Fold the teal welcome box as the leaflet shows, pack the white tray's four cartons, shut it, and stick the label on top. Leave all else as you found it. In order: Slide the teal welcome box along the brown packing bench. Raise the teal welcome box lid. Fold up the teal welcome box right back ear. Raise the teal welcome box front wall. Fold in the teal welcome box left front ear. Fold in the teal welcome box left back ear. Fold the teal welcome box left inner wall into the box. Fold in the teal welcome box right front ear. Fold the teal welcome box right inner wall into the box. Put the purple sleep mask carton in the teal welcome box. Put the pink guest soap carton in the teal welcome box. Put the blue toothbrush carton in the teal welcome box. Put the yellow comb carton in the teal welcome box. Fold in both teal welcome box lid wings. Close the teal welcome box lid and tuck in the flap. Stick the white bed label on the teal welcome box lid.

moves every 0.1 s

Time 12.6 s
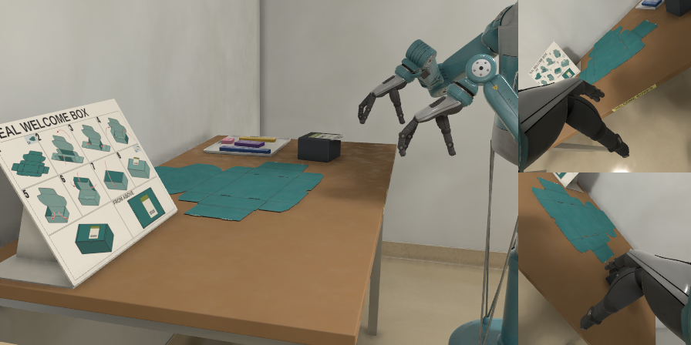C515 R594568664500600500401500510096t515488623i521606624m504606625e653544722 L603574579500600500599500490096t515512623i521394624m504394625e670573544

hold
B502502499
B508508496
B516516493
B524524490
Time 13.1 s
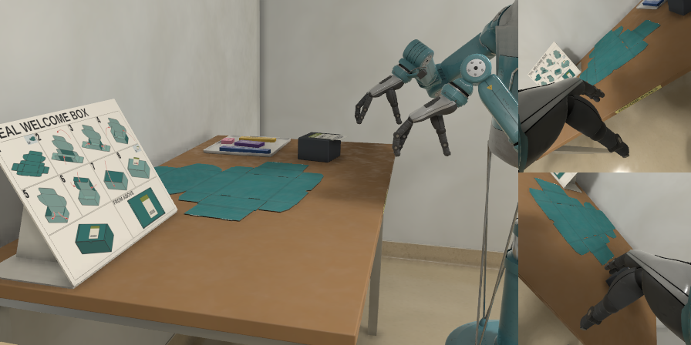C515 R589568661500600500401500512096t515488623i521606624m504606625e651544719 L597574576500600500599500488096t515512623i521394624m504394625e665573541

B531531487
B537537484
B542541482
B545544480
B547545480
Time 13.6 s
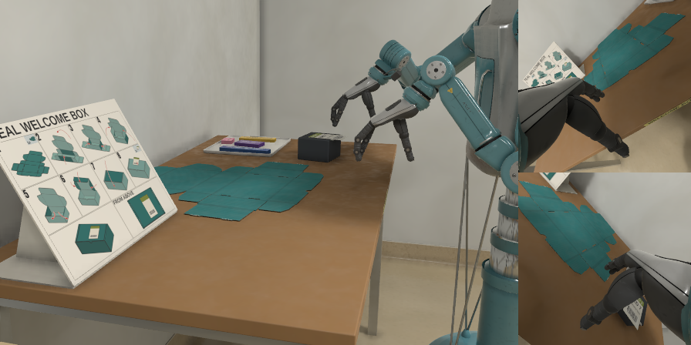C515 R568568650500600500402500518096t515488623i521606624m504606625e634544704 L570574564500600500598500482096t515512623i521394624m504394625e638573526

B547545480
B545544480
B543542481
B539538483
B533533485
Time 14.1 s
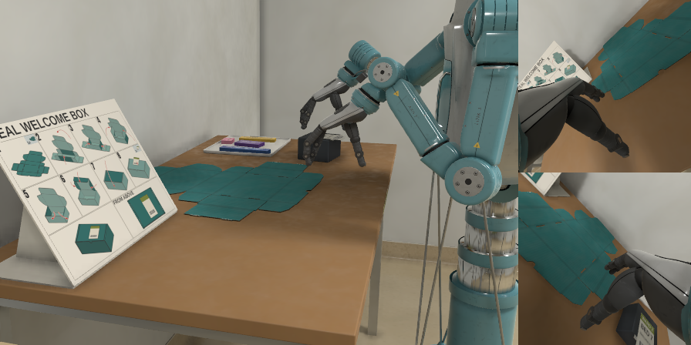C515 R545568639500600500403500525096t515488623i521606624m504606625e614544688 L541574553500600500597500475096t515512623i521394624m504394625e605573510

B527527488
B520520491
B512512495
hold
hold
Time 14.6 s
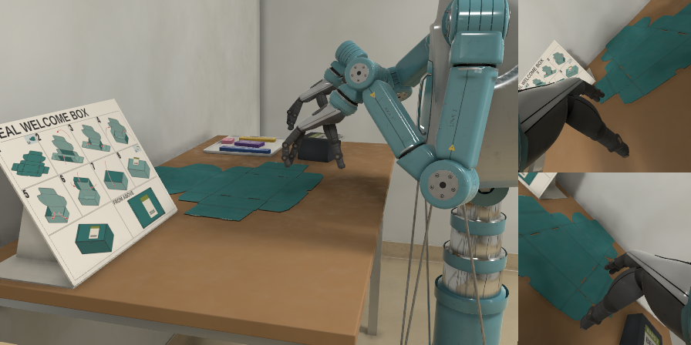C515 R537568636500600500404500527096t515488623i521606624m504606625e606544682 L531574550500600500596500473096t515512623i521394624m504394625e591573504

hold
hold
hold
hold
R498499503 L497500501500501500500
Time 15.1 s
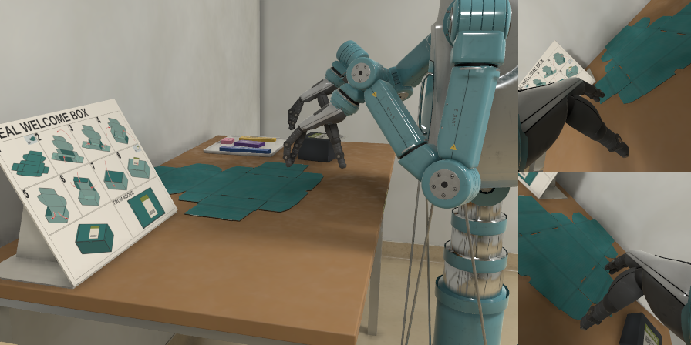C515 R538568636500600500404500527096t515488623i521606624m504606625e606544682 L532574551500600500596500472096t515512623i521394624m504394625e592573504

R487498516502500497500 L480499505498508500500e472494490
R474496531505500495500 L461497508496516501500e452488488
R467494539506500494500 L450497510495520501500
R467495540506500493500 L449496511495521501500
R468498540505500493500 L451496511495521501500
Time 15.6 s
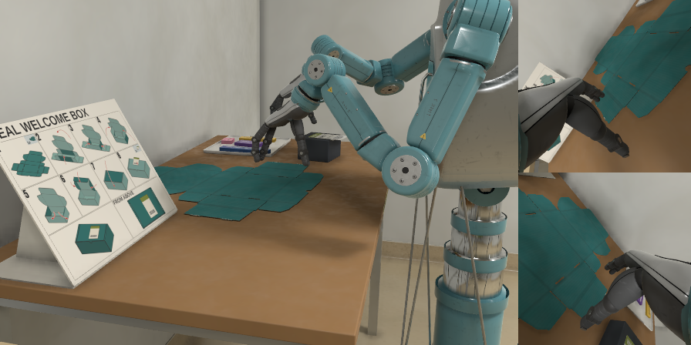C515 R524566653510599508404508528096t515488623i521606624m504606625e601538684 L511572555498600492584497445096t515512623i521394624m504394625e572568502

R469505538505500494500 L450496510495521502500
R474520532505500495500 L450497510495521502500
R480535525504500497500 L450497511495521502500
R485545518503500498500 L450499511495521502500
R489547514503500498500 L451504510495520502500
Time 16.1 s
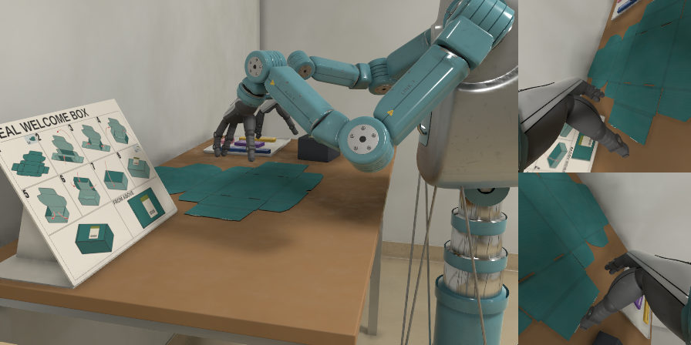C515 R513581668519597515405514529096t515488623i521606624m504606625e595537681 L484571560492598484558492419096t515512623i521394624m504394625e551555505

R493540509 L455515510495519501500
R496529505 L460526509496517501500
R498515502 L465535508497515502500
L470538507497513502500
L480534505498509501500
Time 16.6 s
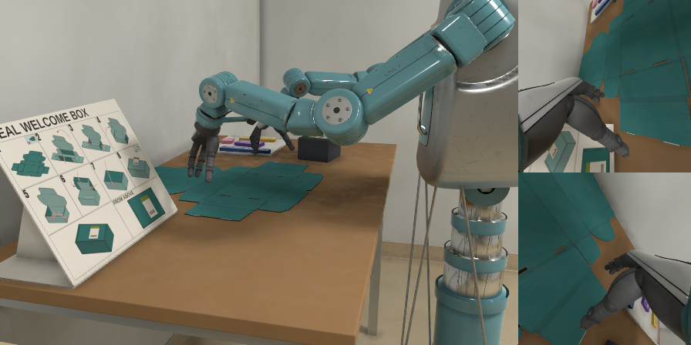C515 R511591670519597516405514529096t515488623i521606624m504606625e595541678 L465586563486597481535487407096t515512623i521394624m504394625e540543515

L489526503499506501500
R501500500 L495515502
L498505501
hold
hold
R497517499 L498517497
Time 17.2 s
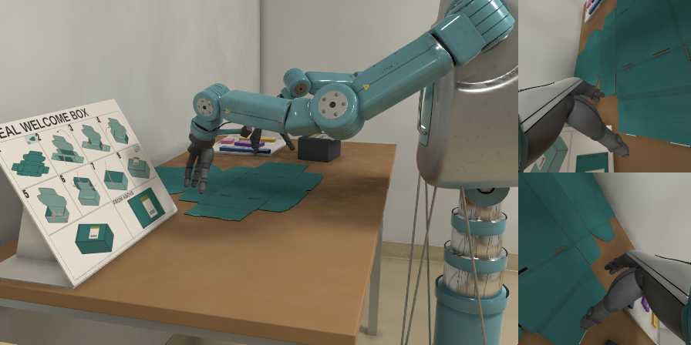C515 R511591670519597516405514529096t515488623i521606624m504606625e595541678 L463591564484597481531486406096t515512623i521394624m504394625e539541518

R494532498e495506490 L496532495
R496530497500499499500 L496530496
R498516499 L498516499
R500507500 L500507500
hold
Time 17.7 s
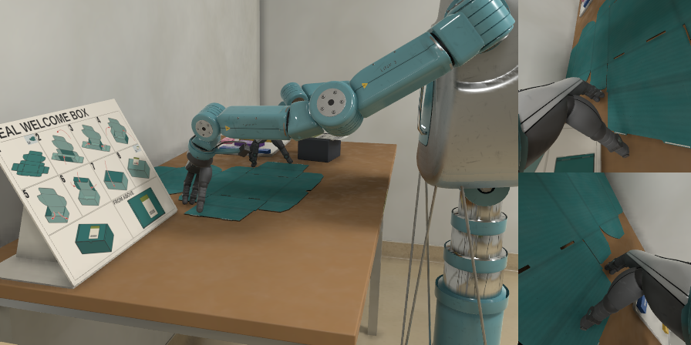C515 R510602669519597516405514528096t515488623i521606624m504606625e594543674 L462602562484597481531487406096t515512623i521394624m504394625e538540521

R500502500500500500500
hold
hold
R503501495 L505500502
R504500492 L508500504
R504500493 L507500503
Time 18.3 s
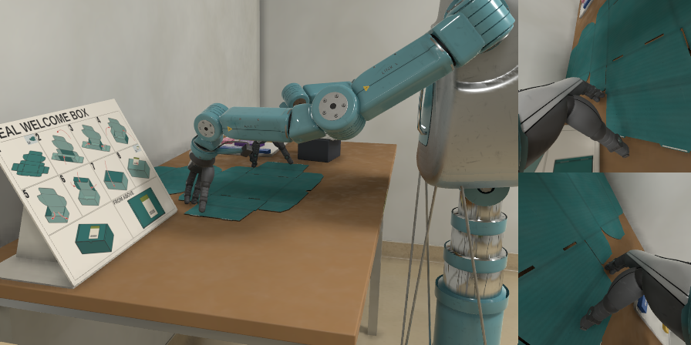C515 R510602667519597516405514528096t515488623i521606624m504607625e594544674 L463602563484597481531487406096t515512623i521394624m504394625e540542520

R502500497m501500500
hold
hold
B496501500
B485504500
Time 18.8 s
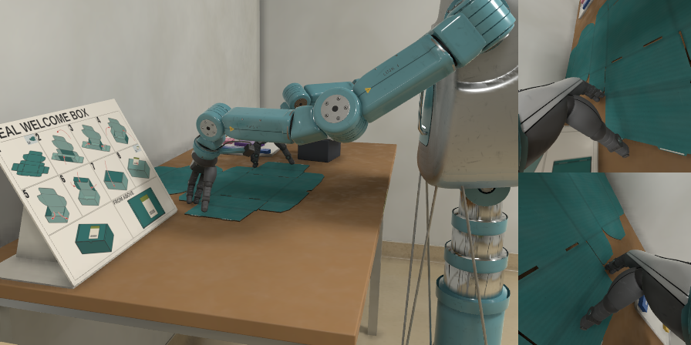C515 R511602666519597516405514528096t515488623i521606624m504607625e595544674 L465602563484597481531487406096t515512623i521394624m504393625e541543519

R501500499m500499500 B471508499
Rm500498501 Li501500500 B458512499
B450515499
B446517499
Ri501499501 B448516498
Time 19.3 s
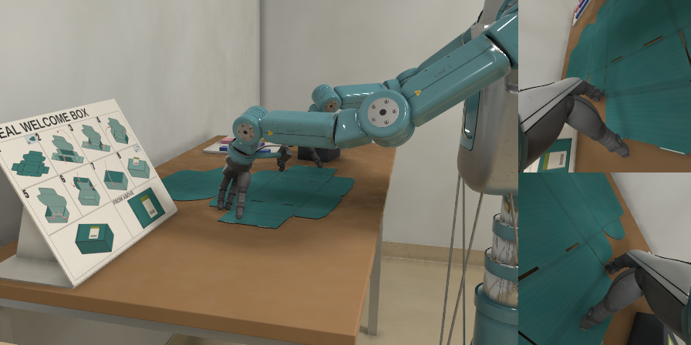C515 R534602653519597516405514528096t515488623i521606624m504607625e615544662 L487602550484597481531487406096t515512623i521394624m504393625e560543507

B455514499
B466510499
Ri500501500 B480506499
hold
hold
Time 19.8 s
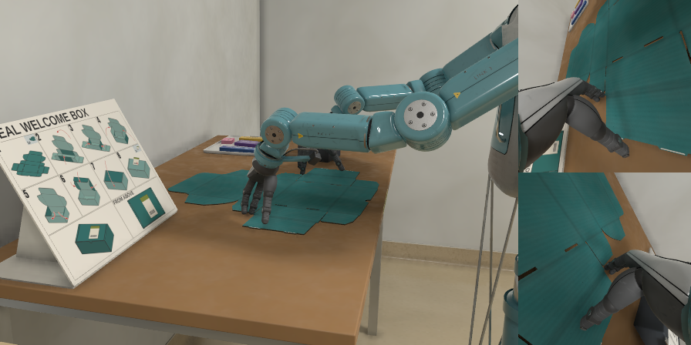C515 R546602646519597516405514529096t515488623i522605624m504606626e630544652 L498602543484597481531487406096t515512623i522394624m504394625e574543498

hold
Ri499501500 Li499500500
Rm500501500
hold
Rm500501499
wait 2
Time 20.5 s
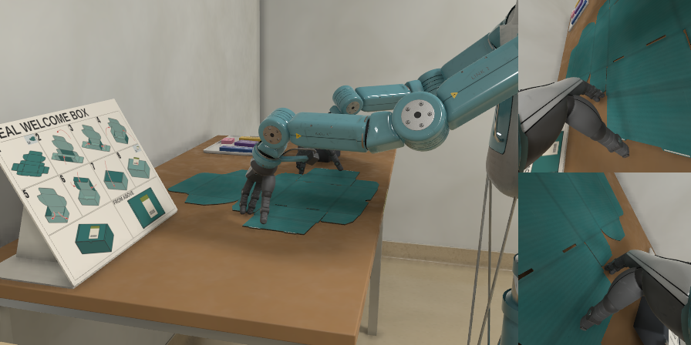C515 R545602646519597516405514529096t515488623i521605625m504606625e629544653 L498602543484597481531487406096t515512623i521394624m504394625e574543499

R509500494500499500500 L512500492500499500500i500499500
R518500487i501502499 L524500485
R523500484500498500500 L531501480500498500500
R523501484 L531500481i501500500
R522501485500498500500 L530501482499498499500
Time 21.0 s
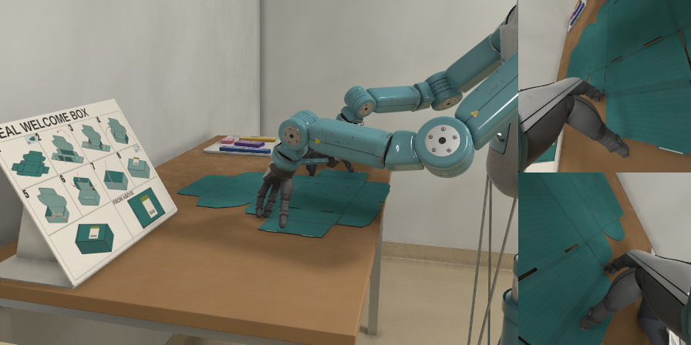C515 R554602640518597517405513526096t515488623i521603625m504607625e635546655 L509602536484597481533487407096t515512623i521395624m504394625e583554486

R522500485500498500500i501504499 L529501482499498499500
R523500485500498499500i501505498 L530500481500498499500
R522501484500498499500 L530500481500498500500i501498499
R522501484500498499500 L530501482500498500500
R522501485500498500500 L530501482500498499500
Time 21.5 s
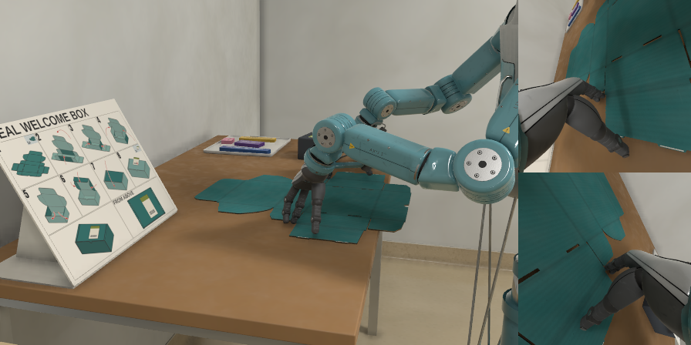C515 R565602632518597518404513523096t515488623i521605624m504607625e642548657 L525602526485597480537486408096t515512623i521397625m504394625e595561472

R523500485499497500500i500503499 L530501482500498499500i500496499
R521500486e509500504 L528500483500498499500
R513501491500499499500 L518500489i500496498
R504500496 Li501497499
Li501498500
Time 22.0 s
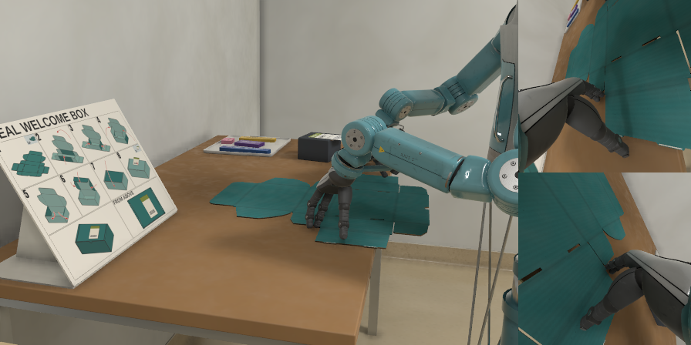C515 R574602626517597518403513520096t515488623i521608623m504607625e647549659 L536602520486597480539486409096t515512623i521393623m504394625e604562463

Ri500499500 Li500501501
hold
R499493502 L498496500
R496481507499501500500i501499501 L496489500
R491476511494507499500i500499501 L498484500
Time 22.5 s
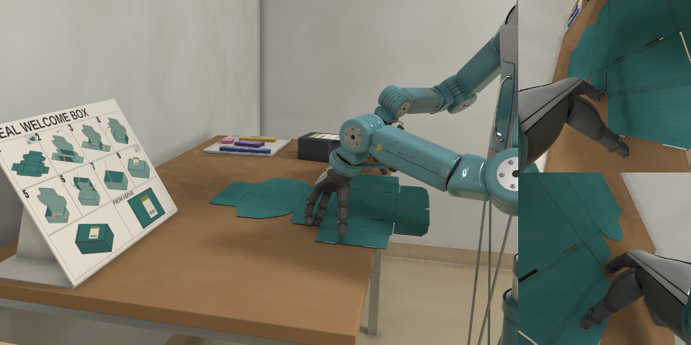C515 R573598628517597517403514521096t515488623i521607623m504607625e646548660 L535600520486597480539486409096t515512623i521395625m504394625e603562463

R486482511486515498500 L505484502502500500500
R482489510480522498500 L514489505504501500500
R480492510478525498500 L524497506505501500500
R481494510478525498500 L530503507506501499500
R482495509478524498500 L533504508506501499500e527508494
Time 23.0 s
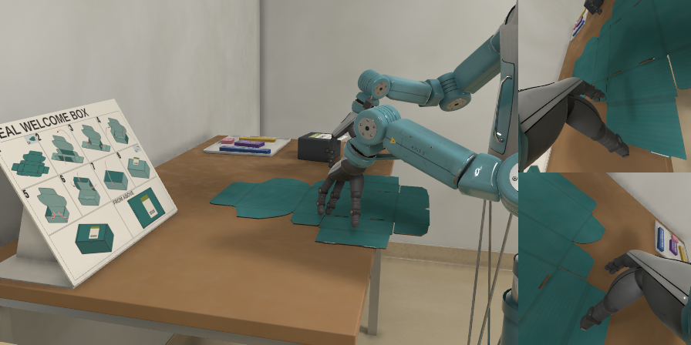C515 R564592631520595477417529547096t515488623i521605624m504607625e642547659 L543596522486598486538492408096t515512623i521395625m504394625e609563460

R482496508478524498500 L533504509506502499500e528507495
R482496508478525498500 L532505509506502499500
R483496508478525498500 L532505508507501499500
R483497508478525498500 L532505508507501499500
R483497508478525498500 L532504508506502499500
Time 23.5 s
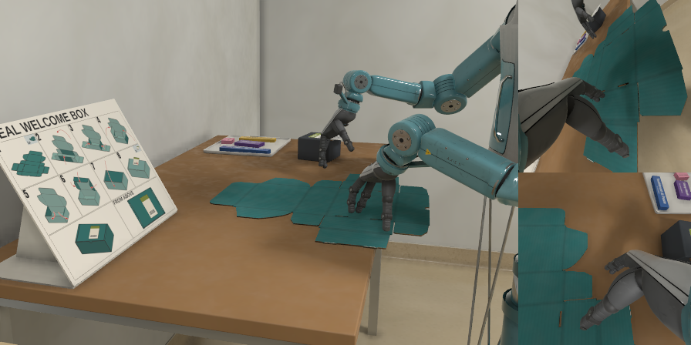C515 R554589634504576435444555562096t515488623i521605624m504607625e639548655 L561598527487599498535503406096t515512623i521395625m504394625e623565457

R483497507478525498500 L532504508506502499500
R484497506479524499500 L532504508506501499500
R485497506479524498500 L532505508506501499500
R484497506478525498500 L532505508506501500500
R484497505478525498500e499505494 L532505508507502500500e531496496
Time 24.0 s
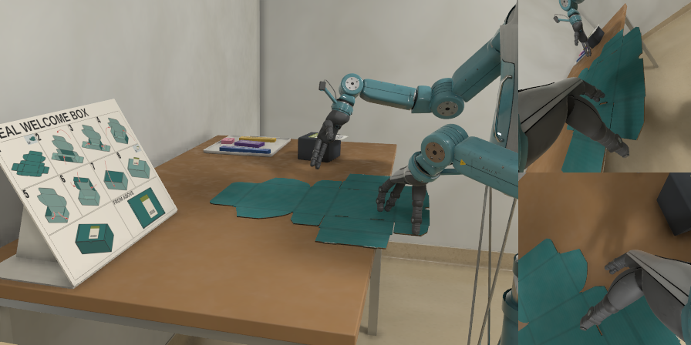C515 R544586637472546416473581553096t515488623i521605624m504607625e637551651 L577600532488599509533513406096t515512623i521395625m504394625e638564453

R484497504478525498500 L532504508507502499500
R484497504478525498500 L532504508506501499500
R484497503478524498500 L532505508506501499500
R484497503479524498500 L532505508506501499500
R484496503478525498500 L532505508506502499500
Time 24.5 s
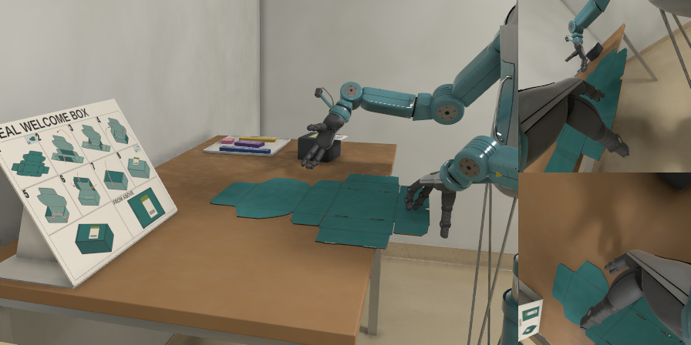C515 R534583639436514424494597523096t515488623i521605624m504607625e636555646 L594603537490597521531523408096t515512623i521395625m504394625e653560451

R484497502478525498500 L532505508507502499500
R488497502483519498500 L525504506505501500500
R494499500492510499500 L513502503
R498500500498503500500 L503500501501500500500
hold
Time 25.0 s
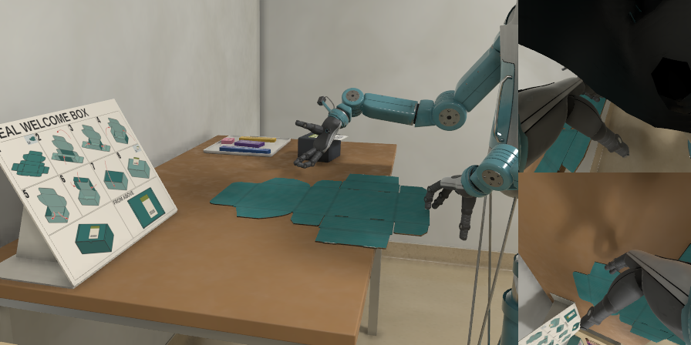C515 R529581640418500443500600500096t515488623i521605624m504607625e636558641 L604604539491596528530529409096t515512623i521395625m504394625e660557449

hold
hold
Lt517492502i501494498m500497500
Lt548461497i502484492m500484497
Lt559431480i504469481m500468489
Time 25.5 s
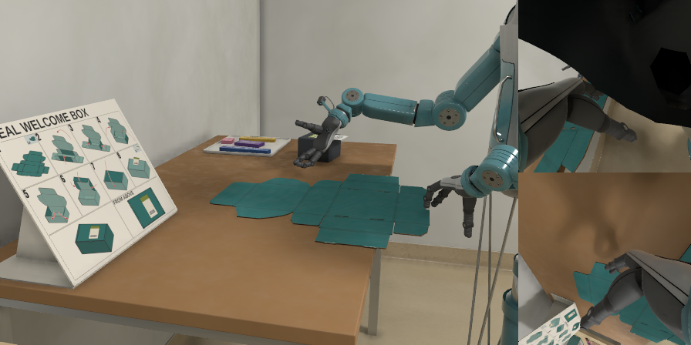C515 R529581640418500443500600500096t515488623i521605624m504607625e636558641 L604604539491596528530529409093t548493624i522387621m504384624e659557449

Lt538411460i505468477m500467485
Lt497417454i504475479m500471481
Lt479446468i502487487m500484488
Lt482477487i501496495m500491491
Lt488493498
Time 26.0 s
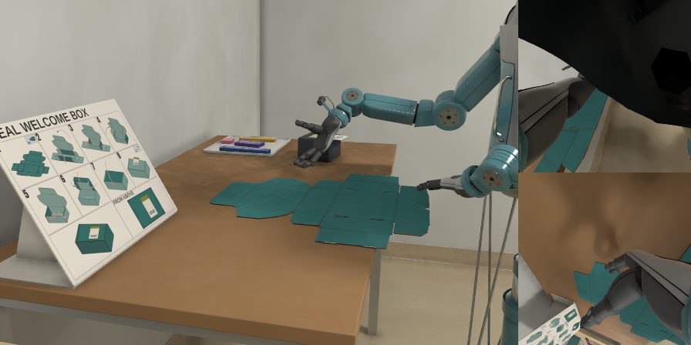C515 R529581640418500442500600500096t515488623i521605624m504607625e636558641 L604604539491596528530529409031t560398575i527358599m504348603e659557449

L500503501t495497499
R500503499 L500518505i500500499
R500506499 L500533508e497509511
R500508498 L500532506t501500500i500499499
R500507498 L500523503i500499499
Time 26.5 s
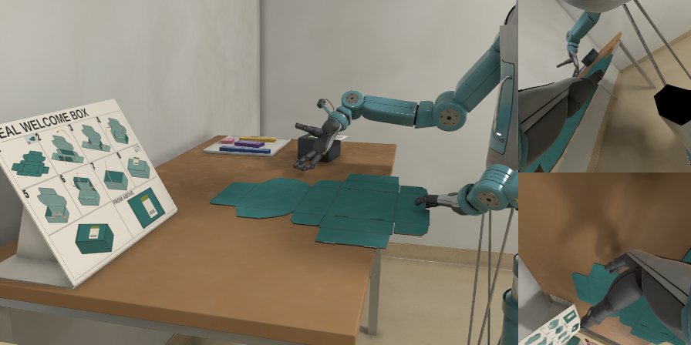C515 R529584640418500443500600500096t515488623i521605624m504607625e636558640 L604615542491596528530529409028t557396574i527360602m504347602e658559452

R500507498 L500516500i500496495
R500507498 L500514500
R500507498 L500514500t498499500i500497496m501501502
R500506498 L500513500i500497496m501501502
R499504499 L500508500m501501502
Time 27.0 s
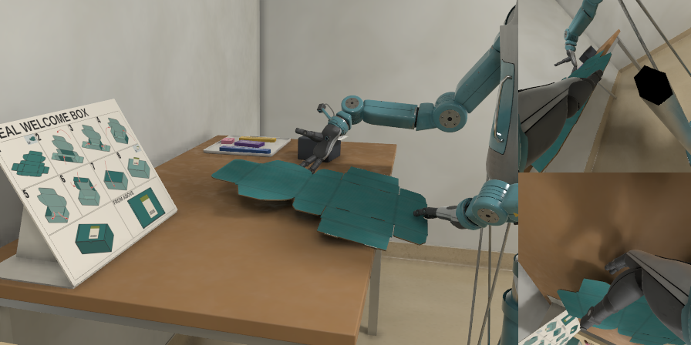C515 R529587639418500442500600500096t515488623i521605624m504607625e636559639 L604622542491595528530530409029t556396574i526359600m504346601e655560452

R498502499 Lt501500500
R489500493
R480500485 Li501498497
R474500481 Lt499500500
R475499482499500501500 Lt499500500m500502502
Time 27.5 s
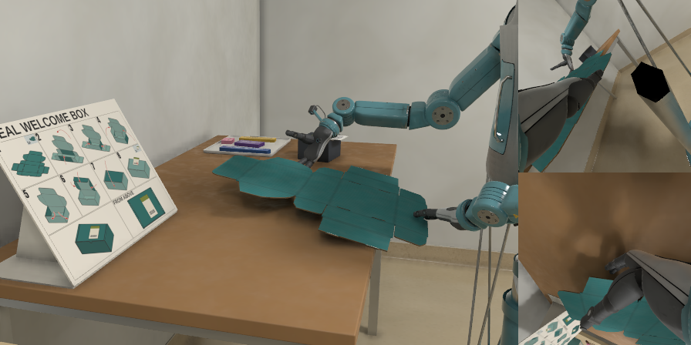C515 R521587634418500442500600500096t515488623i521605624m504607625e630557636 L604622542491595528530530409029t557396574i527359600m505346601e655560452

R484495489496500505500 Lt499500500i500497496
R494492496493500509500 Lm500502503
R501490501491500513500
R503489503491500514500 L500499500
R503493502494500509500 L500494500m500501502
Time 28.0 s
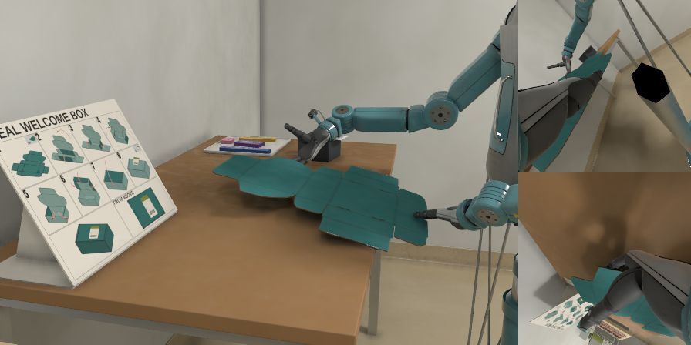C515 R518582632421477444481597487096t515488623i521605624m504607625e627557633 L604622542491595528530530409029t556396574i526359600m505346602e655560452

L500487500
L499482502m500502501
L496480505500499500500m500498498
L487479517499495500500m500497496
L478480529499491499500m500497496
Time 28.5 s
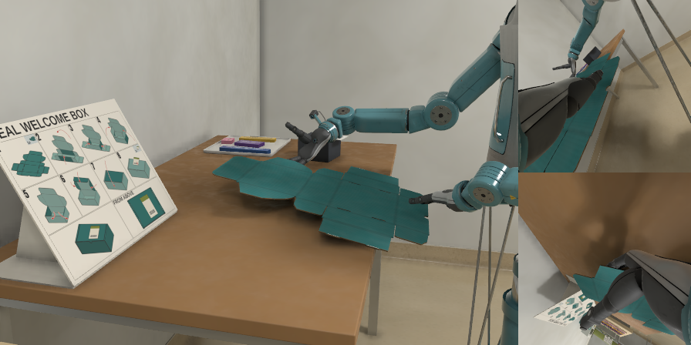C515 R518581631421476444480597486096t515488623i521605624m504607625e628557633 L601612546490596527534529411028t556396574i526359600m505348604e659562456

R500500501 L471485538499489499500m500497496
L469491540498489499500m500497497e488521550
L471497538498490499500e477517538
L476502532499492500500e475513528
L485509520499495500500m500499498e480507512
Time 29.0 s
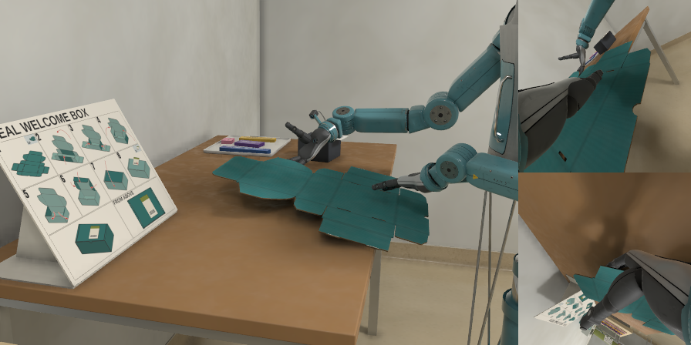C515 R518582632421476444480597486096t515488623i521605624m504607625e628557633 L587610565487597522549526417029t556396574i526359600m505346602e652571479

L494514508m500500499e484503497
L499517501m500501500e486501489
L500518500e487500488
L500517500e488500490
L501518499m500501502e492500494
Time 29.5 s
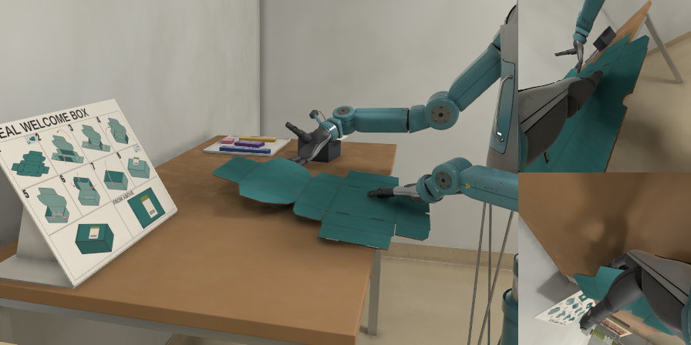C515 R518581632421476444480597486096t515488623i521606624m504607625e628557633 L586617566485596524550528418032t556396574i526356597m504344598e645572476

L501516499m500504505
Li500504503m500505506
Li500504504m500506508
Li501504504m500506508
Li501502501m500507509
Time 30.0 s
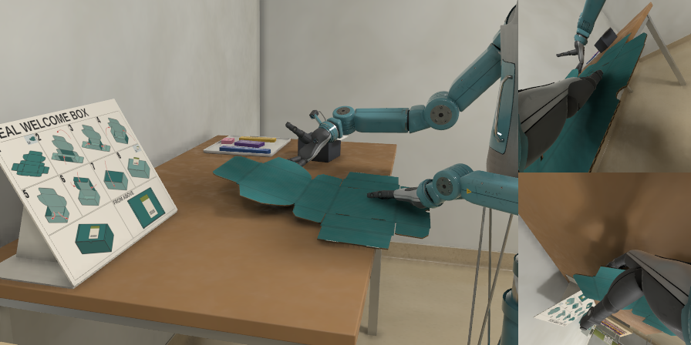C515 R518581632421476444480597486096t515488623i521606624m504607625e628557633 L585618566484595526550531419033t556396574i526355595m504343597e644572475

R503499498501499504500 Li501505504
R509498493504497511500m500499501 Li501503501
R514497488506495516500 Lm500507509
R516495487507494518500 Lm500508509
R516495486507494518500 Li501505503
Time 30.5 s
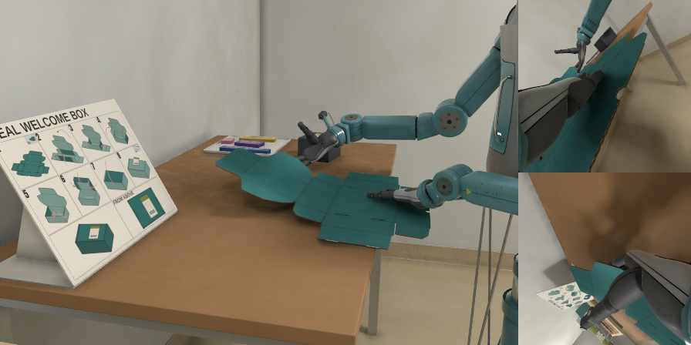C515 R525579627432464436459591493096t515488623i521606624m504607625e633561630 L585619566484595526550531419033t556396574i527355593m504342596e644572475

R516495486506494518500 Li501503503m500510511
R516494488507493517500m499498500 Li501503504m500511512
R517492491508492517500 Lm500511513
R518491492509491516500m499497500e510503504 Li500503505m500512514
R519489493509491514500e512502512 Lm500513514
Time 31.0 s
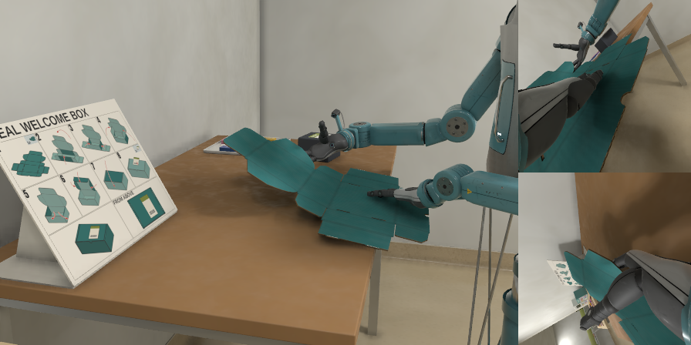C515 R535575621454457422434575498096t515488623i521606624m504607625e638565627 L585618566483595527549531419033t556396574i527355594m505341595e644572474

R520489494510490513500e514500518 Li500504505m500514516
R521491493511490513500e512500515 Li500504505m499515517
R520492493512491513500i500499500 Lm499515517
R521493493512491513500 Li500504505m499517518
R521494493513491512500 Li500502503m500518518
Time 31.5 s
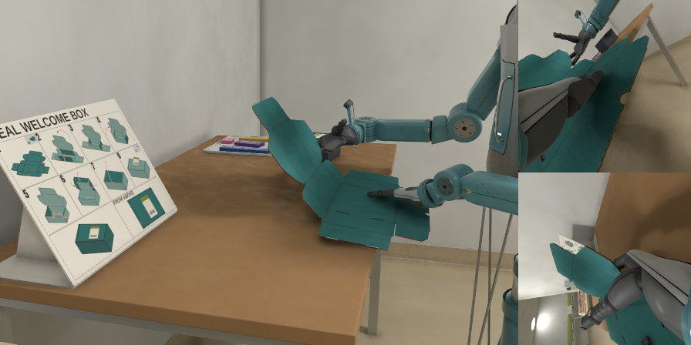C515 R547571617477467408419558500096t515488623i521604625m504606625e645565633 L585618567483595527549532419032t556396574i527356596m504343598e644572474

R520496493514490511500m500498501 Lm500519518
R518497494514489510500 L502510497i499503504m500519519
R515497496513489510500i500503499m500499501 Li499504505m500519518
R513497497513488509500 Lm500519518
R511499498513487508500i500504498
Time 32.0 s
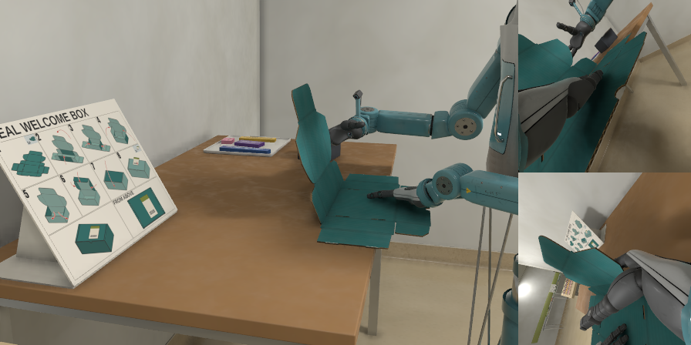C515 R556570614500490401410543495096t515488623i521605625m504607626e647564638 L585618567484595527549531419030t556396574i527356597m504346601e644572475

R509501499513487508500
R509502499513487508500i500503499m500498500
R509501498513487508500
R509501498513487508500i500504498 Lm501519516
R509502499513487508500i500501500m499497500
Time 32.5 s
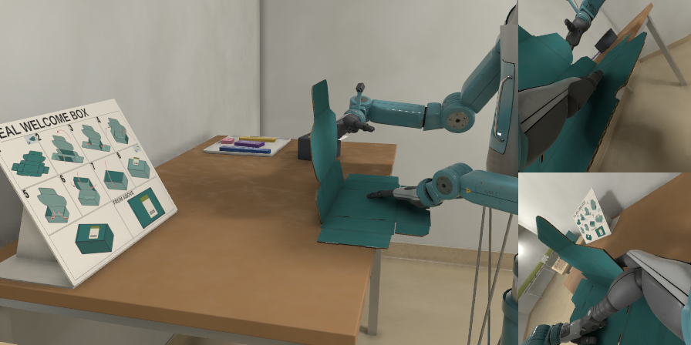C515 R562572613522515404406531483096t515488623i521607624m505608625e643560643 L585618567484595527549531419030t556396574i527357597m504346602e644572475

R509503499513487508500i500499500
R509503499512487509500m499496500 Lm501519516
R509504498512486509500
R509506498511486509500 Lm501519517
R509507499511486509500m499497501
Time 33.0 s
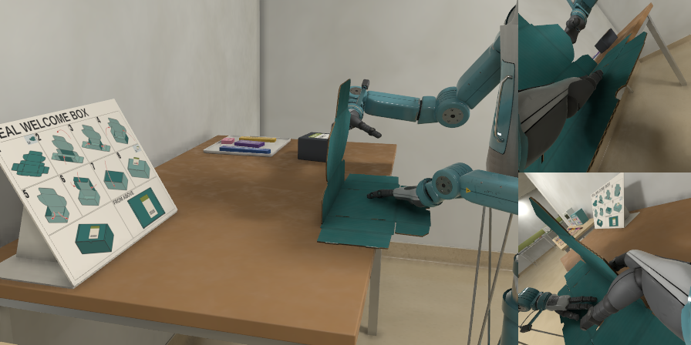C515 R567575613540540417408521466096t515488623i521606624m505606625e640556646 L585618567484595527549531419030t556396574i527357597m504347602e644572475

R509508499510486509500
R507509499510485509500m499497501
R507511499510485508500m499498501 Li500503503
R505511499510485508500i500499501
R504512499510484508500
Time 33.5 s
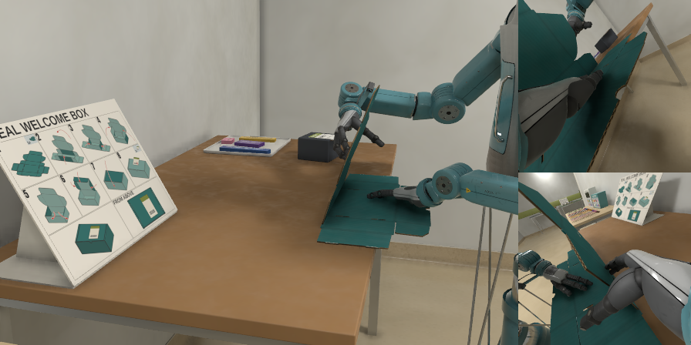C515 R571581614550561439417514446096t515488623i521607624m504606626e636554647 L585618567484595527549531419030t556396574i527357597m504347602e644572475

R503511498510484507500
R502511498511484507500 Li499502502
R501511499511484506500i500498500
R500511499511485505500m500499500
R499511498511485505500m500499500
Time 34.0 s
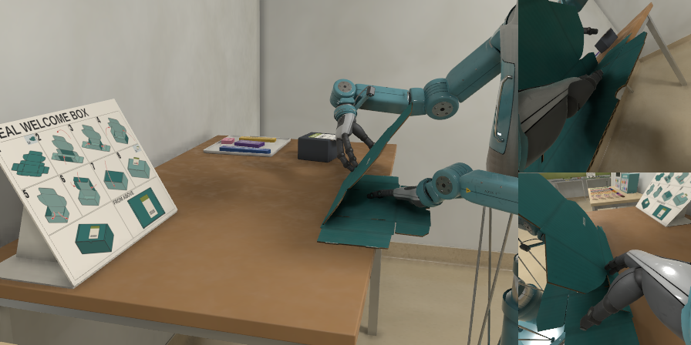C515 R572586614556575464432517429096t515488623i521605624m504605626e631551647 L585618567484595527549531419030t556396574i527357597m504346601e644572475

R500510498509488504500m500500499
R500506499505493502500i500498501 Li499503503
R500502500502498500500i500499501m500501500 Lm501520518
hold
Ri499500500 Li500502503
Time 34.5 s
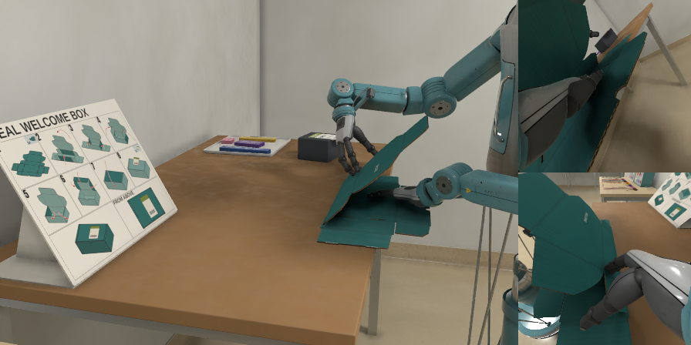C515 R572588614556580477439521423096t515488623i521604625m504606625e628549646 L585618567483595527549531419030t556396574i527357597m504346602e644572475

R497500501
R483497508500500501500i500501499 Li499503503
R470494516499499503500 Li499502503
R474500524496498509500
R488508528495498513500i500497501
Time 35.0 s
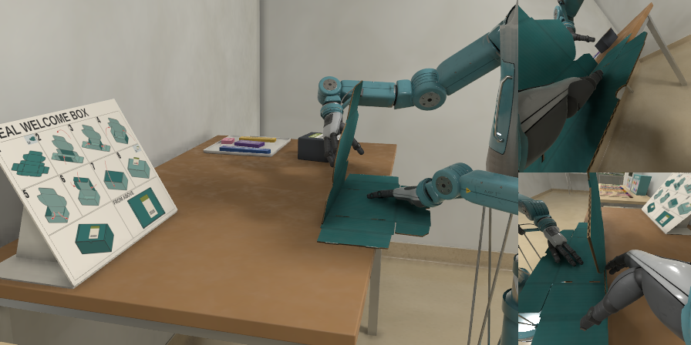C515 R563588621550583475439512421096t515488623i521607623m504606625e621543644 L585618567484595527549531419030t556396574i527356597m505346602e644572475

R498514532496498516500i500494502 Li500501502m501520517
R500515531498497517500i500492503 Li500502502
R499516528501497518500i500492502
R499516524504497517500
R497514515509497514500
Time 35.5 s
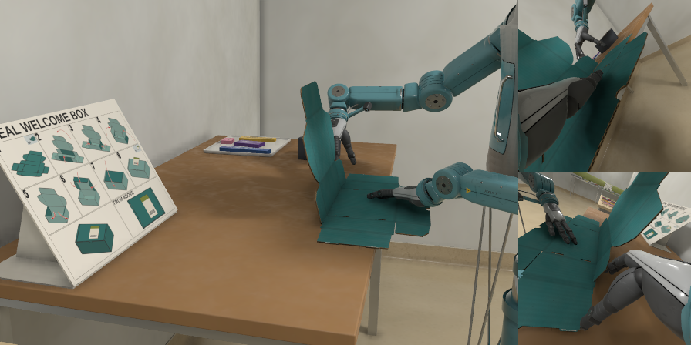C515 R561596636524594478442495418096t515488623i521597626m504606625e627545650 L585618567483595527549532419029t556396574i527358599m504347603e644572475

R496511505514498512500 Li500501500
R500506499515499510500 Li500501500
R507501496512499508500i500499500 Li500500499
R516494493507499506500 Li500500499m501518516
R522490490503500504500 Li500500498
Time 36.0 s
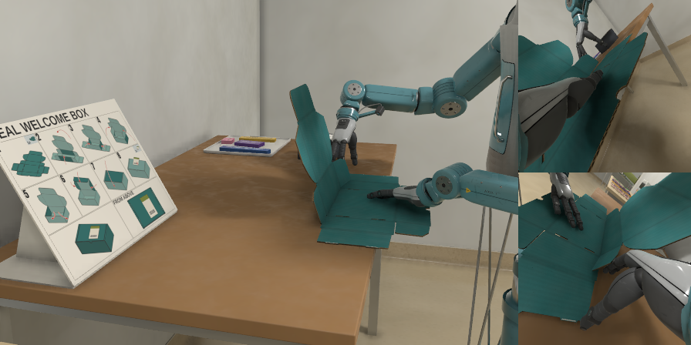C515 R564597635509600497444503417096t515488623i520595626m504606625e639551653 L585618567483595527549532419029t556396574i527358598m505347603e644572475

R523488485501500503500i500499501 Li500500498m501518515
R521488480500500503500 Li500499497
R515489475500500503500 Li500499496
R509491472501500502500i501499500 Li500498495
R502495470501499502500i501501499 Li500498494
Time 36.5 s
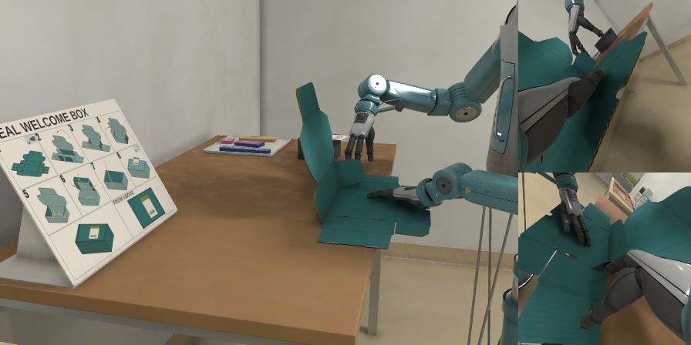C515 R572591624504600500443502418096t515488623i521594627m503605625e650554655 L585618567484595526549531419031t556396574i527356594m505346601e644572475

R496498469500499503500i501508498m501501500 Li500499497
R490502470500500504500i500511498 Li500499501
R485505474501500503500m501502500 Li500499501m501520518
R482507480501500502500i500505499 Li500501502
R481508486500500502500m500502499 Li500503504
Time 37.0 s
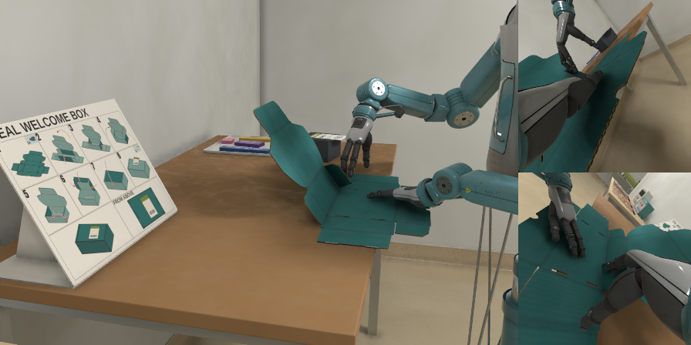C515 R566593610499600500443500418096t515488623i521606624m504606626e646557649 L585618567484595526549531419031t556396574i527355594m505346600e644572475

R487506493
Rm500503499 Lm500521519
R501500501
R506498503
R516494511500500498500 Li500501502
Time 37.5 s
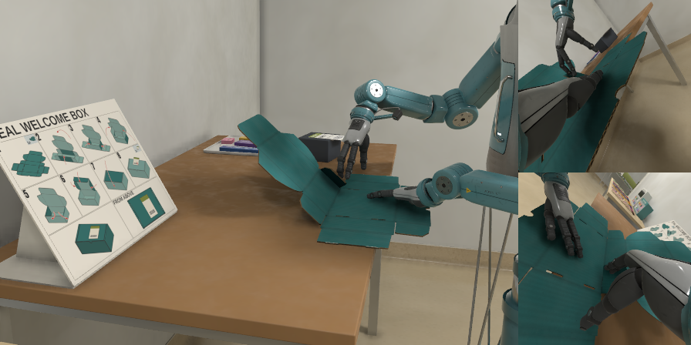C515 R564594610498600500444499417096t515488623i521605625m504607625e644558647 L585618567484595526549531419031t556396574i527356596m504346601e644572475

R525490521499500497500 Lm500521519
R523492533499500496500m500500501
R515497537499499496500m500499501 Lm500522519
R506500526499500497500 Lm501521518
hold
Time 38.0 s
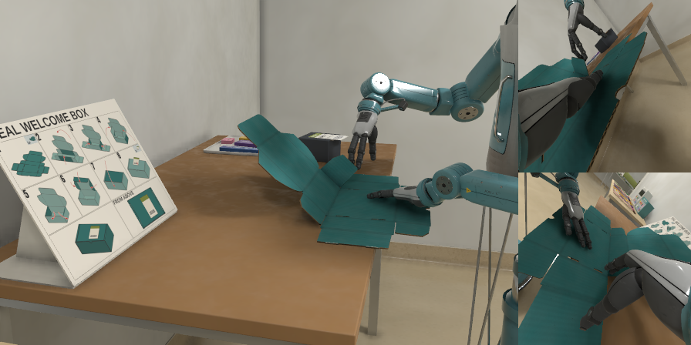C515 R574591624504600498444501417096t515488623i521605625m504607626e652554656 L585618567483595527549531419030t556396574i526356597m504347602e644572475

Rm500499500
Lm501521518
hold
Li501501500
Li501501500
R499501500 Li501501499
Li500500499
Li500500498m500521517
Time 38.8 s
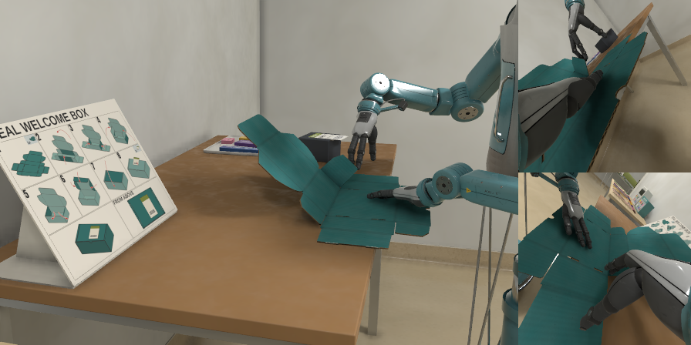C515 R574591624504600499444501417096t515488623i521605625m504606626e652554656 L585618567483595527549532419029t556396574i527357598m504347602e644572475

Li500500498
Li501499497
Li501498495
R501490502t500505502i500494501m500494500 Li501497494
R504473505t500511502i500489501m500489500 Li501497494
R502463503499496500500t500512501i500489500m500489500 Li499500500
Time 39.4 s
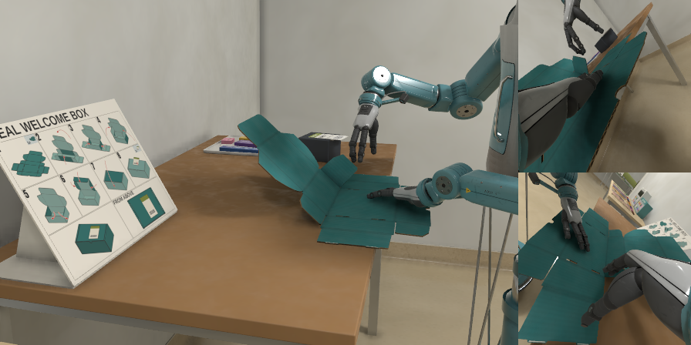C515 R575584625504600499444501417088t515494624i521595627m504598626e652552657 L585618567483595526549531419031t556396574i528354592m504346601e644572475

R495465496497491501500t500512500m500489500 Li499501502
R486475487496485502500i500493499m500489500 Li499502504m501521518
R478488478494481502500i500489500m500488500 Li500502503
R473497474493479502500t500502498i500488500m500488500
R472500473493479503500t500507500i500495500m500495500
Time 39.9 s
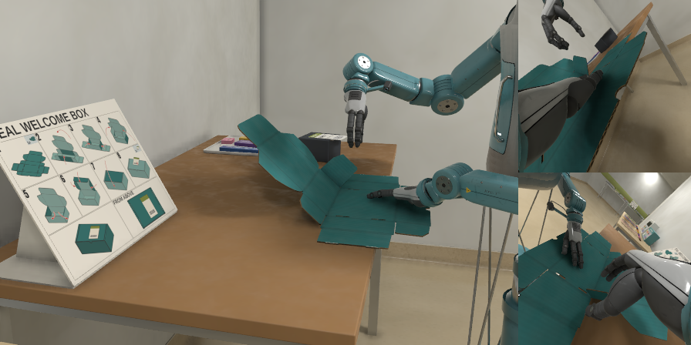C515 R567575617502600491468492406063t515504624i521582625m504583626e637549654 L585618567483595526549531419030t556396574i527356596m504346601e644572475

R478503479495483503500t500512500i500495500m500495500 Lm501521519
R489507488t500504500m500498499 Li500501501
R497507496t500511499i500490499m500494499 Li500501502
R500504500500500500500t500502500i500499500m500498500
Rt500506500i500497500m500498500
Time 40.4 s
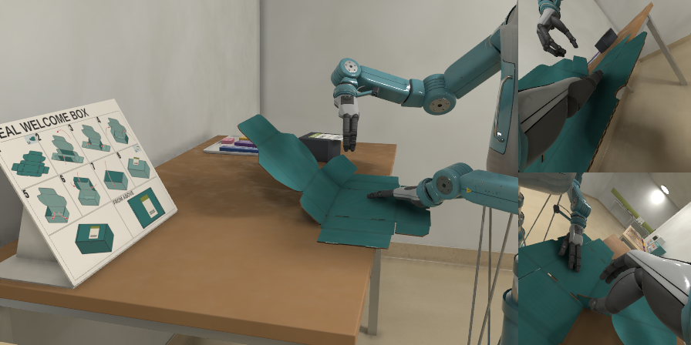C515 R561577611501599487483487402044t515517624i521575625m504576625e629548649 L585618567483595526549531419030t556396574i527356596m504346602e644572475

Rt500499500i500504500m500501500 Li500501501m501521518
Ri500502500 Li500500499
R499502501499500500500t500502500i500497500m500498500 Li500501500
R499510505496496501500t500505500m500496500 Li500501501
R500518508493493502500i500495500m500496500 Li500502502
R500524505494495502500t500504500i500496500m500496500 Li500502503
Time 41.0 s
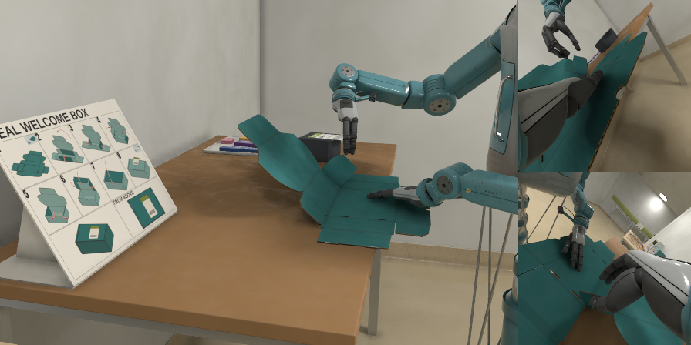C515 R561581612501598482488482402038t516520624i521572625m504573625e629548648 L585618567483595527549531419030t556396574i527356596m505346602e644572475

R500527498t500504500m500496500
R499529494t500506499i500496499m500498500
R499527495t499501500i500499500 Li500501501m500521517
R500517497t500504499i500497500m500499500
Rt501512497i500492498m500496499
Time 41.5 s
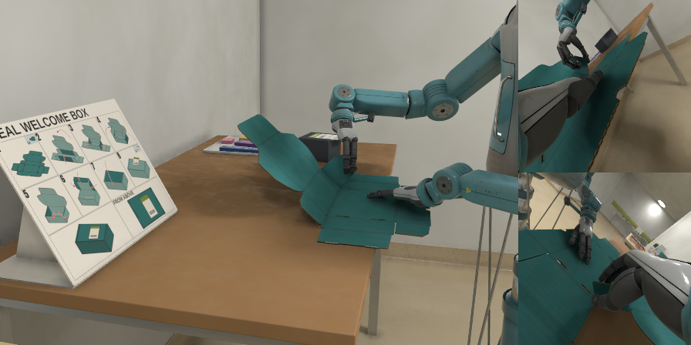C515 R561593611500598479490479403030t515525624i521568625m504570625e630551645 L585618567483595527549531419030t556396574i527357597m504347602e644572475

Rt500502500i500499500m500499500
Rt499496501i500503500
hold
Rt501511501i500488497m500511501
Rt503520496i501486495
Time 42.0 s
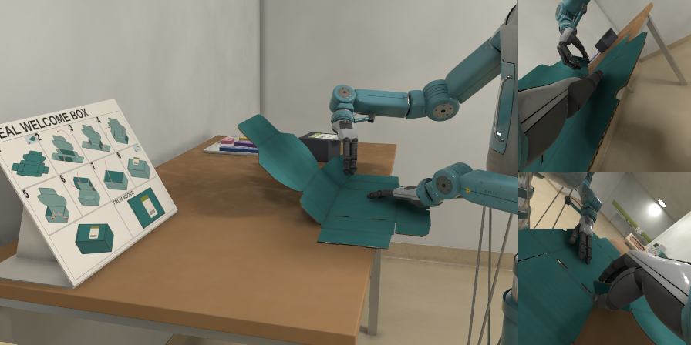C515 R561593611500598479490479403028t515526624i521568625m504569625e630551645 L585618567483595527549531419030t556396574i527357597m504347602e644572475

Rt503522495i500486495m500511500
Rt504522492i499487494m500506500 Lm501521518
Rt503522490i499487493
Rt503525487
hold
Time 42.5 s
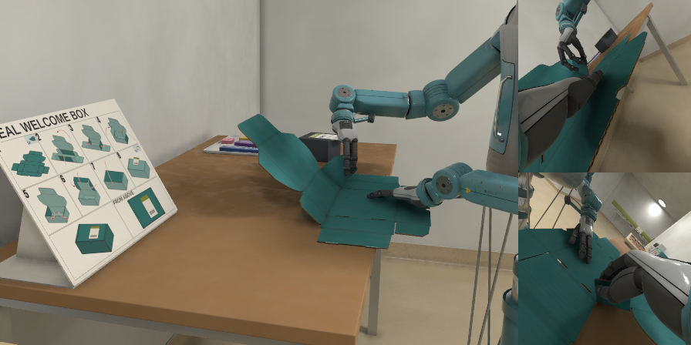C515 R561594611500598479490479403011t518543622i522556621m504582626e630551645 L585618567483595527549531419030t556396574i527357597m504347602e644572475

Rt503523488i498486493
hold
R500499499500499500500
hold
hold
Lm500521518
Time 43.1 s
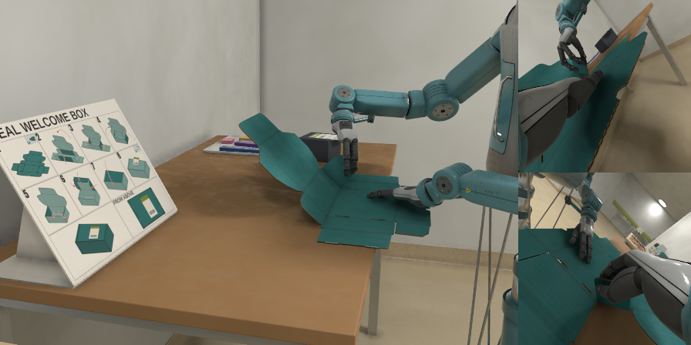C515 R561594611500598480490480403010t518544622i523557621m504582626e630551645 L585618567483595527549531419030t556396574i527357597m504347602e644572475

R500500499501500500500
R502501495507503499500
R505502491513505497500
R506504489516507497500
R506505488516509497500
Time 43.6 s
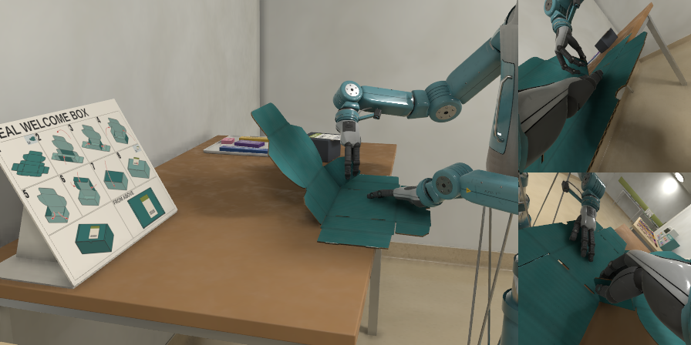C515 R563595608502600498482498402010t518545622i523557621m504582626e631552645 L585618567483595527549531419030t556396574i527357597m504347602e644572475

R506506488515511497500
R505507488514512497500 Lm501521519
R504508489512513497500
R504510489510515497500
R503512490508515498500 Lm501520518
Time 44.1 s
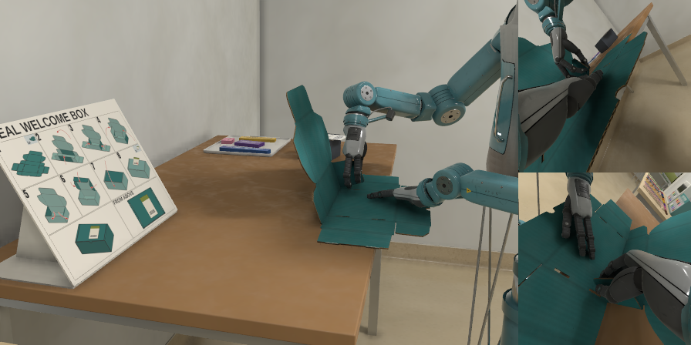C515 R565598603509598519459521411010t518545622i523557621m504582626e633555643 L585618567483595527549532419030t556396574i527357597m504346602e644572475

R502513491505512498500 Lm501519517
R502511495503507498500
R501509498501503499500
R501507499m500501500
Rm499503500
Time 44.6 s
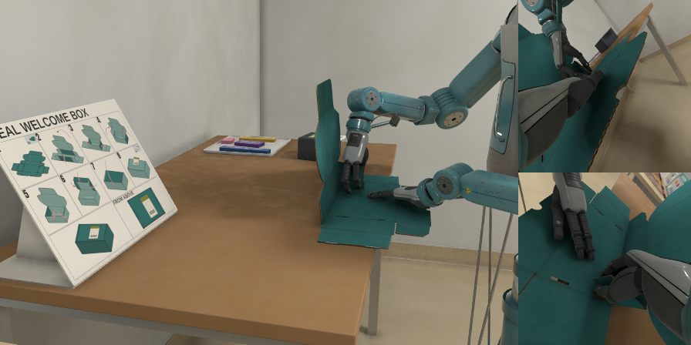C515 R565601602511597521450524417010t518544622i523557621m505581625e634556641 L585618567483595527549531419030t556396574i527357597m504346602e644572475

Rm498506501 Lm500519517
Rm498508502
Lm500519516
Rm498508502 L502504497
R501506500 L502490497495500496500m501519516
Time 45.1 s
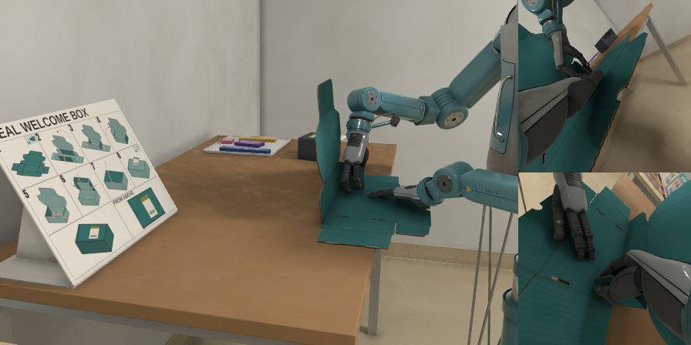C515 R565601602511597521451524416010t518544622i523557621m504581624e634557641 L585617567484595526549530419028t556396574i527357598m504349604e644572475

L508481495495501497500i500500501m501519516
L519479491497503498500i500499499m501516512
L531485486499505498500m501512508
L542493481500507499500m500497498
L548498478501509500500m500486490
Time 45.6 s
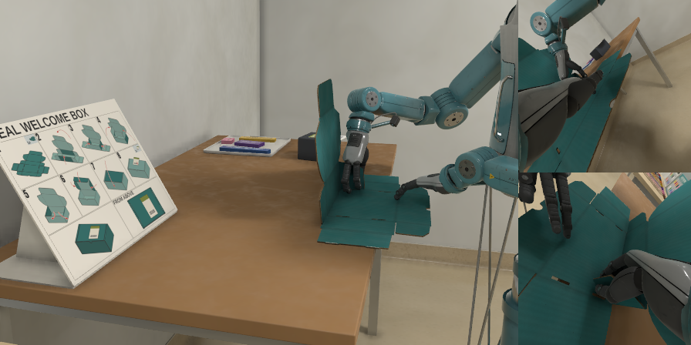C515 R565601602511597521451524416010t518544622i523557621m504581624e634557641 L600609560488596525543528414020t556396574i526359600m505365618e651569467

L551500478502510501500i500501500m499484488
L548505480502509500500m499489491
L544513483500508500500i500497496m500491491
L531525490498505499500m500494494
L513537500497502499500
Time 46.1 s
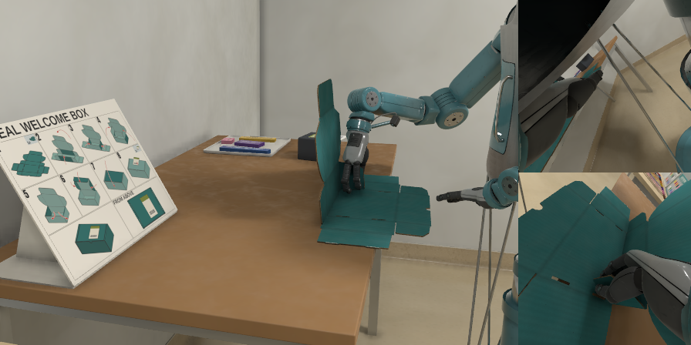C515 R565601602511597521451524416010t518544622i523557621m504581624e634557641 L622616552491596527532528409028t555396574i526360601m504347602e659559452

L493534507497500499500
L478518510498499499500m500500499
L475500508499500499500m500499499
L482485505m500500499
L488476501499503499500
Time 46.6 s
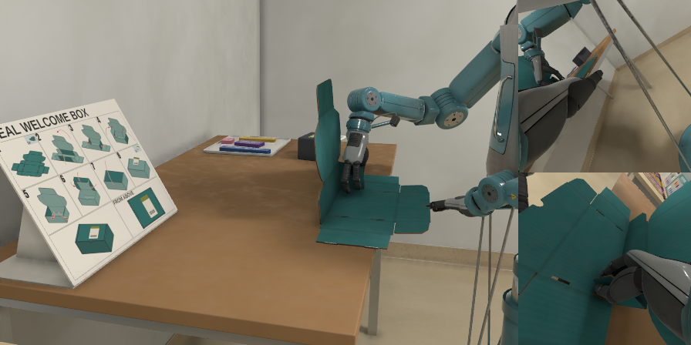C515 R565601602511597521451523416010t518544622i523557621m504581624e634557641 L613620555492597524531525409028t555396574i526360601m506348604e652564457

L489469500498504499500m499500500
L485468500497505499500m498498497
Rm501502501 L481469502497506499500m497498497
Rm501504503 L476473503497506499500m496497497
Rm502503503 L472477505498505499500m496498497
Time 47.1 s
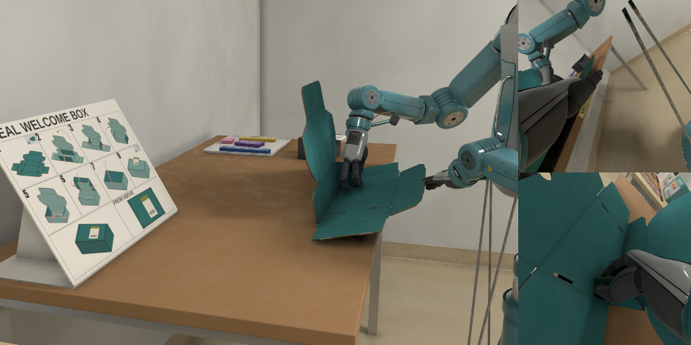C515 R564599601509598520450522416009t518544622i523557621m504580623e634556641 L605605555495598520521520404028t555396574i526360601m506347602e639565455

Rm502503503 L468482506497503499500m495498498e468507514
Rm501504503 L466486508496501499500m496498497e470507519
Rm500506503 L465493510496499498500
L464500510495499498500
L468504508496498498500
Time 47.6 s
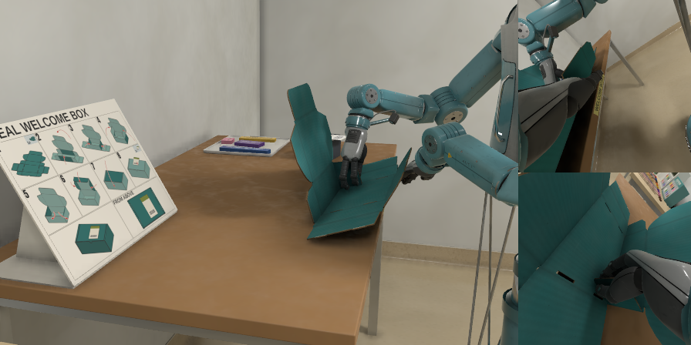C515 R563599601509598520449522417009t518544622i523557621m504579624e633556641 L591602558497599512517512402027t555396574i526360601m513349604e623568463

L476504506497497499500m489496496
Rm499507501 L492499502500496499500m486496495
Rm500510502 L513492497504496500500m484496495
Rm500512502 L529490491506497500500m486495493
Rm500514501 L538495486506498500500m491495493
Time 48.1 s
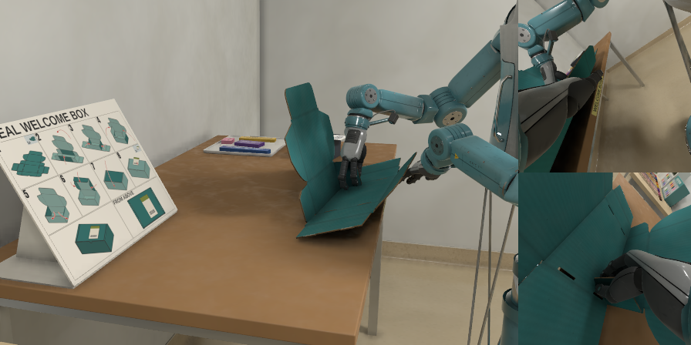C515 R564599601509598520449522417010t518545622i523558621m503582624e633556641 L596601556496599515518516403028t555396574i526359601m500348603e625567461

Rm501513501 L536499477504501500500m495495493
Rm503510502 L528499466500505501500m496497495
L511497459498509504500m499498497
L492497458496513507500m500498497
Rm501497503 L478496459495515509500m501498498
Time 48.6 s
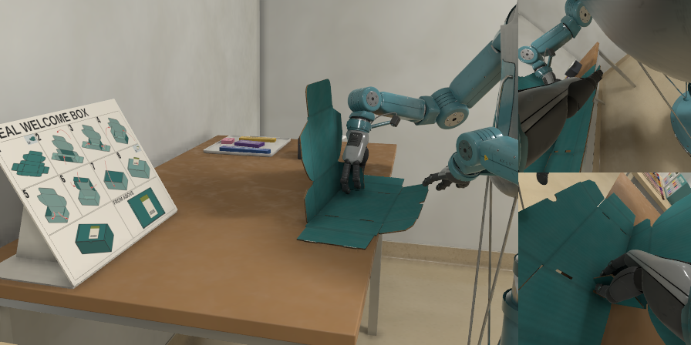C515 R565601602510597521450523417012t519545621i523558621m504587624e634557641 L603601538491599513502514401030t555396574i526359601m498344598e628555441

Rm500493503 L473497459495515509500m505501503
L473497459495515509500i500501500m506503504e471456472
Rm499492502 L474498459494516509500i501497496m505503504
L474498460494516509500
L474497460494516509500
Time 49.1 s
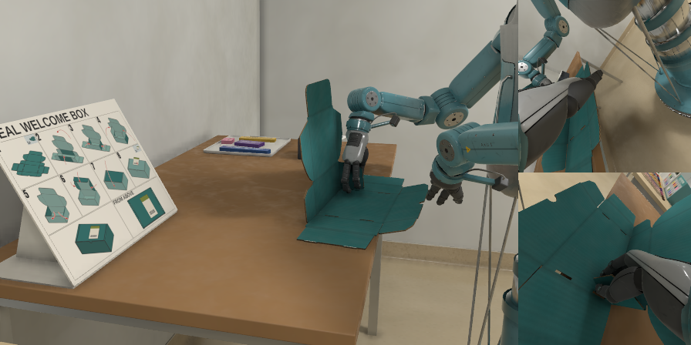C515 R565601601510597520450523416008t519545622i523558621m504578626e634557641 L590599518479597509475503403028t555396574i526360601m504346602e613532427

L479498468496512507500
L489499484498506504500i500497496
hold
Li500501500
Li500497496
hold
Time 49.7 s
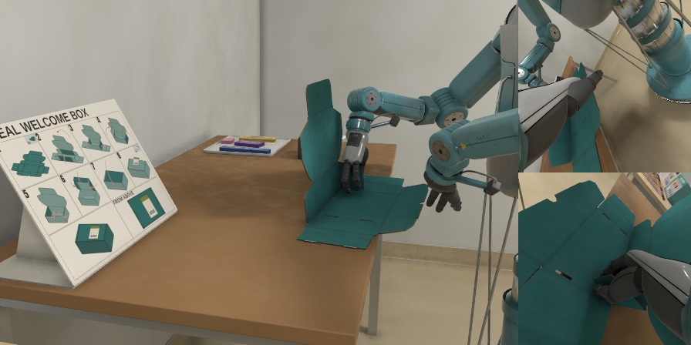C515 R565601601510597521450523416008t519545622i523558621m503577626e634557641 L584598510473596508464498407028t555396574i526361603m504347602e610523424

hold
Lt503502501i500498497
Lt519518511i499507506m500507506
Lt522547529i497520516m500519515
Lt501576544i496529519m500533520
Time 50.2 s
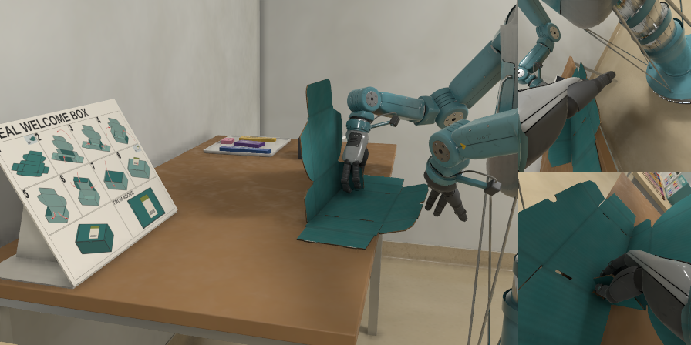C515 R565601601510597521450523416008t519545622i523558621m503577626e634557641 L584598510473596508464498407042t576424593i524375614m504359612e610523424

Lt458591540i497521512m500531515
Lt445572523i498513506m500524509
Lt453543506m500516504
L500500500t476520497
Lt490509497
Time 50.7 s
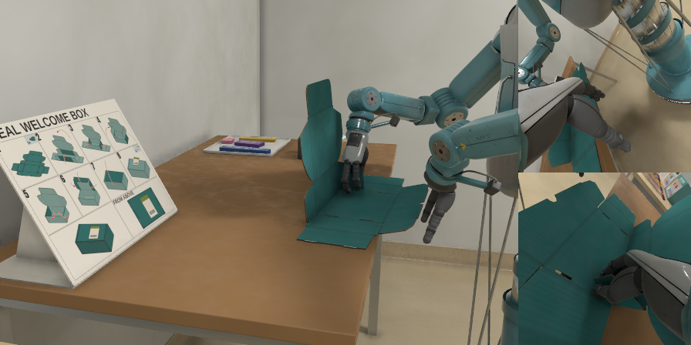C515 R565601601510597521450523416008t519545622i523558621m503577626e634557641 L584598510473596508464498407096t518509624i521396625m504392626e610523424

L490498496499494499500t495504499
L471493489497484498500
L456489484495476497500t499501500
L451488482495473497500
L451488482495473498500
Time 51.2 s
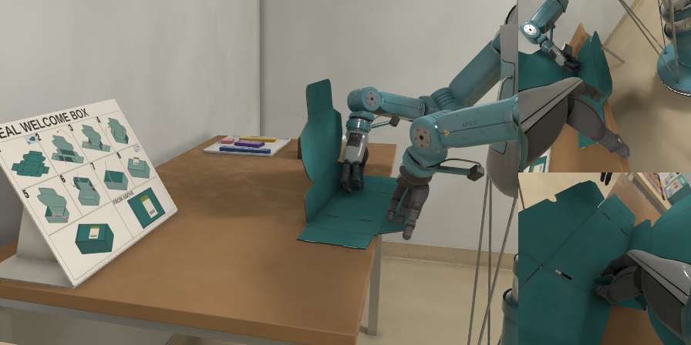C515 R565601601510597521450523416008t519545622i523558621m503577626e634557641 L566594502477597493498492400096t515513623i521396625m504393626e608521424

L451488483495473498500
L449491489496476498500
L447496500497482499500
L447501512498489499500
L450505522
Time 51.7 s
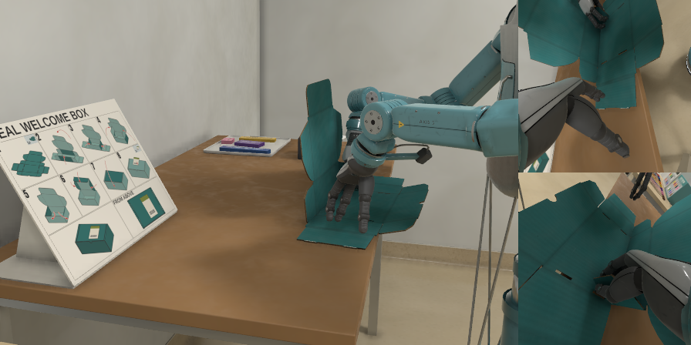C515 R565601601510597521450523416008t519545622i523558621m503577626e634557641 L540591501485597481530486406096t515512623i521396625m504393626e601532432

L452508528499499500500
L454510530
L463514524
L479520513
L494522504
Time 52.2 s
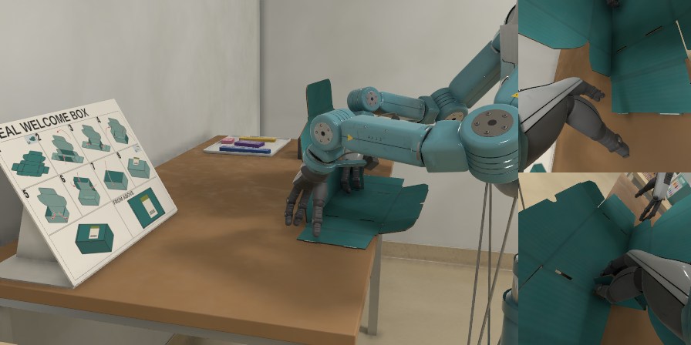C515 R565601601510597521450523416008t519545622i523558621m503577626e634557641 L522598512485597481530486406096t515512623i521396625m504393626e588544452

L504516499
L509509498500499501500
R504507503 L511503497500498501500
R505507504 L512501497500497500500
R505507504 L512501497500497500500
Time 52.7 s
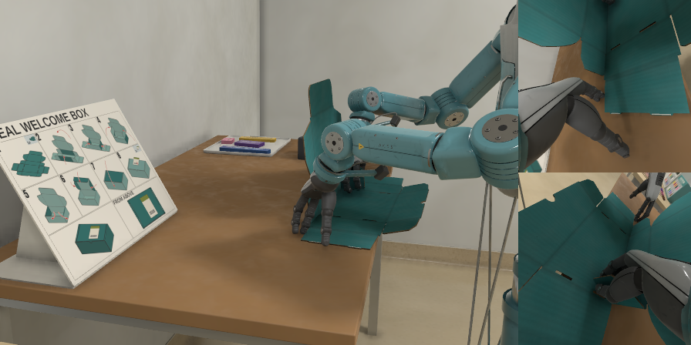C515 R565601602510597521450523416007t519545622i523558621m504577626e634557641 L527602511485597480533486407096t515512623i521396625m504393626e592545450

R505507503 L512501498500497500500
R505507503 L512501498500497500500
R505507504 L512500498500497500500i501497499m500501499
L512500498500497500500
R504506504 L509501499500497499500i501497499
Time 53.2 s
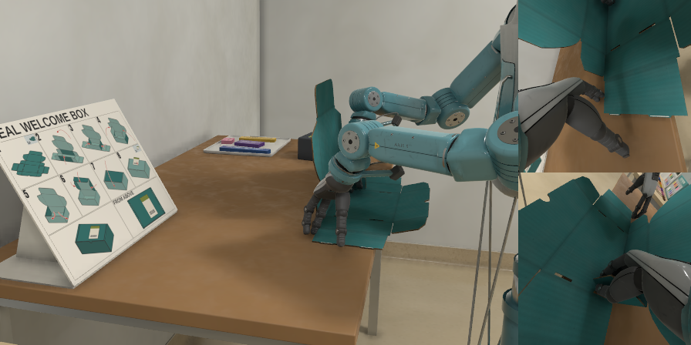C515 R566601602510597521451523416007t518545621i523558621m504576626e635557642 L534602510486597480539487409096t516512623i521393624m504394625e596545445

L505501500
R503507503 L500495501
R503508502 L497485501m500500501
L504477498i500501500
L520476494
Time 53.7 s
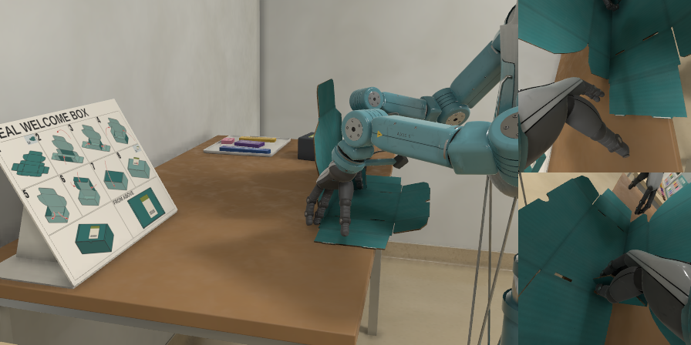C515 R567601602510597521450523416006t518545621i523558621m504575626e635557642 L536595509486597479540486409096t516512623i522394624m504394626e596543444

L536480490
L545484488500501500500
L549491492503502499500
R502508503 L551498501506503498500
L551504509508504497500i500501501
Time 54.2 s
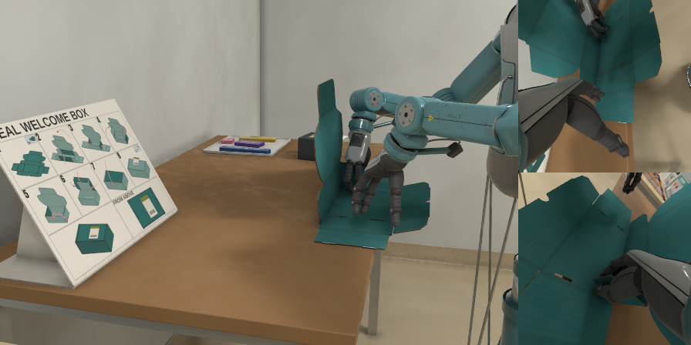C515 R567601602510597521450523416006t518545621i523558621m504575626e635557642 L560590507487598485537491407096t516512623i521394624m504394626e606532429

L550508513510505497500
L549510515511506497500
L549511516512506497500
L549511516512506496500
L549511515511505496500
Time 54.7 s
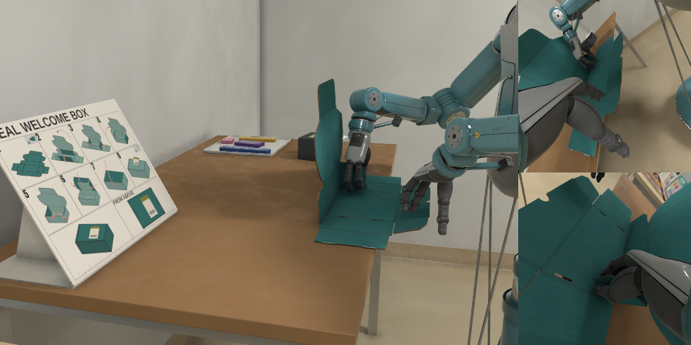C515 R567601602510597520450523416006t518545621i523558621m504575626e635557642 L586595515491599507527509404096t516512623i521395624m504394626e616527424

L547512517510505497500
L544515521509505498500
L538521526507504498500
L531526531
L526529535502501499500
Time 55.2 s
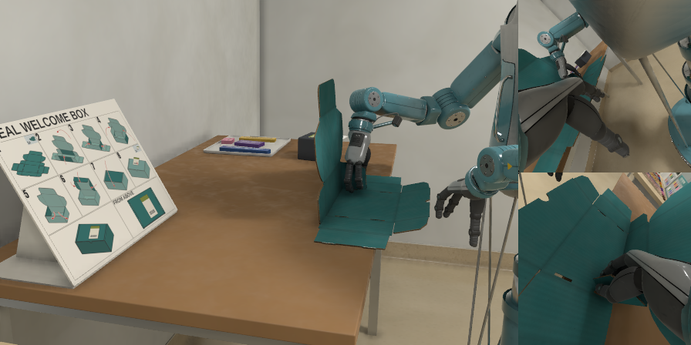C515 R567601602510597521450523416006t518545621i523558621m504575626e635557642 L607605529495598519522519404096t516512623i521395624m504394626e629540428

L524530536
L524531536
L524531536501500500500
L519524528
L509512514
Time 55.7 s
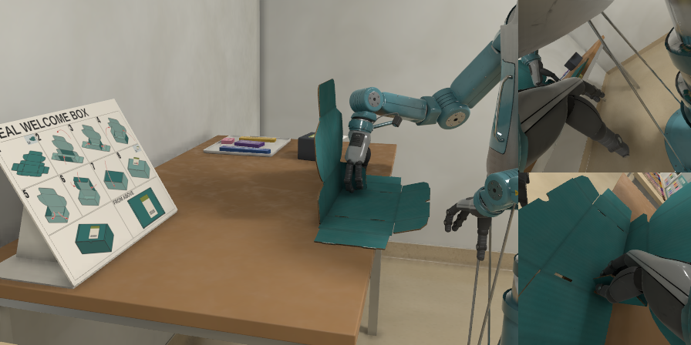C515 R567601602510597521450523416006t518545621i523558621m504575626e635557642 L619620546495598520521521405096t516512623i521395624m504394626e642558445

hold
L499500500
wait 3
L499500500
L498500500
hold
hold
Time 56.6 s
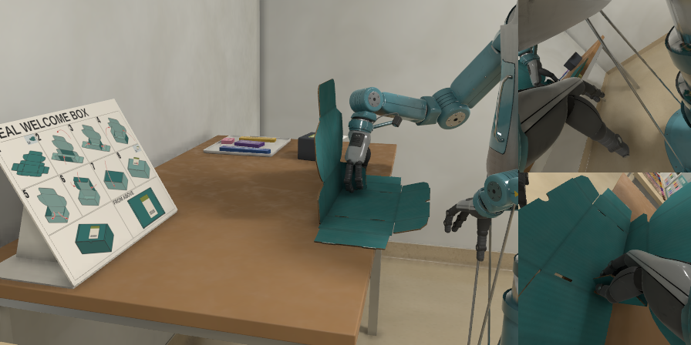C515 R567601602510597521450523416006t518545621i523558621m504574626e635557642 L618620546495598521521521405096t516512623i521395624m504394626e642559446

hold
Lt505497501i500497499m500499500
Lt533476502i501489495m500491498
Lt556446489i503475486m500481495
Lt553420469i505468477m500467487
Lt517411453i504473478m500463480
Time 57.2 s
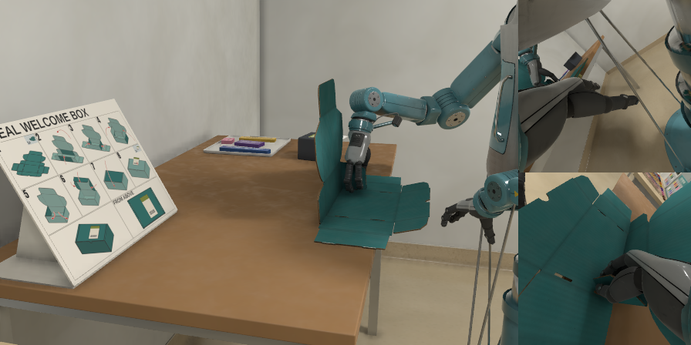C515 R567601602510597521450523416006t518545621i523558621m504574626e635557642 L618620546495598521521521405068t578450606i525368609m504367618e642559446

Lt488433461m500478487
Lt478463478i501492491m500489491
Lt488487492m500495494
Lt491494498
L491500492
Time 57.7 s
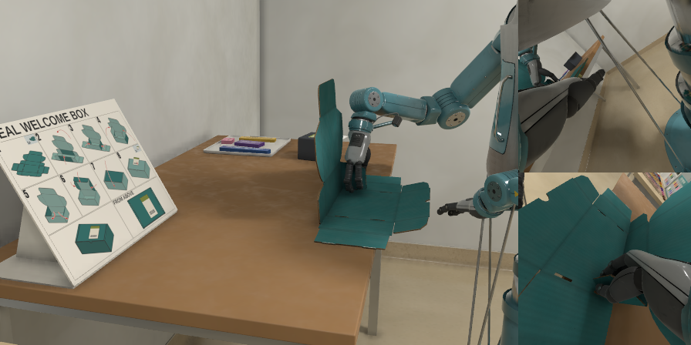C515 R567601602510597521450523416006t518545621i523558621m504574626e635557642 L618620546496598521521521405029t558398575i526360601m504347602e642559446

L475500477500501500500
L465497470t498499499
L465493473499501500500
L474485483
L485477493498500499500
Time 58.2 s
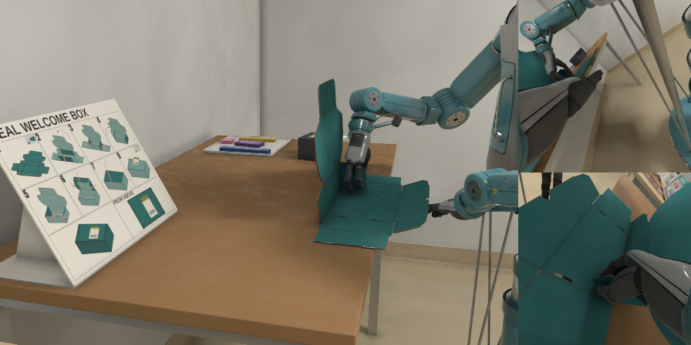C515 R567601602510597521450523416006t518545621i523558621m503574626e635557642 L603615533496598519520520404028t555396574i526360601m505347602e627550436

L489473501m500500501
L489473504498499500500
L485475506498499500500m499499499
L480478507498499499500
Rm501510500 L476482509498499499500
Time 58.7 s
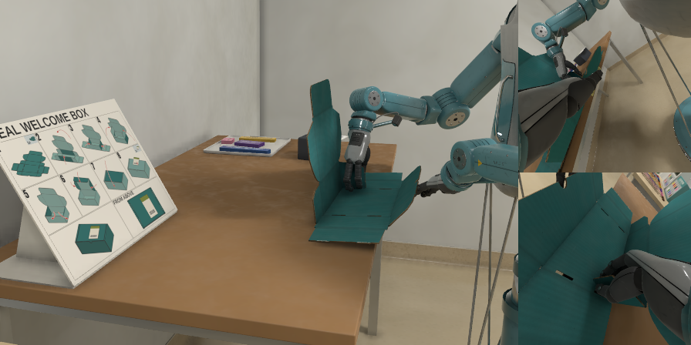C515 R566600602510597520450523416006t518545621i523558621m503574625e635557642 L596603535497599515521516403027t555396574i526360601m506349605e621548436

R504510503m502510500 L473487509497499499500m497497497e482508512
Rm503511500 L471493510497499499500m497496495e482510515
Rm505514502 L469499510497499499500m496496495
Rm506515502 L471503510497499499500m494493492
Rm506513502 L477506509498499500500
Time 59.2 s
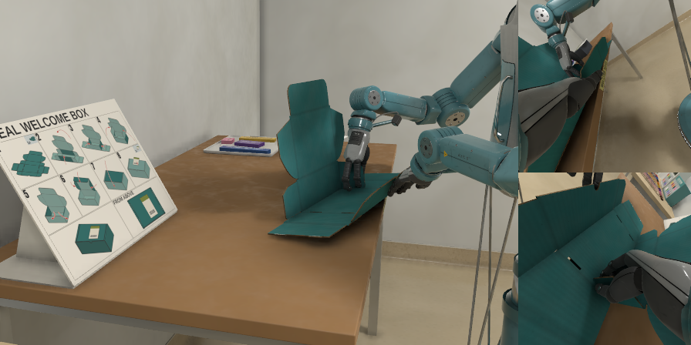C515 R566600603509597520449522417010t519545621i523558621m505583622e635557642 L583602539498600509520509403025t555396574i526360601m508353609e612552442

L489503506m493490489
L503496501502499500500m492489487
L519492497504499501500m492488485
Rm497496503 L532495492505499501500m494488484
Rm495493503 L541500499506500501500m496491488
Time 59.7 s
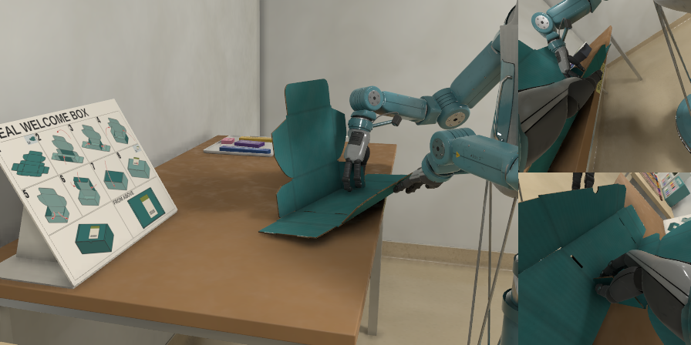C515 R566600602509598520449522417011t518545622i523558621m505583622e636557642 L591601537498599512521512403029t555396574i526359601m501346601e615551440

Rm495493503 L545503513507501502500m498494491
Rm496493503 L538502518506504503500m499498495
L523500507503508504500m500498495
Rm500503503 L504499489499512506500m502499497
L487498473496515508500m504501501
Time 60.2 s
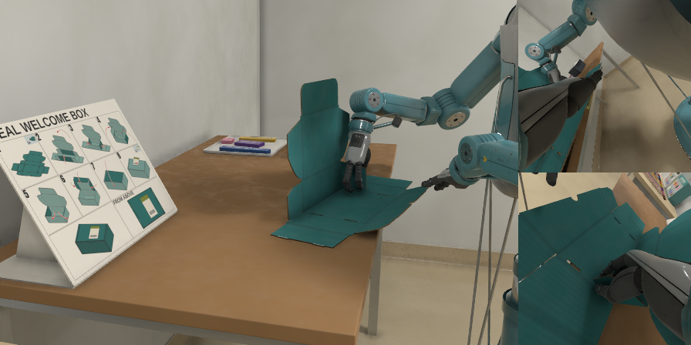C515 R567601602510597521450523416006t518545621i523558621m501574624e636557642 L603601538492598517506518402029t555396574i526359601m501345600e622551438

L477497465494516508500m504502502
L474497462494515508500
L473497461494515509500m501501500
L473496462494516509500m501501500
L473496462494516509500m500497496
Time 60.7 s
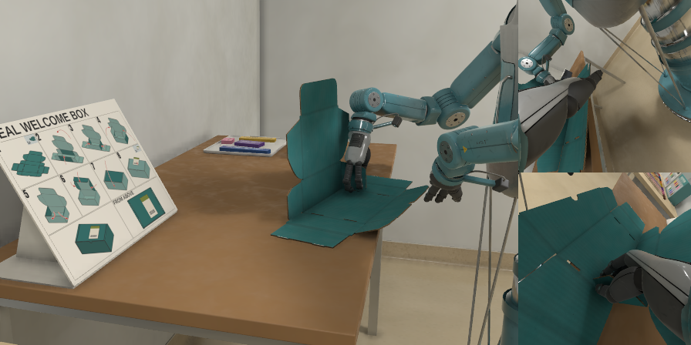C515 R567601603510597521450523416006t518545621i523558621m502574625e636557642 L590599520481598511478507403026t555396574i526359601m504351608e608529427

L473497462494515509500
L480498470495512507500
L490499486
hold
hold
L500500500
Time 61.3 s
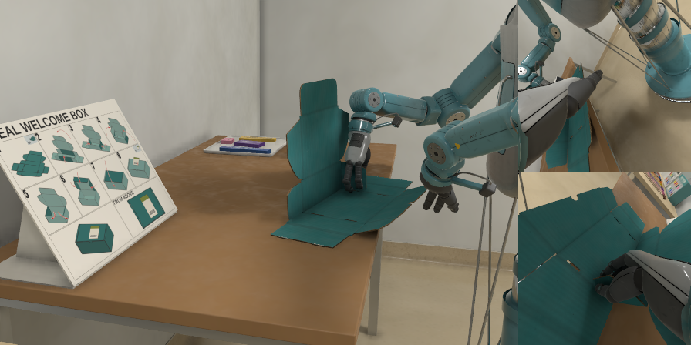C515 R567601603510597521450523416006t518545621i523558621m502574625e636557642 L582598508473596509463498407027t555396574i526359601m504350606e606518424

Lt501500500m500496495
Lt511508504i500502502m500499498
Lt523532520i498513512m500506505
Lt514562538i496525519m500526516
Lt481586546i496526517m500538516
Lt442587532m500532511
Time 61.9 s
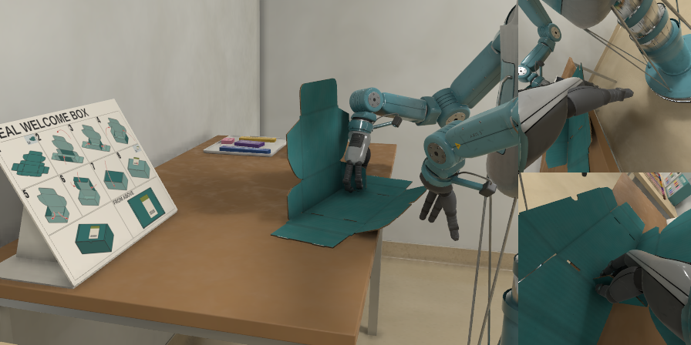C515 R567601603510597521450523416006t518545621i523558621m502574625e636557642 L582598508473596509463498407068t565466618i522385620m504382624e606518424

Lt446560514i499513506m500516503
Lt469529501m500507501
Lt488512497m500504500
L496499500499499500500t493505498
L478496496498494499500
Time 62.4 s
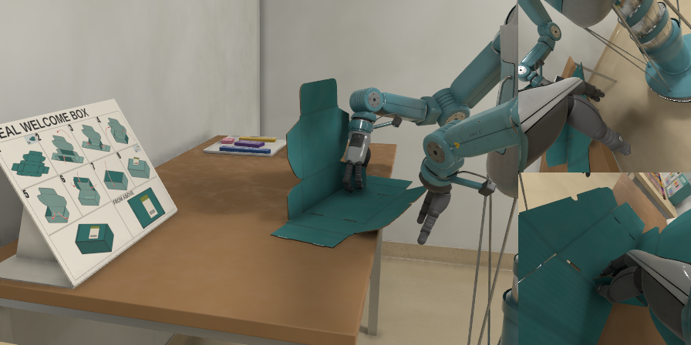C515 R567601603510597521450523416006t518545621i523558621m502574625e636557642 L581598508474596507464497407096t517511623i522394624m504394626e606518424

L458493492497487499500
L447491490496483498500
L445491491496482498500
L445490491496483498500
L446490490496483499500
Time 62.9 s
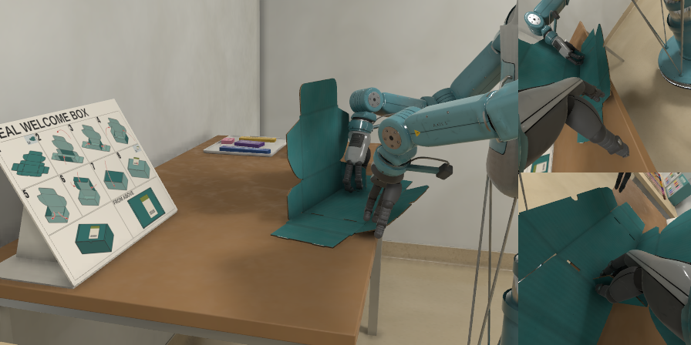C515 R567601603510597521450523416006t518545621i523558621m502574625e636557642 L554593503477597494492492401096t515512623i522395624m504394626e601521427

L446491491496483499500
L446492493496483499500
L447496504497487499500
L449500516498492500500
L453505527498496500500
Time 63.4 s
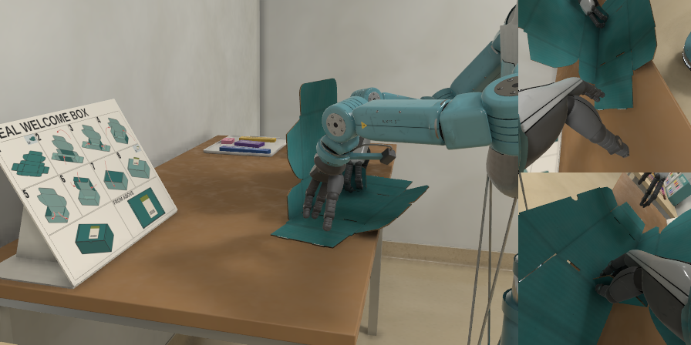C515 R567601603510597521450523416006t518545621i523558621m502574625e636557642 L526591504482597484515487402096t515512623i522395624m504394626e590530439

L456508533
L458510535
L461511533
L474517523
L489523510
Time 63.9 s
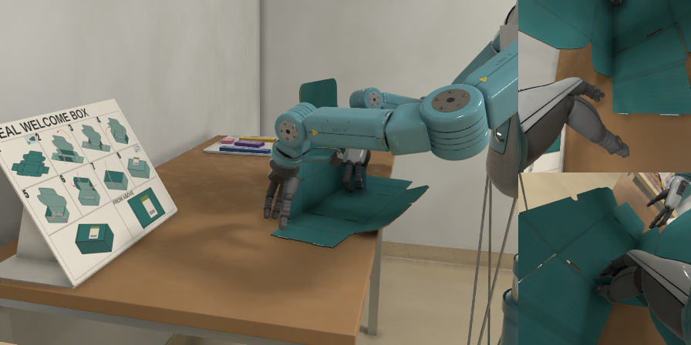C515 R567601603511597521450523416006t518545621i523558621m502574625e636557642 L509596519483597483515486402096t515512623i522395624m504394626e576537463

L501520500
L507513496
L513506493500497501500
L519503491500494500500
L523501490500493500500
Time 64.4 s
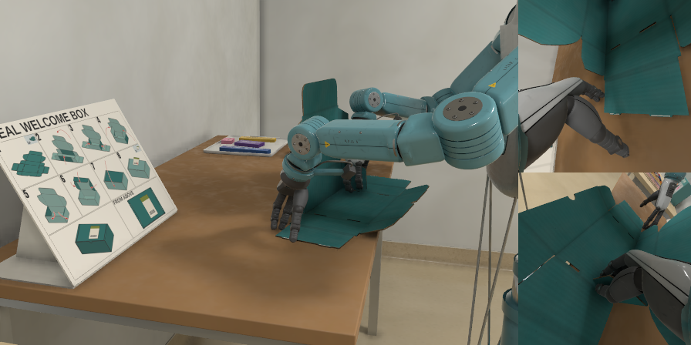C515 R567601602511597521450523416006t518545621i523558621m502574625e636557642 L515602516482597482521486403096t515512623i521394624m504393625e580540459

L524501490500493500500
L524501491500493500500
L523501492500493499500
L523501492500493499500
L524501492500494499500
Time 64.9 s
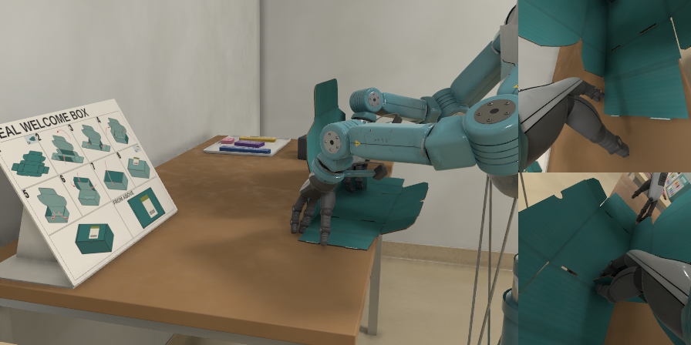C515 R567602602511597521451523416005t518546621i523558621m503573624e636557642 L527602511485597480534486407096t515512623i521394624m504393626e588539447

L524501492500494500500
L522501493500494500500
L514500496500496499500
L504499499i501500500
R501507502499500500500 L498490501
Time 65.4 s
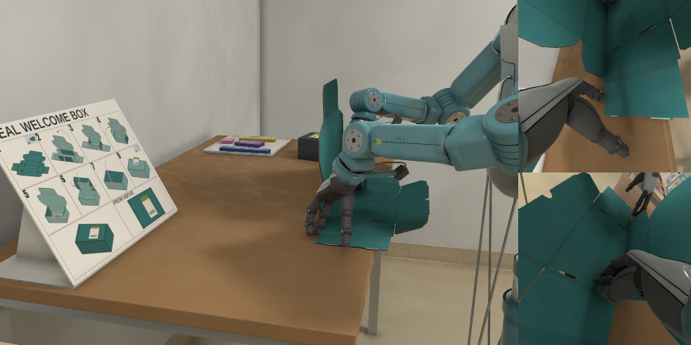C515 R567602602511597521451523416004t517546621i523558621m503572624e636557642 L535601509487597479540486409096t515512623i521395624m504393626e593538441

R502508503496500501500 L498480501
R502509503495500502500 L512475496e502483487
R502511503495500502500 L528476492
R502511503495500502500m502513502 L542480489i500499499
R502512504495500501500m504515503 L547485490501500500500
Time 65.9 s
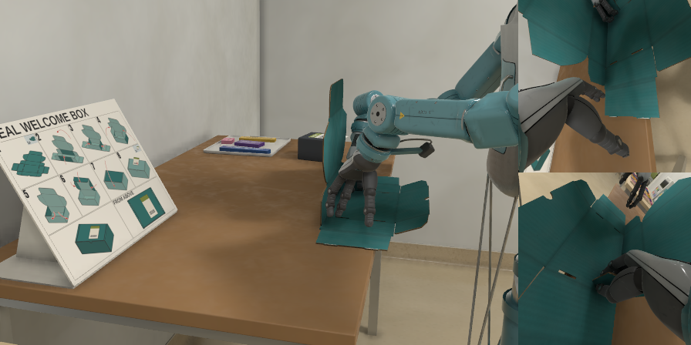C515 R567603603505599511449511415004t518546621i523558621m504572623e640558644 L547589505486597479540487409096t515512623i522397625m504393626e597529433

R502513504495500501500m505515503 L550493497504502499500
R502514502496500501500m505515503 L551501505508504497500
R502513502498499500500m504515502 L550507511510505497500
Rm501515502 L549510514511505497500
L549511516511506497500
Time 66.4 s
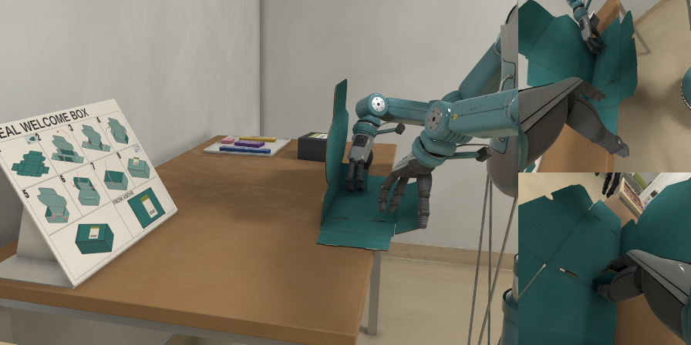C515 R567603603500600504449504414006t518547621i523558621m507577622e644559645 L572591509488599493534498406096t515512623i521399626m504393626e606520424

R502512501 L549511516511506496500
L549510516511506496500
L548511517511506497500
L546515520510505497500
L542519523509504498500
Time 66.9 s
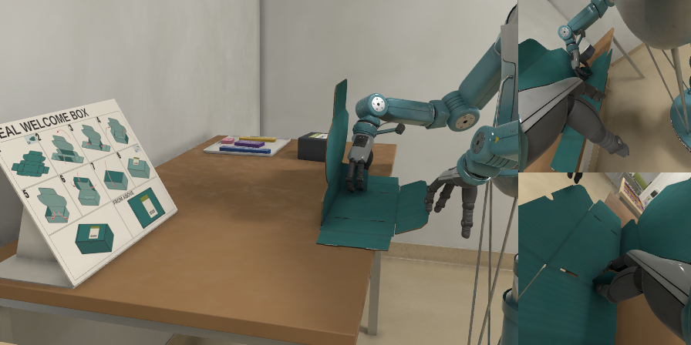C515 R567603603500600504449504414006t518547621i523558621m506577622e644559645 L600598520494599515524516404096t515512623i521399626m504393626e614524423

L533525528506503499500
L526530533
L522532536501500499500
L522532537
L523533537
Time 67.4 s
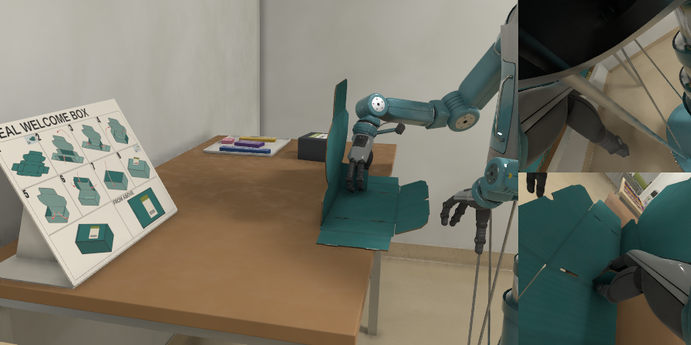C515 R567603603500600504449504414006t518547620i523558621m506577622e644559645 L614613538495598520523520405096t515512623i521399626m504393626e627548435

L521530534501501500500
L513519521
L504507508
hold
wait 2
Lt502499501i500494498
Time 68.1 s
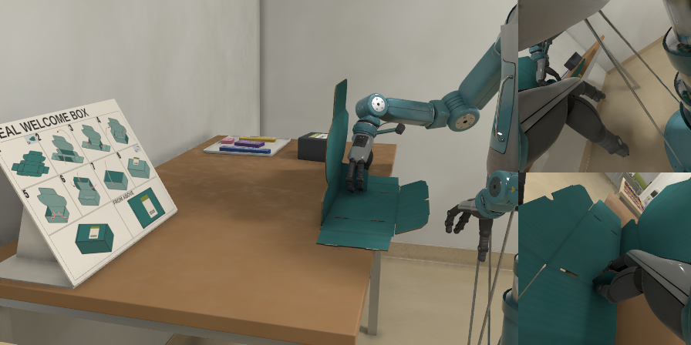C515 R567603603500600504449504414006t518547620i523558621m506577622e644559645 L619620546495598521522521405096t515512623i521399626m504393626e633558444

Lt525484503i501486494m500494499
Lt553453493i503471484m500483496
Lt557424474i504467478m500467488
Lt528410456i504472478m500463481
Lt490424457i503484485m500476485
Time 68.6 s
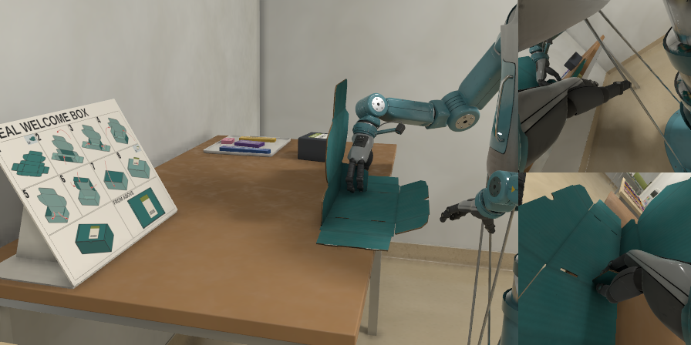C515 R567603603500600504449504414006t518547620i523558621m506577622e644559645 L619620546495598521522521405052t580427592i525365606m504356611e633558444

Lm500489491
Li501495495m500493493
Lt491494497i500497497
L494500494t496498499i501495494
L483500479
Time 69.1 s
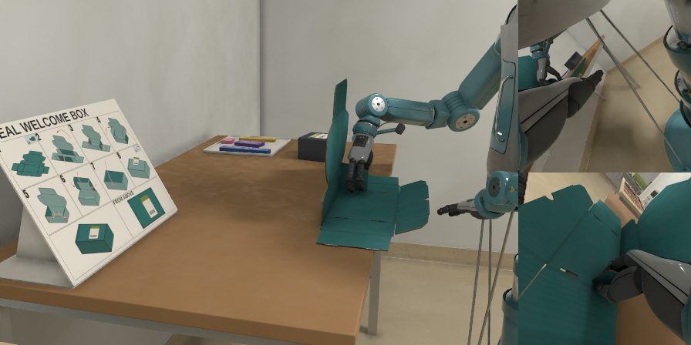C515 R567603603500600504449504414006t518547620i523558621m506577622e644559645 L617620544495598521522521405028t555396574i527359600m504346602e632557443

L472500467
L468500462i500500499
L472497468499500499500
L482489482i500500499
L491483494i500496495
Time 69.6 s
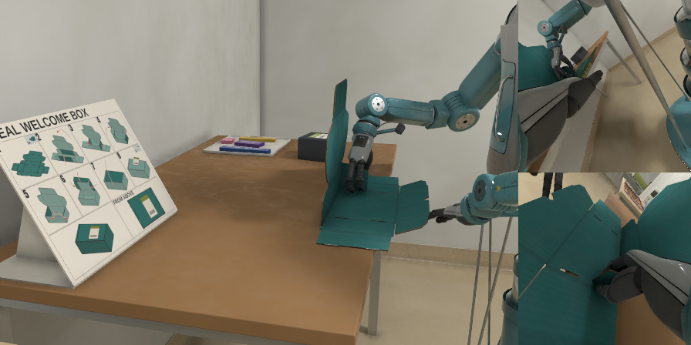C515 R567603603500600504449504414006t518547620i523558621m506577622e644559645 L605617529496598520522521405027t555396574i526362603m504346602e621544432

L494480500499499500500
L495480501498499500500
L494481502
L491482503499500499500
L488483504499500499500
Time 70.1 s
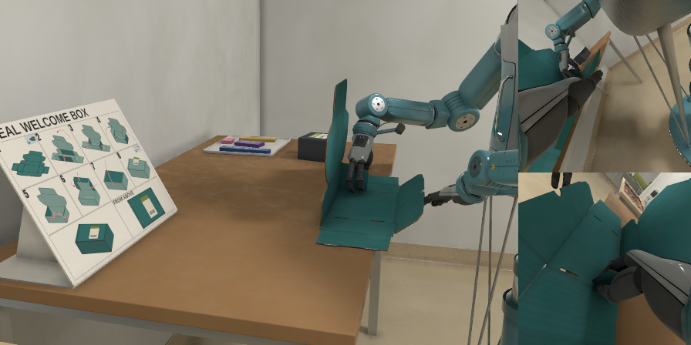C515 R567603603500600504449504414006t518547620i523558621m506577622e644559645 L602607530496598517523518404027t555396574i526360601m505348604e617540430

L486484504499499500500
L485485505499499500500
L486488505m499498497e486497503
L491493504500500500500
hold
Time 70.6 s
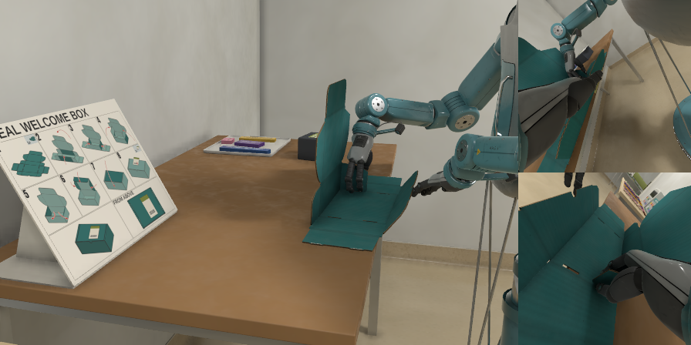C515 R567603603500600504449504414007t518547620i523558621m506579622e643559645 L597601531496599515523516404026t555396574i526360601m506351606e611539431

L498500501m497495494
Lm497494493
hold
Lm497494493
L499502501m496494493
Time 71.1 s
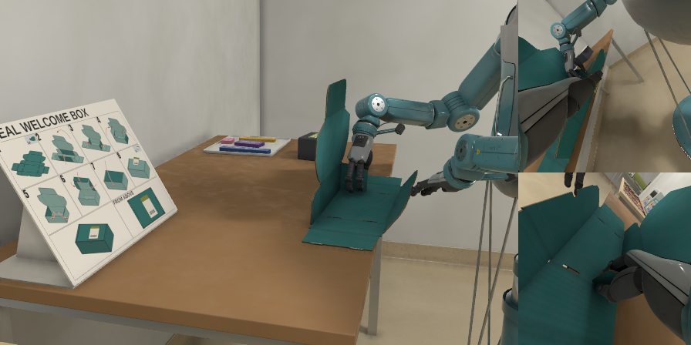C515 R567603603500600504449504414007t518547620i523558621m506580622e644559645 L597601531496599515523516404027t555396574i526360601m505350605e611539431

L503511498501503500500
L506520495502506500500m496494493
L507526495503506500500m497495494
L508529499503503500500m498496495
L510528510502501500500m498497496
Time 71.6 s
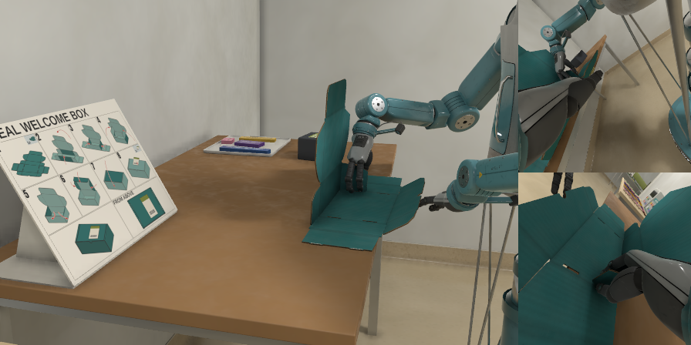C515 R567603603500600504449504414007t518547620i523558621m506580622e644559645 L600613530497598519515520403030t555396574i526360601m502342596e612540432

L512522523501499500500
L515513538501499500500m501502503
L516503546m502505506
L511494540499500500500m502505506
L504487528499501500500
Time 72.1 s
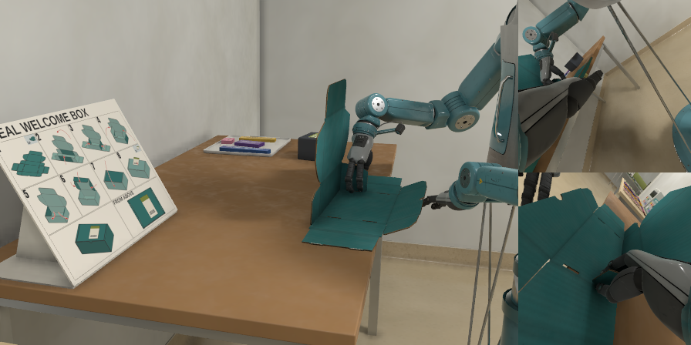C515 R567603603500600504449504414007t518547620i523558621m506580622e644559645 L607615549496598520516520403028t555396574i526360601m504346601e618556445

L497483515499501500500m501501502
L493481506499502499500
L489479503499502499500
L486481503498502500500
L484483505498501500500
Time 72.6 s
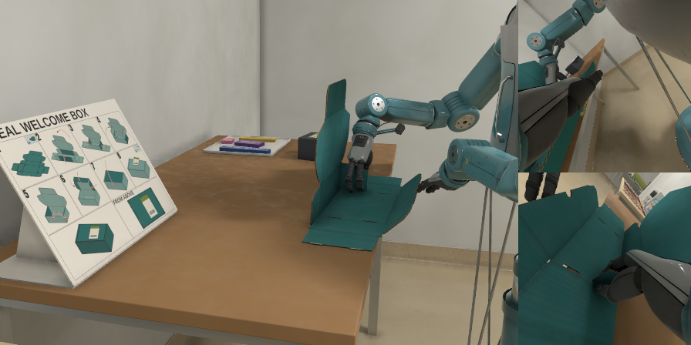C515 R567603603500600504449504414007t518547620i523558621m506580622e644559645 L603606552497599517513517402027t555396574i526360601m506348604e612557448

L482485506499501500500
L480487507499501499500m498498498
L478490507
L476493508499500499500m496498497
L477496508498499500500m495497496
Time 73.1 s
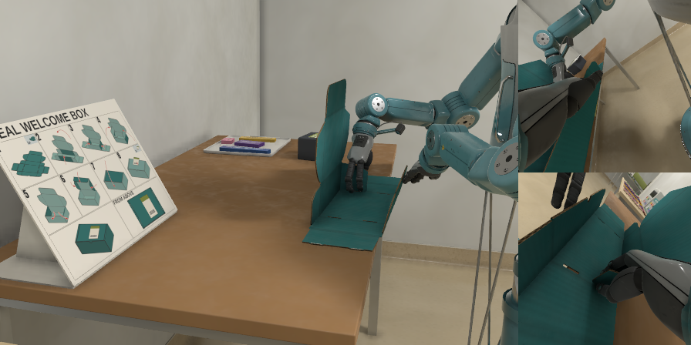C515 R567603603500600504449504414007t518547620i523558621m506580622e644559645 L593600555499599514510514402027t555396574i526360601m509350605e602555452

L484499506
L492501502m493496494
Lm493495494
Lm492495494
Lm491495494
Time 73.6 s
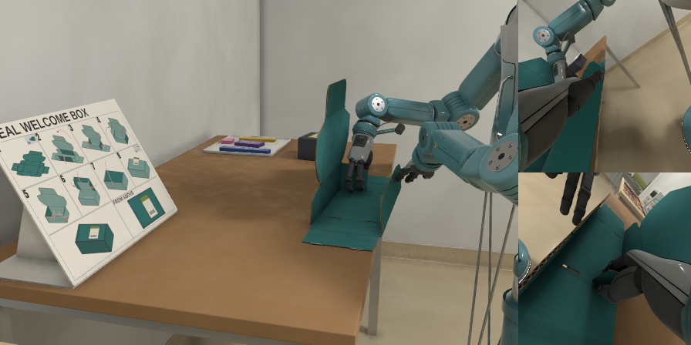C515 R567603603500600504449504414007t518547620i523558621m506580622e644559645 L591600556498599513510513401028t555396574i526360601m506347602e600555454

hold
L497500501
Lm493498496
hold
L495501501m494498497
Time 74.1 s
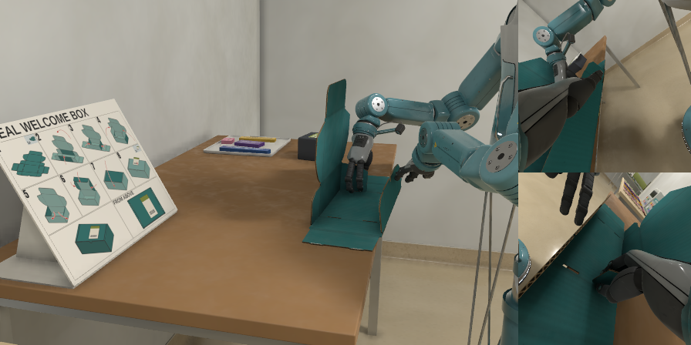C515 R567603603500600504449504414007t518547620i523558621m506580622e644559645 L591600556498599513510513401028t555396574i526360601m504346600e600555454

L488502505499498500500m494500499
L481505508498498499500m494500500
L479508509497498499500
L481511507497499499500
L486510505m496498499
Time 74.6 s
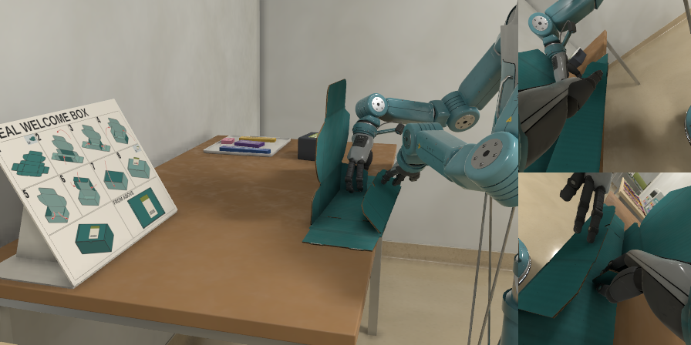C515 R567603603500600504449504414007t518547620i523558621m506580622e644559645 L584603559499600510510510401028t555396574i526360601m502346600e596555459

L493506502m497499499
L504498497500498500500m497499499
L515493493502498500500m497499499
L528494489503499500500m498501501
L535497484504499500500m498502502
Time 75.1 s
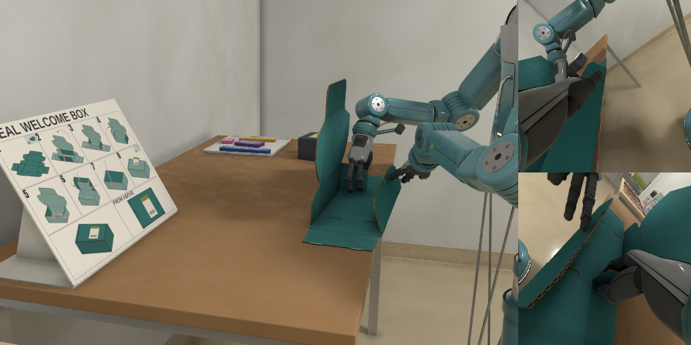C515 R567603603500600504449503414007t518547620i523558621m506580622e644559645 L591601556498599514511514402029t555396574i526360601m501344599e599555455

L536501472503498500500m500503503
L529503462502499500500
L513502457500504503500m503501501
L496500457498509505500
L482499460496513507500
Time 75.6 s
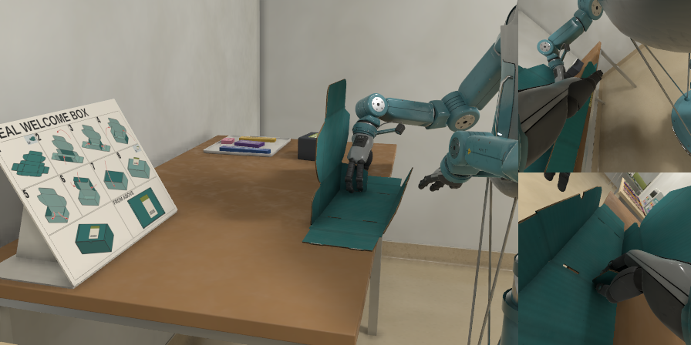C515 R567603603500600504449503414007t518547620i523558621m506580622e644559645 L599601536493599515503515401028t555396574i526360601m504347602e608544437

L475498463496515508500
L472498464496515508500
L471498464495515508500
L471497465495516509500
L472497465495516509500
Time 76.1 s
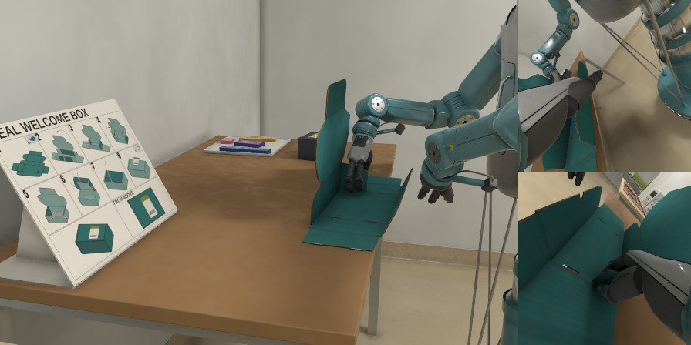C515 R567603603500600504449503414007t518547620i523558621m506580622e644559645 L584599517481598511474506404028t555396574i526360601m504347602e601523428

L472498464495516509500
L475498467496514508500
L484499480497509505500
hold
hold
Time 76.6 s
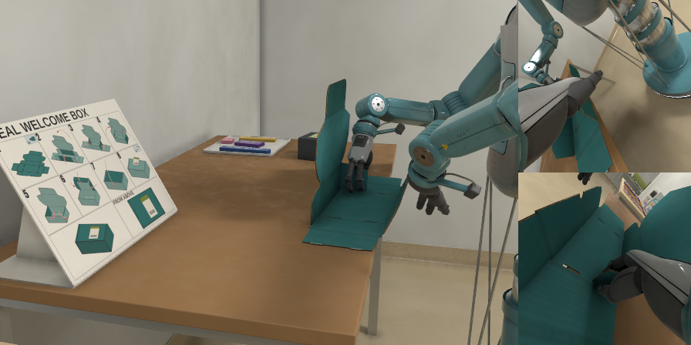C515 R567603603500600504449503414007t518547620i523558621m506580622e644559645 L576598506474596509458497409028t555396574i526360601m504347602e602515425

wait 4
L500501501
hold
hold
hold
Lt505503501i500499499m500500501
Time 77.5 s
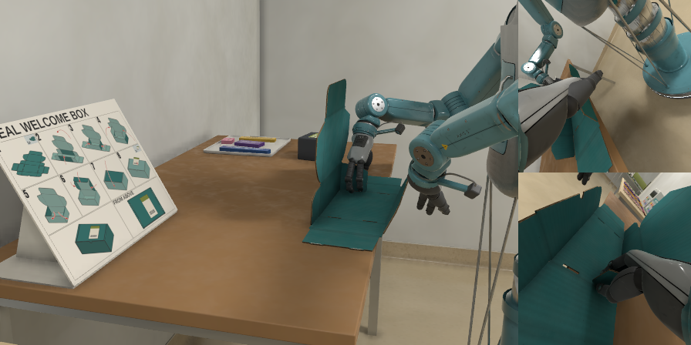C515 R567603603500600504449504414007t518547620i523558621m506580622e644559645 L576598506474596509458497409028t555396574i526360601m504347602e602515425

Lt520521513i498508508m500507508
Lt521550531i497516514m500519516
Lt497578545i496527519m500534519
Lt453591539i497527516m500534515
Lt442572520i498519510m500525508
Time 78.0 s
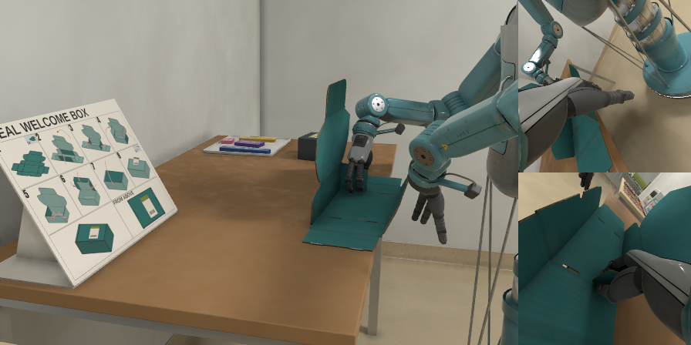C515 R567603603500600504449504414007t518547620i523558621m506580622e644559645 L576598506474596509458497409073t562469620i522385620m504379622e602515425

Lt458537505m500515503
Lt484519497
Lt491508497
L490502502500500499500t494505498
L477504505499500497500
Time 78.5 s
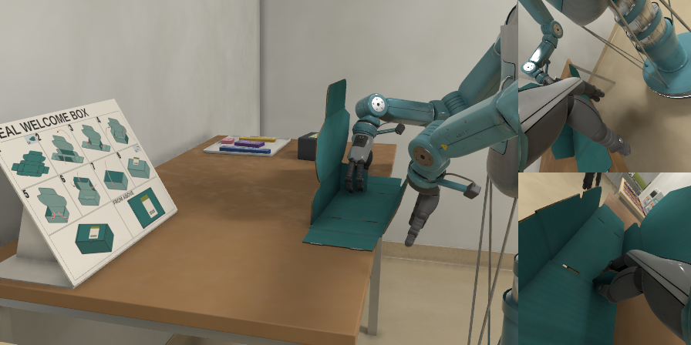C515 R567603603500600504449504414007t518547620i523558621m506580622e644559645 L575599506474596509458498409096t517512623i522394624m504393625e601516426

L469501508499500496500
L468495510499500497500
L471490513499500497500
L473488516498500497500
L477488521499500497500
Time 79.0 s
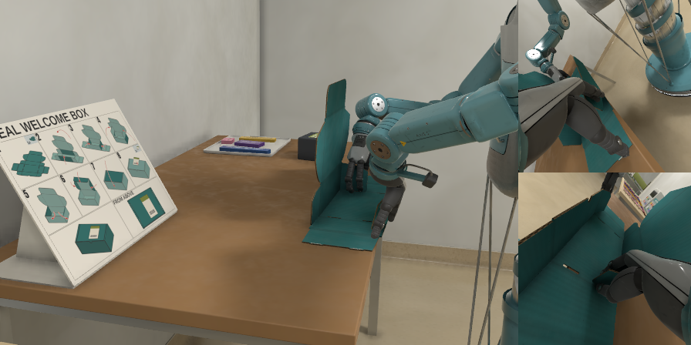C515 R567603603500600504449504414007t518547620i523558621m506580622e644559645 L560596512480598507458498409096t515512623i522394624m505394625e593522433

L482489526499500497500e479507520
L489492529499500497500
L496495532499500497500
L504498532499499497500
L510501530499499497500m499498500
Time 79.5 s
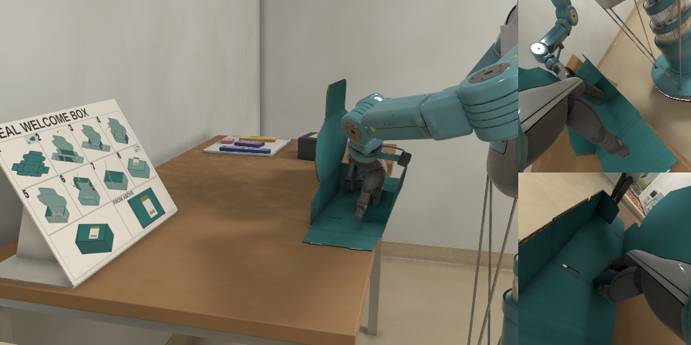C515 R567603603500600504449504414007t518547620i523558621m506580622e644559645 L556592525485599506457499410096t515512623i522394624m504395625e583527444

L515504524499500497500
L517506518499500497500
L514505512499500498500
L508503506m500501500
L499500501i500498499
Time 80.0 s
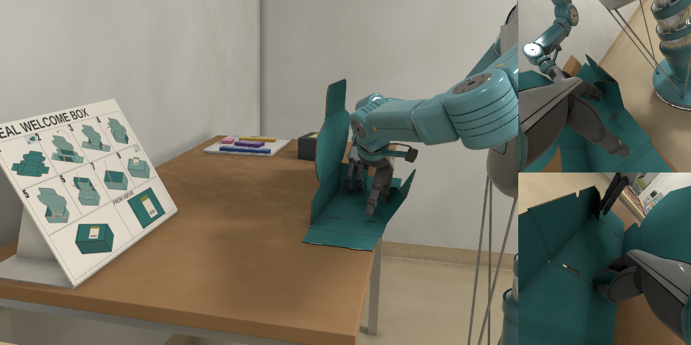C515 R567603603500600504449504414007t518547620i523558621m506580622e644559645 L564594535489599504458499409096t515512623i521395625m504393625e581530448

L493498497
L484496489501500501500
L476495477501500503500
L478497465501500504500i500499500
L488502458502500505500i500500501
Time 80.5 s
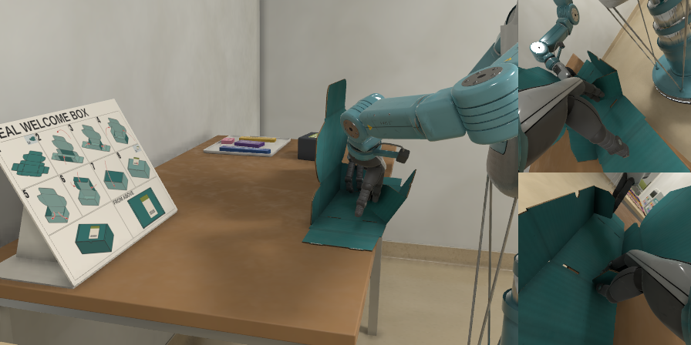C515 R567603603500600504449503414007t518547620i523558621m506580622e644559645 L557592529486599505458499409096t515512623i521393624m504394625e583527444

L496504466
L498503484
hold
L499501501
hold
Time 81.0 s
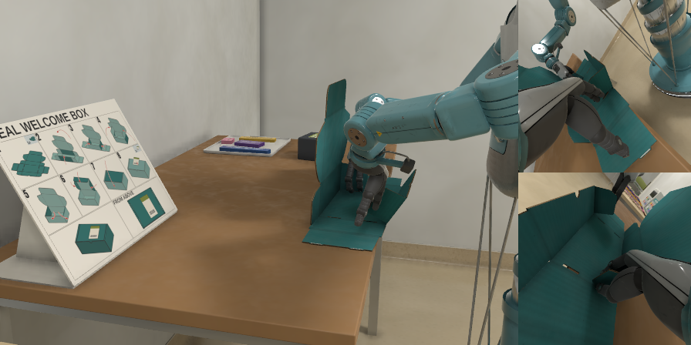C515 R567603603500600504449503414007t518547620i523558621m506580622e644559645 L555592518483598507458499409096t515512623i521394624m504394625e588525438

hold
hold
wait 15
L489501496498489501500
L479501492496478501500e501492496
L475501490496473501500
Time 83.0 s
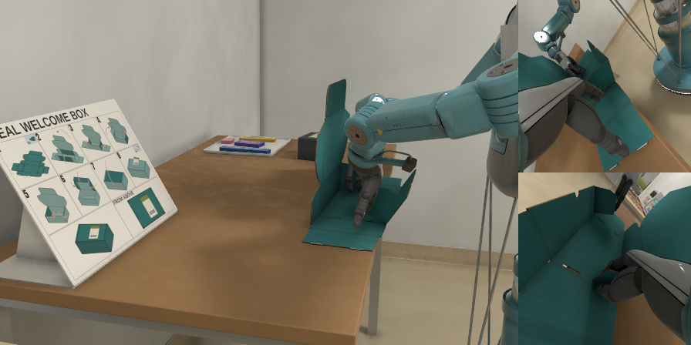C515 R567603603500600504449504414007t518547620i523558621m506580622e644559645 L551593516482598501472496404096t515512623i521394624m504394625e588523437

L475501490496473501500
L475502491496473501500
L473501491496473501500
L469504492496473501500
L464508493496476501500
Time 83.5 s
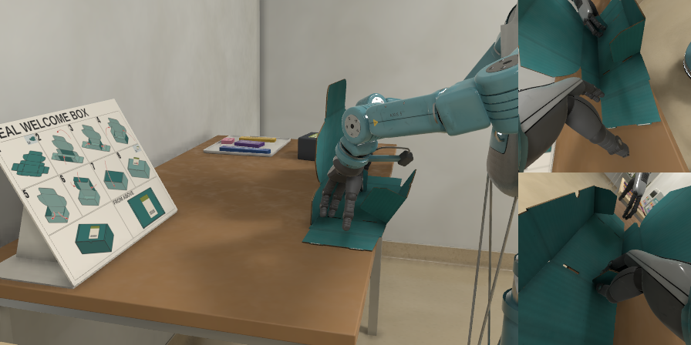C515 R567603603500600504449503414007t518547620i523558621m506580622e644559645 L539593511483598486516489402096t515512623i521394624m504394625e587523438

L464515497497485501500
L469521500
L484519500
L500513498500500500500
L509506497500498500500
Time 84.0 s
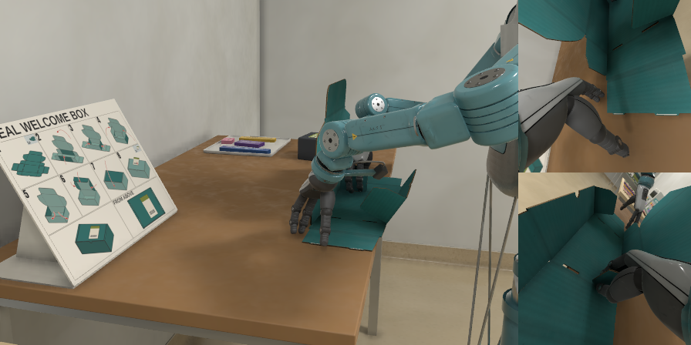C515 R567603603500600504449503414007t518547620i523558621m506580622e644559645 L526601509485597480533486407096t515512623i521394624m504394625e583528444

L511503496500497500500
L511501496500496500500
L512501496500496500500i501501501
L512501496500497500500
L511500497500497499500
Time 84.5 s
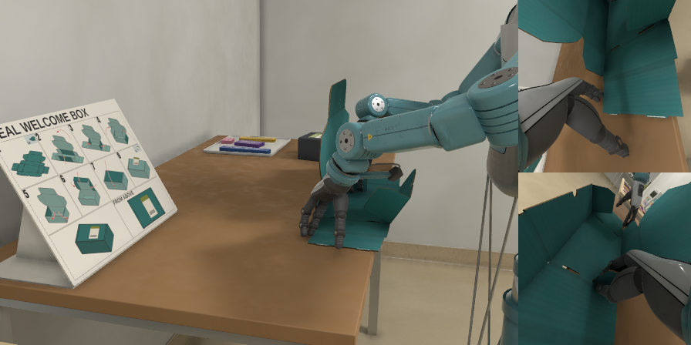C515 R567603603500600504449503414007t518547620i523558621m506580622e644559645 L532602507486597480540487409096t515512623i520392623m504394625e587527440

L504496500500500498500i502503501
L495491503502504497500
L489490505504510496500
L488494506506513494500i499499500
L488497507507515493500
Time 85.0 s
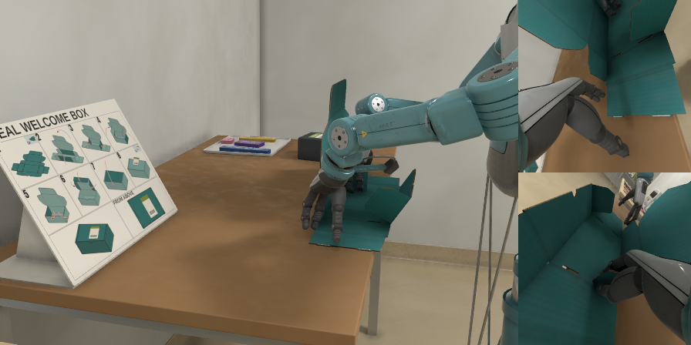C515 R567603603500600504449503414007t518547620i523558621m506580622e644559645 L531598508490599486529489405096t515512623i522395624m504394625e585526441

L487496508508515493500
L488496508508515493500
L489497508507514494500
L493499505505509496500e491502512
hold
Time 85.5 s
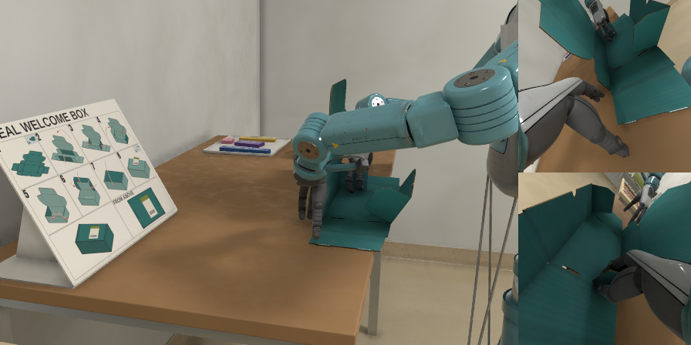C515 R567603603500600504449503414007t518547620i523558621m506580622e644559645 L526596513499600500505500400096t515512623i521394624m504394625e580529449

hold
hold
hold
hold
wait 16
L499500515500502500500
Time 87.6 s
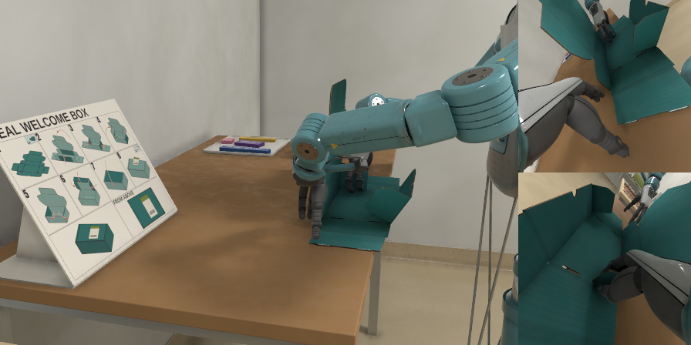C515 R567603603500600504449503414007t518547620i523558621m506580622e644559645 L526596513499600500505500400096t515512623i521394624m504394625e579528449

L500500528500504500500
L506501528500504501500
L513501518
L522502506501501502500
L528502498501501503500
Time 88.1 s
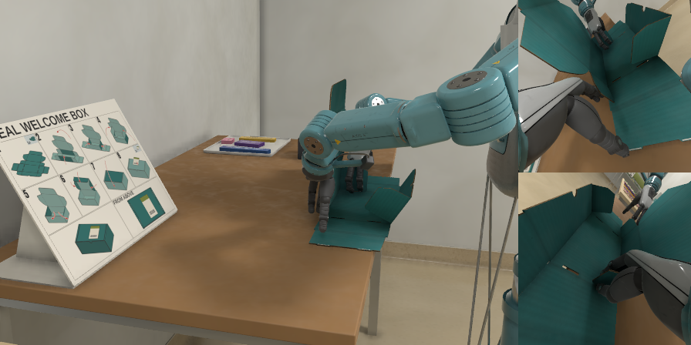C515 R567603603500600504449503414007t518547620i523558621m506580622e644559645 L533596522497600501500501400096t515512623i521394624m504394625e579530451

L532502500501501503500
L532502506501500503500i501500500
L529503514501500503500
L524502520502500502500
L518501526502501502500i502499500
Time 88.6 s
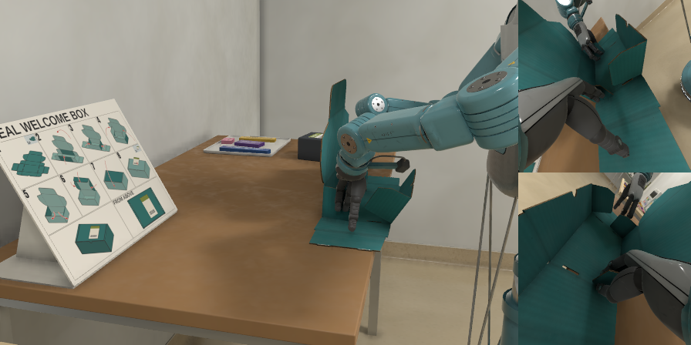C515 R567603603500600504449503414007t518547620i523558621m506580622e644559645 L547597528491600503500503400096t515512623i521395624m503395626e584529444

L511501530501501503500i502498499e493506512
L504501532501501503500i500499499
L496500531501500503500i499500500m501497499
L492501525501500502500m501496499
L491500517
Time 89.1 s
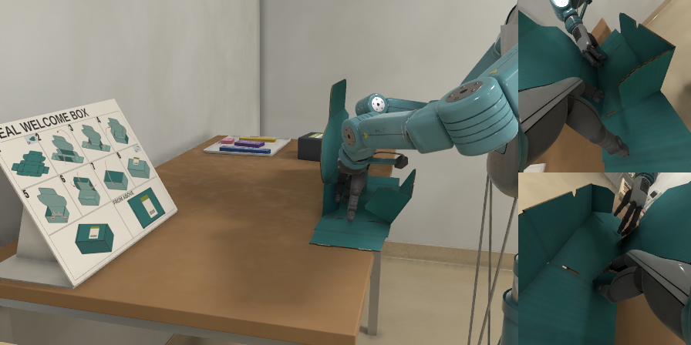C515 R567603603500600504449503414007t518547620i523558621m506581622e644559645 L548598542487599505499504400096t515512623i521395624m504394625e580533452

L493500509500500501500
L497500503
L504501494500500500500
L510501484500500499500
L509501470499500497500
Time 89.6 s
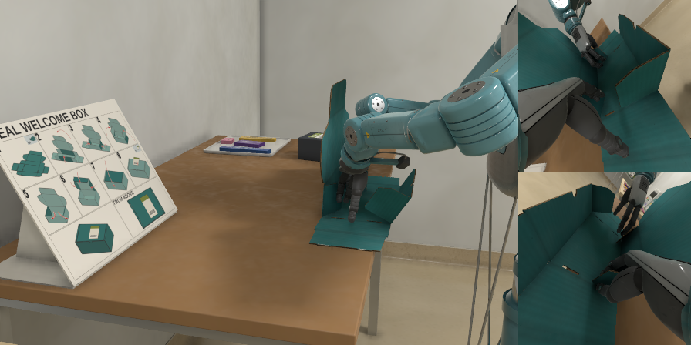C515 R567603603500600504449503414007t518547620i523558621m506581622e644559645 L550597539487599504499504400096t515512623i521394624m505392625e580533451

L502501461499500496500
L489500459499500495500m500501500
L479500464498500496500
L483500478499500497500
L493500492
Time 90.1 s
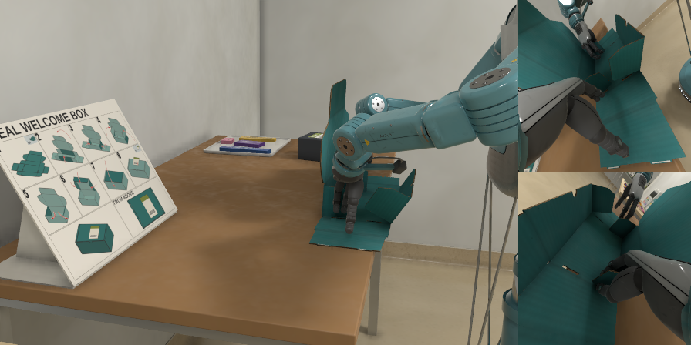C515 R567603603500600504449503414007t518547620i523558621m506581622e644559645 L545597523493600503499503400096t515512623i521394624m505393625e584528443

hold
hold
hold
hold
hold
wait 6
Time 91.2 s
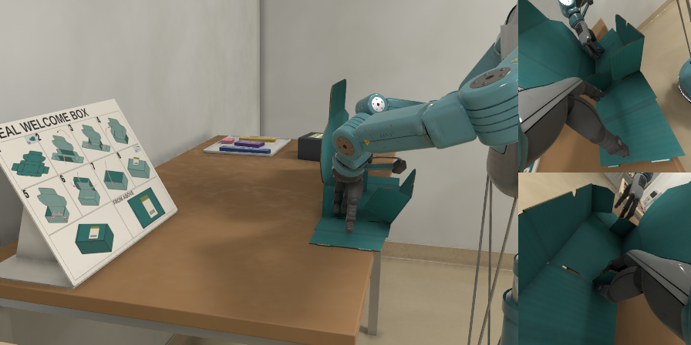C515 R567603603500600504449503414007t518547620i523558621m506581622e644559645 L545597523493600503499503400096t515512623i521394624m505393625e585528443

hold
hold
hold
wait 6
Le505510501
Le510519502
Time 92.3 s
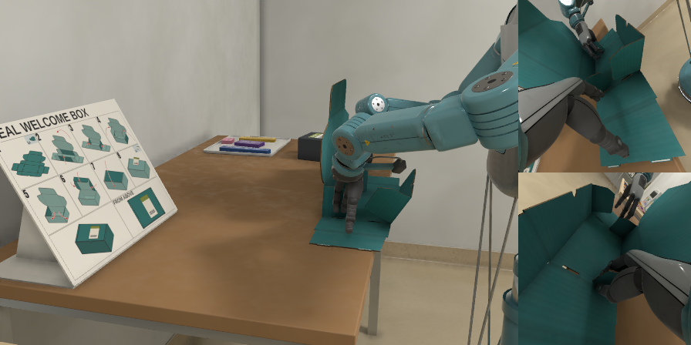C515 R567603603500600504449503414007t518547620i523558621m506581622e644559645 L545597523493600503499503400096t515512623i521394624m505393625e585529443

Le513523503
Le513523505
Le513523506
Le513523508
L499501501e514524510
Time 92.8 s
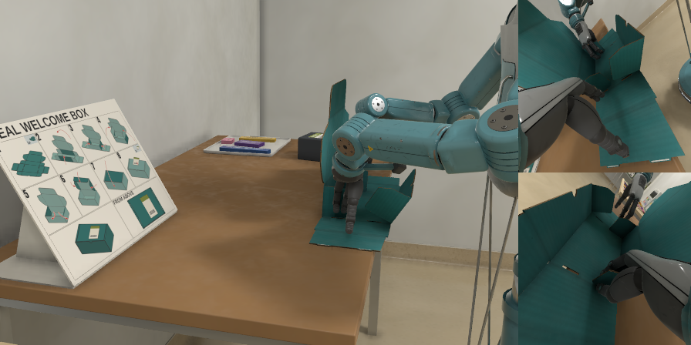C515 R567603603500600504449503414007t518547620i523558621m506581622e644559645 L545597523493600503499503400096t515512623i521394624m505393625e592541445

Le514525513
Le515526515
Le515526518
Le515525521
Le513522521
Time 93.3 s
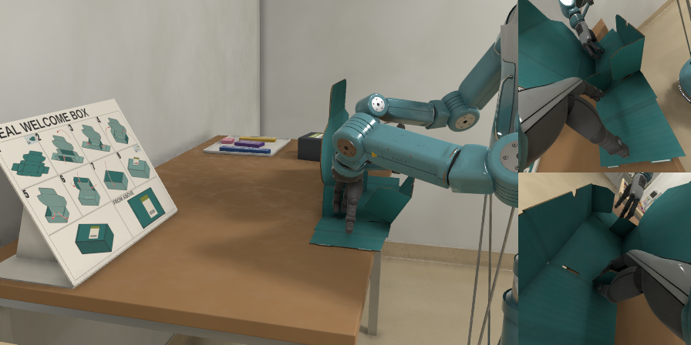C515 R567603603500600504449503414007t518547620i523558621m506581622e644559645 L545597523493600503499503400096t515512623i521394624m505393625e600554454

L499501500
hold
hold
hold
R505512501 L511496483501492490500
R507512500 L523493464504484479500
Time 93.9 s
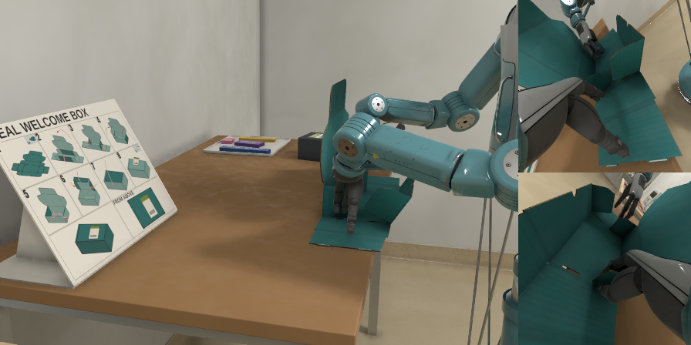C515 R567603603500600504449503414007t517547620i523558621m506581622e644559645 L546597520498600503504503400096t515512623i521394624m505393625e603557455

R509512499 L530491455505480474500e528493470
R510512498 L530492456505480474500
R509511499504499495500 L529493458506480475500
R507510499507499493500 L527495460507480476500
R505509498509499492500 L521500468510479478500
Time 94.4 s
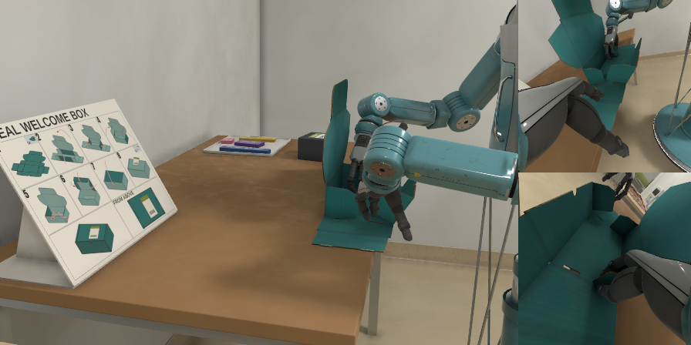C515 R568603603502600507449507414008t516548620i523558622m506583622e644559645 L563592498538590521541504409096t515512623i521394624m505393625e619552440

R505508498510499492500 L515505478513477481500
R505509500508500493500 L510509486515476484500
R505510500 L507511489516475487500
R505511501502499496500 L507512491517475488500
L507513493517475488500
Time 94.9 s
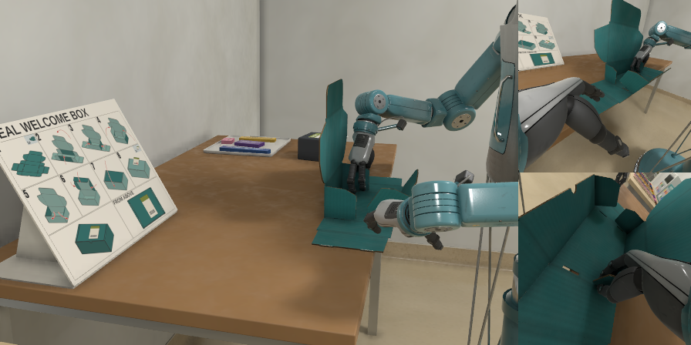C515 R568602602506599515449516415009t516547621i523558621m506583622e640558644 L569595492542566562577509437096t515512623i521394624m505393625e636556442

L508513493517475488500
L508514493517475488500
L509515494517475488500
L508517495515477488500
L505525498510485492500
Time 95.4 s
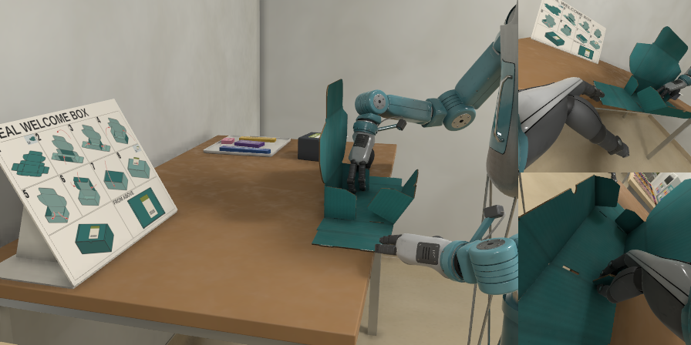C515 R568602602506599515449516415009t516547621i523558621m506583622e640558644 L573601489518535592598502480096t515512623i521394624m505393625e652562453

L502531503505493497500
L501527512
L502518521
L503509528
L503503531
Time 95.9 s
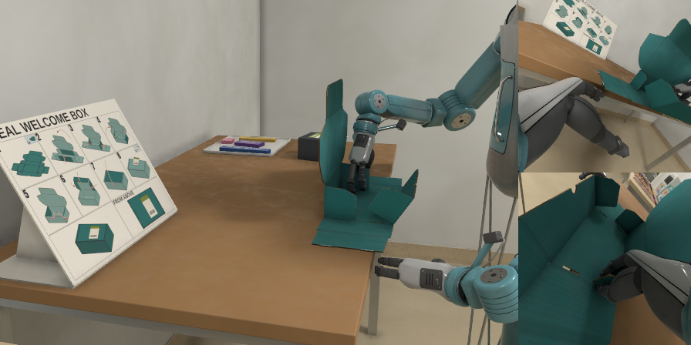C515 R568602602506599515449516415009t516547621i523558621m506583622e640558644 L574612497513530594599501486096t515512623i521394624m505393625e652566461

L502500521
L501500508
hold
Lm499500500
hold
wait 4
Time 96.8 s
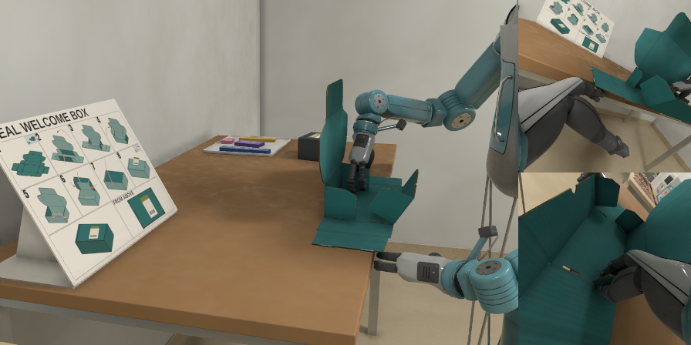C515 R568602602506599515449516415009t516547621i523558621m506583622e640558644 L575612502513531594599501486096t515512623i521394624m504394625e654567463

hold
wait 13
R505510500504499495500 L496482500499502503500
R504509500506499494500 L493463502498505507500
R504509500507499494500 L494455508499505511500m501498500
R504509500506500494500 L495456517501504514500
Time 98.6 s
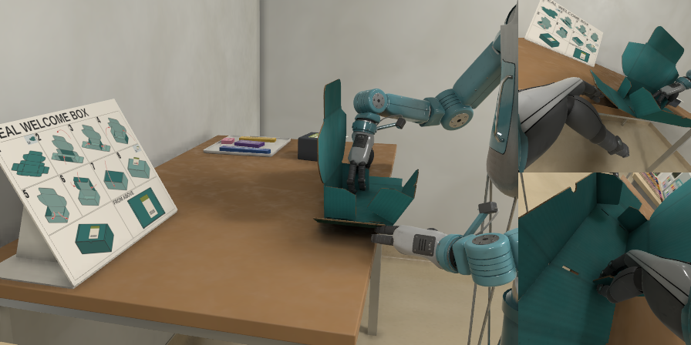C515 R568602602509598520450522416009t516547621i523558621m507583622e638558643 L573599504514534593597511481096t515512623i521394624m504394625e655565461

L498464525503503516500
R504510502503499496500 L498471530505502518500e505505514
R505510502503499496500 L498482531507499519500e502505513
L497490530508497518500i501499500e501504513
L498494529507495517500e502504515
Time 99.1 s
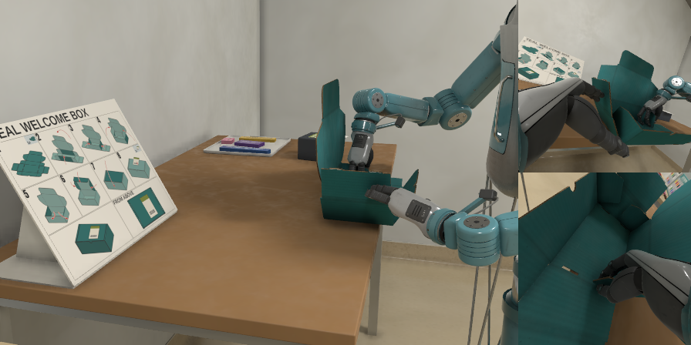C515 R568602602510597522450524417009t516547621i523558621m507583622e637557642 L572588518505529596590540483096t515512623i521394624m504393625e658567467

L501495529506493516500e506504518
L507497528504488513500i501499500e518500520
L512497527502485509500e528495523
L511497525501486505500e526493522
L504496522500490503500i501500500e516496520
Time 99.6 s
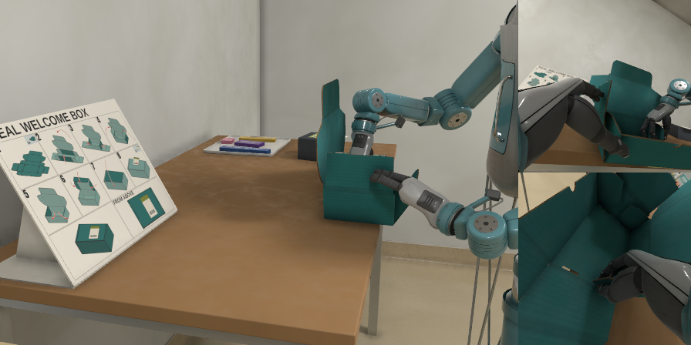C515 R568602602510597522450524417009t516547621i523558621m507583622e637557642 L574585533478522595581559506096t515512623i521394624m504393625e667566478

L492496517500497499500e499502505
L483496512499504495500e483506488
L478497509499505495500
L479498509498504497500
L486499511495507502500
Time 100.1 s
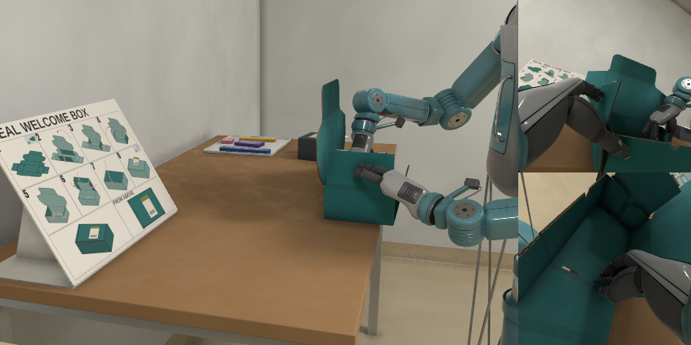C515 R568602602510597522450524417009t516547621i523558621m507583622e637557642 L566583539483525596584555500096t516514622i522393624m504393625e660568476

L494498512491512505500t500498501i500501500
L498499512488514505500
L499500513487514502500
L500501513485511499500t499497501
L500502513482507498500t499496501i500501501m500501500
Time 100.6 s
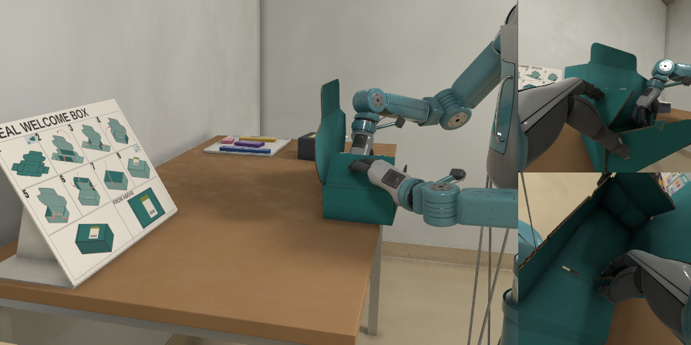C515 R568602602510597522450524417009t516547621i523558621m506582622e637557642 L566584544503546589578554470096t516514623i522394624m504392625e646568462

L501502511482503498500t499496501i499500500
L501502509484500498500
L502502508485499499500m500502501
L501502508484498499500m500503501
L500503508483497499500
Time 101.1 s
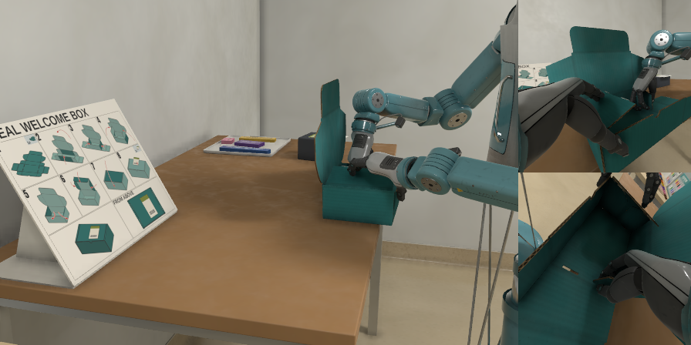C515 R568602602510597522450524417009t516547621i523558621m506582622e637557642 L567586548503570572580542456096t515511623i521394624m504393625e635563451

L499504506481496499500t500499500
L499505505480495499500
L499506505480495499500
L500506505480495498500
L500506504480496498500
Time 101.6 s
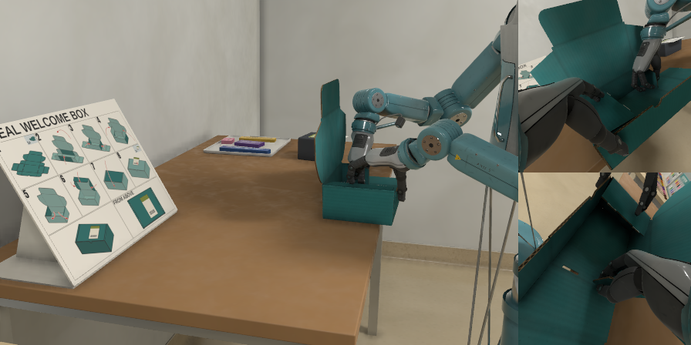C515 R568602602510597522450524417009t516547621i523558621m506583622e637557642 L567588549499588547584526452096t515510623i521394624m505394625e639571468

L501504502481498498500t500498499e492508527
L505501499482503497500t501497500m499501500
L508500496484509497500t501500500
L506500493486514498500t500502501m498503501
L502501493489517499500
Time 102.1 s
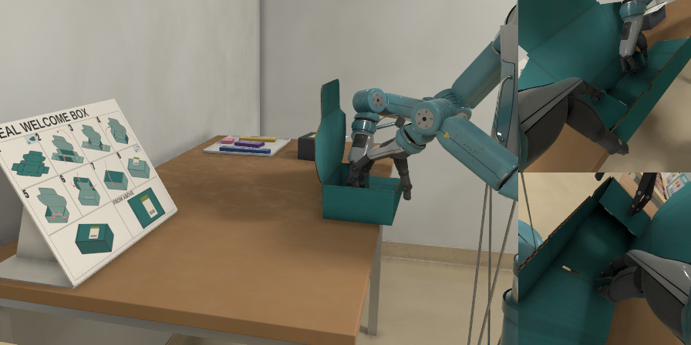C515 R568602602510597522450524417009t516547621i523558621m506583622e637557642 L570589547504599517577507437096t515510623i521394624m504391625e630572474

L498501494492518500500t500502500m498505501
L495501494493518501500
L494501494493518502500m500506501
L494502494493518502500t500501500
L494502494494519502500
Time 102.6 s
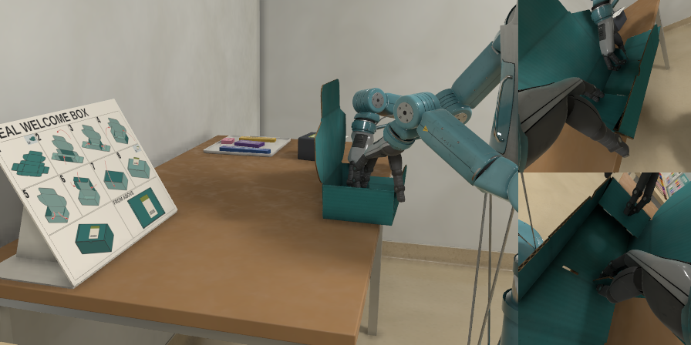C515 R568602602510597522450524417009t516547621i523558621m506583622e637557642 L567588543503600503552501415096t515512623i521394624m503393625e617568468

L494502495494518503500
L494503497495517506500m501505501
L494503499497516509500m501505501
L494504501499515512500
L495504502499513514500
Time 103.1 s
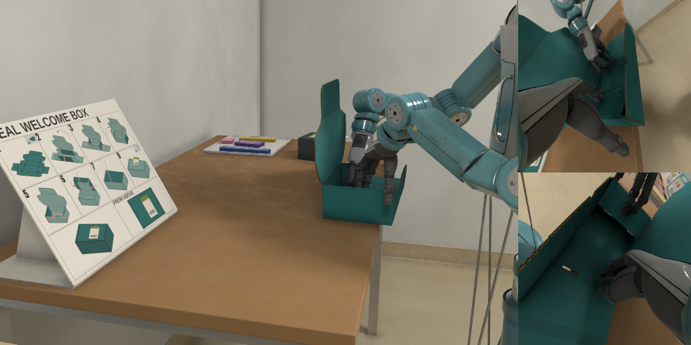C515 R568602602510597522450524417009t516547621i523558621m506583622e637557642 L563589542487599498525501403096t516512623i521394624m504397626e610564463

L495504502500513514500
L494504502500513514500m500500501
L494505502500513514500m500499500
L494505502500513515500m500498500
L494504502500513515500
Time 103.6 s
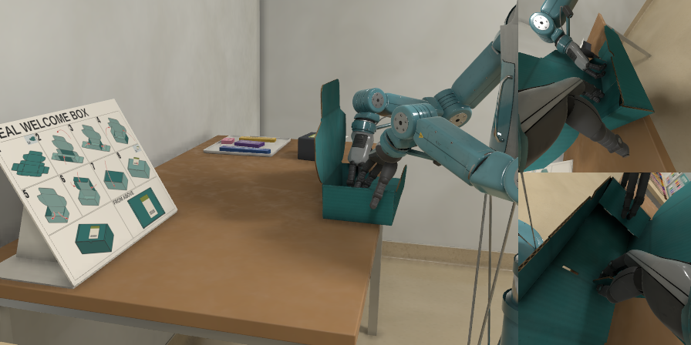C515 R568602602510597522450524417009t516547621i523558621m506583622e637557642 L560591543461592504500505400096t515512623i521394624m504396626e610562457

L494504502500513514500m500498499
L494504501500513514500e501495491
L494504501500513514500i501501501
L494505501499513514500m500499500
L494505501499512513500
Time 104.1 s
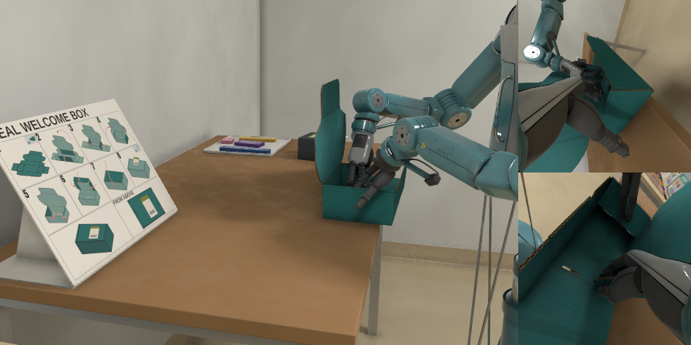C515 R568602602510597522450524417009t516547621i523558621m506583622e637557642 L556592544441579516476501403096t515512623i521393624m504394625e610559452

L496503501500507508500
hold
L499501500
Li501502500
Lt501495501i501500500m500503500
Lt502489502i500499500m500516501
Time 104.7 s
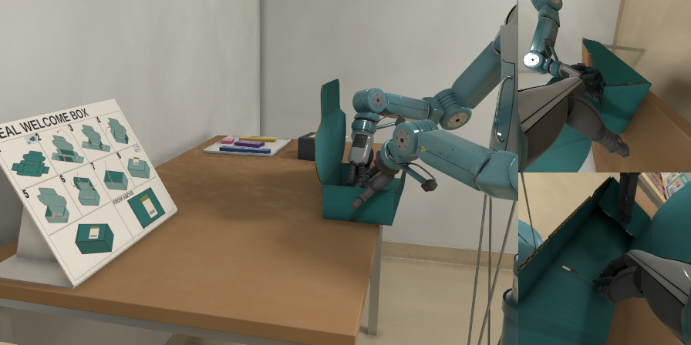C515 R568602602510597522450524417009t516547621i523558621m506583622e637557642 L556592544438576519472501404096t515512623i521393624m504394625e610557450

Lt503476503i500501500
Lt503475502i500504501m499515500
Lt503477500i501503501m499515499
Lt502483498m499515498
Li501499500m500514498
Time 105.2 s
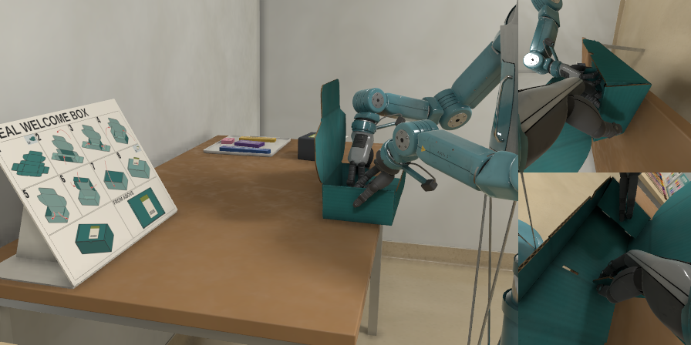C515 R568602602510597522450524417009t516547621i523558621m506583622e637557642 L556592545438577519472501404058t520480625i521398625m503415625e610557450

Lt501495499m501513498
Li500499499
hold
hold
Li500499500m501506499
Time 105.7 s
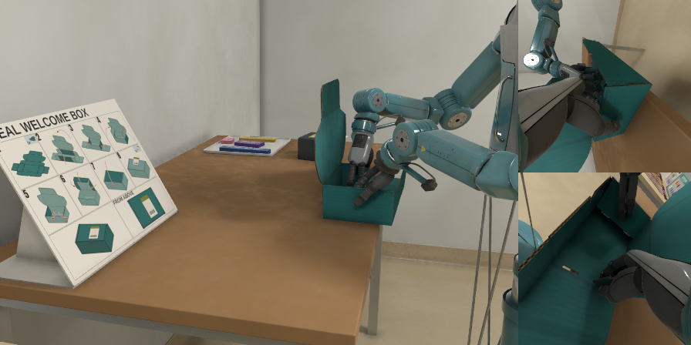C515 R568602602510597522450524417009t516547621i523558621m506583622e637557642 L556592545438576519472501404050t521475624i522398625m503422625e610557450

hold
hold
hold
L496506500t495499500i499507501m501499501
L494511500
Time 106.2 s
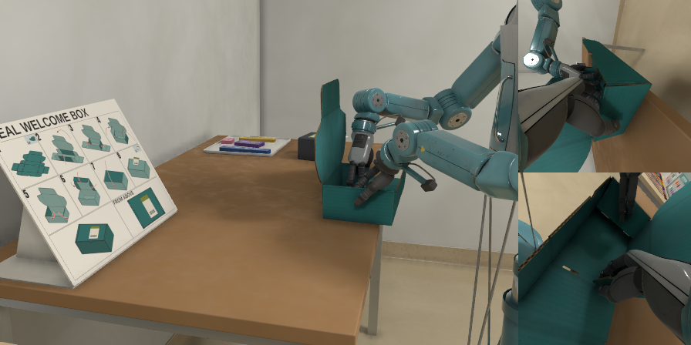C515 R568602602510597522450524417009t516547621i523558621m506583622e637557642 L555593545438576519472500404049t520475624i521399625m504423625e610558451

L493513501499501500500t495499500i500505500
L493512502t498498500i500503499
L493512502i500503500
L493512501t500498500i500504500m500501500
L495508501t500498500i500505500
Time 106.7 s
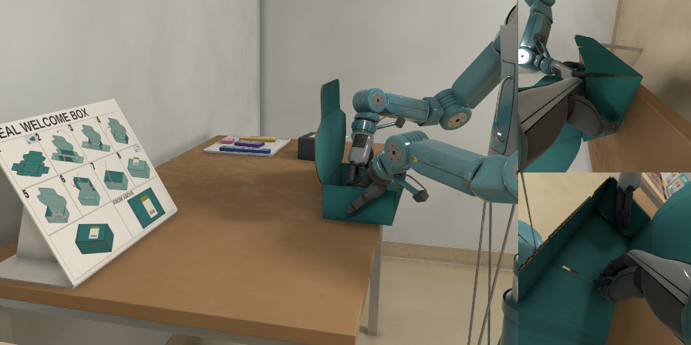C515 R568602602510597522450524417009t516547621i523558621m506583622e637558642 L552599545438577519471500404044t515472624i521407626m504419626e608558452

Lt500498500
Lt500498500i500504500
Lt500498500i500505500
L499501500t500498500i500505500
L499501499t500498500i500505500
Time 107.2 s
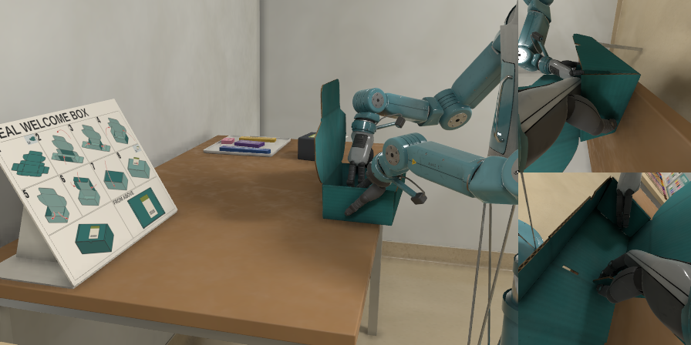C515 R568602602510597522450524417009t516547621i523558621m506583622e637557642 L552600546438577519471500404038t516469624i521414625m504419626e608558453

Li500499500
L499501499t500498500i500499500
L499501499
Lt499498500
L499501499t499497500
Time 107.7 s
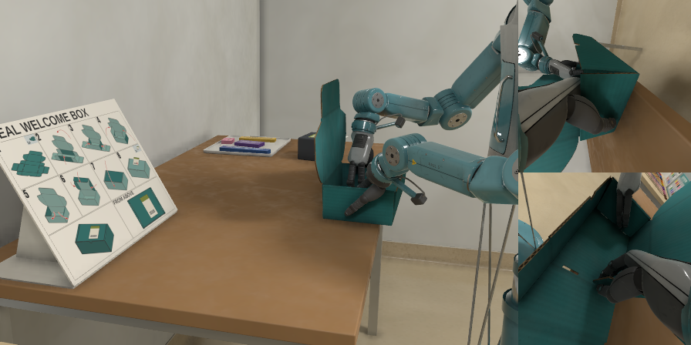C515 R568602602510597522450524417009t516547621i523558621m506583622e637557642 L551600545438577519471500404036t515467625i521413625m504419626e608558452

L499501499
L499501499t500497500
L499501499t501496498i500504500m500503499
L499501499t502486494i500512499m500507498
L499501499t503476489i500519498m501511497
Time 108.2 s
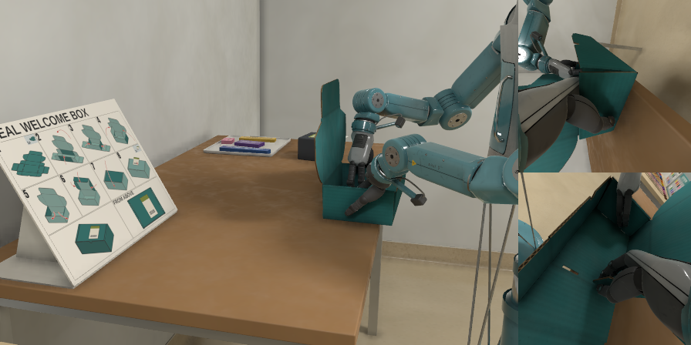C515 R568602602510597522450524417009t517547621i523558621m507582622e637558642 L551600544438577518471499404026t515462623i521419625m504422625e608558452

Lt503476489i500517498m501511497
L500499501t503477490i499514498m500509498
hold
L500499502500501500500m500509498
hold
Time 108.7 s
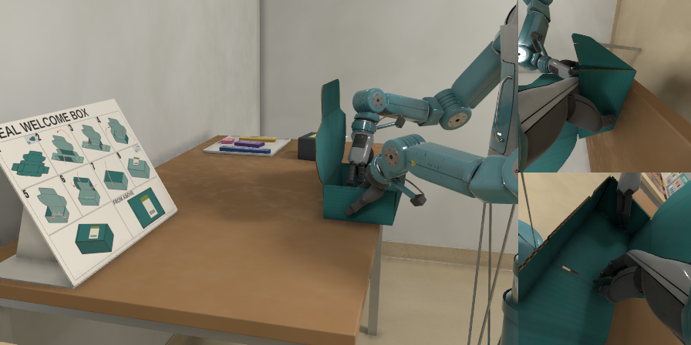C515 R568602602510597522450524417009t517547621i523558621m507582622e637557642 L551600544439577519470499404021t516459622i521422625m504425624e607557452

hold
Lm500508499
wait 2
L500499502
hold
L500498502
hold
L500498502
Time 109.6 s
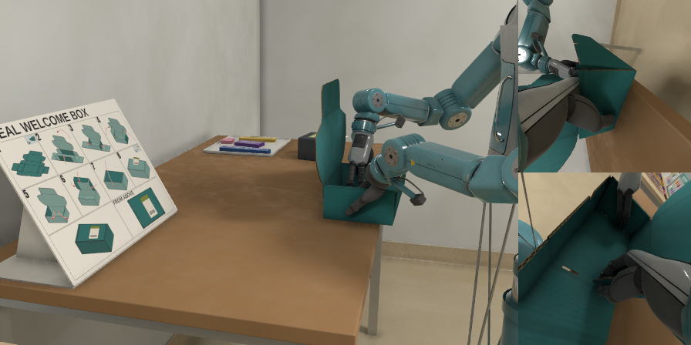C515 R568602602510597522450524417009t517547621i523558621m507582622e637557642 L551600544439577519470499405020t516460623i520423625m504426625e607557452

Lt501478490i500512498
hold
hold
hold
L500498502
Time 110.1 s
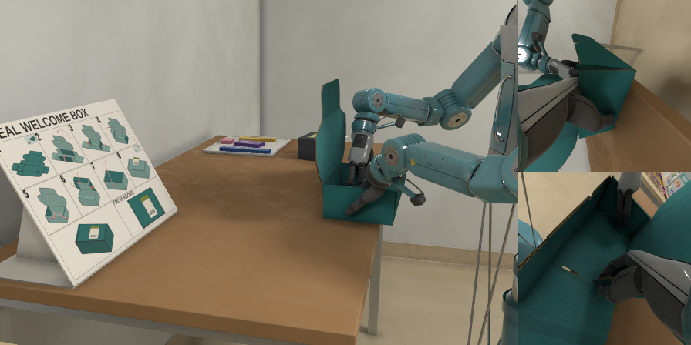C515 R568602602510597522450524417009t517547621i523558621m507582622e637557642 L551600544439577518470499405019t516459622i521424625m504426625e607557452

hold
hold
L500497502501500500500
hold
Lt501477490i500513498m501509498
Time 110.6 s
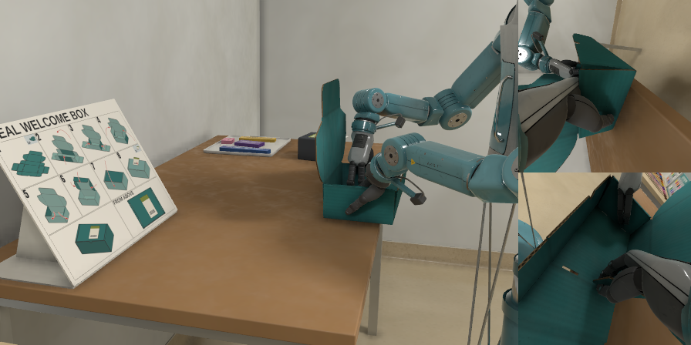C515 R568602602510597522450524417009t517546621i523558621m507582622e637557642 L551599544439577519470500404019t516459622i521424625m504426625e607557451

hold
hold
hold
hold
hold
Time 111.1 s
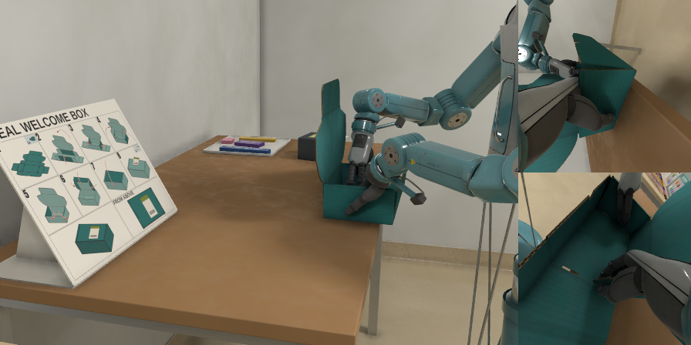C515 R568602602510597522450524417009t517546621i523558621m507582622e637557642 L551599544439577518471499404016t516458623i521426625m505428625e607557451

hold
hold
L500498503502501498500
L500497502504501495500
L500497502505501494500
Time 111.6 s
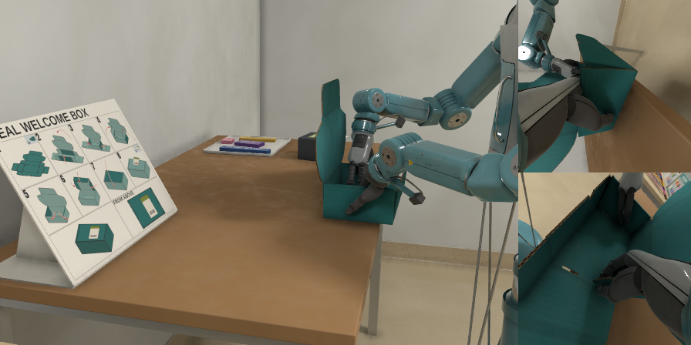C515 R568602602510597522450524417009t517546621i523558621m507582622e637557642 L551599543442579521470503405015t516458623i521427625m505428625e606556451

L499498502505501494500t501476489i500512497m500510497
L499498502505500493500
L499498502506500493500
L499497502506501494500i499509498
L499497502505501494500
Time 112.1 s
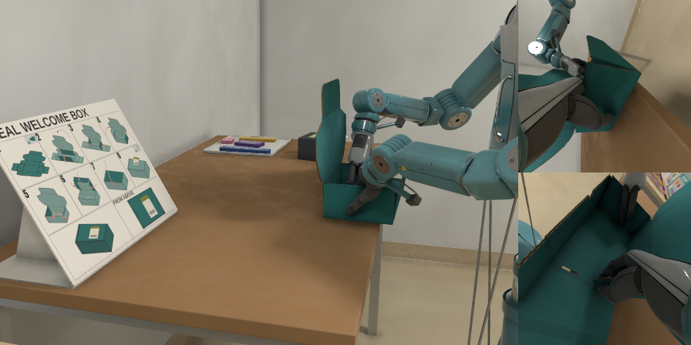C515 R568602602510597522450524417009t517546621i523558621m507582622e637557642 L551599543452583527471514405011t515456623i521430624m505429625e604554449

hold
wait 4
Lt502479490
hold
hold
L500498502
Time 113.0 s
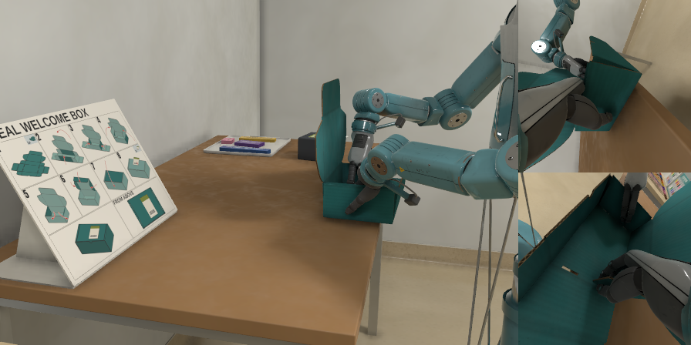C515 R568602602510597522450524417009t517546621i523558621m507582622e637557642 L551599543454584528471516406010t515455622i521431624m505430625e603553449

L499499501t503479490
L499499501t503478490i500509498m500511497
L499499500
L499498500i500510497m500511496
L499498499t502479490i500510497m500512496
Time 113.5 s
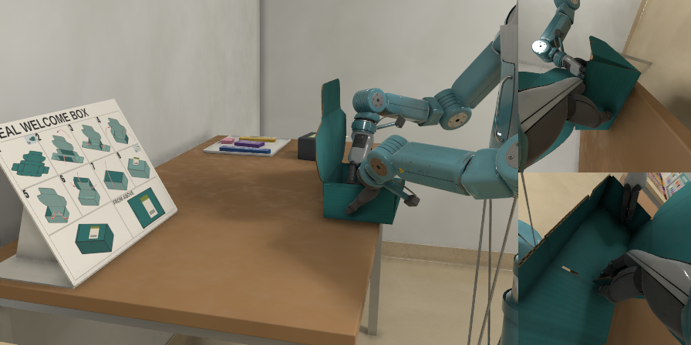C515 R568602602510597522450524417009t517546621i523558621m507582622e637557642 L550600542454584528471516406006t515452622i521432624m504431625e603552448

L499498500501500500500
hold
hold
L500499500
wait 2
R504512502499499498500 L500500501498500503500
R505512503496499500500 L501501501496500506500
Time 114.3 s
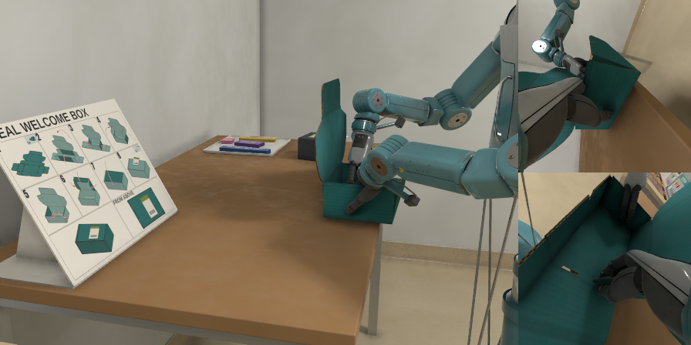C515 R568602602510597520450523416008t517546621i523558621m506581622e637558642 L550599542452584527471514405004t515451622i522433624m504432625e603553448

R505513503494500501500 L501502502494500507500
R505513503495500501500 L501503502493500507500
R505512503497499499500 L501502502493500508500
R504511502500499498500 L501503502493500508500
L501504503493500509500
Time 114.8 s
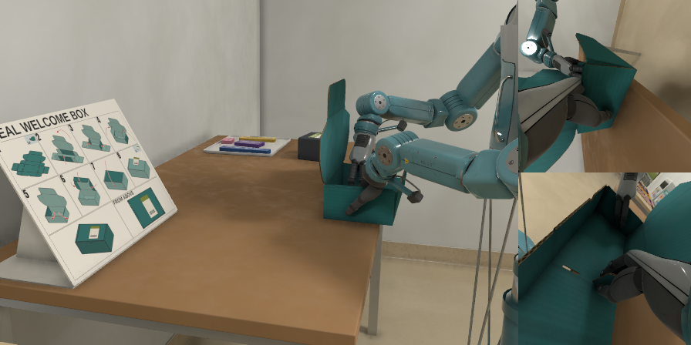C515 R569603602505599511449512415008t517547621i523558621m506582622e642559644 L550600542443580518470500405004t516452622i522433624m504433625e604555451

L501505502494499509500
L501505502496499506500
hold
hold
hold
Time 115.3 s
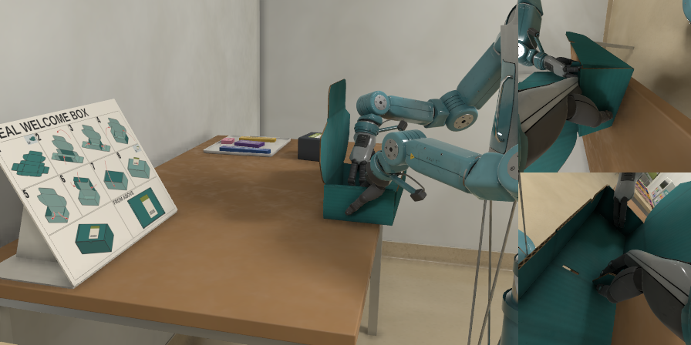C515 R569603602504599512449512415008t517547621i523558621m506582622e642559644 L550600543437577512471492405004t516453623i522434623m504434624e606557452

R502509501 L500503500
R501506501501500498500 L500501500500500500500
R501504500500500499500
R500502500500500500500
hold
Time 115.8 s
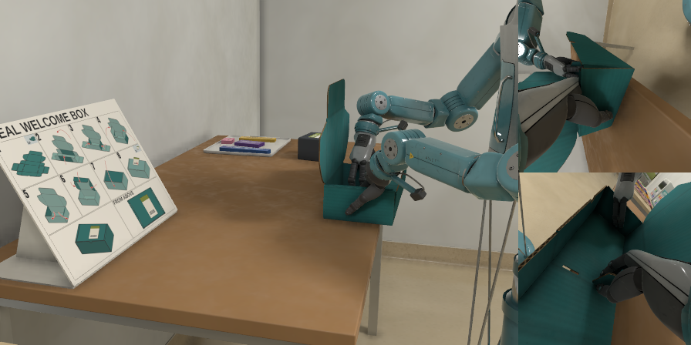C515 R569602602504599511449511415009t517547621i523558621m507582623e643559645 L550600542438577512471492405004t516453623i522434623m504434624e606557452

Rm495499503 L500501501
Rm495496503
Rm495495503
Rm496498502 Lt500481492i499507499
Rm497503502 Lt499497499i500495500m500496500
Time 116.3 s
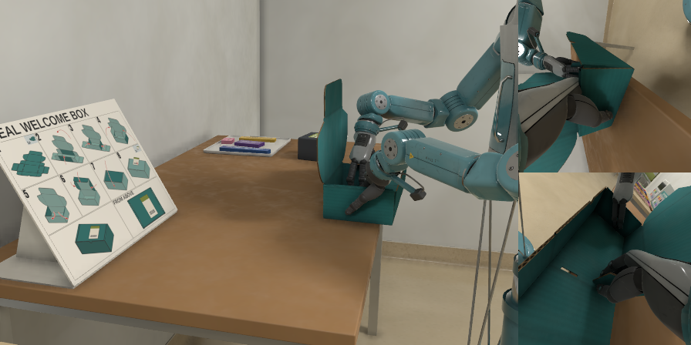C515 R568602602503599511449511415006t517547621i523558621m502577625e642559644 L550600543438577512471492405004t516452623i522433624m504433625e606557452

Rm499510502 Lt498512501i500490500m500490500
Lt497517503i500485502m501487503
Lt496525504i499485501m501485503
Lt495526502i500485500m500486501
Lt495526500i500488499m499488499
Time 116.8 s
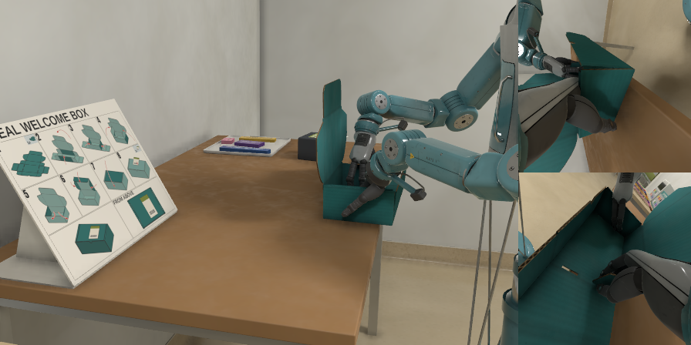C515 R568602602503599511449511415007t517547621i523558621m502580625e642559644 L551600543437577512471492405046t512476627i521414625m505416627e606557452

Lt496524498i500493500m499489498
Lt497519498m500490499
Lt498512498i500499501m500493499
Li500498501
hold
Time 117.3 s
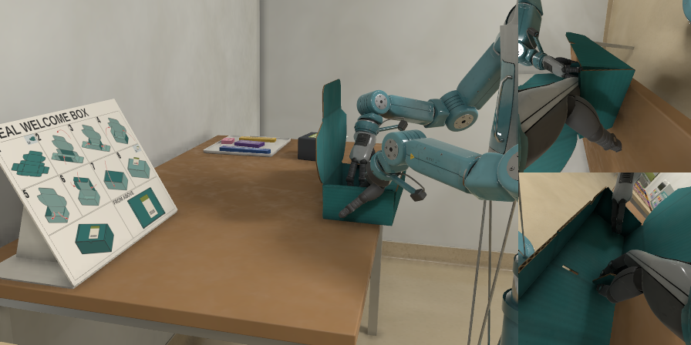C515 R568602602503599511449511415008t517547621i523558621m502581625e642559644 L551600543437577512471492405084t507502624i521406625m504402625e606557452

Li500497500
Li500496500
hold
Rt502512494i498490496m501501500 L501496501500498497500t508506500i500496500m500495500
Rt500502499i500498499m501500500 L505486503500494492500t509509499i500494499m500492500
Rt500499500i500501500m500501500 L508476505501490487500t507508499i500494499
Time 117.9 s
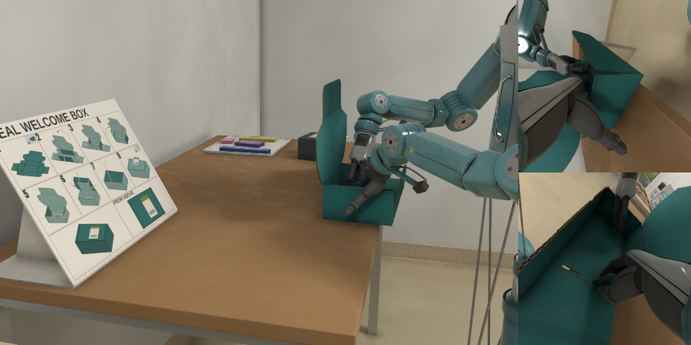C515 R568602602503599511449511415009t516546621i523559622m503581624e642559644 L552596543442581509476494403096t514510624i521397625m504396625e605557453

Rt500499500i500502500m500502501 L510472505501488484500
Rt500498500i500502500m499503501 L510472505501488484500
Rt500498500i500502500m500504501 L509473505501488484500
R501502501501499499500t500486502i500510502m500510501 L508476506501488485500
R501497501501498499500t499473503i500518504m501518501 L507482509502486487500
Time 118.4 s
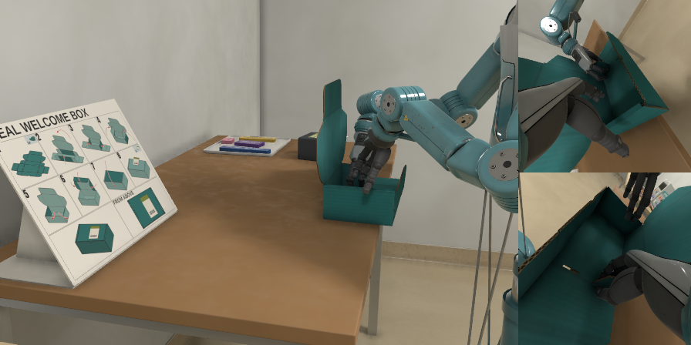C515 R569602602503599511449511414023t516537622i523566623m502585625e642559644 L558583546466594501497500400096t515512623i521395624m504394625e601559460

R502490499500495500500t499469503i499523503m502522500 L506489511502484489500e500510522
R503482497498489501500t499471501i498523502m502526498 L505496512502483490500e504512523
R504478495497484502500t500475500i498521500m501512499 L503499513503483491500
R504476494497482503500t500482500i499519499m500503500 L502501514503482492500
R504476494497482503500t500484499i500513498m500496501 L503501514502482492500
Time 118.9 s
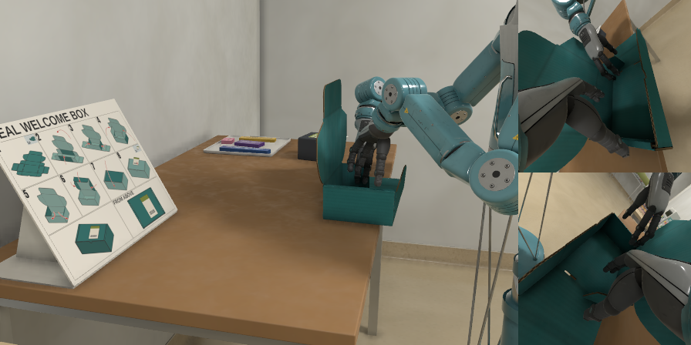C515 R570591599498600508471507405093t515497625i521601625m504609625e639556647 L561581552483599498529502404096t515512623i521395624m504394625e602564471

R504477494497482503500t500489498i500508499 L503501514502483492500
R506477494496482503500 L503502514503483492500
R512476496496483502500 L502507513503483493500
R522478501497489501500 L501516510502487494500
R535487508498499499500 L499531506501493497500
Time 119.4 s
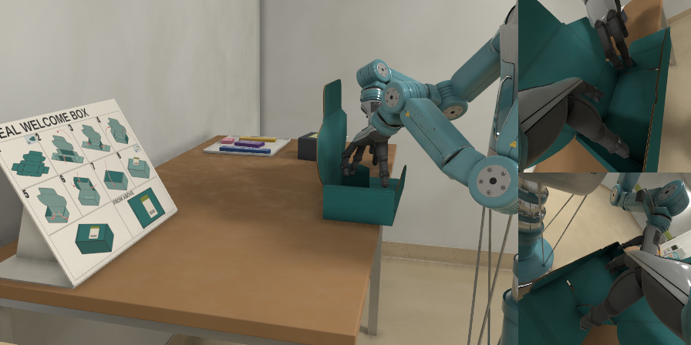C515 R577580598492600500496500400096t515488623i521606624m504607625e638552650 L562586559497600499554501416096t515512623i521395624m504394625e606568481

R546495513499508496500 L498541503
R551499515499511495500 L498541501
R549502517499511496500 L498533500
R544509520500510497500 L499524500
R537519523500508498500e552489514 L500515500
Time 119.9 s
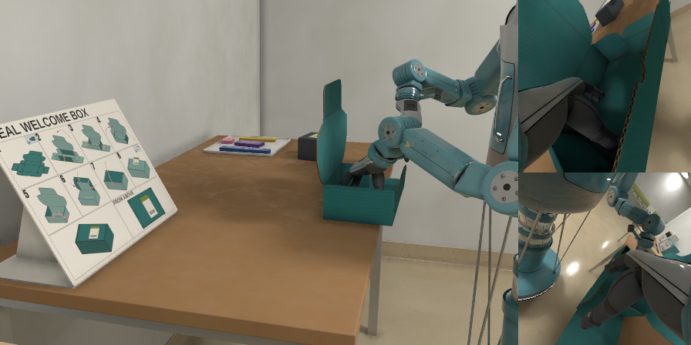C515 R602581607498600500478500402096t515488623i521606624m504607625e663550662 L561603559497600499555501416096t515512623i521395624m504394625e612570480

R525532526500504500500
R513538526501501501500
R504534523501500502500
R501524517
R500511509
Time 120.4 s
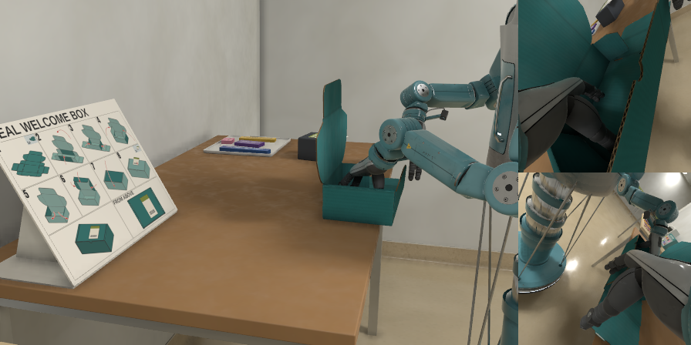C515 R607596618496600501476500403096t515488623i521606624m504607625e678547665 L561603559496600500555502416096t515513623i521395624m504394625e613570479

Lm500500501
R499500500
hold
hold
hold
Lt501499500
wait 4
Lm500499500
hold
hold
Lt501498500
hold
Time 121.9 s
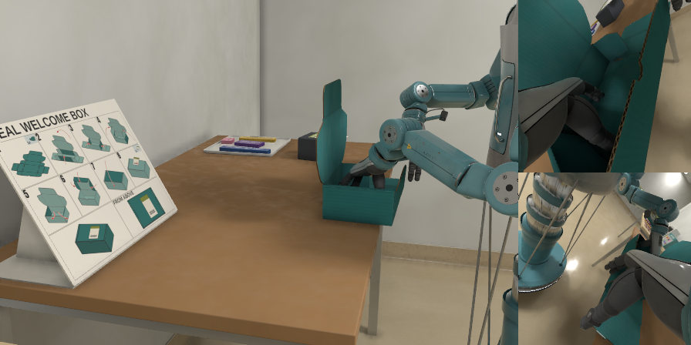C515 R607597618496600501476500403096t515488623i521606624m504607625e679546665 L561603559496600500554502416096t515512622i521395624m504393625e613570479

Lt501497500m500500501
Lt501496501
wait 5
R498500500 L500505500
R486499501500500499500 L500506500t500497500
R474499501500500498500 L500508500499500499500
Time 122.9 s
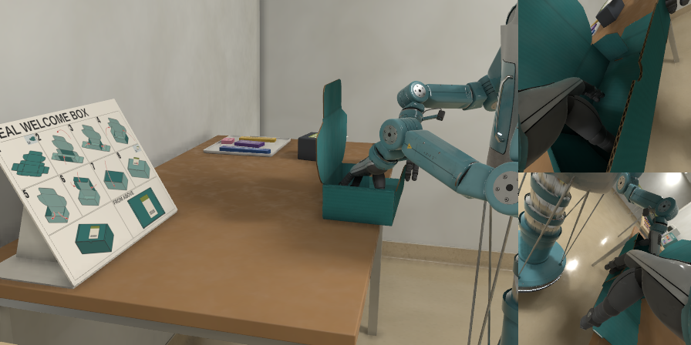C515 R604597618497600501476500403096t515488623i521606624m504607625e676547664 L561603559495600500555503416096t516511622i521395624m504394625e613570479

R467499502499500497500
R466498501499501497500
R467498496499501497500
R469498489499500497500 L501508499
R474499482499500497500 Lm501500500
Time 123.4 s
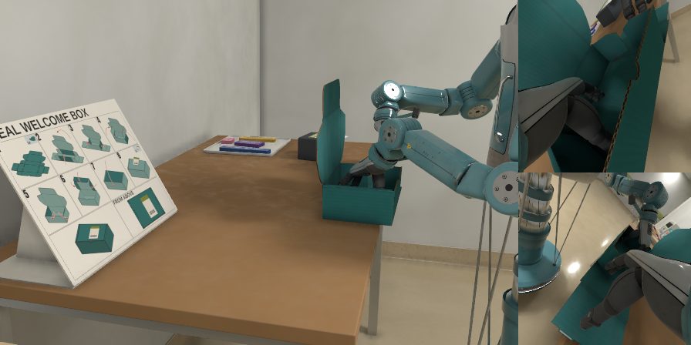C515 R588596616502600499476500403096t515488623i521606624m505606625e659553659 L561603560496600500555502416096t516511622i521395624m503393625e613570479

R478499477499500497500m498501500 Lt499497501
R486500472499501497500 Lm502501500
R492501469499501497500
R501501469499500497500
R507501472499500497500m501500500
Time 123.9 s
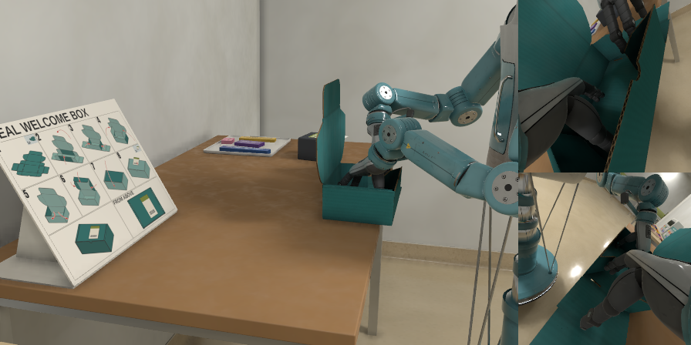C515 R584596601508600498475500403096t515488623i521604625m503606625e648556651 L561603560496600500555502417096t516511622i521395624m504394625e613570480

R508502480
R506501489i500502499 Lt498496501m502501501
R503501496i500502499
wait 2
R500500500i501502499
hold
Ri501501499
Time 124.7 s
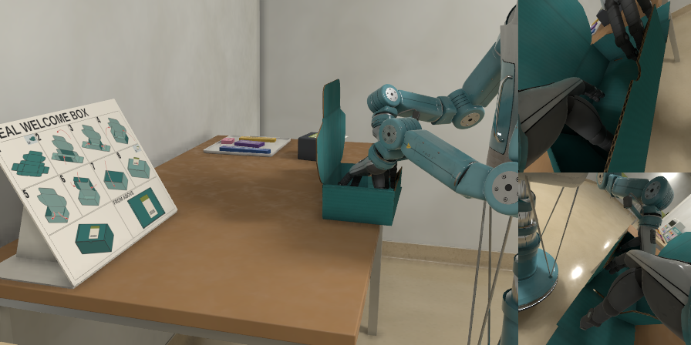C515 R586596596509600497475499403096t515488623i521606623m504606625e649558649 L561603560496600500555502417096t516511623i521395624m504393625e613570480

Ri501500500 Lm502501502
Ri501498501
R498500502i501497501 Lt497496501
R494500507i501495502 Lt497496500
R489499521500500501500i501494502
R488499535501499503500i500494502 Lm502501500
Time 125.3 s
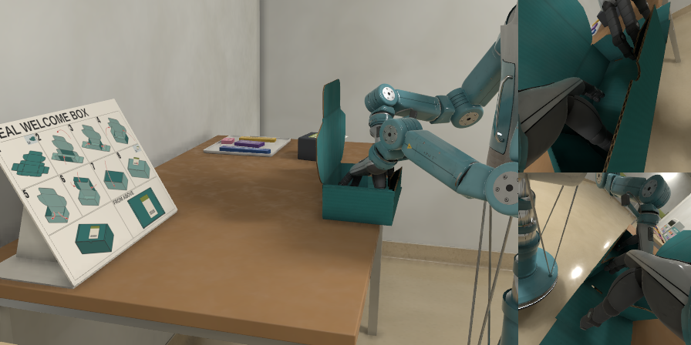C515 R584596600509600497475499403096t515488623i521601625m504606625e648557650 L561603560495600500555503417096t516511622i521395624m504393626e613570479

R498499542501500504500i500497501
R508500541501501504500i500505499
R506501534502507504500i500507498
R496502526502513504500i500506498
R487502519501517503500 Lm501502501
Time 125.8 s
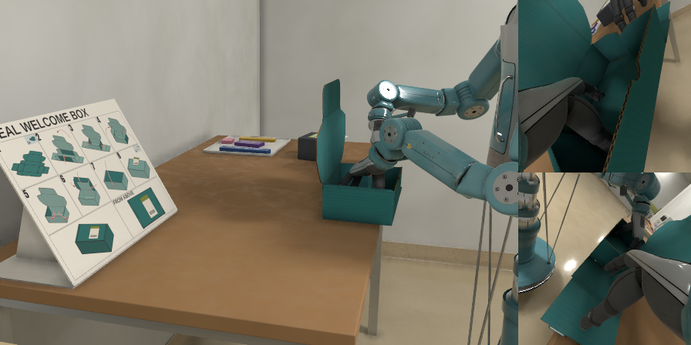C515 R584596619501600499466500406096t515488623i522604625m504606625e657553658 L561603560496600500555502417096t516511622i521395624m504393625e613570479

R483502516501519503500
R481502513501519503500
R483502508501517504500
R493501492501511504500e507508492
R502501477502505503500
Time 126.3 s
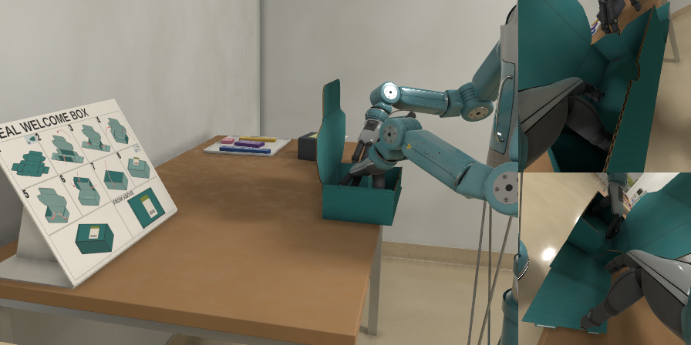C515 R576596623495600501440498420096t515488623i522605624m504606625e660555657 L561603560496600500555502417096t515511622i521395624m504393625e613570479

R504501469502501503500
R500501468501500503500
R493501470501499503500 Lm502503501
R485501472501499503500
R479501477501500503500
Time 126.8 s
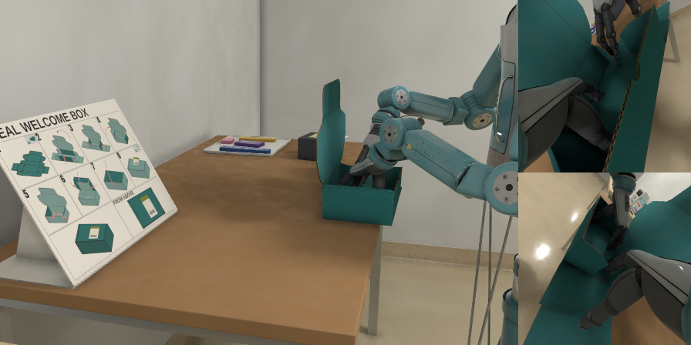C515 R574597607490599504440497420096t515488623i521605624m504606626e658560650 L561603560496600500555502417096t515511622i521395624m504393625e613570479

R477501483500500503500
R482501490
R490501496m500501499
hold
Rm500502499
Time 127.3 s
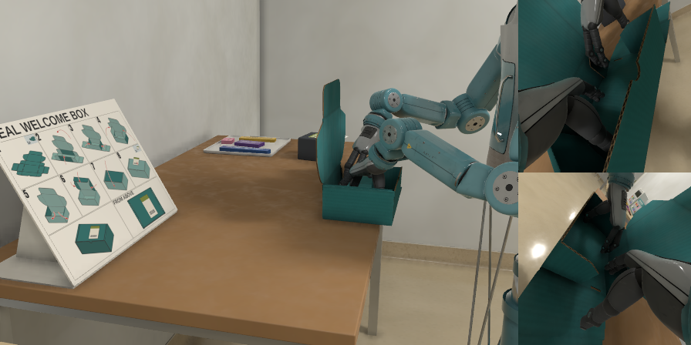C515 R567597602487599504440496420096t515488623i521605624m504606625e651561646 L561603560496600500555502417096t515511622i521395624m504393625e613570479

R499500500 Lm502503500
hold
R498500500m499501500
hold
hold
R500501500
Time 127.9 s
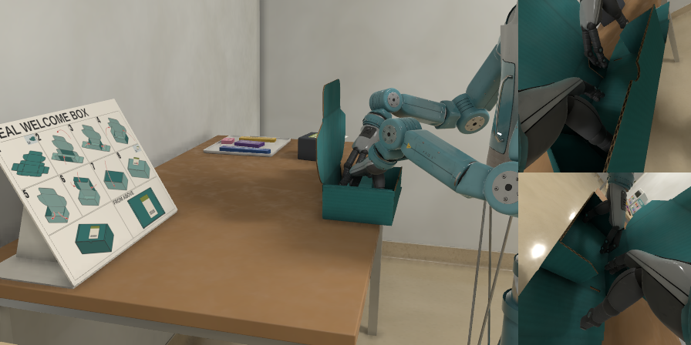C515 R567597602487599504440495420096t515488623i521605624m504607625e651561646 L561603560496600500555502417096t515511622i521395624m505394624e613570480

R506501501 Lm501503502
R515500505500500499500m500501501
R523500515500500498500m500500501
R526500527499500496500
R520500537499500495500
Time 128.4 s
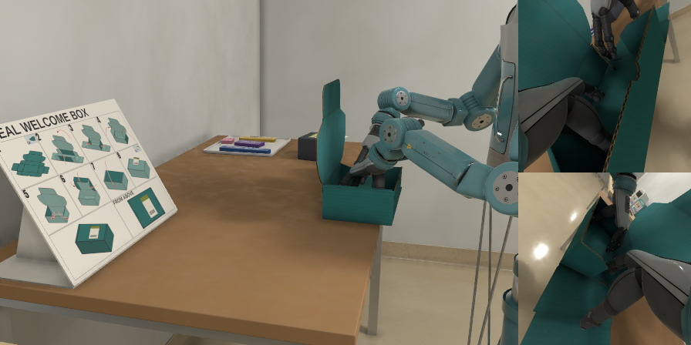C515 R576597608490599504440497420096t515488623i521605624m504607626e659559651 L561603560496600500555502417096t515511622i521395624m505394625e613570479

R512499541499498496500e514487519 Lm500503501
R515496532504489500500
R525494520508478504500 Lm500502501
R530492513511472506500
R530493512512471507500
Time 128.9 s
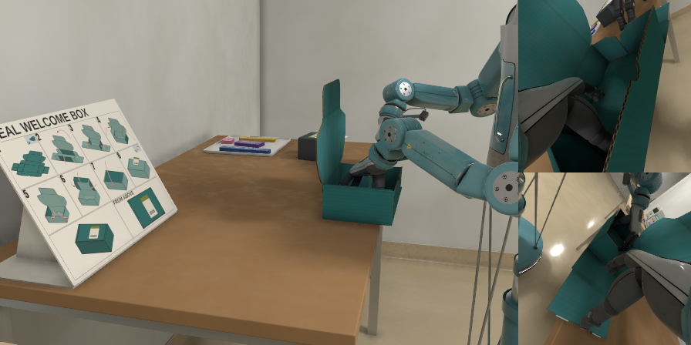C515 R587594623485598510463504407096t515488623i521605624m504607626e667550662 L561603560496600500555502416096t515510622i521395624m504394625e613570479

R529495511512472510500
R527497511511474513500
R523500511511478518500
R519503511510480521500 Lt499497501
R516505511509481524500
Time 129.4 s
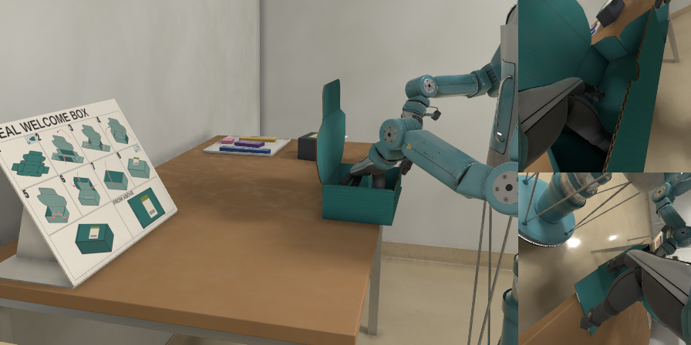C515 R599592629453587517502520402096t515488623i521605624m504607626e683536671 L561603560496600500555503416096t515511622i521395624m504394625e613570479

R515507511509482525500
R515507511508483525500 Lm500501501
R513508509507483525500
R510512508506486521500e505478505
R508516508506489517500e510499497 Lm500500501
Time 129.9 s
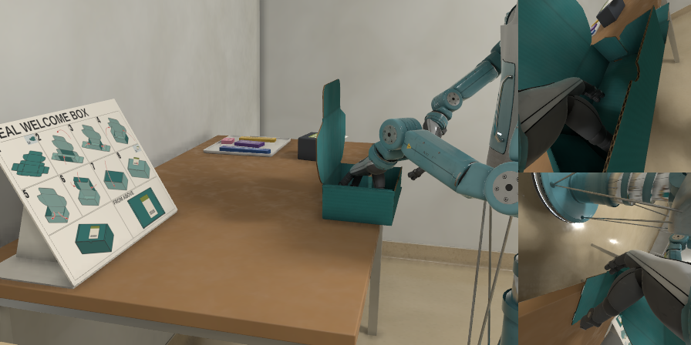C515 R605596633418557507519538409096t515488623i521605624m504607626e692517676 L561603560496600500555503416096t515511622i521395624m504395626e613570479

R506515507505492513500e515512491
R502509504e512512492
R500503501
Lt500497501
Lm500499500
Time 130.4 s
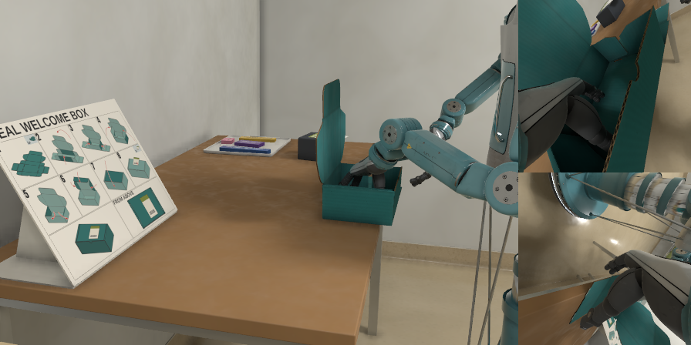C515 R607599635412547503520544412096t515488623i521605624m504607626e696521674 L561603560495600500555503416096t515511623i521395624m504394626e613570479

R499500500
R499504500
R499517500 Lt500497500m500499500
R499525500
R499517500
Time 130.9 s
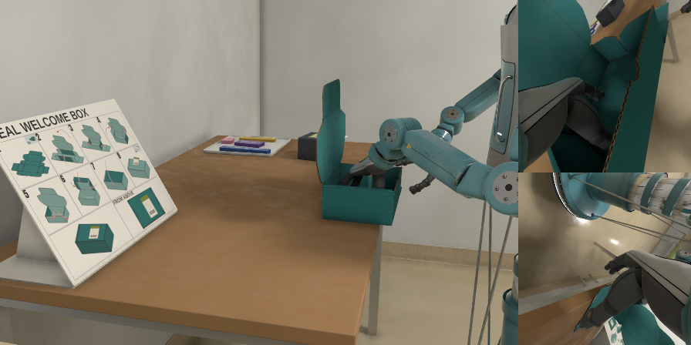C515 R606606635412547503520544412096t515488623i521605624m504607626e698528670 L561603560496600500555502416096t515510622i521395624m504394625e613570479

hold
hold
hold
hold
Lt500497501
hold
hold
hold
hold
hold
hold
Lt501497501m500499501
hold
hold
Lm499498500
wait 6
Lm500498500
hold
hold
hold
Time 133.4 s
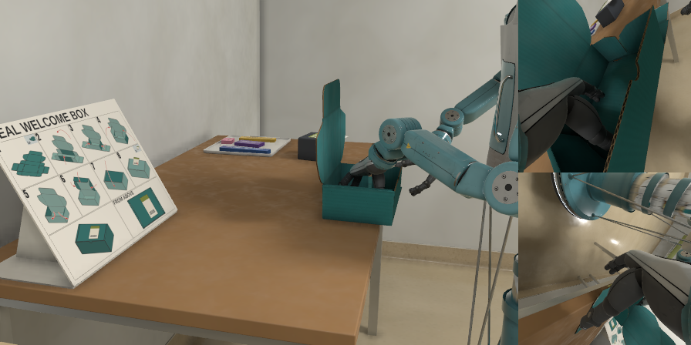C515 R607606635412547503520544412096t515488623i521605624m504607626e698529669 L561603560496600500554502416096t515510623i521395624m504394625e613570479

Lm499497500
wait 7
Lm500497501
hold
hold
hold
Lt501498500
Lm499497500
Lm499497499
hold
hold
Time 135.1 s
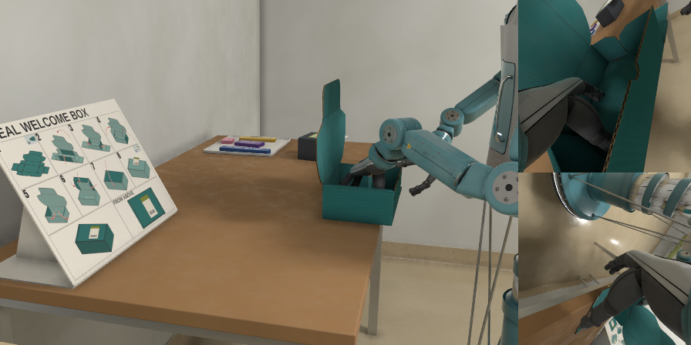C515 R607606635412547503520544412096t515488623i521605624m504607626e698529669 L561603560496600500554502416096t515510622i521395624m504393625e613570479

hold
hold
hold
hold
hold
hold
hold
Lm500498501
hold
hold
hold
hold
hold
hold
hold
Lm499498500
hold
hold
hold
hold
hold
Lm500498500
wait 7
R486501505 Lm499498500
R474499510
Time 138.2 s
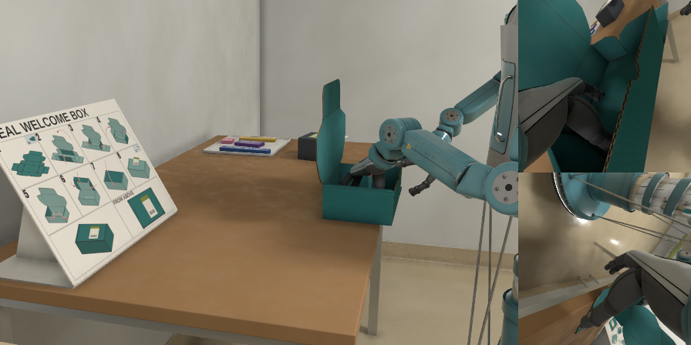C515 R606606635412547503520544412096t515488623i521605624m504607626e697530669 L561603560496600500554502416096t516510622i521395624m504393625e613570479

R473489512497501498500
R481477510493503495500
R488467505490506492500
R491461498488508491500m500499499e489469517
R491463492487510491500
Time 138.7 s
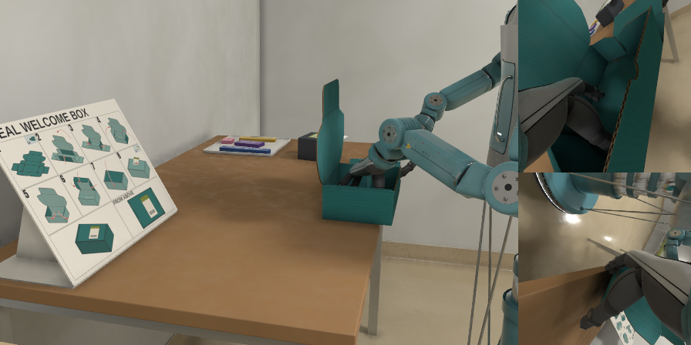C515 R596594639417556503517530406096t515488623i521605624m505608625e691525674 L561603560496600500555502416096t516510622i521395624m503393625e613570480

R491468489487510490500 Lm501499500
R490474486486510490500m499498500
R489479484486511490500
R489482481485511490500
R488483477485511491500m499499501 Lm502501501
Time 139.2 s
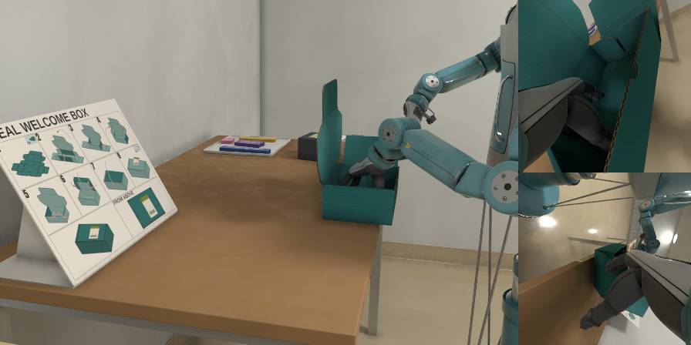C515 R592581631429570502502505400096t515488623i521605624m505605625e686520677 L561603560496600499555502416096t516509622i521395624m503392625e613570480

R486486471486512492500m499500501
R484488466487512492500
R483491464488512493500m499501500 Lm502502501
R483495464490512494500
R483500466494512495500m499502499 Lt499498501
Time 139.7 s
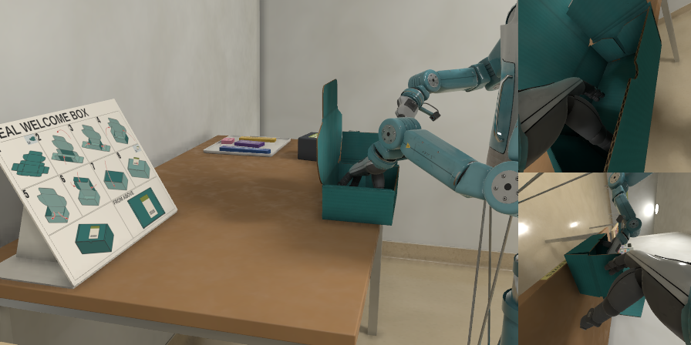C515 R584576614439579500480484403096t515488623i521605624m504605626e679536672 L561603560496600499555502417096t517509622i521395624m504392625e613570480

R482504468498511496500 Lt499498501
R482510471502509498500m500501500 Lt499498500m502503501
R483517474505507500500m501500500 Lt499498500
R485525479508504501500i500504499 Lt499498500
R488530483510502501500i500504499
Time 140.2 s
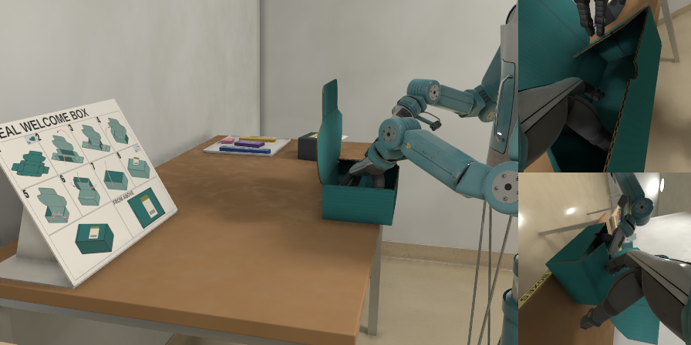C515 R576580601441580510467487407096t515488623i521604624m504606625e669556656 L561603560496600500555502417096t516510622i521395624m504393625e613570480

R489531488511501501500i500503499
R491528492510501502500
R494518496 Lm501503501
R498507499i501499500 Lm501504501
Ri501497500
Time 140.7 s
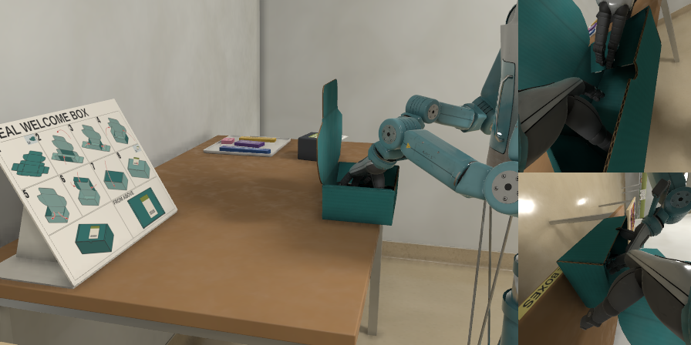C515 R572592597439576522465499406096t515488623i520608623m504606625e667562648 L561603560496600500555502417096t516510622i521395624m505393625e613570480

Ri501496501
Ri501493502 Lt498498500
Ri501490504
Ri501488504
Ri501488503 Lm500505501
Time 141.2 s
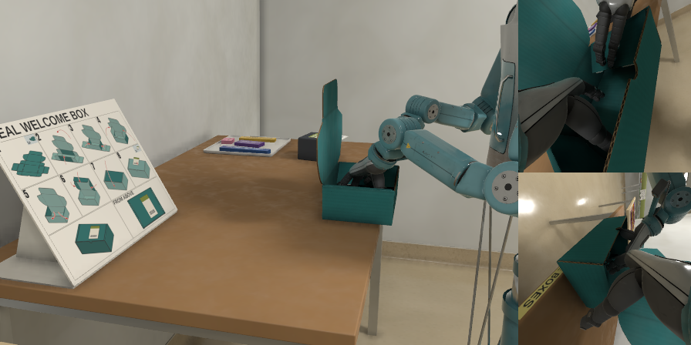C515 R572592597440577522465499406096t515488623i521603625m504606625e667562648 L561603560496600500555502417096t516510622i521395624m505393625e613570480

Ri501491502
hold
Ri500495501
hold
Ri500495501 Lm501506501
hold
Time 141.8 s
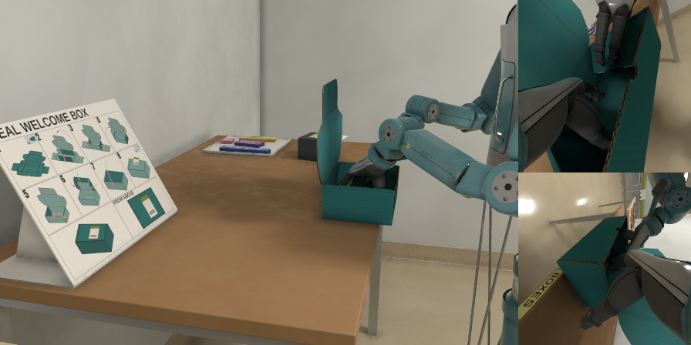C515 R572592597440577522465499406096t515488623i521597626m504606625e667562648 L561603560496600500555502416096t516510622i521395624m504393625e613570480

Ri500495501
Ri500495501
hold
Ri499495501
Lm501507501
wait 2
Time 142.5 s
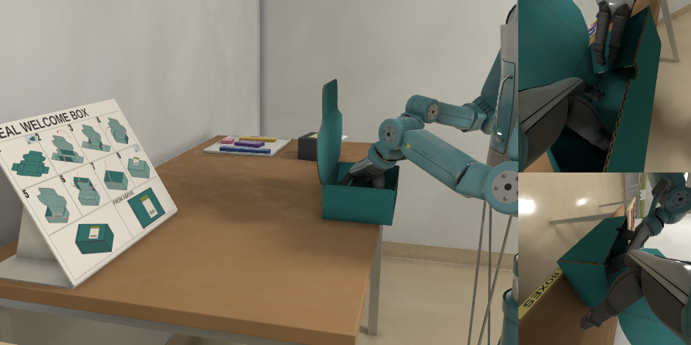C515 R572592597440577522465499406096t515488623i520596627m504606625e667562648 L561603560496600500555502416096t516510622i521395624m504393625e613570480

hold
Lm500506502
hold
Ri501497500
hold
Lm500504501
Lm500503501
Ri500497501
Ri500496501
Lm500502501
hold
hold
Lm501501501
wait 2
Lm500500501
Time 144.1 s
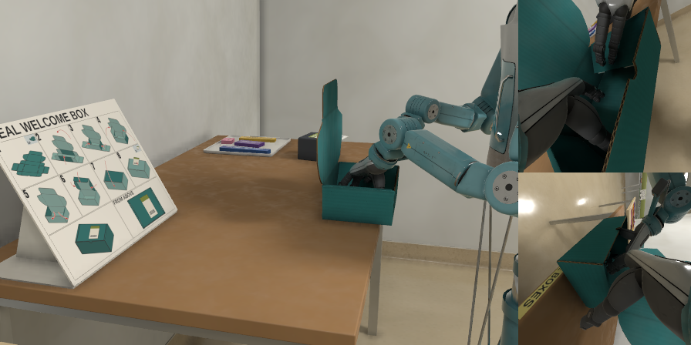C515 R572592597440577522465499406096t515488623i521596626m504606625e667562648 L561603560496600500555503416096t515509622i521395624m504395626e613570479

hold
hold
Ri501496501 Lm500499500
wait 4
Lm500499500
Ri500497500
Ri500498500 Lt499498500m500498500
hold
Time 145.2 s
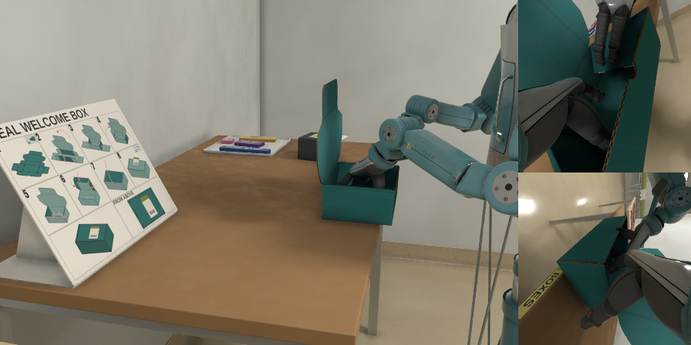C515 R572592597440577522465499406096t515488623i521595626m504606625e667562648 L561603560496600500555502416096t515509622i521395624m504394625e613570480

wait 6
Ri500497501 Lm500498501
Lt500499501
hold
Lm500497500
hold
Ri500498500
hold
hold
Ri500497501
Rt501504501i500498501m500498500
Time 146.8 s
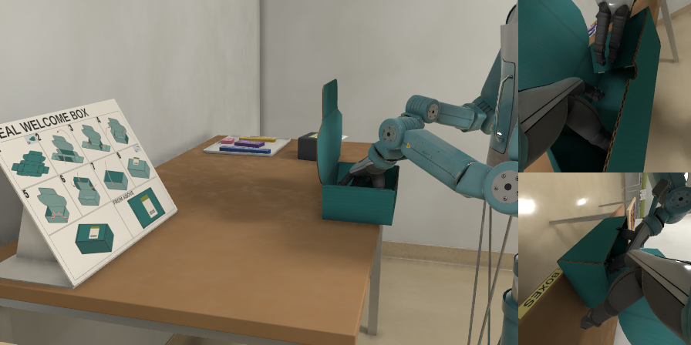C515 R572592597440577522465500406096t515488623i521596626m504606625e667562648 L561603560496600500555502416096t516509623i521395624m504392625e613570480

Rt503518502i501501499m500484501
Rt504529503i501504498
Rt504527502i501496500m499485500
Rt503522500i502484502m500487500 Lm501500500
Ri503484502m500488500
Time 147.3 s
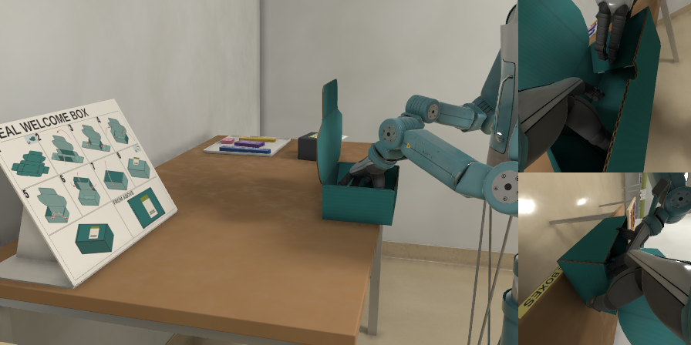C515 R572592597440576522465499406062t519516626i521597626m504589626e667562648 L561603560496600500555502416096t516509623i521395624m504392625e613570480

Rt501507499i503484501m500489500
Ri502484500m500489500
Ri500484499m500489499 Lm500501501
Ri498485499m500491500
Ri496485498
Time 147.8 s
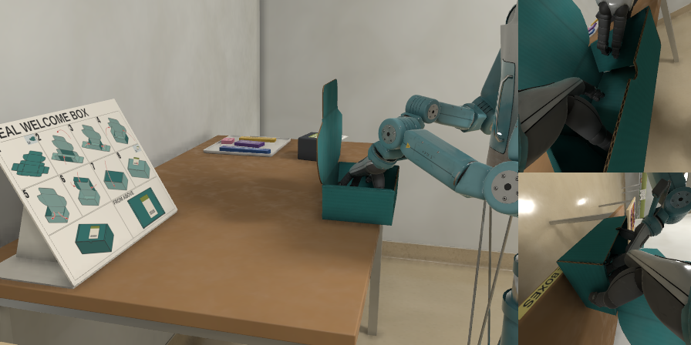C515 R572592597440577522465499406033t521526625i524576627m504569626e667562648 L561603560496600500555502416096t516509623i521395624m505392625e613570480

Ri495485497m500498500 Lt499498500
Ri496485497 Lm499502501
Ri497486496
Ri500488497
R498502502t494505500i503500500m500495500
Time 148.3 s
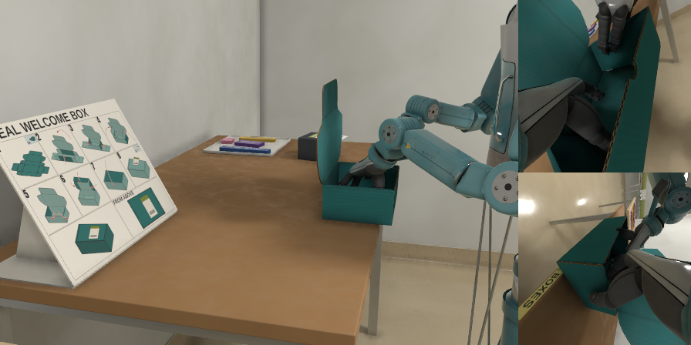C515 R572592597440577522465499406025t521525625i518564625m504567626e667562648 L561603560496600500555502416096t516509622i521395624m504392625e613570480

R495507504501499500500t494506500m500494500 Lm500503500
R492511505500498500500t495504499
R491513505500498499500t499500499m500494499
R491513505500498499500t501510497i500494498m500497498
R491512505500498500500t502521493i499487496m501493497 Lm500504501
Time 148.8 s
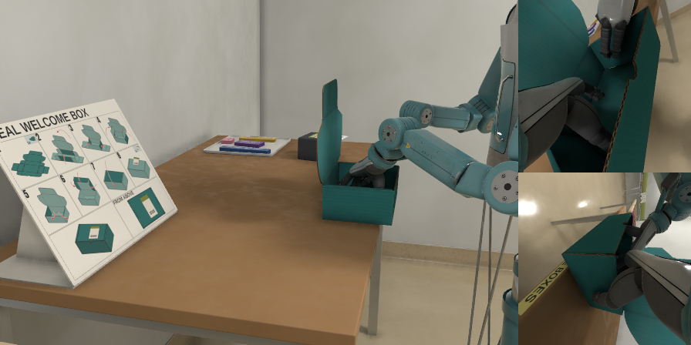C515 R569596598439577520468500405020t515529624i521566625m504562625e664561649 L561603560496600499555502416096t515509622i521395624m504392624e612570480

R492512506t503531489i499481494m501490496
Rt503531488i499482494
R495510505501500499500 Lt500499500m501504502
Lm501504502
Ri500482494 Lm501505502
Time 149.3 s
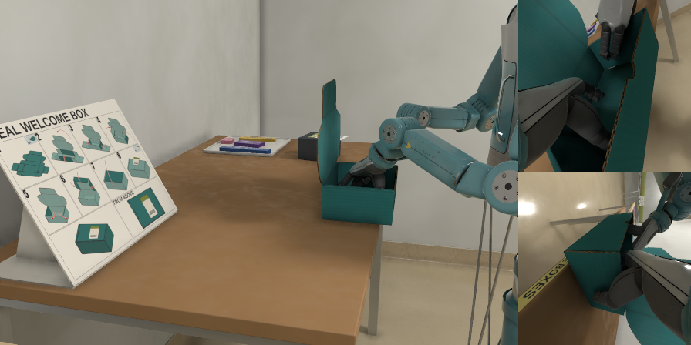C515 R568597598438576519470498405018t515531624i520564625m504562625e663560650 L561603560496600499555502416096t515508622i521395624m503393625e613570480

R497510505
hold
R497510505
R497510505 Lm502505501
R497510506
hold
R497510507
Lm501506501
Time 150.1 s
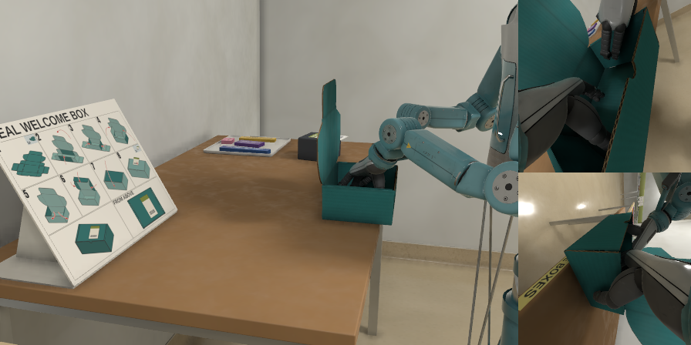C515 R568597599437576518470498405017t515531624i521564625m504562625e664560651 L561603560496600500555502417096t516508622i521395624m504393626e613570480

R497510508499501497500
R497509509497501496500e499498503 Lm501506500
R497509510497500495500e498497504
R498509510497500496500e498496505
R498509510497501496500
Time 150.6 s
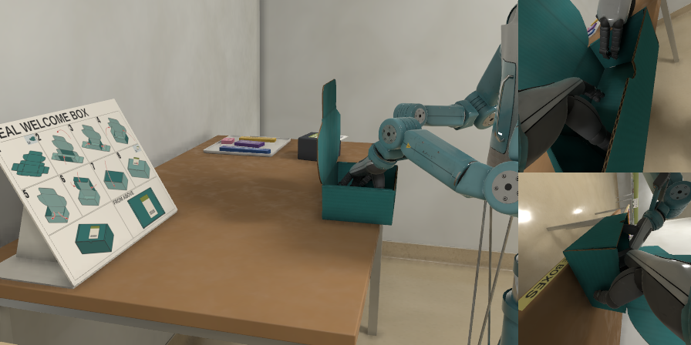C515 R568597599440579512471492405017t515534623i522566625m504564625e663559653 L561603560496600500555502416096t516508622i521395624m505395625e612570480

R498509510496501496500 Lm500503501
R498509510496500496500
R498509511497500496500
R498509511497501495500
R498509510497501496500
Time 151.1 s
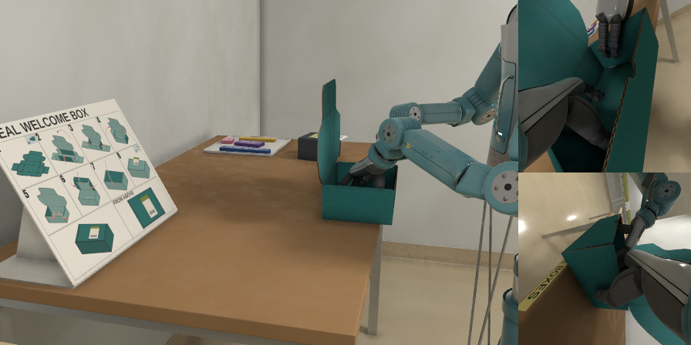C515 R568597600444582504471485406017t514536623i522568626m504567626e662556655 L561603560496600500555502416096t516507622i521395624m505394625e612570480

R498509509499501497500
Lm500503502
Lm499503502
hold
hold
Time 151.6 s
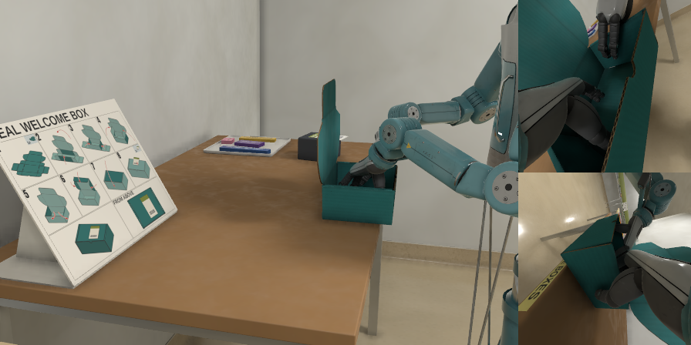C515 R568597601444583502471483406017t514536623i522568626m504567626e662556656 L561603560496600500555502416096t516507622i521395624m504394626e613570480

hold
Lm499502500
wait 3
R499507508
R499506508
R498504507
R498503507
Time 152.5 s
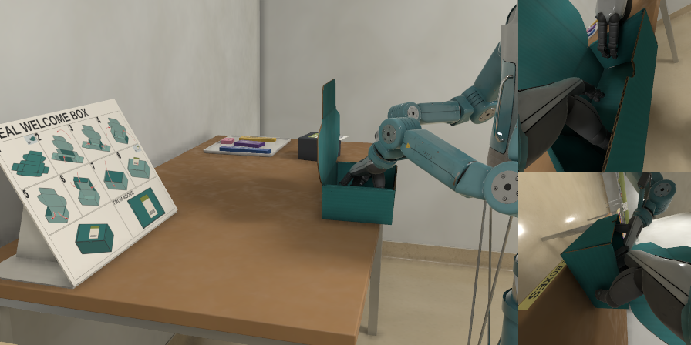C515 R568597601444583502471483406017t514536623i522568626m504567626e662555656 L561603560496600500554502416096t517507622i521395624m504394625e612570480

R498502506
R499501506 Lm500502501
R499501505
R499501505 Lm499502500
hold
Lt498501500
hold
Lm499502501
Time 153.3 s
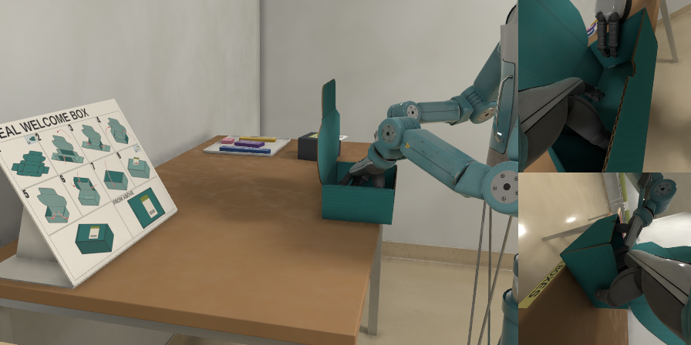C515 R568597601445584503470484406016t514536623i522568626m504567626e662555656 L561603560497600500555501416096t517506623i521395624m504394625e612570480

hold
hold
Lt497501500
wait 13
Lt496501500
hold
Lt496501499
hold
hold
hold
hold
hold
Lt496501500
hold
Lm499503501
R499501505500501499500
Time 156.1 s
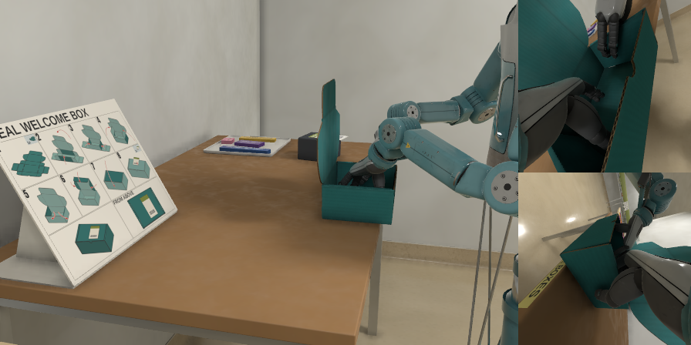C515 R568597601445584503470484406016t514536623i522568626m504567626e662555656 L561603560497600500555502416096t516506622i521395624m504394625e613570480

R498501505498501500500
R498500505497501501500
R499500504496501501500
R499500504496501501500 Lt496501500
R499500503495500501500
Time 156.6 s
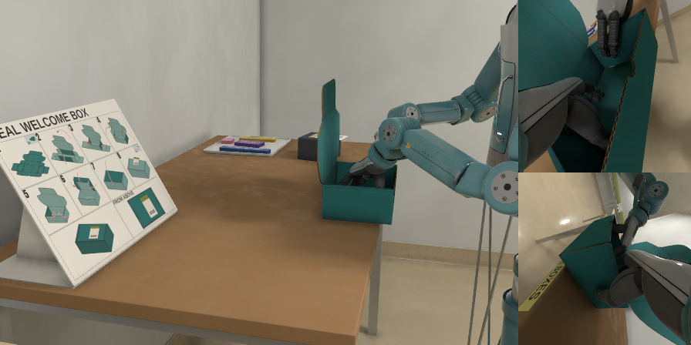C515 R568597601444583498471477407015t514537623i522566626m504567626e663555657 L561603560496600500555502416096t516506623i521395624m504394625e613570480

R498500503495500501500 Lm500502501
R498499502495501501500
R498499502496501501500
Rt503524490i498484494m500487495
Lm500502500
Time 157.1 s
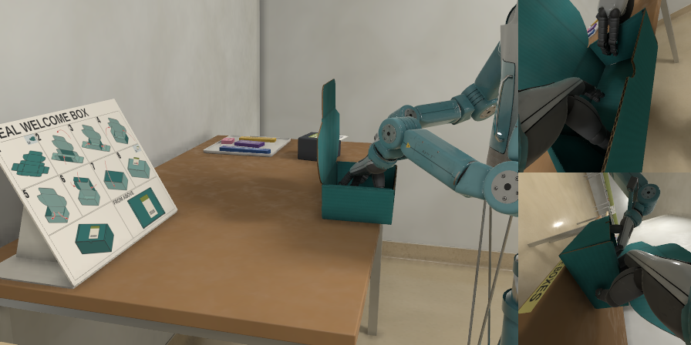C515 R568597602443582493471471409010t514538622i521562625m504564626e664554658 L561603560496600500555502416096t516506623i521395624m504394626e613570480

hold
hold
hold
Lm501501501
hold
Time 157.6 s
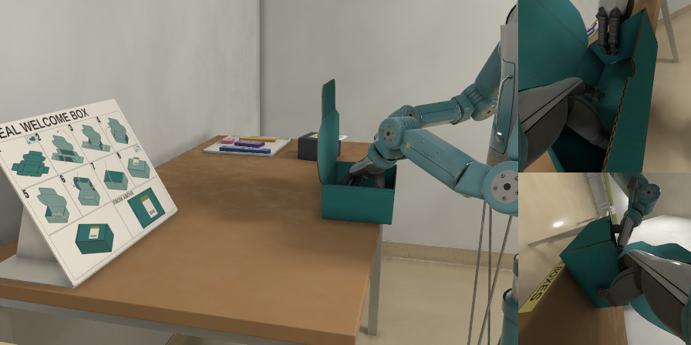C515 R568597602443582493471471409009t514539622i520561625m504564625e664554658 L561603560496600500555502417096t516507623i521395624m504394625e613570480

Lt495501500
hold
Rt503523489i500487495m501487495 Lt497500500
Lt499499500
hold
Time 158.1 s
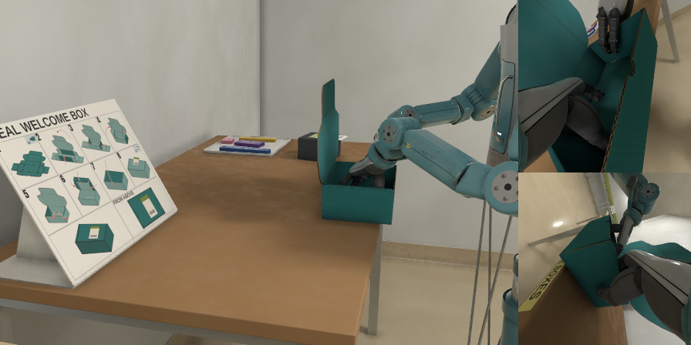C515 R567597602442581493471471409005t514540622i521558624m505561625e664554658 L561603560496600500555502417096t513508623i521395624m504394625e613570480

Lt500499500
hold
Lt501499500
Lm500502500
hold
Lt501499500
Rt503523489i499490497 Lt502499500
Lm500502501
hold
Lt502499501
Lt503500501
hold
Lm500502501
hold
Lt503499500
hold
Lt504499500m500501502
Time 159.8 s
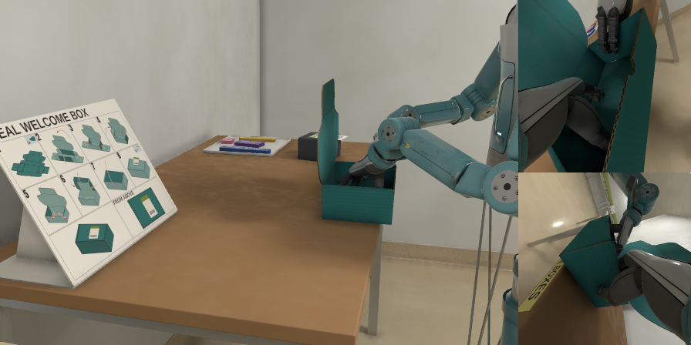C515 R567597602442581493471471409005t514540622i521558624m505561625e664554658 L561603560496600500554502416096t515508622i521395624m504394625e612570480

hold
hold
R500502499504500500500 Lt504500500m499502501
R500504498509500501500
R501506497511500502500
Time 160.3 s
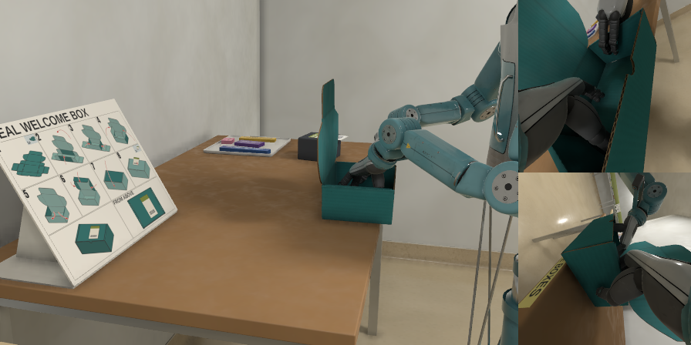C515 R567597602441581499471478407004t514540622i521558624m505561625e663554658 L561603560495600500554503416096t515508622i521395624m504394626e613570479

R501509498511499502500 Lm499501500
R501511498511499501500
R501513498512500500500 Lt505500500
R500514497512500500500
R500515498511499500500t506521491i500486494 Lm500502500
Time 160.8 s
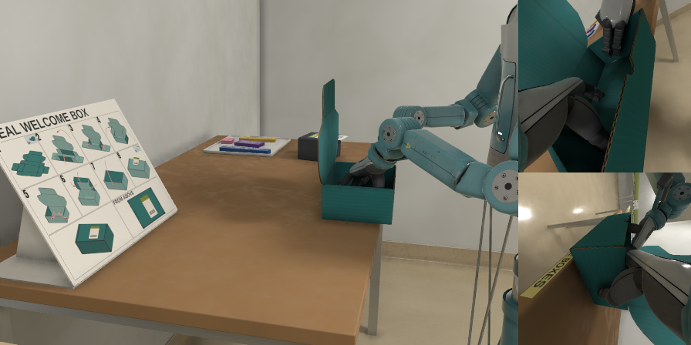C515 R567598602437577514472495404004t511540622i521558624m505559624e664558654 L561603560495600500554502416096t515508622i521395624m504393625e612570480

R500515498507499499500
hold
hold
hold
hold
hold
Lm500503501
hold
hold
hold
hold
hold
Lt504500500
hold
hold
Lm500504501
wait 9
Lm500504502
hold
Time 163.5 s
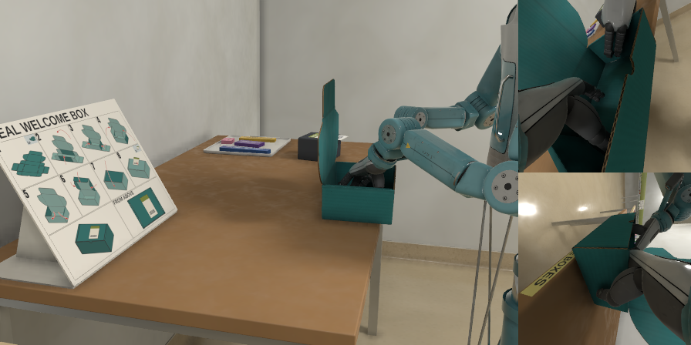C515 R567599601436575517473498404004t512539623i522557624m505558624e664559652 L561603560495600500554502416096t515508622i521395624m504393625e612570480

hold
Lm500504501
hold
hold
hold
hold
hold
hold
Lm500504500
hold
hold
hold
Lm500505501
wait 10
Lm500505502
hold
hold
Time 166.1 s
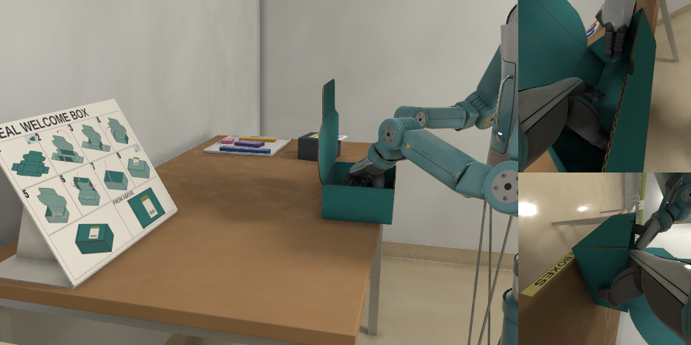C515 R567599601436575517473498404004t512539623i522557624m505558624e664559652 L561603560495600500554502416096t515508622i521395624m504394625e612570480

hold
Lm500505501
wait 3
R500509500 L500488498499498499500t501487504i500504501m500506500
R500505500500500499500 L498467498499496498500t500482503i500510501m500511500
R500502500 L494451501500495499500t498483502i500512501m500510500
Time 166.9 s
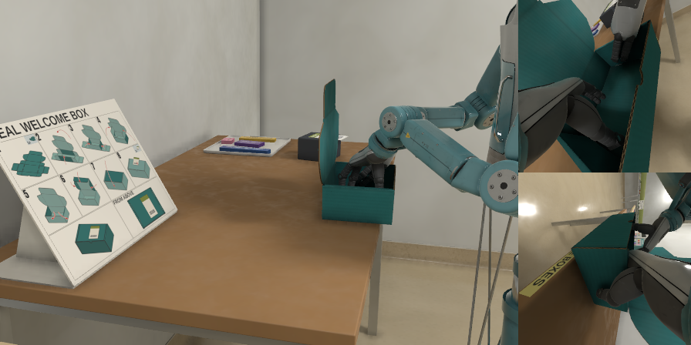C515 R567599601436575517473498404004t512539623i522557624m505558624e664559652 L560595559497600499557501418079t516496625i521402626m504402626e611570480

R500500500500500500500 L494449500500496500500t499491500i500511500m500511500
R500500500 L494451493499500502500t500494500i500510500m500511500
R500500500t504517493i498492496m499494498 L492455484498504504500t500495500i500510500m500511500
Rt504515494i498493497 L490461474497509506500t500494500i500511500m500512500
L489467468496513508500t500504500i500499500m500501500
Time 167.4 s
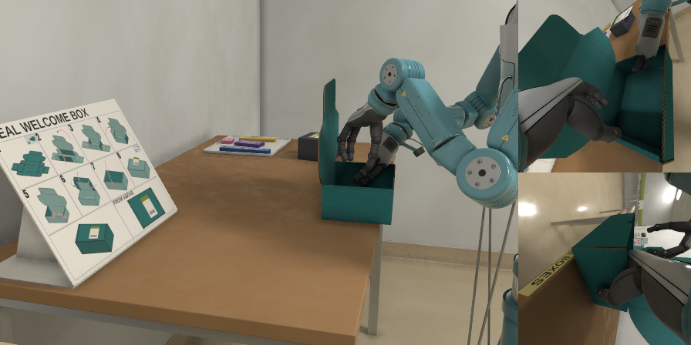C515 R567598601436575516473498404005t512539623i520558624m504559625e664559652 L556571551489599497551503414052t515485625i521419626m504419626e600565481

Ri500492497 L489470465496514509500t500491499i500507500m500504499e485486472
R500499500499500500500 L489470464496514509500t500501499i500503499m500503499e487485471
R501488503492500502500 L489470464496514509500t500497500m500505500e488482470
R499477507486501504500 L488470464496515509500t500496500i500503500m500502500e489480469
R491474511486501504500t503514495m501493497 L489470464496515509500t501484497i500509499m500504499e491479470
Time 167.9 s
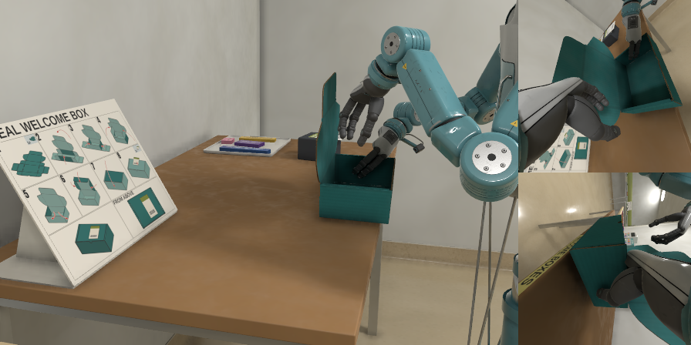C515 R566592603434575507472485405005t512539622i521558624m504560625e665556656 L550555533471596495526503404044t515482625i521423625m504422625e593556465

R479477514488501503500t504517493i499490496m501491495 L489470464496514509500t500497499i500502500m500502499
R469481516492502502500t505519492i499489495m501489494 L488470464496514509500t500504500i500499500m500501500
R466486516496503501500t506522491i499488495m500487494 L489472466496513509500i500496501m500499501
R477493509t507521491 L493483478498508506500
R492498503 L497494492
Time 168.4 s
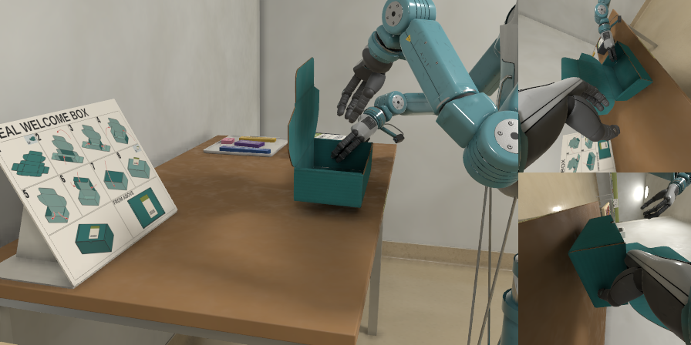C515 R553585609433574502470476408004t510540622i521557624m504561625e656551660 L544542517458591498506500400044t515482624i521423626m504423625e591546452

Lt500501500
hold
hold
hold
hold
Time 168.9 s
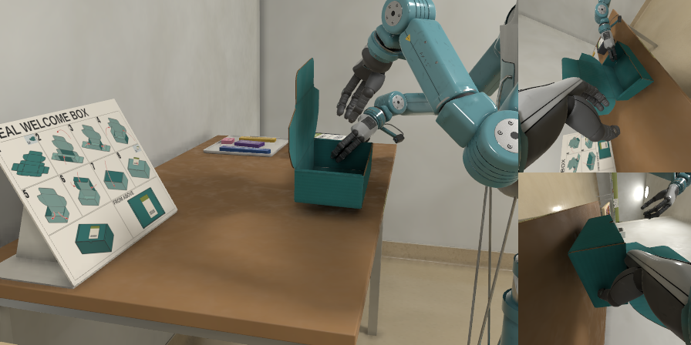C515 R553585609432574502470476408004t510540622i521557624m504561626e656551660 L544542518458591498506500400045t515483624i521423626m504423625e591546452

hold
Rt508521491m501486493
hold
hold
B501498501
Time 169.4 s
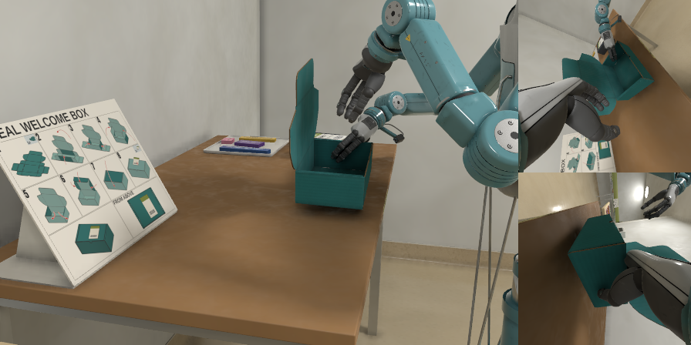C515 R553585609432574502470476408004t510540622i521557624m504561626e656551660 L544542518458591498506500400045t515483624i521423626m504423625e591546452

B502492505
B503484512
B504476518
B506468523
B508460529
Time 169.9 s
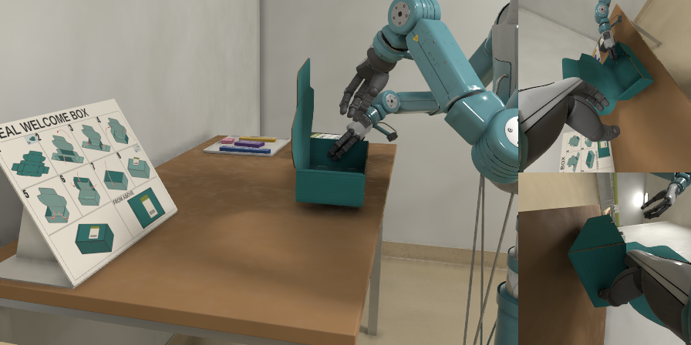C515 R551585614432574498476476406004t510540622i521557624m504561625e651551669 L547542522458591495512501401045t515483624i521423626m504423625e596546458

B510453534
B512448538
B513443541
Rt509521491m500485492 B513439544
B514436547
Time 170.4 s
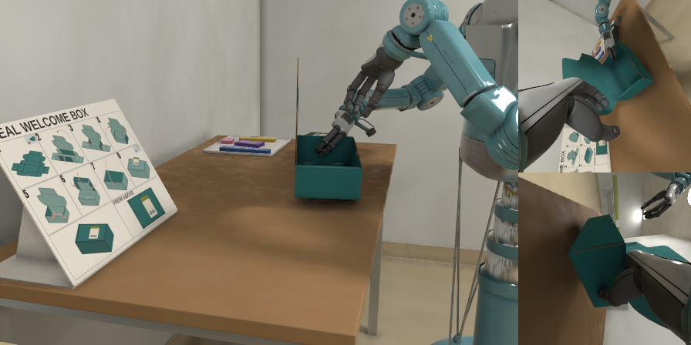C515 R542585627434574488491476403004t510540622i521557624m504560625e634551696 L553542536459591489528500404045t515483624i521423626m504423625e611546479

B515433549
B516432550
B516432550
B515433549
B514435548
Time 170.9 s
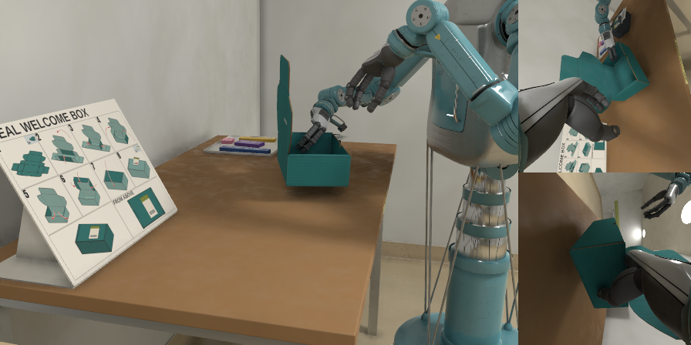C515 R529585640437574476509476403004t511540622i521557624m503560625e607551725 L557542552462591481545500411045t515483624i521423626m504423625e625546507

B514438545
B513442542
B512447539
B510452536
B509458531
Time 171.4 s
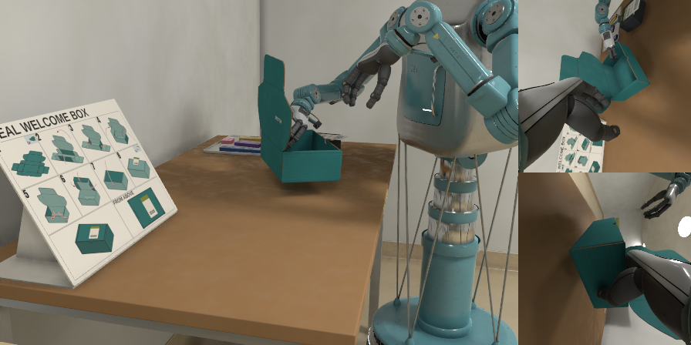C515 R518585648442574466524476406004t511540622i521557624m503560625e580551745 L558542566465591475558500419045t515483624i521423626m504423625e632546533

B507465525
B505473519
R501500499 B503481514
B502489508
hold
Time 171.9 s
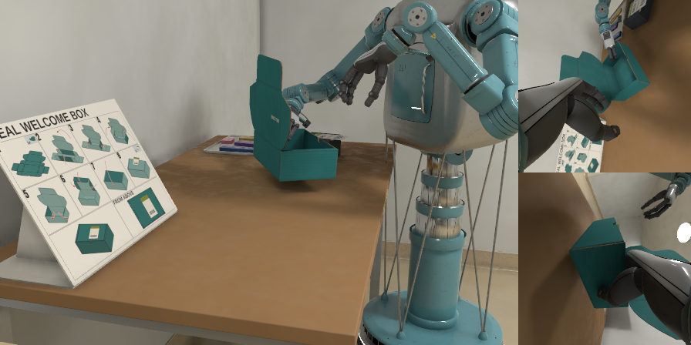C515 R513585651444574463529476407004t511540622i521557624m503560625e567551752 L558542572467591473563500422045t515483624i521423626m504423625e634546544

Rt507520491i499489495m501485491
hold
hold
L500500501
hold
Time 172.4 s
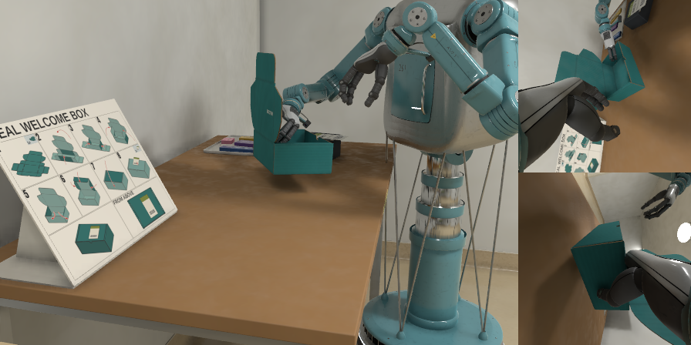C515 R513585651443574463529476407004t511539622i520557624m502559624e567551752 L558542571467591474563500422045t515483624i521423626m504423625e634546544

hold
R498512496502500501500
R497524493504500502500
R498527492507500503500
R499522493509500503500
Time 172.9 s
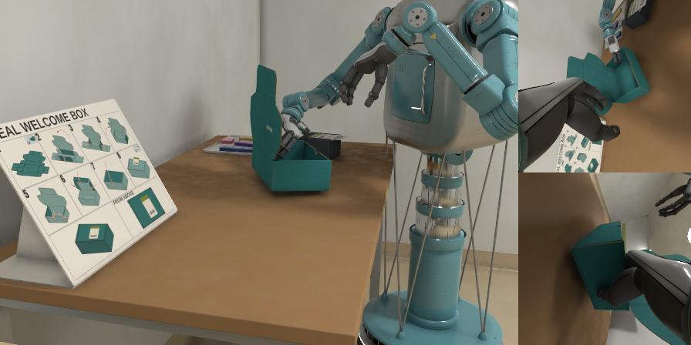C515 R512594649441575469530484406004t512539622i520557624m502559624e567554748 L558542571467591474563500422045t515483624i521423626m504423625e634546544

R501518493511500504500
R501514494512500504500
R501508497508500503500t505520492i500488495m503487493
hold
Rt503521491m502489494
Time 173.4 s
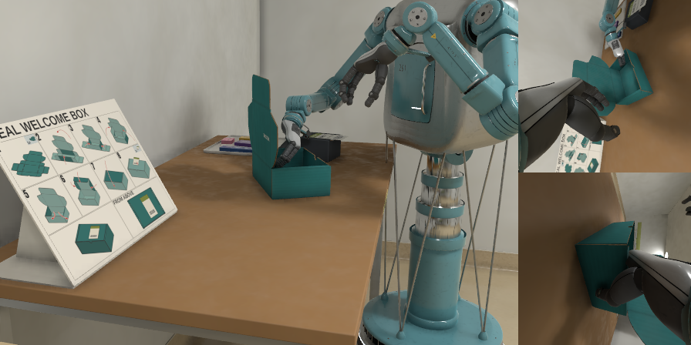C515 R512598647438575479530498405004t514538623i520557624m505557623e567557742 L558542571467591474563500422045t515483624i521423626m504423625e634546544

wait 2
Rt501511496i500494498m500494497
Rt501500500i500499500m501500500
Rt500499500i500501500m500501500
Rt500499500i500502500m500502500
Rt500499500i500502500m500502500
Rt500498500i500503500m500503500
R500501500t501488501i500511501m500509501
Rt501482501i500517501m499515501
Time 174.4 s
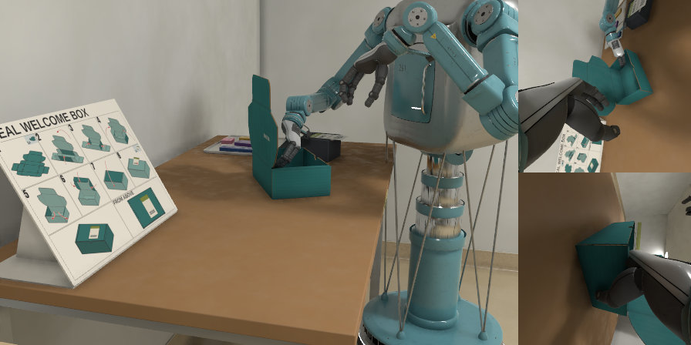C515 R512599647438575479530498405015t513533623i521563624m506562624e567557742 L558542571467591474563500422045t515483624i521423626m504423625e634546544

Rt501479501i500520501m499519501
Rt501480501i500520501m499520501
Rt501486500i500513500
Ri500505500
hold
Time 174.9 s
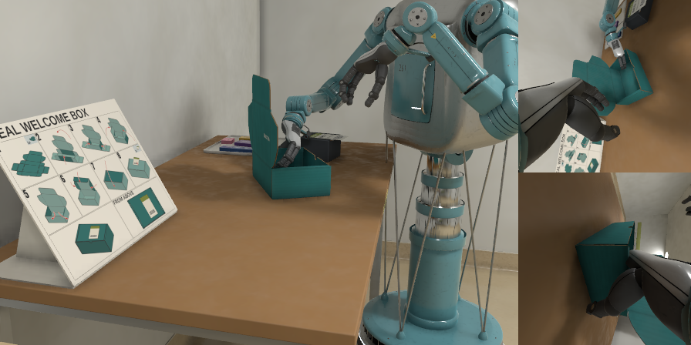C515 R512599647438575479530498405066t515507624i521588625m505587625e567557742 L558542571467591474563500422045t515483624i521423626m504423625e634546544

hold
hold
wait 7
R504490501
R511470503
R516454505500500500500
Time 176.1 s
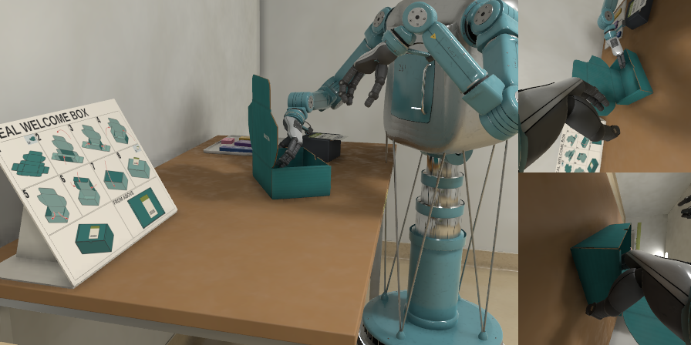C515 R514593648438575478530498405067t515506624i521588626m505587625e568556744 L558542571467591474563500422045t515483624i521423626m504423625e634546544

R517449506501501499500
R513458512500506494500
R507475520499513487500
R501490529499517483500
R495498535499518481500
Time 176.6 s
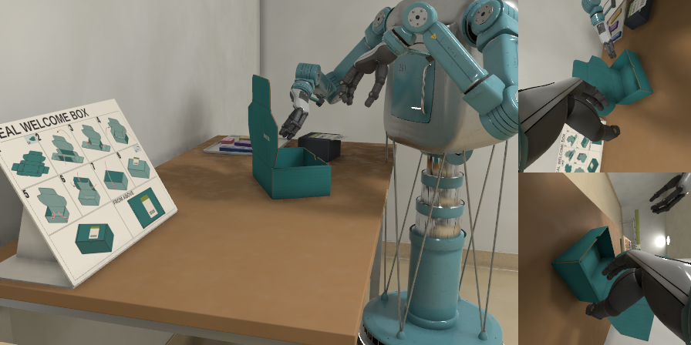C515 R520576657447584487514494401067t515506624i521588626m505587625e567552750 L558542571467591474563500422045t515483624i521423626m504423625e634546544

R490502540499518482500e507492519
R485502545499516483500e507488523
R483501549500514485500
R481500551500513487500
R481500551500511489500
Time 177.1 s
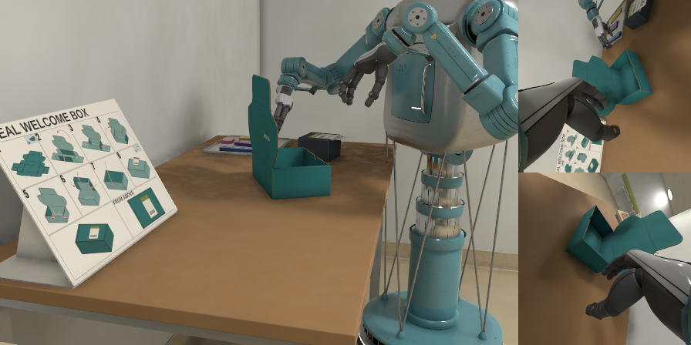C515 R514577681472596497484493402067t515506624i521588626m505587625e570545763 L558542571467591474563500422045t515483624i521423626m504423625e634546544

R482501551500509491500
R482501551500507493500
R483502552500506494500
R483503552500506495500
R483503551500505495500
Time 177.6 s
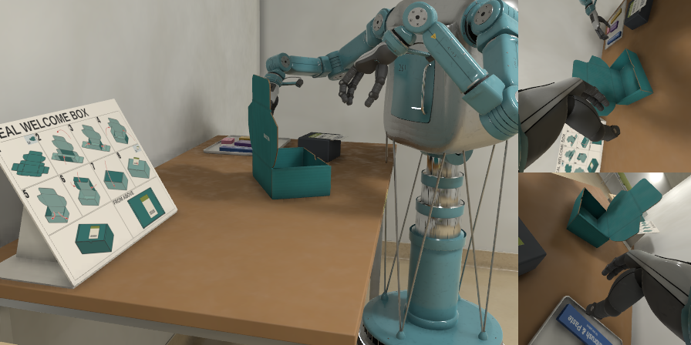C515 R505578708485599499470495405067t515506624i521588626m505587625e574534774 L558542571467591474563500422045t515483624i521423626m504423625e634546544

R483503551500505495500
R484503551500505495500
R484503552500505495500
R483503552501505495500
R483503551501505495500
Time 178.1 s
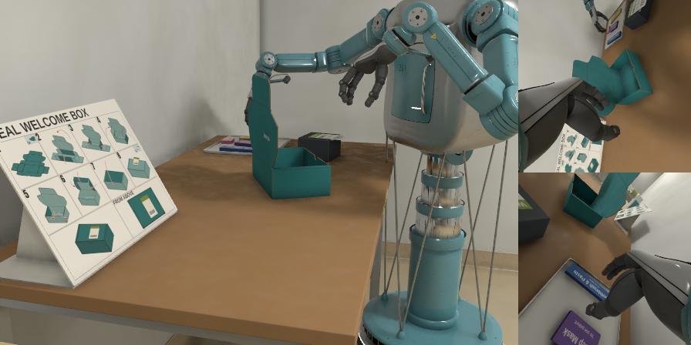C515 R496580735494600500462497408067t515506624i521588626m505587625e574529776 L558542571467591474563500422045t515483624i521423626m504423625e634546544

R484504549500505495500
R488506538500504496500
R494510519
R498509505501501499500
R500505500
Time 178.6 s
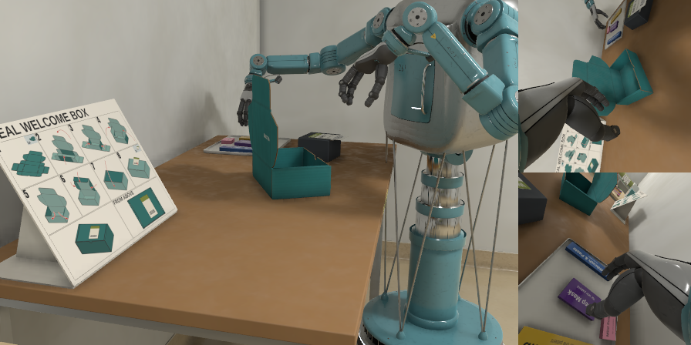C515 R492583751500600499457499410067t515506624i521588626m505587625e569530773 L558542571467591474563500422045t515483624i521423626m504423625e634546544

hold
hold
hold
R500520502
R501540503500499500500
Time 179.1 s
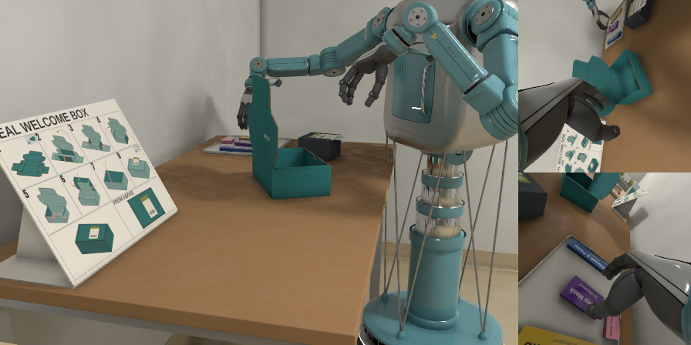C515 R492589751500600500457500410067t515506624i521588626m505587625e569531772 L558542571467591474563500422045t515483624i521423626m504423625e634546544

R501543502
R500533501
R500521500501500500500
R501513500
R500506500
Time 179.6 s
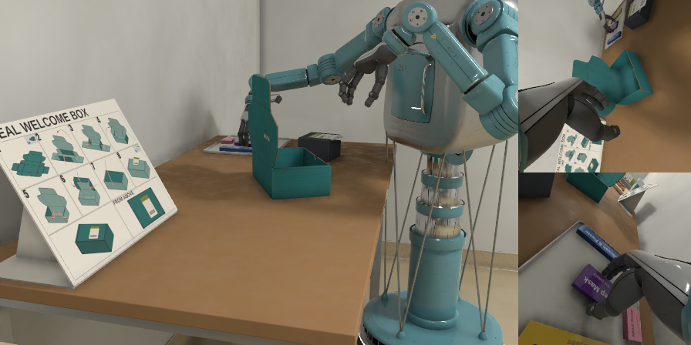C515 R492602752500600500457500410067t515506624i521588626m505587625e567537766 L558542571467591474563500422045t515483624i521423626m504423625e634546544

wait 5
R500499500
hold
hold
hold
Rt500507500i500496500m500495500
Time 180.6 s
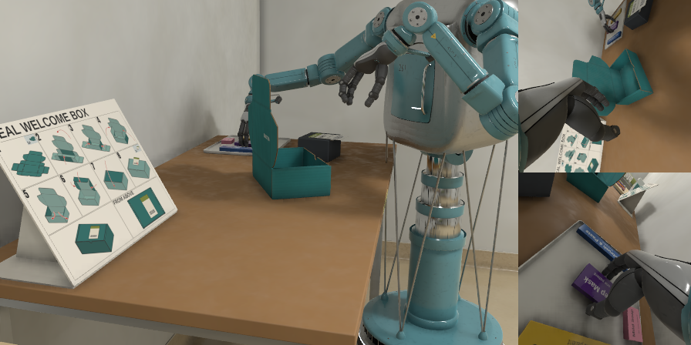C515 R492602752500600500457500410067t515506624i521588626m505587625e567537766 L558542571467591474563500422045t515483624i521423626m504423625e634546544

hold
Ri500496500m500495500
Rt500505500i500496500m500495500
Rt500504500i500495500m499495500
Rt500504500m499498500
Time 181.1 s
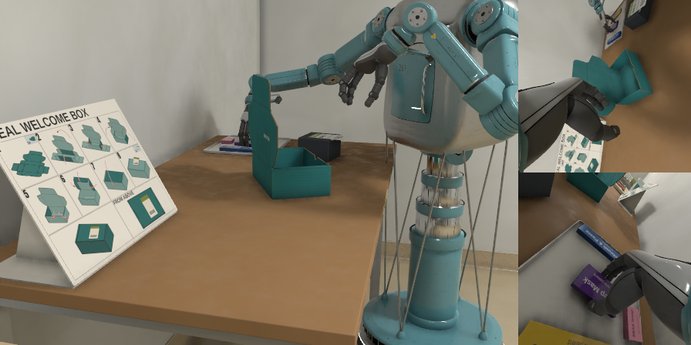C515 R492602752500600500457500410053t515513624i521581626m504581626e567537766 L558542571467591474563500422045t515483624i521423626m504423625e634546544

Rt500499500i501499500m500501500
Rt500503500i500498500m500499500
Rt500508499i500496499m500497499
Rt500512499i500494499m500495499
Rt500511499
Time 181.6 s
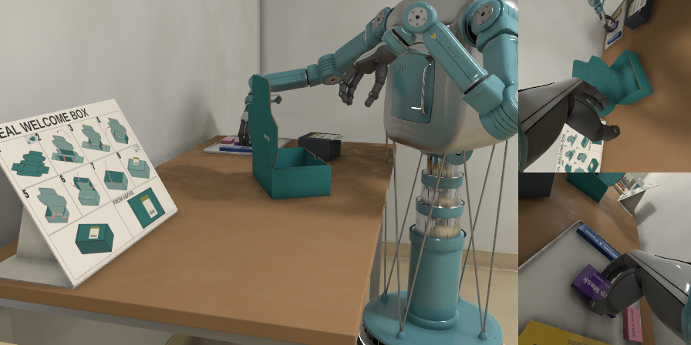C515 R492602752500600500457500410051t515514624i521580625m504580625e567537766 L558542571467591474563500422045t515483624i521423626m504423625e634546544

Rt501511499i500493500m500495500
hold
Rm500495499
hold
hold
R500494500
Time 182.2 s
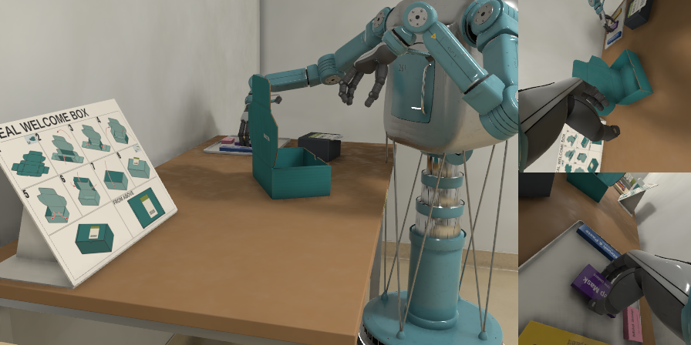C515 R492602752500600500457500410050t516514624i521579626m504579625e567537766 L558542571467591474563500422045t515483624i521423626m504423625e634546544

R500485500
R500468500
R500455500
R500447501
R501450497
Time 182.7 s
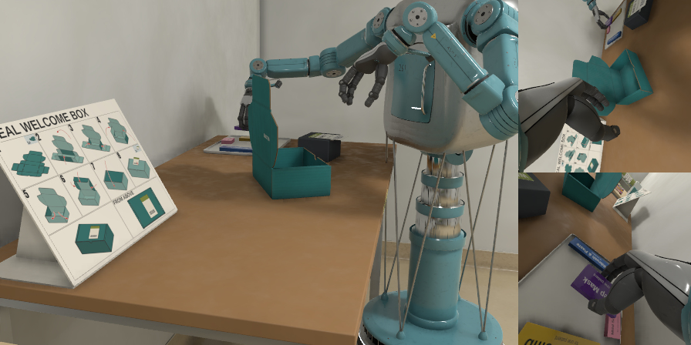C515 R492584752500600500457500410050t516514624i521579626m504579625e569531772 L558542571467591474563500422045t515483624i521423626m504423625e634546544

R506468478500503500500
R513489458500505500500
R517500447499506500500e513498509
R516501446499507500500
R516501446499507500500
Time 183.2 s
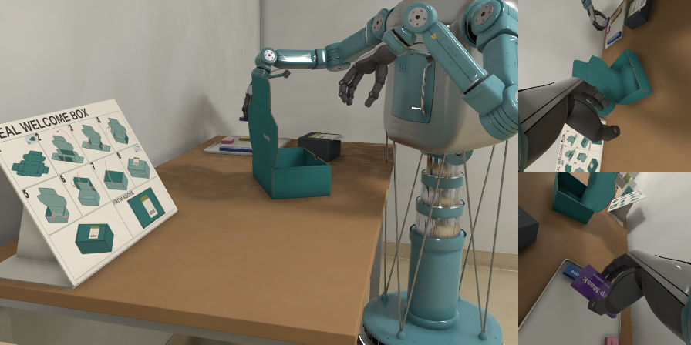C515 R498576732500600501450501414050t516514624i521579626m504579625e574527777 L558542571467591474563500422045t515483624i521423626m504423625e634546544

R516500446499507500500
R516501446499507500500
R516501446499507500500
R516500446499507500500
R516500446499507500500
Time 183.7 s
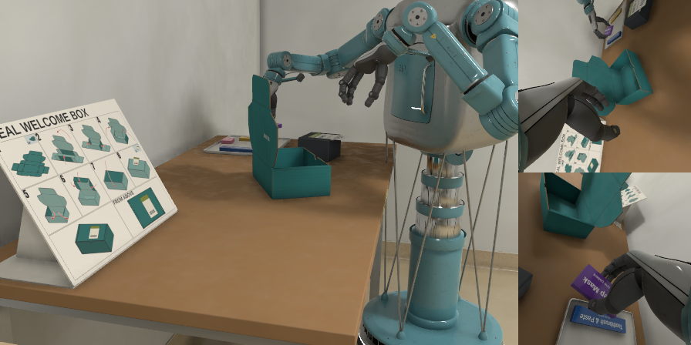C515 R507577703500600500439500420050t516514624i521579626m504579625e572534772 L558542571467591474563500422045t515483624i521423626m504423625e634546544

R516501447499508500500
R516501447500510500500
R517500447500512500500
R517500446499514500500
R516500446499515500500
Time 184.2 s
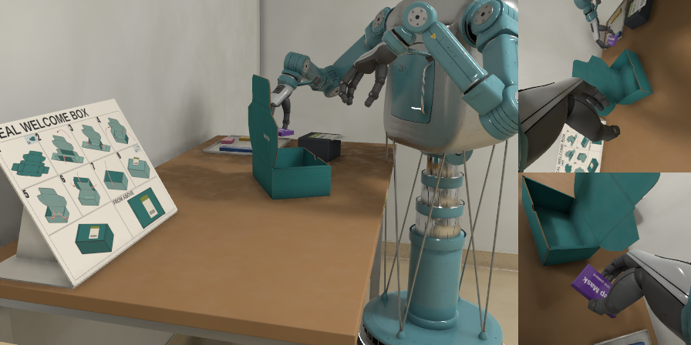C515 R515577675500600500425500434050t516514624i521579626m504579625e566549753 L558542571467591473563500422045t515483624i521423626m504423625e634546544

R514499446500515500500
R511499446500514500500
R508500445500513500500
R507500445500512500500
R506499444500512501500
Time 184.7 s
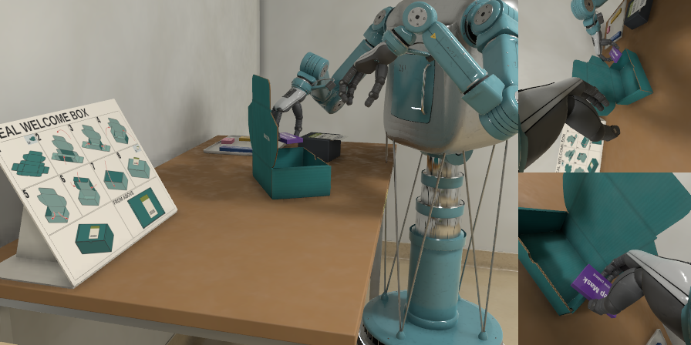C515 R521577647501600500411500454050t516514624i521579626m504579625e562558722 L558542571467591473563500422045t515483624i521423626m504423625e634546544

R506499444500512501500e492492444
R505500444500511500500e493487446
R505500445500511500500e500487444
R506503447500511500500e502485448
R505518460499508501500e497484468
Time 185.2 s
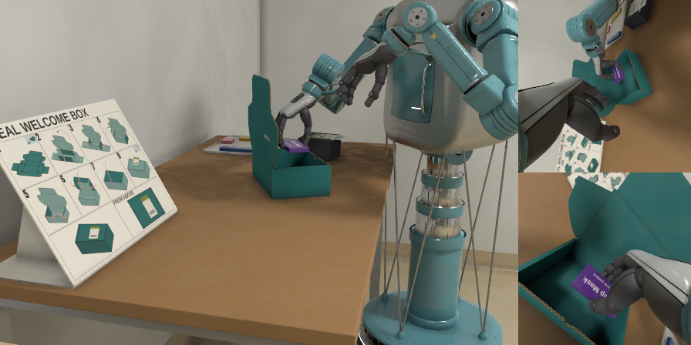C515 R524577618501600501403501474050t516514624i521579626m504579625e560552692 L558542571467591473563500422045t515483624i521423626m504423625e634546544

R502536477499504501500e494488488
R500550491499502500500e497498500
R500553498e500503503
R500542501e500502504
R500526501e500501502
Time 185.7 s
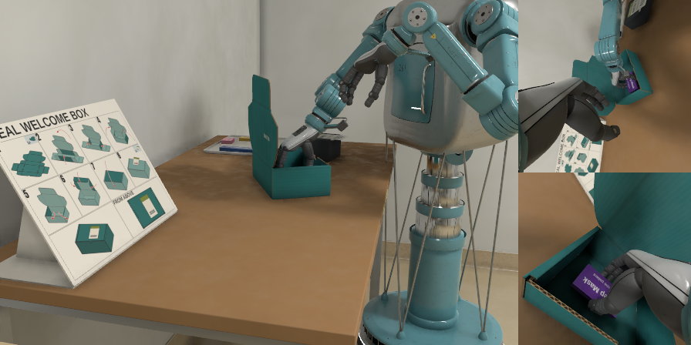C515 R524599611500600500402500479050t516514624i521579626m504579625e559550690 L558542571467591474563500422045t515483624i521423626m504423625e634546544

R500512501
hold
hold
Rt500508499i500495499m501497499
Rt500503500i500498500m500499500
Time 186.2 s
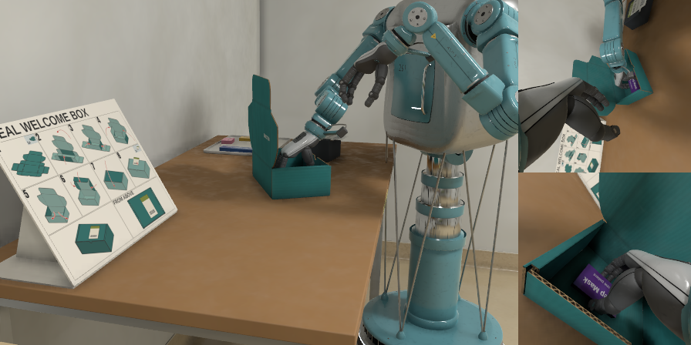C515 R524602611500600500402500478050t516514624i521579625m504579625e559550690 L558542571467591474563500422045t515483624i521423626m504423625e634546544

Rt500499500i500501500m500501500
Rt500499500i500502500
Rt500498500i500502500m500502500
Rt500498500i500502500m500503500
Rt500494500i500505500m500506500
Rt500494500i500506500m500506500
hold
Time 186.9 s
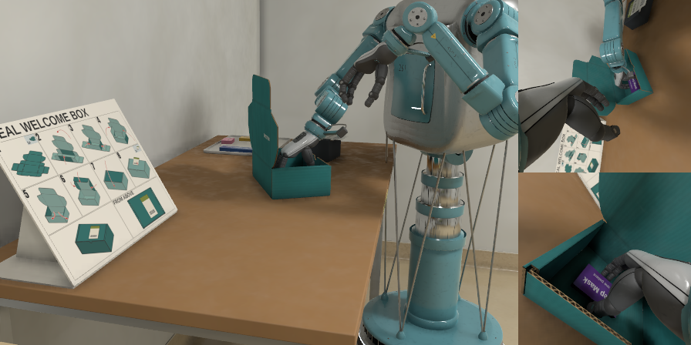C515 R524602611500600500402500478063t515508625i521585626m504586625e559550690 L558542571467591474563500422045t515483624i521423626m504423625e634546544

hold
hold
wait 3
R500496500
R502477500
R503457501
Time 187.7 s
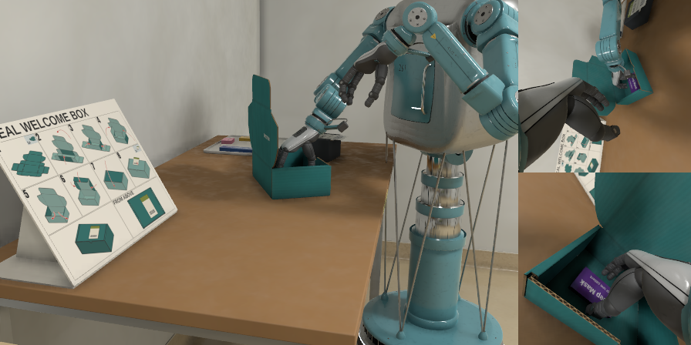C515 R525596611500600499402500478067t515506624i521588626m504588625e558550690 L558542571467591474563500422045t515483624i521423626m504423625e634546544

R504447505501499500500
R503450512501498500500e484487509
R499467528500494500500
R494485546500491499500
R493497556501489499500
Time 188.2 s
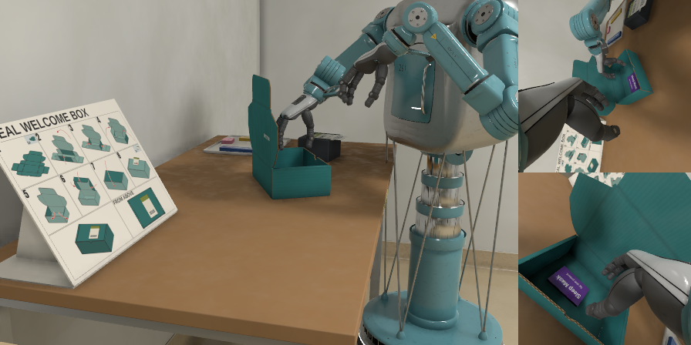C515 R524578626500600499405500469067t515506624i521588626m504588625e551546702 L558542571467591474563500422045t515483624i521423626m504423625e634546544

R492500557501488500500
R493501556501488500500e497495565
R492500556500489499500e500489566
R492501556500488499500
R491500556500488500500
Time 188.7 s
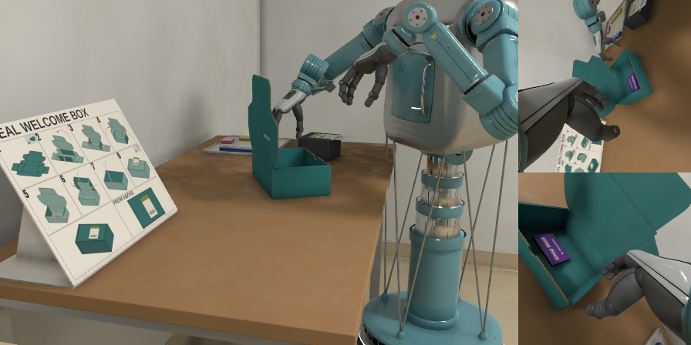C515 R520578655500600500414500449067t515506624i521588626m504588625e551544736 L558542571467591474563500422045t515483624i521423626m504423625e634546544

R489500555500487500500
R486500554500486500500
R484501554501485499500
R483501554501485499500
R483501554500486500500
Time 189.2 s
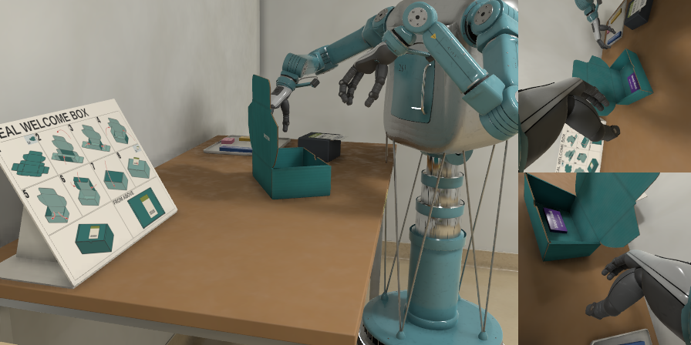C515 R513579684500600500430500428067t515506624i521588626m504588625e559529765 L558542571467591474563500422045t515483624i521423626m504423625e634546544

R483500555500488500500
R483500555500491500500
R483501554500492500500
R484502553500493500500
R484502554500493500500
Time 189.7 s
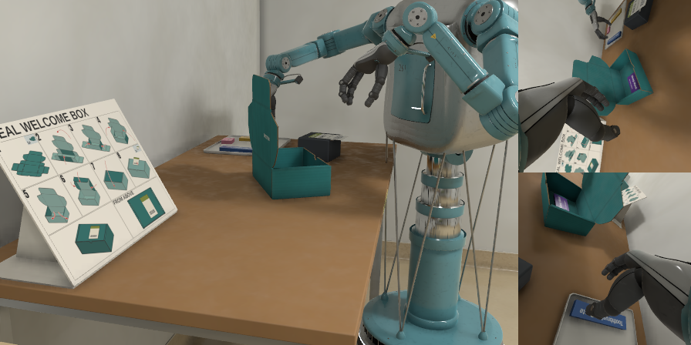C515 R504579712500600500442500418067t515506624i521588626m504588625e568515778 L558542571467591474563500422045t515483624i521423626m504423625e634546544

R484502554500493500500
R484502554500493500500
R484501553500493500500
R485502553501493500500
R484502553501493500500
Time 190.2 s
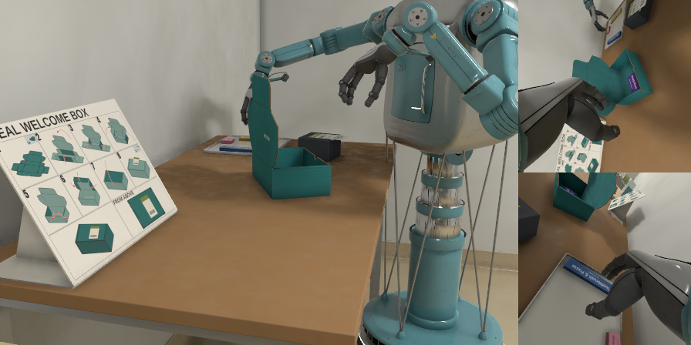C515 R495580741500600500452500412067t515506624i521588626m504588625e571512780 L558542571467591474563500422045t515483624i521423626m504423625e634546544

R485504549501493500500
R490507531500495500500e491507492
R496510513
R499507503
hold
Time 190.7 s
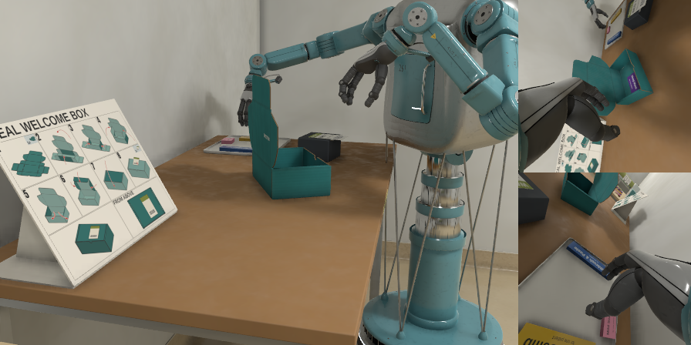C515 R492583752500600499458500409067t515506624i521588626m504588625e567516777 L558542571467591474563500422045t515483624i521423626m504423625e634546544

R500501500
hold
hold
R494499504500510500500t500505500i500496500m500495500
R488498507500521500500
R486498509500526500500t500505500i500496500m500495500
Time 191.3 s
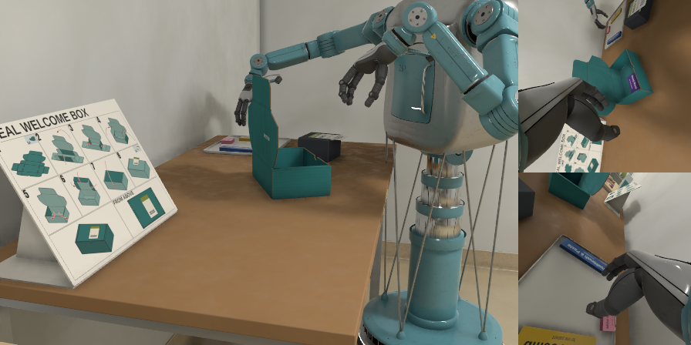C515 R490583753500600500445500416061t516509625i521585626m504584625e568515778 L558542571467591474563500422045t515483624i521423626m504423625e634546544

R486498509500526500500t499500500i500500499m500499500
R486498509500525500500t500504500i500497500m500499500
R486498509500525500500t500501500i500498500m500498500
R486497509500526500500t500502500m500499500
R486497509500526501500t500506500i500495500m500497500
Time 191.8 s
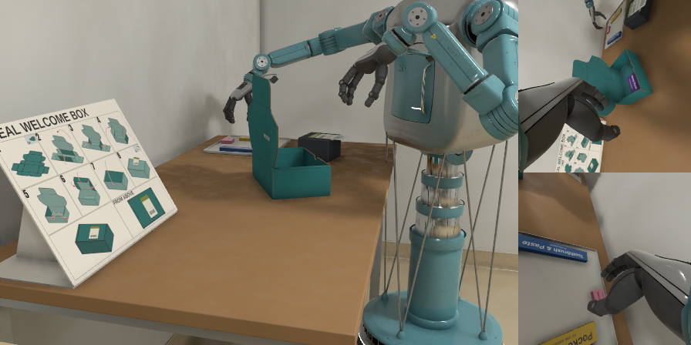C515 R482582758501600500413501450055t515512625i521582625m504581625e569512780 L558542571467591474563500422045t515483624i521423626m504423625e634546544

R485497508500526501500t500501500i500499500m500499500
R486498509500526500500
R485498508500526500500
R486499509500526500500
R486499509500525500500
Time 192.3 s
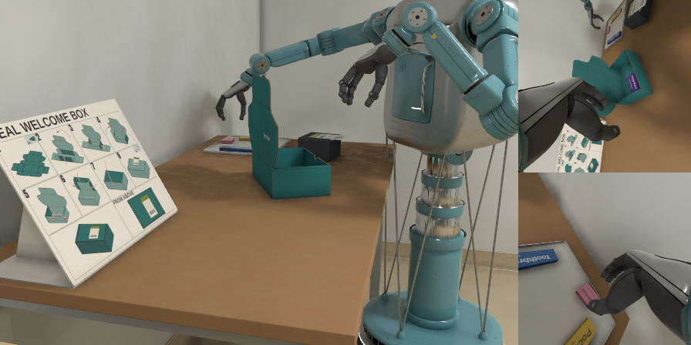C515 R475581762500600500400500494052t515514625i521580625m504580626e567513778 L558542571467591474563500422045t515483624i521423626m504423625e634546544

R487501509500524500500
R491505505500516500500
R496509502
hold
hold
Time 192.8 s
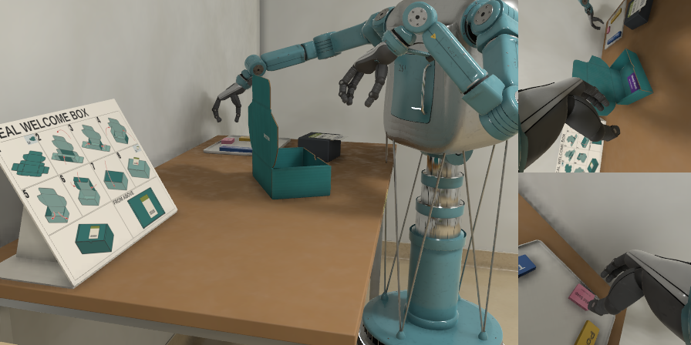C515 R471583765500600500402500517052t515513624i521580625m504580626e564516775 L558542571467591474563500422045t515483624i521423626m504423625e634546544

hold
R501521500
R501540500500499500500
R501544500
R500532500
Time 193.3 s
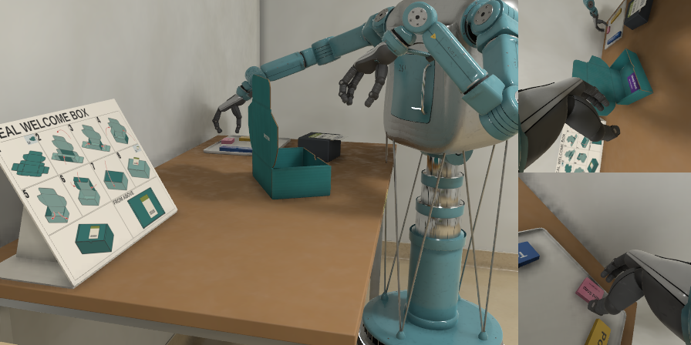C515 R471595765501600500401501516052t515513624i521581625m504580626e563522772 L558542571467591474563500422045t515483624i521423626m504423625e634546544

R504518499
R507507498
R509501499e505493507
R509502499
R507504499
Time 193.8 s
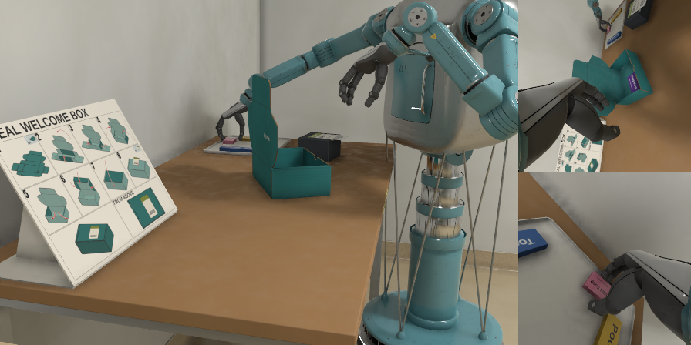C515 R474600764500600500401500516052t515513624i521581625m504580626e564522773 L558542571467591474563500422045t515483624i521423626m504423625e634546544

R505505499
R502503500
R501501500
hold
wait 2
Rt500504500i500495500m500495500
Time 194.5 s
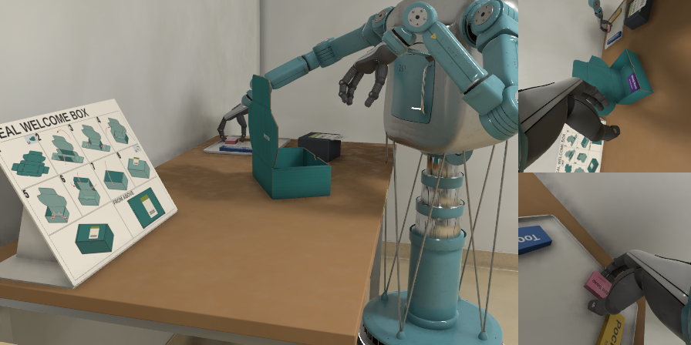C515 R476602764500600500401500516052t515513624i521581625m504580626e564522773 L558542571467591474563500422045t515483624i521423626m504423625e634546544

hold
Rt500505500i500495500m500495500
Rt500504500i500495500m500495500
Rt500504500i500495500m500495500
Rt500504500i500495500m500495500
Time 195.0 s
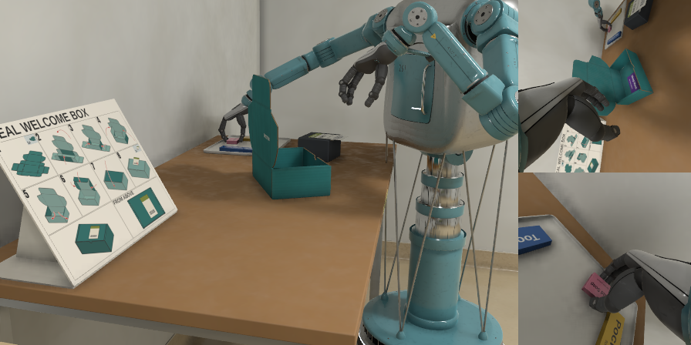C515 R476602764500600500401500516039t515519625i521573625m504573626e564522773 L558542571467591474563500422045t515483624i521423626m504423625e634546544

Rt500501500i500495500m500494500
Rt500502500i500499500m500499500
Rt500507499i500497499m500499499
Rt500512498i500496499m500499499
Ri500494499m500497499
Rt501512498i500493499m500495499
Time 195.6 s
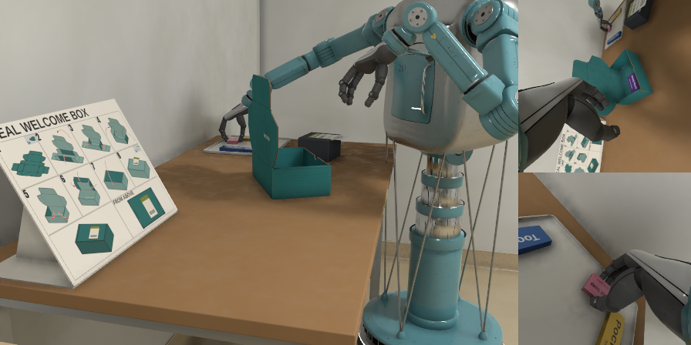C515 R476602764500600500401500516036t515521624i521571626m504571626e564522773 L558542571467591474563500422045t515483624i521423626m504423625e634546544

Ri500492499
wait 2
R500494500
R500485500
R500468500
R500454500
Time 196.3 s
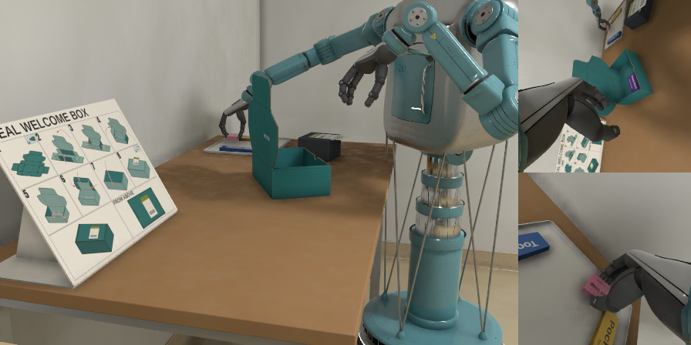C515 R476595764500600500401500516036t515520625i521571626m504571626e566519775 L558542571467591474563500422045t515483624i521423626m504423625e634546544

R500447500
R502450496
R509469480500499500500
R518489462500498500500
R523500451500498499500
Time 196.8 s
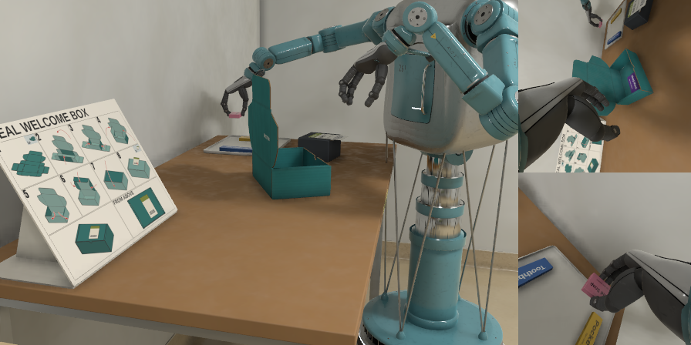C515 R480576756500600500401500515036t515520625i521571626m504571626e569510780 L558542571467591474563500422045t515483624i521423626m504423625e634546544

R523501450500498499500
R523501450500498500500
R523501450499497500500
R523501450
R523501450500498500500e489511490
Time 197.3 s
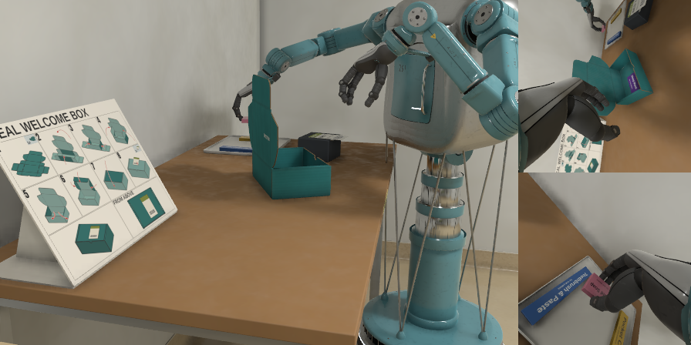C515 R492576730500600500401500511036t515520625i521571626m504571626e568514778 L558542571467591474563500422045t515483624i521423626m504423625e634546544

R523501450500498500500
R522500450500497500500
R523501451500497499500
R523500450
R522500450500498500500
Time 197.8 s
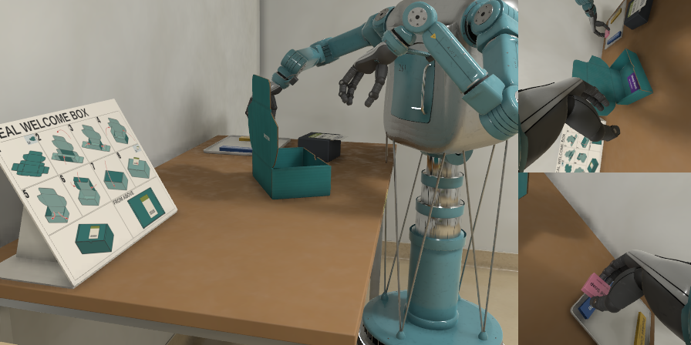C515 R504577704500600500400500507036t515520625i521571626m504571626e560523769 L558542571467591474563500422045t515483624i521423626m504423625e634546544

R522501450500497500500
R521501450500496499500e482520466
R519500449500495499500e481518462
R517500448500494500500e483517459
R517501448500494500500e485517457
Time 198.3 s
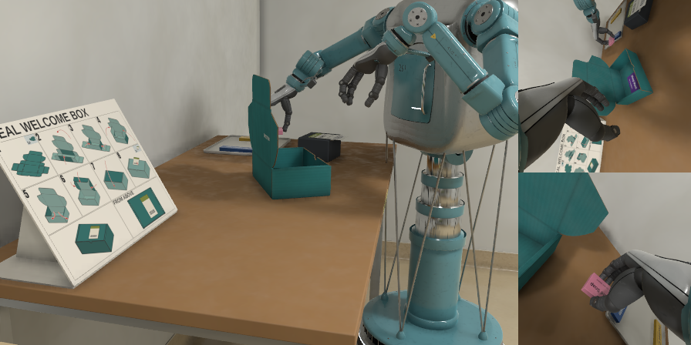C515 R514577680500600500400500501036t515520625i521571626m504571626e551534750 L558542571467591474563500422045t515483624i521423626m504423625e634546544

R514500447500493500500e487513455
R510500446499493500500e489510453
R506500446499492500500e491507453
R503499446500492500500e492504453
R502499446500492500500e494501453
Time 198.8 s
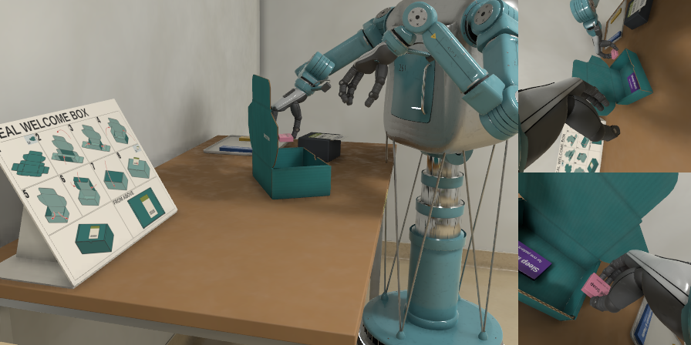C515 R519577649500600500401500487036t515520625i521571626m504571626e545539725 L558542571467591473563500422045t515483624i521423626m504423625e634546544

R501502448499493500500e497500456
R500520463499494500500e503506470
R500538479e509513485
R500551493e513517495
R500551498e513517499
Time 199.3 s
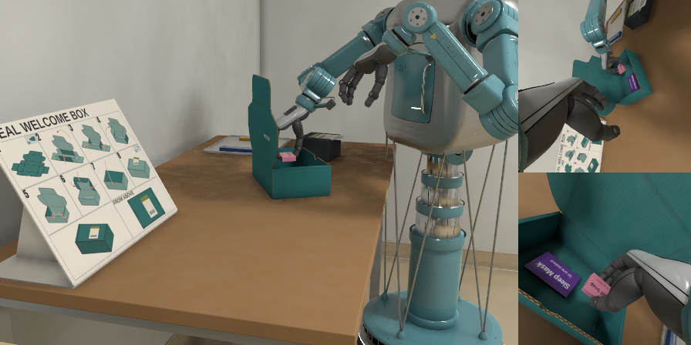C515 R519590632501600500402501479036t515520625i521571626m504571626e547543711 L558542571467591474563500422045t515483624i521423626m504423625e634546544

R500540501
R501526502
R500512501
hold
hold
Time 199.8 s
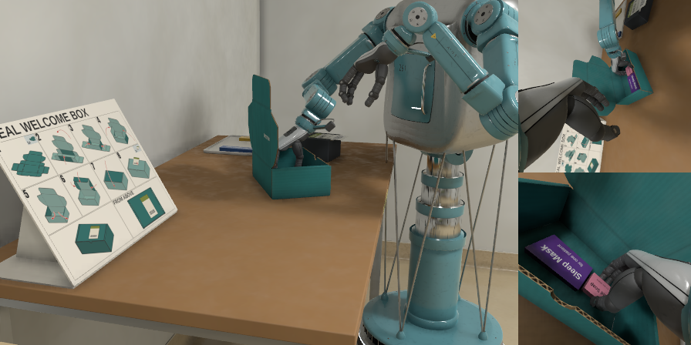C515 R519602632500600500402500479036t515520625i521571626m504571626e550547711 L558542571467591474563500422045t515483624i521423626m504423625e634546544

Rt502512498i499493498
hold
Rt501506499i500496499m500498499
Rt499500500i501500500m500501500
Rt499499500i501501500
Rt499498500i500502500m500502500
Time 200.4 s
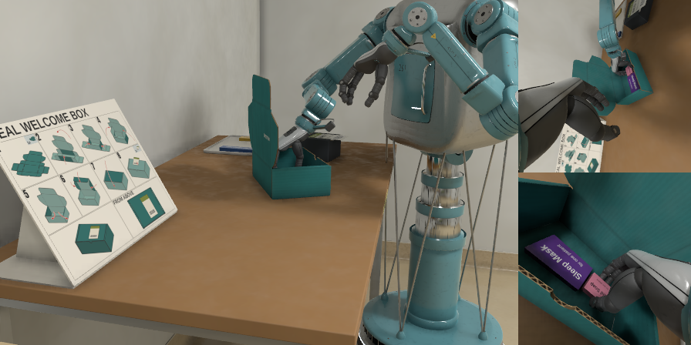C515 R519602632500600500402500479039t516519625i522572626m504572626e550547711 L558542571467591474563500422045t515483624i521423626m504423625e634546544

Rt500498500i500502500m500502500
Rt500497500i500503500m500503500
Rt500496500i500506500m500506500
Rt500498500i500504500m500504500
hold
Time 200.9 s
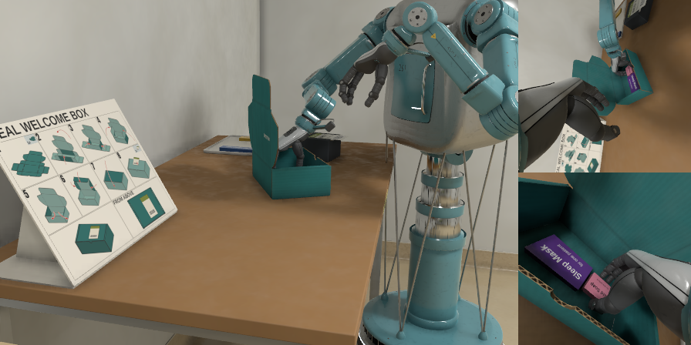C515 R519602632500600500402500479047t515515625i522578626m504578626e550547711 L558542571467591474563500422045t515483624i521423626m504423625e634546544

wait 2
Rt500501500
Ri499500500
hold
R501488500
R503466501
R504449503501499500500e487483505
R504445507501497500500e485480507
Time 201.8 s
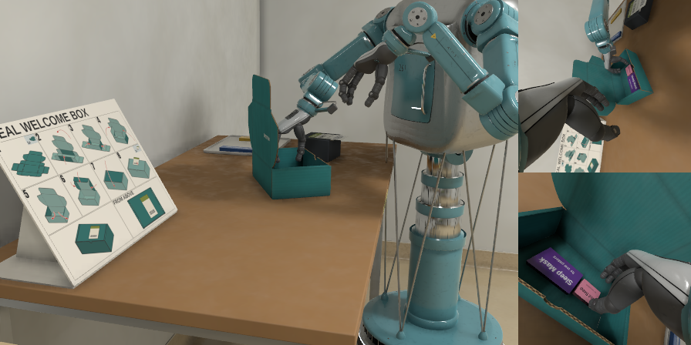C515 R521587633500600500403500478047t515516625i521578626m504578626e548544712 L558542571467591474563500422045t515483624i521423626m504423625e634546544

R500458520500493500500e487482523
R495478539500486500500e493485549
R491493552500481500500e500485566
R491499556500479500500e507482571
R489500555500479499500
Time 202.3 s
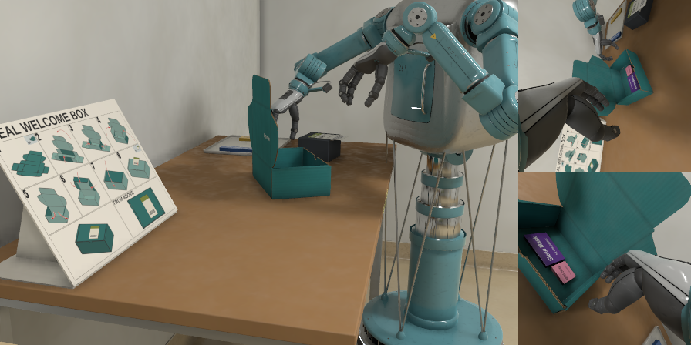C515 R518578656500600500413499451047t515516625i521578626m504578626e545535738 L558542572467591474563500422045t515483624i521423626m504423625e634546544

R485500555501479499500
R481501554501479499500
R477501552500479500500
R475500551499480500500
R475500551500482500500
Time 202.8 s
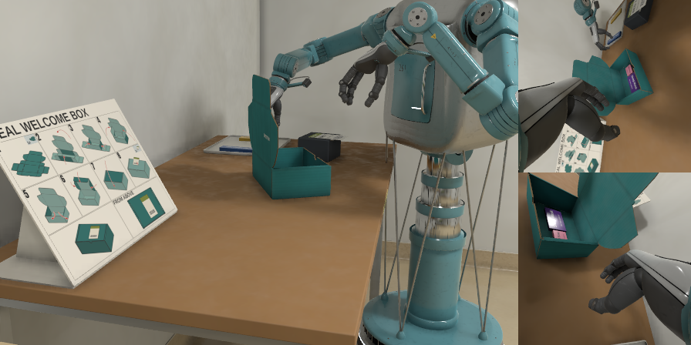C515 R508579680500600500434500425047t515516625i521578626m504578626e555522764 L558542571467591474563500422045t515483624i521423626m504423625e634546544

R475501551500484500500
R476501551500486500500
R478502552500488500500
R479503552500488500500
R479503551500488500500
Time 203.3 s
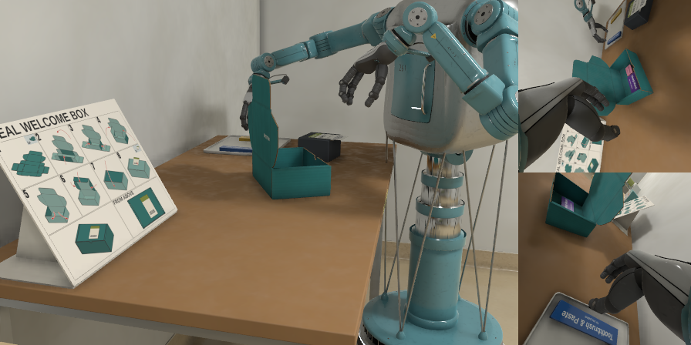C515 R494579711500600500456500410047t515516625i521578626m504578626e560516772 L558542571467591474563500422045t515483624i521423626m504423625e634546544

R479503550500488500500
R484506539500490500500
R491510521
R497510506501498501500
hold
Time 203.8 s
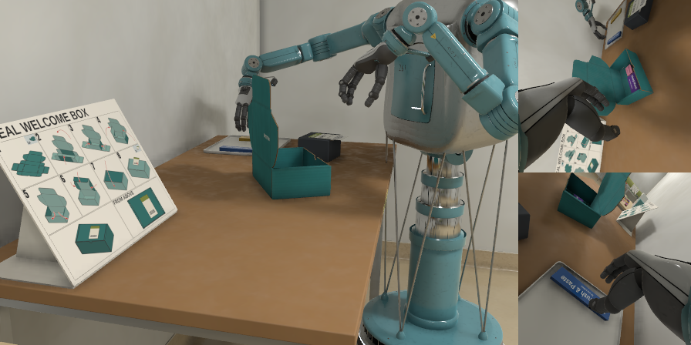C515 R489583724500600500467499406047t515516625i521578626m504578626e559518770 L558542571467591474563500422045t515483624i521423626m504423625e634546544

hold
hold
hold
R498520497e494505493
R497539494500501500500
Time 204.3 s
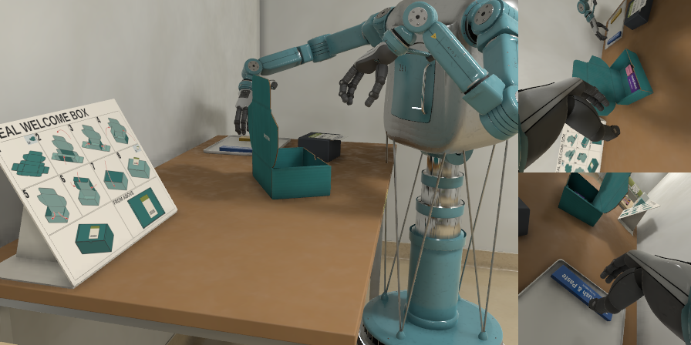C515 R488588723500600500467500406047t515516625i521578626m504578626e558519769 L558542571467591474563500422045t515483624i521423626m504423625e634546544

R498543494
R500533498500501500500
R501519503
R502508506
R502505504
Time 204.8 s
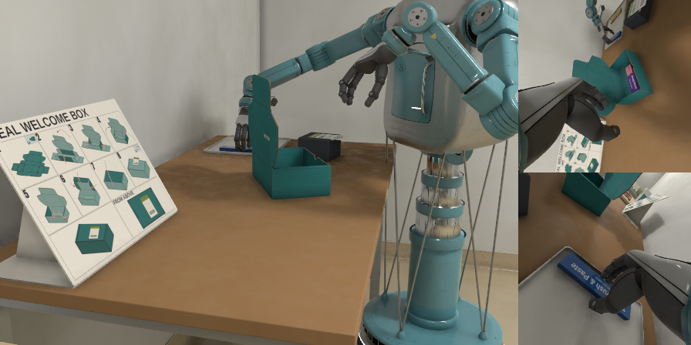C515 R489601723500600500465500406047t515516625i521578626m504578626e557525765 L558542571467591474563500422045t515483624i521423626m504423625e634546544

R501505503
R500504501
hold
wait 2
Rt500505500i500495500m500494500
hold
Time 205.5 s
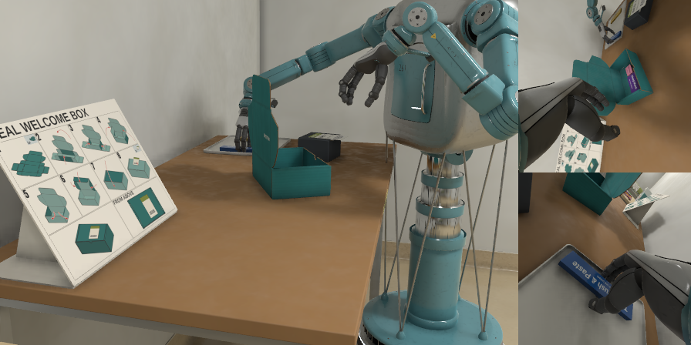C515 R489602724500600500466500406045t515517625i521577626m504577626e557526765 L558542571467591474563500422045t515483624i521423626m504423625e634546544

Rt500505500i500495500m500494500
Rt500505500i500495500m500494500
Rt500505500i500495500m500494500
Rt500505500i500494500m500494500
Rt500501499i500499499m500498499
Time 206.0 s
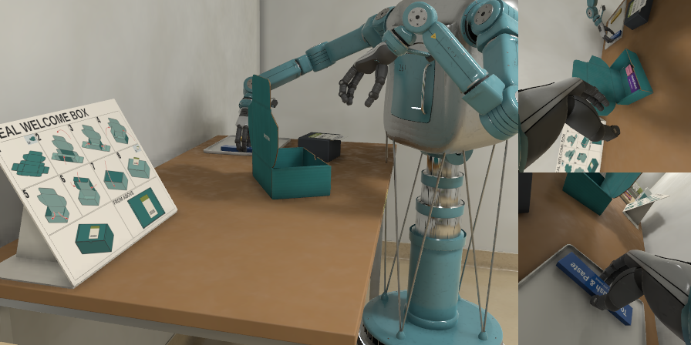C515 R489602724500600500466500406032t515522625i521569626m504569626e557526765 L558542571467591474563500422045t515483624i521423626m504423625e634546544

Rt500506498i500497499m500498498
Rt500510497i500496498m500497498
Rt500513498i500494499m500496499
Rt500511498
hold
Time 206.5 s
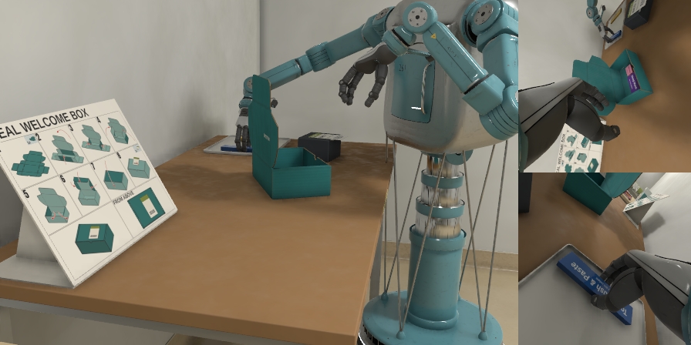C515 R489602724500600500465500406030t515524624i521569625m504569626e557526765 L558542571467591474563500422045t515483624i521423626m504423625e634546544

Ri500493499
hold
hold
R500494500
R500485500
R500468501
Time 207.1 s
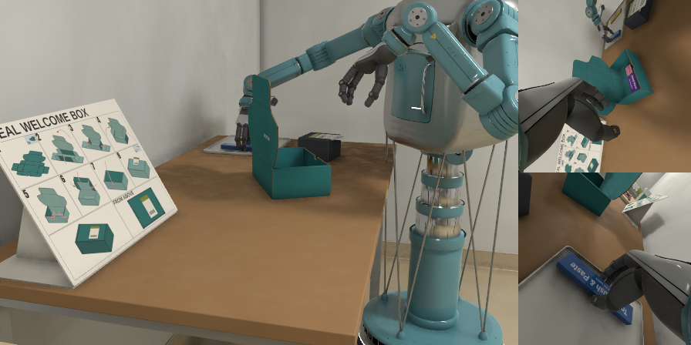C515 R489599724500600500465500406030t515524624i521569626m504569626e557525766 L558542571467591474563500422045t515483624i521423626m504423625e634546544

R500454500
R500447500
R501450497500501500500
R509468480500505500500
R517489460500509499500
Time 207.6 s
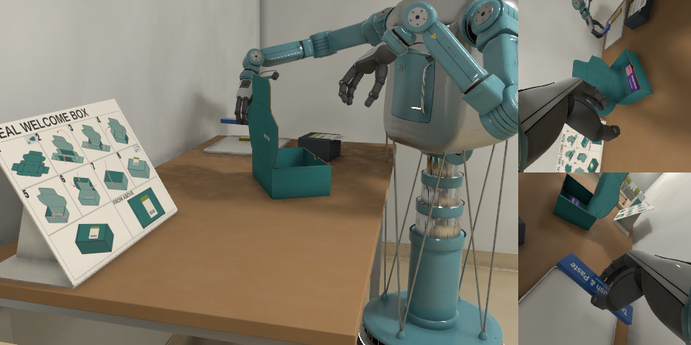C515 R490576721499600500463500407030t515524624i521569626m504569626e560515772 L558542572467591474563500422045t515483624i521423626m504423625e634546544

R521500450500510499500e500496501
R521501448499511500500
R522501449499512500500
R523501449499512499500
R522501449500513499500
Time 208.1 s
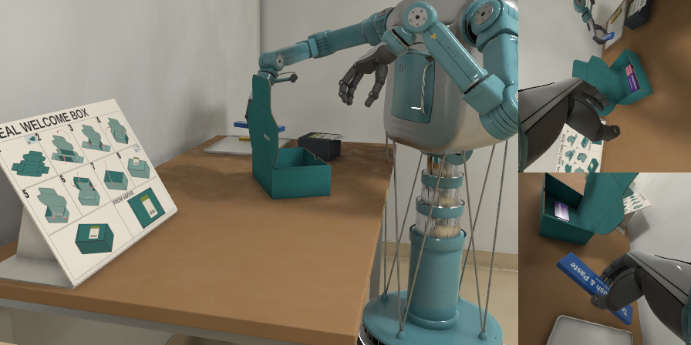C515 R502577694500600500445500416030t515524624i521569626m504569626e558515770 L558542572467591474563500422045t515483624i521423626m504423625e634546544

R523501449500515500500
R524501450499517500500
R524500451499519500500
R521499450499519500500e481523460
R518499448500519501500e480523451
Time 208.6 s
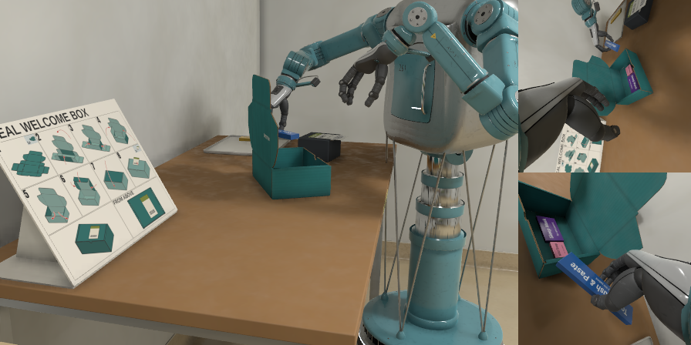C515 R514577668501600500423500436030t515524624i521569626m504569626e550526755 L558542572467591473563500422045t515483624i521423626m504423625e634546544

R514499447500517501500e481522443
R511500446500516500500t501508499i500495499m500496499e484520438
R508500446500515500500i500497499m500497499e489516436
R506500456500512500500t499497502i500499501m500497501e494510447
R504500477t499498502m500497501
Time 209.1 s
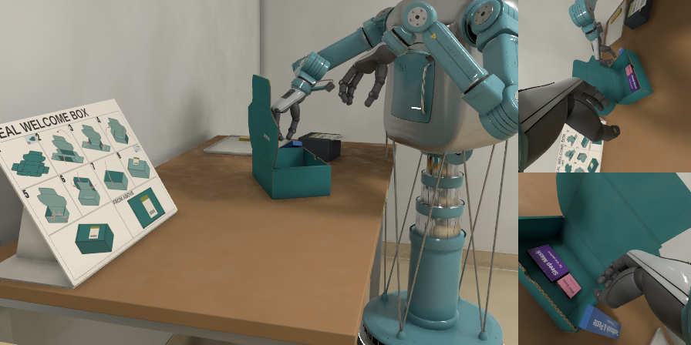C515 R519577641500600500408500460012t516534623i521561624m504562624e542535725 L558542571467591473563500422045t515483624i521423626m504423625e634546544

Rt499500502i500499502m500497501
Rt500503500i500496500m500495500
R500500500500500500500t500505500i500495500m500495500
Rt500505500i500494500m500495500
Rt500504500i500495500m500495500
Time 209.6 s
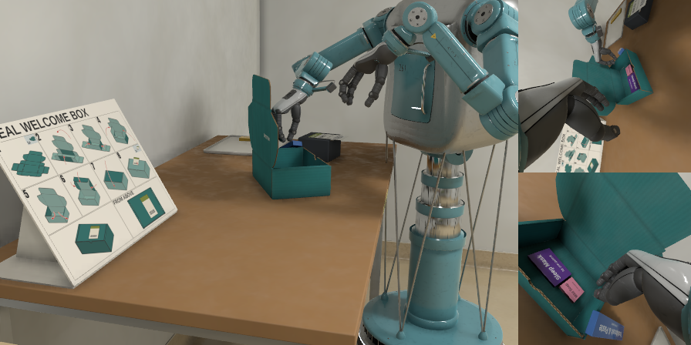C515 R520577640500600500408500462005t515537624i521557626m504556625e542535723 L558542571467591474563500422045t515483624i521423626m504423625e634546544

R499499503499500500500t500498500i500502500m500503500
R498494519494496500500t500491500i500510500m500510500
R496489538488493501500t500485500i500515500m500515500
R494494551484491502500t500482500i500517500m500517500
R494502553482490502500t500482500i500517500m500514500
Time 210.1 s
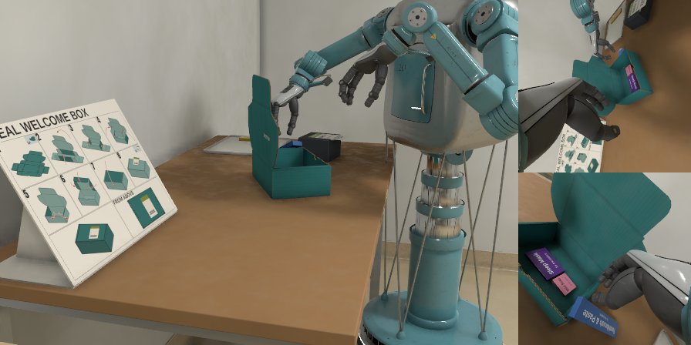C515 R518574652499599486411493455029t515525625i521569626m504568625e547533744 L558542572467591474563500422045t515483624i521423626m504423625e634546544

R495510552482490502500i500512500m500512500e537479574
R495514549484491502500
R497514532489494501500
R498512512494497500500
R499507500
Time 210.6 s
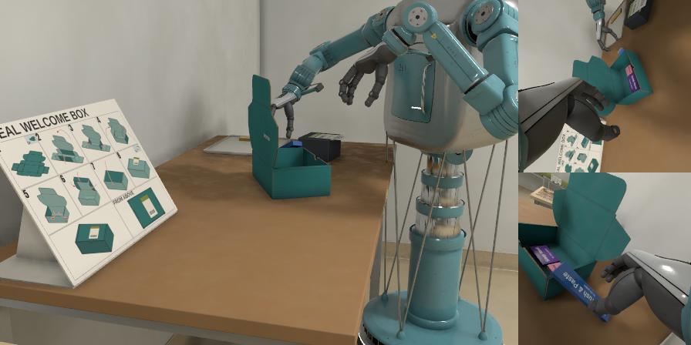C515 R516580671500593463418479447053t515513625i521580626m504580626e561526768 L558542572467591474563500422045t515483624i521423626m504423625e634546544

hold
hold
R500511495
R500521491
R500525490
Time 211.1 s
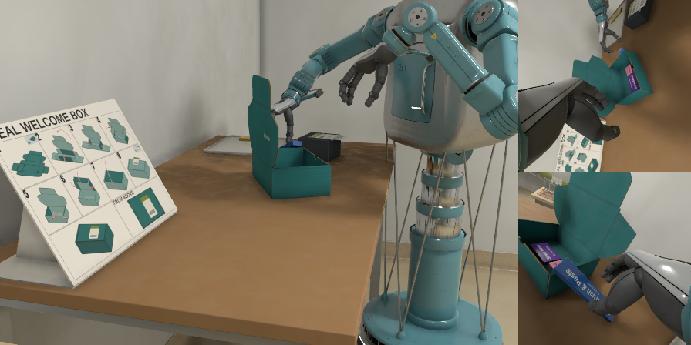C515 R516583669500593463418479447053t515512625i521580626m504580626e561529766 L558542572467591474563500422045t515483624i521423626m504423625e634546544

R500521492
R501517493
R500512495
hold
hold
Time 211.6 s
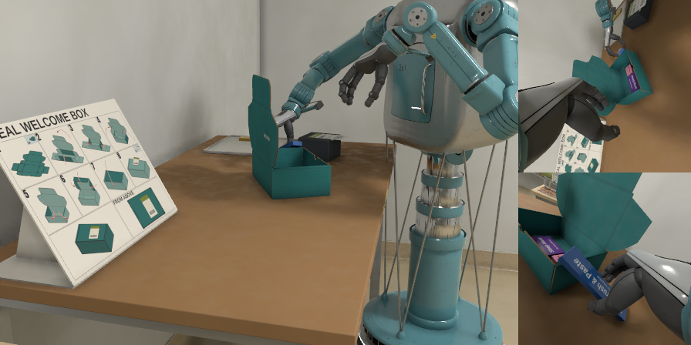C515 R516593666500593463418479447053t515512625i521580626m504580626e561535763 L558542571467591474563500422045t515483624i521423626m504423625e634546544

R500500500
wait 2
Rt500506500i500495500m500495500
hold
Rt500506500i500495500m500495500
Rt500505500i500494500m500495500
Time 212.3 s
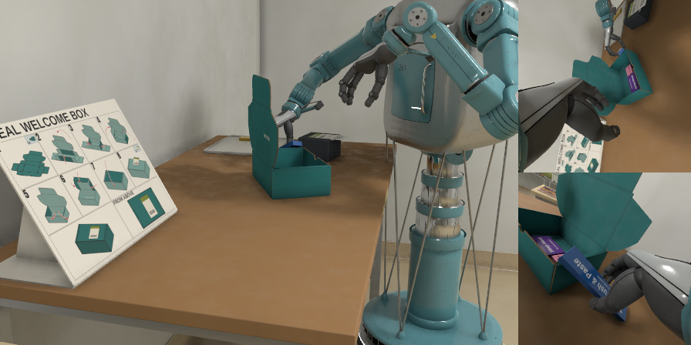C515 R516593666500593463418479447042t515518625i521575626m504575625e561535762 L558542571467591474563500422045t515483624i521423626m504423625e634546544

Rt500504500i500494500m500495500
Rt500504500i500494500m500495500
Rt500504500i500494500m500494500
Rt500505500i500494500m500495500
Rt500501500i500498500m500499500
Rt500506499i500496499m500499499
Rt500511498i500494498m500498499
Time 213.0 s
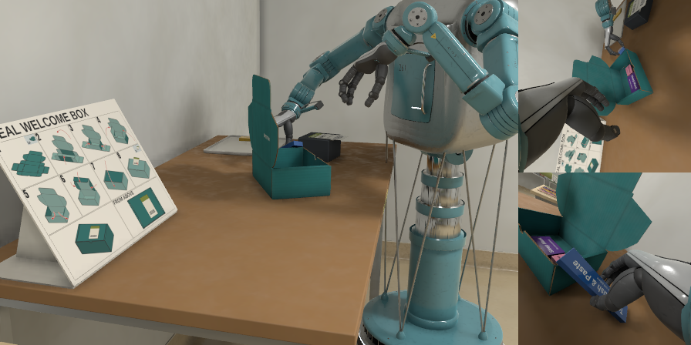C515 R516592666500593463418479447032t515521625i521568626m504569626e561535763 L558542571467591474563500422045t515483624i521423626m504423625e634546544

Rt501514497i500492498m500496499
Rt501513497m500496499
Rt501514497i500491498m500495499
Rt501513497
hold
hold
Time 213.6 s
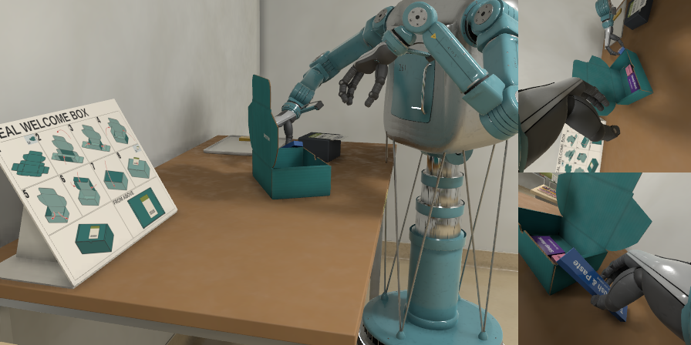C515 R516593666500593463418479447030t515523624i522568626m504569626e561535763 L558542571467591474563500422045t515483624i521423626m504423625e634546544

R500489500502501500500
R500479500505504500500
R500473499510508500500
R501474497515511500500
R500475494517512500500e478499474
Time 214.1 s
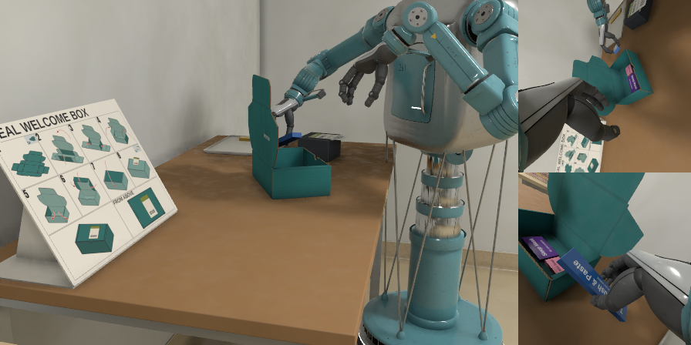C515 R516583666497597476413486453030t515523624i522567626m504569626e557533760 L558542572467591474563500422045t515483624i521423626m504423625e634546544

R500478489518513500500
R500485478518513500500
R501491466518513500500
R501497455518512500500
R502499449516511500500e484502414
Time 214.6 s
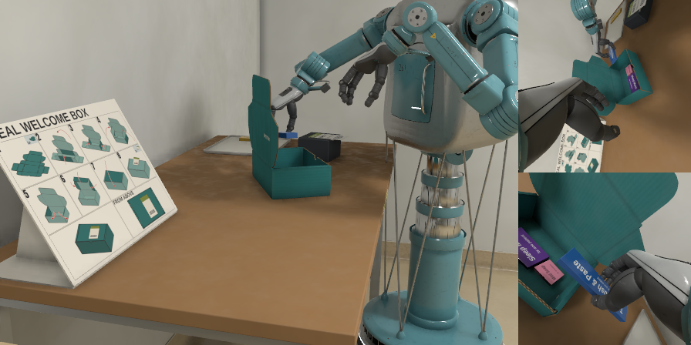C515 R516576653495600508404498472030t515523624i522567626m504569626e544537730 L558542571467591473563500422045t515483624i521423626m504423625e634546544

R506501447511508500500e494498424
R509501448505504501500e502498436
R511502448e507498445
R511506450
R509517459
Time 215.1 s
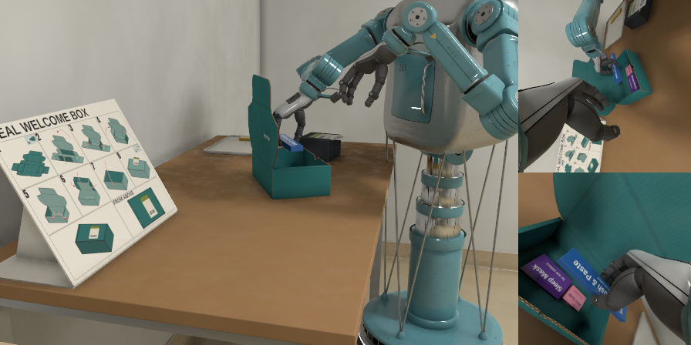C515 R520577626496598519402500479030t515523624i522567626m504569626e545536696 L558542571467591473563500422045t515483624i521423626m504423625e634546544

R507531472t502513497m501494498
R503543487
R501547496
R500538500
R500524500
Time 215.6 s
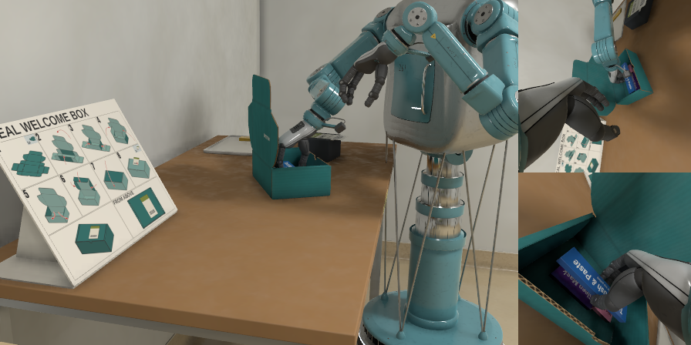C515 R522597619496598519402500479030t516523624i522567626m505568626e553542688 L558542571467591474563500422045t515483624i521423626m504423625e634546544

R500511501500500500500
hold
hold
R500500500500500500500
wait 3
Rt501511498i499492498m500496499
Rt500505499i500497499m500498499
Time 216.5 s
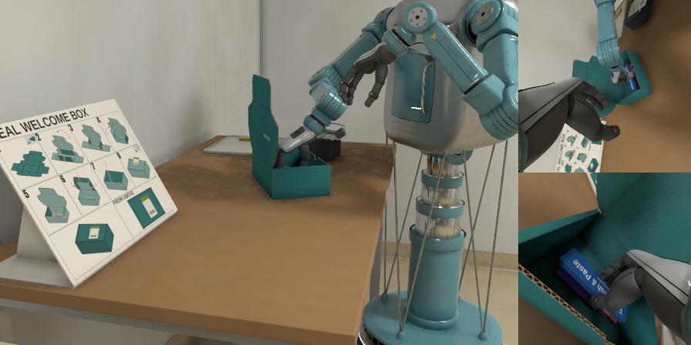C515 R522599619495598518402499479030t516523624i521567626m505568626e554543688 L558542571467591474563500422045t515483624i521423626m504423625e634546544

Rt500499500i500501500m500501500
Rt500499500
Rt500499500i500502500m500502500
Rt500498500i500503500m500503500
Rt500496500i500506500m500505500
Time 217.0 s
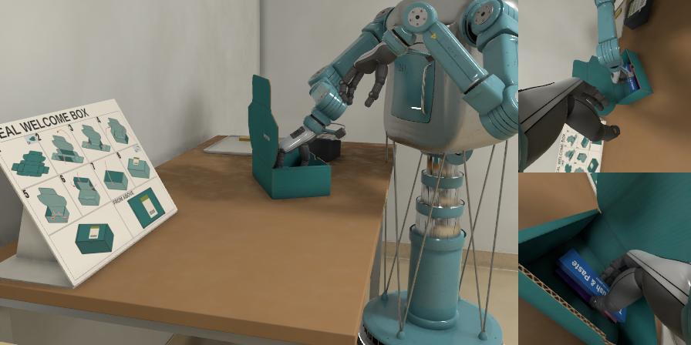C515 R522599619495598518402499479036t516520625i522570626m505571626e554543688 L558542571467591474563500422045t515483624i521423626m504423625e634546544

Rt500492500i500512500m500509500
Rt500495500
Ri500505500
Rt499500500
hold
hold
Ri500499500
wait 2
R500499500
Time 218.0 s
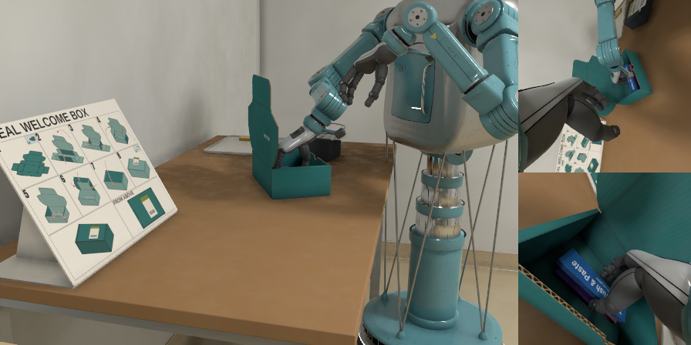C515 R522599619495598518402499479050t515514625i522579626m504579626e554543688 L558542571467591474563500422045t515483624i521423626m504423625e634546544

R502483501
R504462502500500499500
R504452508500499499500
R503453516500497499500
R498466531500494499500e481490535
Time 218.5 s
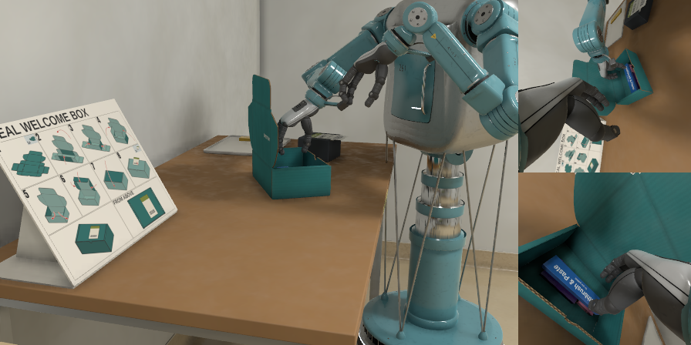C515 R523582622496598518403500477050t515514625i522579626m504579626e549539693 L558542571467591474563500422045t515483624i521423626m504423625e634546544

R494481545499491499500e482494552
R491491554499489498500e487497564
R491494556499489498500e493496567
R491494555499489498500e498492567
R491493555499489498500e504488567
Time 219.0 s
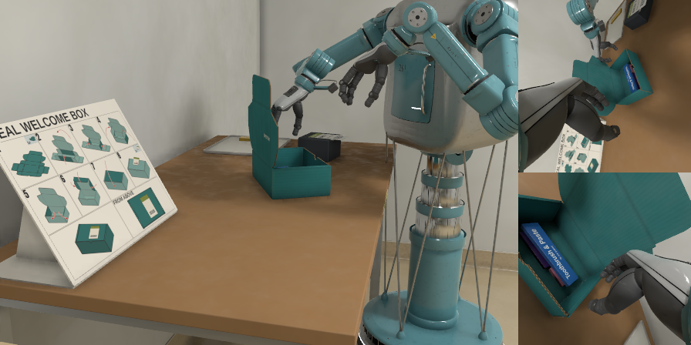C515 R519574651495599514410502457050t515514625i522579626m504579626e543536724 L558542571467591474563500422045t515483624i521423626m504423625e634546544

R491493555499489498500e509484566
R491493555499489498500
R491493555499489498500
R490493555499489499500
R490493555499489499500
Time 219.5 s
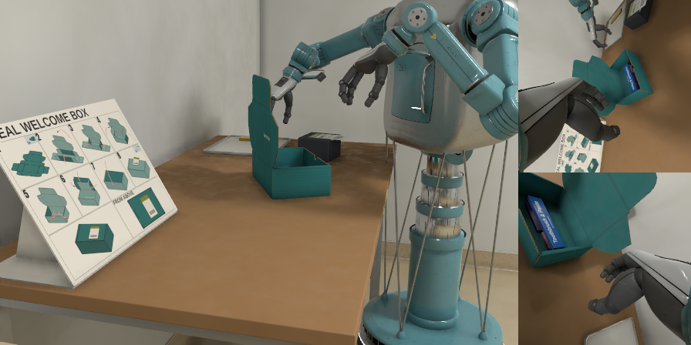C515 R514571680495599511420502439050t515514625i522579626m504579626e551526758 L558542571467591474563500422045t515483624i521423626m504423625e634546544

R491493555499489498500
R491493555498489498500
R491493555498489498500
R490493555499489498500
R490493555499489498500
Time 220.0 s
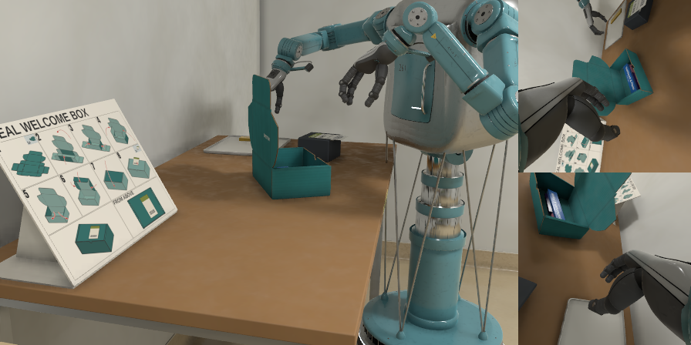C515 R509567708496600507434503425050t515514625i522579626m504579626e568509779 L558542571467591474563500422045t515483624i521423626m504423625e634546544

R490493555499489498500
R491493555499489499500
R491493554498488499500
R491493554498488498500
R491492554499488498500
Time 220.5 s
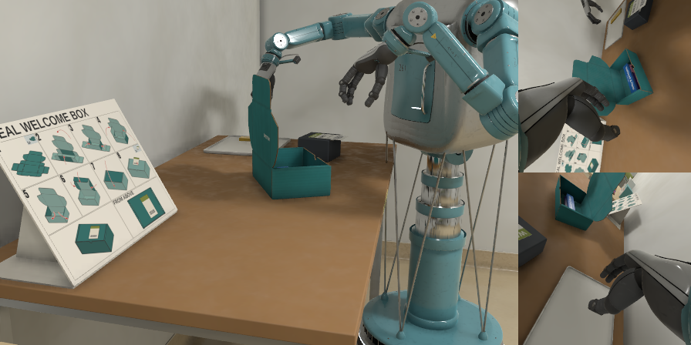C515 R504563737498600504451502413050t515514625i522579626m504579626e578499785 L558542571467591474563500422045t515483624i521423626m504423625e634546544

R491492554499488499500
R491493554499488499500
R491493554499489498500
R490493554499489498500
R490494553499489499500
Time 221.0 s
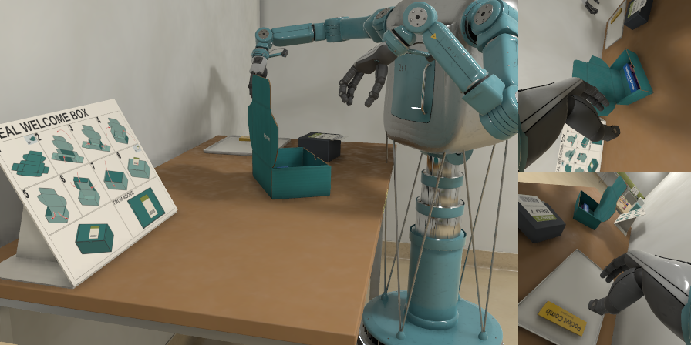C515 R500559763499600501468500405050t515514625i522579626m504579626e574502784 L558542571467591474563500422045t515483624i521423626m504423625e634546544

R494496536500492499500
R498499515
hold
R500500500501500500500
hold
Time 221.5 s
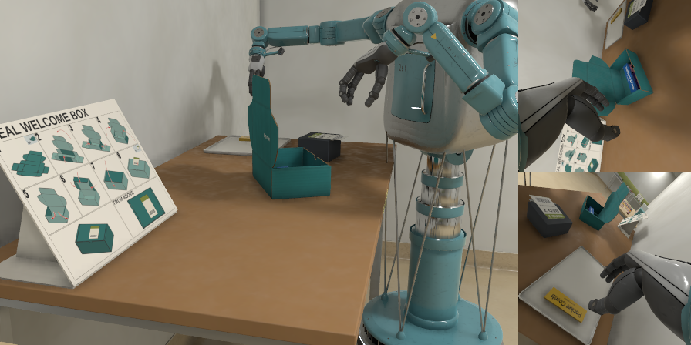C515 R499558772500600500475500403050t515514625i522579626m504579626e569505780 L558542571467591474563500422045t515483624i521423626m504423625e634546544

R500502500 L500502500
R500507500e500506500 L500507500e505497491
R500515500e499516500 L499515500e508498484
R499523499500500499500e499523501 L499523500e509503483
R499528500e499526501 L499527500e510507485
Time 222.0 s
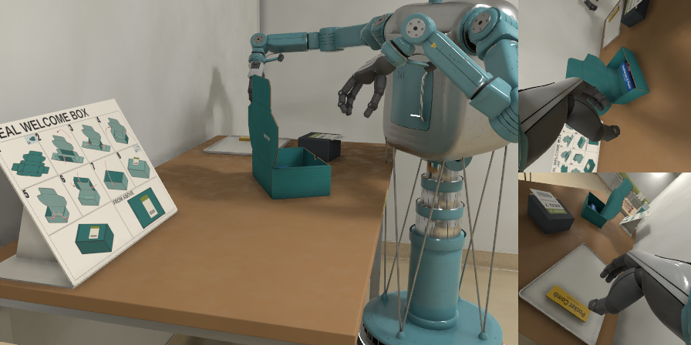C515 R498566772501600500475500403050t515514625i522579626m504579626e569511780 L558549571467591473563500422045t515483624i521423626m504423625e637546540

R500528500e500525501 L500527500e508509487
R501525500e501522502 L500525500500500499500e505510489
R500521500e501518502 L500522500e503510491
R499519500e500516502 L500520500e504509491
R500518500e500514502 L501519500e504509491
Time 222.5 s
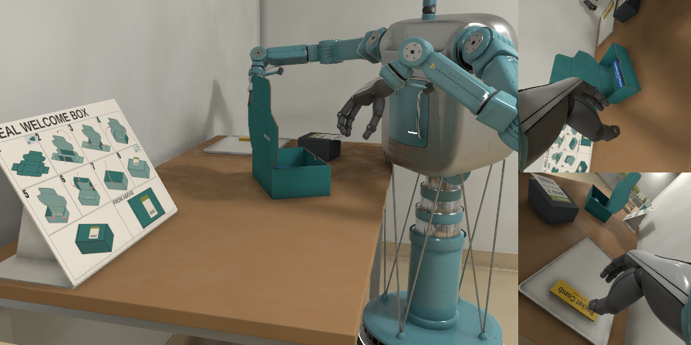C515 R498578772501600500474500403050t515514625i522579626m504579626e569522781 L558562571468591473563499422045t515483624i521423626m504423625e640551534

R500519500e501513502 L501519500e504507490
R500516500e501510502 L500515500e503505490
R500509500500500501500e501504502 L500508500500500501500e502500490
R501502500 Le502496493
hold
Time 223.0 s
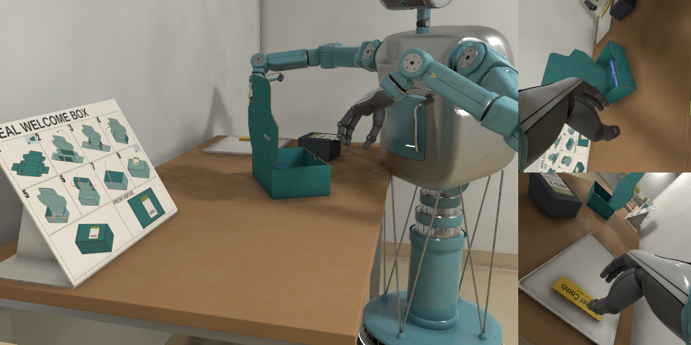C515 R498583772500600500475500403050t515514625i522579626m504579626e569526782 L558567571467590473563500422045t515483624i521423626m504423625e641552529

hold
hold
L500501500
R500504500
R502521503
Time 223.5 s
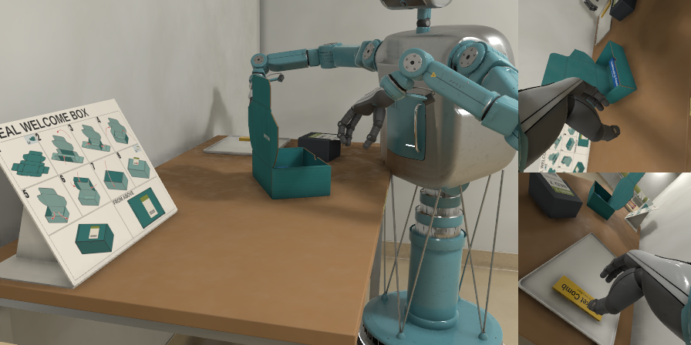C515 R499584772500600500474500403050t515514625i522579626m504579626e569526782 L558567571467591473563500422045t515483624i521423626m504423625e641552529

R503539504500499500500
R502542503
R501534501
R500522501500500500500
R500513500
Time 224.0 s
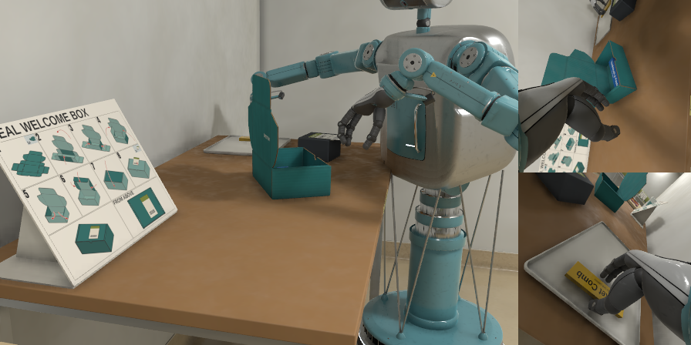C515 R500601773500600500475500403050t515514625i522579626m504579626e567534780 L558567571467591473563500422045t515483624i521423626m504423625e641552529

R500506500
hold
hold
R500500500t500503500i500497500m500497500
Rt500505500i500495500m500495500
Rt500505500i500494500m500495500
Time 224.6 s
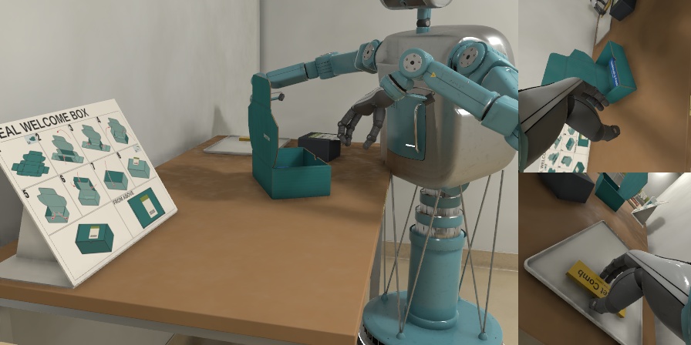C515 R500602773500600500475500403044t515517625i522576626m505576626e567535780 L558567571467591473563500422045t515483624i521423626m504423625e641552529

Rt500505500i500494500m500495500
Rt500505500i500494500m500495500
Rt500505500i500494500m500495500
Rt500505500i500494500m500495500
Rt500500499i500499500m500497500
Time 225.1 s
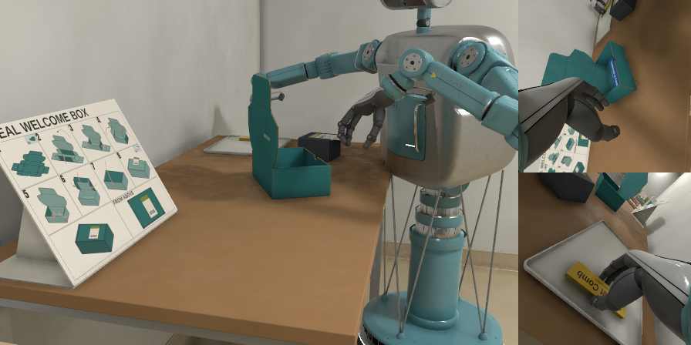C515 R500602773500600500475500403033t515521625i522569626m505570626e567535780 L558567571467591473563500422045t515483624i521423626m504423625e641552529

Rt500505499i499496499m500499499
Rt501510498i499494498m500498499
Rt501513498i499492498
Ri500493498m500497499
Ri500492498
Rm500496499
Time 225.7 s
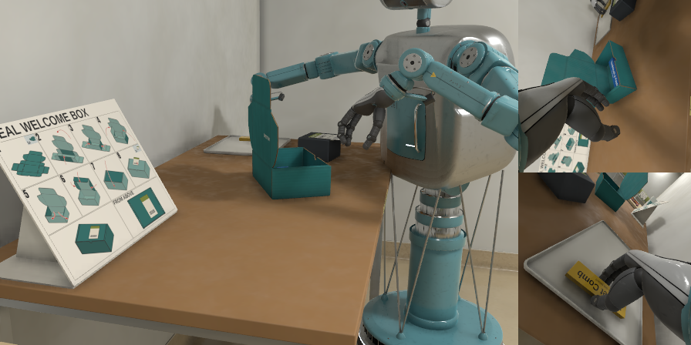C515 R500602773500600500475500403032t515523625i521568626m505569625e567535780 L558567571467591473563500422045t515483624i521423626m504423625e641552529

hold
hold
R500495500
R500487500
R498475497
R497469495
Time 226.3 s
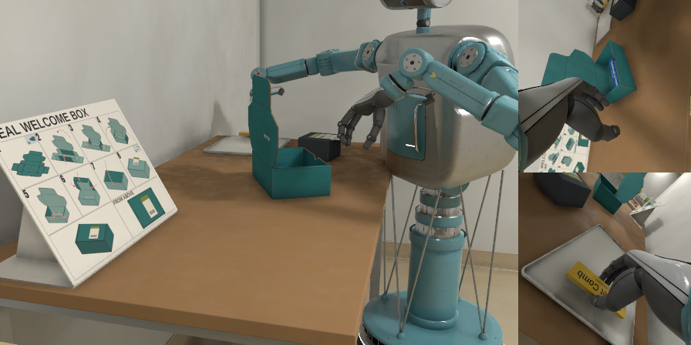C515 R499595773500600500475500403031t515522625i521568625m505569625e568532781 L558567571467591473563500422045t515483624i521423626m504423625e641552529

R498478496
R499491499
hold
hold
hold
R500498500 L500498500
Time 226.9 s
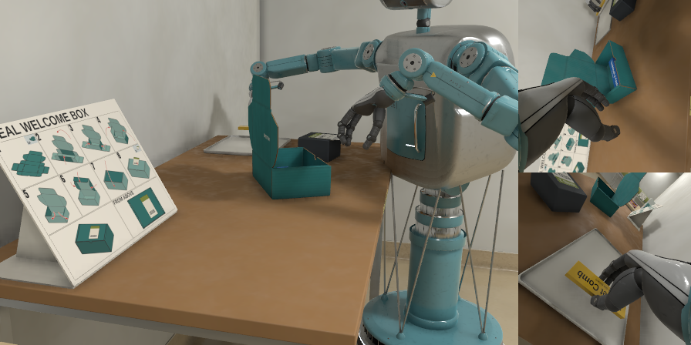C515 R499591772500600500475500403031t515522625i521568625m505569625e568529781 L558567571467591473563500422045t515483624i521423626m504423625e641552529

R500492500e501499500 L501492500e504486499
R500483500e503495499 L501483500e506475499
R502476501e503492499 L501476500500500501500e506469500
R501472501e503491498 L501472501e502471500
R500474500500500500500e501492497 L500474500e501474501
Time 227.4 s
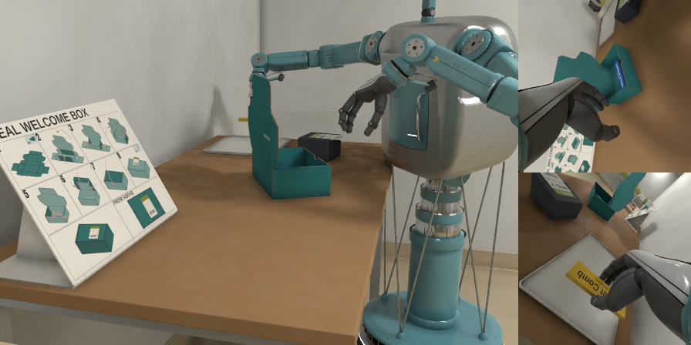C515 R499583772500600500475500403031t515522625i521568625m505569625e569526781 L559559572466590473563500422045t515483624i521423626m504423625e643540529

R499477499e500492496 L500477500e501476502
R500479500e499492495 L500479500e501478502
R500480500e499492495 L499479500e501479502
R500480500e498491494 L499480500e501479502
R500481500e497491493 L500481500e502478502
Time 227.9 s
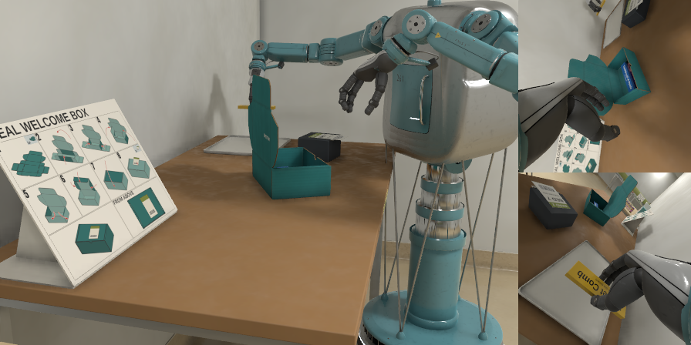C515 R499571772500600500475500403031t515522625i521568625m505569625e569522779 L558546571466590473563500422045t515483624i521423626m504423625e644529530

R500485499e496492492 L500486500e504479502
R499493499e496497492 L499493500500500499500e502486501
Re497501496
hold
hold
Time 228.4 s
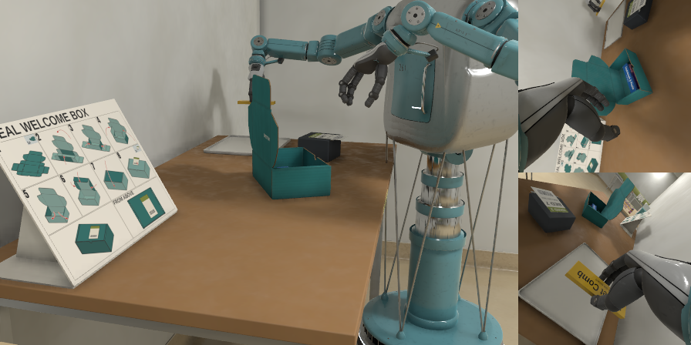C515 R498566772500600500475500403031t515522625i521568625m505569625e568521776 L558542572467591473563500422045t515483624i521423626m504423625e644523530

R501499501500500500500
hold
R500500494500501500500
R503501476500505500500e517499511
R506503457500509500500
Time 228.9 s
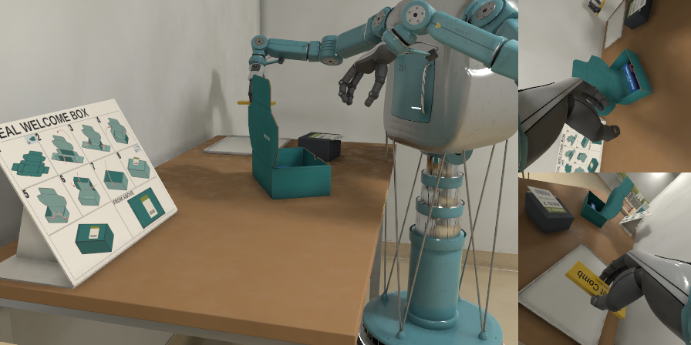C515 R499567768500600500473500404031t515522625i521568625m505569625e570521778 L558542571467591473563500422045t515483624i521423626m504423625e644523530

R509503446500511500500
R509503443499512500500
R509504442499512500500
R509504443499512500500 L500500500
R509503443499512500500
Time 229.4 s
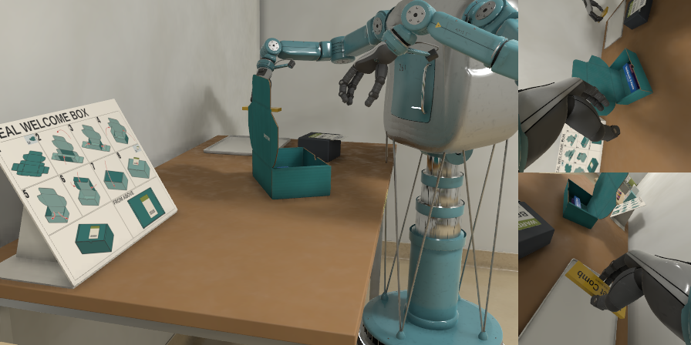C515 R504569739501600501453501411031t515522625i521568625m505569625e580521782 L558542571467591473563500422045t515483624i521423626m504423625e644523530

R509503442499512500500
R508504442499512501500
R508504443499512501500
R509504443499512500500
R509504443499512500500
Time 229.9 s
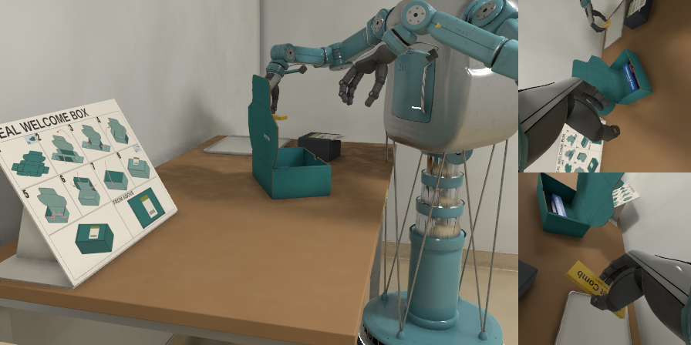C515 R508571710500600501435501424031t515522625i521568625m505569625e575528777 L558542571467591473563500422045t515483624i521423626m504423625e644523530

R508504443499512500500
R508504443500512500500
R508503444500512500500
R508503444500512501500
R508503444499512501500
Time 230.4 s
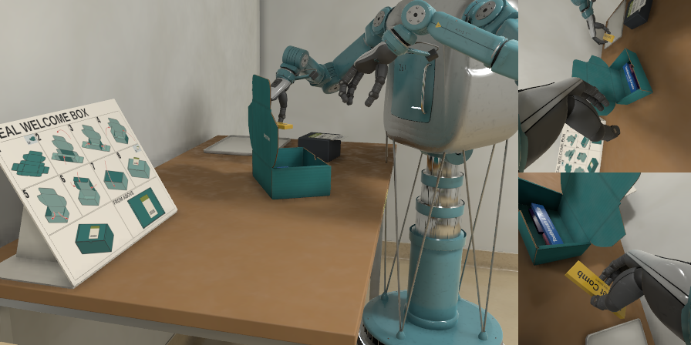C515 R513573680500600500421501439031t515522625i521568625m505569625e565546756 L558542571467591473563500422045t515483624i521423626m504423625e644523530

R509504443499512500500
R509504444500511500500
R509504444500511500500e488512443
R508504444500512500500e491507443
R508504444500512501500
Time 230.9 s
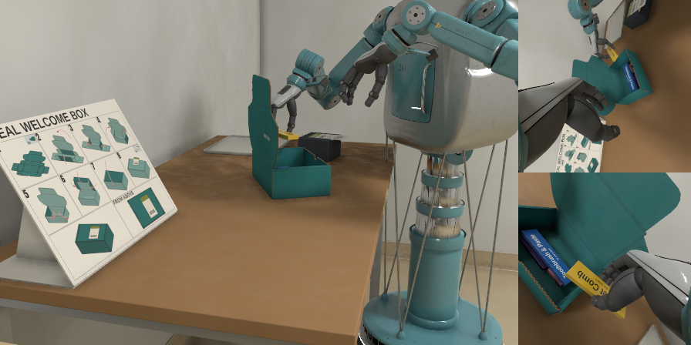C515 R517575650501600500409501458031t515522625i521568625m505569625e559555725 L558542571467591473563500422045t515483624i521423626m504423625e644523530

R509504444500511501500
R509505444500511500500
R508508446500511500500
R508516452500510500500
R505532470499506501500
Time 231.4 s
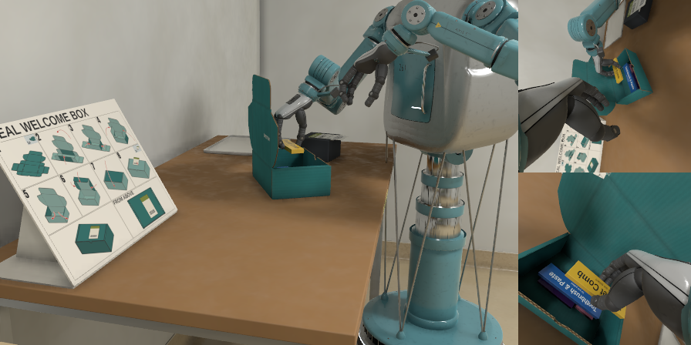C515 R522579622501600500403501477031t515522625i521568625m505569625e561554695 L558542571467591473563500422045t515483624i521423626m504423625e644523530

R502546489e511508497
R500542500
R499528502
R500514501
hold
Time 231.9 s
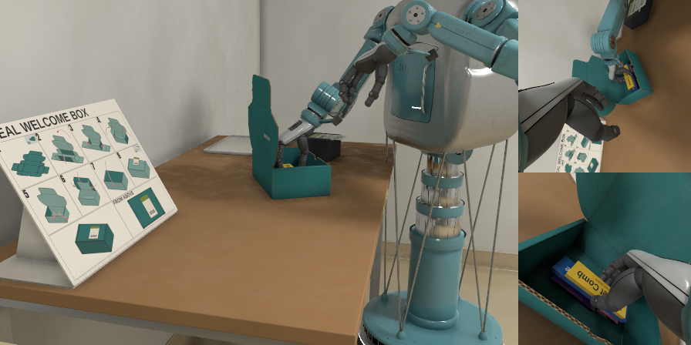C515 R522595619500600500402500479031t515522625i521568625m505569625e566557695 L558542571467591473563500422045t515483624i521423626m504423625e644523530

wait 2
Rt500506499i500496499m500498499
Rt500501500i500500501m500499500
Rt500499500i500501500m500501500
Rt500498500i500502500m500502500
Rt500498500i500502499m500503500
Rt500497500i500503500m500503500
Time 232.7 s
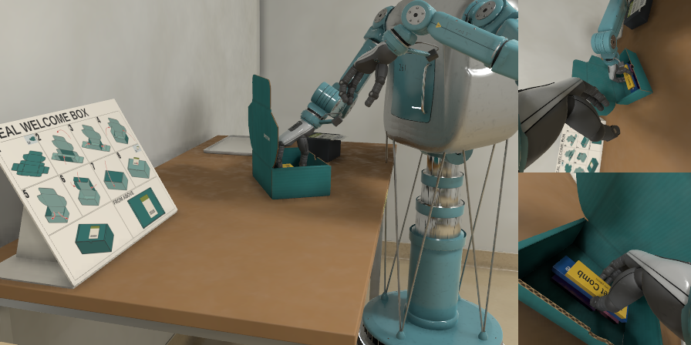C515 R522596619500600499402500479036t515520625i521571626m504571625e566557695 L558542571467591473563500422045t515483624i521423626m504423625e644523530

Rt500495500i500506500m500506500
Rt500497500
hold
hold
hold
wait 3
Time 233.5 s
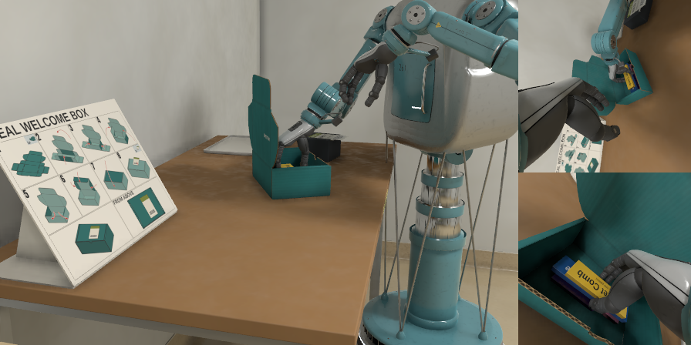C515 R522596619500600499402500479046t515517625i521576626m504577625e566557695 L558542571467591473563500422045t515483624i521423626m504423625e644523530

R502488500
R504466501
R507453505501497500500
R510454514504490502500
R513465523506483504500e485495522
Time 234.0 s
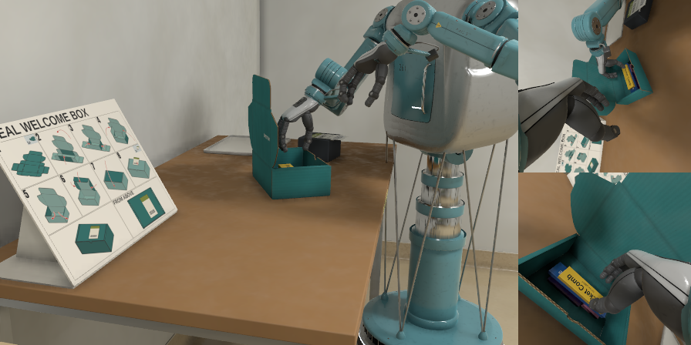C515 R525578623497600502405498469046t515516625i521577626m504577625e562555696 L558542571467591473563500422045t515483624i521423626m504423625e644523530

R513476530508478506500e485496533
R514484533509476506500e487497538
R514487534509475506500
R514487535509474506500
R514487535509474506500
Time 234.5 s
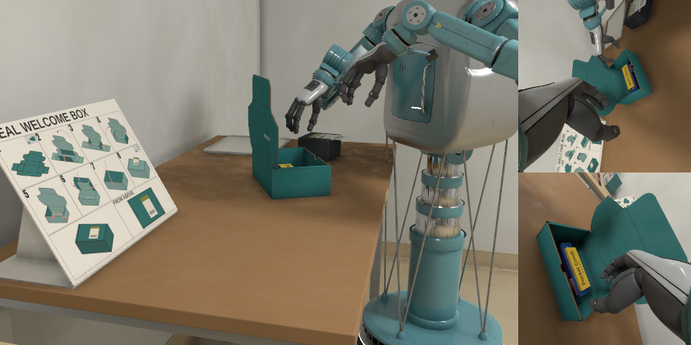C515 R532569641482598513428495431046t515516625i521577626m504577625e556553716 L558542571467591473563500422045t515483624i521423626m504423625e644523530

R514487535509474506500
R514487535509474506500
R511490527508480504500
R506495514504490502500
hold
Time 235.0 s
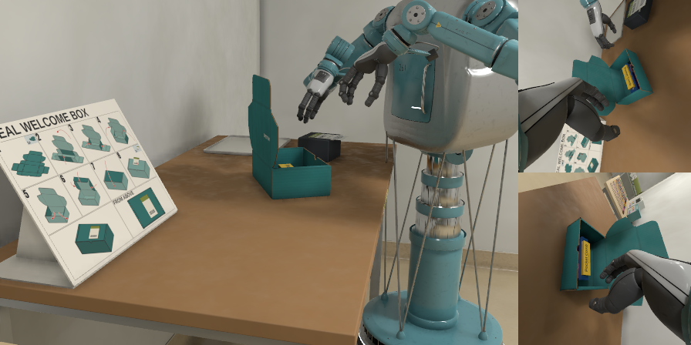C515 R537564653470594516453499412046t515516625i521577626m504577625e553548733 L558542572467591473563500422045t515483624i521423626m504423625e644523530

hold
hold
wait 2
B501504496
B505516485
B511530472
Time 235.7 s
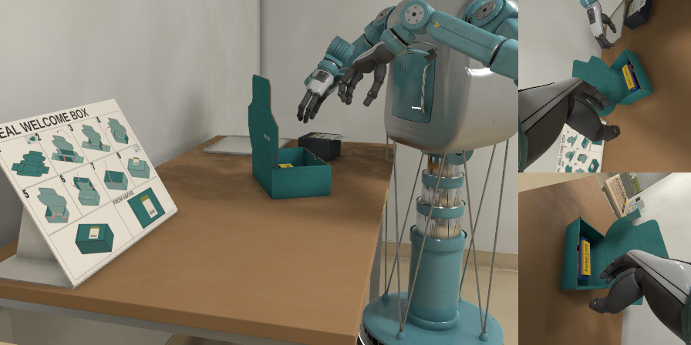C515 R537564653470594516452499412046t515516625i521577626m504577625e555548732 L557541571467590473562500421045t515483624i521423626m504423625e642523528

B514538465
B513537466
B508525476
B503510490
hold
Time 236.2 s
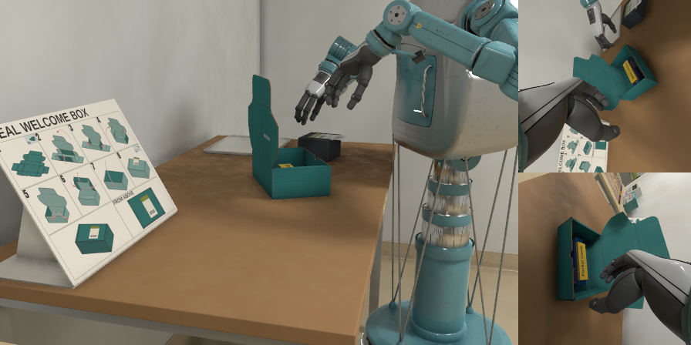C515 R536564646472594519443500418046t515516625i521577626m504577625e561548724 L547542562464591477553500415045t515483624i521423626m504423625e628523512

hold
hold
hold
hold
R489496505499485500500 L491504505502511500500
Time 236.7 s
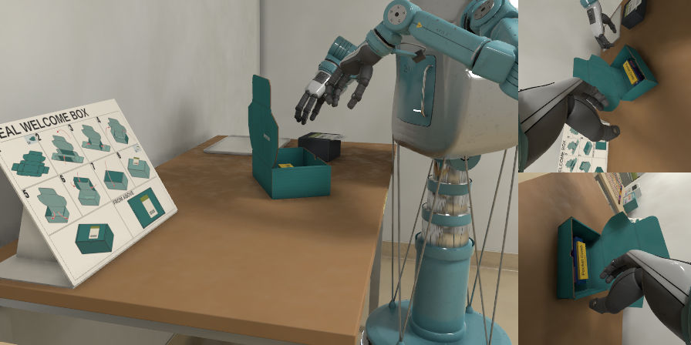C515 R536564647472594519443500417046t515516625i521577626m504577625e561548724 L548542563464591477554500416045t515483624i521423626m504423625e628523513

R479491509497469500500 L481508509503523499500
R472489513496462500500 L475509511504528498500
R472488513495462500500 L475509512504528498500
R472487512495463500500 L477510511504528499500
R471487512495463501500 L477510511504528499500
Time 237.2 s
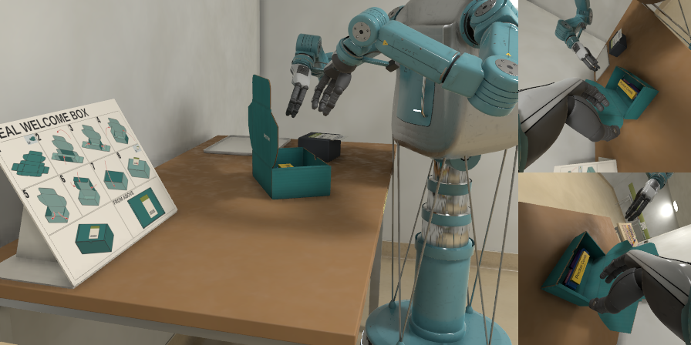C515 R523559652468594494502495400046t515516625i521577626m504577625e561534742 L536546570462592501510506401045t515483624i521423626m504423625e614529519

R470487512495463501500 L475510511504528499500
R470488512495462501500 L474510511504527499500
R471488510495462500500 L475509510504526499500
R472489509495464500500 L476508508503523500500
R476492505497474501500 L481505505502514500500
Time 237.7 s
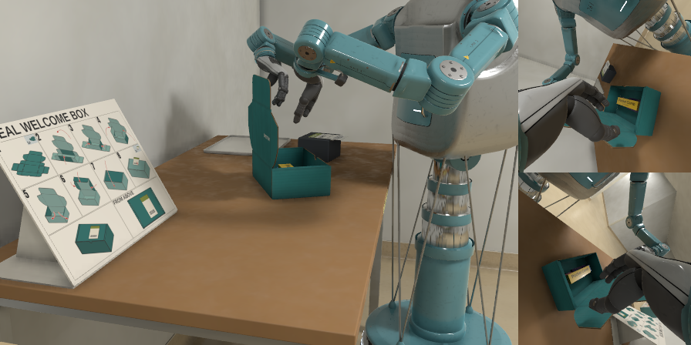C515 R508553657480592467563486423046t515516625i521577626m504577625e551528733 L524551576470592526463514408045t515483624i521423626m504423625e592529533

R481496502499486501500 L487502501501505500500
R490499500 L494500498
R496500500
hold
R500500500500500500500
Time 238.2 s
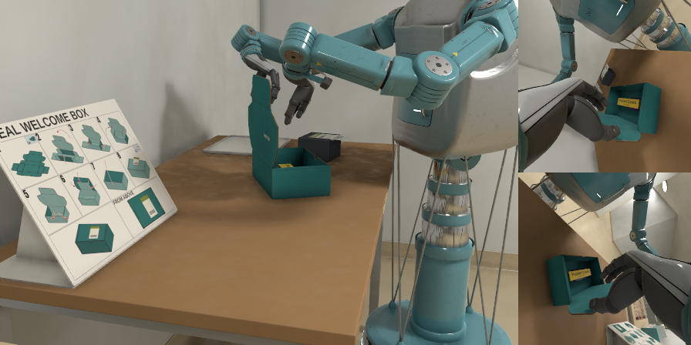C515 R503551657484592464572486432046t515516625i521577626m504577625e547525726 L520551576471592528459515410045t515483624i521423626m504423625e588527537

L500500500
hold
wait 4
R489501498500498500500 L489500497500503500500
R479502496500496500500 L479501494500505500500
R478505493500496500500 L477505497499505500500
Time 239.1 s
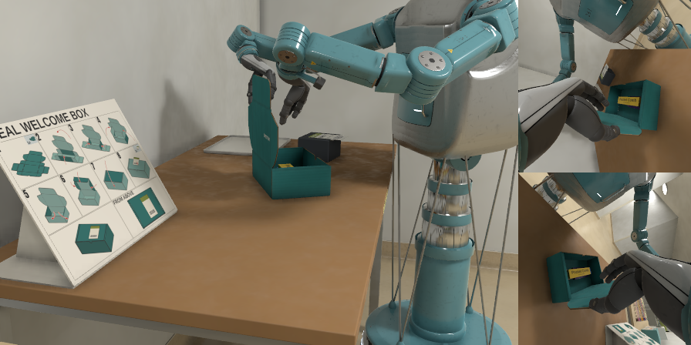C515 R499552656485592463574486434046t515516625i521577626m504577625e545523721 L516551575472592529456515411045t515483624i521423626m504423625e583524540

R484509492500497501500 L482509502
R493512490500499501500 L489512508
R500514488500503501500 L495515511500497501500
R503515487500509500500 L499515512500491501500
R505512489500515500500 L501511511501484501500
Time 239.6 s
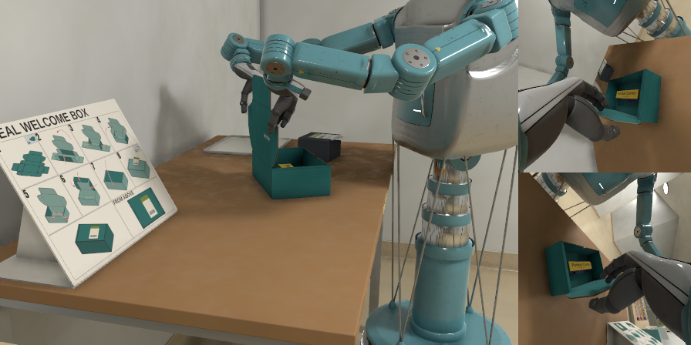C515 R495558650484592464572486432046t515516625i521577626m504577625e544524715 L511558579471592527459514410045t515483624i521423626m504423625e580525545

R508507494498521500500 L505506509502478501500
R510504498496525501500 L508504507503474502500
R511503499496526502500 L510502506503473503500
R511503498496527502500t501501500 L510502507503473503500e536518480
R511503496496527501500m499499500 L508503508503472503500
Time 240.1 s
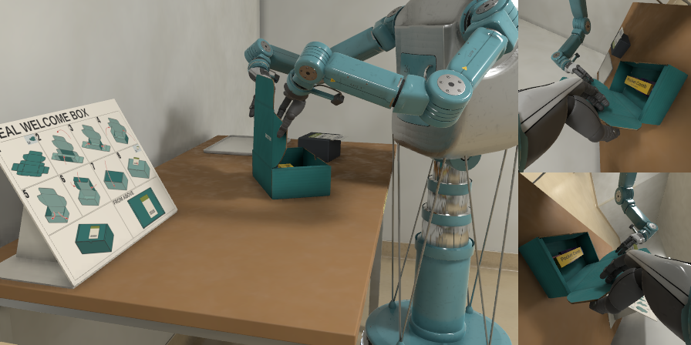C515 R499560649467590470537483409046t513516625i521577626m505577625e554534731 L514560582458590514501516401045t514484624i521423626m504423625e597538535

R511503494496527501500t503501500 L508503510503472503500
R512504490497526501500 L508503514503473502500t501499501
R514504487498525501500 L508503518502474502500t502499501
R514502483499520500500m499502501 L506502522502479501500
R512500480499513499500 L504500524501486500500
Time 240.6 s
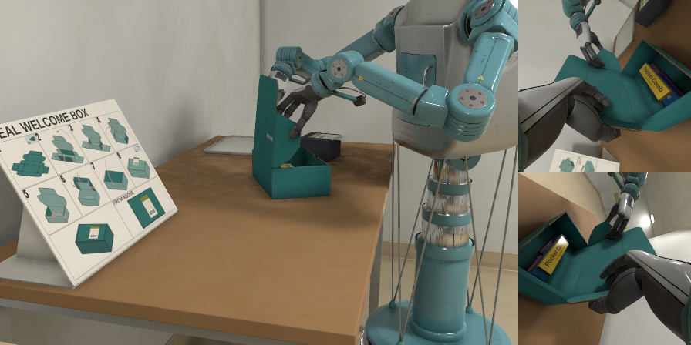C515 R506561644455588484495480402046t515516625i521577626m504576625e561539736 L518561589452588496545521413047t515485625i521423626m504423625e607544533

R510500479499506498500t502502499m500501500 L501500524501494498500t502497500
R509501481500501498500t502503499 L500500522501499497500
R506501488t502504500 L500500514
R502500495t501505500 Lt501495499
R501500499500500499500
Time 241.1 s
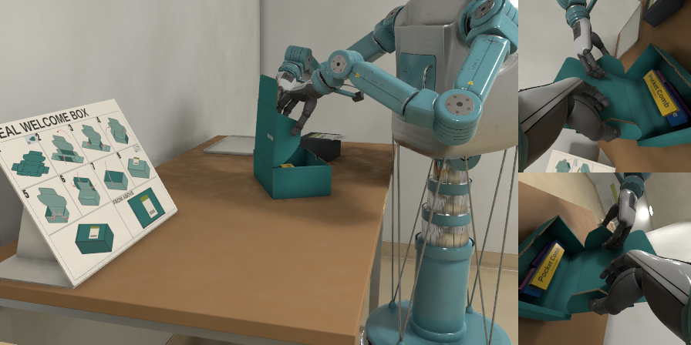C515 R509561637456589485490479403047t516515624i521577626m504577625e559542730 L518561597455589495550520416047t515485625i521423626m504423625e604547538

R499499501 L500499499501500500500t501495499
R495493509500503500500 L499493490501497500500
R492486518500506500500t501504500 L500486480500494500500
R495477522500509500500 L504477478500492500500
R500470520500510500500 L509470482500490500500
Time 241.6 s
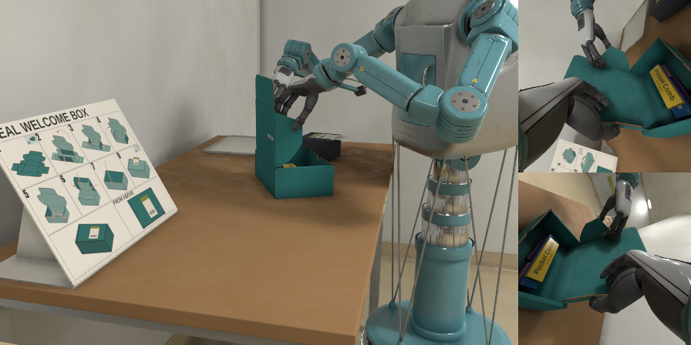C515 R507556643456589488483479404044t516518624i521577626m504577625e559540734 L519556591455589492555521419043t516482624i521423626m504423625e605545535

R504466518500511500500 L512465486500489500500
R507466515500510500500t500500499 L512466489500490500500t500500501
R505478509500507500500t499498500 L508478493500493500500t499502501
R502492503t499497500 Lt499503500
hold
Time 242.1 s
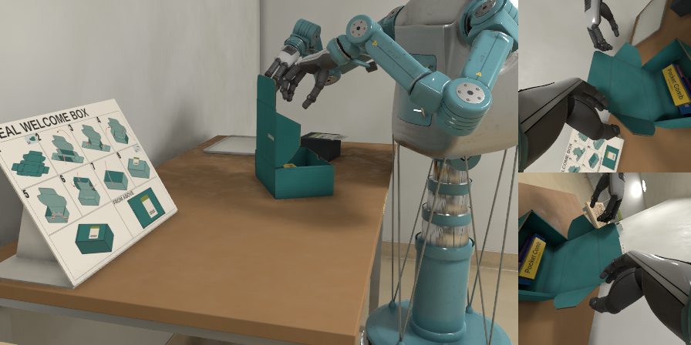C515 R510543649455589494470479407044t515518624i521577626m504577625e558536736 L524543586456589486566521428044t515482625i521423626m504423625e604541532

hold
hold
R496497517499500498500 L503496486500499500500t500505500i500495500m500495500
R491495532497501494500 L504490476502497500500t500507500i500492500m500492500
R490496530491504486500 L499480493508489500500
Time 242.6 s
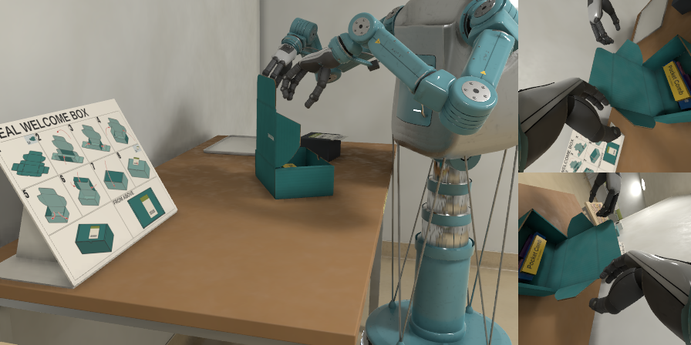C515 R508542656458591493469478408045t515517624i521577626m504577625e560533742 L524541581457589486567522429053t515487624i521419626m504419625e607539529

R492500518485507478500 L492474519513482501500t500504500
R491502512482509473500 L488476535516479505500m500499500
R490503511482509472500 L490483539517479510500
R491505509482508473500 L494491539517480515500
R490509508482508473500 L495497538517481519500
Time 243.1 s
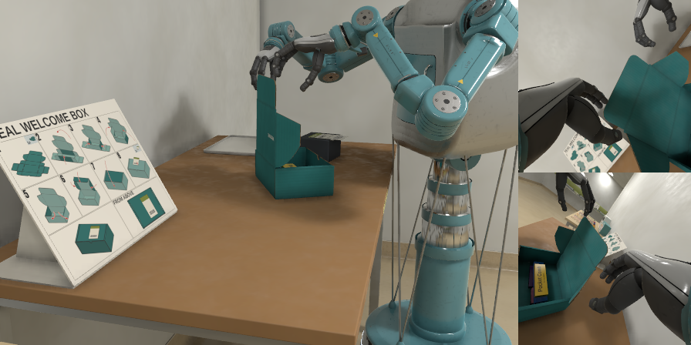C515 R505543662499595467445472421045t515517624i521577626m504577625e563534744 L520531596449586495581547466060t515491624i521416626m504416625e597547545

R488515507482509473500 L494501538517482520500
R487519506482509473500 L494502537515483519500
R487523504483509473500 L493501530512486515500e507521540
R487525503483508473500 L492500522508490511500e500507522
R487527503482508473500 L494500511504495506500e497501507
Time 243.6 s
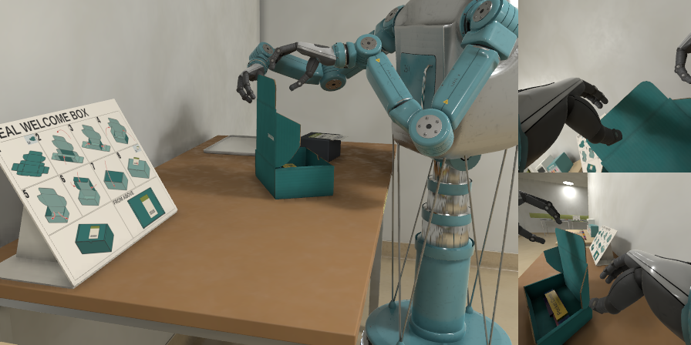C515 R500551664531574440424482438045t515517624i521577626m504577625e564541739 L516531613428570498570572499060t515491624i521416626m504416625e600560566

R487526502483508474500
R490523499487507480500
R494517495492505487500
R497511496
R499504498499501498500
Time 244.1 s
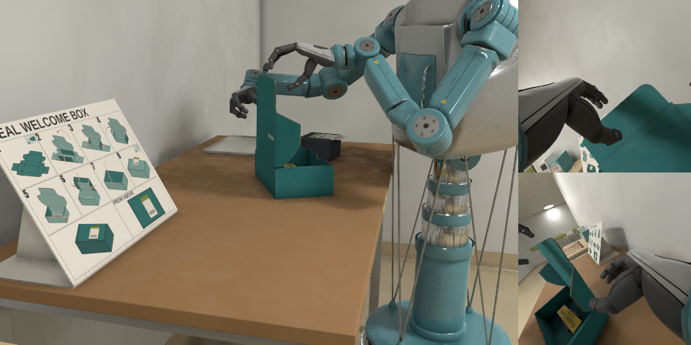C515 R496562662545543421414498450045t515517624i521577626m504577625e564546732 L515531614426567497567574503060t515491624i521416626m504416625e599560567

R500500500500500500500
hold
R500500500
L494504499499500502500
L482510496499501505500
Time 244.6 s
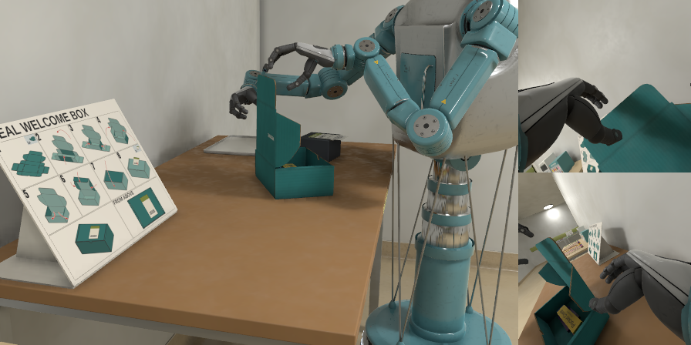C515 R496562662545543421414498450045t515517624i521577626m504577625e564546731 L514531614425566497566575502060t515491624i521416626m504416625e600560566

L479517495500500512500
L487523496500500521500
L501526501499500526500e539520503
L515523505499501525500e540518505
L524518508499501519500
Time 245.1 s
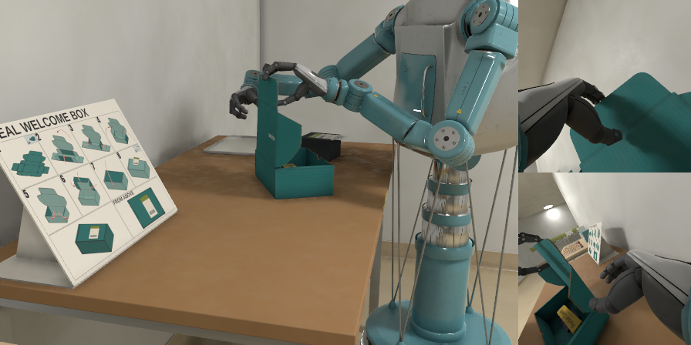C515 R496562662545543421414498450045t515517624i521577626m504577625e564546731 L510541613407537497537593502061t515491624i521415626m504416625e614567566

L528515508499501511500
L528514507500500506500i500503500
L527515506i500506500
L526517506i500508500
L525519505i500511500
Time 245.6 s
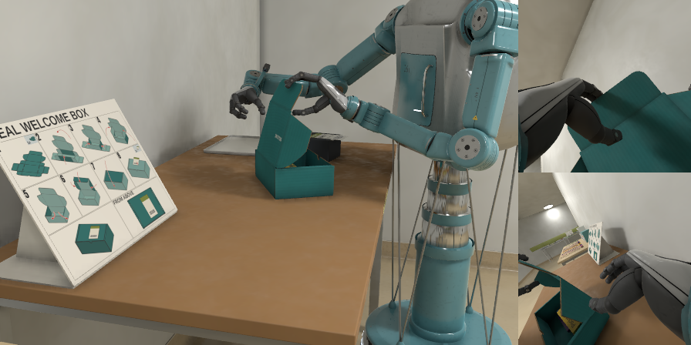C515 R496562662545543421414498450045t515517624i521577626m504577625e564546731 L524547617403526497526597501064t515491624i521408625m504416625e627571566

L521519504i501513501
L511512502i501513501
Li500511500
Li500509500
hold
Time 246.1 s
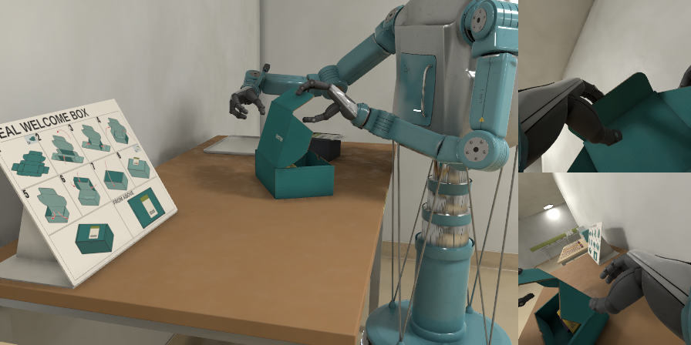C515 R496562662545543421414498450045t515517624i521577626m504577625e564546731 L530551618403526497526597501060t515491624i521416625m504415625e631571565

L500503500i500508500
L505508501
L511515502500500498500
L513519502500500496500
L512521502500499494500
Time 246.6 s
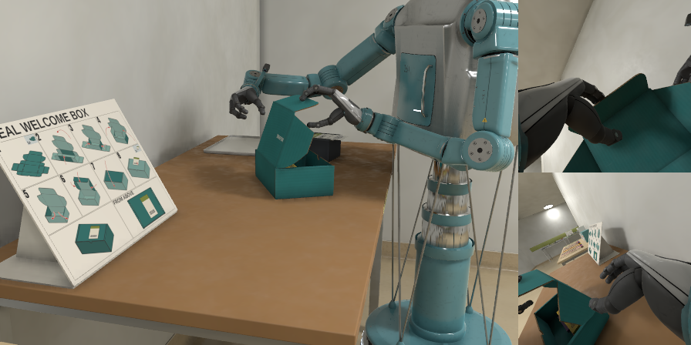C515 R496562662545543421414498450045t515517624i521577626m504577625e564546731 L534556619404528498528596501060t515491624i521417625m504415625e634571565

L507523501500499492500i499507500
L501523500500499490500
L493521498500500487500i499506500
L486517496500500486500i500505500
L487511496500500490500i500503500m500502500
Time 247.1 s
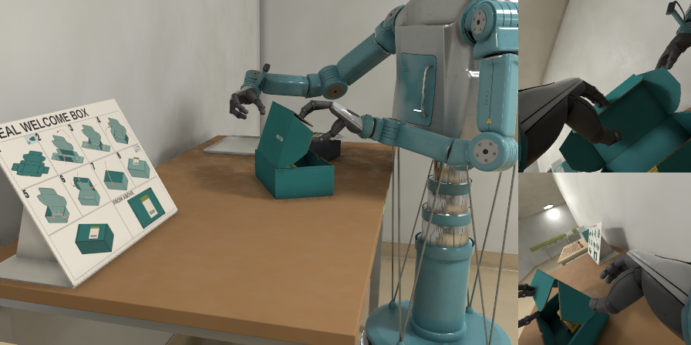C515 R496562662545543421414498450045t515517624i521577626m504577625e564546731 L534566619410543497543590501059t515491624i521420626m504413625e637572567

Li500499500m500504500
Li500496500m500505499
L499500499i500494500m500506499
L502490500501499504500
L506477501500499510500m500505500e498499496
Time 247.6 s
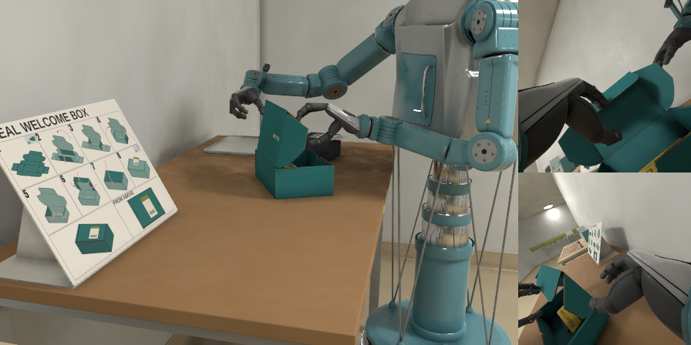C515 R496562662545543421414498450045t515517624i521577626m504577625e564546731 L532567619411546497546589501060t515491624i521417626m504415625e637572567

L502468500500500509500
L494465497
L490467489500499499500
L492472479500499496500
L498481464500500494500m500499501e500492472
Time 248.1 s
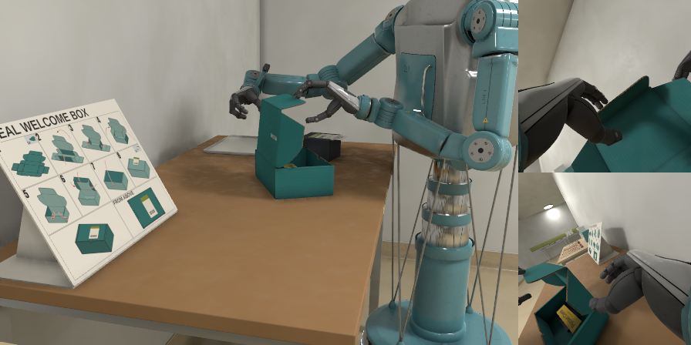C515 R496562662545543421414498450045t515517624i521577626m504577625e564546731 L530550614409541497541591501059t515491624i521416626m504419625e634571565

L505490451501500493500m500497500e507486456
L506494446502501488500m500497500e506478446
L504495448504502481500e497470442
L499493459506504475500e480460442
L496494470507504471500e469456450
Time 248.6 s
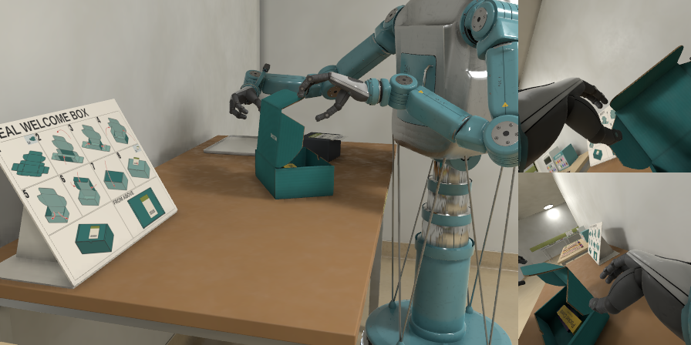C515 R496562662545543421414498450045t515517624i521577626m504577625e564546731 L532547590423564502564577504060t515491624i521416626m504416625e632558538

L494495475507505468500
L494496477507505467500
L493497476508505467500
L492498475511506467500
L491501476516508471500
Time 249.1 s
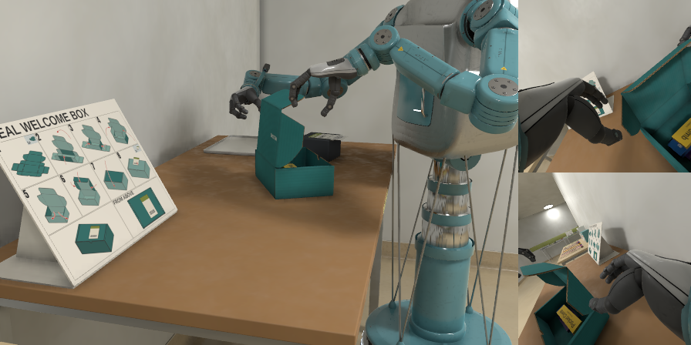C515 R496562662545543421414498450045t515517624i521577626m504577625e564546731 L530546577471594518596529504060t515491624i521416626m504416625e617536522

L489509479523511478500
L487517482530511487500
L486522485534510495500
L486525488535508500500
L485527489535508502500
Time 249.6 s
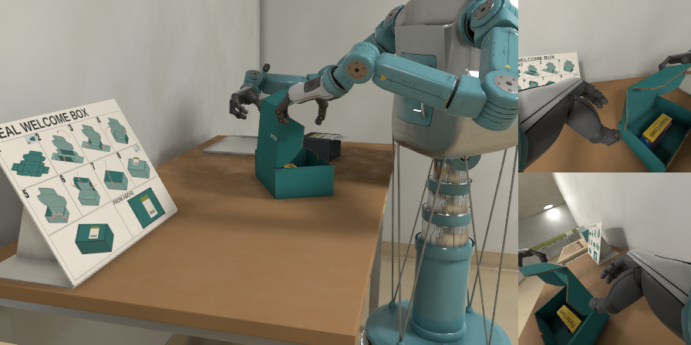C515 R496562662545543421414498450045t515517624i521577626m504577625e564546731 L525553569498575566599509493060t515491624i521416626m504416625e618538523

L485526492531507502500
L487523498523505502500
L491516502514503501500
L496508502506501501500
L499502501
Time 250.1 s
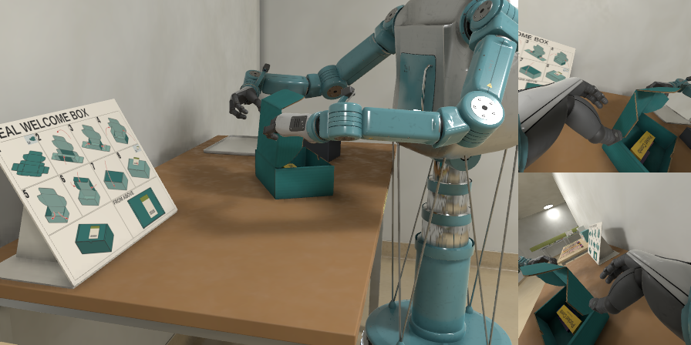C515 R496562662545543421414498450045t515517624i521577626m504577625e564546731 L519562569503546589598515489060t515491624i521416626m504416625e611548534

hold
hold
R505500490499500506500 L494500509500500498500t500497500i500502500m500502500
R511500480498500511500 L489499519500500497500t500495500i500504500m500505500
R513501475498500508500e511511500 L491499527t500495500i500505500
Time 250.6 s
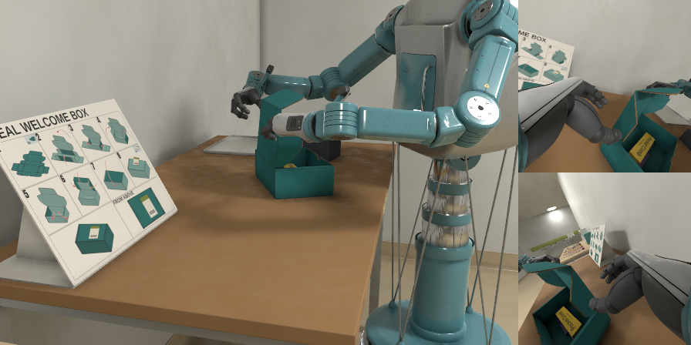C515 R498562658541545421414491450045t515517624i521577626m504577625e566549731 L517562573504546589599513489056t515489624i521418626m504417625e609548535

R512501474e506507498 L496500529500500499500t500495500i500505500m500505500
R512501473499500501500 L500501530t500497500i500502500m500501500
R513501474 L501501529500500501500t501488499i500507499m500504500
R514502476500500502500 L503501528500500502500t502478496i500514498m500507499
R515502478500501503500 L504501527500499503500t502476495i500515497m500509498
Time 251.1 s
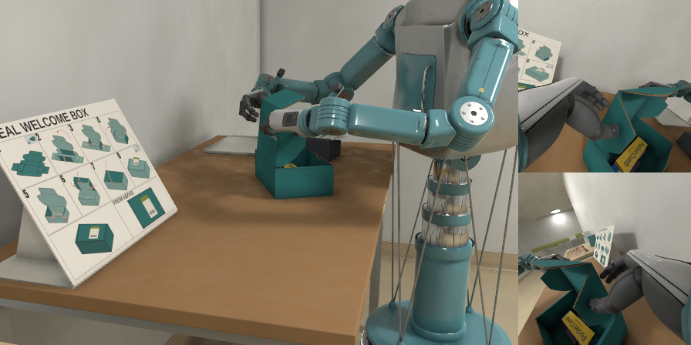C515 R504562645539546420415487450045t515517624i521577626m504577625e569552729 L516562587504546589598513489036t515477623i521428625m504424625e609551538

R516503484498501507500 L507503523499499506500t500507501i501496501m500499500
R517504490497500511500 L511505518498500510500t500517503i501489502
R516506497497500515500 L514506512497501514500t500522503i501487502
R515508501497500517500t501501501 L515507506496500517500t501514501i500496500
R515509502496500518500 L515509503496500519500t501508500i500501500
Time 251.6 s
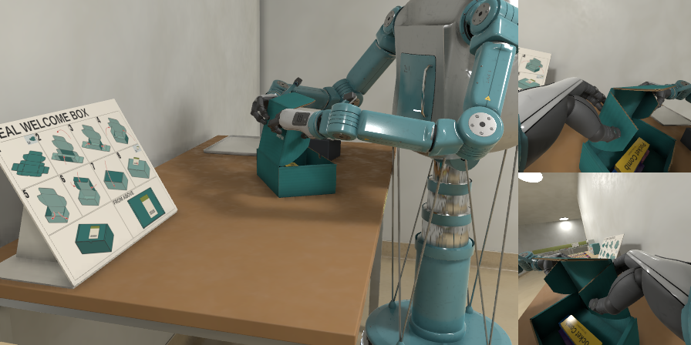C515 R512565641529550418419467451047t515516624i521578626m504577625e577558730 L522565595494550587594532488051t514488625i522421626m504423625e617557541

R515510502496500518500 L515510503497500519500
R514512502496500518500t501502500 L514511504497500518500t501500500
R514513502496499518500 L513512503496500518500t501498500
R513514502496499518500i499496499 L512513503496500518500t501491500i499507499m500502500
R512515502496500517500 L511514503496500518500t501479497i499514497m500506499
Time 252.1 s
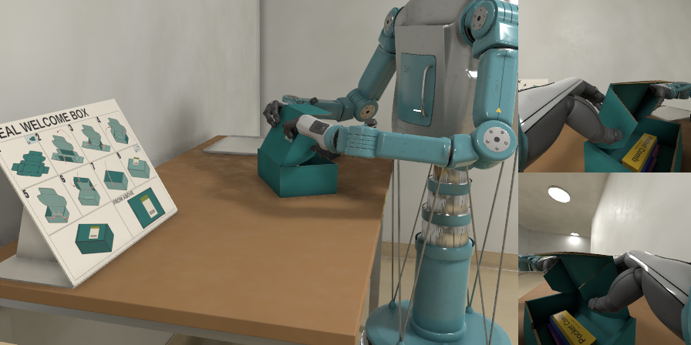C515 R518570642512550414435439455047t516517625i521579626m504577625e590566726 L528570596477551583578560485052t516490625i521423626m504424625e628565549

R511516502497500517500t500501499i499495499 L510515503496500518500t502469494i499520495m500509498
R509515502497500517500 L510514503496500517500t501478496i500515497m500506499
R505509501498500511500t500502499 L506510502498500511500t501490498i500512498m500506499
Lt500502501i500509499m500504500
Rt500503500 L500502500t500506502i500507500m500502501
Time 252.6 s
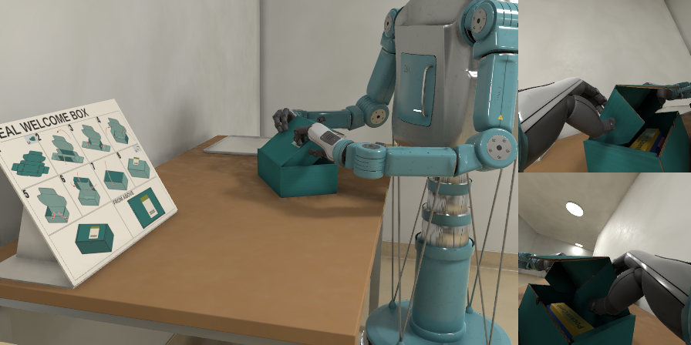C515 R522576643501548412450424458046t515515624i520575625m504577625e597570720 L531575597465547581562576482020t516468622i521432625m504433623e632569558

Rt500504500i501500501 Lt499507502i500504500
Ri501502501 Lt500507501i500503499m500498501
Li499502500
Ri500501500 Li499502499
Lt501502501i500502500
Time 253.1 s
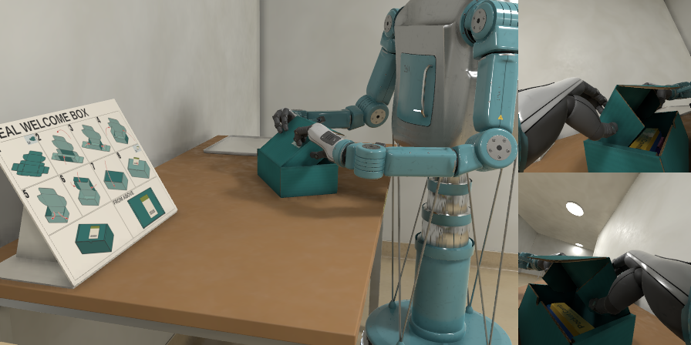C515 R522576643501548412450424458046t515517624i521577626m504577625e597570721 L531575597465547581562576482030t515477623i521432626m504433625e632569558

Rt500503500 Lt501503501m500499501
R500500500500499500500 L501501500t501501500i500502499m500499500
R501500504503496501500 L507499497499499499500t500499500i499501500m500500499
R501499508506494502500 L513497493500497498500i499500500m500500499
R500499510507493503500 L511494484501497495500t500500499i500499500m500499500
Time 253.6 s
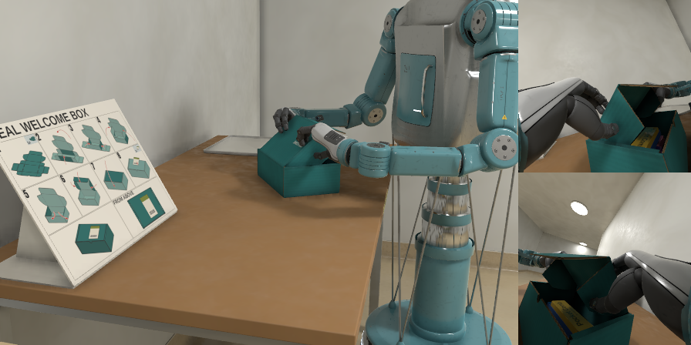C515 R522576644504552415453425452046t515518624i521579626m504577625e594568723 L534575596464548580564575483032t515478624i521430626m504432624e635569557

R500499510507493503500 L506492479503498490500t500501500i500499500m500497501
R500499509507493503500i500496500 L505490483506495483500t500505500i500494500m500494501
R500499509507493503500 L508489493508492478500t500510501i500489500m500488501e519485471
R501500506t501501500i500494500 L511489499509490476500t500515500i500485499m500484500
Ri500494499 L511489501509489475500t500518500i500483499m500482500
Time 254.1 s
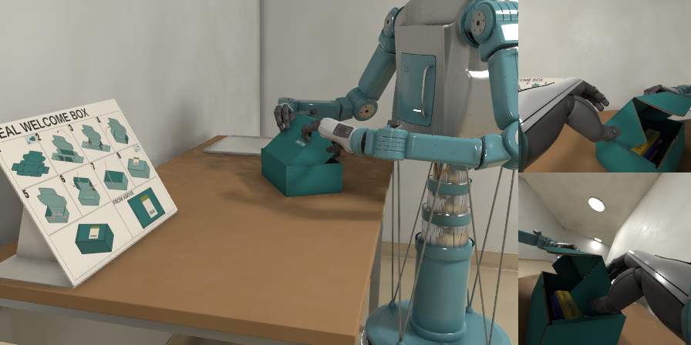C515 R522575649511561422463429440045t515518624i521579626m504577625e589565728 L539570589471550582585553498052t515487624i521420626m504420625e643562543

Rt501500500 L511490502509489475500t500518500i500483500m500483500
Ri499494499 L511489502509490476500t500511500e507477472
Ri499494499 L511488502510490476500i500495500e507490489
L509489503510490476500
Ri500494499 L505492510508491480500
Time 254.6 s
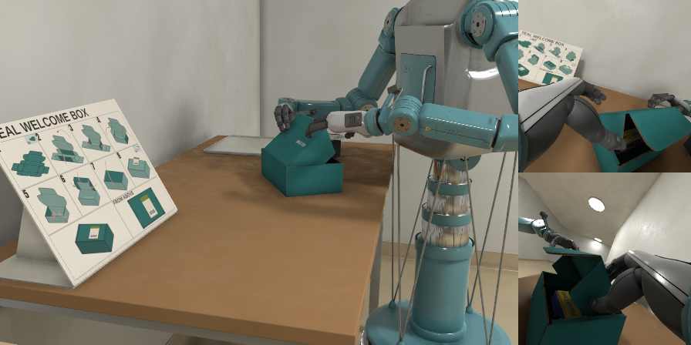C515 R522575649511561422463429440045t515517624i521578625m504577625e589565728 L545564591477548585597511520085t515504624i521404625m504404625e648554532

Rt500500499 L500496520505493486500
L495499528503496492500
Ri500494500 L492500531
L493501526
L495501519
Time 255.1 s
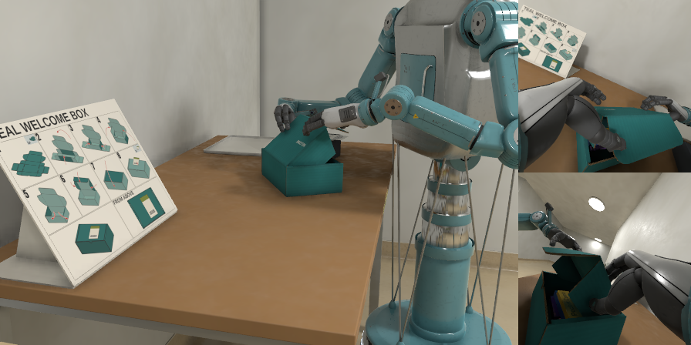C515 R522575649511561422463429440046t515516624i521577625m504577625e589565728 L543563604478547586596496527085t515504624i521404625m504403625e642563544

Rt500501501 L498501510500500499500
hold
hold
hold
Rt500502500
Ri500496499 L500501500
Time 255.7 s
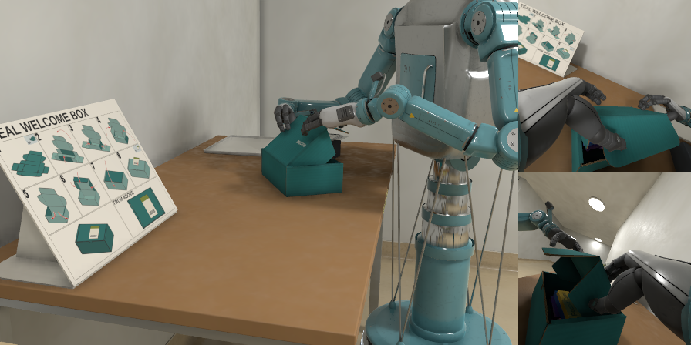C515 R522575649511561422463429440046t515516625i521576625m504577625e589565728 L542563606478547586596495527085t515504624i521404625m504403625e640564546

L504505503499500502500
L508509506499499505500
L506511505499499506500
Ri500497500 L500512502499500505500
L496512499499500505500
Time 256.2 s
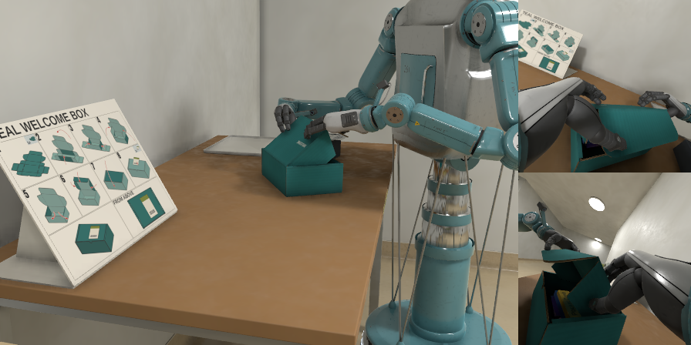C515 R522576649511561422463429440045t515516625i521575625m504577625e589565728 L544568608475547585596502528085t515504624i521404625m504403625e645565548

Ri500498500 L495512498499500504500t500499500
L497508499499500503500
Rt500502500i500499500 Lt499499500
Ri500501500
Lt498498501
Rt501503499
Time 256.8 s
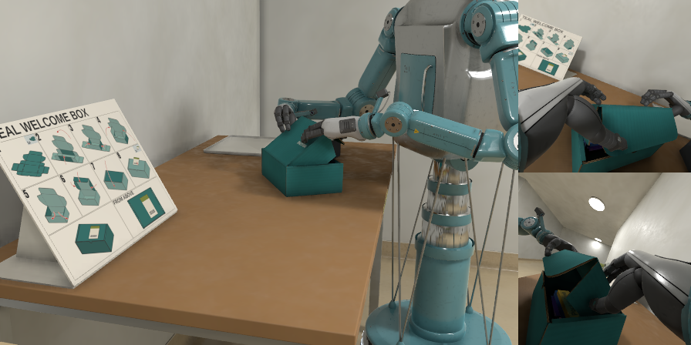C515 R522576649511561422463429440045t515516625i521575625m504577625e589565728 L542571607472546584596507527086t516504624i521404625m504403625e646565548

Ri500502500 L499501500i500506500
L498500500t499500500i500511500
L497500500t499501500i500512500
Rt501501500 L496500499i500512500
L496500499t499495501i500501500m500502500
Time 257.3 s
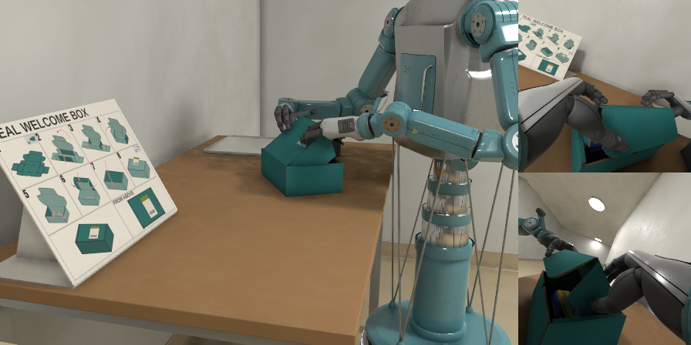C515 R522576649511561422463429440044t515518624i521577625m504577625e589565728 L541571607473546584596507527081t516506624i521417625m504403625e645565548

L496500499t499481502i500506500m500506500
L497500500t500469501i500511499m500510500
L497500500t500469500i500515499m500511500
Rt501500501 L497500499t500475497i500515497m500515499
L497501499t500482496i499515497m500516498
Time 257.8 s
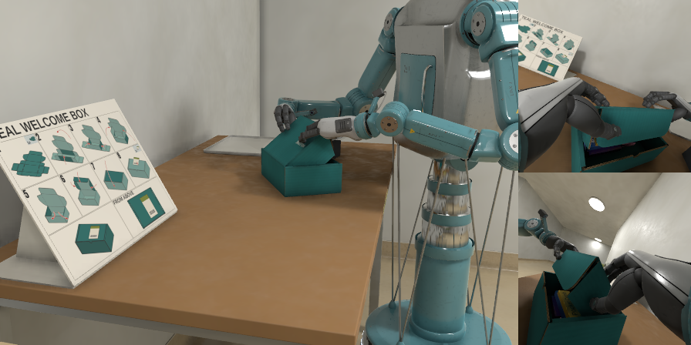C515 R522575649511561422463429440044t515518624i521577625m504577625e589565728 L540570607472546584596507527049t516482626i521427625m505411625e643565547

Rt501499501 L497501499t501480494i499518496m500519497
L497501499t501480495i499518497m500519498
Lt502482496i500514497
L499502499t502484497i500508498m499511499
Rt500500499 Lt502487498i500504499m499509499
Lt501490499i499500500m499507499
Lt501492499i499499500
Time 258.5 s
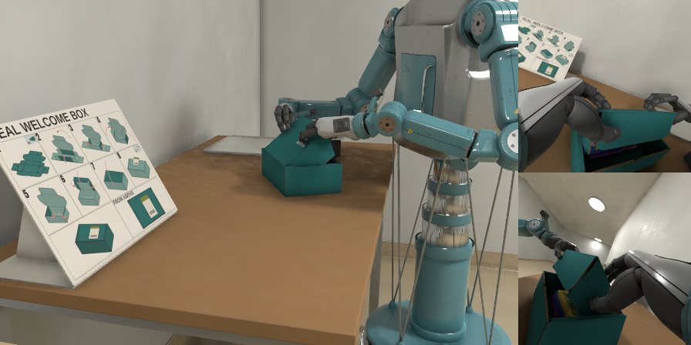C515 R522576649511561422463429440045t516517624i521577625m504577625e589565728 L538570606472546584596508528046t516487625i521434625m505418626e642565547

R500500501500500499500 L500503500t501495499i500498500m499506499
R500497508499502496500 L503507501499500503500
R499493517498504492500e506495514 L506511501498500507500t501496500i500499501
R498489525497505489500 L507513501497500510500
R496487531496506487500 L506514501497500510500t500494500i500502500
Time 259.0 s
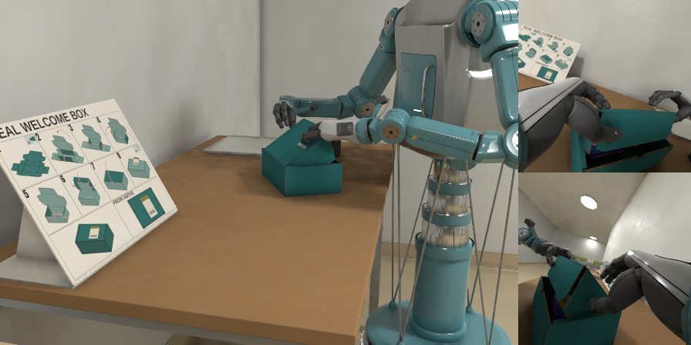C515 R522573655513558420453432443046t515517624i521577625m504577625e591563733 L540572607467545583594518527049t516489624i521431625m505418626e646564547

R492483538496507485500 L506514501497500510500t500492499
R489480543497508485500 L505514501497500510500
R491484537498506489500 L504515501497500510500
R494490526498503494500 L504514501498500510500
R497496513 L502510500499500506500
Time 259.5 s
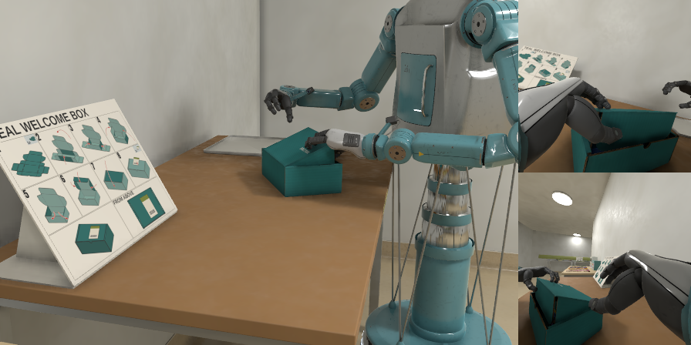C515 R519564674516551415434441453046t516517624i521577625m504577625e594558743 L542578607458542581589538526048t516488624i521433625m505418625e647561543

R498499504500500499500 Lt500493500
L500503500t500494500
L500503500i499500500
hold
Lt501494500
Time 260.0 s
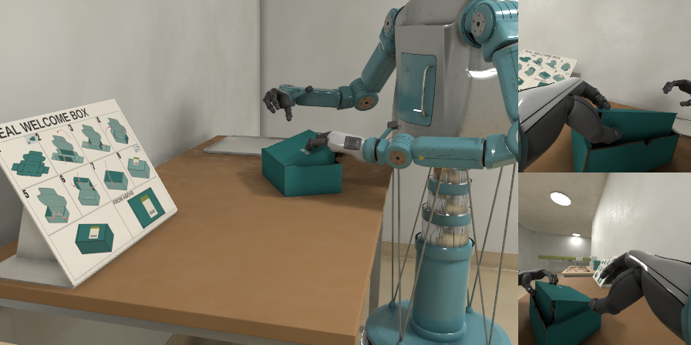C515 R518564675516551415434442453046t515517624i521577625m504577625e593558743 L542579607458541581588540526049t516489624i521432625m505418625e647561542

R500500500 Lt501495500m499504500
L501503500t500498500m500501500
L502503501t500501500i500499500m500499500
L502503501498500497500t500501500i500499500m500499500
L502501501497500496500t500501500i500498500m500499500
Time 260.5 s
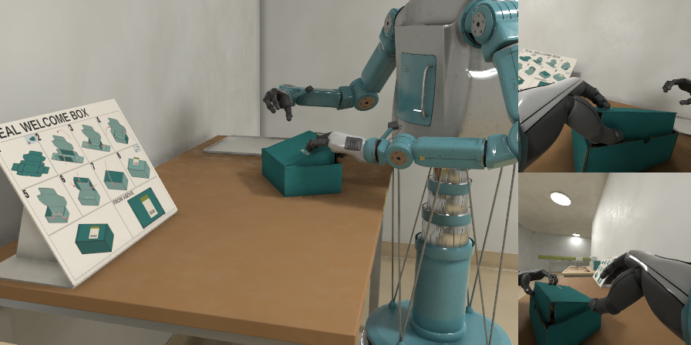C515 R518564675516551415434442453046t516517624i521577625m504577625e593558743 L543580607458542580588539525054t516492624i521430625m506416626e648561543

L503501501497500495500t500501500i500498500m500499500
L503501501497500495500t499504500i500493500m499496500
L504501501497501495500t499509500i500480500m499490500
L504502501497501496500t499513500i500471498m498484499
L503504501496500496500t500509500i500479499m498484499
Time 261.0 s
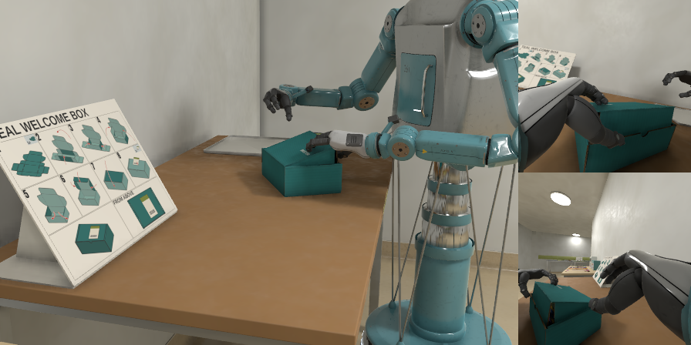C515 R518564675516551415434442453046t516517624i521577625m504577625e593558743 L545580608462550578591533523078t515500625i521410626m505404626e651563546

L504505501496500495500t500503499i500492499m498488498
L505505501497500495500t500499500i500501501m498494499
L504507501497500496500m498499500
L504508501497500495500m498503500
L504509501497501495500m498506501
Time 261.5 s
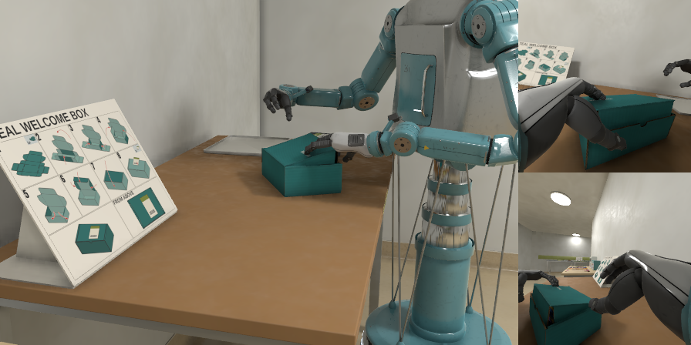C515 R518564675516551415434442453046t515517624i521577625m504577625e593558743 L547583608466557575594528521092t515503624i521403626m505390624e653565549

L503506501497501495500m498508501
L502504500497500495500m498510502
L501504500498500496500m498511502
L501505501m498509502
L501506501m498509501
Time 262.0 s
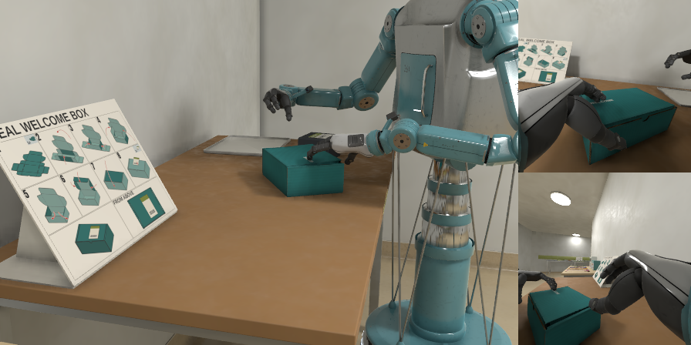C515 R518564675516551415434442453046t516517624i521577625m504577625e593558743 L548585608470562573595524519089t515503624i521403626m504396625e653565551

L501506501m498509501
hold
Lm499508501
hold
hold
R499496497511505499500t500505500i500495500m500495500 L501494500t500495500i500504500m500507500
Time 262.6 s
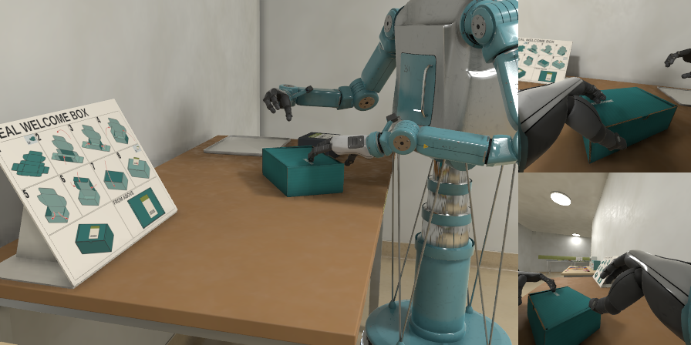C515 R518564675516552416433443452045t515517624i521577625m504577625e593558743 L548586608470562573595524519087t515503625i521403626m504400625e653565551

R498493495522510499500 L500484499499502499500m500505500
R498491494527512499500m500495500 L497477493491509501500m500505500
R498492494526513500500t499503500i500496500m500495500 L495477485482517503500t500496500i500503500m500505500
R498495493522515503500t499503500i500496500 L494479481479521504500t500496500i500503500
R499498493519517506500t500503500 L495480481480521504500t500496500i500503500m500505500
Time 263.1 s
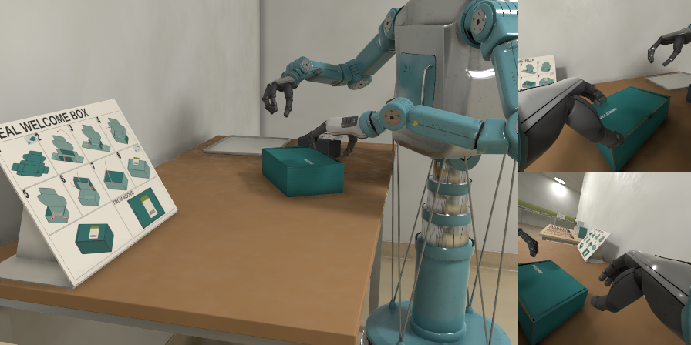C515 R516562672498583445422464449032t515523624i521569625m504569625e590541759 L547576602483577561595529490072t515496625i521409626m504409625e642556535

R500501494516519509500t501500500i500499500 L496482482480521503500t500496500i500503500m500505500
R499503495514521512500t501507499i500496499m500497499 L495483481478522503500t500496500i500503500m500505500e468468474
R498506495512522515500t500502500i500499500m500499500 L494485481477523504500t500496500i500503500m500505500
R498508496511523517500t500505499i500497499m500498499 L495488481477523504500t500496500i501504500m500505500
R499509496510523518500t499498501i500502501m500502501 L496491481478523504500t500496500m500505500
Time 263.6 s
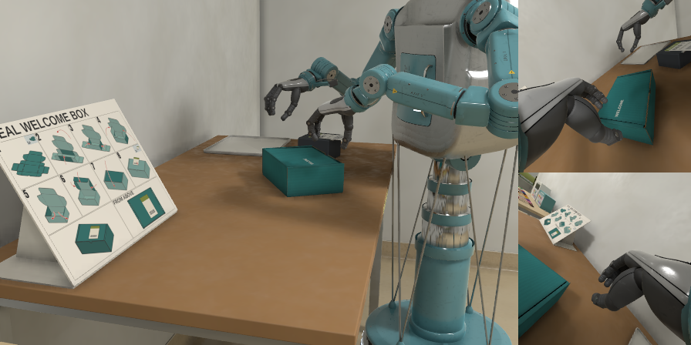C515 R515565670461588472416453472025t516527624i521566625m504567625e596556747 L545569591496596529580521443060t515490625i521414626m504417625e625540522

R499509496509522518500m500501501 L496493481478523504500t500496500i500504500m500505500
R500507496507516513500 L496494482477523504500t500496500i500504500m500505500
R500504498504508506500 L496496483477522504500t500496500i500504500m500505500
R499502501502502502500 L497497488484516503500t500496500i500505500m500505500
L498499494493508502500t500496500i500505500m500505500
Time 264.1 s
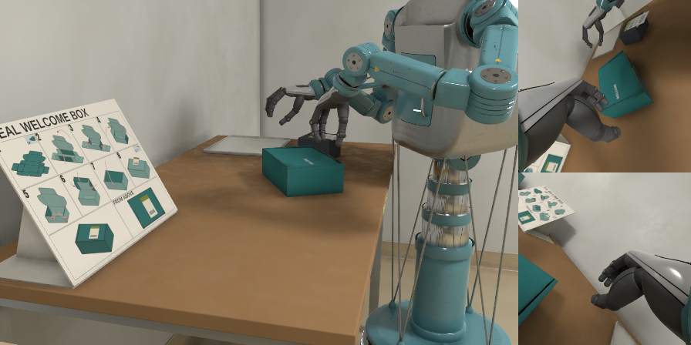C515 R514567670444582488420443483029t515525625i521569626m504568626e607568730 L543566582494600497553500415047t515485625i521420626m504425625e614533521

Lt500496500i500505500m500505500
L500500500t500496500i500506500m500505500
R500500500 Lt500496500i500506500m500505500
Lt500496500i500506500m500505500
Lt500496500i500506500m500505500
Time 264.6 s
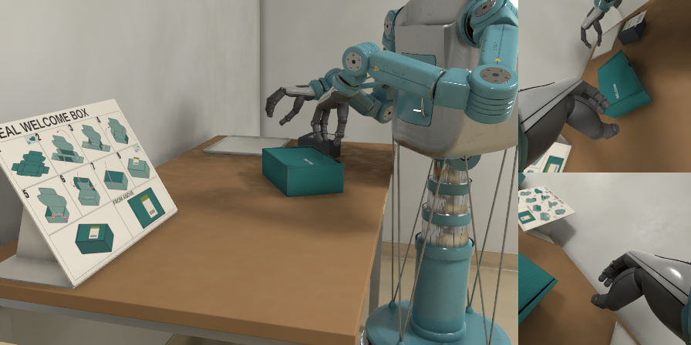C515 R514567670444582488420443483029t515525625i521569626m504568626e607568731 L543566581494600496553500415034t515479625i521429626m504432625e614533521

Lt500495500i500506500m500505500
Lt500495500i500506500m500505500
Lt500495500i500506500m500505500
Lt500495500i500506500m500506500
Lt500495500i500506500m500506500
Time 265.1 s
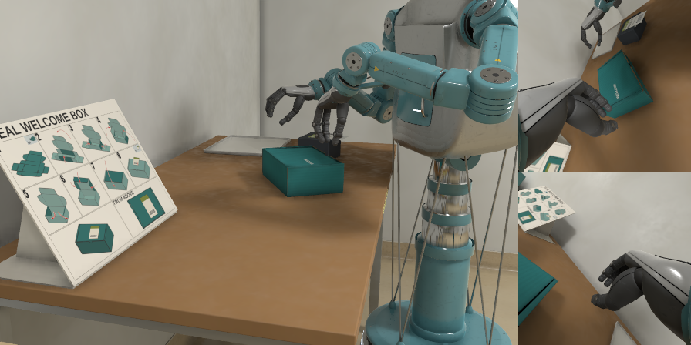C515 R514567670444582488420443483029t515525625i521569626m504568626e607568731 L543566581494600497553500415018t516472625i521438626m504440626e614533521

Lt500495500i500507500m500506500
Lt500495500i500507500m500506500
Lt500494500i500507500m500506500
Lt499494500i500507500
Lt499494499
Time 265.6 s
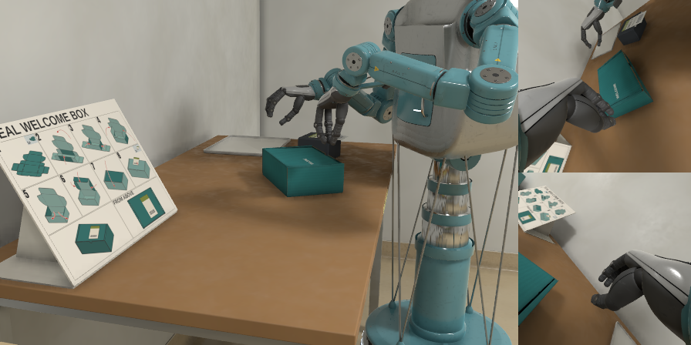C515 R514567670444582488420443483029t515525625i521569626m504568626e607568731 L543566581494600497553500415001t515464625i521448626m504449626e614533521

Lt500494500 B499501498
Lt500495500 B496508489
Lt500495500 B493518476
Lt501496498i500502499m500502499 B489528463
Lt501497498i500501499 B485536452
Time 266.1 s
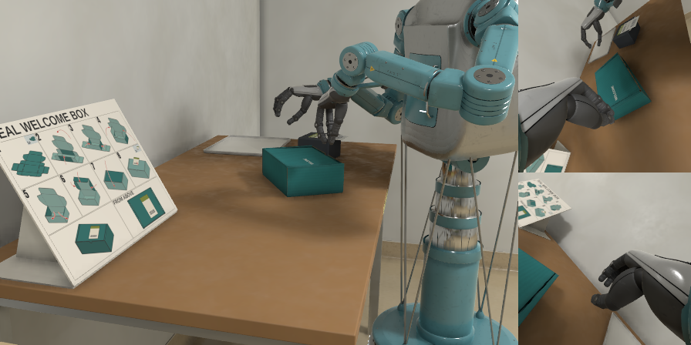C515 R522567673443582493419443490029t515525625i521569626m504568626e617568727 L543566582494600497545500411000t515460625i521451625m504450625e610533517

Lm500501499 B483544443
Lt501495499i500501500 B481550435
B480554429
B479556426
Lm500501500 B479556425
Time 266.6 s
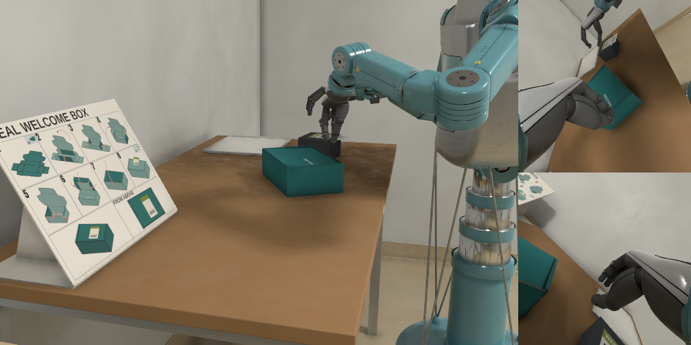C515 R548567676443582507419443511029t515525625i521569626m504568626e652568705 L545566583493600499521500402000t515460625i522450626m504450625e593533504

Lm500501500 B480555427
B481552432
Lt501497499i499502499 B483547438
B485540446
Lt500497499i500501499 B487532457
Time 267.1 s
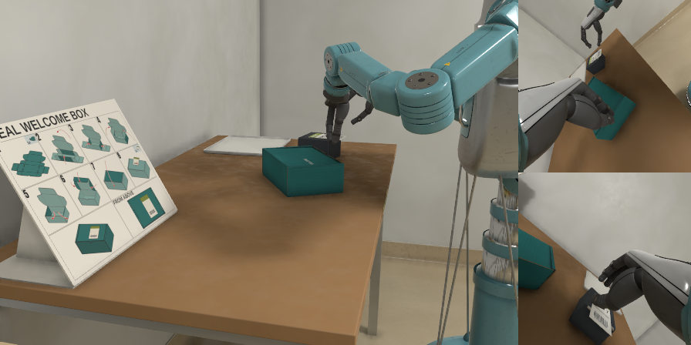C515 R570566674446582520423442528029t515525625i521569626m504568626e681568675 L547566584493600500499500400000t515461625i521451625m504451625e574533495

B490523469
B494513482
Lt501497499i500499500
Lm500499500
hold
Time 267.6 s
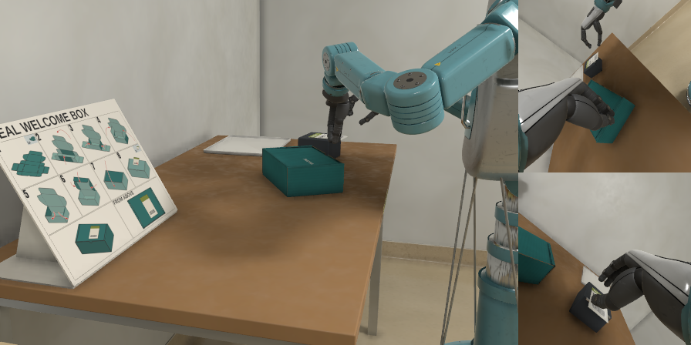C515 R576567673448582523425443533029t515525625i521569626m504568626e686568667 L547566584493600501493500400000t514461625i521452625m504451625e569533494

hold
Lt501496498m500501500
hold
hold
hold
R504506515501504503500
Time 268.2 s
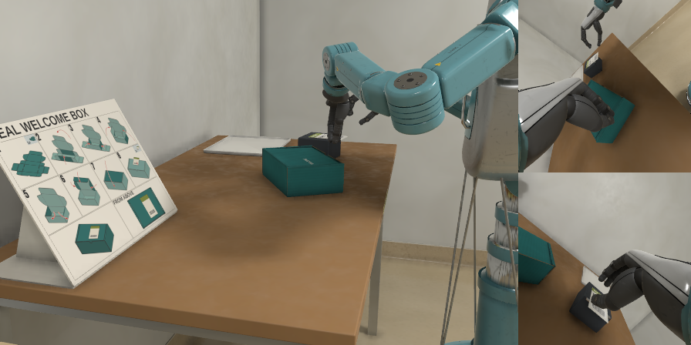C515 R576567673447582524426442533029t515525625i521569626m504568626e686568667 L547566584493600501493500400000t514461624i521452625m504451625e569533494

R507512529503507505500
R507514533503507505500
R504512528502506504500
R498509518501504503500
R494506509
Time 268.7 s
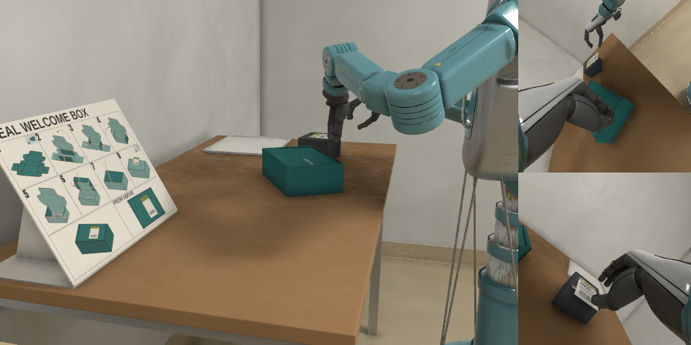C515 R577573687444577532434436539029t515525625i521569626m504568626e692568664 L547566584493600501493500400000t514461624i521452625m504451625e569533494

R495502504
hold
hold
hold
Re501496509 Lt500497499i501498500
Re501491522 Li501498500
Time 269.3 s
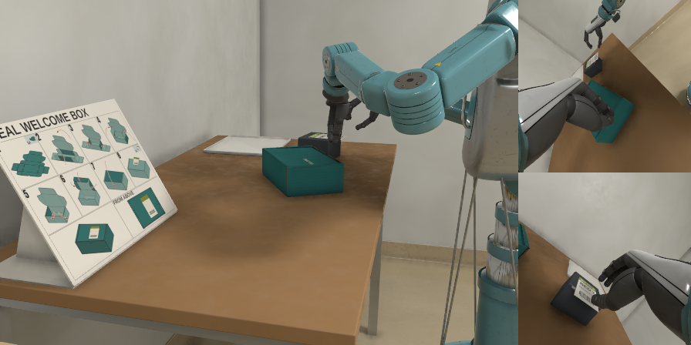C515 R576573687444577532434436539029t515525625i521569626m504568626e691567665 L547566584493600501493500400000t514461624i521452625m504451625e569533494

R500500500e501486530
Re499484532 Li500498500
Re497482533 Li500498500
R500504502502500502500e500486524 Li500498500
R500512505504499508500e508497501
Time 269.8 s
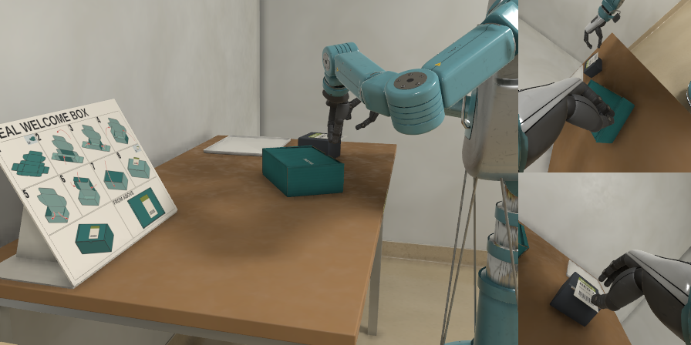C515 R576573688443576533435435538029t515525625i521569626m504568626e691560680 L547566584493600501493500400000t514461624i521452625m504451625e569533494

R501521507506498512500e514510478
R502525507508498514500e513517464
R501526508508498514500e506517461 Lt501496499
R498526508507498512500e497513472
R494521507506498510500e489507490
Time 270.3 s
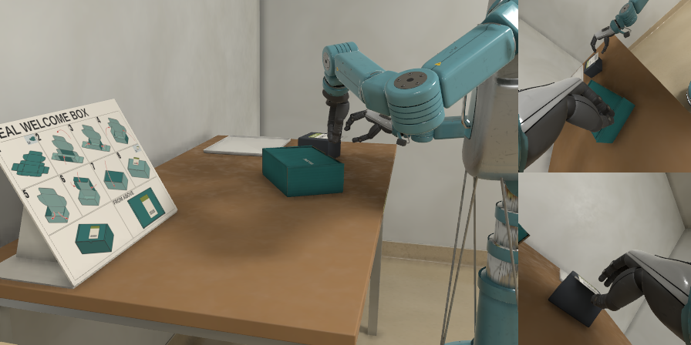C515 R576583691428558538449419528029t515525625i521569626m504568626e695566666 L547566584493600501493500400000t514461624i521452625m504451625e569533494

R489511507504499507500e485503502
R486503507502499504500e484502505
R486500507e485502504
R488500506e488501503
Re494500502
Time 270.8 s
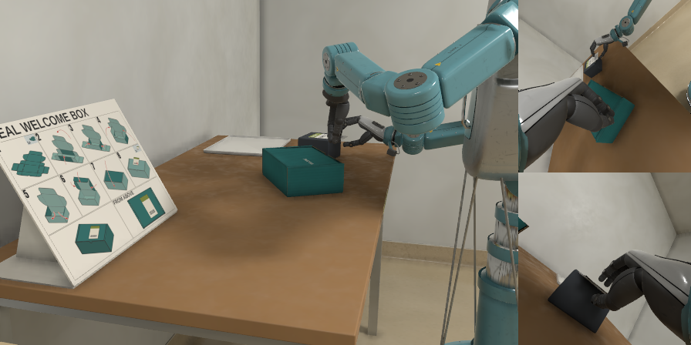C515 R569588695423550540456413523029t515525625i521569626m504568626e687567667 L547566584493600501493500400000t514461624i521452625m504451625e569533494

hold
hold
hold
Rt500503500i500497500m500497500
Rt500506500i500494500m500494500 Lt501497499
Rt500506500i500494500m500493500
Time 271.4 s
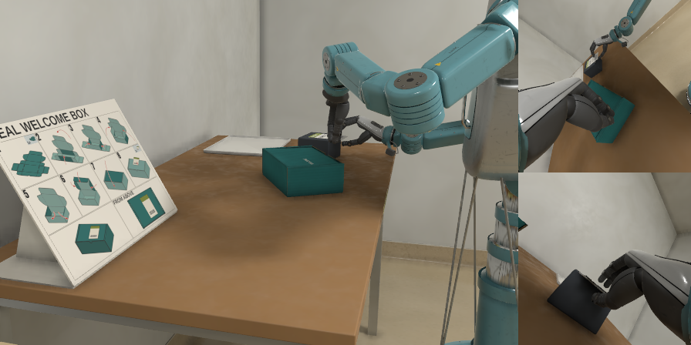C515 R569588696423550540456413523022t515528625i521565626m504564626e687567668 L547566584493600501493500400000t514461624i521452625m504451625e569533494

Rt500505500i500494500m500493500
Rt500505500i500494500m500493500
Rt500505500i500494500m500493499
Rt500505500i500493500m500493499
Rt500505500i500493500m500496500
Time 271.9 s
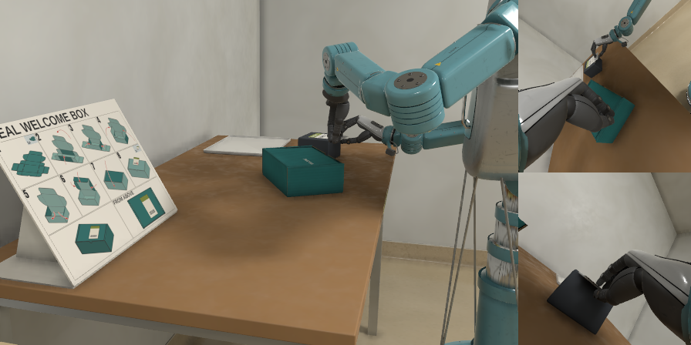C515 R569587696423550540456413523005t515536625i521556626m504556626e687567668 L547566584493600501493500400000t514461624i521452625m504451625e569533494

Rt500505499i500493499m500499499
Rt500505500i500498499
Rt500506500
Rt500506498i499493498m501497499
Rt501512495i499487496m501493498
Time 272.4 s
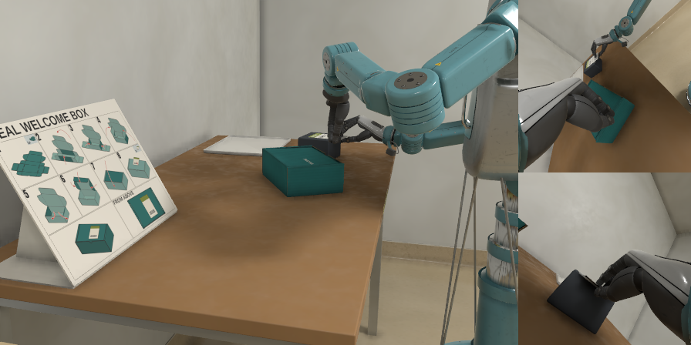C515 R569587696423550540456413523002t515539625i521555626m504556625e687567668 L547566584493600501493500400000t514461624i521452625m504451625e569533494

Rt502518492i498482493m501491497
Rt502518492
hold
Rm500493496
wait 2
R500497501
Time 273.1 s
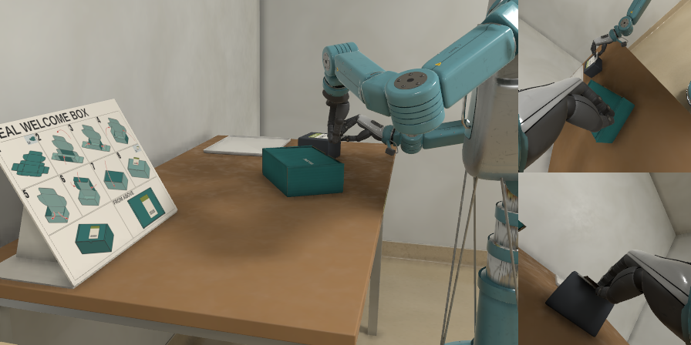C515 R569587696423549540457413522000t515541623i518553626m504554625e687567668 L547566584493600501493500400000t514461624i521452625m504451625e569533494

R500489500
R501478500
R503469499
R503462497
R502461495e505499500
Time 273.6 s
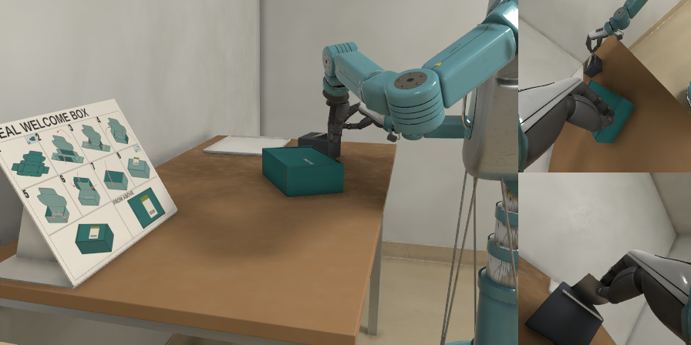C515 R569575695423550540456413523000t515542623i518552625m504552624e689568664 L547566584493600501493500400000t514461624i521452625m504451625e569533494

R502466483500499500500
R502475469500498500500
R501486457500498500500t502515494i501485493m500496498
R500495452500497500500
R500499450500497500500e500507479
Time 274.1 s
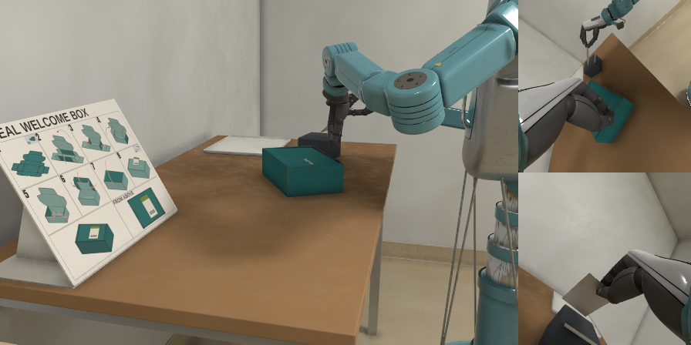C515 R570563678422550537455414522000t514542623i517551625m504552624e691569661 L547566584493600501493500400000t514461624i521452625m504451625e569533494

R500499454500497500500
R500499471
R500500489
hold
R500500500500499500500
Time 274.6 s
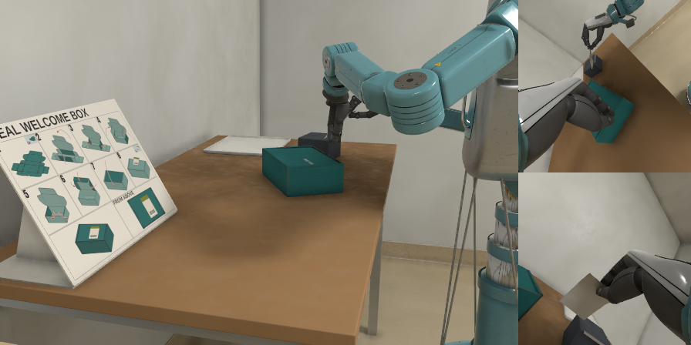C515 R570563666421550535454414521000t514542623i517551625m503552624e691570655 L547566584493600501493500400000t514461624i521452625m504451625e569533494

hold
Rt502515494i503484493m501496499
R492500494500496500500 L496499505500497500500
R479499482500489500500 L488497513500491500500
R468498473500483500500 L481496519500486500500
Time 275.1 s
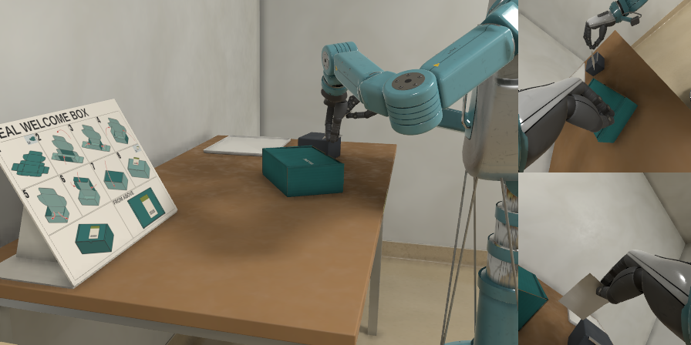C515 R566563662419550529453413517000t514542623i517551625m504552625e688571657 L545566586493600500498500400000t514461624i521452625m504451625e568534496

R465498470500481500500 L479496521500484500500
R465498469500481500500e466496521 L479496522500484500500
R465498469500482500500e463494520 L480496522500485500500
R465499470500482500500e461492518 L480496521500485500500
R465499470500481500500 L479496521500485501500
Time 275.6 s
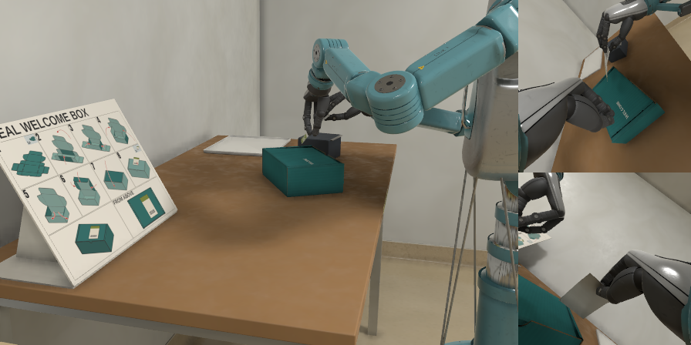C515 R547562645413550502450413501000t514542623i517551625m504552625e670569667 L534564597494600498526500403000t514461624i521452625m504451625e563535509

R465498469500480500500 L479496521500485501500
R464498469499481500500 L480496521500485500500
R471501476499485500500 L480496521500484500500
R483506486500491500500t501514494 L479495521500484501500
R494508495500496499500 L484496517500488501500
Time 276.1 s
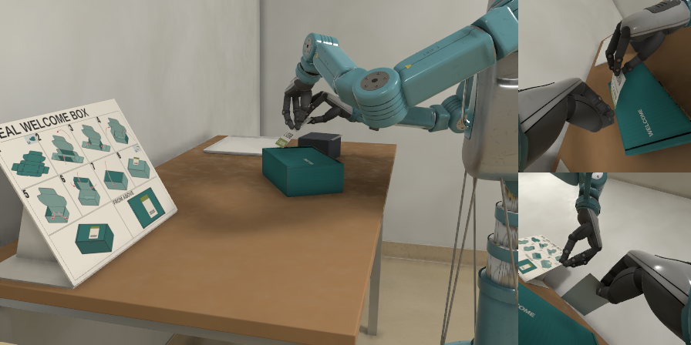C515 R532563631416550478452413487000t514542623i517551625m504552625e652565667 L523562608495600496552499415000t514461624i521452625m504451625e560534524

hold
R500501499
L500500499
hold
R500501501 L500501501
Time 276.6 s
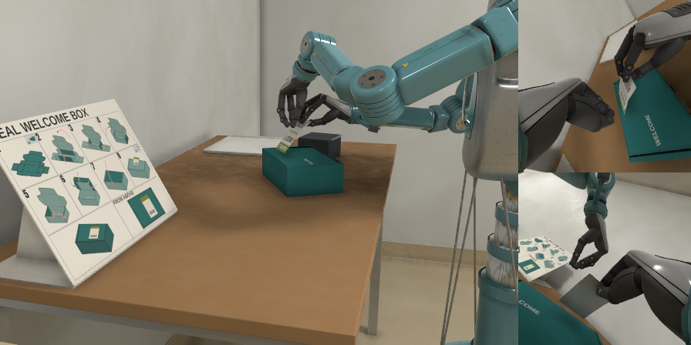C515 R532564630417550477452414487000t514541623i517551625m504552625e651565667 L521561610494600496556500417000t514461624i521452625m504451625e559534527

R499507501 L499507503
R499513501 L499513506
R502515502 L499516507
R506514503 L499516507
R508513503 L499517507
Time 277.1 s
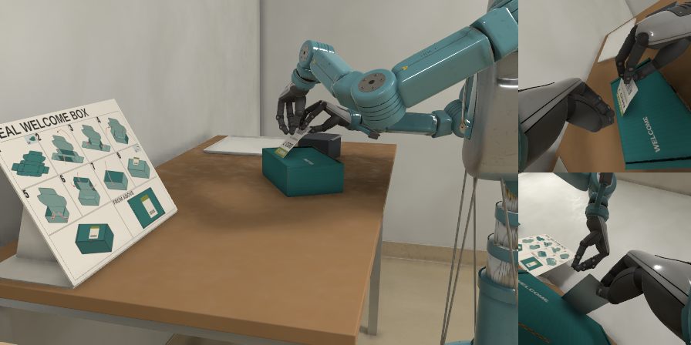C515 R532569631417550477452414487000t514541623i517551625m504552625e654567662 L521566613494600496556500417000t514461624i521452625m504451625e561536529

R508513503 L498517507
R508514502 L498517507i500499500
R507514502 L499515507
R506515502 L499509504
R505514501
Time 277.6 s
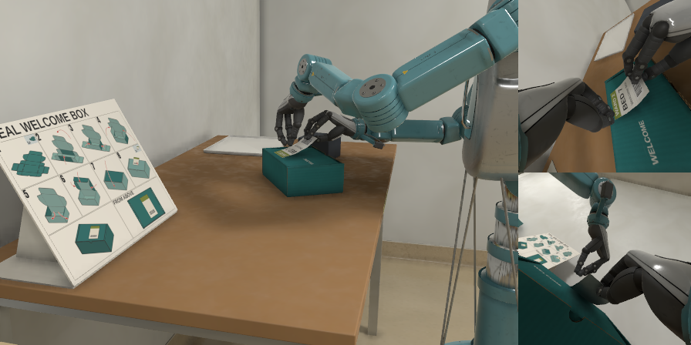C515 R537577633417550477452414487000t514541623i517551625m504552625e658570656 L520575616494600496556500417000t514461624i521452625m504451625e562539532

R503509500 L500500500
hold
hold
R500500501
Li501498500
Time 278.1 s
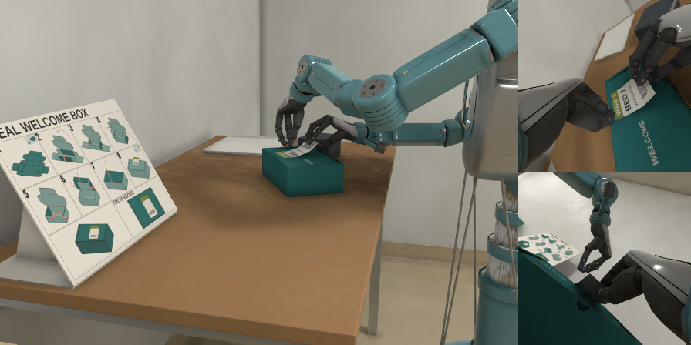C515 R537579633417550477452414487000t514541623i517551625m504552625e659571654 L520575616494600496556500417000t514462624i521452625m504451625e562539532

L499502509
L498506524
R500500500 L497510531
L498515524
L498516513
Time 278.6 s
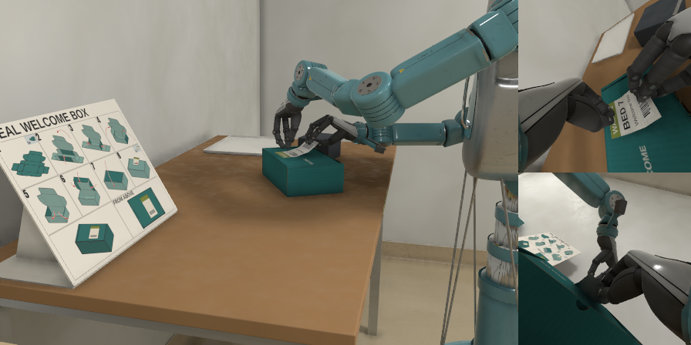C515 R537579633417550477452414487000t514541623i517551625m504552625e659571654 L519580627495600495556499417000t514461624i522452625m504451625e563538542

L500514505
L500511501
L500509500
L500507500
Lt502486495i499504497m501503498
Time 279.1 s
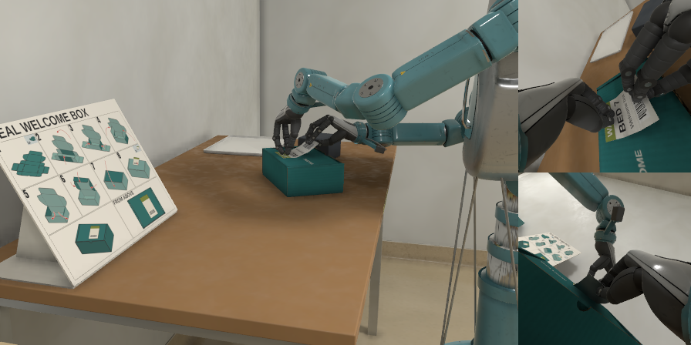C515 R537579632417550477452414487000t514541623i517551625m504552625e659571654 L519583628494600496556500417000t514462624i522453625m504451625e565540544

Lt503476489i498511493m501506496
Lt504471486i498513492m501508495
Rt500515495i503485494m500495498 Lt504474487m500507496
Rt500511496i503488495m500497498 Lt506474487
R500499500t500504499i501496499m500499500 Lt506475488i500514493
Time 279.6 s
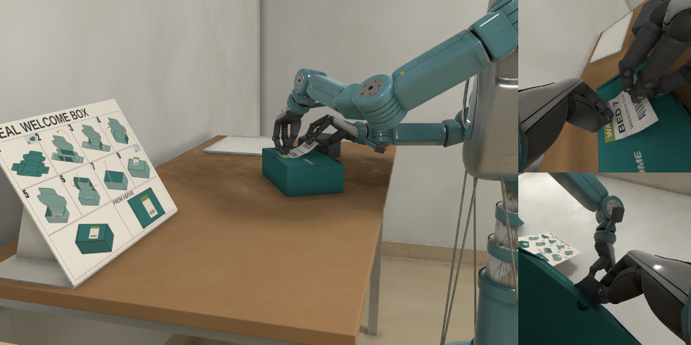C515 R538579633417550477452414487000t513541623i519551625m504552625e659571654 L519584628494600496556500417000t512457622i520453623m503452624e565540544

R499498500t500499500i499501500m500501500
R499497500i498501500m500502500 Lt506475489
R499498500500501500500t500498500i499502500m500502500 Li500515492
Rt500498500i499502500m500503500
Rt500493500i499509500m500507500 Lt507475488
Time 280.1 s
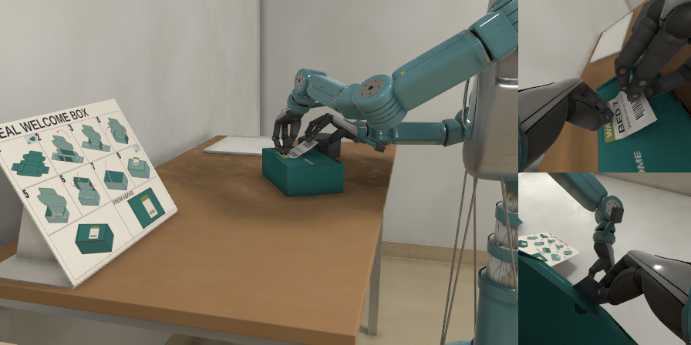C515 R537578633416550477452413487002t513538624i516554625m504555625e659571654 L519584628494600496556500417000t511456622i520453624m503452624e565540544

Rt501490500i501511500m500508500 Li499516492
Rt502490500i503508500
Rt502492500i503503500 Lt507475488i499516492
R500500500t502494500i503500500
Rt502497501
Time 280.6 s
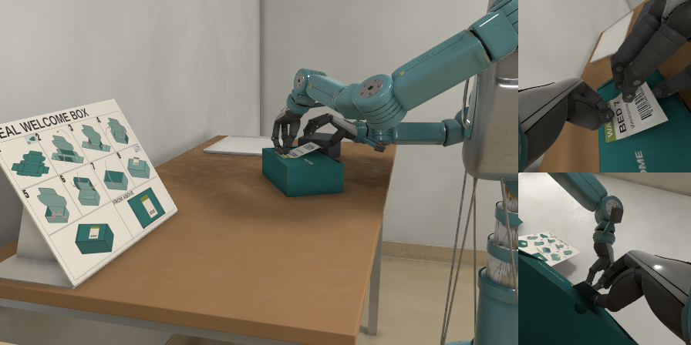C515 R537578633416550477452413487022t515525624i520562625m504562625e659571654 L519584628494600496556500417000t512455622i521454624m502451624e565540544

R501499500 Li498515492
R507500502t502501501
R514500503t502502500
R518500505t501503500
R519500506t500503500
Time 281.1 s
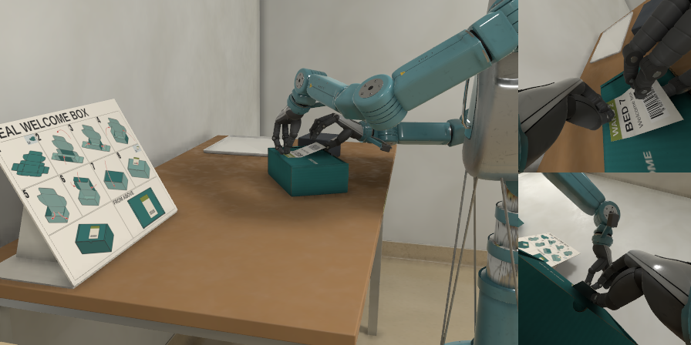C515 R542578634416550477452413487021t516526625i521562625m504562625e663571656 L519583628494600497556500417000t512455622i521454624m502451624e565540544

R520501507500498500500t500504500
R521504508500495499500
R522507510501492498500t499503499e516495520
R521510512501489497500t499502499e512493523
R514514513501485498500t499502499e500492522
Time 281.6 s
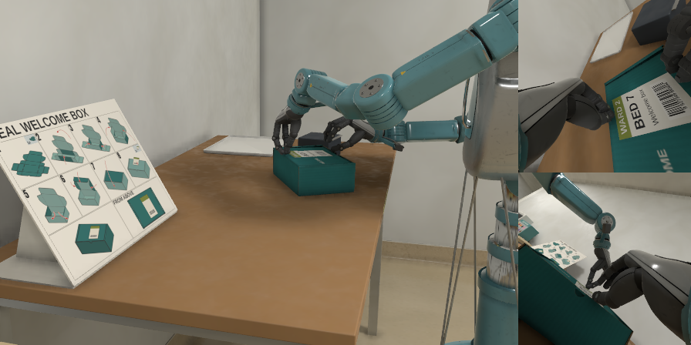C515 R553581638421552467452415480016t516532624i521562625m504562625e672570664 L519584628494600496556500417000t512455622i521454624m502451624e565540544

R506517515500482499500t499501500 L499505498
R500521516500482499500
R497523517501482499500t497491503
R494523514501485499500t495484505
R493523511501490499500t493476507
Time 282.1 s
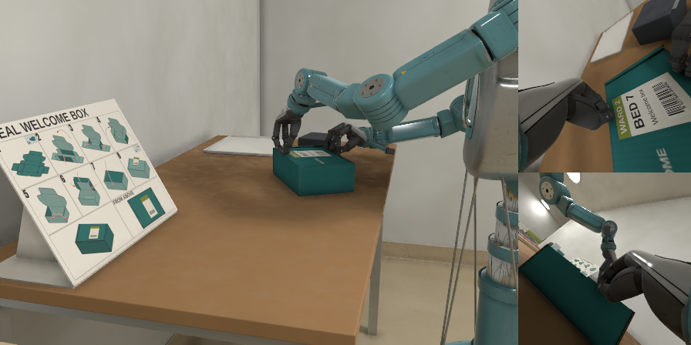C515 R554588644435551444461414467000t522553616i521563625m504562625e660565672 L519583628494600497556501417000t512455622i521453624m502451624e565540544

R492523506t490469509
R491520502501499498500t490469508
R494516499t498494501i500493499m500493499
Rt502505499i500492498m500491499
Rt503509498i500490498m500489498
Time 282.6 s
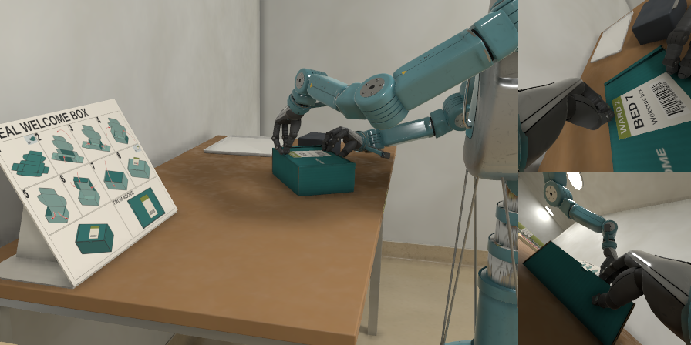C515 R553590645436550442464413466029t514526626i521569627m504570626e654563671 L519583628494600496556501417000t512455622i521454624m502451624e565540544

Ri500488498m500487498 Lt506483493i499511495m502506497
Rt501506499i499490498m500493498 Lt504491496i500505498m502503499
R497510498t501510498i499490497m500494498 Lt503498499i502500500m501500500
R499503499501500498500m500495498 Lt503501500i503498501m500499501
R501494500500500500500 Li501498501
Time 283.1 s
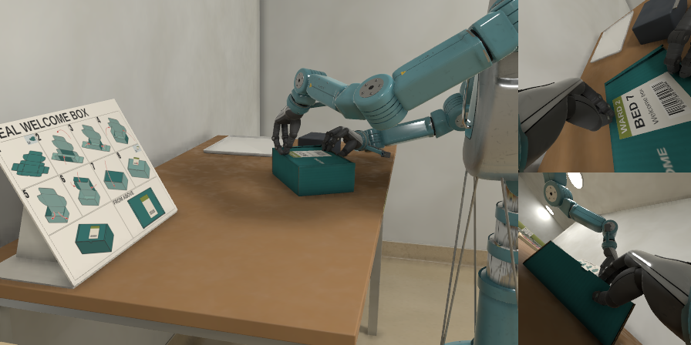C515 R553590645436551442463414465023t516531625i521568626m504569626e655564672 L519583628494600496556500417000t512458623i522453624m503449625e565540544

R503485500 Lt503490496i500504498m500503498
R508481502t499508498 Lt504479490i498511494m501508495
R514485503t500506498i500496499m500498499 Lt505474487i498514492m501509495
R518493504501500498500t500505498i500497499 L501501499t506476488
R517501504t499493502i500503502m500499501 L500494498500500500500i500513493
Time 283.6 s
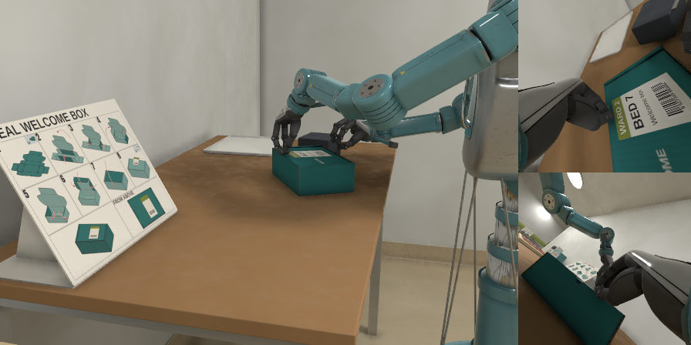C515 R560584647436552443462415465006t516540622i521558623m505564624e664563676 L519583628494600496556500417000t510454621i519455623m502450625e565540544

R513510502501500498500t499495502i500504502m500501501 L504490500i500513493m503509495
R506518500t500501500i500499500m500499500 L512492503t508478490i500514493
R500520500t500496501i500501500m500498500 L515498504
R495517499 L512505503
R494512499i500503501 L507506501t506482491i499511494m502508496
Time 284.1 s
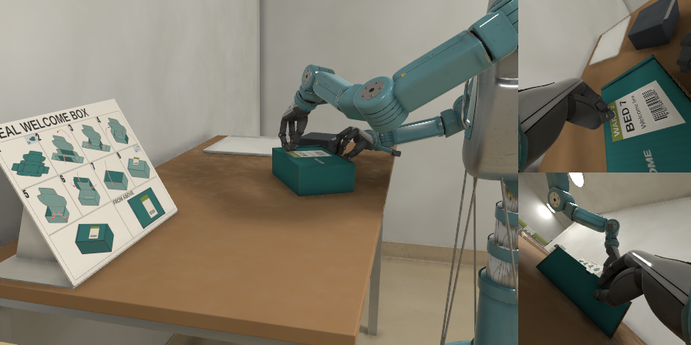C515 R561592647437553443461415465014t515533624i521561625m505562625e664564675 L524582629494600496556500417000t511453622i520455623m502450625e565541543

R494510498 Lt505489495i500506497m502506497
R495507499 Lt503497498i501501500m501503499
R497503499 Lt502504501i502496502m500501500
Lm500501500
Lt501503500m500501500
hold
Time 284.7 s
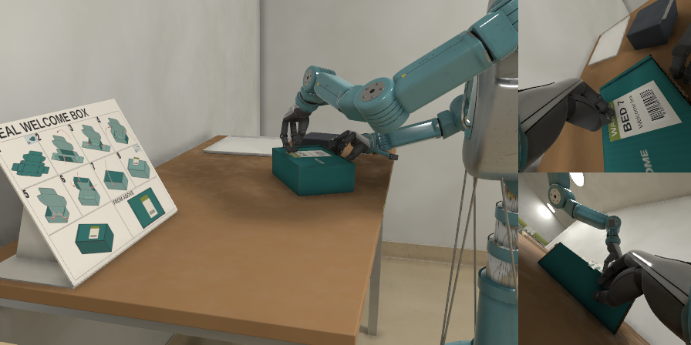C515 R559594646437553443461415464016t515532625i521562626m505562625e661564673 L524582629494600496556500417000t512457622i523451625m503449626e566541543

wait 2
R500501500
R500501501
Lt501500501
Lt501499501
Li499501500
Lt501499500m501501499
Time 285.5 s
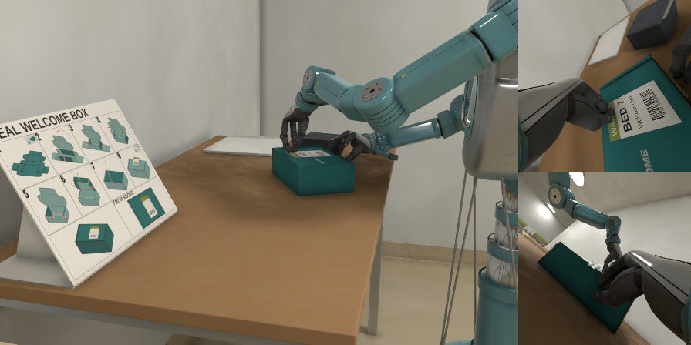C515 R559594647437553443461415464016t515532625i521562626m505562625e661564673 L524582629494600496556500417000t513457623i523450626m503449626e566541543

L500501500
L501505499
L503508498
L506508499
L511507501
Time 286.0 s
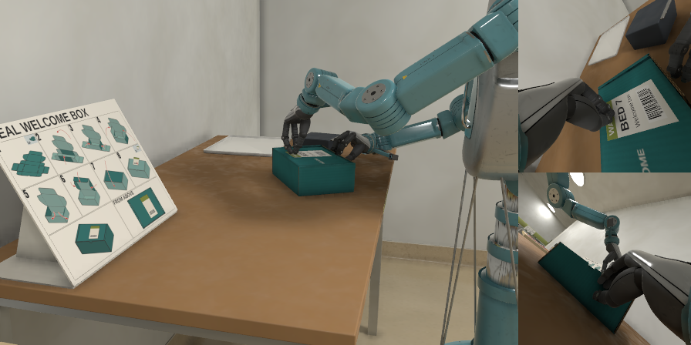C515 R559594646437553443461415464016t515532625i521562626m505562625e661564673 L526583629493600497556501417000t513458623i522451625m504450625e566542542

L516507502m500501500
L518506503
L519505503
L519505504i501499500
L519505504t501499500
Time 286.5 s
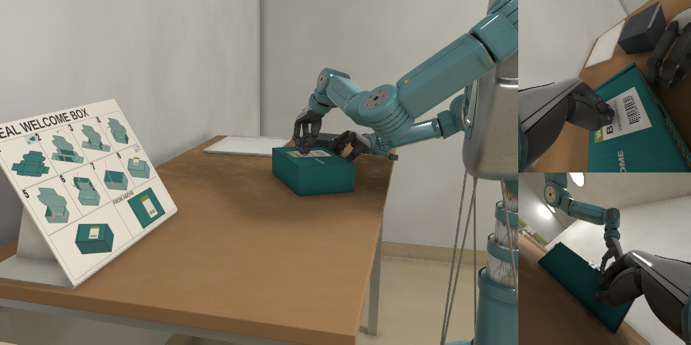C515 R559594646437553443461415464016t515532625i521562626m505562625e661564673 L534584631493600497556501417000t513458623i522452625m504450625e568545542

L519505504
L519504504t502494498i500502499m500502499
L519505504t503483493i498509496m501505497
L519504504t505474487i497515492m501509495
L519504504
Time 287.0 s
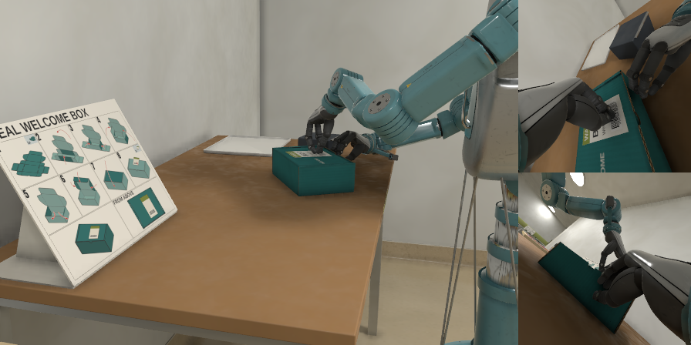C515 R559594646437553443461415464016t515532625i521562626m505562625e661564673 L543584633493600497556501417000t512454621i521455624m503451624e571547543

L518504504
L517504504t507477489i499514492
L512504503t507478490
L506504501
hold
Lt507478489
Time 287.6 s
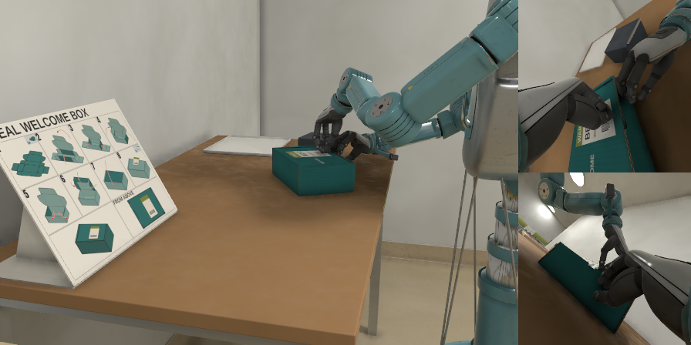C515 R559594646437553443461415464016t515532625i521562626m505562625e661564673 L548584634493600497556501417000t511453622i520455623m502450625e572549544

Lt506481491i500511494m502508496
R504498503t500495500i500505500m500505500 L501502500t505486492i501507496m502505497
R510493509500501500500t500489500i500510500m500511500 L501500500t504503499i502492502m501493501
R513485514500502500500t500488500i500511500m500511500 L501499500500502499500t502523502i503479503m499479502
R512474515500505500500 L500497500500503499500t500529503i502472504m500476502
R510467515499507500500 L499497499500505499500t501527502i500477501m499480501
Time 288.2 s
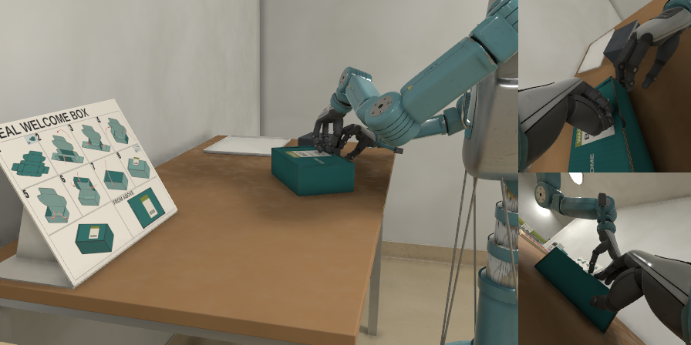C515 R564588651435553446459415466038t515521625i521573626m505573625e669563678 L549584634494600496554500416019t513469623i523437626m502433626e572549544

R509465515499507500500e526494511 L498499499501507500500t501514501i499483499m501488499
R508465516500507501500 L498500499501507499500i498493498m501496499
R507465515500508501500 L498500499501507499500t501501501i499498500m501500500
R507465515500508500500 L499500499501508499500i499501500
R508465515500508500500 L499500499501508499500i499502500
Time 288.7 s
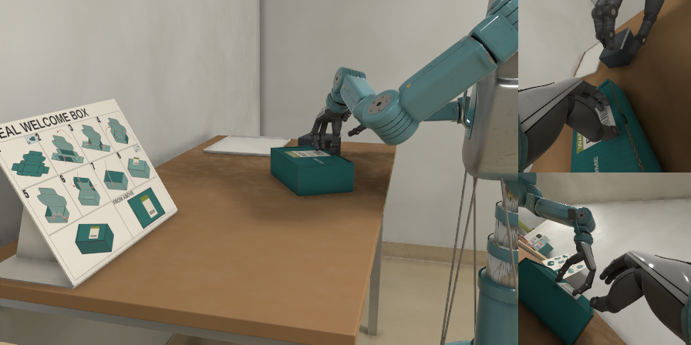C515 R568569660428553455455415472040t515519625i521574626m505574625e682558685 L548583634495600499542501409045t514483624i522423626m503423626e570547541

R506472512500506501500 L498500499501507499500t501499500m501501499
R503486506 L498500499501507499500
L498501499501507500500
L499502500500505500500
L500502500500503500500
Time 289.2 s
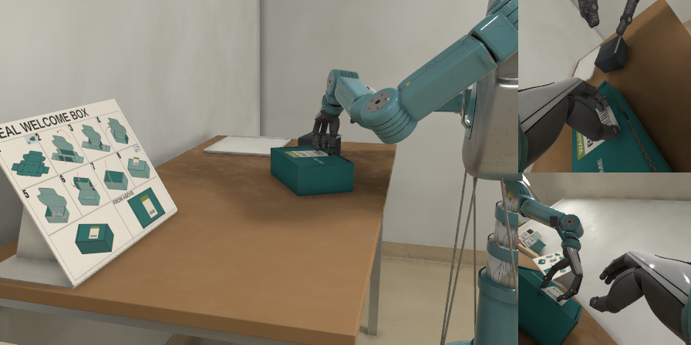C515 R569562663426553459454415474040t515519625i521574626m505574625e685555688 L547584633496600501532502405043t515482624i521424625m504425625e569546540

hold
hold
hold
L498502500
L496505501501498500500
L492506500
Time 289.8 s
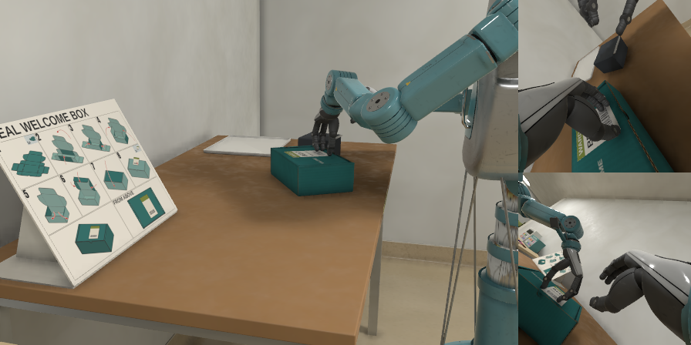C515 R569562663425553459454415474040t515519625i521574626m505574625e685555688 L547584634496600501531502405044t516483624i521424625m504425625e569546540

L490506499500498500500
R499501500 L486505497t497497500
L483504495t495496500
L482503494
L482503494t497497500i500502500m500501500
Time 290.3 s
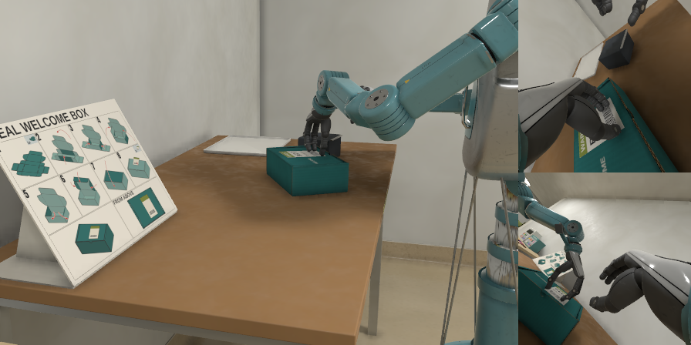C515 R569562663425553459454415474040t515519625i521574626m505574625e685555688 L540584632497600501533502406042t517481624i521424625m504425625e568545540

L482503495t497500500i500501500m500500501
L482503495
L483503494t497501500i500499500
L482503494t496501500
L482503494m500500499
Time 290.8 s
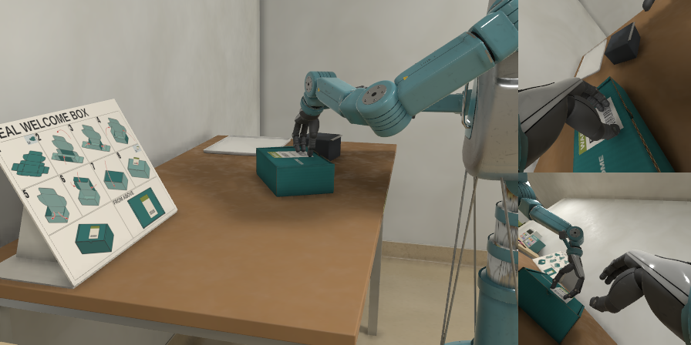C515 R569562663425553459454415474040t515519625i521574626m505574625e685555688 L532584630497600501533502406041t516481624i521425625m504425626e566542540

L482503495t497501500
L483503495
L483503494t497501500
L486503495t497501500
L491503497
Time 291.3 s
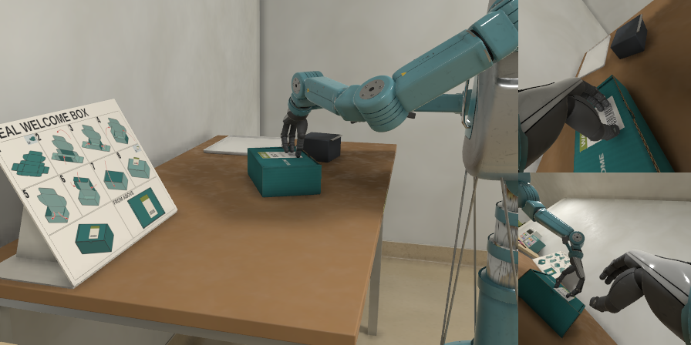C515 R569562663425553459454415474040t515519625i521574626m505574625e685555688 L524584628497600501533502406042t515482624i521425625m504425625e564540540

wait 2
Lm500500501
hold
L500499499t498501500
L499495499500501500500
L492493500500505500500t500500501
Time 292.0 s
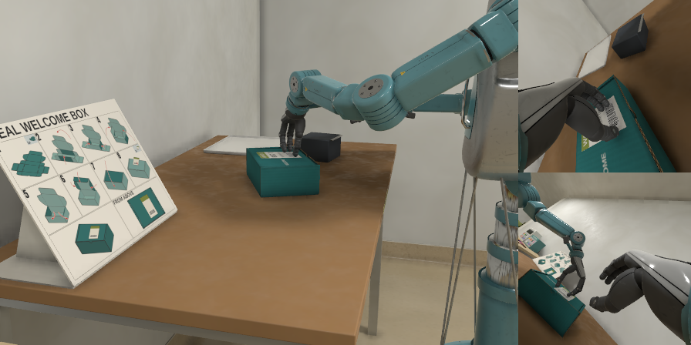C515 R569562663425553459454415474040t515519625i521574626m505574625e685555688 L523583628497600501532502405043t513483624i521425625m504425626e564539540

L485495500500509500500t502499500
L483500500500509500500
L486504500500508501500
L492507500
L497509500
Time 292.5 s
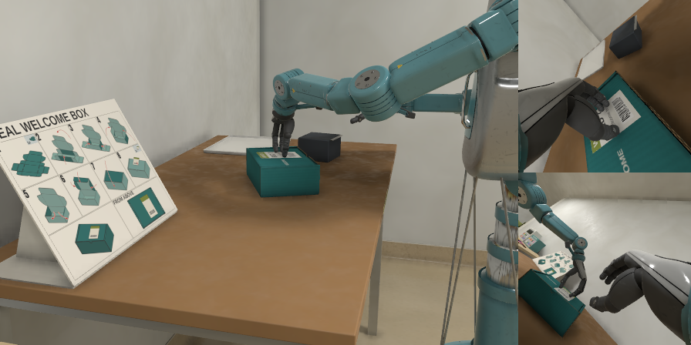C515 R569562663425553459454415474040t515519625i521574626m505574625e685555688 L516583628496600501519502402043t515482624i521425625m504425626e562535545

L500507500
L500506499
L500501499
L499497499
L492494498500500500500
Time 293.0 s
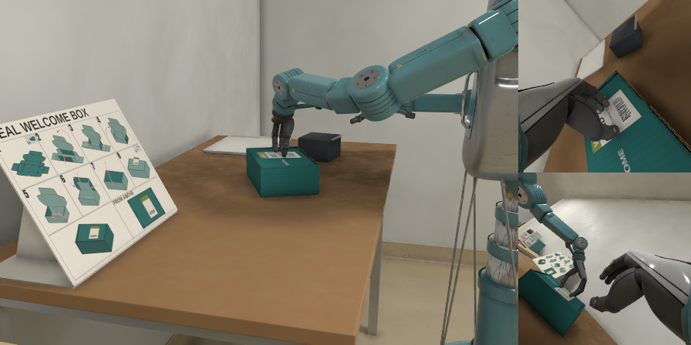C515 R569562663425553459454415474040t515519625i521574626m505574625e685555688 L516583628496600501520502402042t515482624i521425625m504425626e562535545

L485494498
L483499498
L486504498
L492507499
L497509499
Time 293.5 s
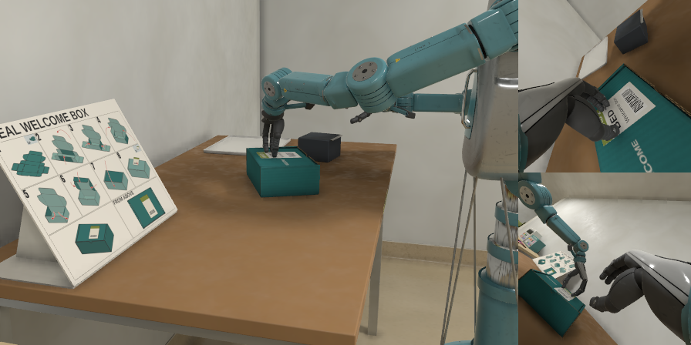C515 R569562663425553459454415474040t515519625i521574626m505574625e685555688 L509583627496600501519501402042t515482624i521425625m504425626e561531550

hold
hold
L500502499
L499497499
L493495498
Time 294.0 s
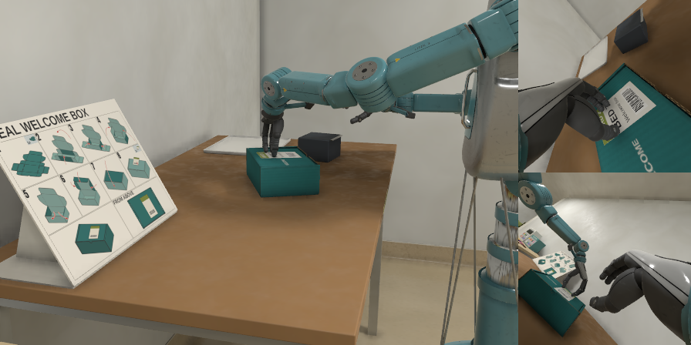C515 R569562663425553459454415474040t515519625i521574626m505574625e685555688 L509583626496600500519501402042t515482624i521425625m504425626e561531550

L486494498
L484498498
L487503498
L493507499
L498509500
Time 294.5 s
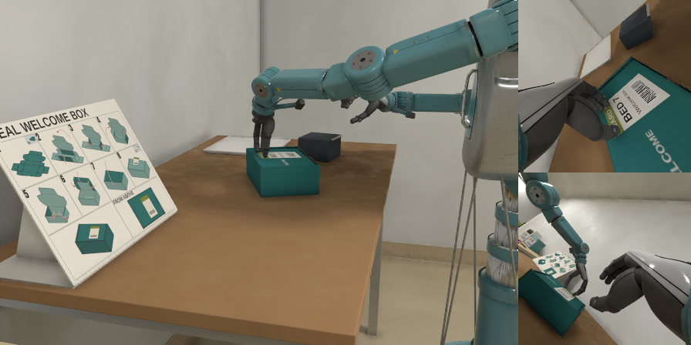C515 R569562663425553459454415474040t515519625i521574626m505574625e685555688 L503583626496600501519502402043t515482624i521425625m504425626e561525556

L500507500
hold
hold
L500501499
L501497499
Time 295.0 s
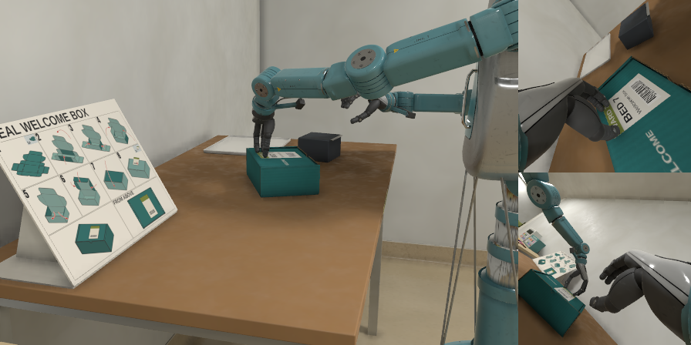C515 R569562663425553459454415474040t515519625i521574626m505574625e685555688 L503583626496600500519501402042t515482624i521425625m504425626e561525557

L505495501496495499500t500499500
L509497502491490498500
L508503503492492498500
L503508502
hold
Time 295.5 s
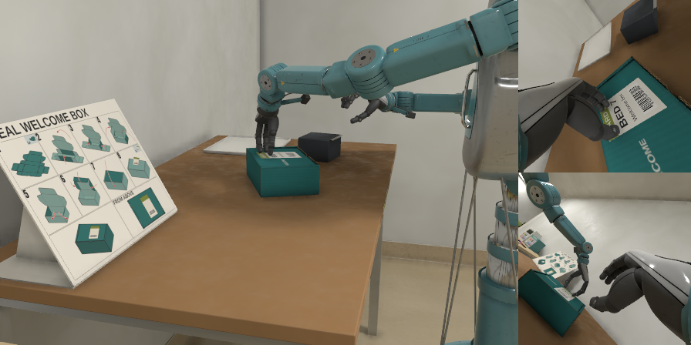C515 R569562663425553459454415474040t515519625i521574626m505574625e685555688 L506583626499600492529492405041t515482624i521426625m504426625e562525558

hold
L500501498
L501496498m500498500
L508494500
L515495502
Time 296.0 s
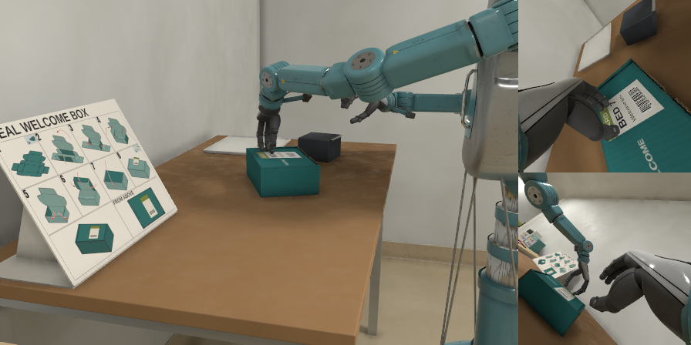C515 R569562663425553459454415474040t515519625i521574626m505574625e685555688 L508581626499600491529492405042t515481624i521425625m504424625e561526555

L518500503m500501500
L515504502m500501500
L509508501
L503509500
L500506500
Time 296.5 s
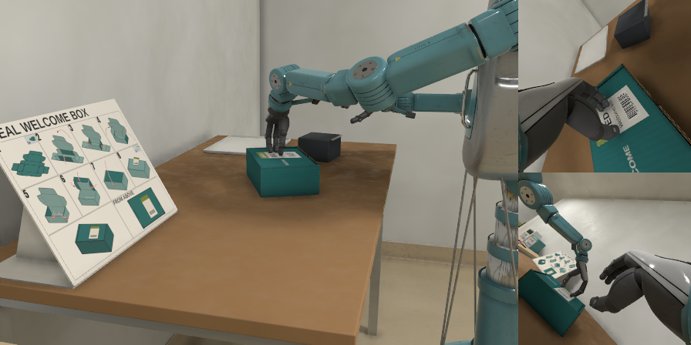C515 R569562663425553459454415474040t515519625i521574626m505574625e685555688 L513583627498600492529492405041t515481624i521426625m504425625e562531551

hold
L500500499m500499500
L501496499
L508494501e497499494
L516494503e498502490
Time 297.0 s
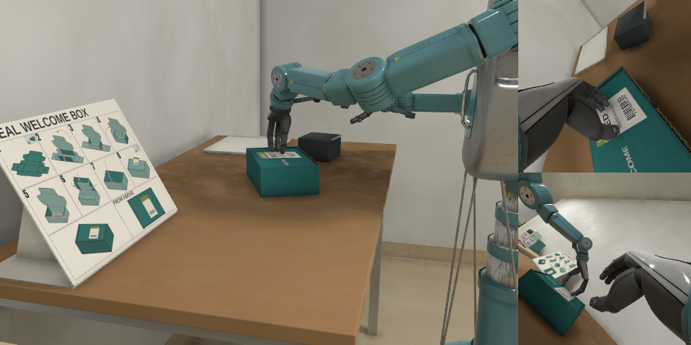C515 R569562663425553459454415474040t515519625i521574626m505574625e685555688 L515581627499600491529492405042t515481624i521425625m504424625e561531550

L518499503
L514504502
L508508501
L503509500
L500507500
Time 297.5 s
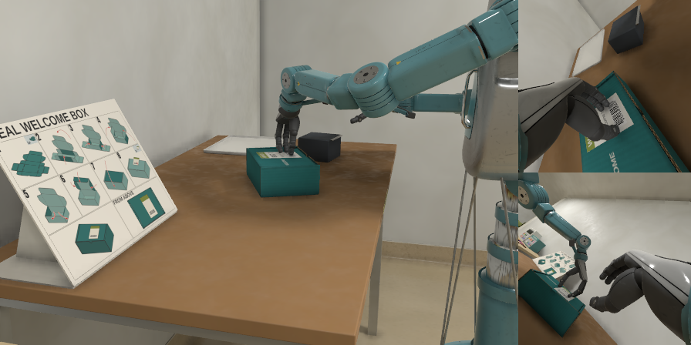C515 R569562663425553459454415474040t515519625i521574626m505574625e685555688 L520583628498600491529492405042t515481624i521425625m504424625e562534547

L500504499
L500500499
L501496499
L508494501
L515494502
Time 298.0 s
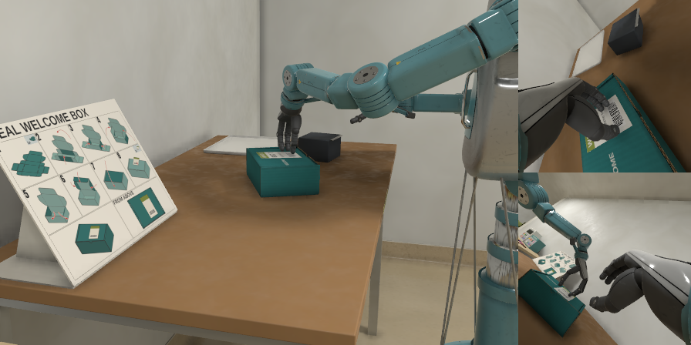C515 R569562663425553459454415474040t515519625i521574626m505574625e685555688 L522582629499600491529492405042t515481624i521425625m504424625e562534547

L517500503
L514504502
L508508502
L503509500
L501506500
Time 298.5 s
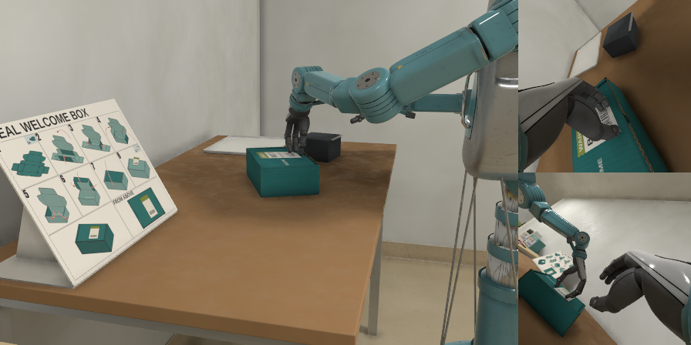C515 R569562663425553459454415474040t515519625i521574626m505574625e685555688 L527583629498600492529492405042t515481624i521425625m504424625e563536545

hold
hold
L500494499
L500483496500500500500
L499474484501498502500
L498473469501496503500
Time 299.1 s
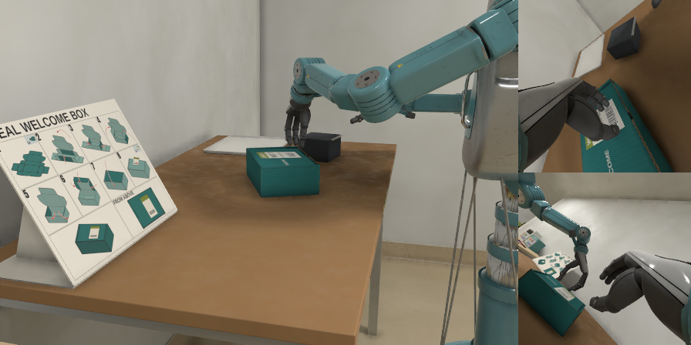C515 R569562663425553459454415474040t515519625i521574626m505574625e685555688 L527576625497600492531494405042t515481624i521425625m504424625e561535541

L498475459500495504500
L497476454500495504500
L498477453500495504500e497493453
L498477452500494504500
L497478452500494504500
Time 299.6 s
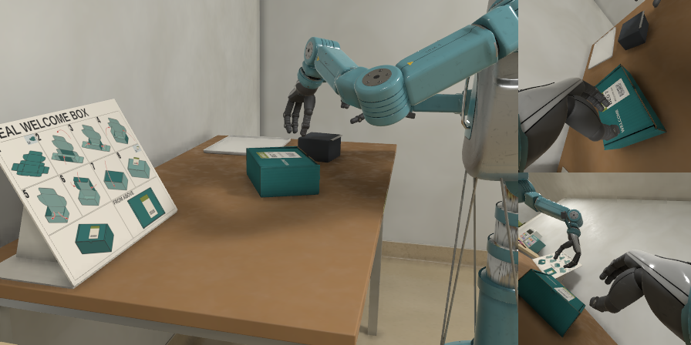C515 R569562663425553459454415474040t515519625i521574626m505574625e685555688 L525564601489599492540497409042t515481624i521425625m504424625e560533518

L497478452500494503500
L497477453500494503500
L498479456500495503500
L499487472500497503500
hold
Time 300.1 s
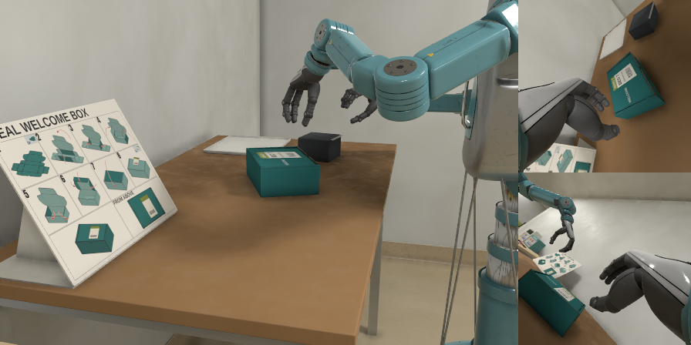C515 R569562663425553459454415474040t515519625i521574626m505574625e685555688 L524554581484598492548501412042t515481624i521425625m504424625e564528498

L500500500
hold
hold
hold
hold
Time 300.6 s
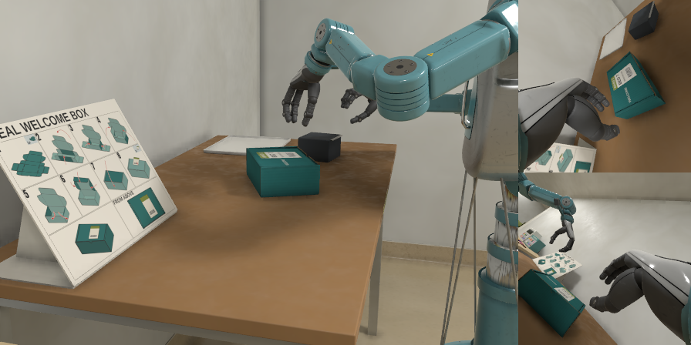C515 R569562663425553459454415474040t515519625i521574626m505574625e685555688 L524554581484598492548500412042t515481624i521425625m504424625e564528498

hold
hold
hold
hold
hold
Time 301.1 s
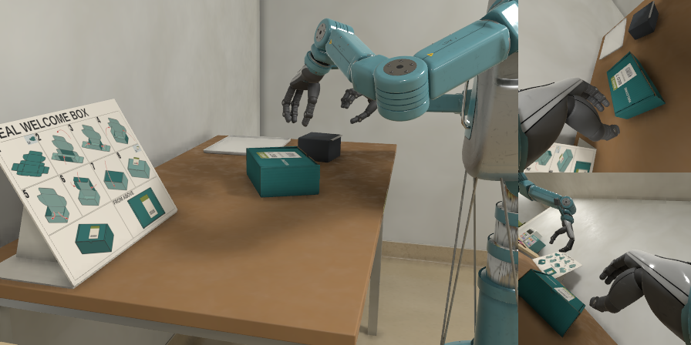C515 R569562663425553459454415474040t515519625i521574626m505574625e685555688 L524554581484598492548500412042t515481624i521425625m504424625e564528498

done
